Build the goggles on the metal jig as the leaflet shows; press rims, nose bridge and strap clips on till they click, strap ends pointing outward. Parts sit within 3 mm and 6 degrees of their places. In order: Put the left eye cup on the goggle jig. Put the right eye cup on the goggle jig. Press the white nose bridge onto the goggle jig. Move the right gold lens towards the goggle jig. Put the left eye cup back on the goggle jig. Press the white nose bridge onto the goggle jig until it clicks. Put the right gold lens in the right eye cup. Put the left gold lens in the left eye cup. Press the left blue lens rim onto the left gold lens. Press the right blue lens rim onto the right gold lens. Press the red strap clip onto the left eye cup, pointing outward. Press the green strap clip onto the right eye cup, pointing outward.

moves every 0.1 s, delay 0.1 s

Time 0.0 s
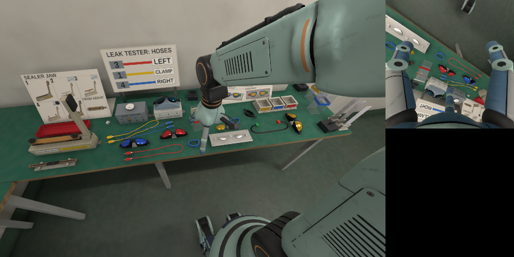C553 R514611328500600500403500475142t500418647i571541647m429541647e545505259

hold
B502502500
B509507500
B518514500
B526521500
B532526500
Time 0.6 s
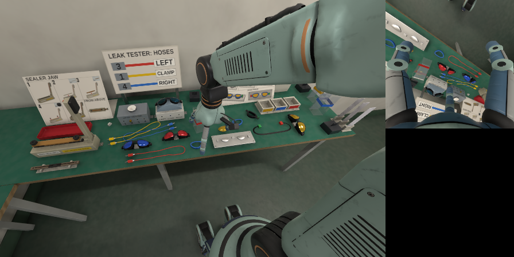C553 R513611328500600500403500475142t500418647i571541647m429541647e546505258

B537530500
B540533500
B541533500
B539531500
B536530500
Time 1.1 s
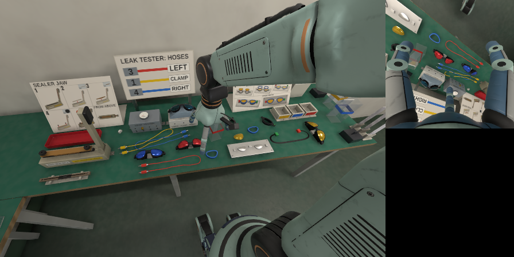C553 R514611328500600500403500475142t500418647i571541647m429541647e545505259

B531526500
B525520500
B517513501
B508507501
hold
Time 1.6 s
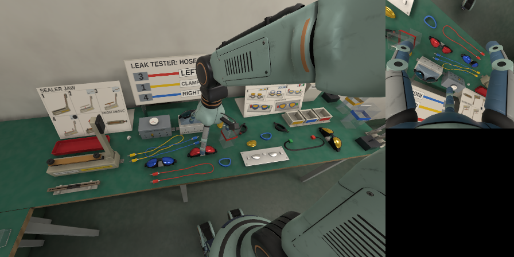C553 R514611327501600500403500475142t500418647i571541647m429541647e546505258

hold
hold
hold
hold
hold
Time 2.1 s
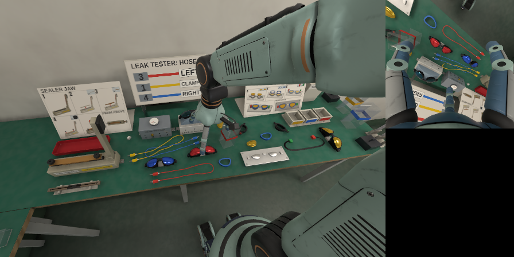C553 R514611328500600500403500475142t500418647i571541647m429541647e545505259

hold
R504499503t500507500i494497500m506497500
R509499508500499500500t500512500i490494500m510494500
R515504514500498500500t500511500i490494500m510494500
R520509519500497500500t500509499i491495499m509495499
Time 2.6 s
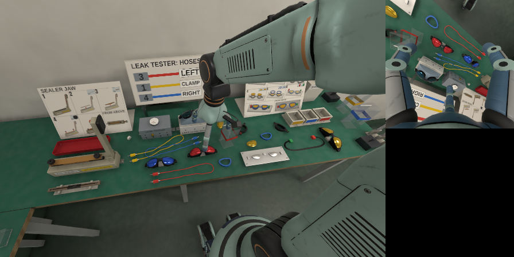C553 R516611330500600500404500474130t500427647i563537647m437537647e545505260

R526513524500497500500t500506500i491495500m509495500
R532516528501496500500t500505500i490495500m510495500
R536519532501496499500t500505500i490494500m510494500
R538520535501495499500t500507500i490494500m510494500
R539521536501495500500t500508500i490494500m510494500
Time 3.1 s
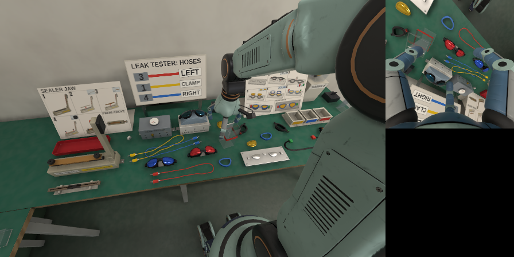C553 R533619345500600499406500467102t500437647i549529647m451529647e544508272

R539522535501496500500t500508500i490494500m510494500
R539522535501495499500t500508500i496498500m504498500
R539521535501495499500t500508500i496497500m504497500
R539522535501495499500t500509500i497498500m503498500
R538524535501495499500t500509500
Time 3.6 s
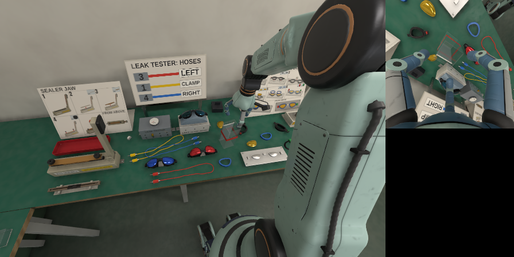C553 R552630362499600499409499459081t500448647i540523647m460523647e549517291

R537527534501496499500t500508499i488493498m512493498
R536530533501496499500t500504500i499500500m501500500
R532535530501496499500
R529540527501496500500
R524545523501497500500
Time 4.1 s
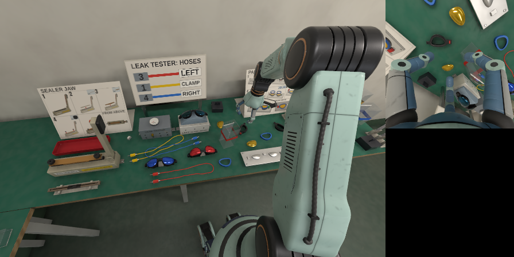C553 R574648381500600499413499451067t500457647i536521647m464521647e558533311

R519548518501498499500m499500500
R512546512501498499500
R506538506
R502528503
R501519502
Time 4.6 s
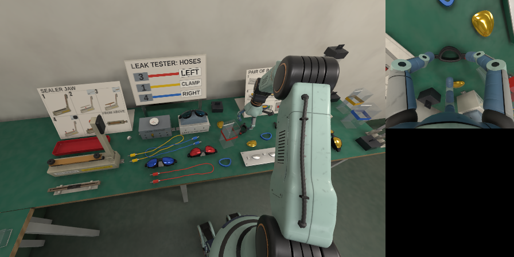C553 R582671388500600499415499448069t500457647i537522647m463521647e565552323

R500511501
R499506500
R499503499
hold
hold
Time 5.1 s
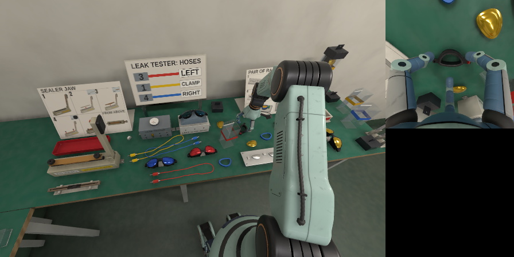C553 R582676388500600500415500448069t500457647i537522647m463521647e565555325

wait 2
R499505500t500503499i497498499m504498499
R498510500t500505499i494496499m506496499
R498516500t500502500i497498500m503499500
R498520500500501500500i500500501m499501500
R499516500
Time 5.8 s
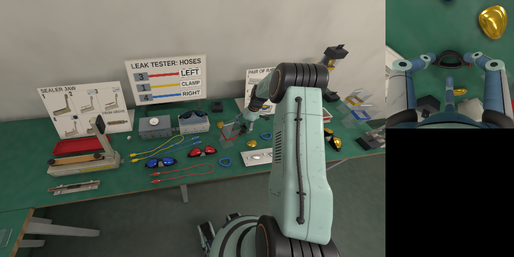C553 R581680388500600500415500448061t500461646i533519646m467519646e565558327

R500511500t500501500i499500500m501500500
R500506500t500504499i494497498m506496499
R500504500t500502500i498499499m502499500
Rt500503499i496497499m503498499
Rt500500501i502501501m498501501
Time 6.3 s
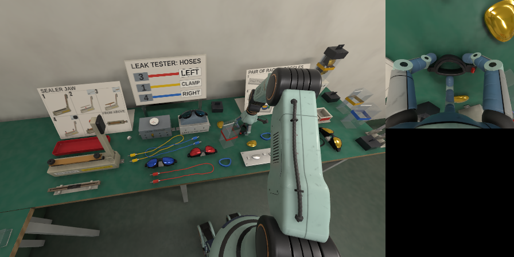C553 R581685388500600500414500448057t500463646i531518646m469518646e565562328

Rt500505501i496498501m504498501
Rt500511501i492495501m509495501
Rt500502500i498499500m502499500
Rt500504498i494496498m506496498
hold
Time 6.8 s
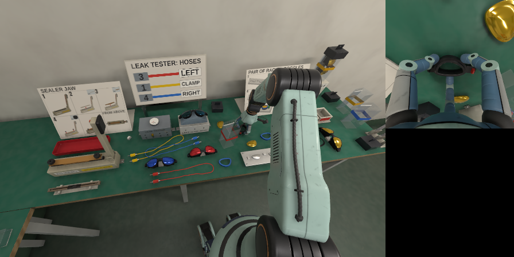C553 R581685388500600500414500448050t500468648i528516647m471517648e565562328

Rt500507498i492496498m508495498
Rt500506499
hold
hold
R500496500
R501492498500501500500
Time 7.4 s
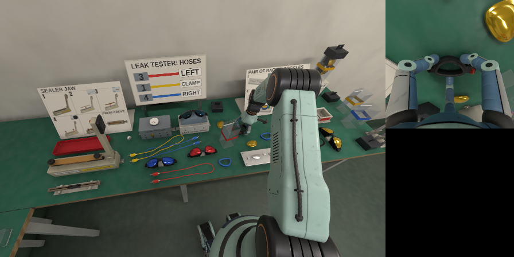C553 R581686388500600500414500448049t500468647i527516647m471516647e565562328

R502490490500504500500
R503490480500509500500
R504490469501515500500
R505491460500519501500
R507492452500523501500
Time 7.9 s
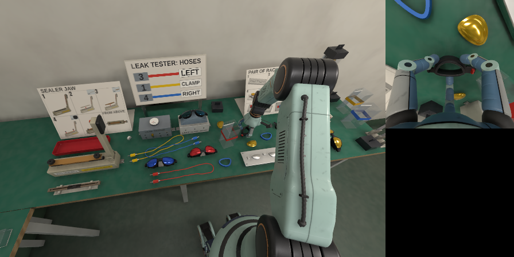C553 R582680378500600501407500464049t500468647i527516647m471516647e566553324

R508493447500525501500
R508494445499526501500
R508495447499525501500
R507496453499522501500
R506497462499518500500
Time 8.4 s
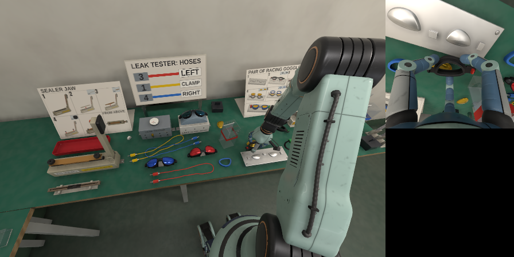C553 R586677349499600502401498510049t500468647i527516647m471516647e569538313

R504499473499513500500
R503500482500509500500
R501502491
R500503497499501500500
R500503499
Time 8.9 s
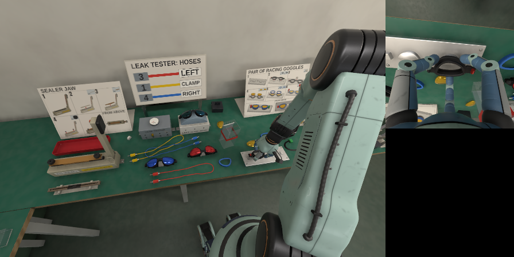C553 R588677338499600502404498528049t500468647i527516647m471516647e571534309

R500502500
hold
hold
hold
R499502500499500500500
R499505500498500499500
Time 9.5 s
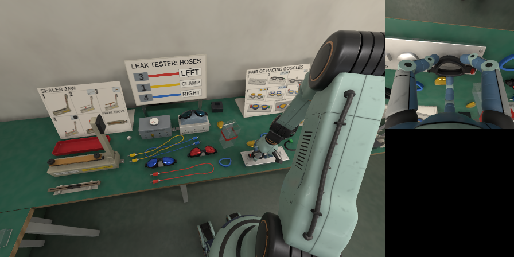C553 R588677338499600501404498528049t500468647i527516647m471516647e571534309

R499507500498500499500
R500507501
R500506500
R500505500
R500503500
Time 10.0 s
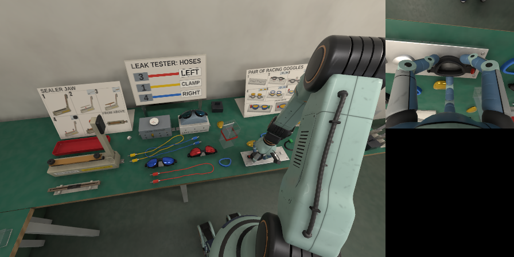C553 R587681338500600499404500528049t500468647i527516647m471516647e571537312

R500502500
hold
hold
Rt500503499i495498499m506497498
Rt500501500i498499500m502499500
Rt500499500i501501500m499501500
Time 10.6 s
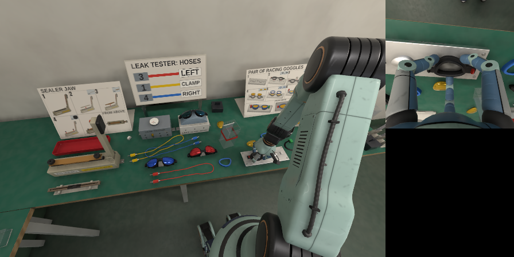C553 R587682338500600499404500528049t500468647i527516647m471516647e571538312

Rt500497500i503502500m497502500
Rt500495500i504503500m496503500
Rt500493500i506504500m494503500
Rt500495500i505503500m496502500
hold
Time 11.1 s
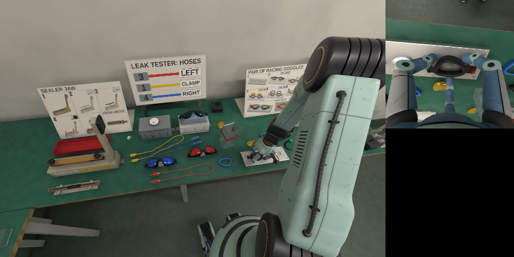C553 R587682338500600499404500528059t500463647i531519647m467519647e571538312

hold
hold
R500492500
R502485501500501500500t500497500i502501500m498501500
R509485509500506500500
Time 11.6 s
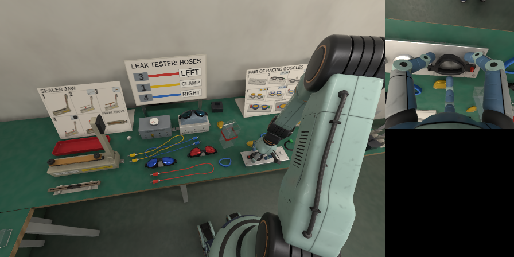C553 R587679338500600499404500528065t500460647i535520647m465520647e571537311

R518489519500511500500t500498500
R527493529500516500500
R535496536500521500500
R540499541500525500500
R542500544501526500500
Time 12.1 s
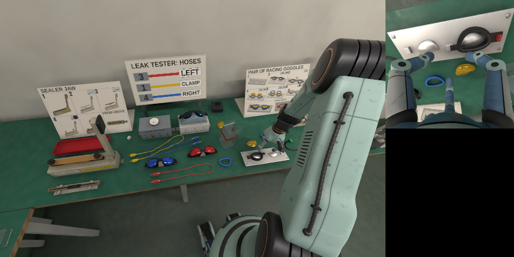C553 R601675352499600499417500555069t500457647i536521647m463521647e575538311

R543500545501526499500
R544500545501527499500
R544501545501527500500
R543502544501527500500
R537503539501523499500
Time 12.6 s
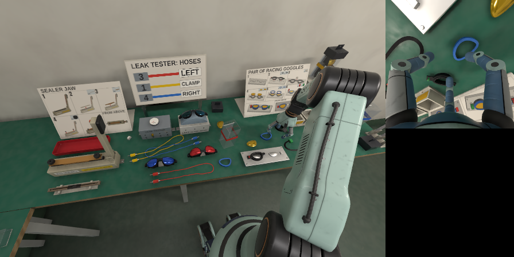C553 R626675376499600499455500589069t500457647i536521647m463521647e588556318

R530504532501518499500
R521506523501513499500
R514507515501509500500
R507506508
R502505503501501499500
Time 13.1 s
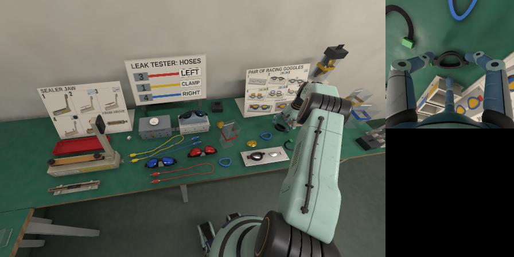C553 R639677390499600499481501598069t500457647i536521647m463521647e596579323

hold
hold
hold
hold
hold
R500504501t500503499i496498499m504498499
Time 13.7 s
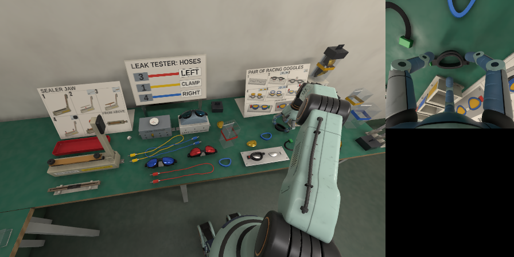C553 R639678390500600500481500598069t500457647i536521647m463521647e596581323

R500507501t500505499i493496498m507496498
R500510500t500502499i497498499m503498499
R500511500t500500501i502501500m499501500
R500511500
R500508500i501500501m499501501
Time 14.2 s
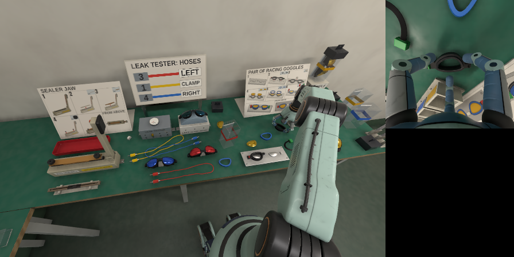C553 R639682390500600500481500598061t500460646i532519646m467519646e596584323

R500506500t500503499i495497499m505497499
R500504500t500503499i498499500m502499500
Rt500505499i497498499m504498499
Rt500499501i501500501m499500501
Rt500504501i496498501m504498501
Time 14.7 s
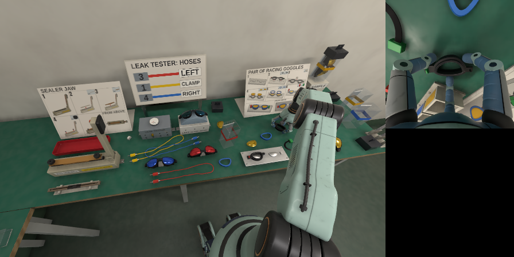C553 R639685390500600500481500598057t500463646i532518646m469518646e596586324

Rt500511501i491495501m509495501
Rt500503499i497499499m503498499
Rt500504498i495497498m505497498
Rm506497498
Rt500506499i493496499m507496498
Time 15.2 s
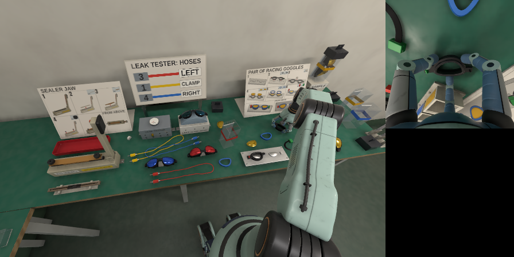C553 R639685390500600500481500598050t500467646i529516646m472516646e596586324

Ri494497499
hold
Rt500504499
hold
R499496500
R499491498500499500500
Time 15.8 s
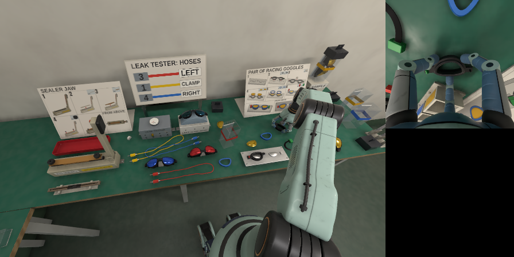C553 R639685390500600500481500598049t500468647i528516647m472516646e596586324

R495489490500495500500
R490490481500489501500
R483490470501483501500
R478491460501479500500i493498498
R474492453500476500500
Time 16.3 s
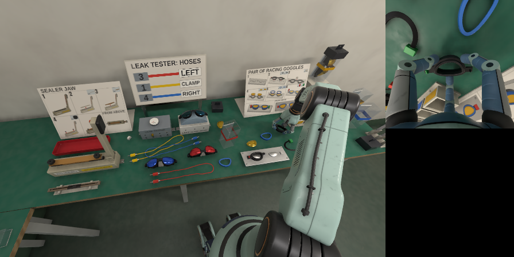C553 R634680382499600501466499594049t500468647i528516647m472516646e594570321

R472493448500473500500
R471494446500471500500
R471495447500472500500
R475496454499476501500
R480498462499480501500
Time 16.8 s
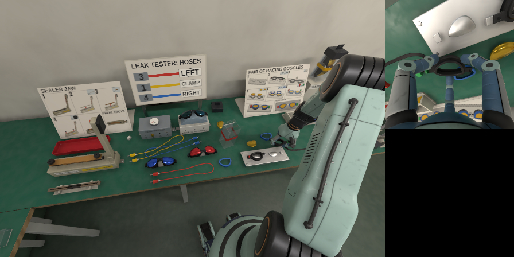C553 R620677358499600503427497569049t500468647i528516646m472516647e586545312

R486501473499485500500
R490502483499490500500
R495504492
R499504498
R500503500
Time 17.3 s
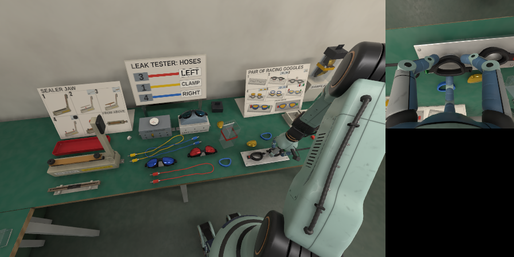C553 R611677342498600502411497545049t500468647i528516646m472516647e584539308

hold
hold
hold
hold
R500502500498499500500
R500504500497498499500
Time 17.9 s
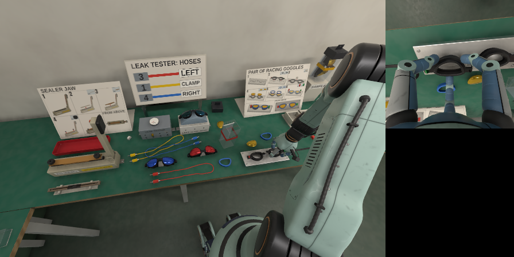C553 R611678342498600502411497545049t500468647i528516646m472516647e584539308

R500505500
R500506500
R500506500
R500505500m507497498
R500503500
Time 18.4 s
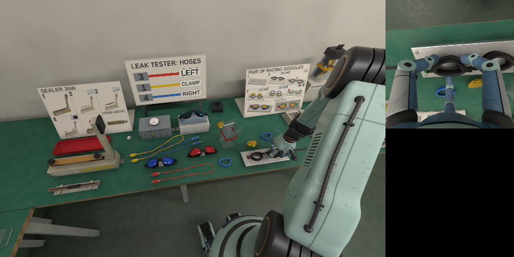C553 R611680342499600499410499543049t500468647i528516646m472516647e584542310

R500502499
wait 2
R500500500
hold
Rt500503499i495498499m506498499
Rt500501500i498499500m502499500
Rt500499500i501501500m499500500
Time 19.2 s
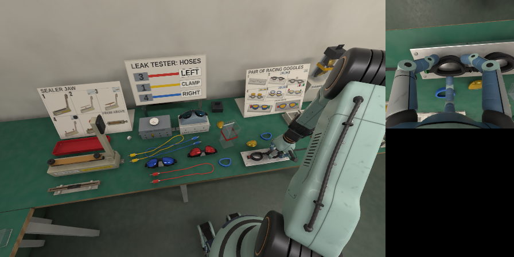C553 R611681341499600499410499543049t500468646i528517646m472516647e585542310

Rt500497500i503502500m497501500
Rt500495500i504503500m496503500
Rt500493500i506503500m494504500
Rt500495500i504502500m496502500
hold
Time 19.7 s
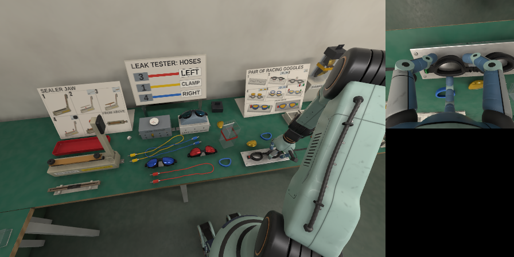C553 R611681341499600499410499543059t500463647i532519647m468519647e585542310

Ri501500500
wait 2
R500494500
R499487500
R498482497
R496479492
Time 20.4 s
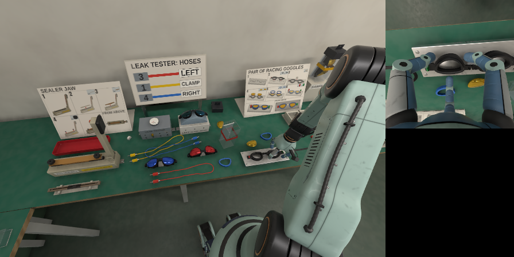C553 R611679341499600499410499543064t500460647i534520647m465520647e584540309

R491476484
R486475477
R486478476
R488482478
R490487484
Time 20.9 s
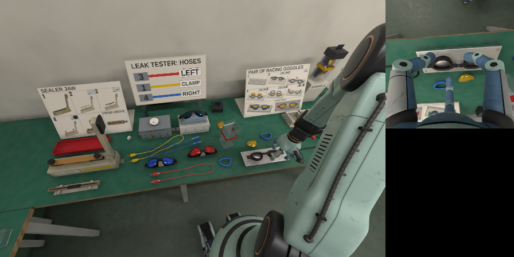C553 R606666332499600500410499543064t500460647i534520647m465520647e578528300

R493491489
R496495493
R498498497
R500499499
hold
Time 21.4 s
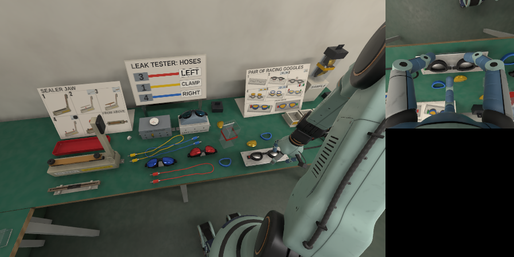C553 R602662326499600499410499543064t500460647i534520647m465520647e574523295

R500500500
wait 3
B500502500
B500506500
B501510500
B502514500
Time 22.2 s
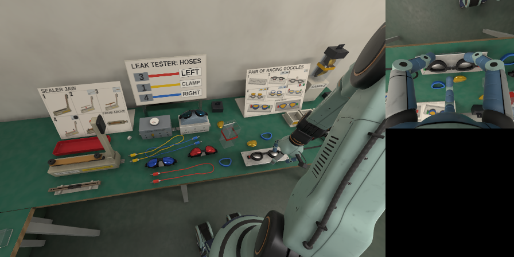C553 R602662326499600499410499543064t500460647i534520647m465520647e574523295

B502518500
B502522500
B502526500
B503529500
B503531500
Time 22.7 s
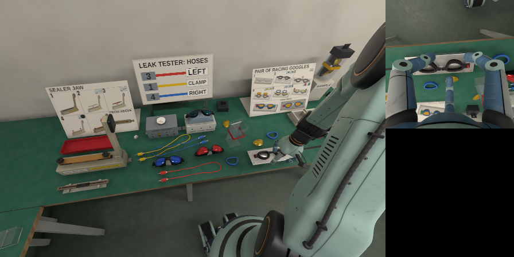C553 R602662326499600499410499543064t500460647i534520647m465520647e574523295

B504533500
B504534500
B504535500
B503537500
B503538500
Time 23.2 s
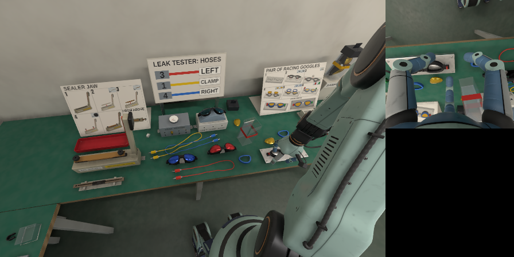C553 R602661326499600499410499543064t500460647i534520647m465520647e574523295

B504537500
B504536499
B504536499
B504534500
B503532500
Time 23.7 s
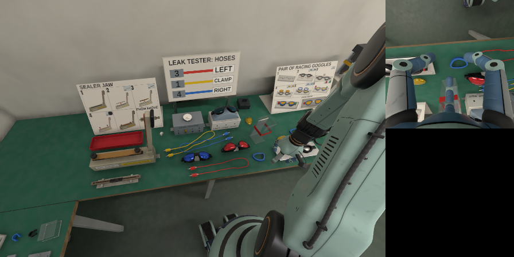C553 R602661326499600499410499543064t500460647i534520647m465520647e574523295

B503529500
B503527500
B502524500
B502520500
B502516500
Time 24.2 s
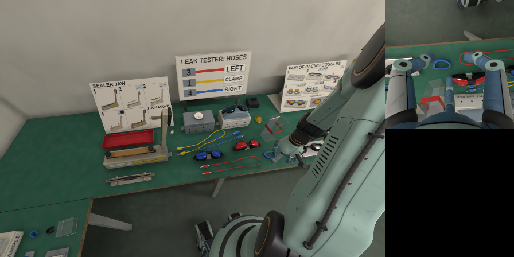C553 R602661326499600499410499543064t500460647i534520647m465520647e574523295

B501513500
B501509500
hold
B501503500
B505506500
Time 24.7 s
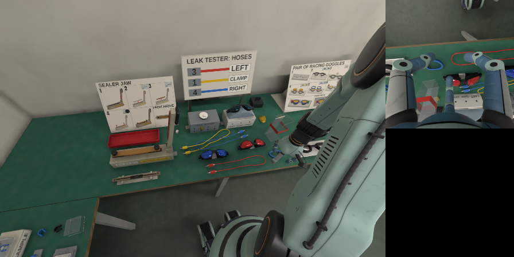C553 R602661326499600499410499543064t500460647i534520647m465520647e575523295

B510513500
B515520500
B519526500
B522530500
B523532500
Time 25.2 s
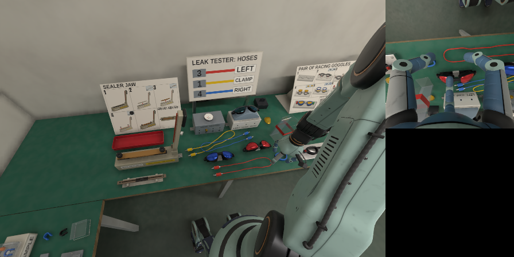C553 R602661326499600499410499543064t500460647i534520647m465520647e574523295

B525534500
B525534500
B523532500
B521529500
B519525500
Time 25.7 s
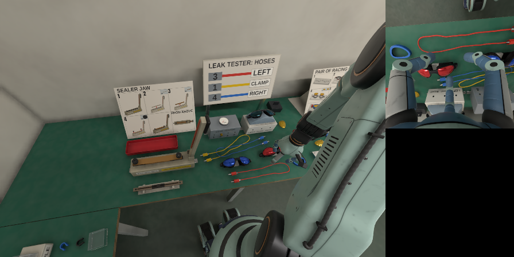C553 R603661326499600499410500543064t500460647i534520647m465520647e575523295

B515520500
B511515500
B506508500
hold
hold
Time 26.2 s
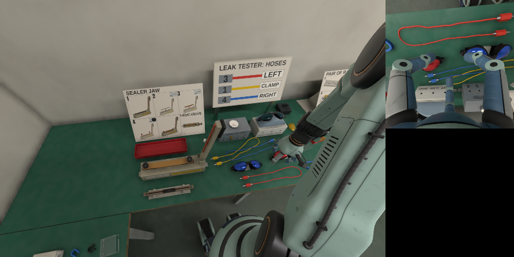C553 R603661326499600499410500543064t500460647i534520647m465520647e575523295

hold
hold
hold
R496498503500503500500t500505500i495497500m505498500
R490496506500507500500
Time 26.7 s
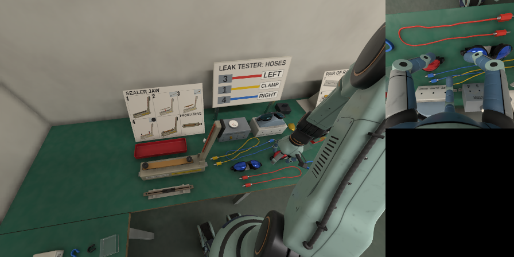C553 R602661326499600499410499543064t500460647i534520647m465520647e574523295

R482497511500513500500t500505500m505497500
R476500516500518500500t500505500i496498500m504497500
R468502522499524500500t500504499i495497499m505497499
R462504525499528500500t500503500i498499500m502499500
R457504528500531500500t500503499i496497499m505497499
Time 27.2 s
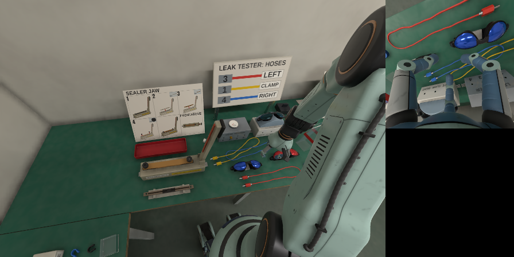C553 R591661334499600499426500567049t500467647i528516647m472516647e568523298

R455503532500533500500t500500501i501500500m500501500
R456499535499531500500m499500500
R457495536499527500500
R454493531499524500500
R450493524499521500500
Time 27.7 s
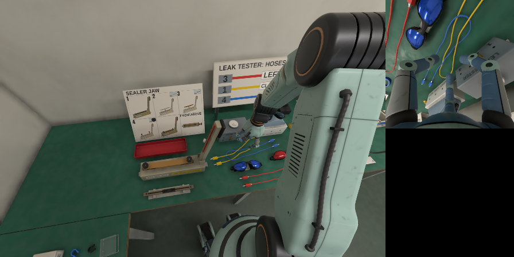C553 R568661352500600497474503596047t500468647i527515646m473515646e556527305

R447494518500520500500
R446497514500520501500
R444500512500521501500
R445505511499521501500
R450515511499519501500
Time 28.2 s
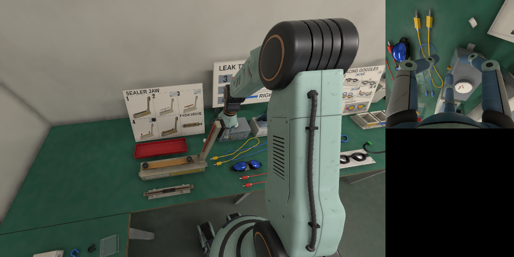C553 R538659362500600496514504599047t500468647i527515646m472515646e543530308

R456527509500517501500
R471533506500511501500
R485533503500506501500
R493527502
R498520500
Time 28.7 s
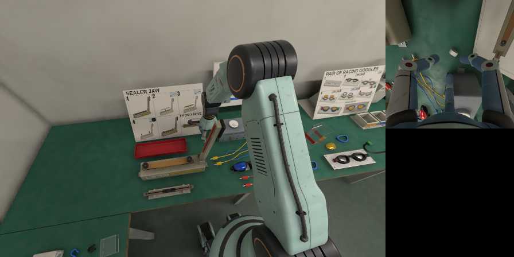C553 R519672366498600494539506592047t500468647i528515646m472515646e533542317

R500511500
R501506500
hold
R500501500
hold
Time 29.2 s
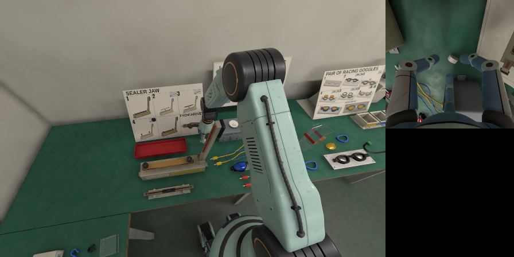C553 R518678366498600495539506592047t500468647i528515646m472515646e532546319

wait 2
R499503500500501500500t500506499i496498500m504498500
R498507499
R498510499t500506499m504498500
R499511499t500504500i496498500m504498500
R500511500t500501500i498499500
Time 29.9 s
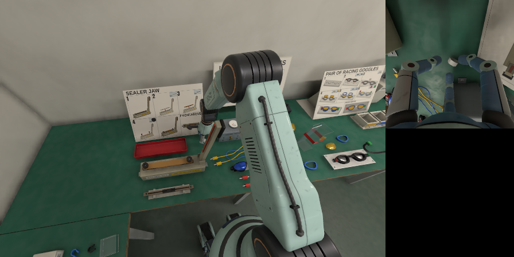C553 R517681366498600495540506592039t500474646i524514646m476514646e531548320

R500509500t500504499i494497498m507497498
R500506500t500503500i496498500m504498500
R500503500
R500502500t500501500i498499500m502499500
Rt500501501i499500501m500500501
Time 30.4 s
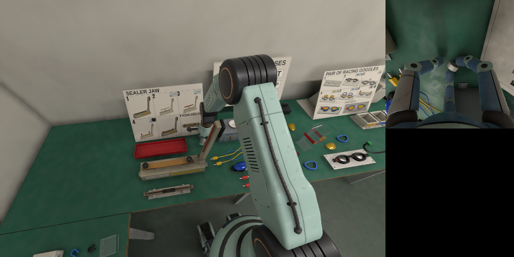C553 R517685366498600495540506592028t500478646i519511646m481511646e531551322

Rt500503499i497498499m503498499
Rt500503501i497498501m503498501
Rt500506500i495497500m504497500
Rt500503499i496498498m504498498
Rt500504500i497498500m504498500
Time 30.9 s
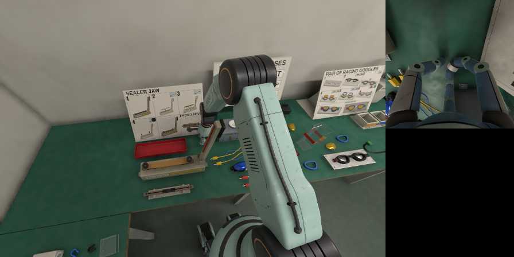C553 R517686366498600495540505592019t500483647i515509646m485509647e531551322

Rt500504500i497498500m504498500
Rt500503501m502499501
Ri500501500m501500500
Rt500502499i496498498m504498498
Rt500505497i492496496m508496495
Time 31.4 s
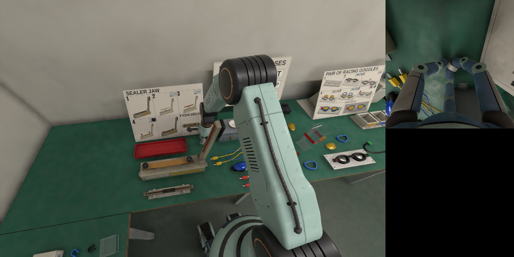C553 R517685366498600495540505592013t500487647i513507646m487507647e531551322

Rt500505496i491495495m509495494
Rt500505497i490495495m510495495
Rm509496496
Rt500504499i491497496
Rm509497496
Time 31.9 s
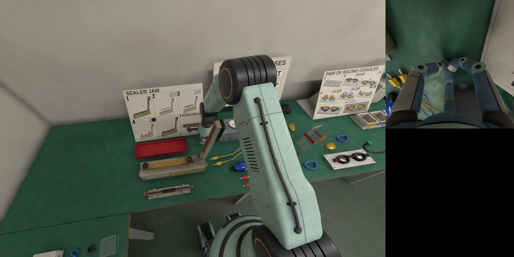C553 R517686366498600495540506592008t500490645i512505645m489505645e531551322

hold
hold
R500496500
R501491499
R504485498500501500500m510497496
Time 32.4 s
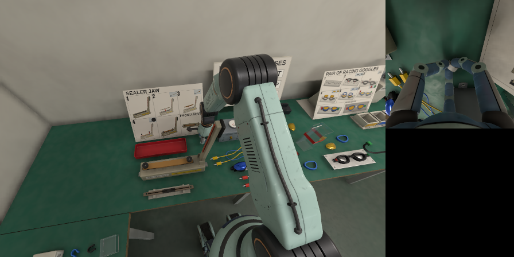C553 R517684366498600495540505592008t500490645i512505645m489505645e531550322

R508480497
R516475495500502500500i490498496
R525472491500503500500
R534472487500503500500
R541476484
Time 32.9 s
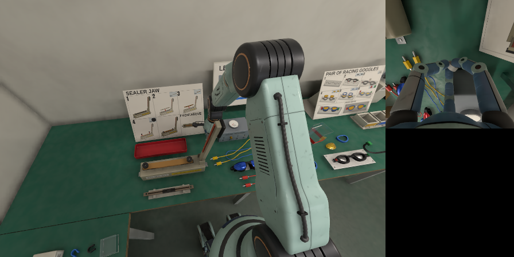C553 R524673363497600496543505590008t500490645i512505646m489505646e536540316

R545483482499501499500
R547490480m510497495
R546496477
R543498473500498500500
R535500473500497499500
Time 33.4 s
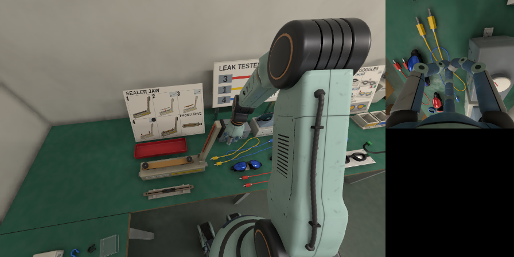C553 R551665351497600495544505590008t500490645i512506646m489505646e548530308

R527502474499497499500
R518502480
R512501487500499499500m510498495
R507501492500499499500
R503501496
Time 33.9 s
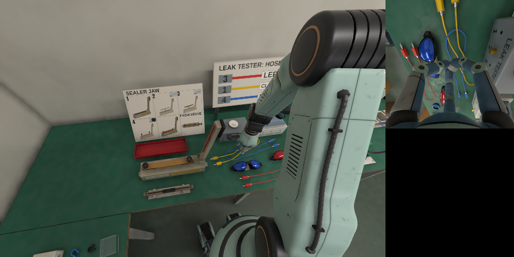C553 R562665340498600496540505591008t500490645i512506646m489505646e554526303

hold
hold
R500500500
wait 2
B498498500
B494492500
B488485500
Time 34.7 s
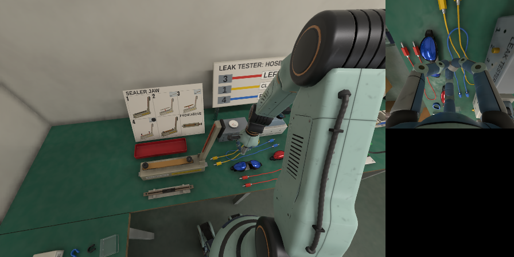C553 R563665339498600495540505591008t500490645i512506646m489505646e555526303

B482478500
Rm511497495 B478472500
B476469500
B476469500
R500500500 B477471500
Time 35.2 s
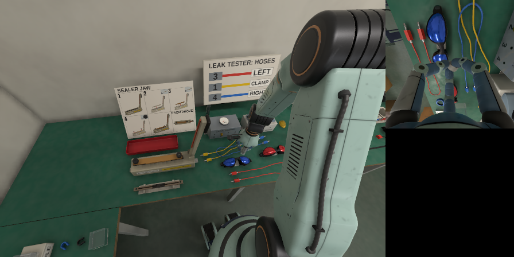C553 R563665339498600495540505591008t500490645i512506646m489505646e557526303

Ri489497495 B480475500
Rt500503499 B484480500
B490487500
hold
B500499500
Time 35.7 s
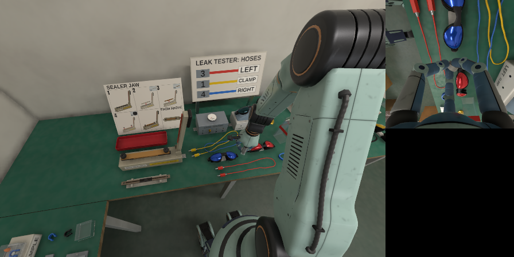C553 R563666339498600495540505591008t500490645i512506646m489505646e554526304

B499497500
B498492500
B496488500
B495486500
B495484500
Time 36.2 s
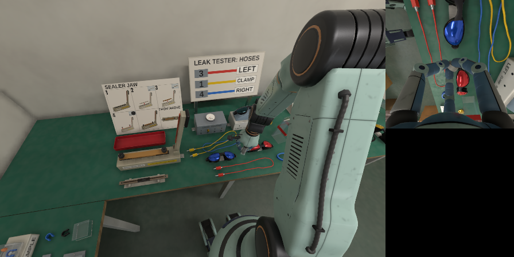C553 R563665339498600495540505591008t500490645i512506646m489505646e556526303

B495481500
Ri489498495 B494478500
B493475500
B492473500
B491471500
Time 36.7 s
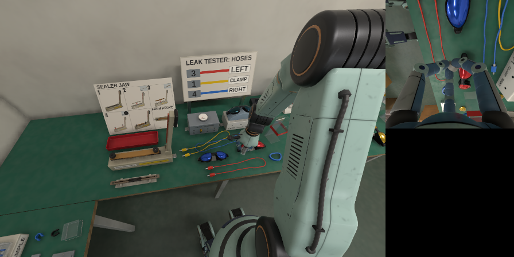C553 R563666339498600495540505591008t500490645i512506646m489505646e555526303

B491469500
B490467500
Rm511498495 B490466500
B490465500
B489463500
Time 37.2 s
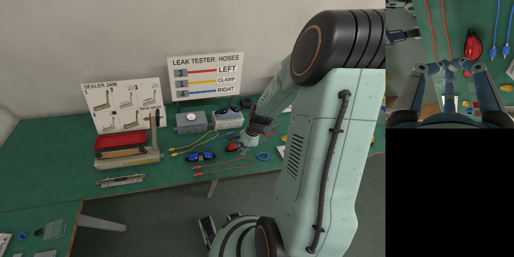C553 R563666339498600495540505591008t500490645i512506646m489505646e555526303

Rt500502498 B489462500
B489461500
B489461500
Rt500502499 B488461500
B488462500
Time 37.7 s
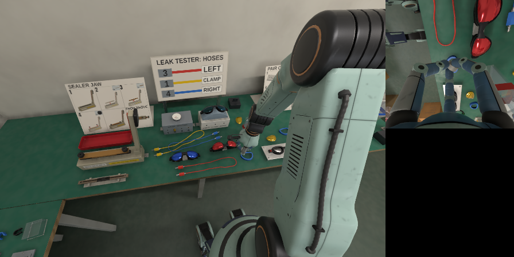C553 R563665339498600495540505591008t500490645i512506646m489506646e555526303

B489462500
B489462500
B489463500
B490465500
B490465500
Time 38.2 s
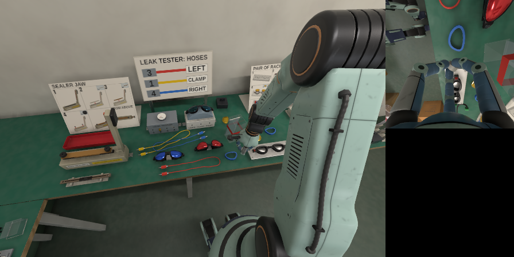C553 R563666339498600495540505591008t500490645i512506646m489506646e554526303

B490467500
B491469500
B492471500
B492473500
B493476500
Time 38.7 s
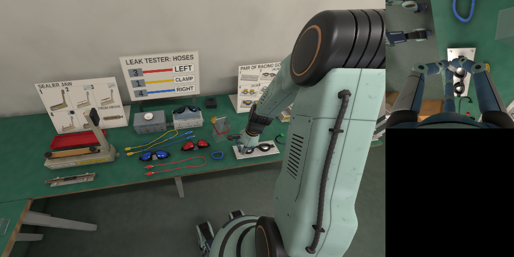C553 R563665339498600495540505591008t500490645i512506646m489506646e555526303

Rt500501500m511497494 B493478500
B494480500
B495483500
B496486500
B497489500
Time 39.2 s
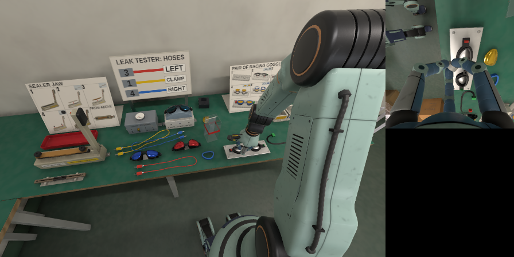C553 R563666339498600495540505591008t500490645i512506646m489505646e554526303

B498492500
B499495500
Rm511498495
hold
hold
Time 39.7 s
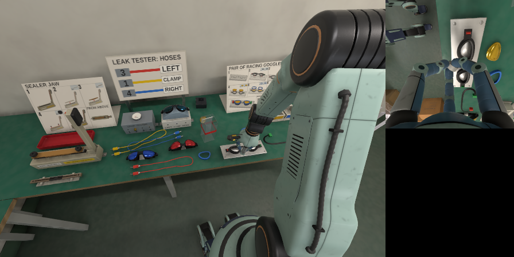C553 R563666339498600495540505591008t500490645i512506646m489505646e555526303

R500498501500502500500
R502496502500504500500i489497495
R503497505500510500500
R504501508500516501500
R506504512500523501500
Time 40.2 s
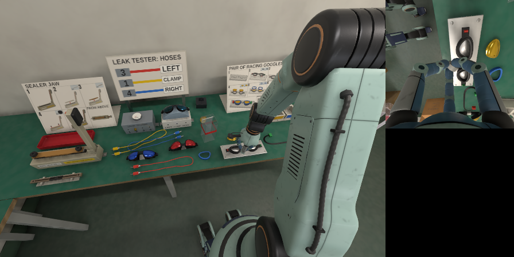C553 R563664340498600495545505589008t500490645i512506646m489505646e555525303

R509506514500530501500
R510508517500535501500
R510509518499537502500
R509510516499533502500
R508510513499527501500
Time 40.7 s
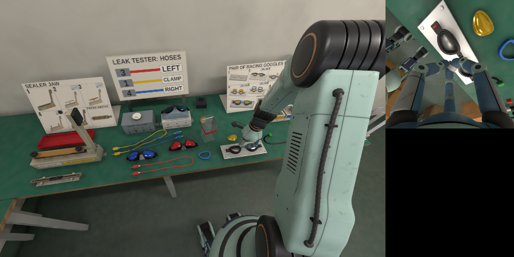C553 R568668348493600497588507547008t500490645i512506646m489505646e559531308

R506510510500520501500
R504510506500512501500
R502508503500506500500
R500505501
R500503500
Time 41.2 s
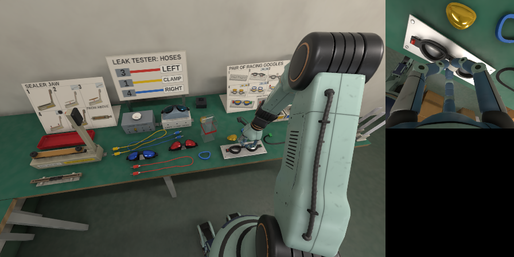C553 R571673353491600498598509516008t500490645i512506646m489505646e562536313

hold
hold
hold
hold
R498501499t500506497i483495491m516496491
R497502499t500509495i480493488m520494488
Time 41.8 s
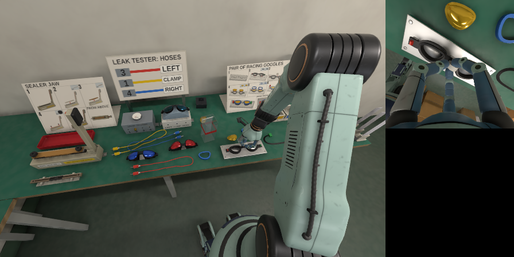C553 R571674353491600498598509516008t500490645i512506646m489505646e563536313

R498503499t500509495
R499504500500499501500i480493488m520494488
R499505500
R500505500500500500500
R500504500
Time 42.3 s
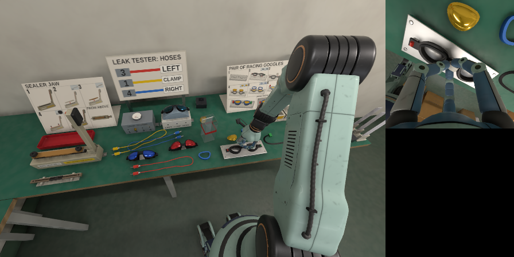C553 R570676353490600498598510517006t500492644i512505645m489505645e562538314

R500503500
R500503500i479493488m521494488
R500503500
hold
Rt500507497
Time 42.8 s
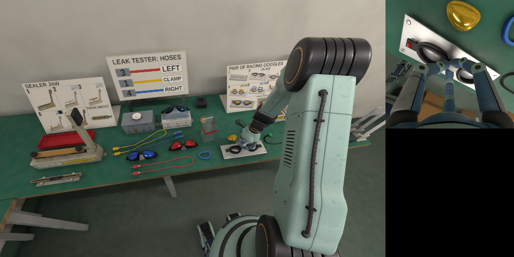C553 R570678353491600498598510516006t500492644i512505645m489505645e563539315

hold
hold
R500501500500502500500
R500502501500503500500m521493488
R500504501i479494487
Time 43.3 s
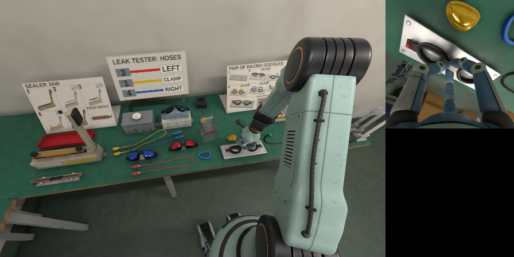C553 R570678353491600499598510515006t500492644i512505645m489506645e563539315

R500505500
R500507500
R500508500
R500508500
Rt500509494i483492490m518491489
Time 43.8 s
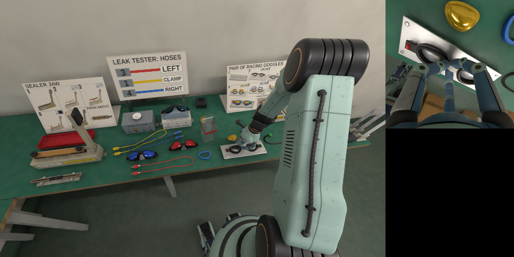C553 R570679353491600499599509514006t500492644i511505645m489505645e563539316

hold
hold
R500501500
R499497500t500507497i487494494m513494493
R499497500t500502499i495498498m505498498
Rt500499500i501500500m499500500
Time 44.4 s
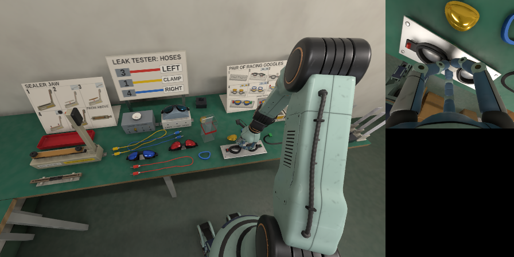C553 R570678353491600499599510514006t500491644i512505645m489504645e563539315

Rt500497500i502501500m498501500
Rt500495499i504502499m496502499
Rt500490501i507505500m493505500
Rt500490502i507506501m493506501
Ri504504501m495505501
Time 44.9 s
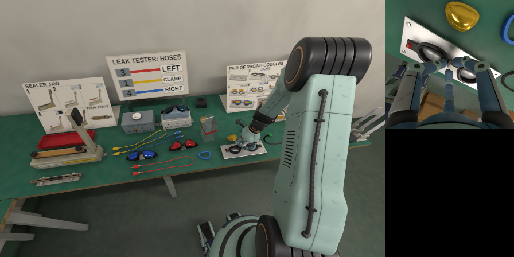C553 R570678353491600499599510514020t500483644i517508645m484507645e563539315

Ri501502501m498503501
Rt500498501
hold
Ri500501500
hold
R500499500
R500493500
R498487502500501500500t500493500i506503500m495503500
R492490512500506499500t500482500i516509500m484509500
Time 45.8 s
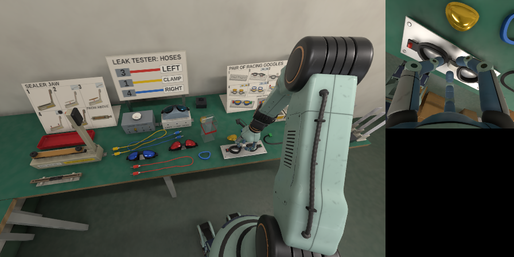C553 R570676353490600499599510514030t500477646i520512646m480511646e562538314

R484498524499511499500t500483500
R478504534499515499500
R474506540500519498500
R470505545501521498500m499501500
R468504549500522499500
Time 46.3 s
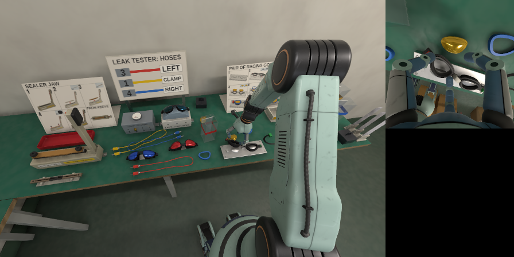C553 R561675367493600499599507491065t500459647i535520646m465520647e556542318

R468502551500522499500
R468501552500522499500
R468501552500522499500
R468501550501523499500
R462502544501526499500
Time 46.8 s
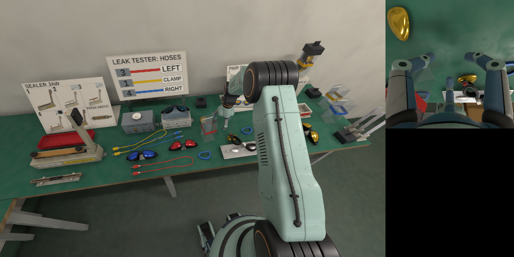C553 R544676395496600500587504451066t500459647i536521646m464520647e547558328

R456503534500529499500
R456504516499528499500
R461505501499525499500
R471505495500519499500
R481505496500512499500
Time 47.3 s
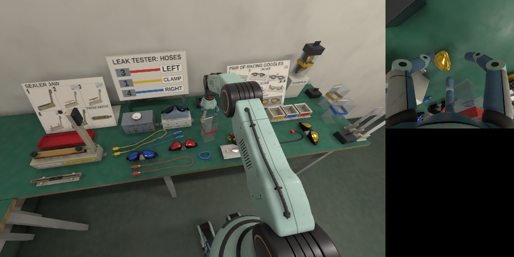C553 R522678409499600500553500415066t500459647i536521646m464520647e535576333

R491504498500506500500
R497504499
R500503500
hold
hold
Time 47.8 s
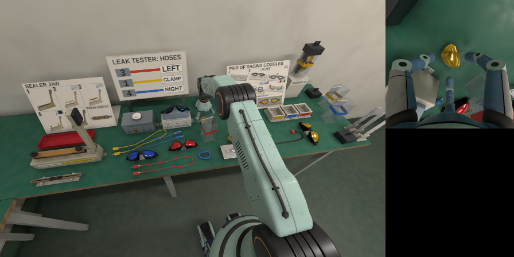C553 R517680408500600500542500409066t500459647i536521646m464520647e532577333

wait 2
R500503500t500502500i498499500m502499500
R501507501t500505499i494497499m506497499
R501510501t500501500i498499500m502499500
R501511501t500505499i494497499m506497499
R500510500t500501500i499499500m501499500
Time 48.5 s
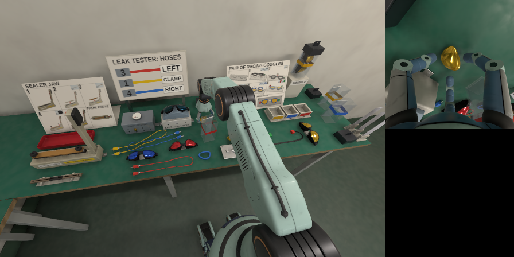C553 R517683409500600500543500410059t500462646i532519646m468519646e532580333

R500509500t500504499i496497499m505497499
R500506500t500500501i500500501m501499500
R500503500t500503499i495497499m505497499
R500503500t500503500i496498500
Ri495497499
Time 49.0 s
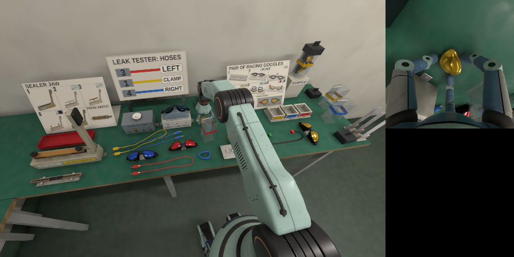C553 R517686409500600500543500410053t500465646i530517646m471517646e532582334

Rt500503500i496498500m503498500
Ri496498500m503498500
Rt500503500i497498500
Ri497498500m503498500
Rt500503500
R500501500i496498500m503498500
R500497500t500503499i496498499m504498499
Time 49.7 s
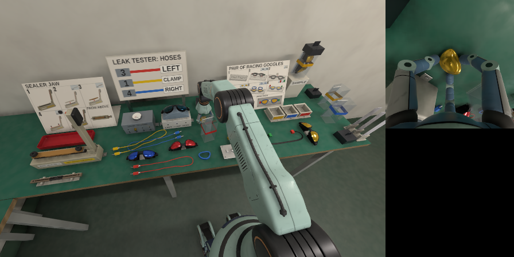C553 R517686409500600500543500410044t500469646i526515646m475514646e532582334

R505493499500497500500t500504499i495497499
R514490498500492500500
R526491497500486500500
R538494496500479500500
R546495490500472500500
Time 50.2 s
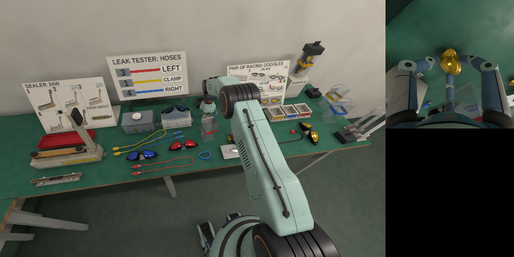C553 R526682408500600500557500418042t500470646i525515646m476514646e535577333

R550495481500467500500
R549495471500464500500
R545495463500463500500
R540495458500463500500
R537494455499463499500
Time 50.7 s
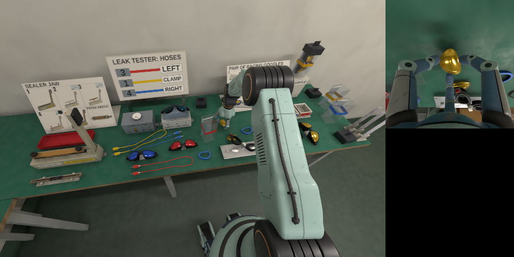C553 R551680393499600501595501469042t500470646i525515646m476514646e548561329

R537494454499463499500
R537494454499464500500
R537493455499464500500
R539492455499463499500
R542495452498465499500t500517497
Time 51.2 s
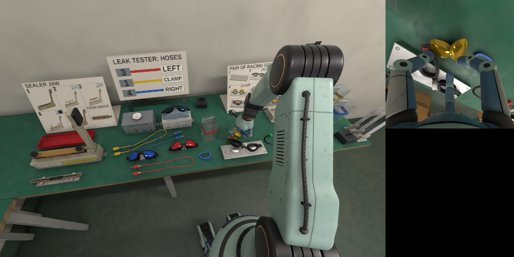C553 R568676371499600502596501529047t500456648i522513645m478513645e559544319

R532494466499472499500t500505499m502499500
R515498484498484499500t500502501i499500502m500500502
R504500497t500502501m500500502
Rt500502501
R500500500500500500500t500501500i499499500m501499500
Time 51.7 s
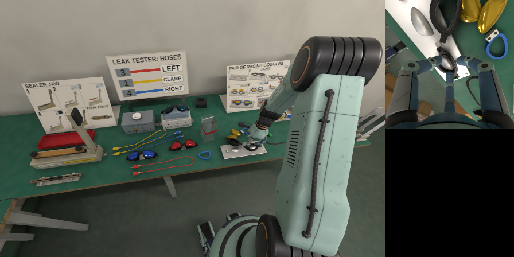C553 R581675356499600499576501565034t500474646i521512647m479512646e566538314

Rt500504499i494496498m506496498
Rt500501500i499499500m501499500
R499499501500501500500i499499500m501500500
R497497505500504500500t500494501i506504501m494504501
R494496510500508500500t500487501i513508501m487508501
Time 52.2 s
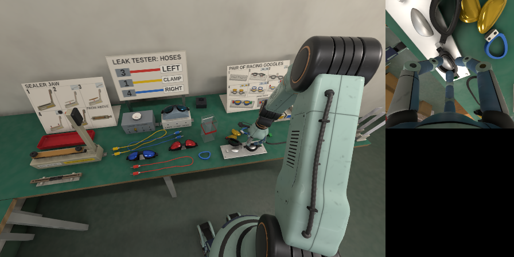C553 R581674357499600499577501564028t500476646i518510646m481511646e565538314

R490498517500514500500t500483500i517510500m484509500
R486501524500520500500
R483504531500525500500m493504500
R480506535500528500500t500498500
R481507533500527500500
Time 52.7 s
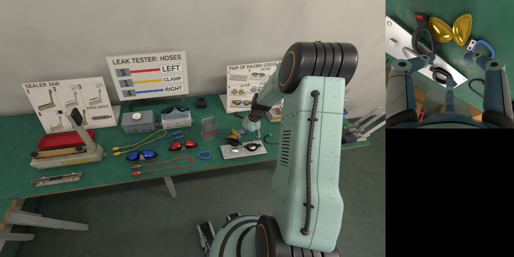C553 R575674367499600499592501538064t500459646i535520646m466520646e562542318

R484508527501523500500
R489509519501516500500
R493509512501509500500
R497507505501504500500
R499504501
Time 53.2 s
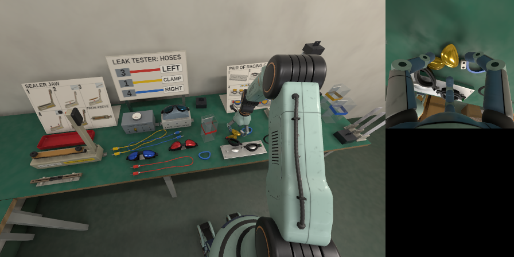C553 R567679381500600500600500501066t500459646i536521646m465520647e558551324

R500502500
R500501500500500500500
hold
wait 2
R500504499500501500500i499499500m501499500
R500508498500503500500t500504499i495497499m506497499
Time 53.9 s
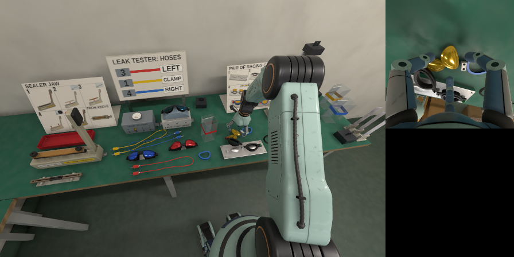C553 R567680381500600500600500501066t500459646i536521646m465520647e558552324

R499510499500503500500t500504500i496498500m503498500
R499511499i497498500m504498500
R500511500m500500501
R500509500t500503500i496498500m505497499
R500506500t500504500i497498500m502499500
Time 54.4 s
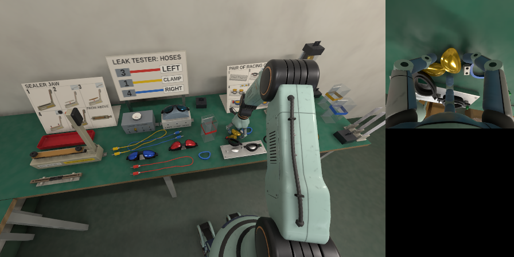C553 R567685380500600500600500498058t500463646i532518646m469518647e558555326

R500504500t500503499m504497499
Rt500504499i495497499m507496499
hold
hold
Rt500502500i496498499m505498499
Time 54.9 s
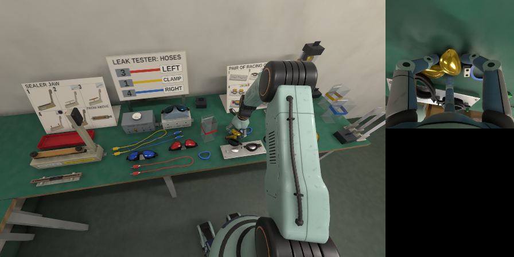C553 R567686380500600500600500498048t500468645i528516646m473515645e558556327

Rt500502500i497498500
Rt500502500m504498500
Rt500502500i497498500m503498500
Rm503498500
Rt500503500m504498500
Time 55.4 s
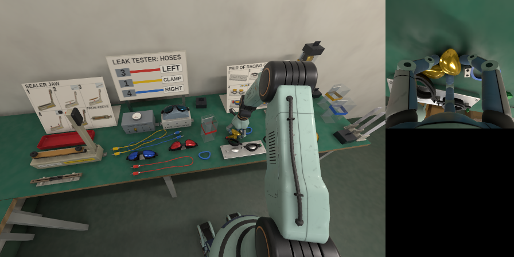C553 R567686380500600500600500498044t500469646i526515645m475514645e558556327

Ri496498500
R500501500i496498499
R500496500m504498499
R502490497501497500500
R506485490502492500500t500503499i496498499m504498499
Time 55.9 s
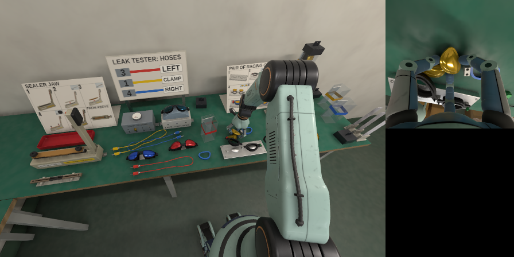C553 R567685380500600500600500498039t500471646i523514645m478513645e558555326

R512484481503484500500t500503500i497498500m503498500
R518484474504476500500t500502501i500500502m501499502
R513490481503482500500t500502501i499499502
R504497493t500503501
Rt500503500i497498499m503498499
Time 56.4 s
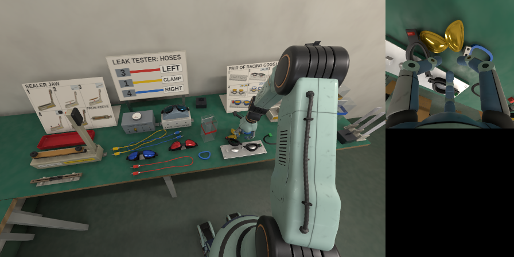C553 R573678371499600506597500526033t500474646i522513646m480511646e561544320

R500500501500500500500i499500500m499500500
R499497501500501500500m499500500
R498494503499502500500t500497500i503502500m496502500
R495494507498504500500t500486500i512507500m488507500
R492497510498507500500t500487500
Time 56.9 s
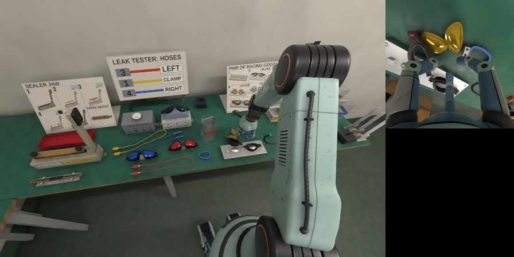C553 R572676372499600505597500525033t500475646i521512646m479512646e561544319

R490500513498509500500
R489502514497509500500i504502500m496503500
R491505512497508499500
R494509507498505499500
R497509503
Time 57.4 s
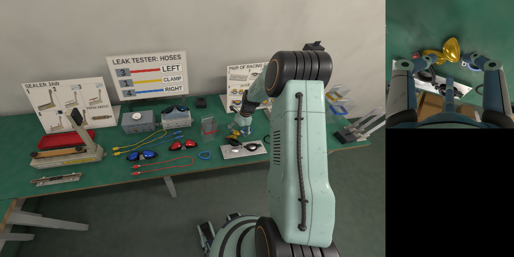C553 R568677378500600501599500511057t500464646i532518646m469518646e558548322

R499506501
hold
R500501500
hold
hold
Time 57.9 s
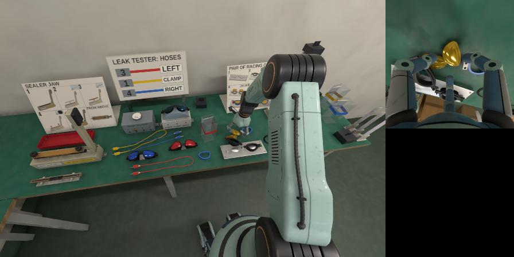C553 R567680379501600500600500509057t500464646i532518646m469518646e557551324

hold
R499500502500503500500
R499501504500505501500
R499504505500505501500
R499506504500504500500
R499509502
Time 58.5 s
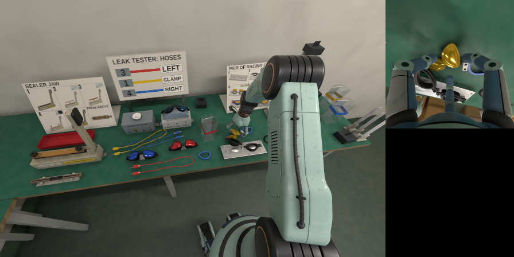C553 R567680380500600500600500503057t500464646i532518646m469518646e558552325

R499511501500501500500
R500511501
R500510500
R500506500t500503499i496497499m505497499
R500503500t500503500i498498500m502499500
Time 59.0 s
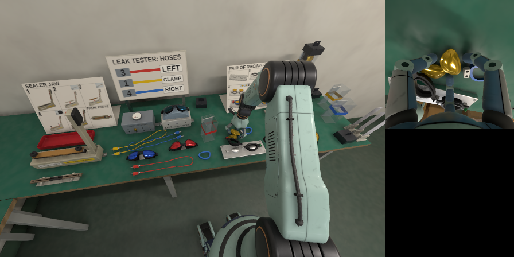C553 R566686381500600500600500501057t500464646i532518646m469518646e558556327

Ri496498500m504498500
R500503500t500503500i495497499m505497499
Rt500503499m506497499
Rt500503499i495497499m507496499
Rt500503500
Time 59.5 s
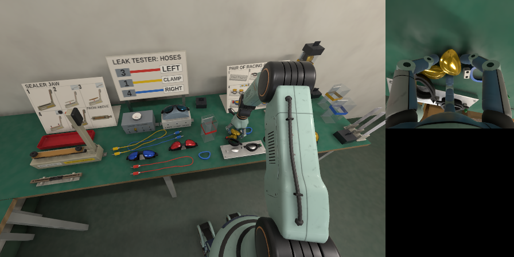C553 R566686381500600500600500501048t500467646i527515645m472516645e558556327

Rt500503500i497499500
Rt500503500i497499500m503498500
Rt500503500m504498500
Rt500504499i497498499
Ri496498499m504498499
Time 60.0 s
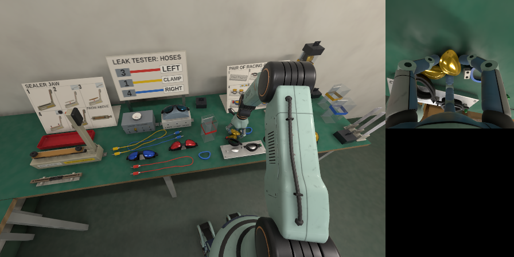C553 R566686381500600500600500501044t500469646i525514646m474515646e558556327

hold
R500500500
R500496500
R502490497501497500500
R506485490502493500500t500502500m503498500
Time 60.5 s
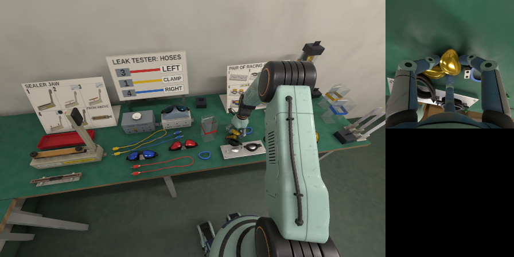C553 R566686381500600500600500501042t500470646i525514646m475514645e558556327

R512484482503486500500t500502500i498499500m502499500
R518484472504477499500t500501502i500500502m500500502
R518487472504477499500t500502502i499500502m501499502
R509494486502488500500t500502501i499499501
R503499497500497500500t500502499i498499499m503499499
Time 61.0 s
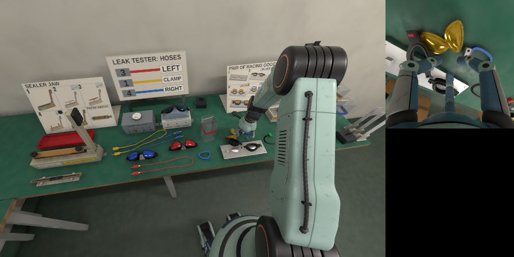C553 R572678372500600505596499527035t500474646i521512646m478513646e561544319

R500501501t500502500i499499500m501500500
R500500500500500500500
R499498500500501500500i500500501
R498495502500502500500t500497500i503502500m497501500
R496495506499504500500t500487500i512507500m489506500
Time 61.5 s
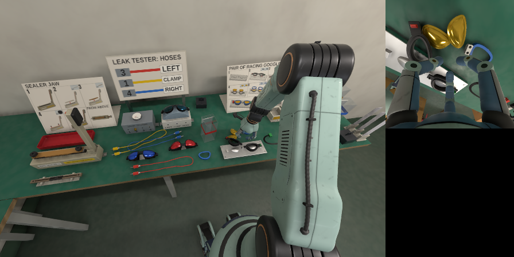C553 R574677370499600507594498533031t500477647i520512646m480512647e561543318

R493497509498506500500t500487500
R491499512497508500500i509505500
R489501515497511501500
R489503515498511501500
R489504513498510500500
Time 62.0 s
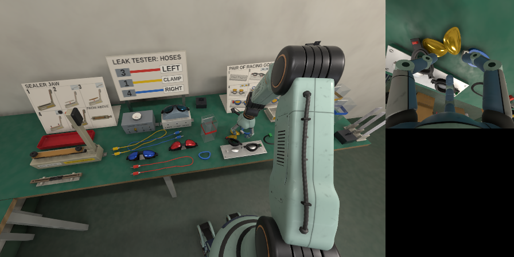C553 R570676375500600503598500520056t500464647i531518646m469518647e559545320

R492506509498507500500
R495509506499504500500
R498508503
R500505501
R500502500
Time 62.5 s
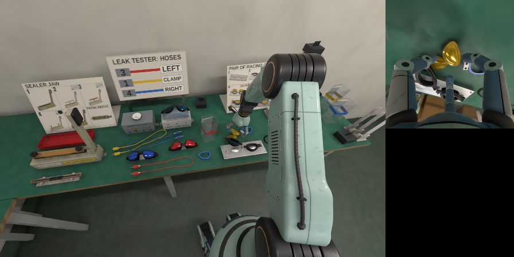C553 R566679379500600500600500509057t500463647i532518646m469518647e557551324

R500501500
hold
hold
hold
R499503502500502500500
R499507504500503500500
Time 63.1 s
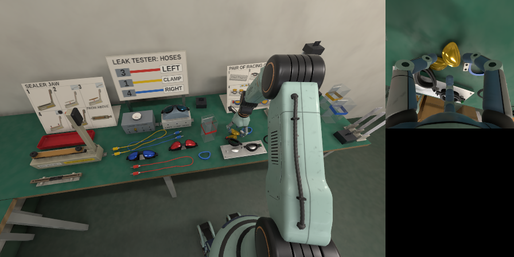C553 R566680380500600500600500508057t500463647i532518646m469518647e557551324

R499511504500503500500
R499512502
R500510501
R500508501t500501500m501500500
R500506501t500504499i495497499m505497499
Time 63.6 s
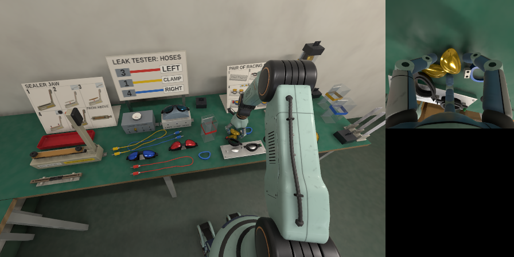C553 R566685381500600500600500505057t500463647i532518646m469518647e557555326

R500504500t500503500i497499500m502499500
Rt500503499i496498499m505497499
Rt500504499i496498499m507496499
Ri496497499
hold
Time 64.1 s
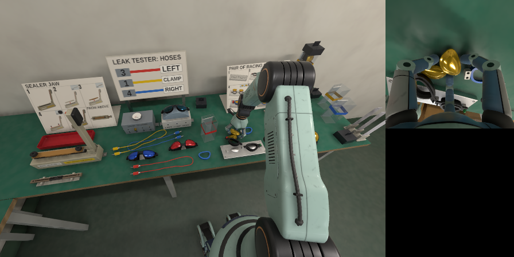C553 R566686381500600500600500505049t500468646i527516645m471517646e557556327

Rt500502500i497498500m505497500
Rt500503500
hold
Ri497498499m504498499
Rt500503499i496498499m505498499
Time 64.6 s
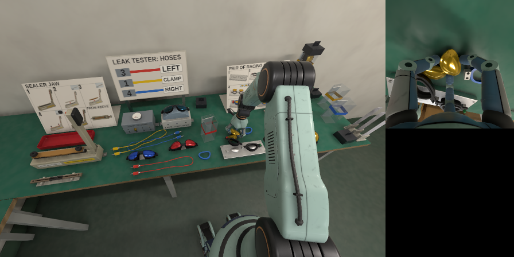C553 R566686381500600500600500505044t500470646i526515646m474515646e557556327

R500501500
R500496500i496497499
R502490497500498500500
R506485491501493500500t500502500m503498499
R512484481503485500500t500502500m502498500
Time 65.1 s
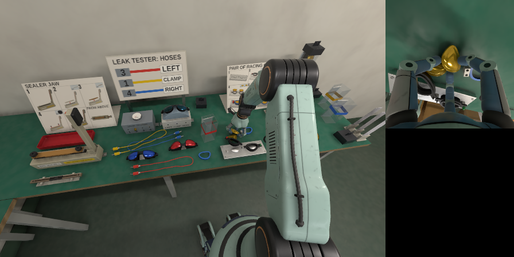C553 R567683380500600500600500508036t500473645i522513645m478513645e557554326

R519484471505477500500t500501502i499500502m500499502
R519488472504478499500t500502502i499500502m501500502
R510494485502488499500t500502501
R502499497i498499499m503499499
Rt500502500i499499500m500499500
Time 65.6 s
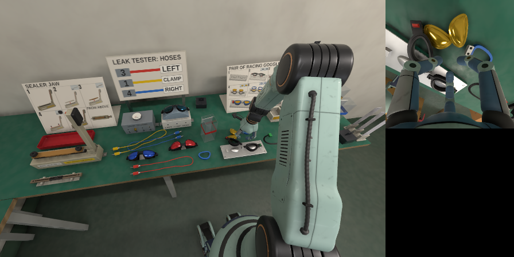C553 R573677370499600507593498537033t500475647i521512647m480512647e561543319

Rt500503499i496498499m503498499
Rt500505498i495497498m505497498
R500499500t500500501i500500501m499501500
R498496502500502500500t500498501i502501501m498501501
R496495505499504500500t500489501i510506501m489506501
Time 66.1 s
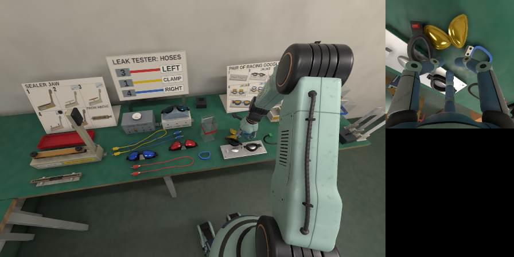C553 R573677370500600506593498536026t500478646i518510646m482510645e561543318

R494496509498506500500t500486500i513507500m487508501
R492499512498508500500
R489500516498511501500
R488501518498513501500
R488503517498512500500m499500500
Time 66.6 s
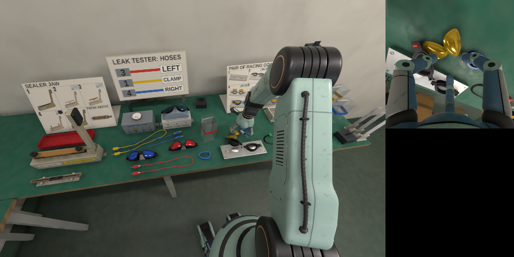C553 R569676376500600503598500521056t500464647i531518646m469518647e559545320

R490505514498510500500
R493508509498507500500
R496509505499504500500
R499506502500502500500
R500503501
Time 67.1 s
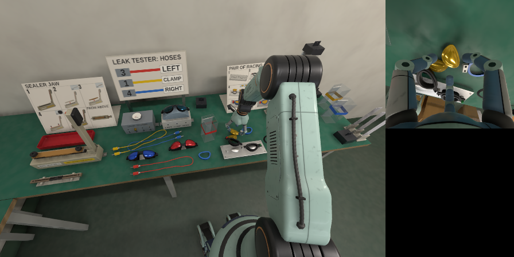C553 R565679382500600500600500507057t500464647i531518646m468518647e556551324

R500502500
hold
hold
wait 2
R501503499500499500500
R502507498500498500500
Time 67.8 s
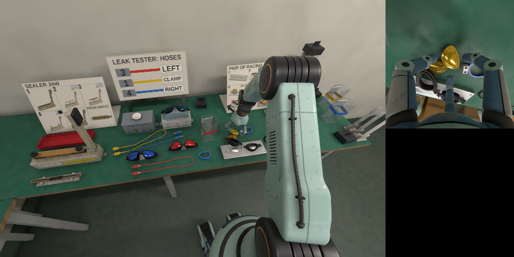C553 R565680382500600500600500507057t500464647i531518646m468518647e556552325

R502510499500498500500
R501511499
R500511499
R500509500t500501500
R500506501t500504499i496498499m505497499
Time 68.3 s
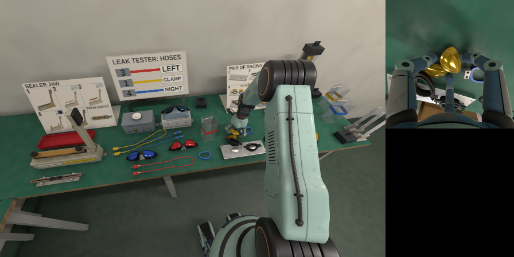C553 R566686381500600500600500509057t500464647i531518646m468518647e557555326

R500504500t500503500i498499500m502499500
Rt500503499i496498499m505498499
Rt500504499i496498499m507496499
Ri496498499
hold
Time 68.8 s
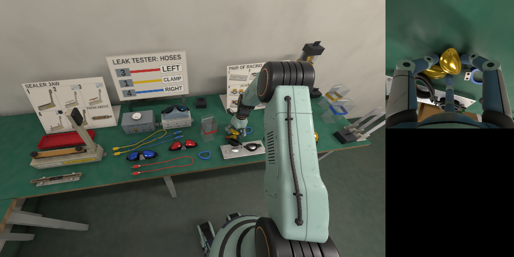C553 R566686381500600500600500509049t500468646i527516645m472516645e557556327

Rt500503500i497498500m504498500
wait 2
Rt500504500i497498500m503499500
hold
R500501500
R500497500t500505499i496497499m503498499
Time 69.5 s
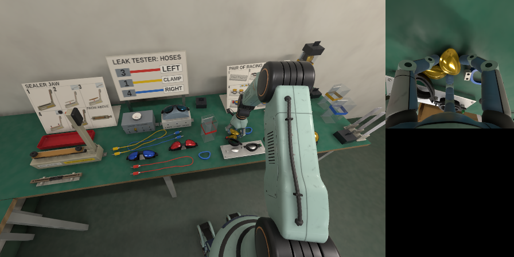C553 R565686381500600500600500509043t500469646i525515646m475514646e557556327

R503491497501497500500
R506485491502493500500t500504499i495497499m504497499
R512483482503486500500t500503500
R520484472504478500500m503499500
R525485465505473499500t500502502i499500502m501500502
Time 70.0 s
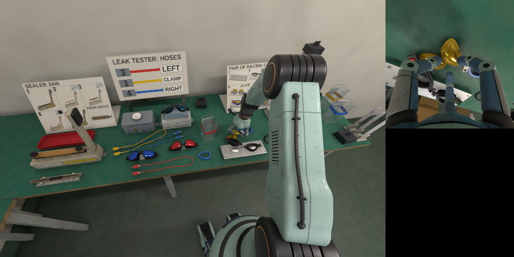C553 R567682378500600502599500517034t500474645i521512645m479512645e558549323

R517491476503481499500t500499501i500500501m500500501
R506497491t500499500i501501501m498501501
Rt500501500i500499500m500500501
hold
R500499500
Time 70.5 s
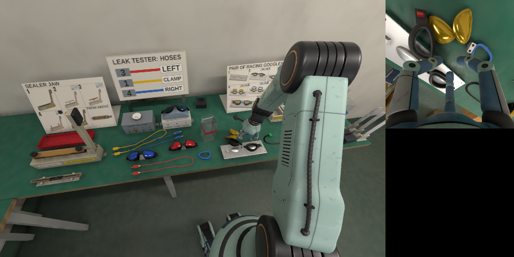C553 R575677367499600507589498545033t500475646i521512646m479512646e562541317

R498496502500501500500
R496495505499503500500t500491500i507505500m493504499
R493497509498505500500t500487500i511507500m489506499
R490500513498507500500m489506500
R487501518498509500500
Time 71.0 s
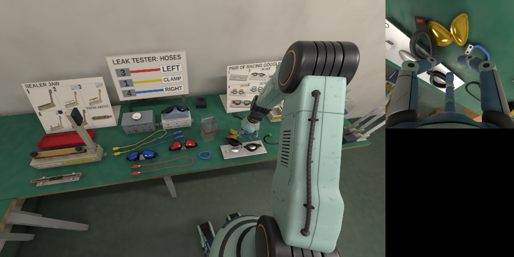C553 R573675369499600506591498541043t500470647i525515646m475515646e561541317

R485503520497510500500
R486505519497510500500
R488507515497508500500
R492508510498505500500
R496508506500503500500
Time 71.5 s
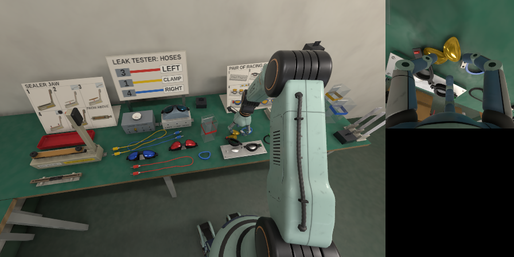C553 R567677379500600500597500525057t500464647i531518646m468518647e557549323

R499506502
R500503500
R500502500
hold
hold
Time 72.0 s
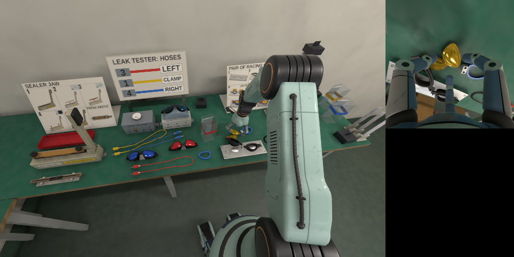C553 R565680380500600500597500522057t500464647i531518646m468518647e557551324

hold
hold
R500503501499502500500
R500507502499503500500
R500510503500503500500
R500511502
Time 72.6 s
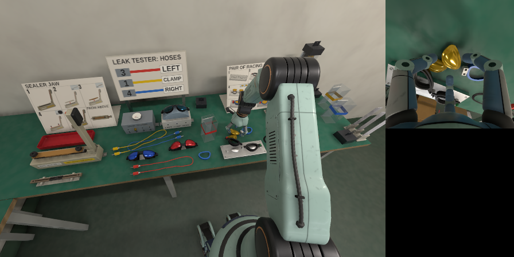C553 R565681381500600499598500520057t500464647i531518646m468518647e557553325

R500510501
R500509500m501500500
R500506500t500504499i496497499m505497498
R499503500t500503500i498499500m502499500
R499503500t500503499i496498499m505497499
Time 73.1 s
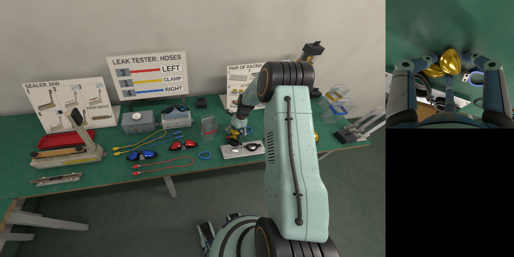C553 R565686382500600500598500519054t500465646i530517646m470518646e557556327

Rt500504499i496498499m505497499
Ri495497499
hold
Rt500503500m503498500
Ri498499500m503498500
hold
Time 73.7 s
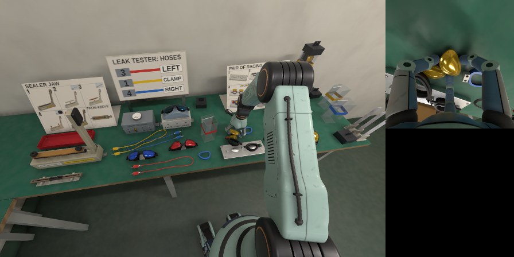C553 R565686382500600500598500519044t500469646i526515645m474515645e557557327

Rt500503500i497498500m504498500
hold
hold
R500498500t500504499i496498499m505498499
R501494499
R504488494501496500500
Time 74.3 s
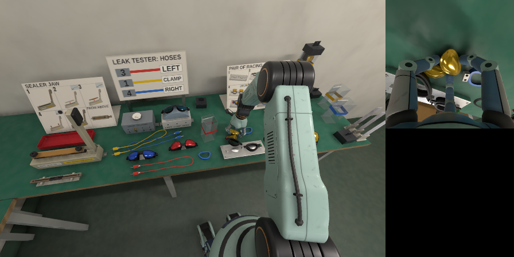C553 R565685381500600500598500519040t500471646i524514646m476514646e557556327

R509484487502491500500t500503500i497498500m503498500
R516484477503485500500m502498500
R522485467504479500500t500501502i499499502m501499502
R522488469504480499500t500502501
R511494484502490499500t500501500i498499500m502499500
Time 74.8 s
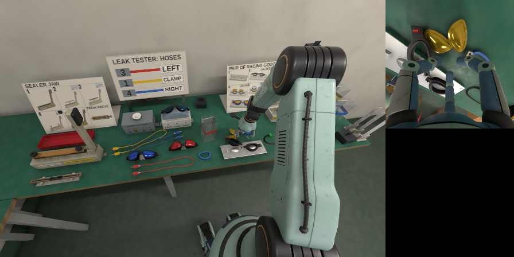C553 R573677370500600506590498543032t500475646i521512646m480512646e560545320

Rt500501500i499500500m499500500
Rt500501500m499500500
hold
hold
R499498501500501500500
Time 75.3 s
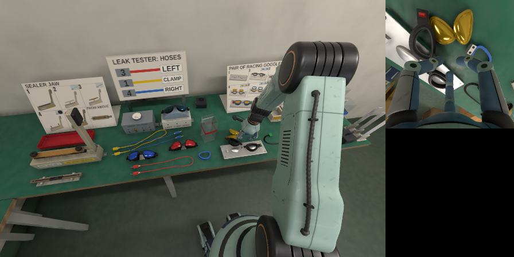C553 R575677368500600507588497548031t500477646i520512646m480511646e562542317

R497495504500502500500t500497500i503501500m498502500
R494495508499504500500t500487500i512506500m489507500
R491498512498506500500
R488501516498509501500t500490500i509505500m491505500
R486502520497511501500
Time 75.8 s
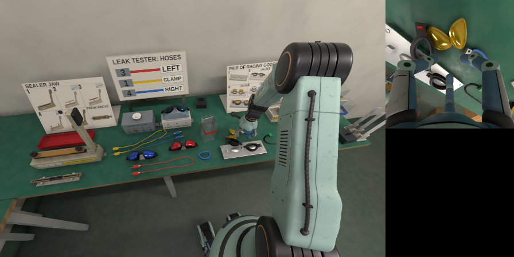C553 R572675372500600505591498541052t500465646i529517646m471517647e560542318

R485503520497512500500
R487505518498511500500
R490507514499507501500
R494509508499504500500
R497508504
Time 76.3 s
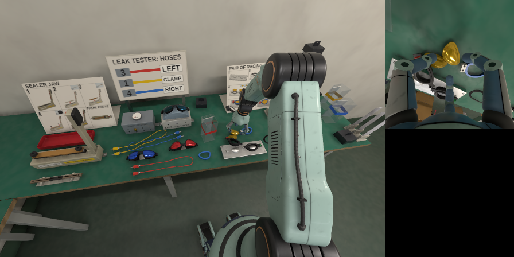C553 R565678381500600500597500524057t500463646i532518646m468518647e557550323

R499505502500501500500
R500502500
hold
hold
hold
hold
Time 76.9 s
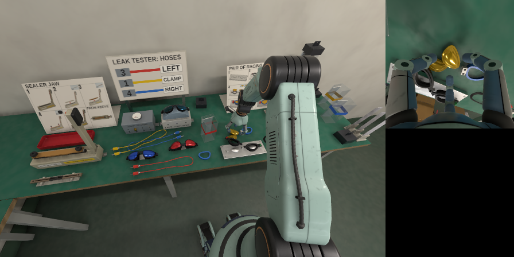C553 R565680381500600500597500523057t500463646i532518646m468518647e556552325

R501504500500499500500
R501508500500498500500
R501511500
R501511500
R501510499
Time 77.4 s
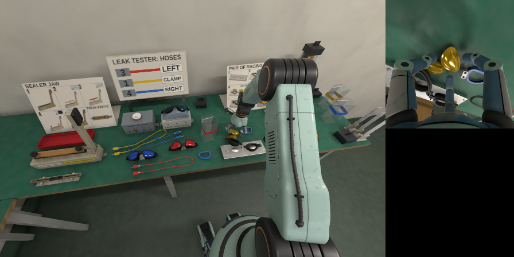C553 R565683381500600500597500524057t500463646i532518646m468518647e557554326

R500509499m501500500
R500506500t500503500i495498499m505497499
R500504501i497499500m502499500
Ri496498499m505498499
Rt500504499i495497499m507497499
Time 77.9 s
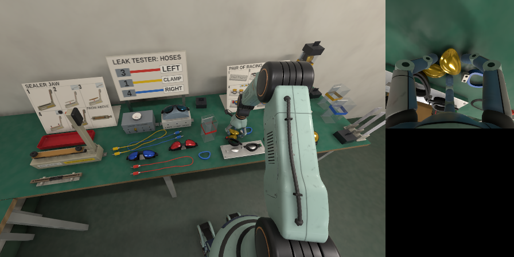C553 R565686382500600500597500524054t500465646i529517646m469518646e557557327

Rm507496499
Rt500504499
R500503500t500504500i498499500m503498500
Ri498499500m503498500
Rt500503500
R500501500t500504499i497498499m504498499
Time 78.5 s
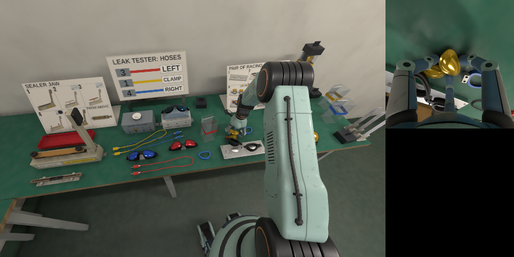C553 R565686382500600500597500524045t500468646i525515645m474515645e557557327

R500497500
R502491497501498500500
R506486491501494500500t500503500
R513483483502489500500i498499500m502499500
R519484473503484500500t500501502i500500502m500500502
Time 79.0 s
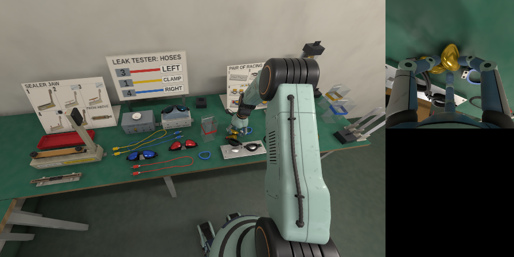C553 R566684380500600501596500527038t500471645i523513645m478513645e557553325

R519489473503484500500t500502501i500500502m500500502
R510495485t500503501i499499502m501499502
R502499497500498500500t500501500i499500500m500499500
Rt500504499i495497498m505497498
Rt500501500i499499500m502499500
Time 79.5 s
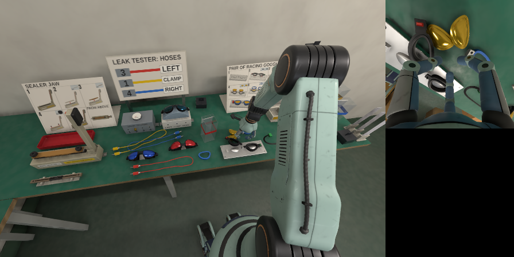C553 R573678370499600505589498546035t500474646i522513647m478513647e561544319

Rt500504499i495497499m505497499
R499499501t500503499i496498499m504498499
R497496503500502500500t500500501i501501501m499501501
R495494507499504500500t500490501i510506501m490506501
R491496512498506500500t500485501i515508501m485509501
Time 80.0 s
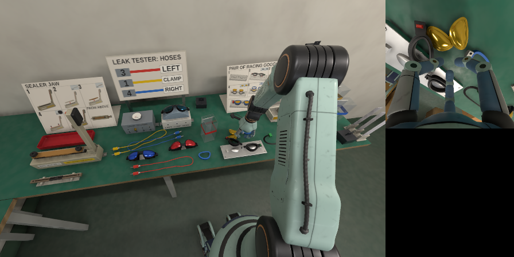C553 R572677371499600505589498545025t500478646i517510645m483510645e560544319

R487499516498508500500
R485501519498510500500i507504500
R485503519498510500500
R489508513498507500500
R494509508
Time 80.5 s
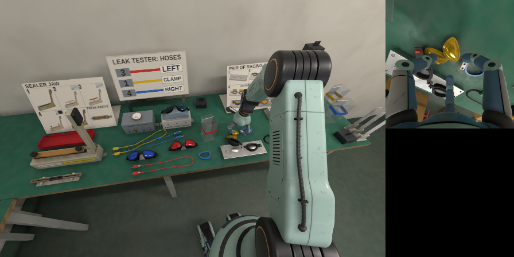C553 R565677380500600501595500531057t500463647i531518646m469518646e557549323

R498507503500501500500
R500504501
R500502500
hold
hold
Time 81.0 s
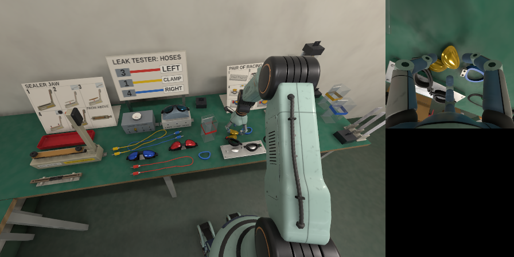C553 R564680382500600500596500528057t500463647i531518646m468519646e556552325

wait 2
R501503500500499500500
R501507501
R500510501501499500500
R500511500
R500511499500499500500
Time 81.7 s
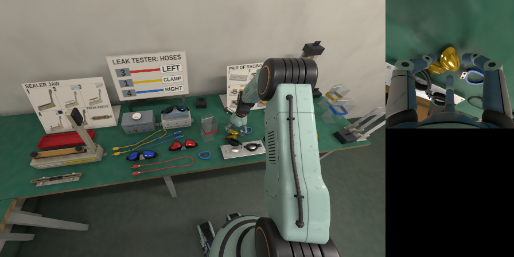C553 R564683382500600500596500529057t500463647i531518646m468519646e556554326

R500509500
R500506501t500504499i495497499m504497499
R500504500t500503500i498499500m503498500
Rt500503499i496498499m504498499
Rt500504499i496498499m506497499
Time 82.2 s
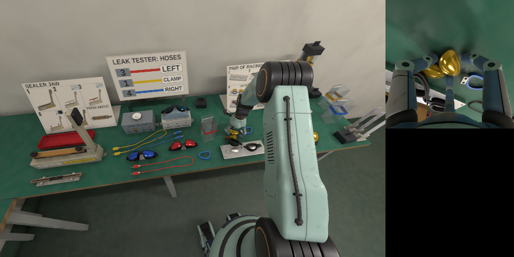C553 R564686382500600500595500530055t500465646i530517646m468518646e556557327

Rm506496499
hold
Rt500503500i497498500m504498500
hold
Rt500503500
hold
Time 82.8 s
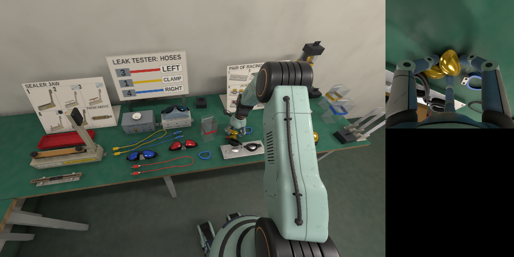C553 R564686382500600500595500530045t500469646i525515645m474515645e556557327

Rt500503500i497498500m504498500
R500500500
R500496500
R502491497500499500500t500504499i496498498m504498499
R507486491501495500500t500504499i496498499m504498499
R513484482503490500500t500503499i497498499m503498499
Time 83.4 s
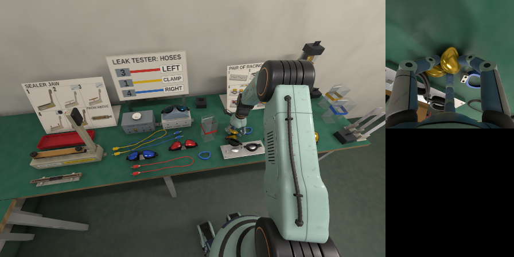C553 R564684381500600500595500531039t500471646i523513646m477513645e556555326

R520484472504485500500t500501502i499500502m501499502
R520487472504485500500t500501502i499499502m501499502
R511494485t500502501
Ri498499499m502499499
R500501500i499500500m501500500
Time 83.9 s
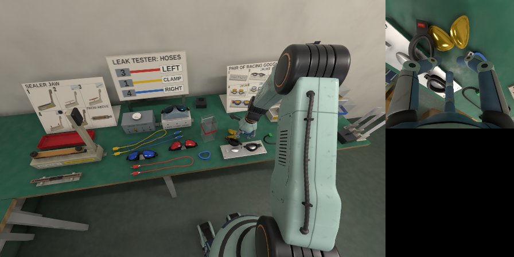C553 R572677371499600507587497550033t500474647i521512647m479512647e560543319

Rt500501500
R500500500500500500500t500501500
R500495500i501500500
R500489500t500498500i503501500m498501500
R499487499499497500500t500486500i513507500m487507500
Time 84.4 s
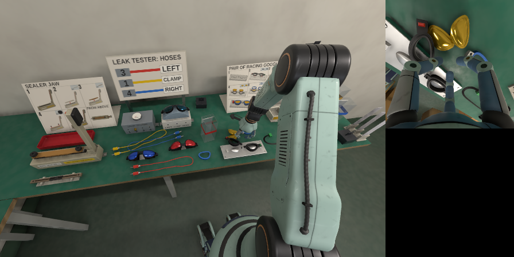C553 R572677370499600506587498550031t500476646i520512647m480512647e560543318

R497488499499492499500t500483500i515508500m485508500
R496491498498487498500i512507500
R495494497497483498500t500494500
R493496496496477499500
R491498494495473499500
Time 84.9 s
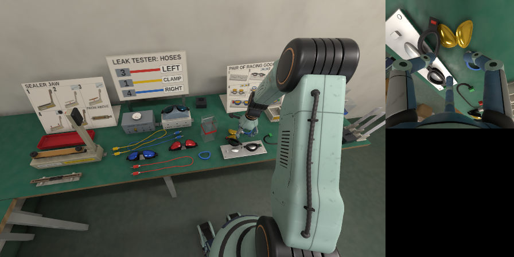C553 R571671369501600503576497565064t500460646i534519647m465520647e559539316

R490499494494470498500
R490499494493468499500
R489500493493466500500
R489501493493466501500
R490501493492466501500
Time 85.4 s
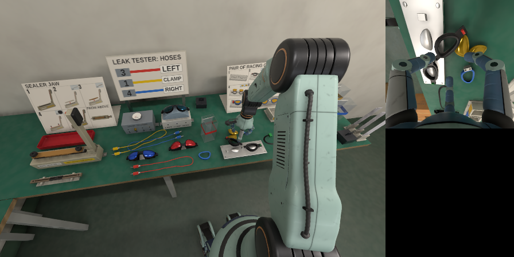C553 R565670366503600493527506596065t500459647i535520647m465520647e555540317

R490502494492466502500
R490502494493470503500
R492503495494475503500
R494506496495482502500
R496508498497489501500
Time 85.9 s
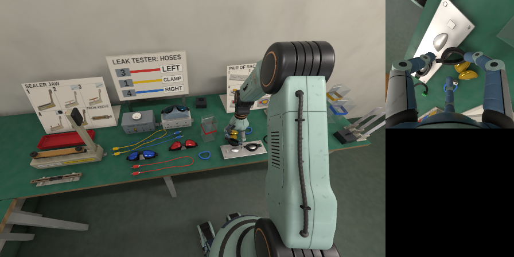C553 R560671362506598482469519593065t500459647i535520647m465520647e552542319

R498507499499494501500
R500505500
R501503500
R500502500
hold
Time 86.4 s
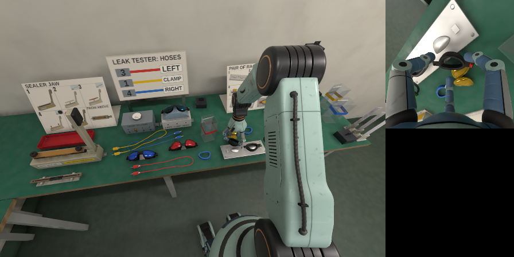C553 R559674361507598480458521588065t500459647i535520647m465520647e551545320

R500500500
hold
hold
R501503500
R501507500501499499500
R501510500502498499500
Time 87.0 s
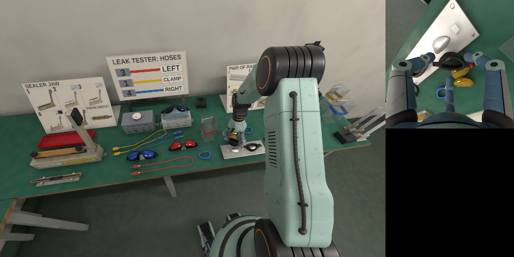C553 R559675361507598481458520588065t500459647i535520647m465520647e551545321

R500511500
R500510500
R500509500i499500500m501500500
R500506500t500504499i495497499m506497499
R500503500t500503500i498499500m503499500
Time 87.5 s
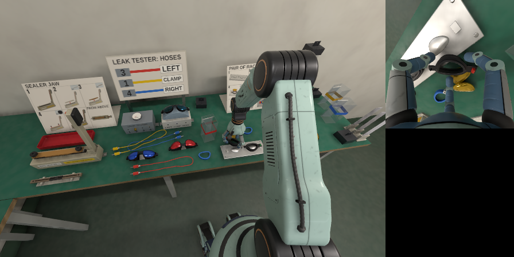C553 R560681361508598482457520588065t500459647i535520647m465520647e551548323

Rt500504499i496497499m505498499
Rt500499500i500500501m500500501
Rt500505500i495497500m505497500
Rt500511500i491495500m509495500
Rt500511501i491495500m505497500
Rt500500501i499500499m501499499
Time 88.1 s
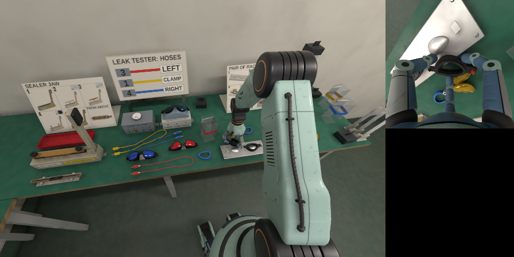C553 R560681361508598482457519588051t500466646i529516647m471517647e551549323

Rt500501499i495497498m506496498
Rt500502498i494497497m508495497
Ri494497498m507496498
hold
Ri495498499m506497498
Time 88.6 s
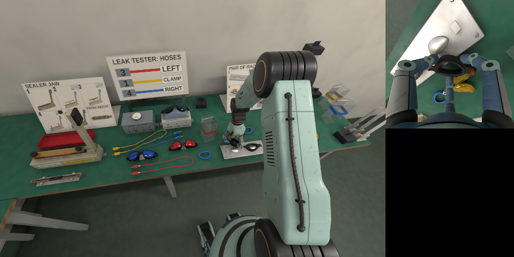C553 R560681361508598482457519588049t500467647i528516646m472516647e551549323

hold
hold
R500497500
R500492500
R500484500
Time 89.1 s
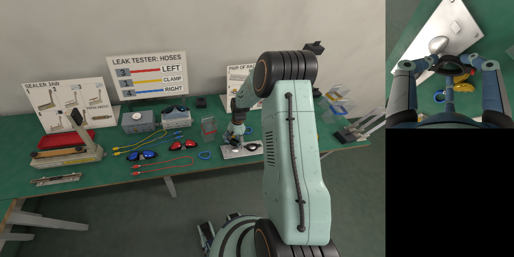C553 R560680361508598482457519588049t500467647i528516646m472516646e551548323

R500479499500499501500
R500480495502491502500
R501483490503483503500
R501490486504475504500
R501498483505470504500
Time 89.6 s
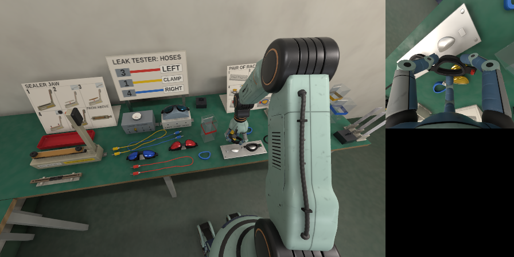C553 R560671359507599488441514579049t500467647i528516646m472516646e551539317

R501502482505468503500
R500504483505468502500
R500506485505472501500
R501507488504478501500
R501510492503486500500
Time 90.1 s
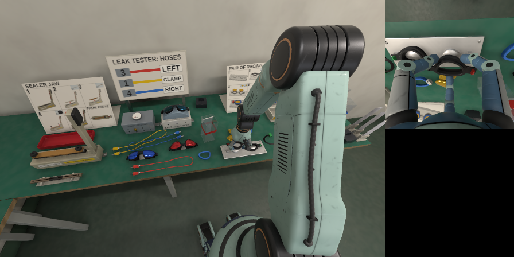C553 R560673350506600501407505536049t500467647i528516646m472516646e551533311

R500511495502492500500
R499509498
R500505500
R500502500
hold
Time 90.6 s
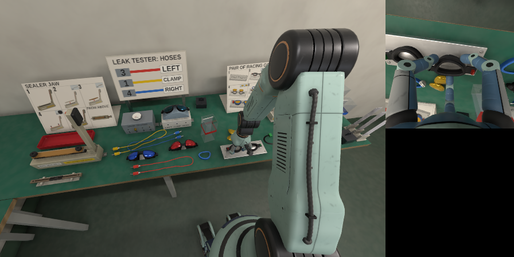C553 R560677348505600504403504526049t500467647i528516646m472516646e552534312

hold
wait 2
R501502501498500500500
R501504501497500501500
R501506501
R501507500
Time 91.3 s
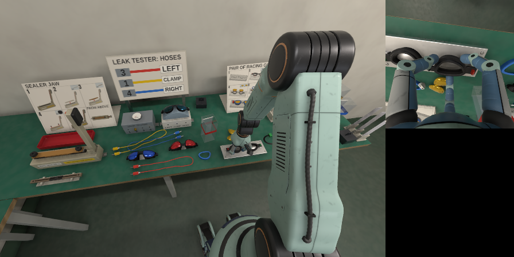C553 R560678348504600501403504526049t500467647i528516646m472516646e552536313

R500506500
R500505500
R500504500
hold
hold
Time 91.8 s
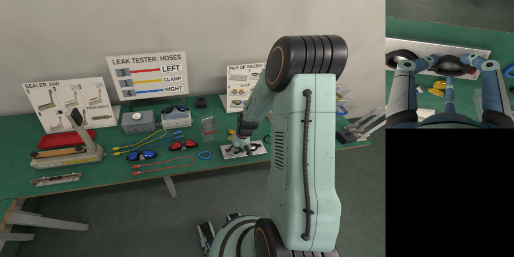C553 R560681349504600501403504526049t500467647i528516646m472516646e552538315

hold
Rt500502499i497499499m503499499
Rt500499500i500500501m501500500
Rt500498500i502501500m498501500
Rt500496500i504502500m496502500
Rt500494500i506504499m494503500
Rm495503500
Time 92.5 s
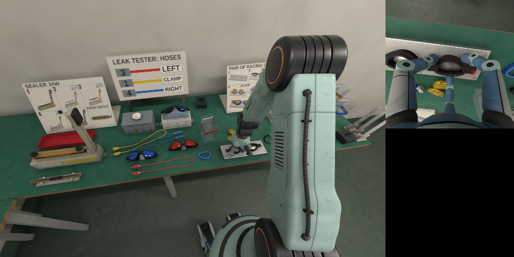C553 R560681349504600501403504526054t500465646i530517647m470517647e552538316

Ri503502500m497502500
Rt500499500
hold
hold
R500495500
R500488500i500501500
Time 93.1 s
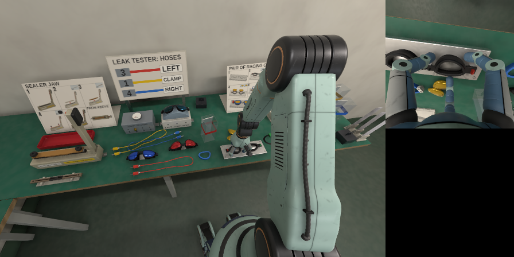C553 R560681348504600501403504526064t500460646i535520647m465520647e552538316

R500483500
R502481500
R510481501499501500500
R520483503499504501500
R532490506500506502500
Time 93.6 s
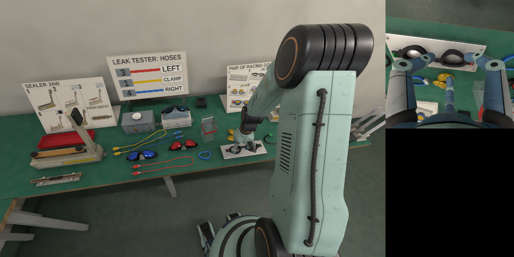C553 R563671349504600501404504527064t500460646i535520647m465520647e553532310

R540497507500507502500
R539502506499507502500
R534504506499506501500
R523507504500504501500
R512509502
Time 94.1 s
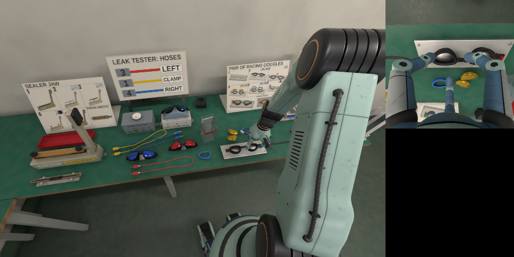C553 R582671352500600500408500538064t500460646i535520647m465520647e564534310

R505508500500501499500
R502505500
R500503500
hold
hold
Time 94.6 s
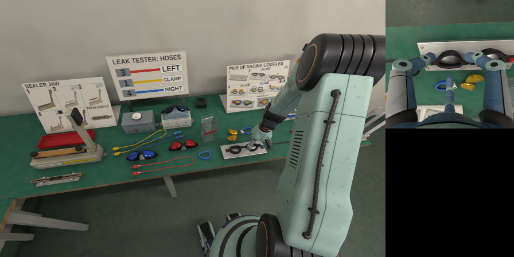C553 R584674352500600500408501540064t500460646i535520647m465520647e567536312

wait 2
R500503500
R500507500500501501500
R500510500
R500511500
R499511500
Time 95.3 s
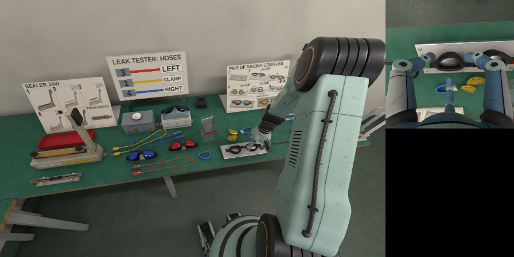C553 R584677352500600500409500541064t500460646i535520647m465520647e567538314

R499509500i500499500
R500506500t500504499i495497499m505497499
Rt500502500i498498500m502499500
R500501500t500503499i496498499m504498499
R500501500t500503501i497498501m503498501
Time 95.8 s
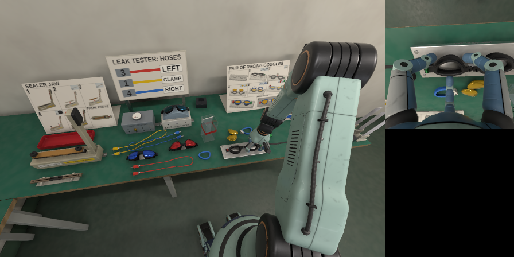C553 R584681352500600500409500541059t500462646i532519646m468518646e568541316

Rt500511500i490494500m510494500
Rt500511501
Rt500501499i498499499m503499499
Rt500501498i495498497m505497497
hold
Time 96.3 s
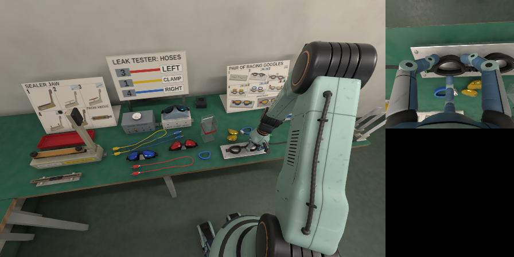C553 R584681352500600500409500541050t500467647i528516647m471517647e568541316

Ri496498498m505497498
hold
hold
R500500500500502500500
R500500499500503500500
R500500499500502500500
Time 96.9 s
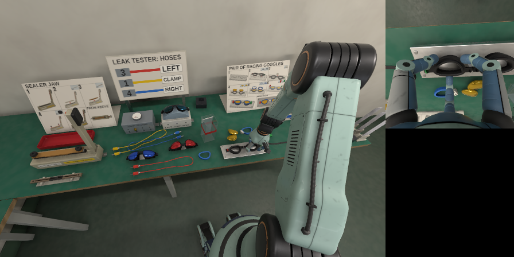C553 R584681352500600500409500542050t500467646i528516646m471516646e568541316

Ri496499500
hold
hold
Rt500501500i498499500m502499500
Rt500499500i500500499m500499500
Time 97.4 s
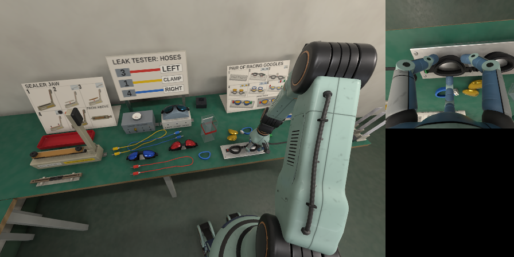C553 R584681352500600500410500543050t500467646i528516646m471516646e568541316

Rt500498500i502501499m498501500
Rt500496500i504502500m496502500
Rt500496500i504502500
Rm497502500
Rt500498500i503502500m498502500
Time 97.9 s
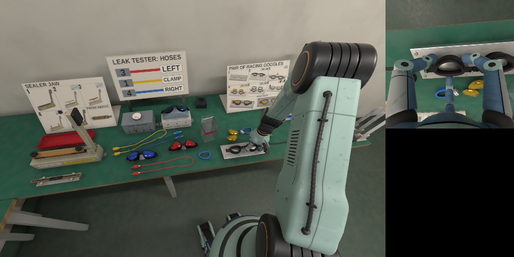C553 R584681352500600500410500543057t500463646i531518646m468518646e568541316

hold
Rm499501500
hold
Rt500499500
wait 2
R500494500
R500489500
R500485500
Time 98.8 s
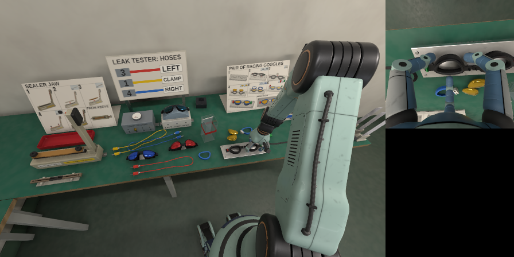C553 R584679352500600500410500543063t500460646i534520646m466519646e568541315

R500483502t500505500i496497500m505497500
R502485509t500511500i490494500m510494500
R504489518500501500500m510494500
R506496527t500500501i499500500m502499500
R507502535t500503499i495497498m506497498
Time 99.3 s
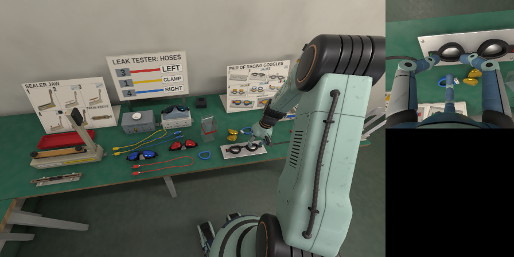C553 R585672358500600500410500544044t500470646i526515646m474515647e567537313

R508506540500501500500t500500501i499500500m501500500
R509509542t500505499i494497499m506497499
R510511543501501500500
R509512542t500501500i500500501m500499500
R507512535501501500500t500504499i497498499m503498499
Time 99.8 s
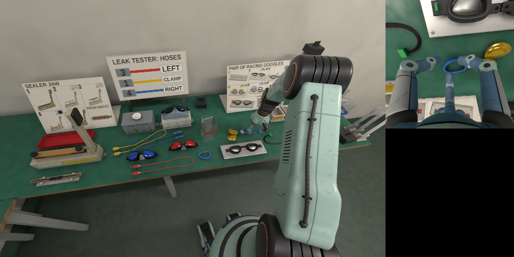C553 R591676380500600499411500546036t500472646i522513645m479512646e570550322

R506513526t500499500i501500500m500500501
R503513514t500503499i496497499m505498499
R501513505t500499501i500500501m500500501
R500510501t500503500i497498500m503498499
R500507500t500499501i503502501m496502501
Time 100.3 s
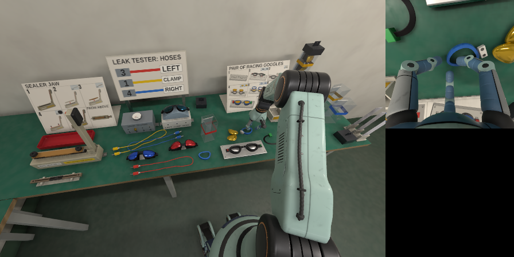C553 R593683390500600500411500546032t500474646i521512645m481511646e572563328

R500505500
R500504500t500499501i503502501
R500503500
R501501500
R505500501
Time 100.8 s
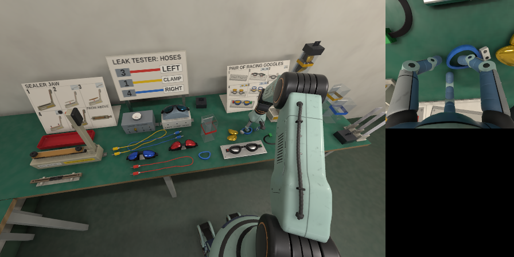C553 R593686390500600500411500546037t500474647i523513646m478513646e572565328

R510499503
R516500505
R520500506
R522500506
R524500507
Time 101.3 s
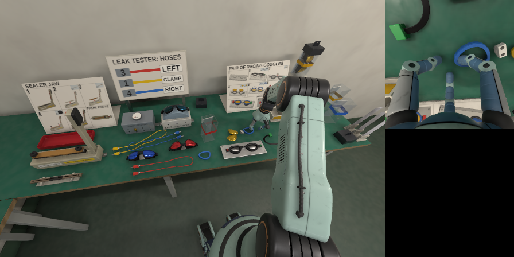C553 R600685392500600500411500546037t500474647i523513646m477513646e576568328

R524500507
R523500507
R519500505
R514500504
R508499503
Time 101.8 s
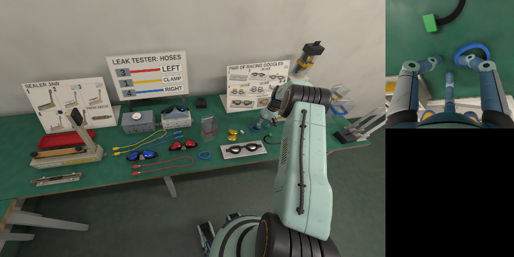C553 R612685395499600500411500546037t500474647i523513646m477513646e582576328

R504496502
R501492500
R500488500
R500487500
R500489500
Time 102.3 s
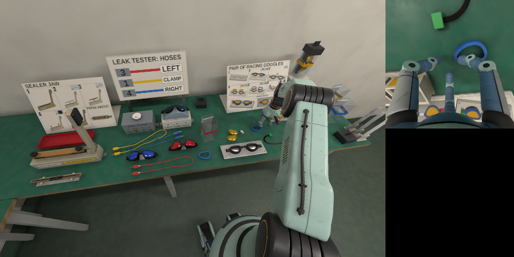C553 R614681396500600500411500546037t500474647i523513646m477513646e583575328

R500493500
hold
hold
hold
R500495500
R499489500
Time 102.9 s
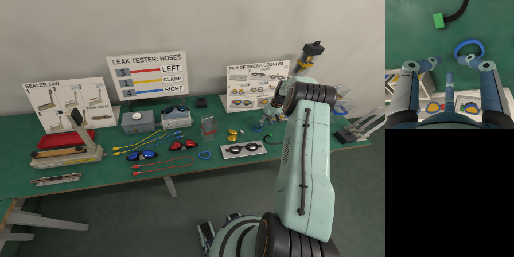C553 R614679396500600500411500546037t500474647i523513646m477513646e583573327

R495488498
R490491496
R482494494
R474498491
R467500488
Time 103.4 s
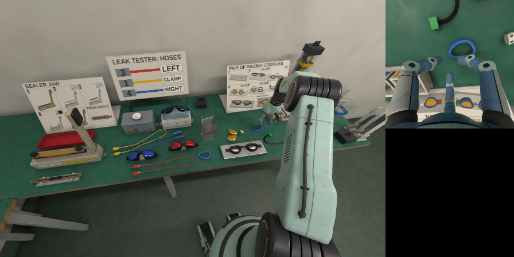C553 R609674394500600500411500546037t500474647i523513646m477513646e580566326

R464501486
R459503485
R457504484
R462505486
R470507489
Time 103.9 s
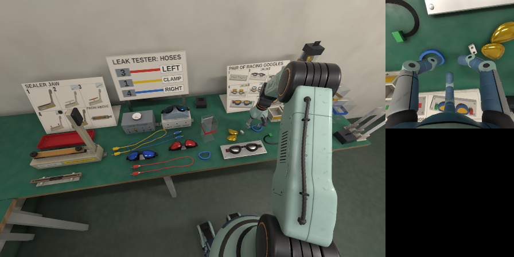C553 R588675386500600500411500546037t500474647i523513646m477513646e569555324

R481509493
R490510496
R496508498
R499505499
hold
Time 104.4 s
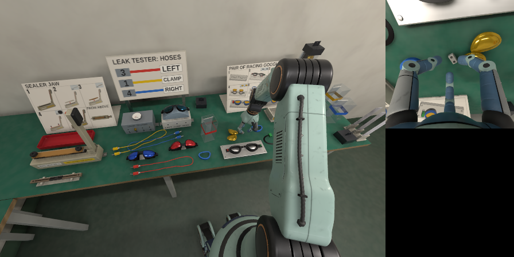C553 R579680383500600500411500546037t500474647i523513646m477513646e564554325

hold
hold
hold
R500501501
hold
R500500500
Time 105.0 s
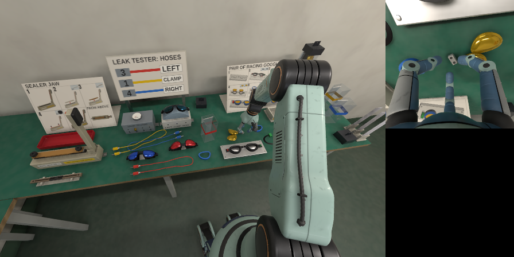C553 R579680383500600500411500546037t500474647i523513646m477513646e564554325

hold
R500500500
R500505500
R500509501
R500510501
R500510501
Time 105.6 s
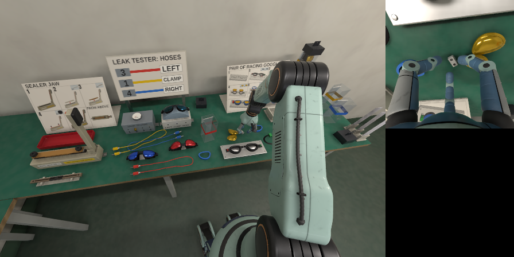C553 R579683383500600500411500546037t500474647i523513646m477513646e564556326

R501508500
R502504501
R502502501
R503500501500500499500
R503499502
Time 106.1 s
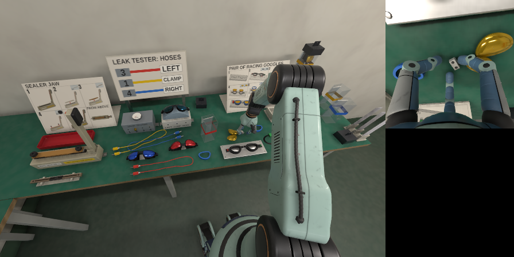C553 R579686384500600500411500546037t500474647i523513646m477513646e565559327

R503499502
R503499502
R503499502
R503499502
R502498502
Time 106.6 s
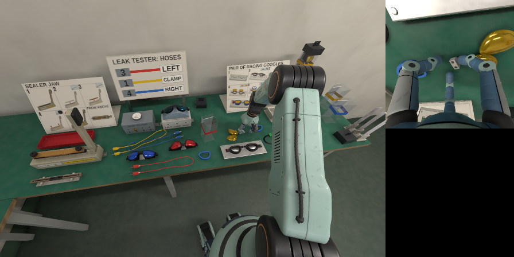C553 R581685385501600500411501546037t500474647i523513646m477513646e565559327

R502498502
R503499502
R503499502
R503499502
R503499502
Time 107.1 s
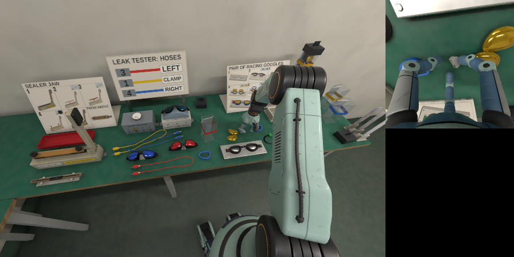C553 R583684386501600500411500546037t500474647i523513646m477513646e566559327

R503500501
R503500502
R503500502
R503500502
R502499502
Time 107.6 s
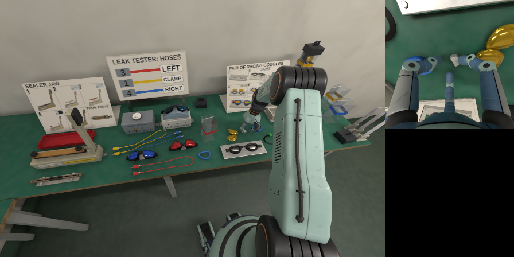C553 R584684387500600500411500546037t500474647i523514646m477513646e567560327

R502495502i499499500
R501491501
R500490500
R499492498
R497493498
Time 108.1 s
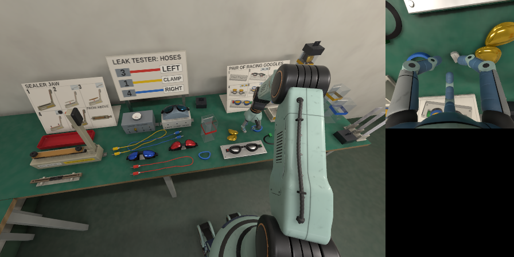C553 R585681387501600500411501546036t500474647i523513646m477513646e567558326

R497494499
R498497499
hold
hold
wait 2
R500496500
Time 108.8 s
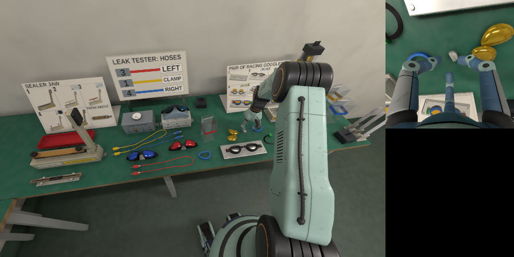C553 R584678386501600500411501546036t500474647i523513646m477513646e566556325

R500491500
R499488499
R499490499
R497502499500499501500
R496514499
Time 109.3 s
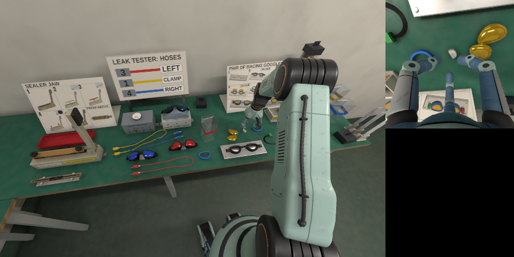C553 R583674386501600500411501546036t500474647i523513646m477513646e566553324

R498516499
R499512500
R500507500
R500504500
hold
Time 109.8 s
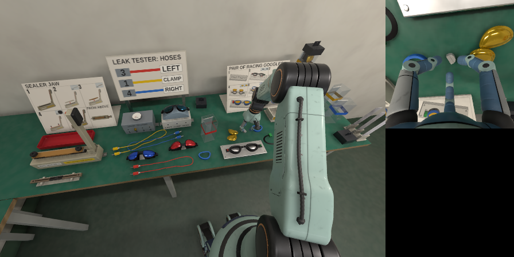C553 R582680386500600500411500545036t500474647i523513646m477513646e566557326

hold
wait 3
R500505499500501500500
R501510499
R501511499500501499500
R500510500
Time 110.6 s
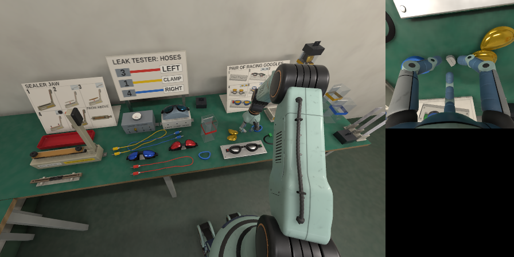C553 R582683386500600500411500546036t500474647i523513646m477513646e566558327

R500508500
R502504501
R503501502
R502501502
R502500502
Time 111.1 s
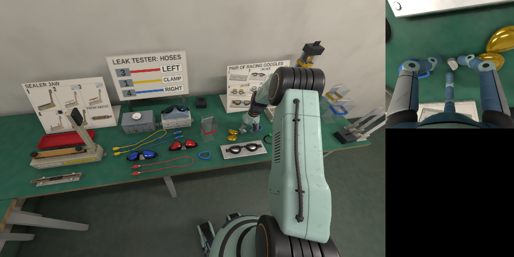C553 R583686386501600500412500547036t500474647i523513646m477513646e567561328

R503498502i500501500
R504497502
R503497502
R503497502
R503497501
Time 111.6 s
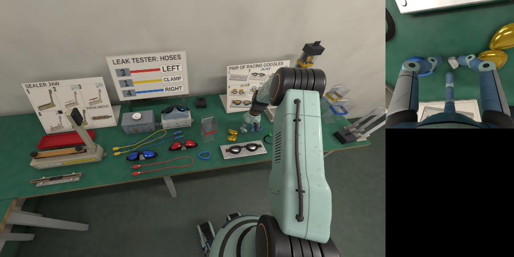C553 R585685387501600500412500547037t500474647i523514646m477513646e567561328

R503498501
R503498502
R503498502
R503498502
R503498502
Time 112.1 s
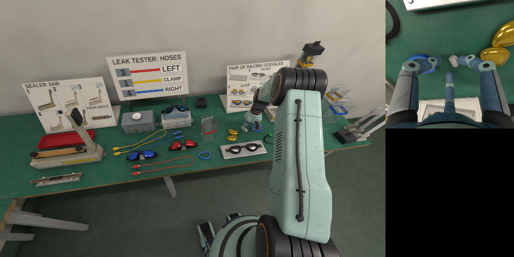C553 R586684388501600500412500547037t500474647i523514646m477513646e568561327

R503499502
R503499502
R502499502
R502499502i500499500
R503499501
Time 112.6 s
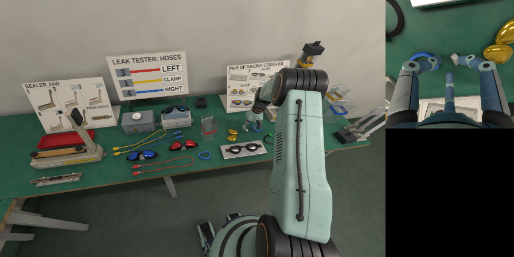C553 R588683389501600500412500547037t500474647i523514646m477513646e569562327

R502498501
R501496501
R500494500
R498493499
R497493498
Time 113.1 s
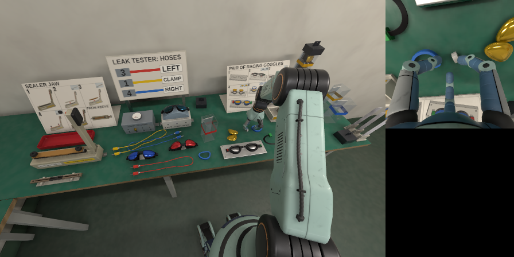C553 R589681390501600500412500547036t500474647i523513646m477513646e569561327

R497494498
R498497499
hold
hold
hold
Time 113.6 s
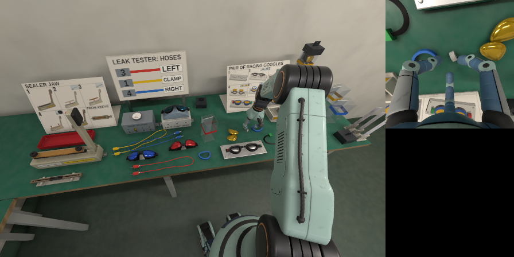C553 R588679389501600500412501547036t500474647i523513646m477513646e568559326

hold
R500493500
R500486500500501500500t500495500i505503500m495503500
R499486499499506500500
R499491498499512500500
R499495497499518499500t500498500
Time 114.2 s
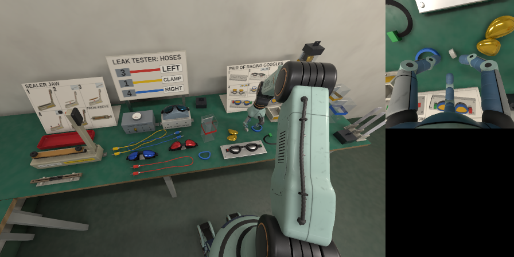C553 R587674389501600499415501552045t500470647i527515646m474515646e568556325

R499499496498522499500
R498502496498524499500
R498505496498524499500
R498508496499518499500
R499511498499511499500
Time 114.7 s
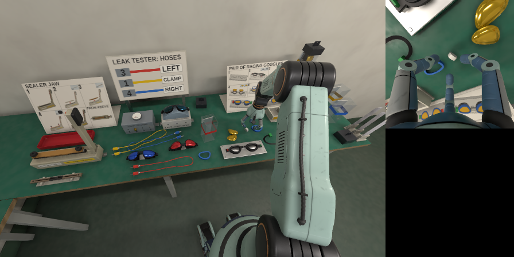C553 R587675386502600496443504582048t500468647i528516646m473516646e567556325

R500510499
R500506500500501500500
R500502500
hold
hold
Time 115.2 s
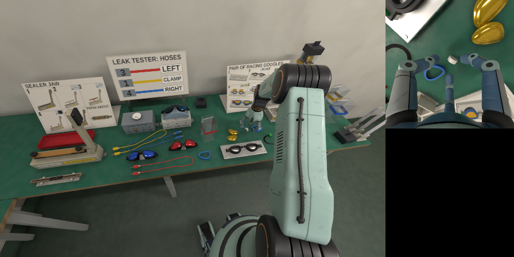C553 R586678386502600495449505586048t500468647i528516646m473516646e567558326

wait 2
R501504500t500506500i496498500m504498500
R501508500
R500510500i496498500m504498500
R500512499t500503500i496498500m504498500
R500511499t500503499i497499499m503498499
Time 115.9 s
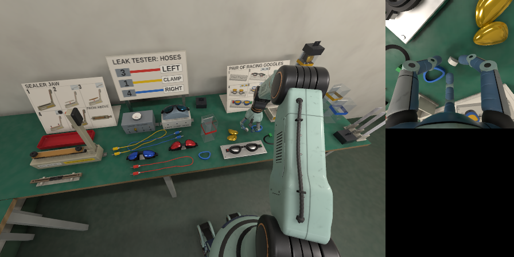C553 R586681386502600495449505586039t500474647i524514646m476514646e567560327

R500509500t500507498i493496498m507496498
R500506500t500503500i496498500m504498500
R500504500
Rt500500501m500500501
Rt500505498i495497498m505497498
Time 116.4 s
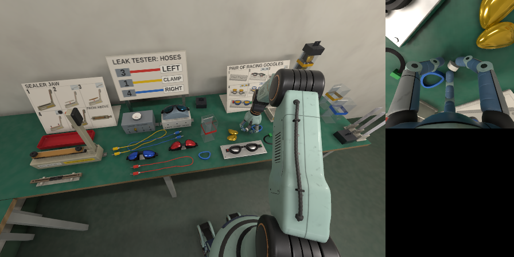C553 R587685386502600495449505586027t500479646i519511646m481511646e568563328

Rt500502499i498499499m502499499
Rt500504498i495497498m506497498
Rt500507502i494496502m506496502
Rt500500501i500500501m500500501
Rt500503499i496497498m504497498
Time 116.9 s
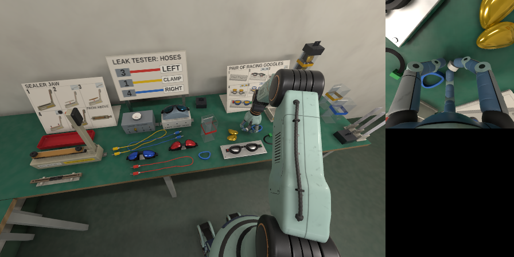C553 R587685386502600495449505586017t500483645i514508645m486508645e568563328

Rt500504497i493496495m507496495
Rm507496496
Rt500505498i493497497m507497497
hold
hold
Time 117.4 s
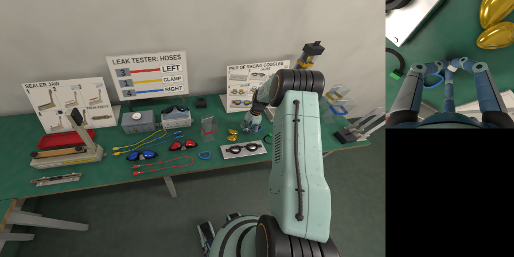C553 R587685386502600495449505586009t500489644i512505644m488505644e568563328

Rt500501500
hold
hold
R500496500
R500492499500501499500
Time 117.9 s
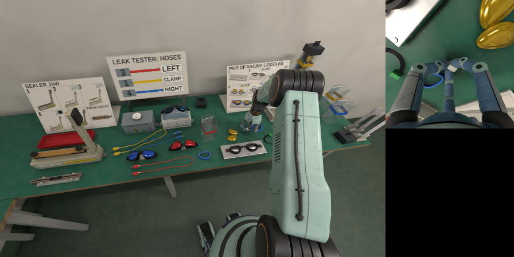C553 R587685386502600495449505586009t500489644i512505644m488505644e568563328

R499489496500506500500
R496488493500512500500
R495488489501520500500
R493491485501526501500
R491493482500532501500
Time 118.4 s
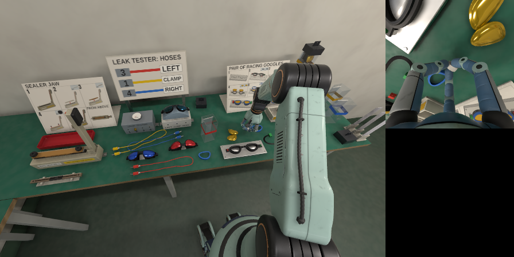C553 R585680383502600496465504594009t500489644i512505644m488505644e567556325

R490493480500535501500
R490494479500536501500
R490494479500536501500
R490495479499536501500
R490495480499536502500
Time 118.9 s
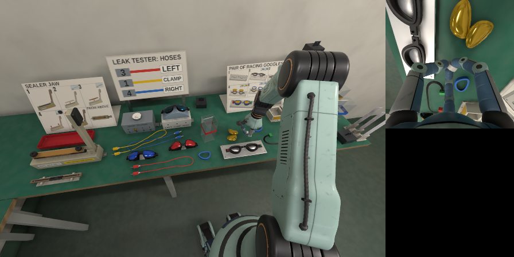C553 R580676372498600497530503595009t500489644i512505644m488505644e565547320

R490495480499536502500
R490495479499536501500
R490496479498536501500i493499497
R490497480498535502500m507499497
R492497482498531502500
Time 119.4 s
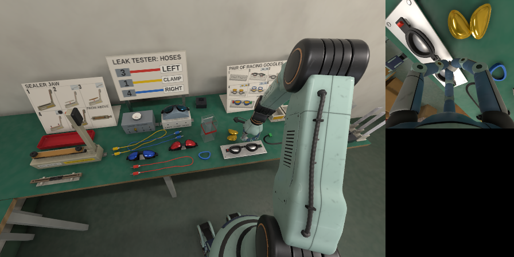C553 R574673360494600498584506554009t500489644i512505644m488505644e563539315

R494498486498524502500
R495502490498517501500
R497504494499511500500
R499504497
R500504499500501500500
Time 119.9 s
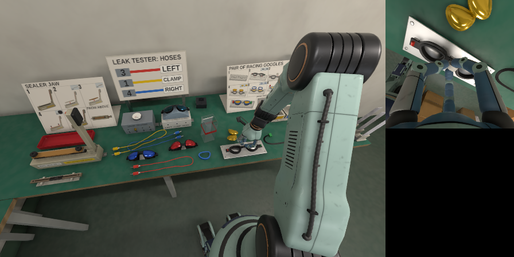C553 R570673354491600498598509516009t500489644i512505644m488505644e562536313

R500503500
hold
hold
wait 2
R499502500t500505497i488496494m512496494
R499503500t500508495i484494491m515494491
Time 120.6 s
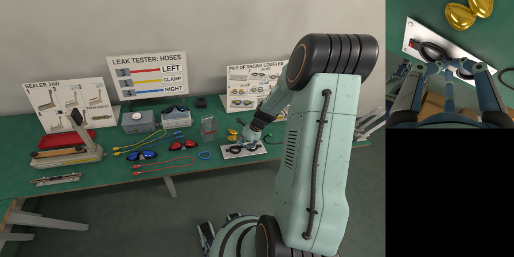C553 R570675353491600499599509514009t500489644i512505644m488505644e562537313

R499504500m516494491
R500504500
R500504500t500506497
R500504500
R500503500
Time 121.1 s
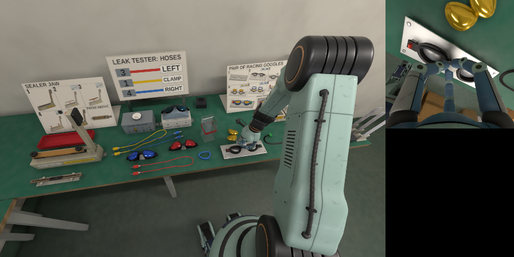C553 R570677353491600499599509514007t500491643i511505644m489505644e562538314

R500503500
Ri484495491
Rm516495491
hold
hold
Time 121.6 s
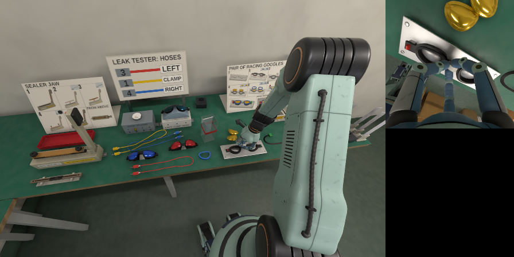C553 R570678353491600499599509514007t500491643i511505644m489505644e562539315

R500501500500499501500
R500501500500498501500
R500503500
R500505500
R500506500
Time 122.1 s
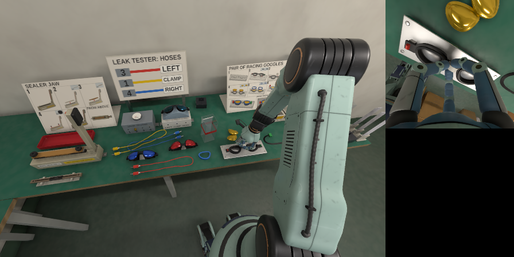C553 R570678353491600499598509516006t500491643i511505644m489504644e563539316

R500507500m516496492
R500507500i484496492
hold
hold
R500501500
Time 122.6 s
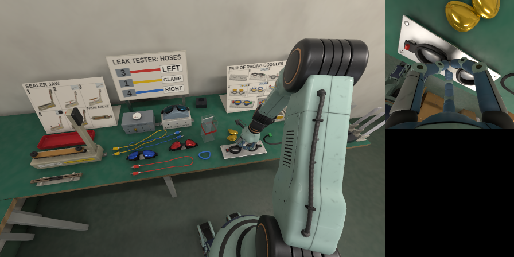C553 R570679354491600499598509516006t500491643i511504643m489504643e563540316

R500496500t500505498i485497493m515498493
R500497500t500503499i486498494m514498494
Rt500502500i490498496m510498496
Rt500501500i496499499m503499499
Rt500499500i501500500m499500500
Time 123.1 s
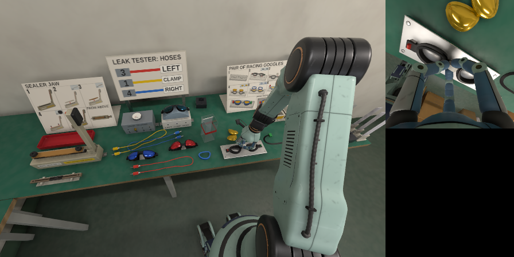C553 R570678353491600499598510516007t500491644i512505645m488505645e563539315

Rt500497499i502501499m498501499
Rt500495499i504502499m496502499
hold
hold
Rt500495502i502502501m497503501
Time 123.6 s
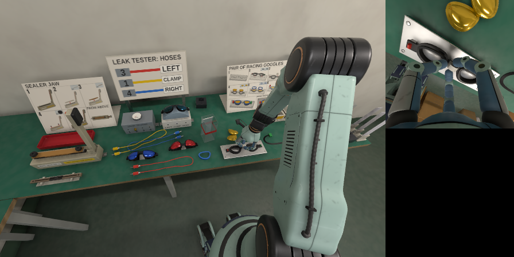C553 R570678353491600499598510516016t500486643i516507644m485507644e563539315

Rt500494503i503503502m497503502
Rt500494503i503503502m497503502
Rt500496502m498502502
Rt500497501i502502501m499502501
hold
R500499500
R500495500
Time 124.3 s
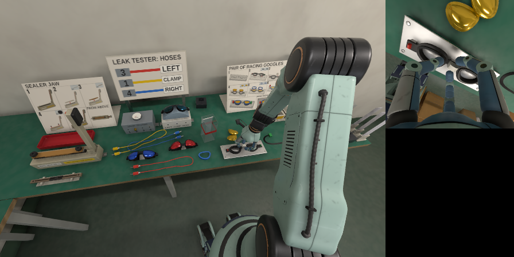C553 R570678353491600499598510516028t500478646i519511646m481511646e563539315

R500490500t500494500i505503500m494503500
R500485500t500486500i512507500m487507500
R500484501
R498488509500499499500
R495493519501497498500
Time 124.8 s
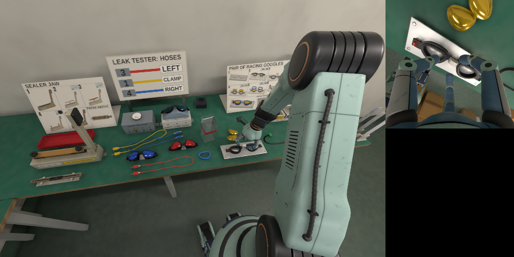C553 R570672353491600499598509516050t500466647i528516646m472516646e562535312

R492500527501496497500
R491505533501496497500
R490508538501496497500
R490511539501495496500
R490512533501495497500
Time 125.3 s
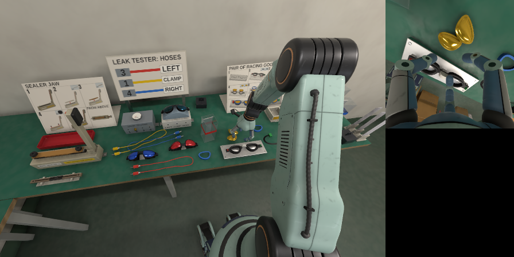C553 R566672369496600499597504522057t500464647i532518646m468518646e558541317

R492512526501497498500
R496512516501498498500
R499511508
R499508503
R499504500
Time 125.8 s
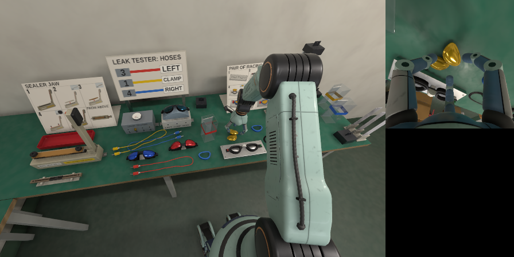C553 R563679381500600500596500528057t500464647i532518646m468518646e555551324

R500502500
hold
hold
hold
hold
R500503500500498500500
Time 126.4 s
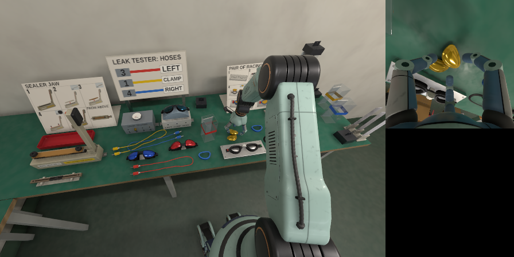C553 R563680381500600500596500528057t500464647i532518646m468518646e555552325

R501506501500496500500
R501510501
R500512500
R499510500
R500508500
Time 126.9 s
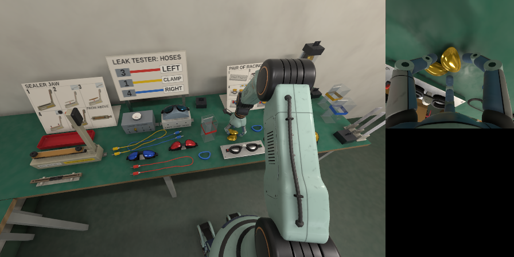C553 R563684381500600500595500531057t500464647i532518646m468518646e556554326

R500505500t500504499i495497499m505497499
R500502500t500503500i498499500m503499500
Rt500503499i496498499m504498499
Rt500503501i497499501m503499501
Rt500505500i496498500m504498500
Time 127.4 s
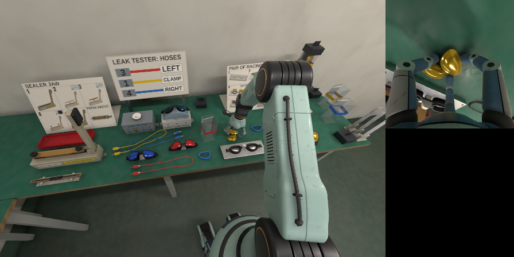C553 R563686381500600500595500531050t500467646i529516646m472517646e556556327

Rt500503499i496498499m504498499
Rt500504499i494497499m506496499
Rt500504499i495497498
Ri495497499
Ri496497499
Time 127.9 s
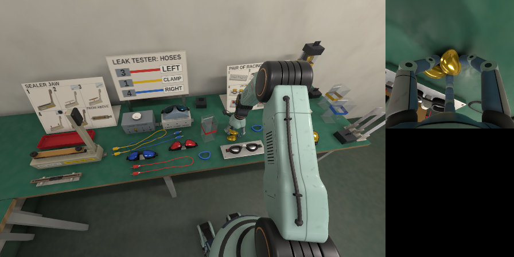C553 R563686381500600500595500531042t500471646i525515646m475514646e556556327

hold
hold
R501501504m504498498
R503501508
R505501512
R506501516t500503500i496498499m504498499
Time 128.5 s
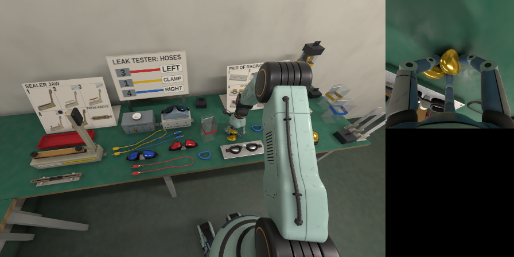C553 R564686383500600500595500531039t500472646i524514646m476513645e556557327

R506500517t500502500
R505500516t500502500i498499500
R504500512t500502500i497499500m502499500
R503500507t500501500i499499500
Rt500497500i502501500m498502501
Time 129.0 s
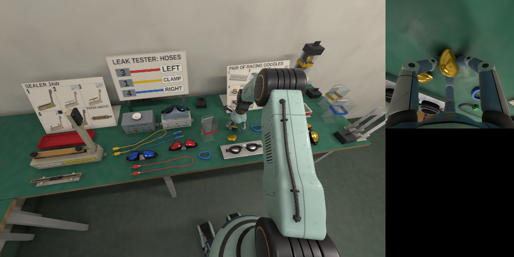C553 R567686391500600500595500531031t500476645i520511645m480511644e558563330

R501500501t500491501i508505501m492505502
Rt500488501i512507501m488507502
Rt500490501i510506501
Rt500492501m492505501
Rt500496501m493504501
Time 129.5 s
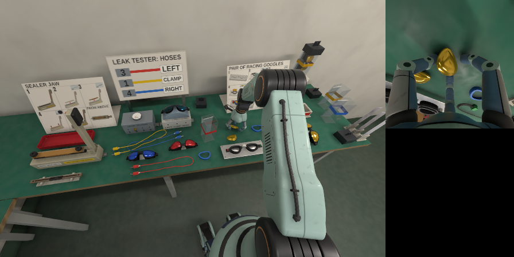C553 R567686392500600500595500531051t500466646i529517646m472516646e558563330

Rt500498500
R499501500500501501500t500495500i504502500m492504500
R499499500500507501500t500495500m492504500
R499496500500514500500t500498500
R498494501500517500500m498501500
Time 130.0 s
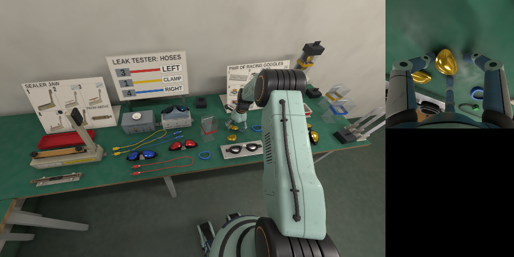C553 R567686392500600500596500527064t500459647i533519646m465521646e558563330

R498495501500516500500m502499500
R499498501500509500500t500501500m504498500
hold
R500500500
hold
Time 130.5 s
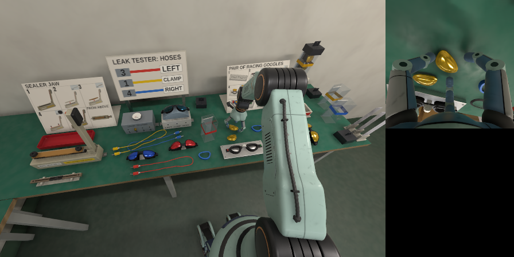C553 R566684392500600500600500506065t500460647i535520646m465520646e558562329

hold
R498500498
R496500496500501500500
R495501496
R495503496t500504500i497498500m504498500
R497505498t500504499i496498499m504498499
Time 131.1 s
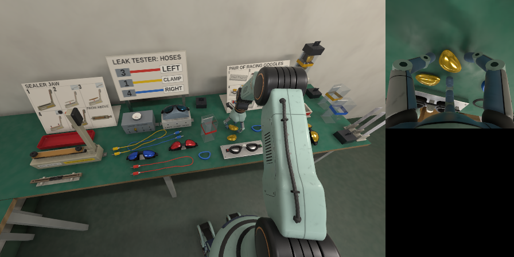C553 R565684391500600500600500505064t500460647i535520646m465520646e557561329

R499506500t500505500i497498500m504498500
R500505500t500504500i496498500m504498500
R500503500t500501500i500500501m500500501
R500503500t500503499i495497499m505497499
Rt500504499i494497499m506496499
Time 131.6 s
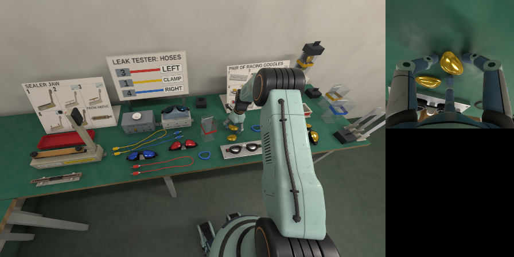C553 R564686391500600500600500505054t500465646i530517646m469518646e557562330

hold
Rt500503500
Rt500503500i497498500m504498500
Rt500503500
Rt500503500i497498500m504498500
R500502500t500504499
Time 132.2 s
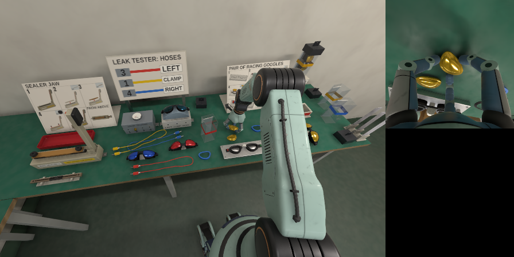C553 R564686391500600500600500505043t500470646i525514646m475514646e557562330

hold
R500502500i496498499m505498499
R500499500
R500494499
R502487496500499500500m504498499
R505483491500497500500
R511484480500493500500
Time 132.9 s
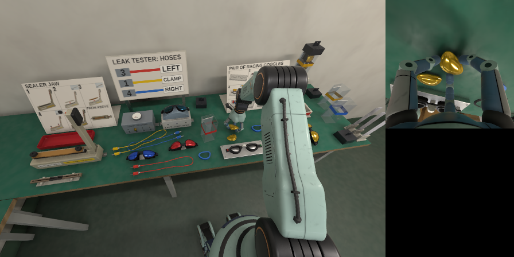C553 R565683390500600500600500506042t500471646i525514646m476514646e557560328

R516487469500488500500
R520488462500485500500
R523489457500484500500
R524490455500483499500
R524492455500483499500
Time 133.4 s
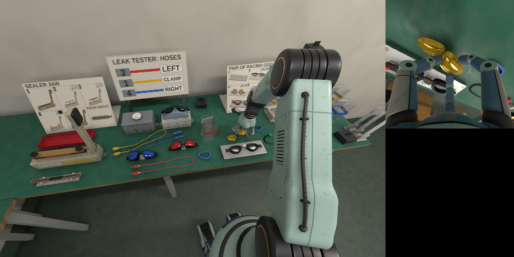C553 R573676373500600501596500528042t500471646i525514646m476514646e561545320

R521494461500486500500
R516496469500489500500
R510501480500492499500
R506506489500495499500
R503506495
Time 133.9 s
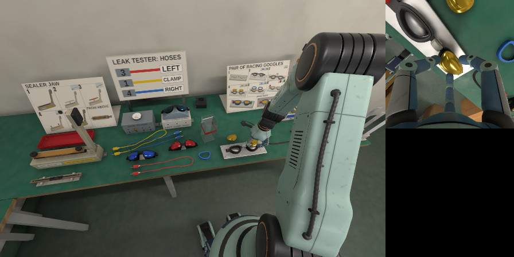C553 R583673354500600503587499550042t500471646i525514646m475514646e566536312

R501504498499500500500
R500503500
hold
hold
hold
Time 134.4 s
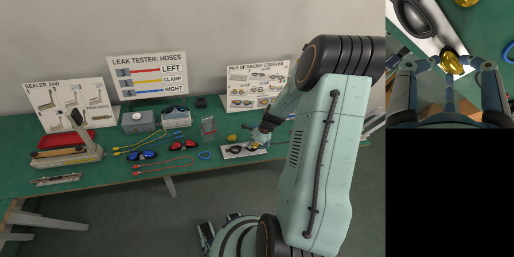C553 R584676352500600502585499552042t500471646i525514646m475514646e567537313

hold
R500501500500502499500t500503500i495499499
R499503500500503498500
R499505500500502498500
R500505500
R500504500i495497498
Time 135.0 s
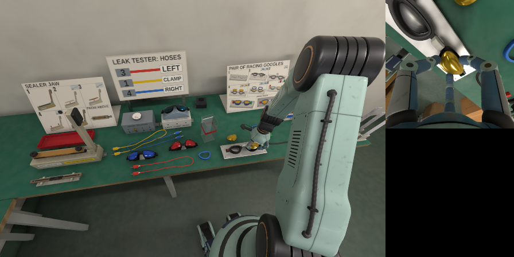C553 R584677352503600502587497549041t500471646i524515646m475514646e566538313

R500504500
R500503500
R500502500
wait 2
Rt500501499i498499499m502499499
Rt500499500i499500500m500500501
Rt500498500i502501500m498501500
Rt500496500i504502500m496502500
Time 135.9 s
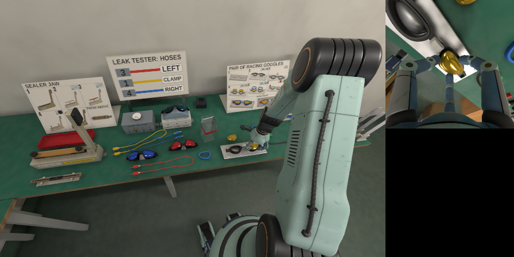C553 R584679352503600502587497549042t500471646i525515646m475514646e566539314

Rt500496500i504502500m495503500
Rt500496500
Ri502501500
hold
Ri502501500
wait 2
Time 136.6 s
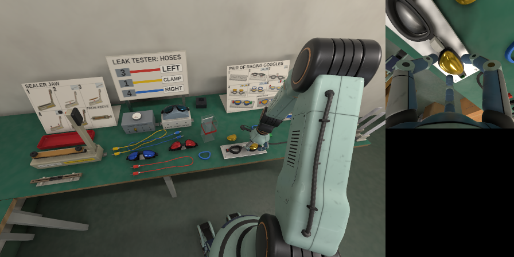C553 R584679352503600502587497549053t500465646i530518646m470517646e567539314

R500495500
R500489500t500494500i505503500m494504500
R500484500
R499483501
R493485505
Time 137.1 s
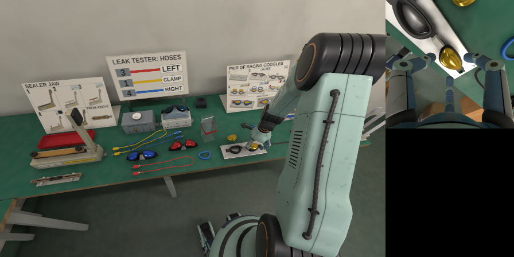C553 R584673352503600502587497549064t500460646i534520646m466520646e566536312

R486489511500498501500
R478497517499497501500
R472504523499496501500
R467509526499495501500
R467511526499495501500
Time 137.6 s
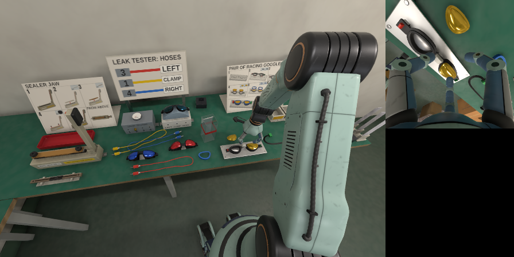C553 R573671361501600501584498554066t500459646i535521646m464521646e560536313

R471512523500496501500
R477512518500497501500
R485512511500498501500
R493512506
R498508502
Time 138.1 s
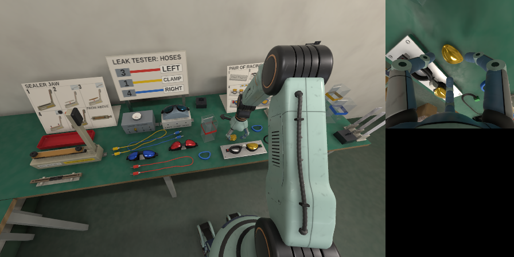C553 R560678371500600500581500559066t500459646i535521646m464521646e554544320

R500504501
R500502500
hold
hold
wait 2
R500504500500498500500t500504500i497498500m504498500
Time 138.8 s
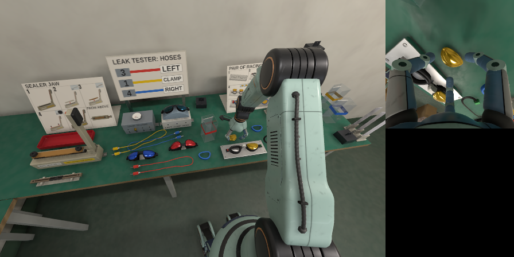C553 R560680371500600500581500559066t500459646i535521646m464521646e554546321

R499507499500496500500
R499510499500496500500
R499512499t500503500i497498500m503498500
R500511500500499500500t500500501i501500500m499500500
R500509500t500504499i496497499m504497499
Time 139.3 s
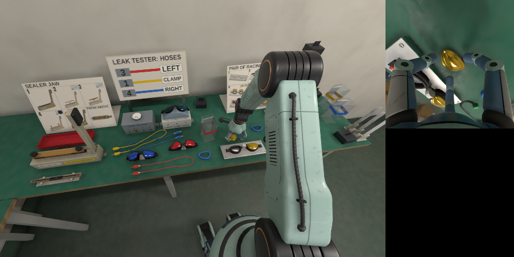C553 R560684371500600500578500563059t500463646i532519646m468519646e554549323

R500506500t500502500i497498501m502498501
R500503501t500503499i497498500m503498500
Rt500504499i496498499m504498499
Rt500505499i495498499m505498499
Rm505498499
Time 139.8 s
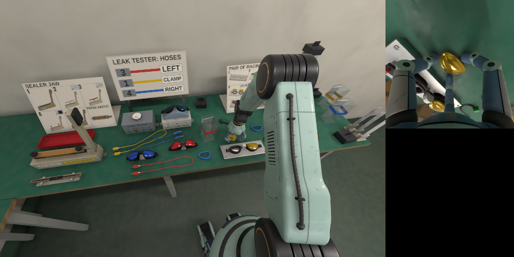C553 R560686371500600500578500563052t500467646i530516646m470516646e554551324

hold
R500502500t500503500i498499500m503499500
Rt500503500i498499500m503499500
hold
R500500500t500503500i497498500m503498500
R500496500
R500489500t500503499i496498499m504498499
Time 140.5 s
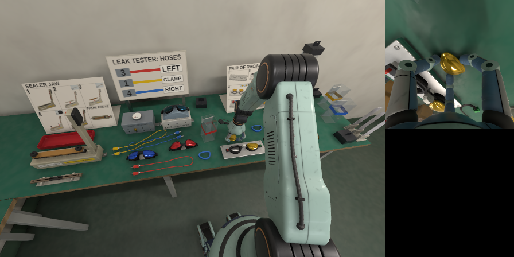C553 R560686371500600500578500563044t500470646i526515646m474515645e554551324

R500480499t500504499i495498499
R500473495500501500500
R500466490500503500500m504498499
R500468477500505500500i496497499
R500478461501509500500m505498499
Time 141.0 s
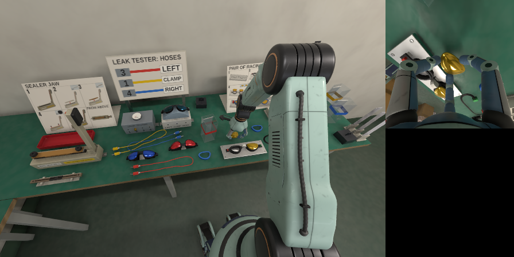C553 R560674369500600500579500562042t500472646i525515646m474515646e553541318

R499492456500510500500
R499505462500509500500
R500513475500506500500
R500516487499503500500
R500514496
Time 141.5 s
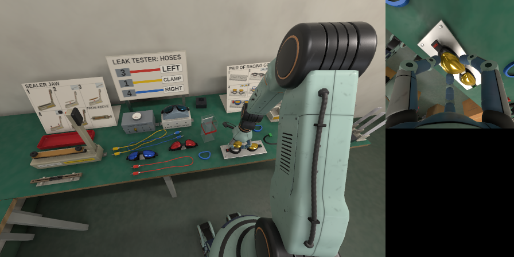C553 R559671350500600502587499549042t500472646i526515646m475515646e553531310

R500508500
R500504500
hold
Ri494498498
hold
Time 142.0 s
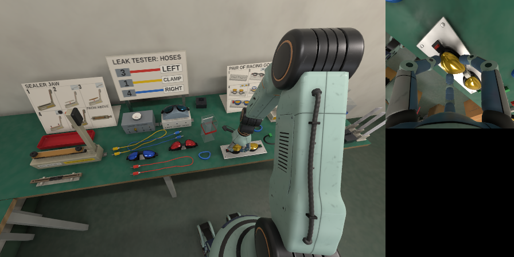C553 R559676348500600501588499548042t500472646i526515646m475515646e553534312

hold
hold
R501501499502500498500
R501503498503501497500
R500504499502501498500
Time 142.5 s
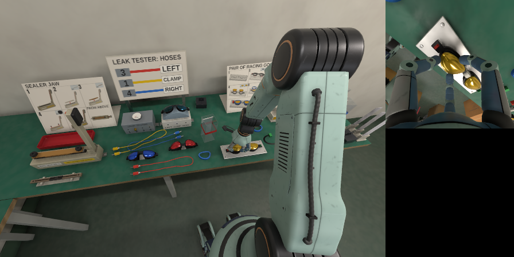C553 R559676348501600501588499548042t500472646i525515646m475515646e553534312

R500505500
R500505500
R500504500
R500503500
hold
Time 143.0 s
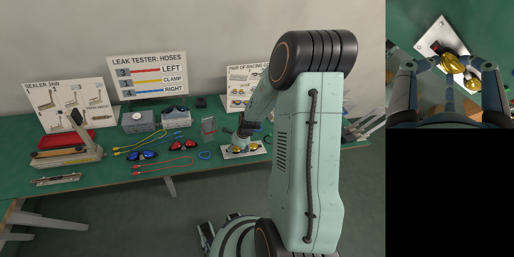C553 R560678348503600504588495547042t500472646i525515646m475515646e552535313

R500501500
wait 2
Rt500502500i496498499m504499499
Rt500501500i499499500m501500500
Rt500499500i501501500m499501500
Rt500497500i503502500m497502500
Rt500495500i504502500m496502500
Ri503502500
Rt500497500
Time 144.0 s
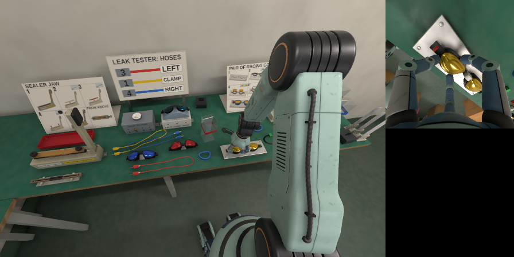C553 R560679348503600504588496547048t500469646i528517646m472516646e552536313

Rt500498500i501501500m498501500
Rt500498500i501500500
Ri501500500
Ri501500500
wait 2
R500494500
R500487499t500493500i506503500m494503500
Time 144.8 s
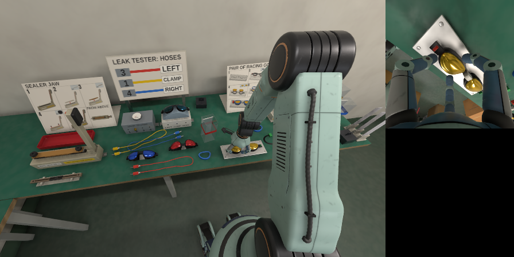C553 R560678348503600504588495547055t500465646i531518646m469518646e552536313

R500483499t500491500i508504500m493504500
R498481500
R489484499i504502500
R478487497499500500500
R467492495
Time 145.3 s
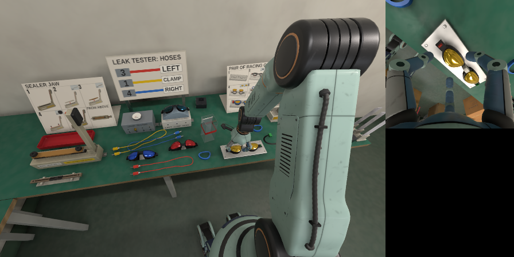C553 R556670348503600504588495548071t500456646i538522646m463521646e551529308

R459496494499501501500
R453499494498501502500
R451501493
R449506492499501502500
R452510493499501502500
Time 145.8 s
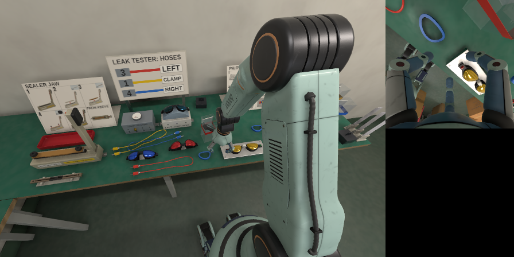C553 R532668344502600502588497547072t500456646i538522646m462521646e539528305

R462516494
R474521496499500501500
R486520498
R494515499
R498510500
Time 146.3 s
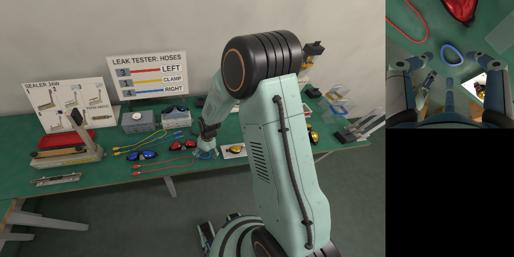C553 R517678342501600500589499546072t500456646i538522646m462521646e529535309

R500506500
hold
R501501500
hold
hold
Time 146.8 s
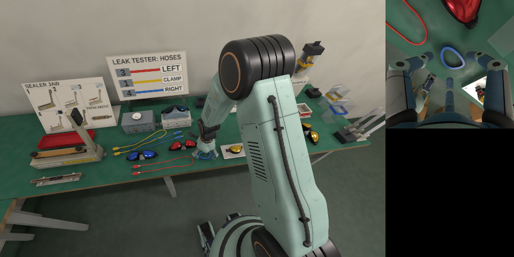C553 R517680342501600500589499546072t500456646i538522646m462521646e528537311

hold
R500503500500501501500t500501500i498499500m502499500
R501507500t500505500i494496499m506497499
R501509500t500501500i499499500m501500500
R501511500t500504500i495497500m505497500
R500510500t500500501i500500501m499500501
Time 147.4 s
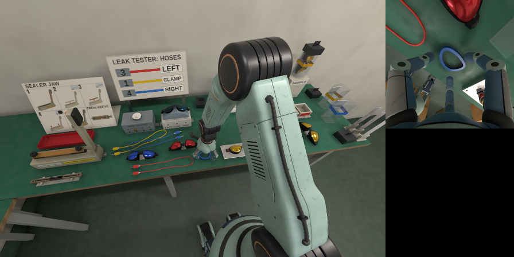C553 R517682342500600500589500545065t500459646i535520646m466520646e528539313

R500509500t500504500i495498500m504497500
R500506500t500504500i498499500m502499500
R500503500t500503499i496498499m504498499
Rt500505499i492496498m508496498
Rt500505499i492496498
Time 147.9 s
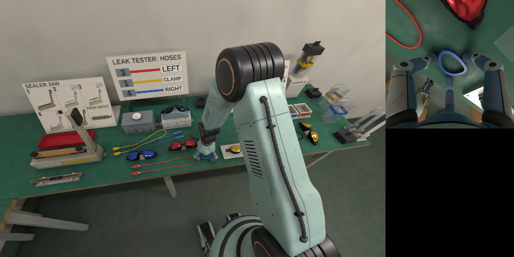C553 R517686342500600500589500545059t500463646i532518646m467518646e527542315

Rm507496499
Rt500504499i495497499
hold
hold
hold
R500498500t500503500m505497499
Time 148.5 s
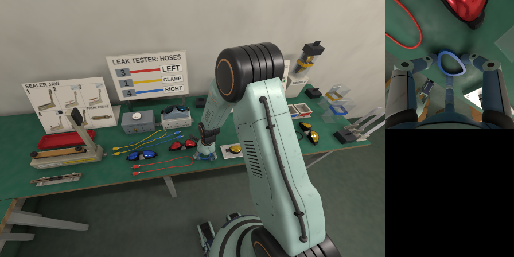C553 R517686342500600500589500545051t500465646i528516645m471516645e527542315

R500494500
R500486500
R502479500
R508473501
R517469503
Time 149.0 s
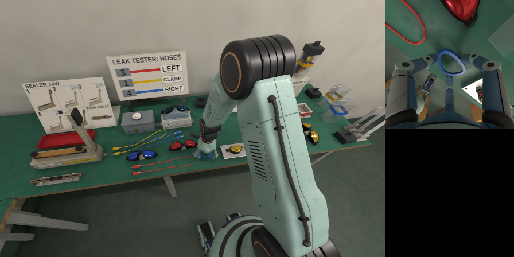C553 R518679342500600500589500545051t500465646i528516646m471516645e529537312

R530473505500499500500
R540481506500498500500
R545489508500498500500
R548495508500498499500t500504499m506499499
R548500508500498499500
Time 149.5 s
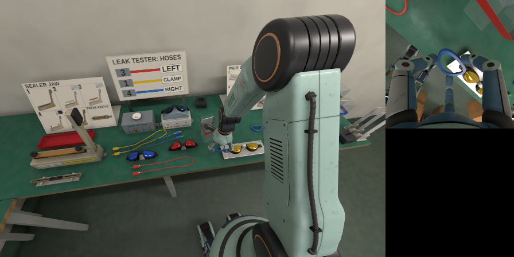C553 R535668345499600501588501547051t500465646i528516646m471516645e540528305

R547504507500498500500
R540507506500498500500
R531510505
R519512503501499499500
R509512501
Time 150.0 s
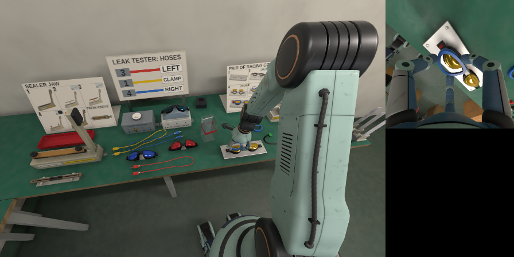C553 R558671348498600501587501550051t500465646i529516646m472517646e552531309

R502509500m505497499
R500505500
R500502501
hold
R500500500
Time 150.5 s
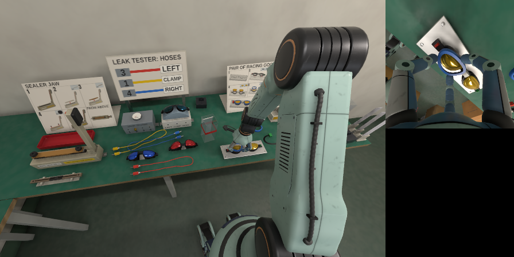C553 R560675349499600501586500551051t500465646i529516646m471517646e554533311

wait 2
R500501499499501499500
R500503499
R500504500
R500505500
R500505500
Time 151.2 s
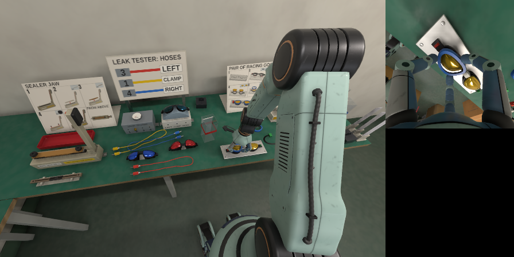C553 R560676348500600501587500550051t500465646i529516646m471517646e554534312

R500505500
R500504500
hold
R500501500
hold
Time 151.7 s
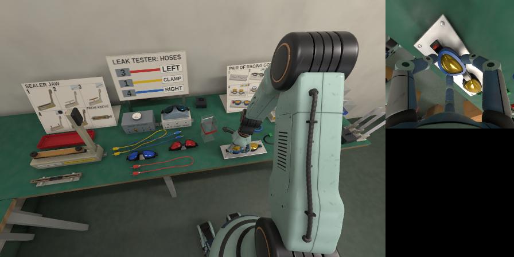C553 R560678349500600501587500550051t500465646i529516646m471517646e554536314

hold
R500502499t500506499i491496498m509495498
R500504499t500515495i480489492m520489492
R500505500t500525490i469483484m531482483
R500506500t500526489i466481481m533481481
R500506500
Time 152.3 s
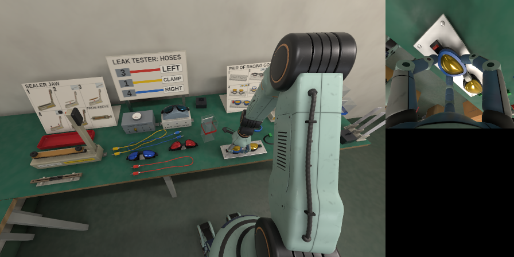C553 R560679349500600501587500550048t500467645i528516645m473514645e554536314

R500507500m532484482
R500508500m532489483
R500508500i467480481m533491483
Ri467480482m532488484
R501508501499501499500
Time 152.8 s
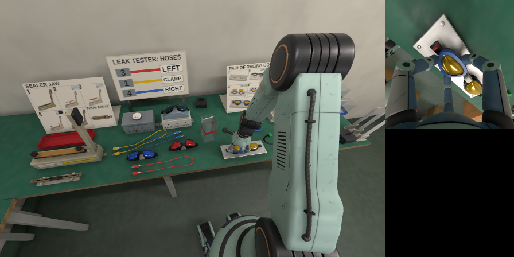C553 R560680349500600501587500550046t500469644i528517645m473510644e554537315

hold
R500507500
hold
R500506501t500518493i474485488m524490489
R500501501t500506498i490494497m509496497
R500496500t500499500i501500500m499500500
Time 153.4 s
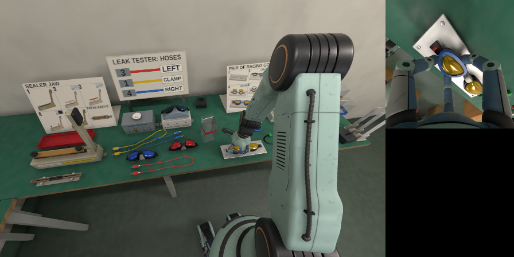C553 R560680349500600501587499550046t500468644i528516645m473510644e554537315

R501496500t500497500i503501500m498502500
Rt500497500i503501500m498502500
hold
Rm499501500
Rt500499501i501501501m497504501
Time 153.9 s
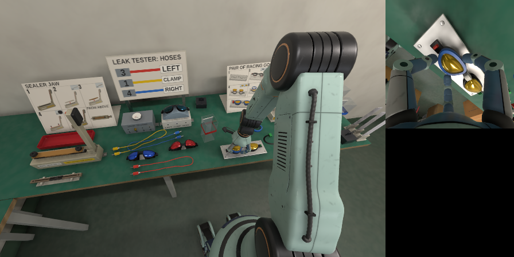C553 R560678348501600500587499549054t500465645i532518645m470511645e553536314

Rt500498501i502501500m497506501
Rt500497502i502501501m497506502
Rm498505501
hold
Rt500499500
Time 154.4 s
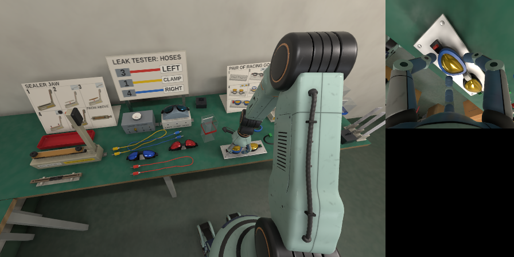C553 R560678348501600500587499549061t500461647i534519646m467518646e553536314

R500499500
R500494500
R500488500t500496500i504502500m496503500
R500484500
R502482502
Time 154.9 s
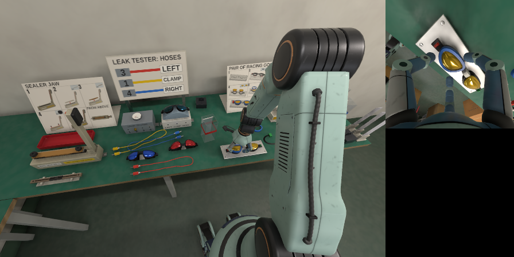C553 R560675348501600500587499549066t500459647i535520647m465520646e553534312

R509487509500499500500
R518493518500498500500
R525499525499498500500
R530502529500498500500
R533504532500498500500
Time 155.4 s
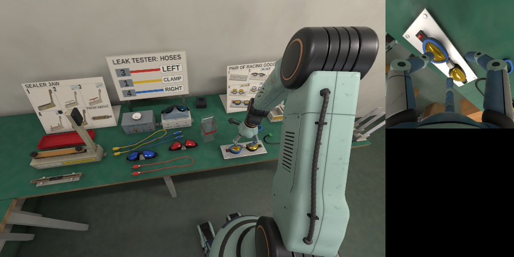C553 R569670357500600500586500552071t500457647i538521646m462522646e557533311

R536504535500497500500
R536505535500497500500
R537506535501497500500
R536507534501497500500
R535508534
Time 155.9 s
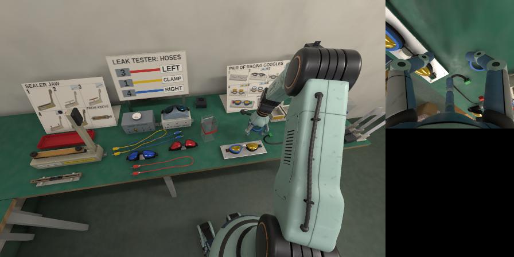C553 R589673376500600500583500556071t500457647i538521646m462522646e568545319

R531509530500498499500
R524509524
R516509516501499500500
R509510508501499500500
R504508503
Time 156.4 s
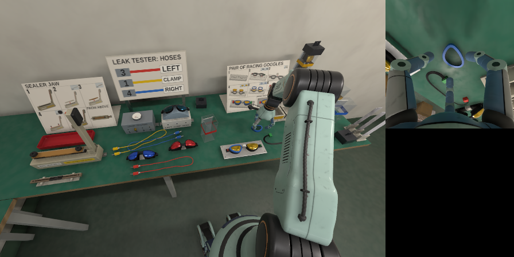C553 R602678389499600499581501558071t500457647i538521646m462522646e576561325

R500504501
R499502501
hold
hold
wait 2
R501503499t500502500i498499500m502499500
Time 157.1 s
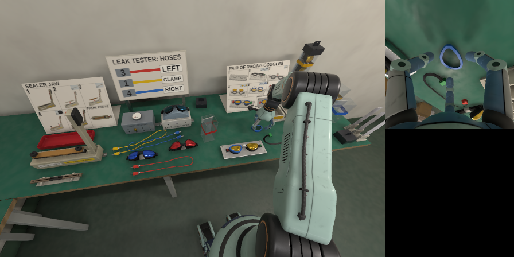C553 R602680389500600500581500559071t500457647i538521646m462522646e577563326

R501507499t500506499i493496499m506496499
R501511499t500501500i498499500m501499500
R500512500t500505499i494497499m506496499
R500511500t500501500i499499500m501499500
R500509500t500505499i495497499m505497499
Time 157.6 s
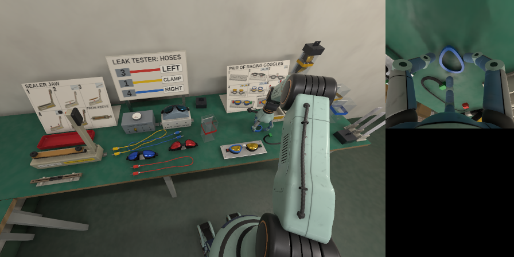C553 R603684389500600500581500559061t500461646i533519646m467519646e577566327

R500506500t500500501i499500501m500500501
R500504500t500504500i495497500m505498500
Rt500500501i499500501m501500501
Rt500505499i495497499m506497499
Rt500506499i493496499m506496499
Rm507496499
Rt500505499
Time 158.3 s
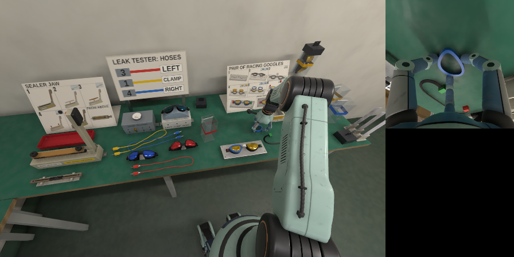C553 R603686389500600500581500559050t500466646i528516646m471516646e578568328

hold
Ri494497498
hold
R500500499
R500497499
R499490499
R498483497500501500500
R495480489
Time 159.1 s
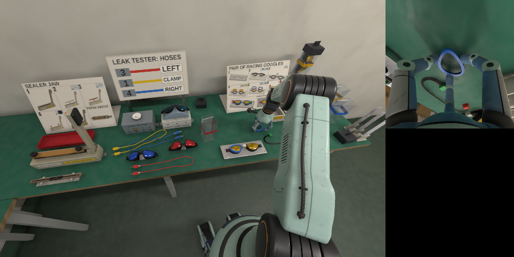C553 R602683389500600500581500559050t500467646i528516646m472516646e577566327

R489480478500501500500
R483483467500502500500
R480488460500503500500
R478491456500503500500
R478494456500502500500
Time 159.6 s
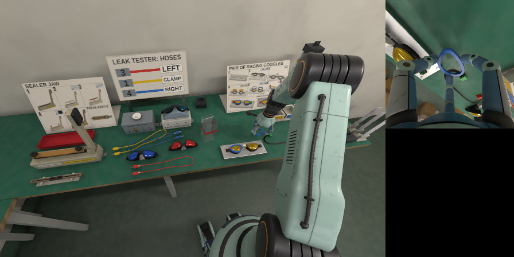C553 R594674373500600501583499555050t500467646i528516646m472516646e572549320

R480495459499502500500m506498498
R483497465499502501500
R487500474500502501500
R492503484
R496505491
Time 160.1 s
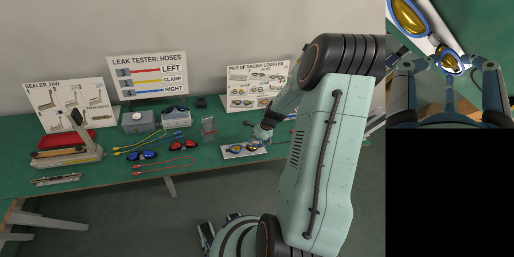C553 R585673355500600502585499553049t500467646i528516646m472516646e567536312

R498505497499500500500
R500503500
R500502500
hold
R500500500
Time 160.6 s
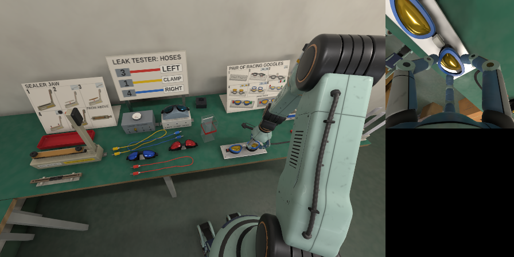C553 R584675352500600501585499552049t500467646i528516646m472516646e567537312

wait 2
R500501500500499499500
R500503499500498499500
R499504499
R500505500
R500505500
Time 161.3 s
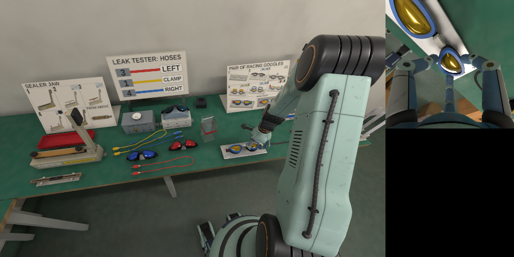C553 R584676352501600501584499554049t500467646i528516646m472516646e567537313

R500504500
R500503500
R500503500
hold
hold
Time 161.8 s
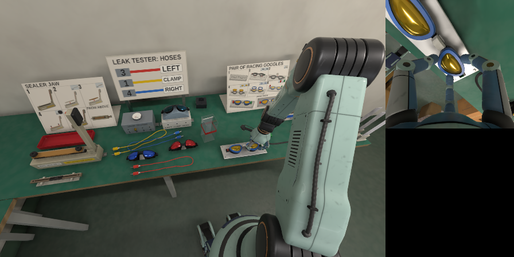C553 R584678352501600501584499554049t500467646i528516646m472516646e567539314

hold
R500502500t500511497i485491495m514493495
R500504500t500521492i474485487m526486487
R500505500t500527488i466480480m534482481
R500505500
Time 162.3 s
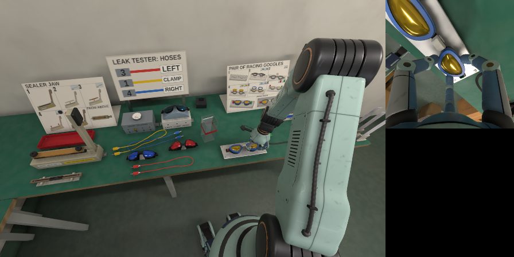C553 R584679352501600501584499554047t500469645i528516646m473515645e567539315

R500506500i466480480
R500507500m532484482
R500508501t500525490
R500509501
Rt500525489i466481481m531483483
hold
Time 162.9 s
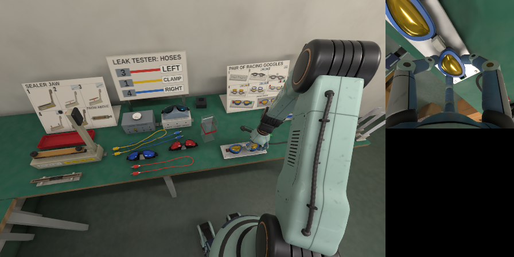C553 R584679353501600501584499554046t500469645i528516645m474514644e568540315

hold
R500502501t500513496i482489493m517491494
R500496501t500499500i500499500m501500500
Rt500498500i502501500m499501500
R500498500t500496500i503502500m497502500
hold
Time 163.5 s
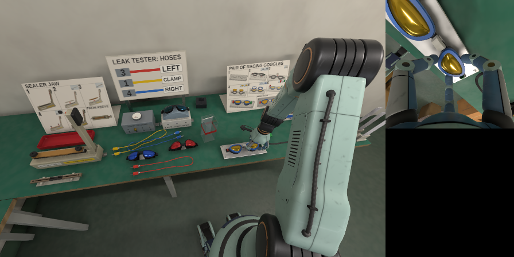C553 R584678352501600501584499554051t500467645i530517646m471515645e567539314

hold
Rt500498500i502501500m498502500
Rt500498501m497503501
Rt500497501i502501501
Ri502501501m498502501
hold
Rm499501500
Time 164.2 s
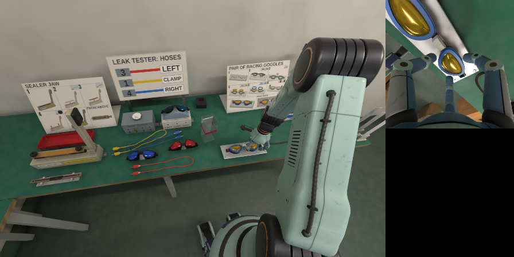C553 R584678352501600501584499554061t500462646i533520647m467518646e567539314

R500499500
R500494500
R500489500t500505500i495497500m505498500
R501485500t500511500i490494500m510495500
R503483501t500511500i490494500m510495500
R512487504500497499500t500506499i491494497m508495498
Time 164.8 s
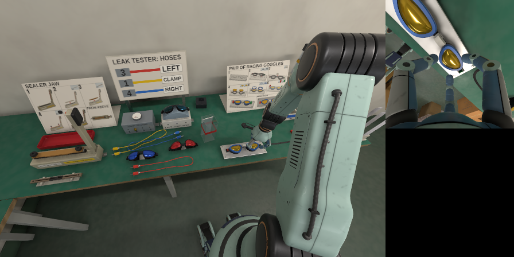C553 R584673352501600501584498554048t500469646i528516647m472516646e566536312

R522492509500494498500t500503500i497498499m503498500
R531497514500493498500t500507498i490494496m509494497
R538499516500491498500t500516494i481489491m519489491
R542501518500490497500t500502500i497498500m504498499
R544502519500489497500t500494503i507504504m494504503
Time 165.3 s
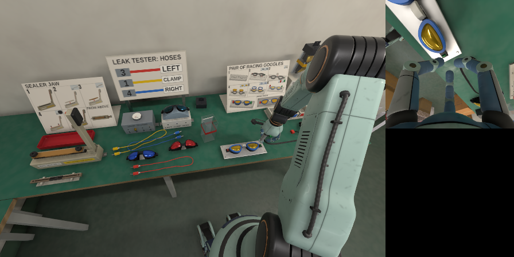C553 R600670359504600502576496564014t500482643i512507641m487507641e572537311

R545503519500489497500m488507506
R546503519500489497500t500495502
R545503519499489496500
R545504519499489496500
R545504519500489497500
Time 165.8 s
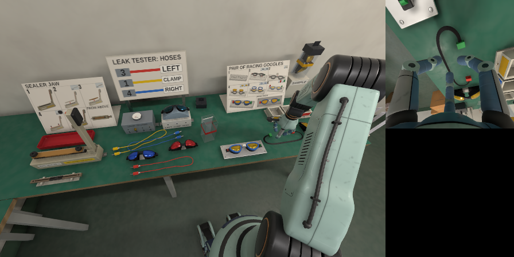C553 R625671369509600501561494579036t500474647i522513647m477513647e584548315

R546505519500489497500
R545505520499490496500
R544506519499490496500
R538507516500491497500
R531507513500493497500
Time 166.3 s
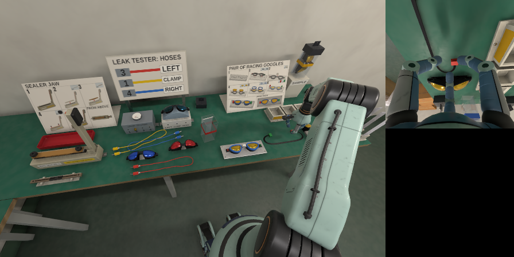C553 R650674379513599501544493590036t500474647i522513647m477513647e596566318

R519508509500495498500
R510509505500497499500
R505507502
R502505500
hold
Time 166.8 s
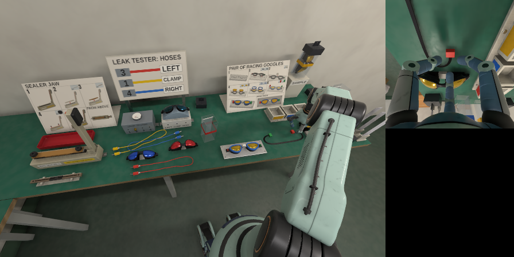C553 R658678383515599502537493592036t500474647i522513647m477513647e601578319

R500501500
hold
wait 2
R499503501
R498507501
R498510501
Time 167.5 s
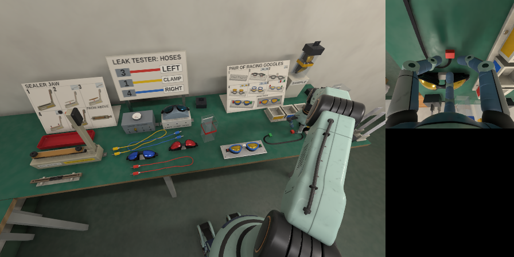C553 R658679383515599502537492592036t500474647i522513647m477513647e601579319

R499511500
R499510500
R500509500t500501500i499500500
R500506500t500504498i495497498m505497498
R500503500t500503500i498499500m502499500
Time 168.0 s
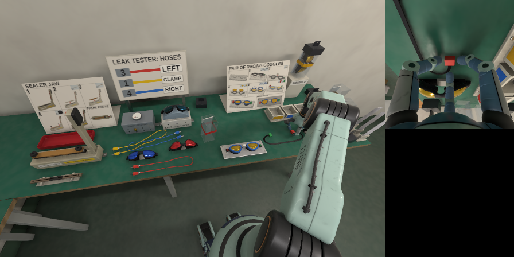C553 R657685383515599502537492592036t500474647i522513647m477513647e601583320

Rt500504499i495497498m505497498
R500501500t500502501i498498501m502499501
Rt500511501i491495501m509495501
Rt500506501i497498501m504498501
Rt500505498i494496497m506497497
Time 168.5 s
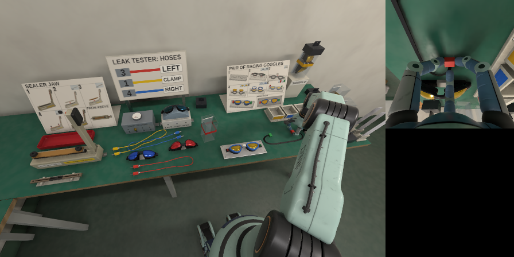C553 R657685383515599502537492592023t500481648i517510648m483510647e601583320

Rt500512494i485491492m514492493
Rt500515493i482489490m516490491
Ri484488492m512493494
hold
Rt500509496i490490495m505497498
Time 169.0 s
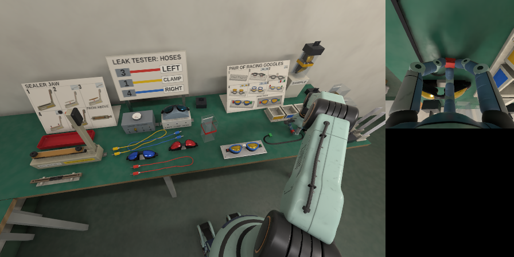C553 R657685383515599502537492592014t500483647i513512647m491505644e601583320

hold
hold
R500500500
R500498500
R500494500
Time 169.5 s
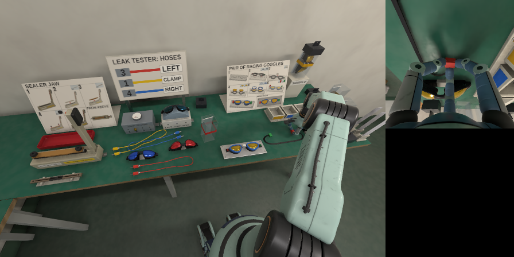C553 R657685383515599502537492592014t500483647i513512647m491505644e601583320

R498487499501501500500
R495481497501504500500
R489477491501510501500
R478475484502518503500
R468477478502526505500
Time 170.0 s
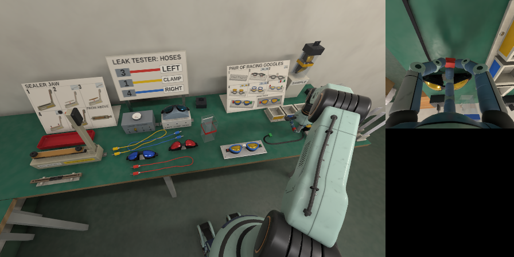C553 R653676380515599502548491587014t500483647i513512647m491505644e599573319

R461483473503533506500t500511495i488488492m507496496
R458489471502536507500t500512495i486487492m509495495
R457493471501536507500t500513494i486487491
R457496474501537506500
R455498476500537506500
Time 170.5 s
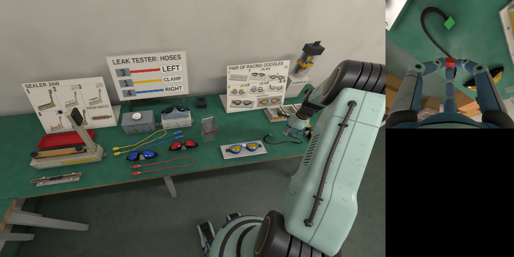C553 R631669365506600501591494542014t500483647i512512647m491505644e590550313

R454500479499537507500
R455500483499537507500
R455500485498536506500
R454500485497537506500
R455501486497537506500
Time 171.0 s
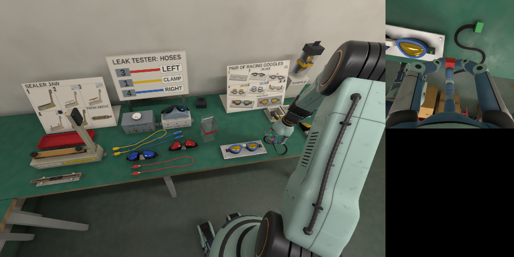C553 R608668356496600500598504479014t500483647i512512647m491505644e580539310

R455501485496536506500
R455500486495536506500
R454500489494537506500
R454501492494536505500
R453502495493536505500
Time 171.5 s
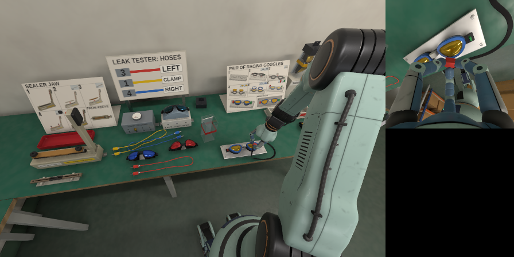C553 R580669348485599498555507417014t500483647i512512647m491505644e570533308

R453502498492536505500
R452503499492536505500
R457505500492532505500
R464506500493527504500
R472508500494521503500
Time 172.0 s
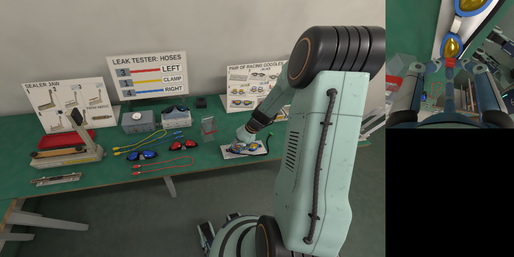C553 R555671347476597497493495400014t500483647i512512647m491505644e560533310

R481509500496514503500
R490509501498508502500t500511495i489488493m507497496
R497507501t500510496i491489494m505498498
hold
R500501500
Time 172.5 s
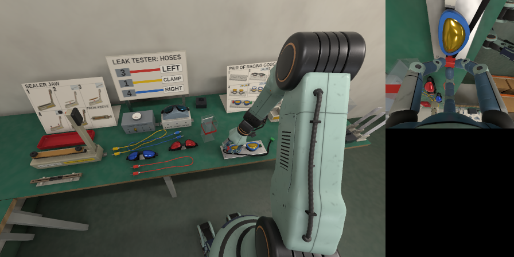C553 R547675348472596497474489404014t500483647i512512647m491505644e556536313

hold
hold
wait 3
R501501500499499505500
R502501501498497510500
R503501501498496511500
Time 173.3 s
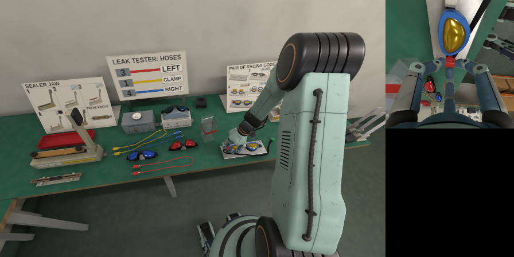C553 R547675348471596496475489404014t500483647i512512647m491505645e558537314

R503501501499497510500
R502501501499498507500
R501501500
R500503500500500501500
R500505500
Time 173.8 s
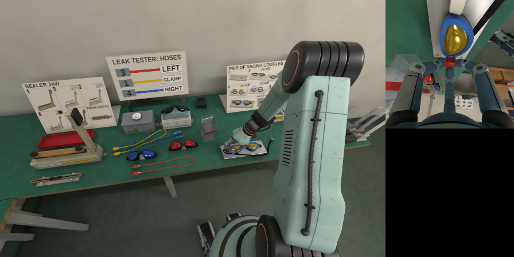C553 R548675348456590492482483403014t500483647i512512647m491505645e563541317

R500505500
R500504500
R500504500
R500504500t500511495i490489494m507496496
Rt500512494i489488493m509495494
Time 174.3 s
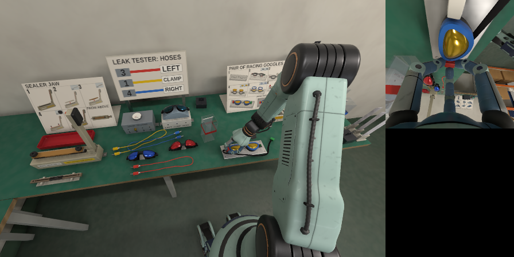C553 R548677348456589492482483403014t500483647i512512647m490505645e564543318

Rt500513494i488487492m511495493
R500503500
Rm510495494
hold
R500503500
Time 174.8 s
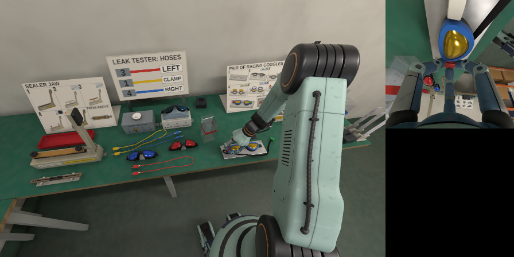C553 R548677348456589492482483403014t500483647i511513646m491505644e564543318

R500503500500499501500
R501504500499498502500
R501505500
R500506500i490485493m511496495
R500507500
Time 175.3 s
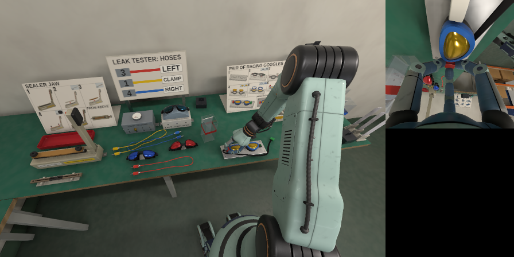C553 R548678348454588491484482403014t500483647i511513646m490505644e564544319

R500508500
Ri488486493m510495495
hold
hold
hold
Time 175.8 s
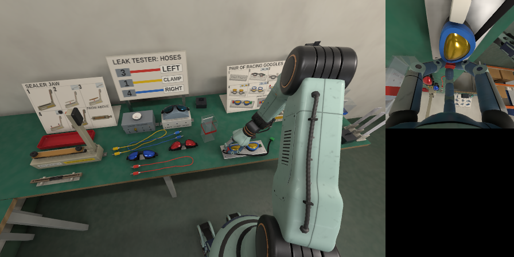C553 R548678348454588491484482403014t500484646i510514646m489505644e565544319

hold
R500502499
R500499499t500509496i491491494m508496496
R500499499t500503499i497496498m502499499
Rt500499500i500501500m498501501
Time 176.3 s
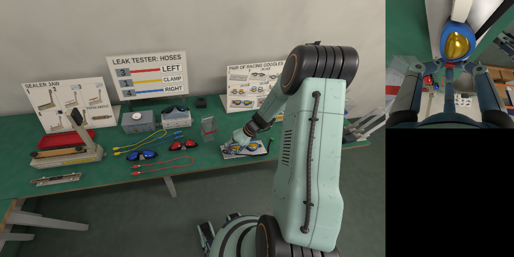C553 R549677348454588491484482403014t500484646i510514647m490505644e564544318

R500500500t500497500i502501500m496502501
Rt500496499i503502499m495503500
Rt500491500i510502500m490507501
Rt500492500i510500500
Rt500495500i508498500
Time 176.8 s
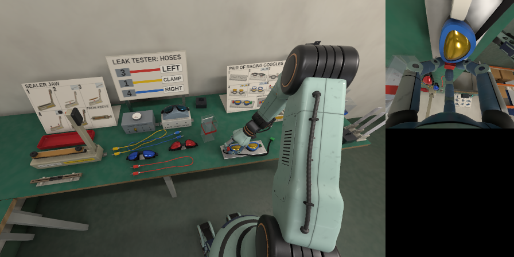C553 R548677348454588491484482403021t500480646i512516646m486507645e564544318

Rt500499500m497502501
Rt500501500i502498500
Rm499501501
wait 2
R497499499t500494500i505503500m495503500
R495499498
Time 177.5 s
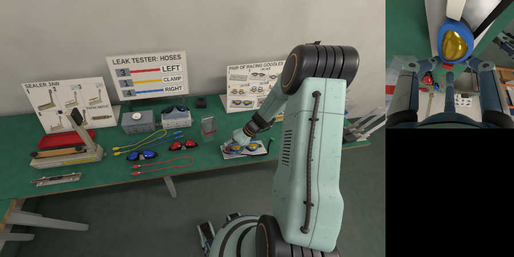C553 R548677348454588491484482403036t500474646i522513646m478513647e564544318

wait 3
Rm499500500
hold
hold
R500495500
R500489500
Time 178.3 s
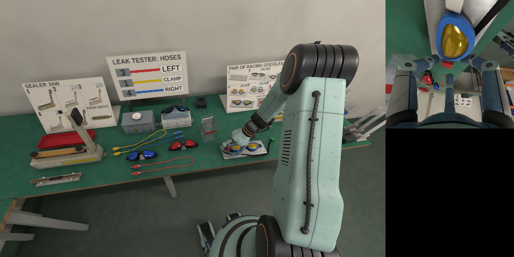C553 R547677347454588491484482403047t500468647i527516646m473516647e564543318

R500485500
R501483500501499500500
R504483503504493498500
R507485505507487496500t500494500i506503500m495503500
R511489507510480495500t500482500i516509500m485509500
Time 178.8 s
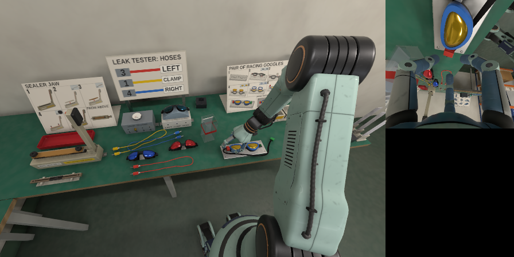C553 R548669348456589491488485402047t500468647i527516646m472516647e562537314

R515494508512475493500t500479500i519510500m482511500
R517497510513471492500i515508500m485509500
R517498511513469491500
R518499511511468490500
R518499511510467490500t500499500
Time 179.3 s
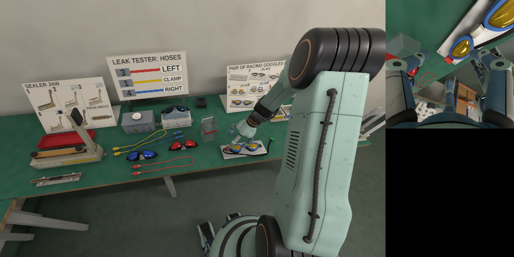C553 R556666352470595494530503405088t500448647i545526647m455526647e561533311

R518501511509467489500
R518504511508467489500
R517511510506467489500
R516518509504469489500
R510523506502481493500
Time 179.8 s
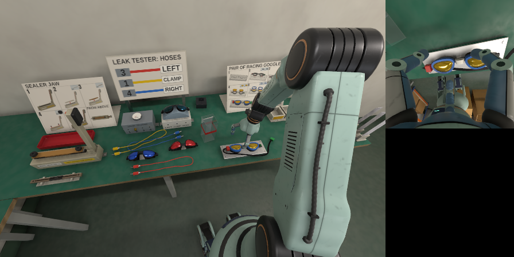C553 R567668359494600499585505448092t500446647i547527647m453527647e559534312

R504525503501493497500
R501522500
R500516499
R500510500
R500507500
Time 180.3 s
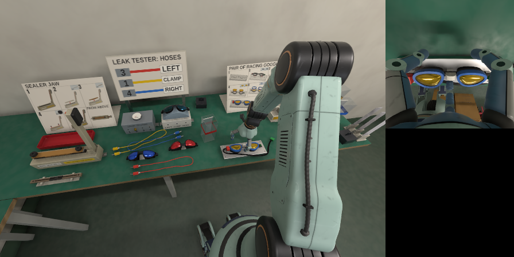C553 R570679360500600500593500464092t500446647i547527647m453527647e560542318

R500504500
R500503499
R500502497
R500501495
R498501492
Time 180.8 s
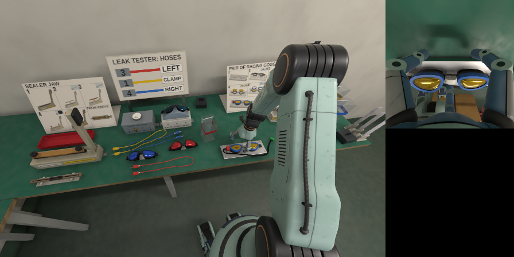C553 R570682360500600500593500464091t500446647i547527647m454527647e560543319

R496501489
R495501489
R494501490m498500500
R494501492
R494501493m497500500
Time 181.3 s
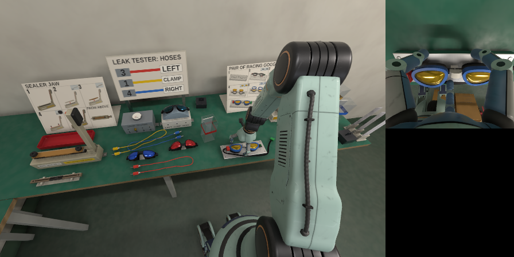C553 R568682355500600500593500464091t500446647i547527647m455527647e559541318

R496500496
R499499499m498500500
R501493502m501500500
R502486503m501500500
R503481503
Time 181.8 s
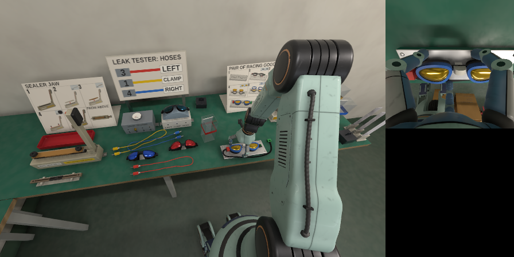C553 R567681354500600500593500464092t500446647i547527647m452527647e558540317

R505479503
R504483502
R503489501
R502495500
hold
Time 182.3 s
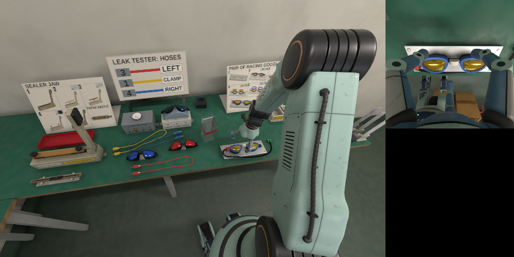C553 R569672355500600500593500464092t500446647i547527647m453527647e558534312

hold
R500494500t500506500i495497500m505497500
R500488500500499500500t500512500i489494500m510494500
R505487501500495500500t500512500m510494500
R510490502500490499500t500512500i489494500m510494500
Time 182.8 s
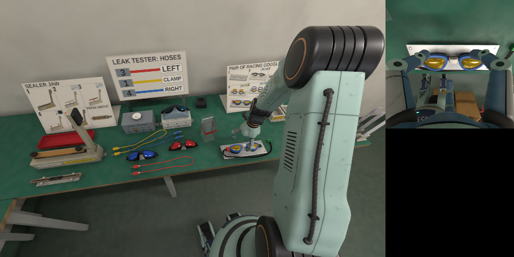C553 R569668355500600500594500465083t500451647i543525647m457525647e558532310

R516494504500485498500t500512500i489494500m511494500
R520498504499480497500t500512500i489494500m511494500
R526500505499475497500t500505500i494497500m510495500
R530500506499471497500t500505500i495497500m505497500
R533501507499467496500i498499499m502499499
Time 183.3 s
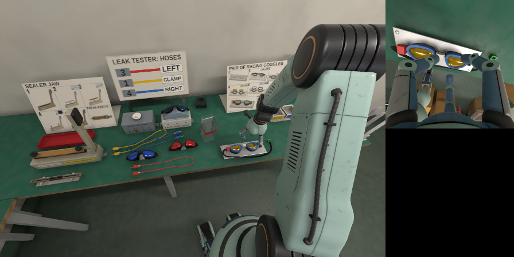C553 R579666357503600500600497496048t500469647i528516647m472516647e562532309

R535501507498465496500t500507498i493496498m505497498
R536501507498465496500t500502499i497498499m504498499
R536502507497464495500t500499500i500500501m500500501
R536504507497464495500i502501501
R534508507496466495500m498501501
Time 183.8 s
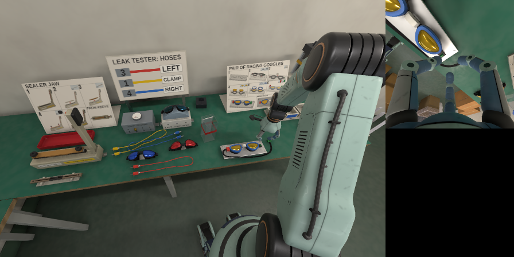C553 R599666361510599501580492559038t500473646i523513646m477513646e570536311

R529515506496472496500
R522522505497479497500
R512521503499488498500
R504517501500495499500
R501511500
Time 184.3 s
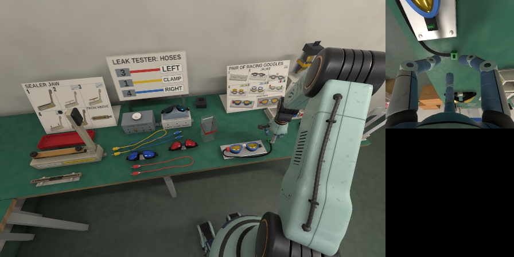C553 R612674363515599500546493588041t500471646i525514646m475514647e577545316

R500506500
R499503500
hold
hold
hold
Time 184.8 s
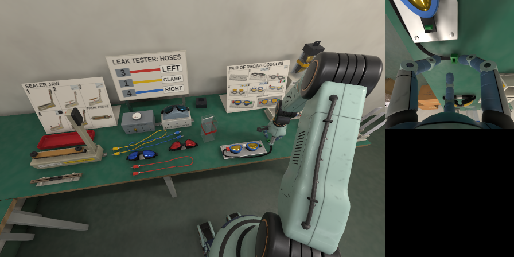C553 R613678363515599501544492590041t500471646i525514646m475514647e578547317

hold
R500500500500504500500
R501500500501510501500
R501500501501516502500
R501500501501521502500
R501500501501527502500
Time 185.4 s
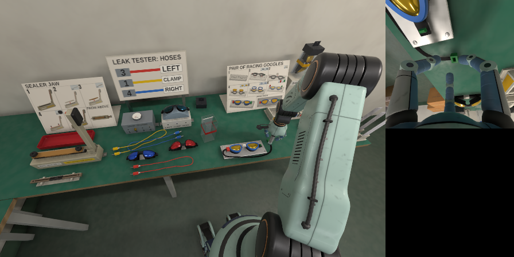C553 R613678364514599499560492580041t500471646i525514646m475514647e578548317

R502500501500533502500
R502500502500535502500
R502500502500535502500
R502500501499534501500
R501500502499534500500
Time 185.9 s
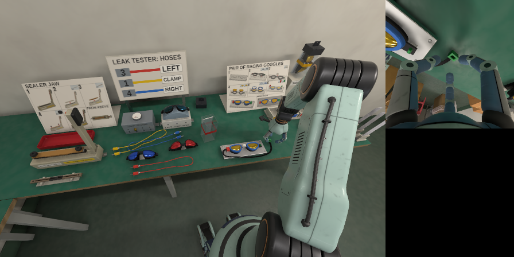C553 R614678364508599492596495529041t500471646i525514646m475514647e580551318

R501500502499534500500
R501500501498534500500
R501500501498530499500
R501500501498524499500
R501500501499517499500
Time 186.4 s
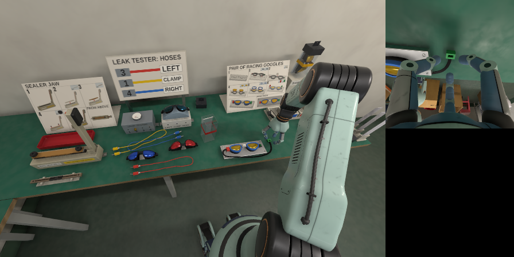C553 R614678365502599486595493469041t500471646i525514646m475514647e582554320

R501500501499512499500
R500500500499507500500
R500500500500503500500
R500500500500502500500
hold
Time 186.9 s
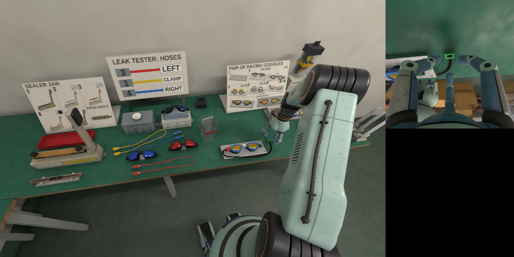C553 R614678365501599484588492454041t500471646i525514646m475514647e583556320

hold
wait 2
R500503501500495500500t500501500i498499499m503498499
R500507501500492500500t500505499i493496498m507496498
R500510500500493500500t500501500i498499500m502499500
R500511500500495500500t500504499i495497499m505497499
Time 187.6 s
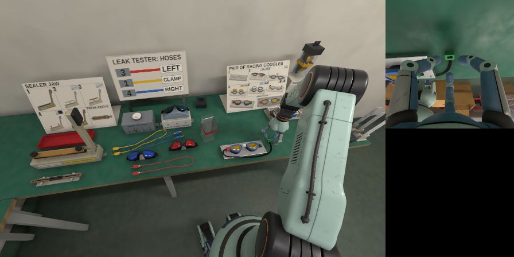C553 R614680365501599484591492459037t500473646i523513646m478513646e583557321

R500511500t500499501i502501501m497501501
R500509500t500502501i499500501m500500501
R500506500t500502500i498499500m503499500
Rt500502500i499500500m501500500
R499502499t500503499i496498499m504498499
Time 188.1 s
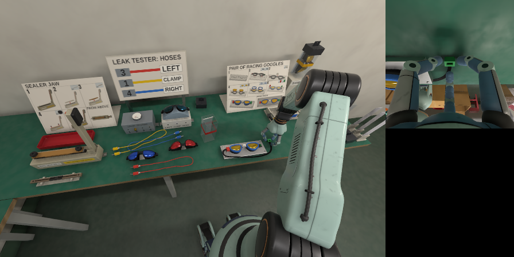C553 R614685365502599484592492463032t500475647i521512646m479512647e583560322

Rt500505500i496498500m504497500
R500500500t500505500i497498500m502498500
Rt500503499i497498499m504497498
Rt500507497i492495496m509495496
Ri491494496
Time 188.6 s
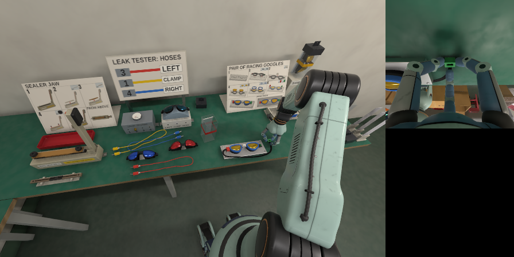C553 R614685365502599484592492463023t500480646i517511646m484509646e583560322

hold
Rt500506498
hold
Rm503499499
Ri493493497
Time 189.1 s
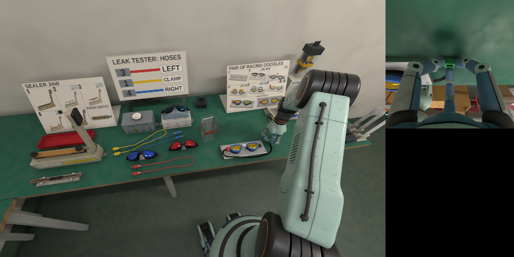C553 R614685365502599484592492463016t500481646i514511645m490505643e583560322

R502500499500504500500
R505499498501508500500
R508499496501513500500
R510499494500517500500
R513499493500523500500
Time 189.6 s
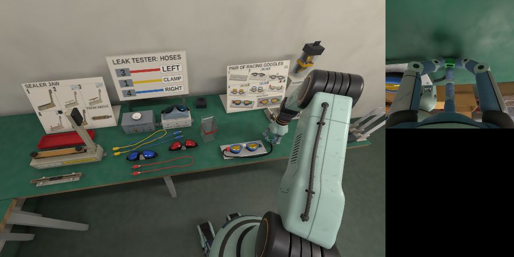C553 R616685364500599485587492452015t500481646i514511646m491505643e585560322

R515500493500526500500
R514501493500523500500
R511501495500518500500
R507500497500513500500
R504500498500508500500
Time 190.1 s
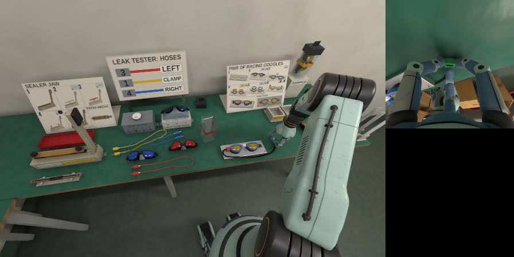C553 R623685360494599486560492421015t500481646i514511646m491505643e591561319

hold
Rt500507498i493493496m503498499
Rt500504498i497495497m499501500
Rt500497500i504499500m492505502
Rt500493500i509502501m487508503
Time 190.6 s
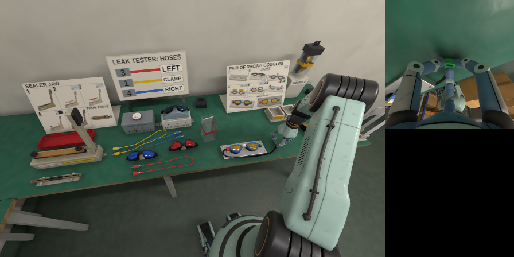C553 R624685360493599487554492416015t500481646i514511646m491505644e592562319

Rt500492501i509502501m488507503
Ri507503501
Ri503502500
Rt500499500
Rt500501500
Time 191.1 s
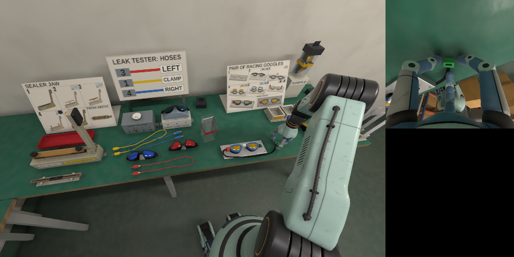C553 R624685360493599486555492417038t500473647i523514647m477513647e592561319

Rt500501500
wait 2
R500495500500502500500
R500490500500504499500
R500490500502510498500
R499494501503518496500
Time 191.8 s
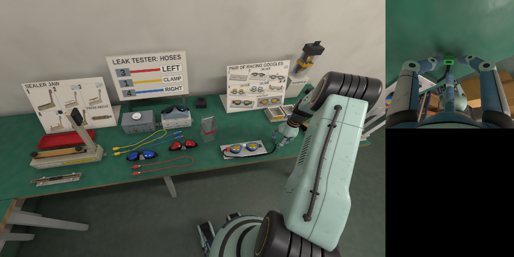C553 R624682360494599487550492414037t500474647i523514647m477513647e591560318

R498496501504525495500
R498497502505527495500
R498498501505525496500
R498499501504520497500
R499500501503513498500
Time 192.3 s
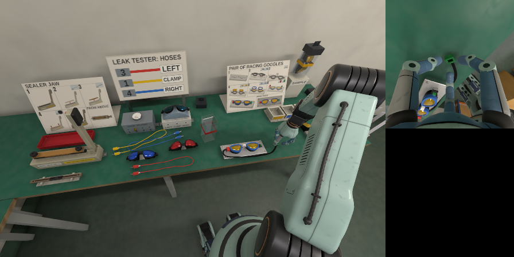C553 R623680361499600498507498400037t500474647i523514647m477513647e589554316

R500500501502507499500
hold
R500500500500501500500
hold
hold
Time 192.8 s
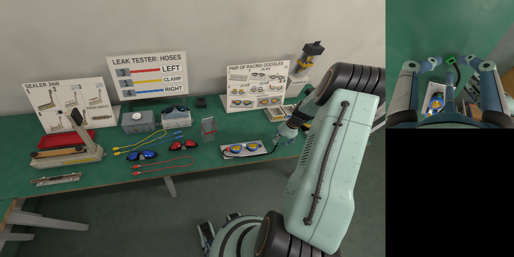C553 R623680361500600500497500400037t500474647i523514647m477513647e589552316

hold
R500505500
R500510500
R500511501
R500510501
R499508500
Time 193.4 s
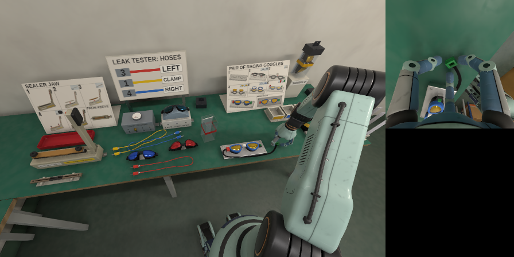C553 R623684361500600500497500400037t500474647i523514647m477513647e589555317

R498504501
R497502501
R497501502
R497499502
R497498502t500499500
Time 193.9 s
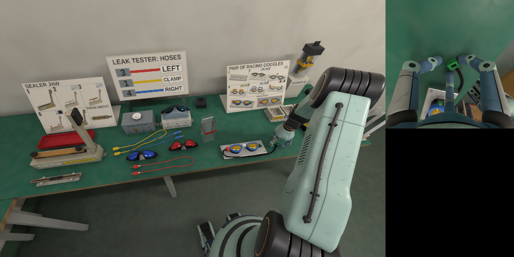C553 R622686362500600500497500400037t500474647i523514646m478513647e589556318

R497497501
R497497501
R497497502
R497497502
R498497502
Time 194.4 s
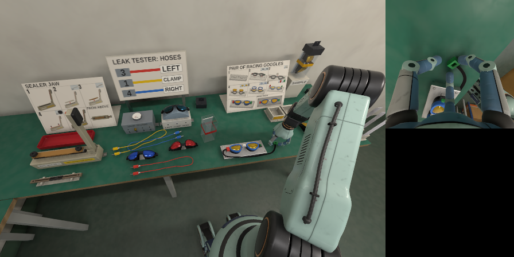C553 R620684363500600500497500400038t500473647i523514646m477513647e588555318

R498498502
R497498502
R497498502
R497499501
R497499502
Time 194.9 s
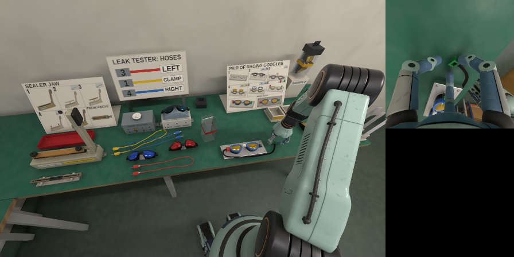C553 R619683364500600500497500400038t500473647i523514646m477513647e587555318

R497498502
R497498502
R497499502
R497499502
R498498501
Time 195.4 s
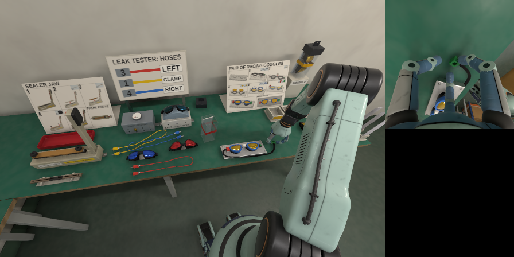C553 R617683365500600500497500400038t500473647i523514646m477513647e586554318

R499496500
R500494500
R502493499
R503493498
R503495498
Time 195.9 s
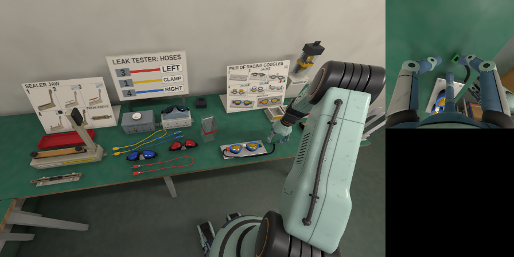C553 R617680365500600500497500400038t500473647i523514646m477513647e585552317

R502497499
hold
hold
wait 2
R506502501
R512504502
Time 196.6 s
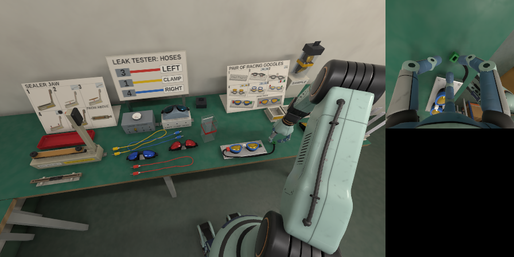C553 R618679365500600500497500400038t500473647i523514646m477513647e585551317

R514505503
R513505503
R508506502
R502507500
R500506500
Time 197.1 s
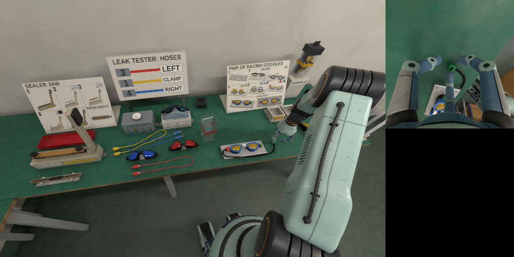C553 R624681366500600500497500400038t500473647i523514646m477513647e589556317

R499504500
hold
R500503500
R499502500
R498502500m499500501
R497502501m498500501
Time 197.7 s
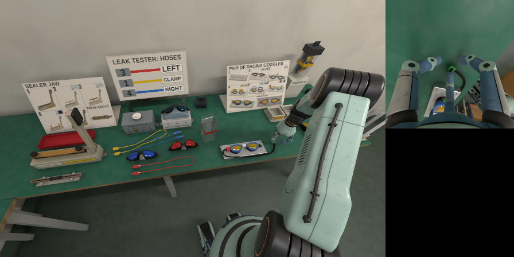C553 R624683366500600500497500400037t500473647i523514646m478513646e589557318

R497502501
R496502501m496500502
R496502500m495500502
R496502500m494500502
R496503501m493500502
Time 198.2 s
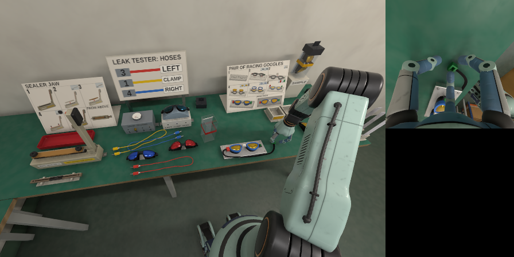C553 R622683366500600500497500400036t500473647i523514646m481513645e588556318

R496503501m492501503
R497503501
R497502501m499501501
R496501500m503500499
R496501500
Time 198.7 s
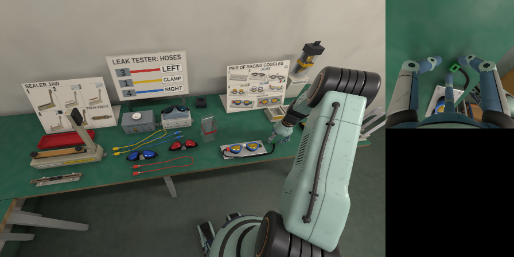C553 R620684366500600500497500400040t500473647i523514646m473514648e587556318

R497501501
R497500501
R496500500
R496499500
R496497501
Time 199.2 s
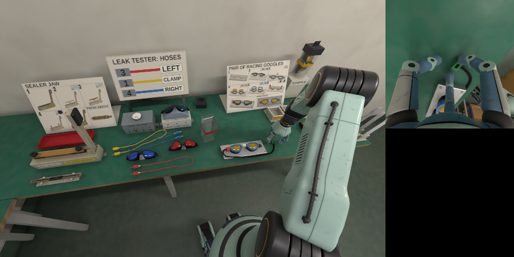C553 R618684367500600500497500400038t500473647i523514646m476513647e586556319

R496494501
R497492500
R500491500
R503490500
R505492499
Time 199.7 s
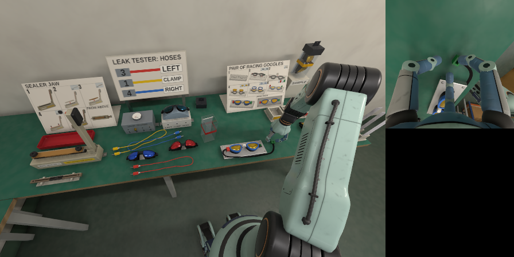C553 R616681367500600500497500400038t500473647i523514646m476513647e585554318

R506495499
hold
hold
hold
R505503500
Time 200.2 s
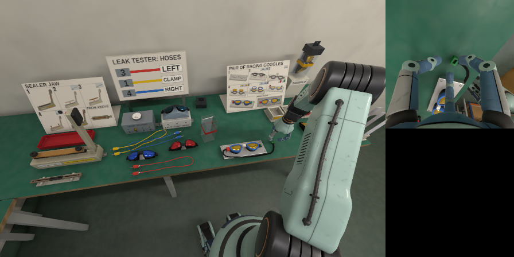C553 R618678367500600500497500400038t500473647i523514646m476513647e586552317

R510506500
R512507500
R511507500
R507507500
R502507500
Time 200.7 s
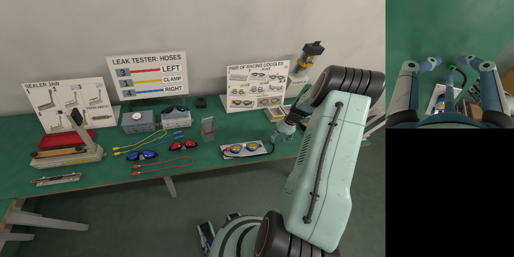C553 R623681367500600500497500400038t500473647i523514646m476513647e589556318

R500505500
R500504500
hold
R500503500
R498503500
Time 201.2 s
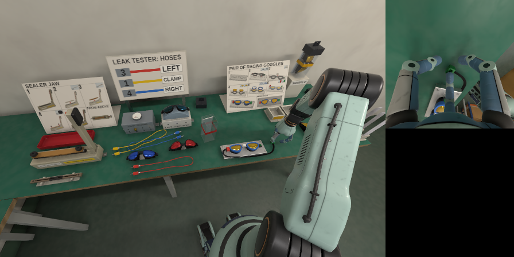C553 R624683367499600500497500400038t500473647i523514646m477513646e589557318

R496503500
R496503500
R495503500
R495503500
R496503500m494500502
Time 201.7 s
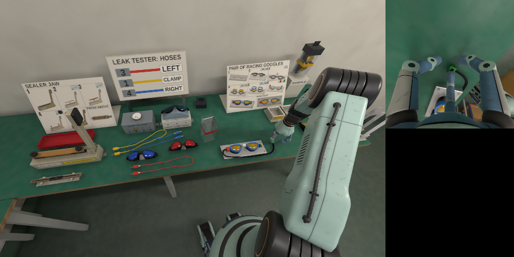C553 R622683367500600500497500400035t500473647i523514646m482513645e588557318

R497503500m492500503
Rm490500504
R498503501m489500504
Rm487501504
R498503500m486500504
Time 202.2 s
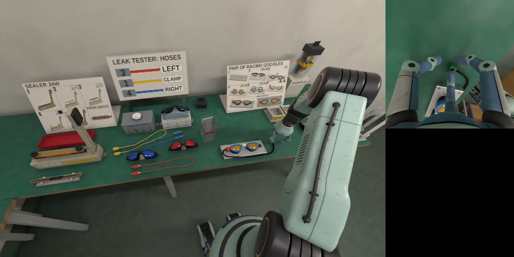C553 R621683367500600500497500400034t500473647i523514646m483513645e588557319

Rm485500504
Rm485501504
Rm488502504
Rm502501500
Rm508500498
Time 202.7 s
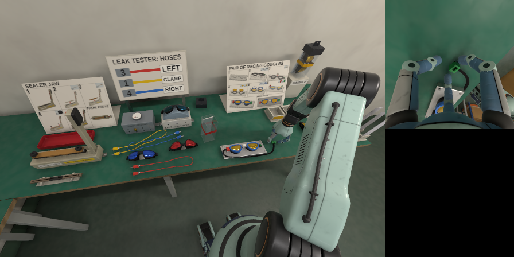C553 R621684367500600500497500400044t500473647i523514646m468513649e588557318

hold
Rm506500498
hold
R498500500
R497500500
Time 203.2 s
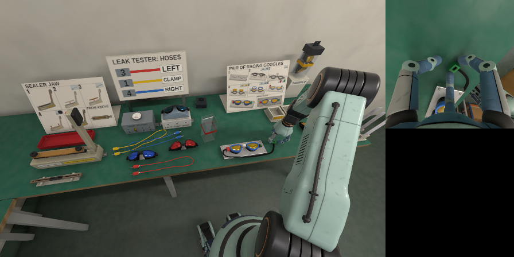C553 R620684367500600500497500400038t500473647i523514646m477514646e588557319

R496500501
R496500501
R497500500
R497500500
R497500500
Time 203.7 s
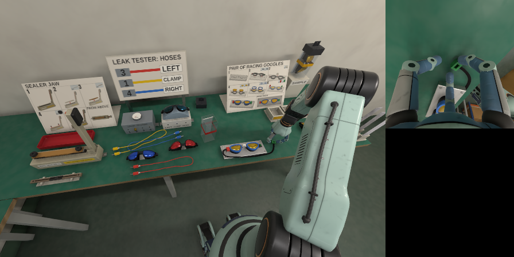C553 R619684367500600500497500400038t500473647i523514646m477514646e587556319

hold
hold
hold
hold
R501496500500499500500
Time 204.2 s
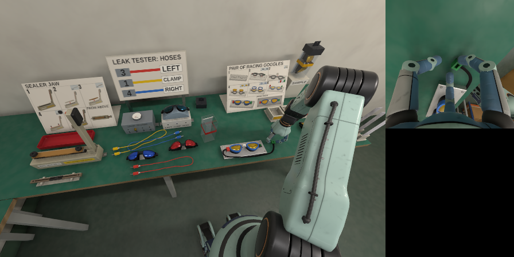C553 R618684367500600500497500400038t500473647i523514646m477514646e586556319

R501492500500497500500
R501492499500491500500
R501495499500484500500
R500497499500477500500
R500498499501471500500
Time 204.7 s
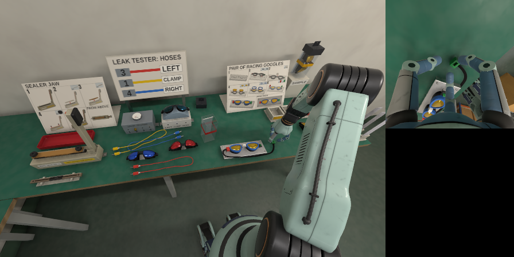C553 R618681367500600500515500401038t500473647i523514646m477514646e586554318

R500499499501465501500
R501500499500462501500
R501500499500460500500
R500500499501459500500
R500500499501460501500
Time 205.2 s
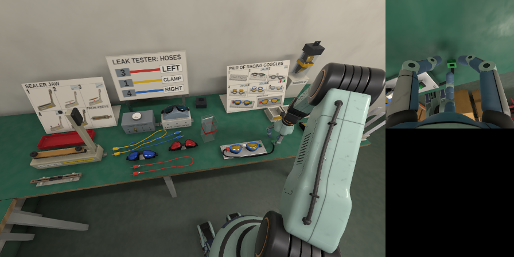C553 R619680366499600500576501435038t500473647i523514646m477514646e586554317

R501500499501460501500
R501500499501460500500
R500500499501460500500
R500500499501460501500
R501500499501460501500
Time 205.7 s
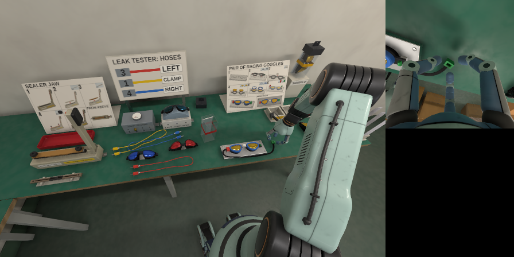C553 R619680366497600501600503498038t500473647i523514646m477514646e587553317

R501500499502461500500
R500500498502460500500
R500500498502459500500
R500500499501460501500
R501500499501460501500
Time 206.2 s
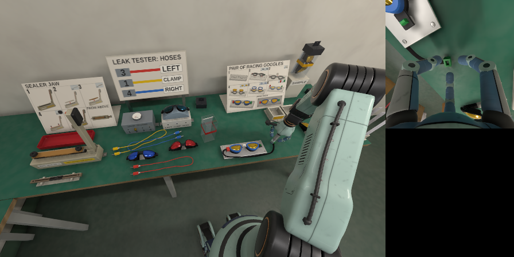C553 R619680365496600501568502573038t500473647i523514646m477514646e588553317

R501500499502460500500
R500500499503460500500
R500499499502460500500
R500500498502460500500
R500500499503460500500
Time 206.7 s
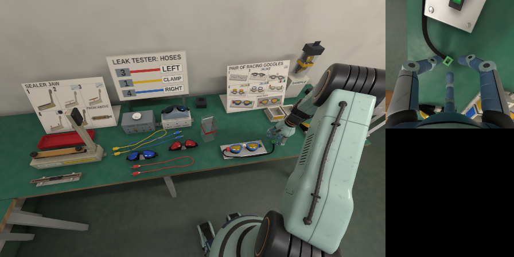C553 R619680364494600501498499600038t500473647i523514646m477514646e588553316

R500500499503460500500
R500500498502461500500
R500500498502460500500
R501500499503460501500
R501500499503465501500
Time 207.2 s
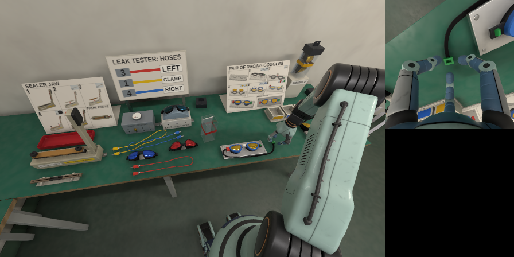C553 R619680363493600501429494571038t500473647i523514646m477514646e589553316

R500500499502473500500
R500500499502480500500
R500500500502486500500
R501500500501492500500
R500500500500496500500
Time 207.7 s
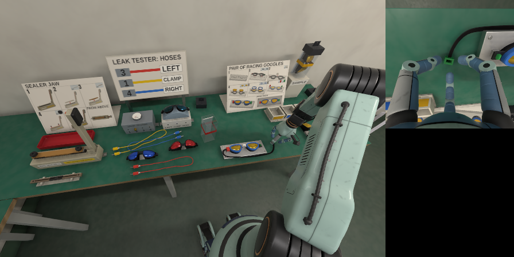C553 R619680363491600502407491535038t500473647i523514646m477514646e590553316

R500500500500498500500
hold
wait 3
R500502500500501500500
R501505500
R501508500500501499500
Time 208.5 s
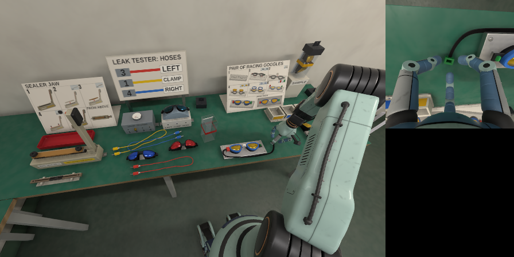C553 R619680363491600502406491533038t500473647i523514646m477514646e590554316

R500509500
R500509499
R500507500t500503500i497498500m503498500
R500505500t500504499i496497499m504497499
R500503500t500503500i497498500m502498500
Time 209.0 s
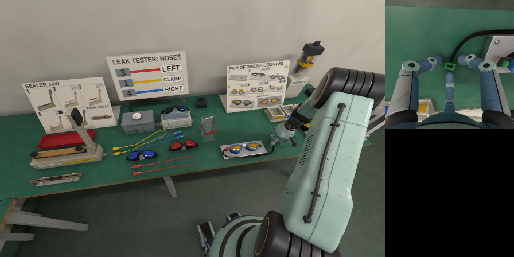C553 R619685363492600501406492534037t500474647i523514646m477513646e590556317

Rt500504499i496498499m503498499
Rt500504498i495497498m505497498
Rt500505498i494497498m506497498
Rt500504499i495497498m505497498
Rt500501502i500500502m500500502
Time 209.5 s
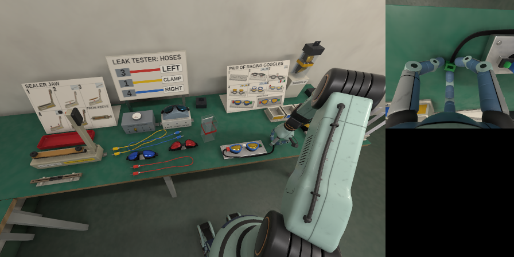C553 R619686363492600502406492534025t500479645i517510645m482510645e590557317

Rt500508502i504502502m496502502
Rt500498501i500500501m500501501
Rt500504498i493496497m507496497
Rt500503498i490495497m510495497
Rt500504501i497499501m500500501
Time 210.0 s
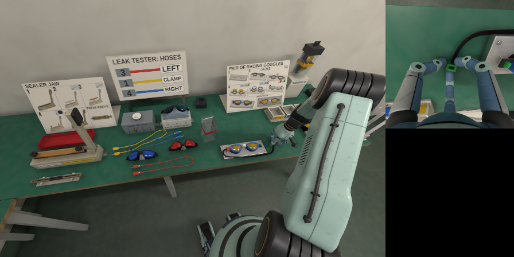C553 R619686363492600502406492534020t500483646i516509646m484509646e591557317

Rt500498501i501501501
Rt500503499i495498498m505498498
Rt500505498i492496497m509496497
Rt500504499i495497498m506497498
Rt500503499i495498498
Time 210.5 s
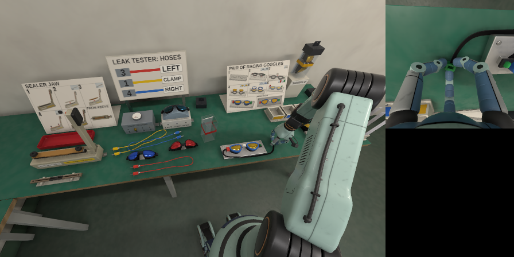C553 R619686363492600502406492534016t500486646i514507646m485508646e591557317

hold
Rm506498498
Ri494498498
hold
R500500500499502497500t500504498
R500499500497504492500i494497497m506497497
R499498499495505487500
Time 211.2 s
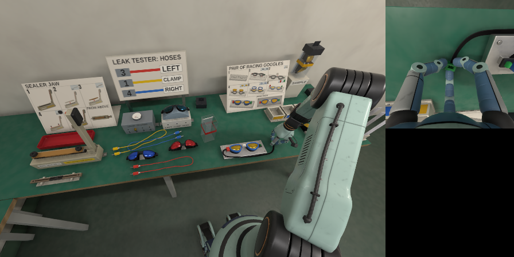C553 R620685363495600500407496536016t500486646i514508647m485508647e590557317

R499497499494507483500i493497497
R499497499491509478500t500505498i493497497m507497497
R499498500488511474500
R500499501487511472500
R502500501486510472500
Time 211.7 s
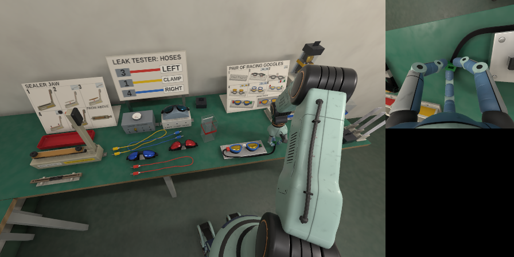C553 R621684362531593482420536547015t500486646i514508646m486508646e579557323

R502501501484510472500
R502502501483510474500
R501504501484508478500
R501505500486506482500
R501504499489504487500
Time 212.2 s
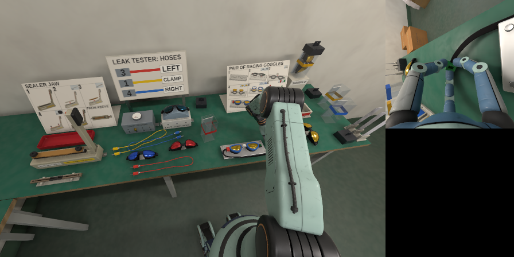C553 R622684362562562451454579541015t500487646i514508646m486508646e569580333

R501503499492503491500
R501502499495502495500
R501501500497501497500
hold
hold
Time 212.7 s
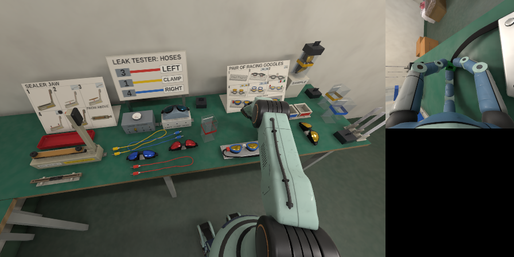C553 R623684361566548443466588534015t500486646i514508646m486508646e567595335

hold
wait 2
Rt500503498m506497497
Rt500499499i498499498m502499498
Rt500494500i503502500m498502500
Rt500493500i504503500m496503500
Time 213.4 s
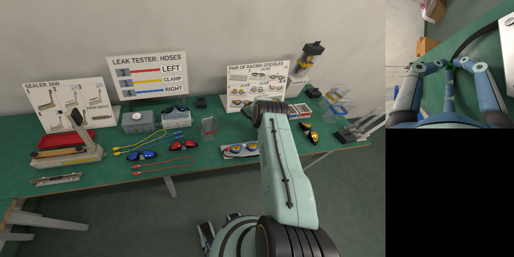C553 R623684361566548443466588534016t500485646i514508646m485508646e567596335

Rt500494501i504503501m496504501
Ri504503501m497502501
hold
Ri503503501
Ri503503501
Rm501500500
Ri503504501
R500498499
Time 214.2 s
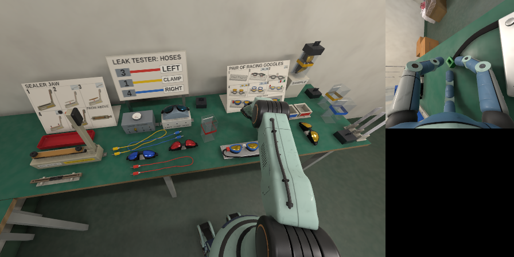C553 R623684361566548443466588534027t500478647i518510646m481511647e567596335

R500492499
R501489500503500503500
R502491499508501508500i499499500
R502492498513502513500t500495500i502500500m495502500
R503492497517502517500i502500499
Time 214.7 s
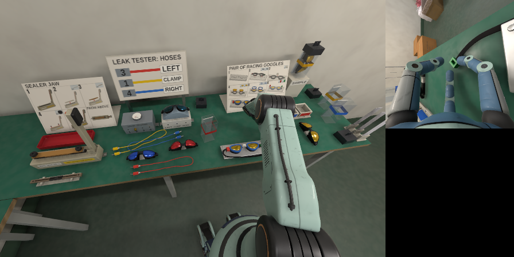C553 R623681361565552444463585537029t500478647i521513647m482511647e568587334

R504493496520502521500
R505496495523503524500
R506497494524503526500
R506497494524503526500
R506498495522504525500
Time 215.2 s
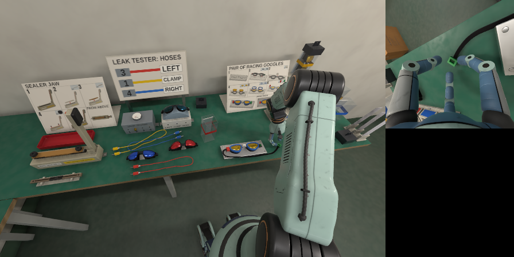C553 R625680359532590472438543566037t500473647i522513646m477513647e579559324

R506498496518503521500
R506499498514502516500
R504500499510501512500
R502501499507501508500
R501500499504501505500
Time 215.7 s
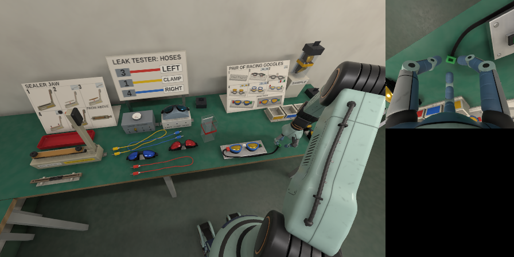C553 R626679358498600501435498576037t500473647i523513646m477513647e591551313

hold
hold
hold
hold
R499501499 B500499500
R497501499 B500498500
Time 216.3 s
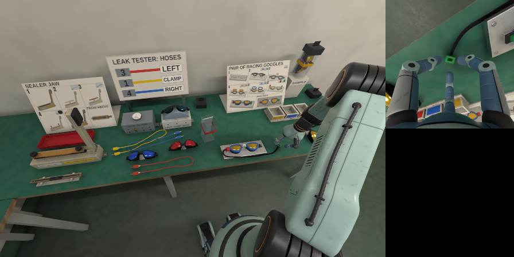C553 R626679358494600505435492576037t500473647i523513646m477513647e593551312

R496500499 B500496500
R495500499 B500495500
R494500499 B500494500
R493500498 B500493500
R492500498 B500492500
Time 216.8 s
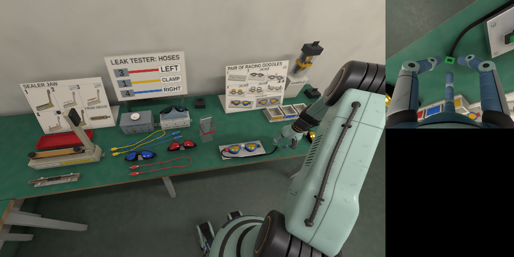C553 R623679357494600505435492576037t500473647i523513646m477513647e591550312

R491500498 B500491500
R490500497 B500489500
R489500497 B500488500
R488500497 B500488500
R487500497 B500488500
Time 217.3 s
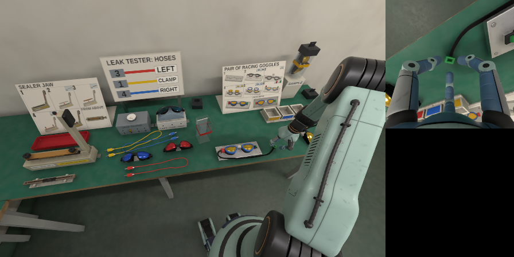C553 R618679356494600505435492576037t500473647i523513646m477513647e588548312

R486500496 B500487500
R486500496 B500486500
R486500496 B500485500
R485500496 B500484500
R485500496 B500484500
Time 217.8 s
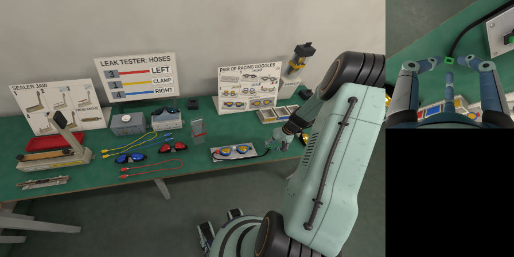C553 R610679354494600505435492576037t500473647i523513646m477513647e584545312

R485500496 B500484500
R484500496 B500484500
R483500496 B500483500
R484500495 B500483500
R484500495 B500483500
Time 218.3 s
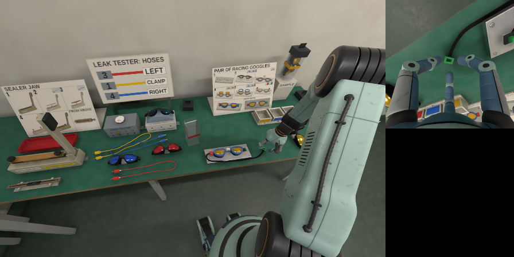C553 R601679351494600505435492576037t500473647i523513646m477513647e579542312

R483500496 B500484500
R484500496 B500484500
R484500496 B500484500
R485500496 B500484500
R486500496 B500485500
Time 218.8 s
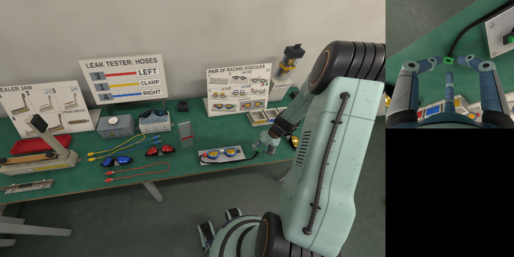C553 R592679349494600505435492576037t500473647i523513646m477513647e575540312

R485500496 B500485500
R485500496 B500486500
R487500496 B500487500
R487500496 B500487500
R488500497 B500488500
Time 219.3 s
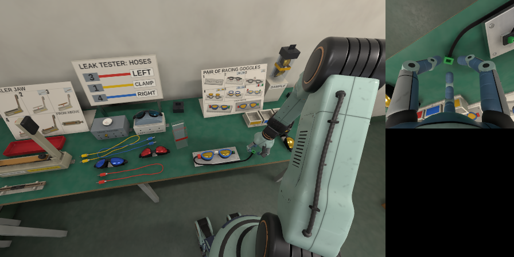C553 R584679347494600505435492576037t500473647i523513646m477513647e570538312

R490500498 B500489500
R490500498 B500490500
R491500497 B500491500
R492500498 B501492500
R494500498 B501493500
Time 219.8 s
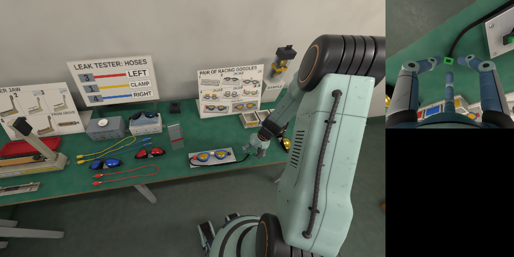C553 R579679346494600505435492576037t500473647i523513646m477513647e567537312

R495500499 B500494500
R495500499 B499496500
R497500499 B500497500
R498500499
R499500500
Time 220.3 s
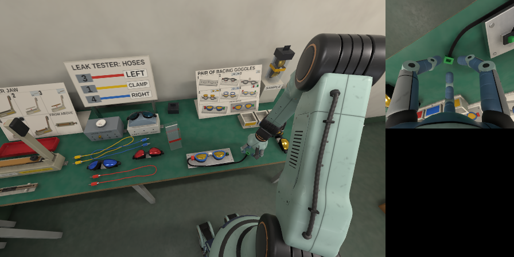C553 R577679345494600505435492576037t500473647i523513646m477513647e566536313

hold
hold
hold
hold
R502504499502500504500
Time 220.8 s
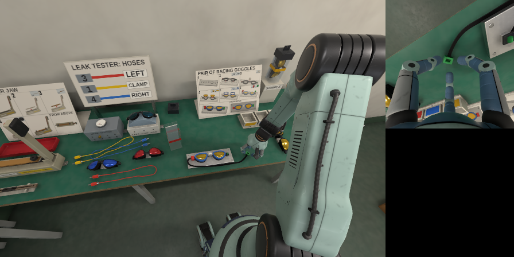C553 R577679345494600505435492576037t500473647i523513646m477513647e566536312

R503508497505500506500
R503510498504500504500
R502509500
R500508500
R500507500t500501500m501500500
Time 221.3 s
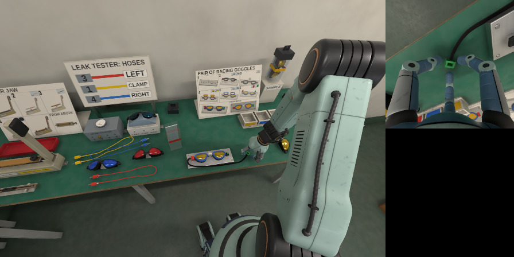C553 R577684344488599509436485575037t500473647i523513646m477513647e570539314

R500505500t500504499i496498499m506497498
R500503500t500503500i498499500m503499500
Rt500503499i496498499m505498498
Rt500505499i494496498m506497498
Ri495497498
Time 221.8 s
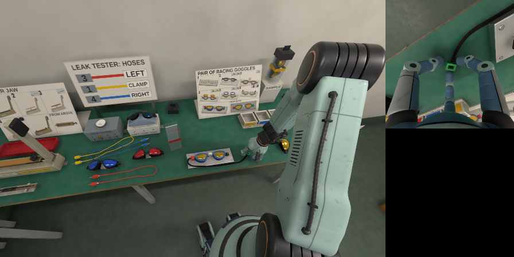C553 R577685344488599509436485575029t500477646i520511646m481511646e571541315

Ri496497498
Rt500503499i497498499m503498499
R500500500i497498499m503498499
hold
Rt500501500i497499499m503499499
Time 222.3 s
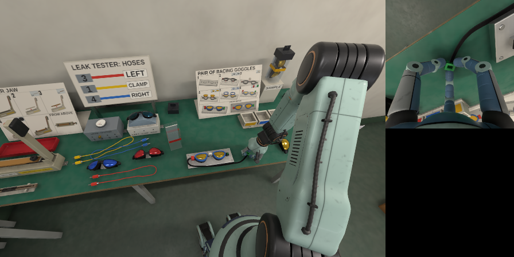C553 R577685344488599510436485575019t500482644i516508644m486508644e571541315

hold
Rt500501500
hold
Rt500501500
Ri496499499m503499499
hold
Rm504499499
Rt500502499
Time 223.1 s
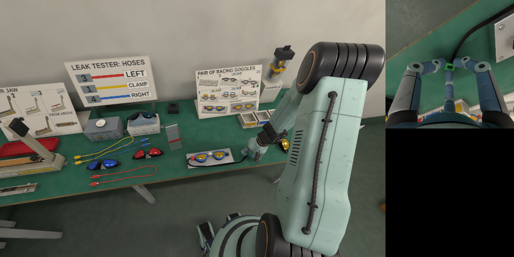C553 R577685344488599510436485575018t500483645i515508644m486507644e571541315

R500499500499502499500
R499499500497504498500
R499499500495506496500t500501500
R498499501493508495500
R497498501491511494500
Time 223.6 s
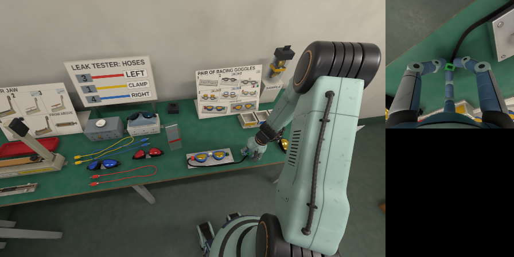C553 R577685344492600505441492580017t500483645i515508645m486507645e569541315

R498498501489514493500
R499498501487516492500
R500498501485516492500
R500498501484517493500
R500499501483517494500
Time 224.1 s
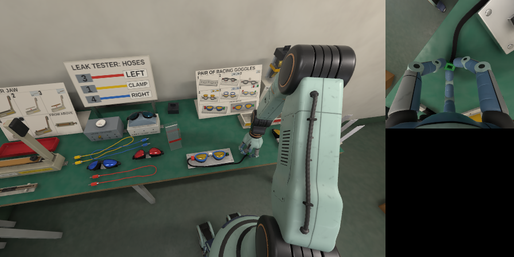C553 R577684344504598481465519592017t500483645i515508645m486507645e563544319

R500500502483517495500
R500500502483516496500
R500501501483515498500
R501502501483515499500
R502502501484516500500
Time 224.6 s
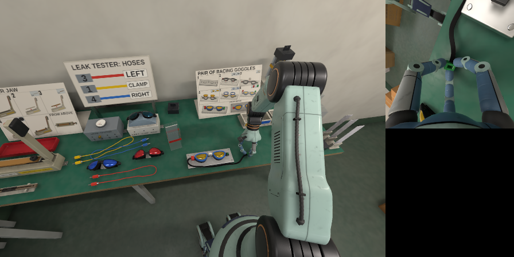C553 R577683344500587450496550586017t500483645i515508645m486507645e563556326

R502502500484515501500
R502502499484514502500i496498499
R502503500484514503500
R502504500485514504500
R503504499485514505500
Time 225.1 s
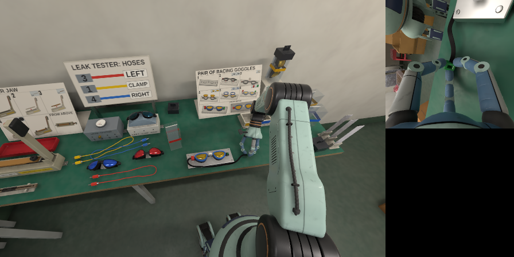C553 R577684344481567429516574565017t500483645i515508645m486507645e571576332

R503504499486514506500
R503504499488513506500
R502503498490510506500
R501503498492508505500
R501502499494506504500
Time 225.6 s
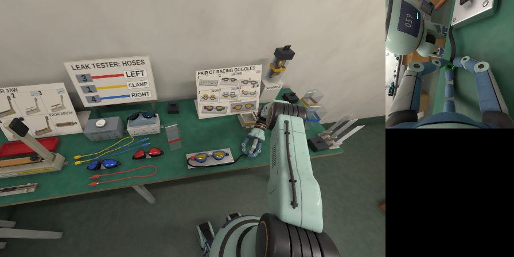C553 R578685343458547422519588543017t500483645i515508645m486507645e580596332

Rm504500499
R500502500498502501500
hold
R500501499i497499498m503502499
Ri496499498m504502499
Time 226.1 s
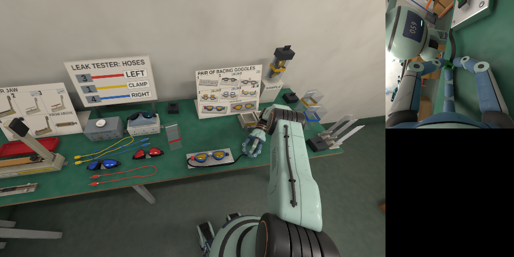C553 R578685343453541422519591537017t500483645i515507645m486506645e582603331

hold
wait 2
Ri498499499m502501499
Rt500501500i499500500m499500500
Rt500498500i502501500m498501500
Rt500497500
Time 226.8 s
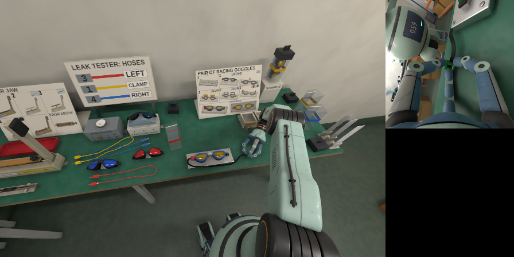C553 R578685343453541422519591537018t500483645i516508645m486506644e582602331

Rt500498500
Ri501501500
R500500500m498503501
Ri501502500
R500499500m497503501
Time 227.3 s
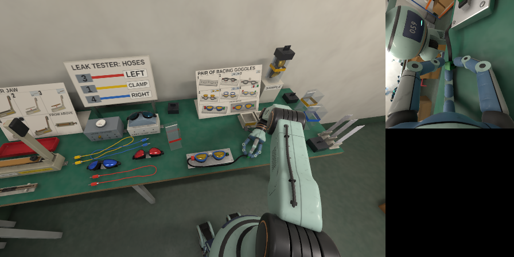C553 R578685343453542422519591537020t500480645i517508645m486506644e582602331

Rm497503501
R500499500i500500501m498503501
R500499500i500499500
R500499500m499502501
hold
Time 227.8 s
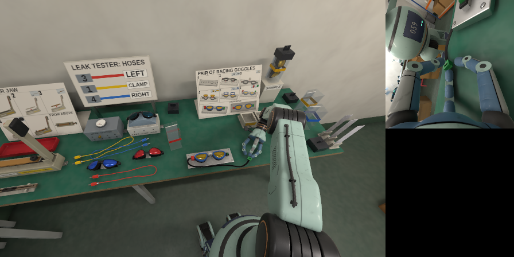C553 R578684343453542422519591537023t500480645i518509645m484508645e582601331

hold
Rm501499500
Rm501499499
hold
Rt500499500i501501501m499501500
R500497500t500498500i501502501m497502501
R500491500t500498501i502502502m497503502
R500489499504499502500t500498501i502502501
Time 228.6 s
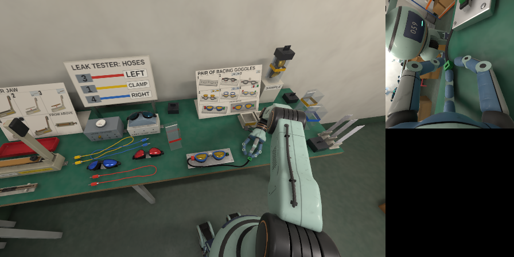C553 R578684343453542422519591537024t500479645i518509645m483509645e582601331

R500491498512496504500m498502501
R500493497520493505500t500495500i504503500m496503500
R500493496526490506500t500496500m496502500
R501494495530487507500
R501496494534484506500
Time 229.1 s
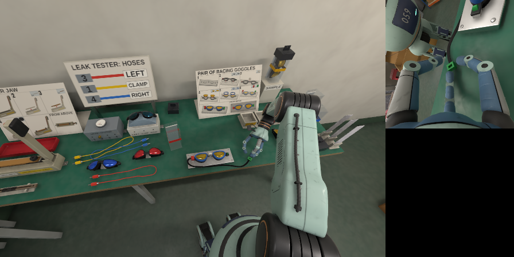C553 R578680341456558432507578562034t500475646i522512646m479512646e581580330

R500497493535481505500
R500497493535478503500
R500498493535477500500
R500498492534476498500
R500499493530476496500
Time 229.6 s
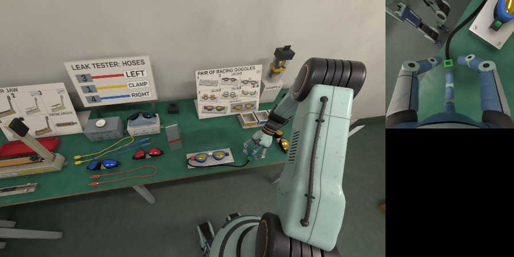C553 R578679339469589468472524593037t500474646i523513646m477513646e576549319

R500499494524480495500
R500499495518484495500
R500500497513488495500
R500500498508492497500
R500500498504496498500
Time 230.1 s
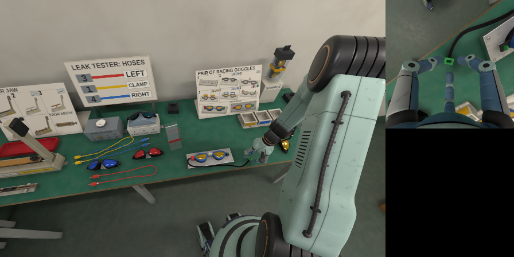C553 R578679337483598500441490580037t500474646i523513646m477513646e572536311

R500500499502498499500
hold
hold
hold
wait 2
R499505500501501498500
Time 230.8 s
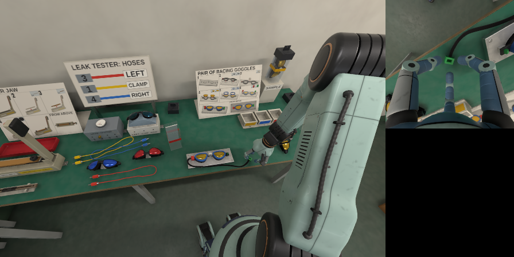C553 R579679336484599503438488577037t500474646i523513646m477513646e572535310

R498509500502501496500
R498511500502501497500
R499510500
R500508500
R501507500
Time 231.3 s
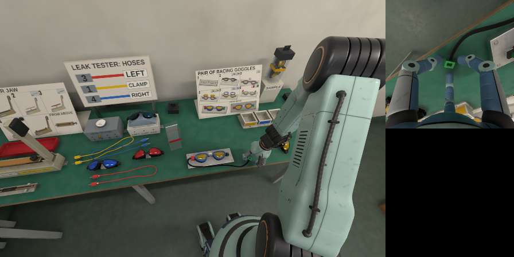C553 R578683336488599505438488578037t500474646i523513646m477513646e571538312

R500505500t500503499i496498499m504498499
R500503500t500503500i498499500m502499500
Rt500503500i497498499m504498499
Rt500504499i494497498m506497498
Ri495497498
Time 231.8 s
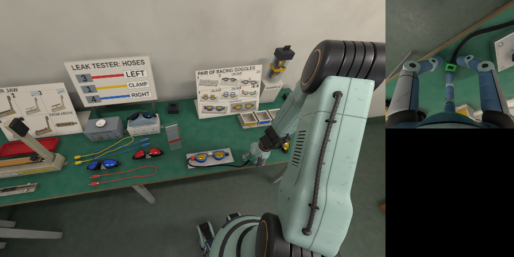C553 R578685336489599506438489578031t500476646i521512646m480512646e572540314

Rt500504499i495497499
Ri497498499m503498499
Rt500502500
Rt500502500i497499500m503498500
Rt500502500
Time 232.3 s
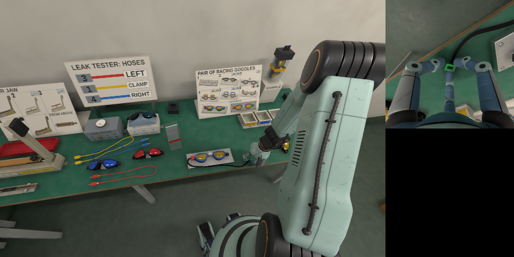C553 R578686336488599506438488578020t500481645i516509644m485508644e572540314

Ri497499499m503499499
Rt500502500i496498499m504499499
Rt500502500
Rm504499499
hold
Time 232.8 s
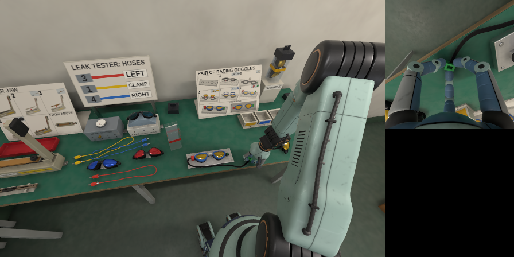C553 R578686336488599506438488578018t500483645i515508645m485508645e572540314

hold
R500500500499501500500
R499499501498503499500
R499499501498506498500
R499499502497508497500
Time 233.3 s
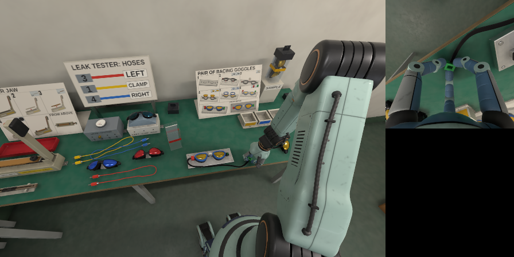C553 R578685337489599504441490580017t500483645i515508645m485507645e571540314

R498499502495511497500
R498499503493514496500
R498498504492517495500
R497498504491520495500
R498498504489523496500
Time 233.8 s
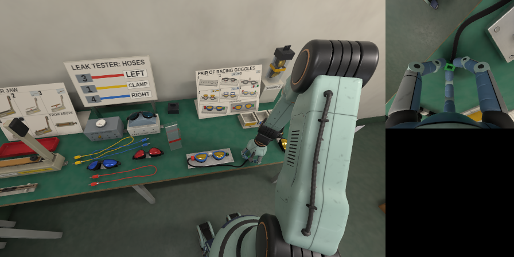C553 R577685338497600494463504593017t500483645i515508645m485507645e567540315

R499498505487525496500i496499498
R499499505486525497500
R498499504487524499500
R499499504487524500500
R499500504487524501500
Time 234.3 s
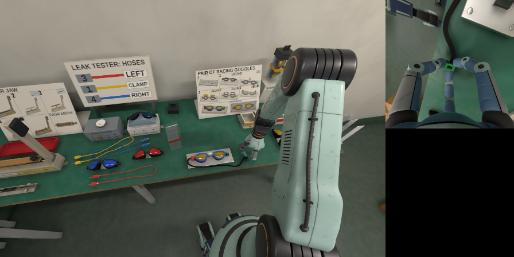C553 R576683339494596472508529595017t500483645i514508645m485507645e566545319

R499501503487523503500
R500500502488523504500
R500500501489522505500
R499501501489522506500
R500501500490522506500
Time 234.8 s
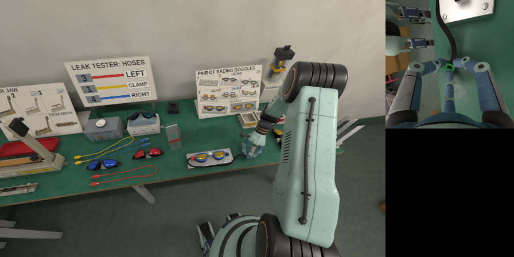C553 R575683340472586457544551574017t500483645i514508645m485508645e573555324

R500501500490521507500
R500502499491520508500
R500502498492521509500
R499502498493521509500
R499502497494520509500
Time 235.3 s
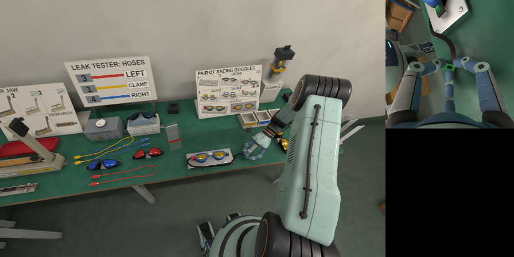C553 R574683340443572460559569542017t500483645i514508645m485508645e584565324

R499502496495519510500
R499502496496519510500i497499499
R498503496496519510500
R498502496497519510500
R498502495498519510500
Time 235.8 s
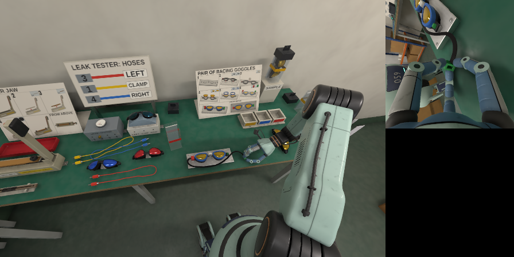C553 R572684339420556480555583514017t500483645i515508645m485508645e595572321

R498502495499518510500
R498502495499515509500m505499498
R499502496500512507500
R498501498500509505500
R499501499500506504500m504499498
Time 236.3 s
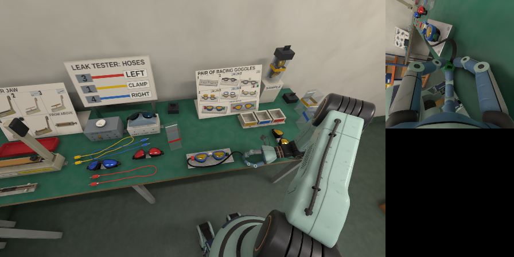C553 R571685337410543504543590498017t500483645i515508645m486507645e603576317

R499501499500503502500i496500498
R500501499500502501500
Rt500502499
Ri495501499m503500499
hold
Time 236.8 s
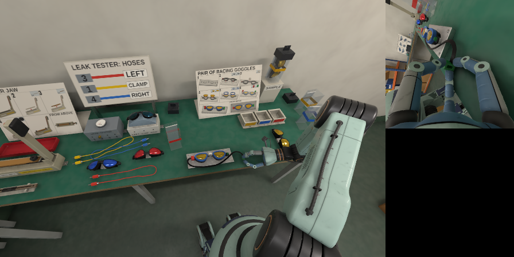C553 R571685337409540508540592496017t500483645i515507645m486507645e605577316

hold
hold
Rt500501499i497500499m502500499
R499500499t500499500i500500499m501500500
Rt500498500i502501500m498501500
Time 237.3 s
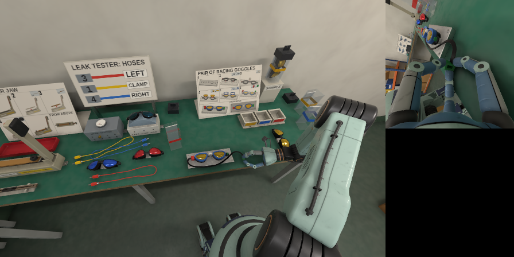C553 R571685337409540508540592496017t500483645i515507645m486507645e605577316

R500500500t500496500i504502500m496502500
Rt500496500
Rm497502500
Ri502502500
Ri502503500m498502500
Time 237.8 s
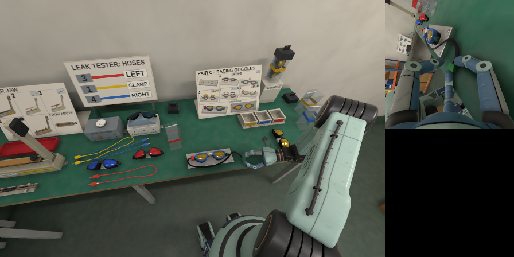C553 R571684337409540508540592496024t500478645i518508645m483508644e605577316

Ri502503501m498503501
Ri503503501
R500500500i503503501m498503501
R500499500i502504501m498503501
R500498500m498503501
Ri501503501
R500499500m500500501
Rm501499500
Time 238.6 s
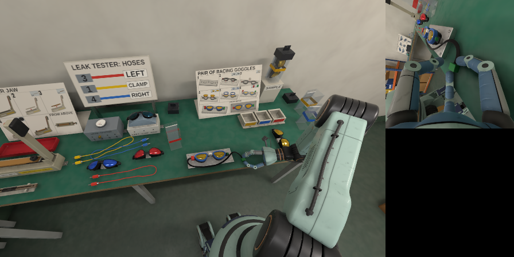C553 R571684337409540508540592496030t500478645i521512646m480511645e605576316

R500499501i500499500
Ri499498500m501499499
R500500500t500499501i499499500m499500500
Rt500498501i500500501m498501501
Rt500498501i501501501m498502501
R500498500t500498501m498502501
R500495500i501501500
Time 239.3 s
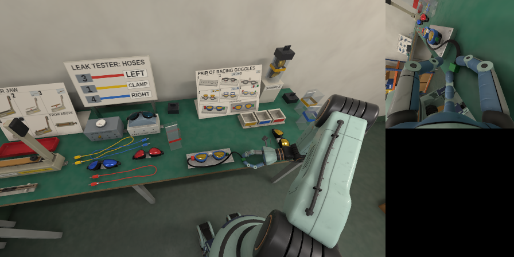C553 R571683337409540508540592496030t500477646i520511646m480511646e605576316

R500491500499501498500
R499489500496503495500
R499488500491505492500t500496500i503503500m496502500
R499489500486508490500
R498492500482513489500i503502500
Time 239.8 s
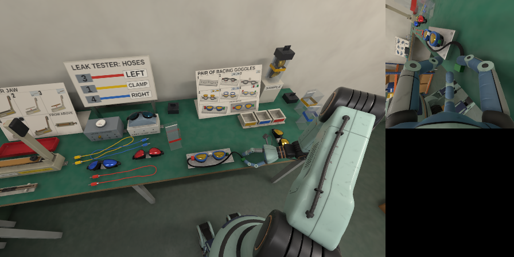C553 R571679337412547509546588488034t500475647i522512646m478513646e602568315

R498494500479517488500
R498496500477519489500
R498497500476522489500
R498499500477524490500
R498499500479525491500
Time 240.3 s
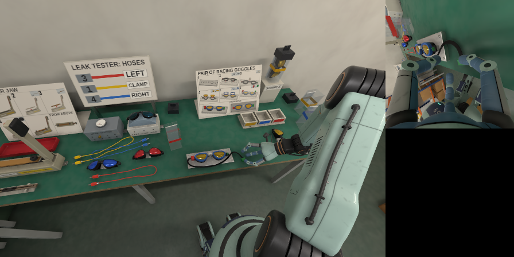C553 R570677337428568512549563440041t500472647i525514646m475514646e593552312

R499499500479525492500
R498499500480527493500
R498500500482528493500
R498500500483528493500
R499501500484529494500
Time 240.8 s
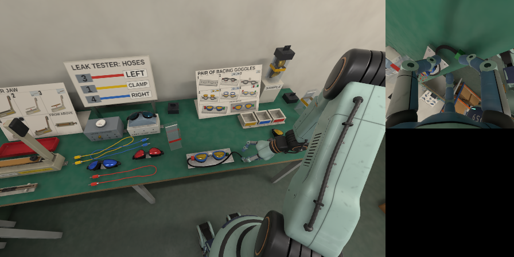C553 R570677337445583514515527405041t500472647i525514646m475514646e584542310

R498501500485530494500
R498502500486531494500
R498502500487532495500
R498502500488532496500
R498501500490532496500
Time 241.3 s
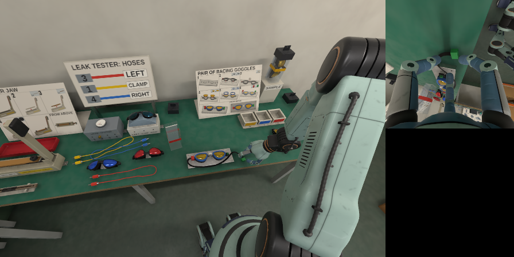C553 R569678337464592516459500409041t500472647i525514646m475514646e576537310

R498502500491533496500
R498501500492533496500
R498501500494533496500
R499501500495533496500
R499501499496531497500
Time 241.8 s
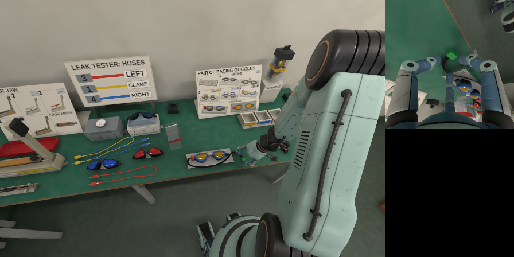C553 R569679337482597518413493451041t500472647i525514646m475514646e568534309

R498501500497526498500
R499500500498520499500
R499500500499514499500
R500500500500509499500
R500500500500505499500
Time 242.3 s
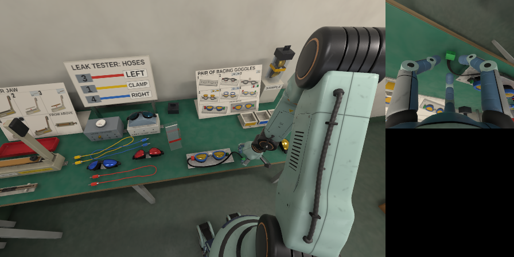C553 R569679337494598518400495494041t500472647i525514646m475514646e563533310

R500500500500502500500
R499500500500501500500
hold
hold
hold
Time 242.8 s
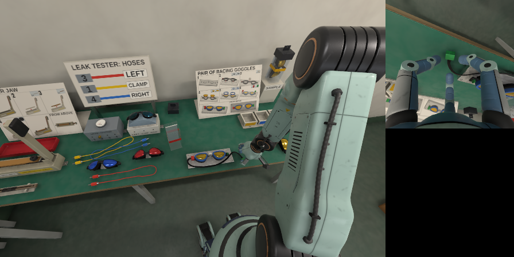C553 R568679337495598519400495500041t500472647i525514646m475514646e562533310

R501501501499504501500t500503499i498499499m502499499
R501502502497509502500t500507498i493496498m507496498
R500501501497511502500t500502499i498499499m502499499
R500502501497510502500t500505498i494496498m506497498
R500506501498506501500t500497501i502501501m498501501
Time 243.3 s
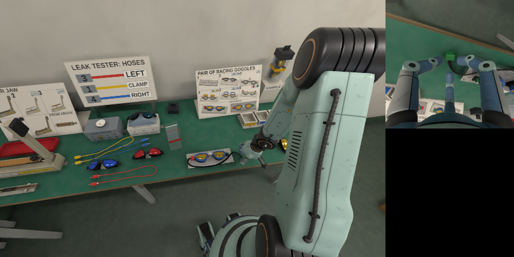C553 R569680337495599516401493511032t500476645i521512645m479512645e562533310

R501511501m498501502
R500511500i503502502
R500509500t500499501
R500506500t500503499i496498499m504498498
R500503500t500503500i498499500m503499500
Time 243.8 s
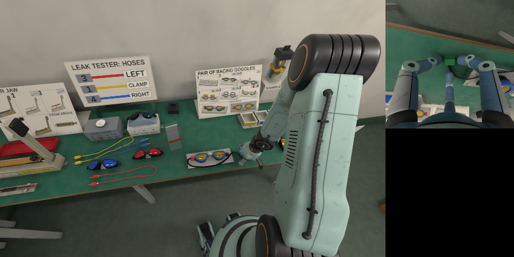C553 R569684338495599515402493516037t500474646i523513646m477513647e563537314

R500501500t500504499i495497498m506497498
Rt500499501i501500501m499501501
Rt500503499i495497498m504497498
Rt500503501i498499501m502499501
Rt500507501i495497501m504497501
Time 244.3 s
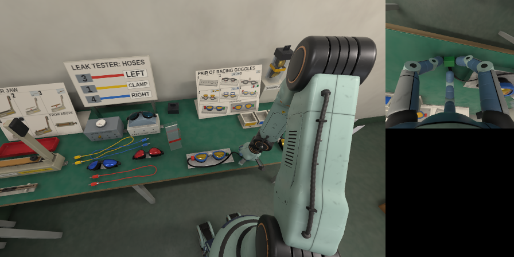C553 R569685338495599515402493516030t500476646i519511646m481511646e563538314

Rt500503499i497499499m503498499
Rt500509496i490494495m510494495
Rt500513494i485491492m515492492
Rt500510496i489492495m510494496
Rt500506499i495494498m501499501
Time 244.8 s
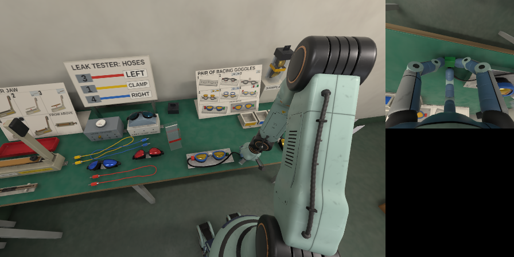C553 R569685338495599515402493516018t500481646i514511645m488507644e563538314

Rt500506498i494492497m500500501
Rt500507497m501499500
Rt500509497i492491496m503499499
R501500500500498501500t500509496
R501500500500494501500i492490495m503498498
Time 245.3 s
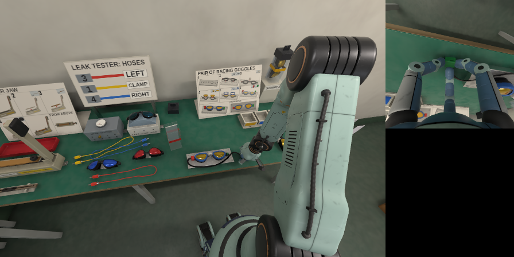C553 R569685338495599515402493516014t500482646i513512646m492504643e563538314

R503500499500490501500t500509496i491490495m504498498
R504499499501485501500i490490494
R505498499501478501500t500510496
R507498499501472502500
R508498498501468502500t500511495i489489493m506497497
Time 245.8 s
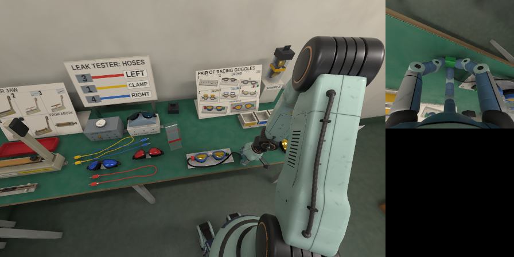C553 R570685337489598514401491491013t500483646i512512646m493504643e567538314

R508497498502465502500t500512495i488488493
R508497499502463502500m506496497
R507498500502463501500
R506499500502464501500
R506498501502464502500
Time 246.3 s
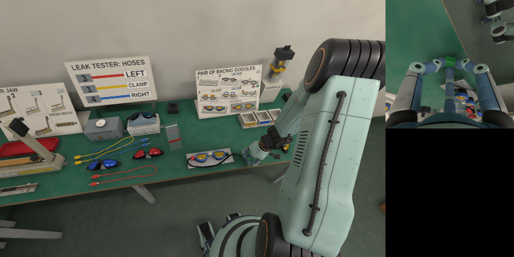C553 R574683336479598506428489431012t500483647i512512646m493504643e573539313

R505498502502464501500
R504498502502463501500
R502499503502464501500
R501499505501463500500
R499498506500464500500
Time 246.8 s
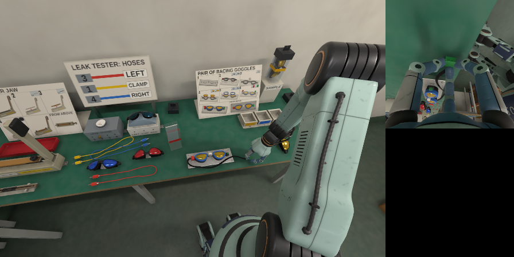C553 R577682337477597494490491401012t500483647i511512646m493503643e574541314

R498497506500464500500
R497497506500464500500
R494496507500463500500
R493495508500464500500
R491494507500464500500
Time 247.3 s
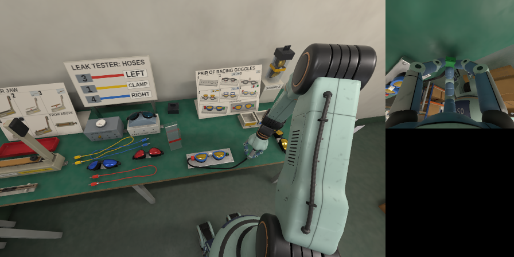C553 R576681340486597480557492418012t500483647i511512646m493503643e568542317

R490494507500464500500
R488493506500464500500
R486493506500464500500
R485493505500464500500
R485494504500464500500
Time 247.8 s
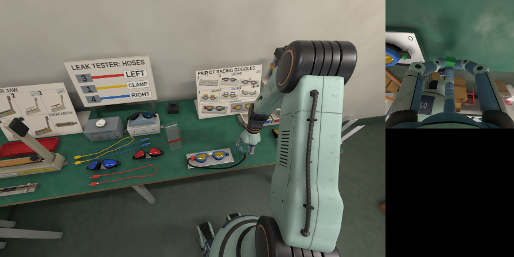C553 R570677343502597476596492474012t500483647i511512646m493503643e559541317

R484494503500464500500
R483495501500464500500
R482496500500464500500
R482497498500464500500
R482498497500464500500
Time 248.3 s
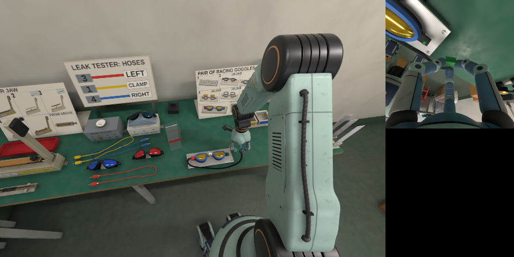C553 R562674345517597483590492543012t500483647i511512646m493503643e549537315

R481499497501464500500
R481500496500465500500
R483500496500469500500
R486500496500475500500
R490500496500482501500
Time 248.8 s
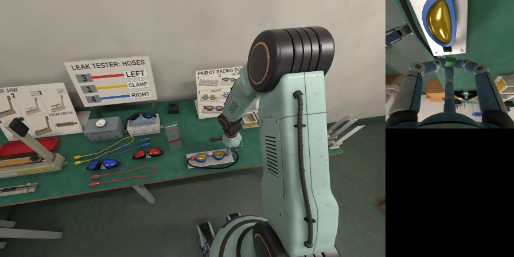C553 R552674344524597497544492589012t500483647i511512646m493503643e540533311

R494500498500488501500
R496500499500493500500
R498500500500496500500
hold
R500500500
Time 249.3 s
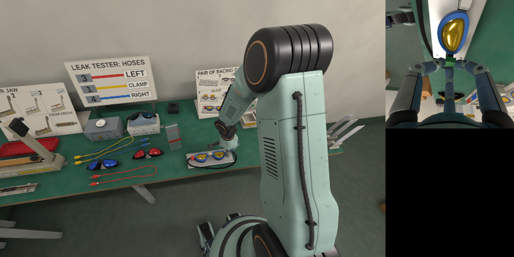C553 R548674343523597502524492597012t500483647i511512646m493503643e538532309

hold
hold
hold
R499501499500498496500
R499502498501495492500
R499501498501495491500
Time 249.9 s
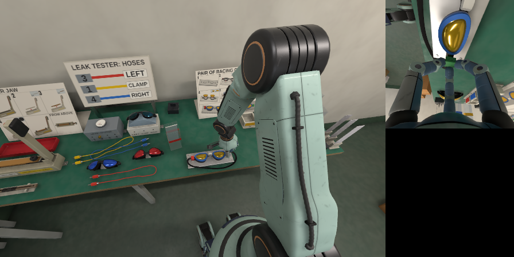C553 R548674343527596503521491597012t500483647i511512646m493503643e537532309

R499501499501496492500
R499503500500497495500
R500504500500499497500
R500505500i490487493m507497496
R500505500
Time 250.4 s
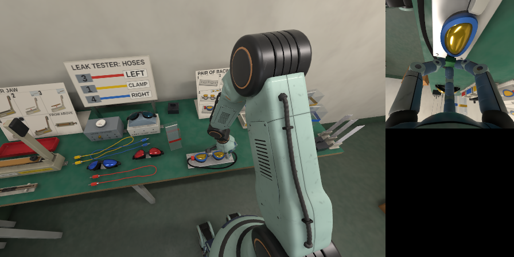C553 R548675342537593506515488598012t500483647i511512646m493503643e533535311

R500504500
R500504500
R500504500
R499504500
hold
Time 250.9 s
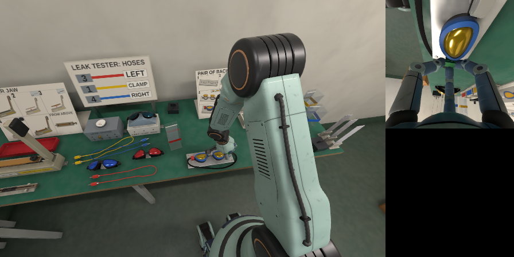C553 R548677342537593506515488598012t500483647i511512646m493504643e532537312

hold
R499503500500502498500
R499503500501503497500
R499504500500503498500
R499506500
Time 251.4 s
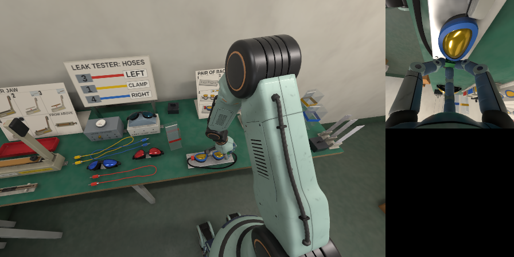C553 R548677342540592505517487598012t500483647i511512646m492504643e531537313

R500507500500500500500
R500507500
Ri492486494m509496495
Ri490487494m508496496
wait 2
R500502500
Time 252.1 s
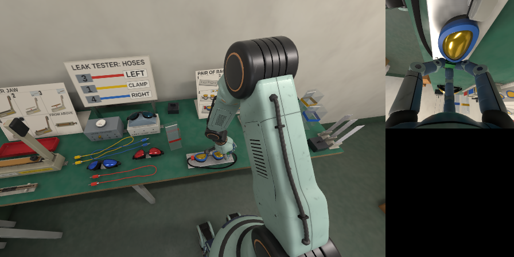C553 R548678342540592505517487598013t500484646i509513645m491504643e531538313

R500498500i491488494
R500498500t500508496i494489495m505498498
Rt500500499i502495499m495504502
Rt500492500i511500500m486509503
Rt500491500i511502500m485510503
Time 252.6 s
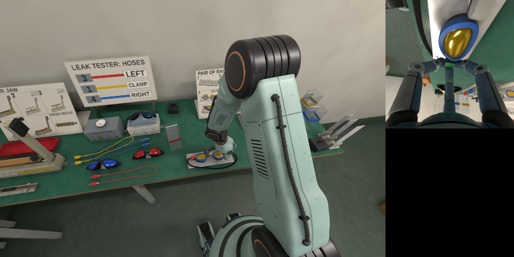C553 R548677342540592505517487598015t500482647i512513646m490505644e531537313

Rt500492500i511502501m489507502
Rt500496500i506501501m495503501
Rt500499500i502499500
Rt500501500i500499500
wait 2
R500494500
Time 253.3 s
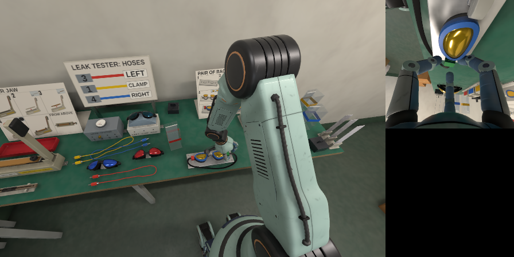C553 R548677342540592505517487598036t500474647i523513647m477513647e531537313

R500488500t500494500i505503500m495503500
R500483500t500485500i513507500m487507500
R498481500500501500500i512507500m488507500
R489484498501502502500t500491500
R478488496501504505500
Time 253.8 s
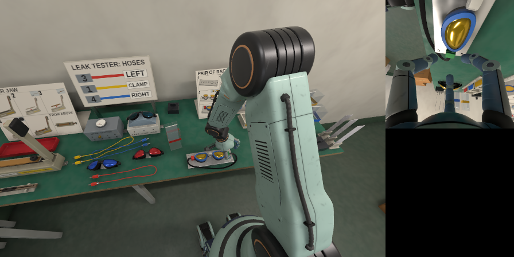C553 R548670342540592505518487597058t500462647i532518647m468518647e532532308

R468494493501507507500
R461498492501509509500
R455501491501510510500
R452503490502510511500
R451504489501510511500
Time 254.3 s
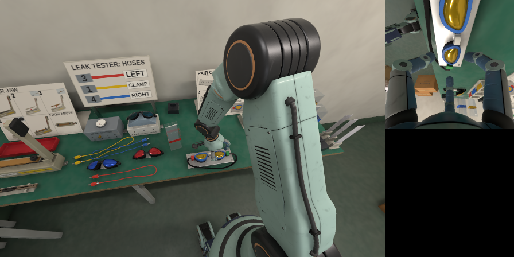C553 R529667338528596503533488594065t500460647i535520647m465520647e527529303

R450505489500511511500
R450506489500511512500
R452507490500511512500
R459507491500509510500
R467508493499507508500
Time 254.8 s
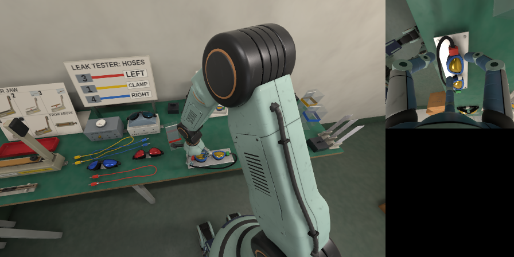C553 R502670333508600501553495585065t500460647i535520647m465520647e519530300

R478510495499505505500
R489511498500503503500
R495508500500501502500
R499505499
R500502500
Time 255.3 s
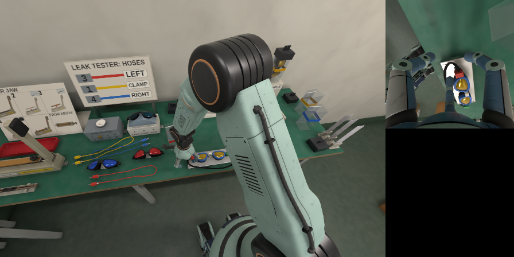C553 R491675330501600500560500580065t500460647i535520647m465520647e514534302

R500501500
hold
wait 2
R500503499
R499506498
R499508498
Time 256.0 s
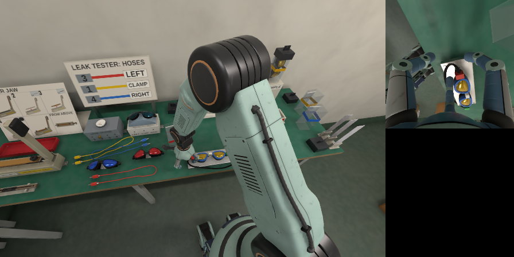C553 R491676330500600500560500580065t500460647i535520647m465520647e514534302

R499509499
R500509500
R500508501
R500507500
R500505499
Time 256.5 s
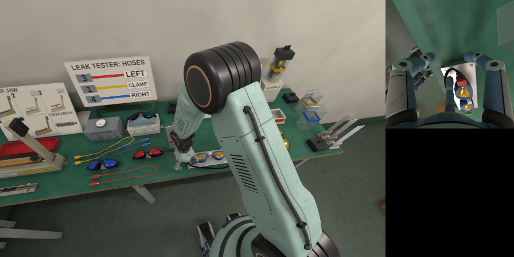C553 R490681330500600500560500580065t500460647i535520647m465520647e512538305

R500503498
R501501497
R501501496
R500501496m499499500
R500501496
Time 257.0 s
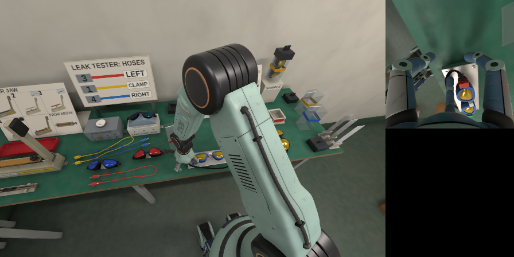C553 R490682329500600500560500580065t500460647i535520647m466521646e511538305

R501501495
R501501495
R500501495m498499501
R501501496m497499501
R501501496
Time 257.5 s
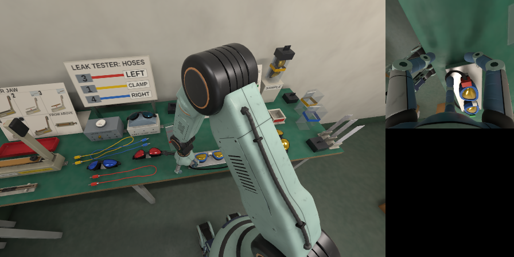C553 R491682326500600500560500580065t500460647i535520647m466521646e511538304

R501501496
hold
R500502499m497499501
hold
hold
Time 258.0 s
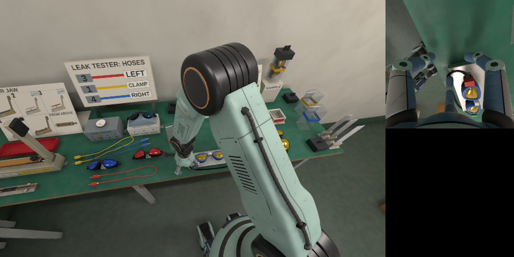C553 R491682325500600500559500580065t500460647i535520647m466520646e511538304

R500501500m496499501
R500499500
R500497499
R500495499m499501500
R500492500m502501499
R500490500
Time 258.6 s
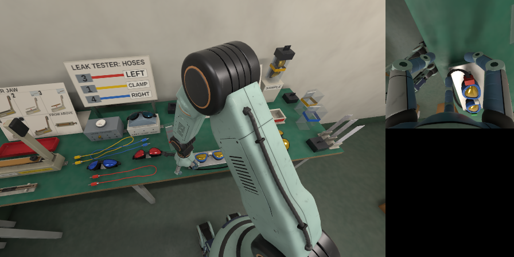C553 R491681325500600500560500580066t500460647i535520647m462519647e511536303

R501490500
R500490500
R500492501
R500495500
R500498500
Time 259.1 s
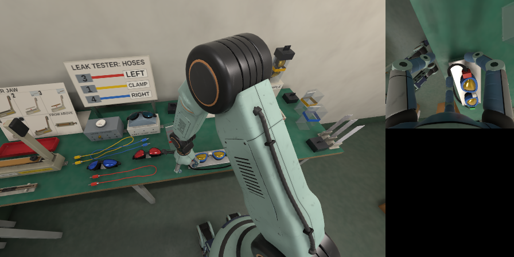C553 R491675325500600500560500580065t500460647i535520647m464520646e514533300

hold
hold
R503496501500501500500
R507492502t500494500i505503500m495503500
R513492503500502500500t500492500i507504500m493504500
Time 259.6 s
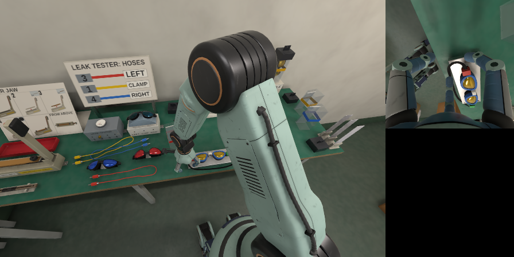C553 R492674325500600500560500580065t500459647i535520647m464520646e514532300

R519496505500503500500m494504500
R525498507500504500500
R531499509500504500500
R537499510500505500500
R542499511500506500500
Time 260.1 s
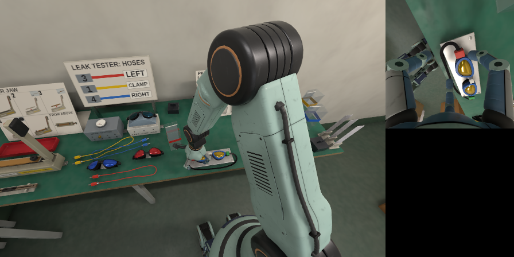C553 R505672329500600500565500576080t500452647i542524647m458524646e522529300

R540500511500506500500
R535500509500505499500
R527501507500504499500
R519502505
R510502503500501499500
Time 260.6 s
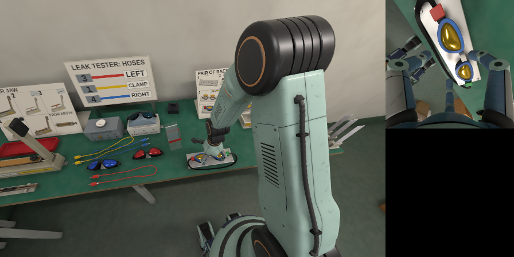C553 R524672333499600500572501569081t500452647i542524647m458524646e533528304

R504502501
R501502500
hold
hold
hold
hold
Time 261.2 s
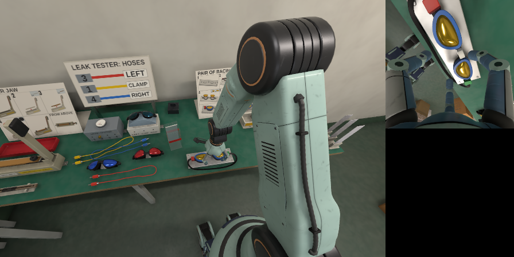C553 R526673334500600500573500569081t500452647i542524647m458524646e534529305

R499504500
R499508500
R500509500
R500509500
R500509499
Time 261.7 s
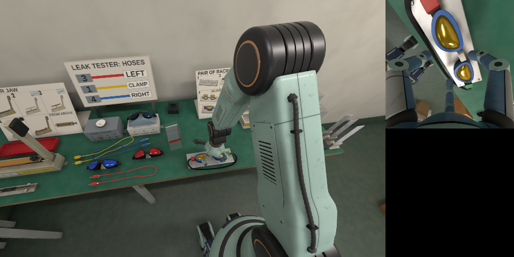C553 R525676334500600500573500569081t500452647i542524647m458524646e533531307

R500507499
R501504499
R501502498
R500501497
hold
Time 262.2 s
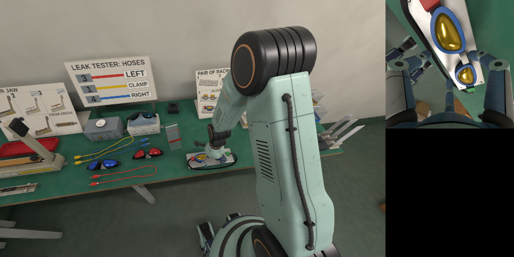C553 R526679333500600500573500569081t500452647i542524647m458524646e533533309

R500500498
R501500498
hold
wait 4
R500500501
R499498502
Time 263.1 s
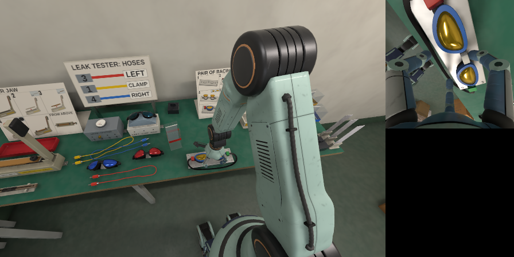C553 R526679332500600500573500569081t500452647i542524647m458524646e533533309

R499494502
R500490502
R500484503
R501478504t500494500i505503500m495503500
R503472509t500491500i508504500m492505500
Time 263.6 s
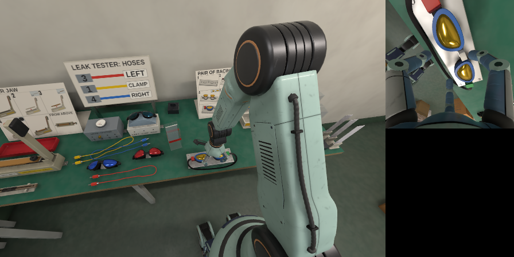C553 R526674333500600500573500569081t500452647i542524647m458524646e533530306

R506468516i507504500
R509466525
R511467530500500500500t500498500
R509474527
R507482521
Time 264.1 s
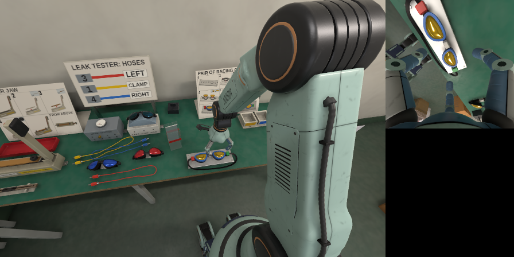C553 R529657344500600500573500569098t500443647i549528647m451529646e539522297

R505490513
R503495507
R501498503
R500499501
hold
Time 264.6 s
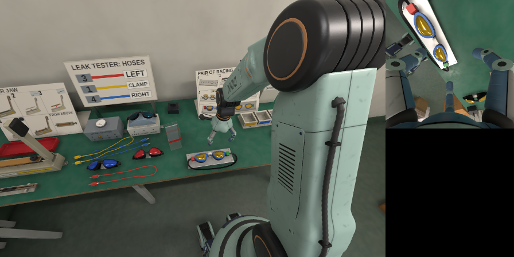C553 R532651350500600500573500569099t500442647i549528647m450529646e540521297

hold
hold
R498505496t500506500i496498500m505497500
R497510491
R495515485i496498500
R493520481i496498500m504497500
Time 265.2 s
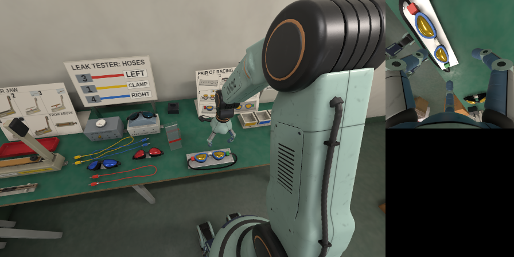C553 R531653349500600500573500569092t500446647i547527647m453527646e540521297

R491528476i496498500m503498500
R489534473t500502500
R492532478m503499500
R495526485t500506499i493496499m508496499
R497520492t500502500i497498500m503498500
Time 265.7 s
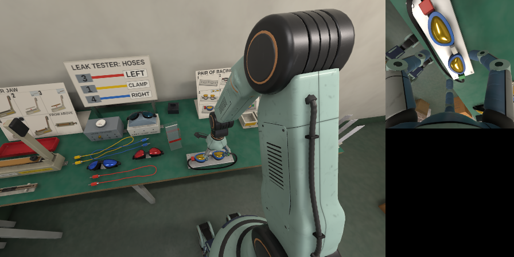C553 R526669336500600500573500569084t500449647i543525647m457524646e535526303

R498516495i501500500m499501500
R499512497
R500509499
R500507499i501501500
R500506499
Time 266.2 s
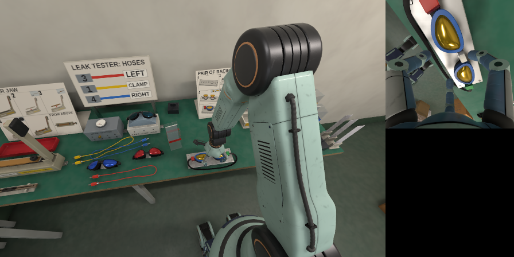C553 R525677334500600500573500569081t500451647i542524647m459524646e533532308

hold
R501502499
R501501497
hold
R500500498
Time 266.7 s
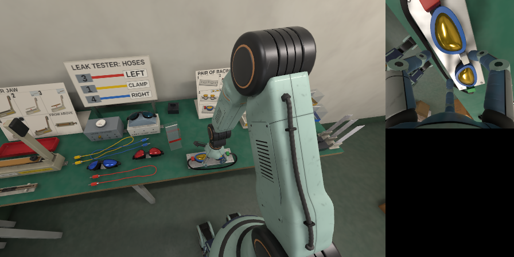C553 R526679333500600500573500569081t500451647i542524647m458524646e533533309

R500500498
R500500498
R500500498
hold
hold
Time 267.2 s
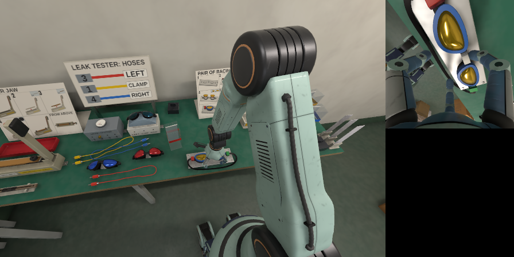C553 R526679332500600500573500569081t500451647i542525647m458524646e532533309

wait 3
R501499500
hold
R500500501
hold
R500500501
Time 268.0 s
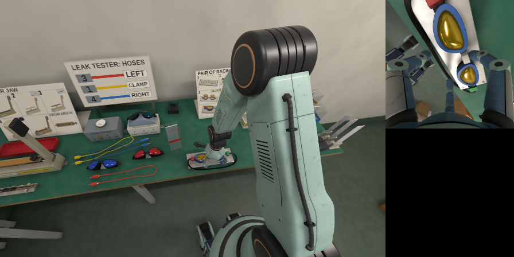C553 R526679332500600500573500569081t500451647i542525647m458524646e533533309

R500500501
R500500501
R500500502
R499500502
R499499502
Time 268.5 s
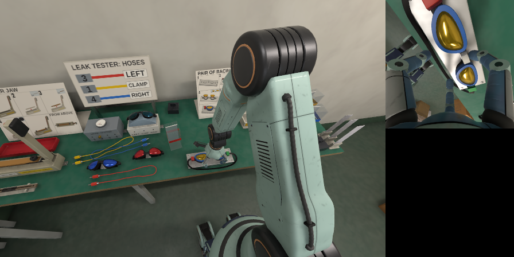C553 R526679333500600500573500569081t500451647i542525647m458524646e533533309

R500499502
R500499502
hold
hold
hold
R500496500
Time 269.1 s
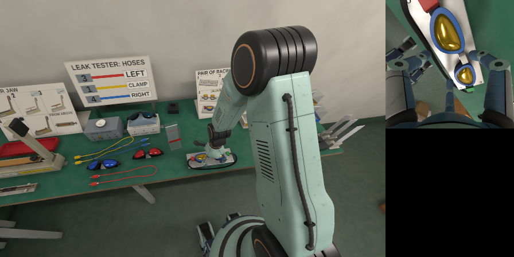C553 R525678333500600500573500569081t500451647i542525647m458524646e533533309

R500490500
R500484501
R501478503
R503471510
R506467516t500494500i505503500m494503500
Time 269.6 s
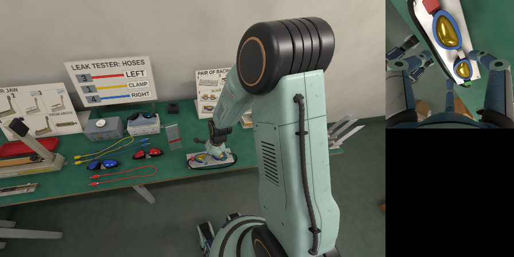C553 R526671334500600500573500569081t500451647i542525647m458524646e534528304

R509465524t500491500i508504500m492504500
R511467529500500500500i507504500
R510474526
R507483520
R504490513
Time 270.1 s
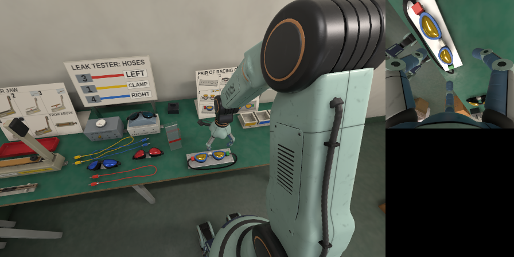C553 R530654346500600500573500569098t500443647i549528647m451528646e539521296

R503494508
R502497504
hold
R500500501
hold
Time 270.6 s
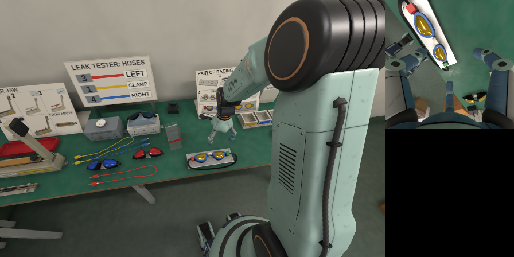C553 R532651351500600500573500569098t500443647i550529647m451528646e540521296

hold
hold
hold
hold
hold
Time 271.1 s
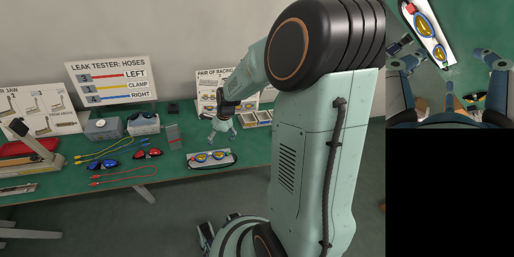C553 R532651351500600500573500569098t500443647i550529647m451528646e540521296

hold
hold
hold
hold
hold
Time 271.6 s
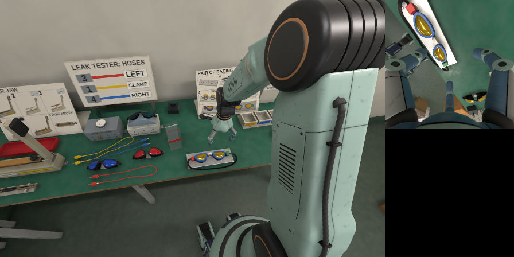C553 R532651351500600500573500569098t500443647i550529647m451528646e540521296

done
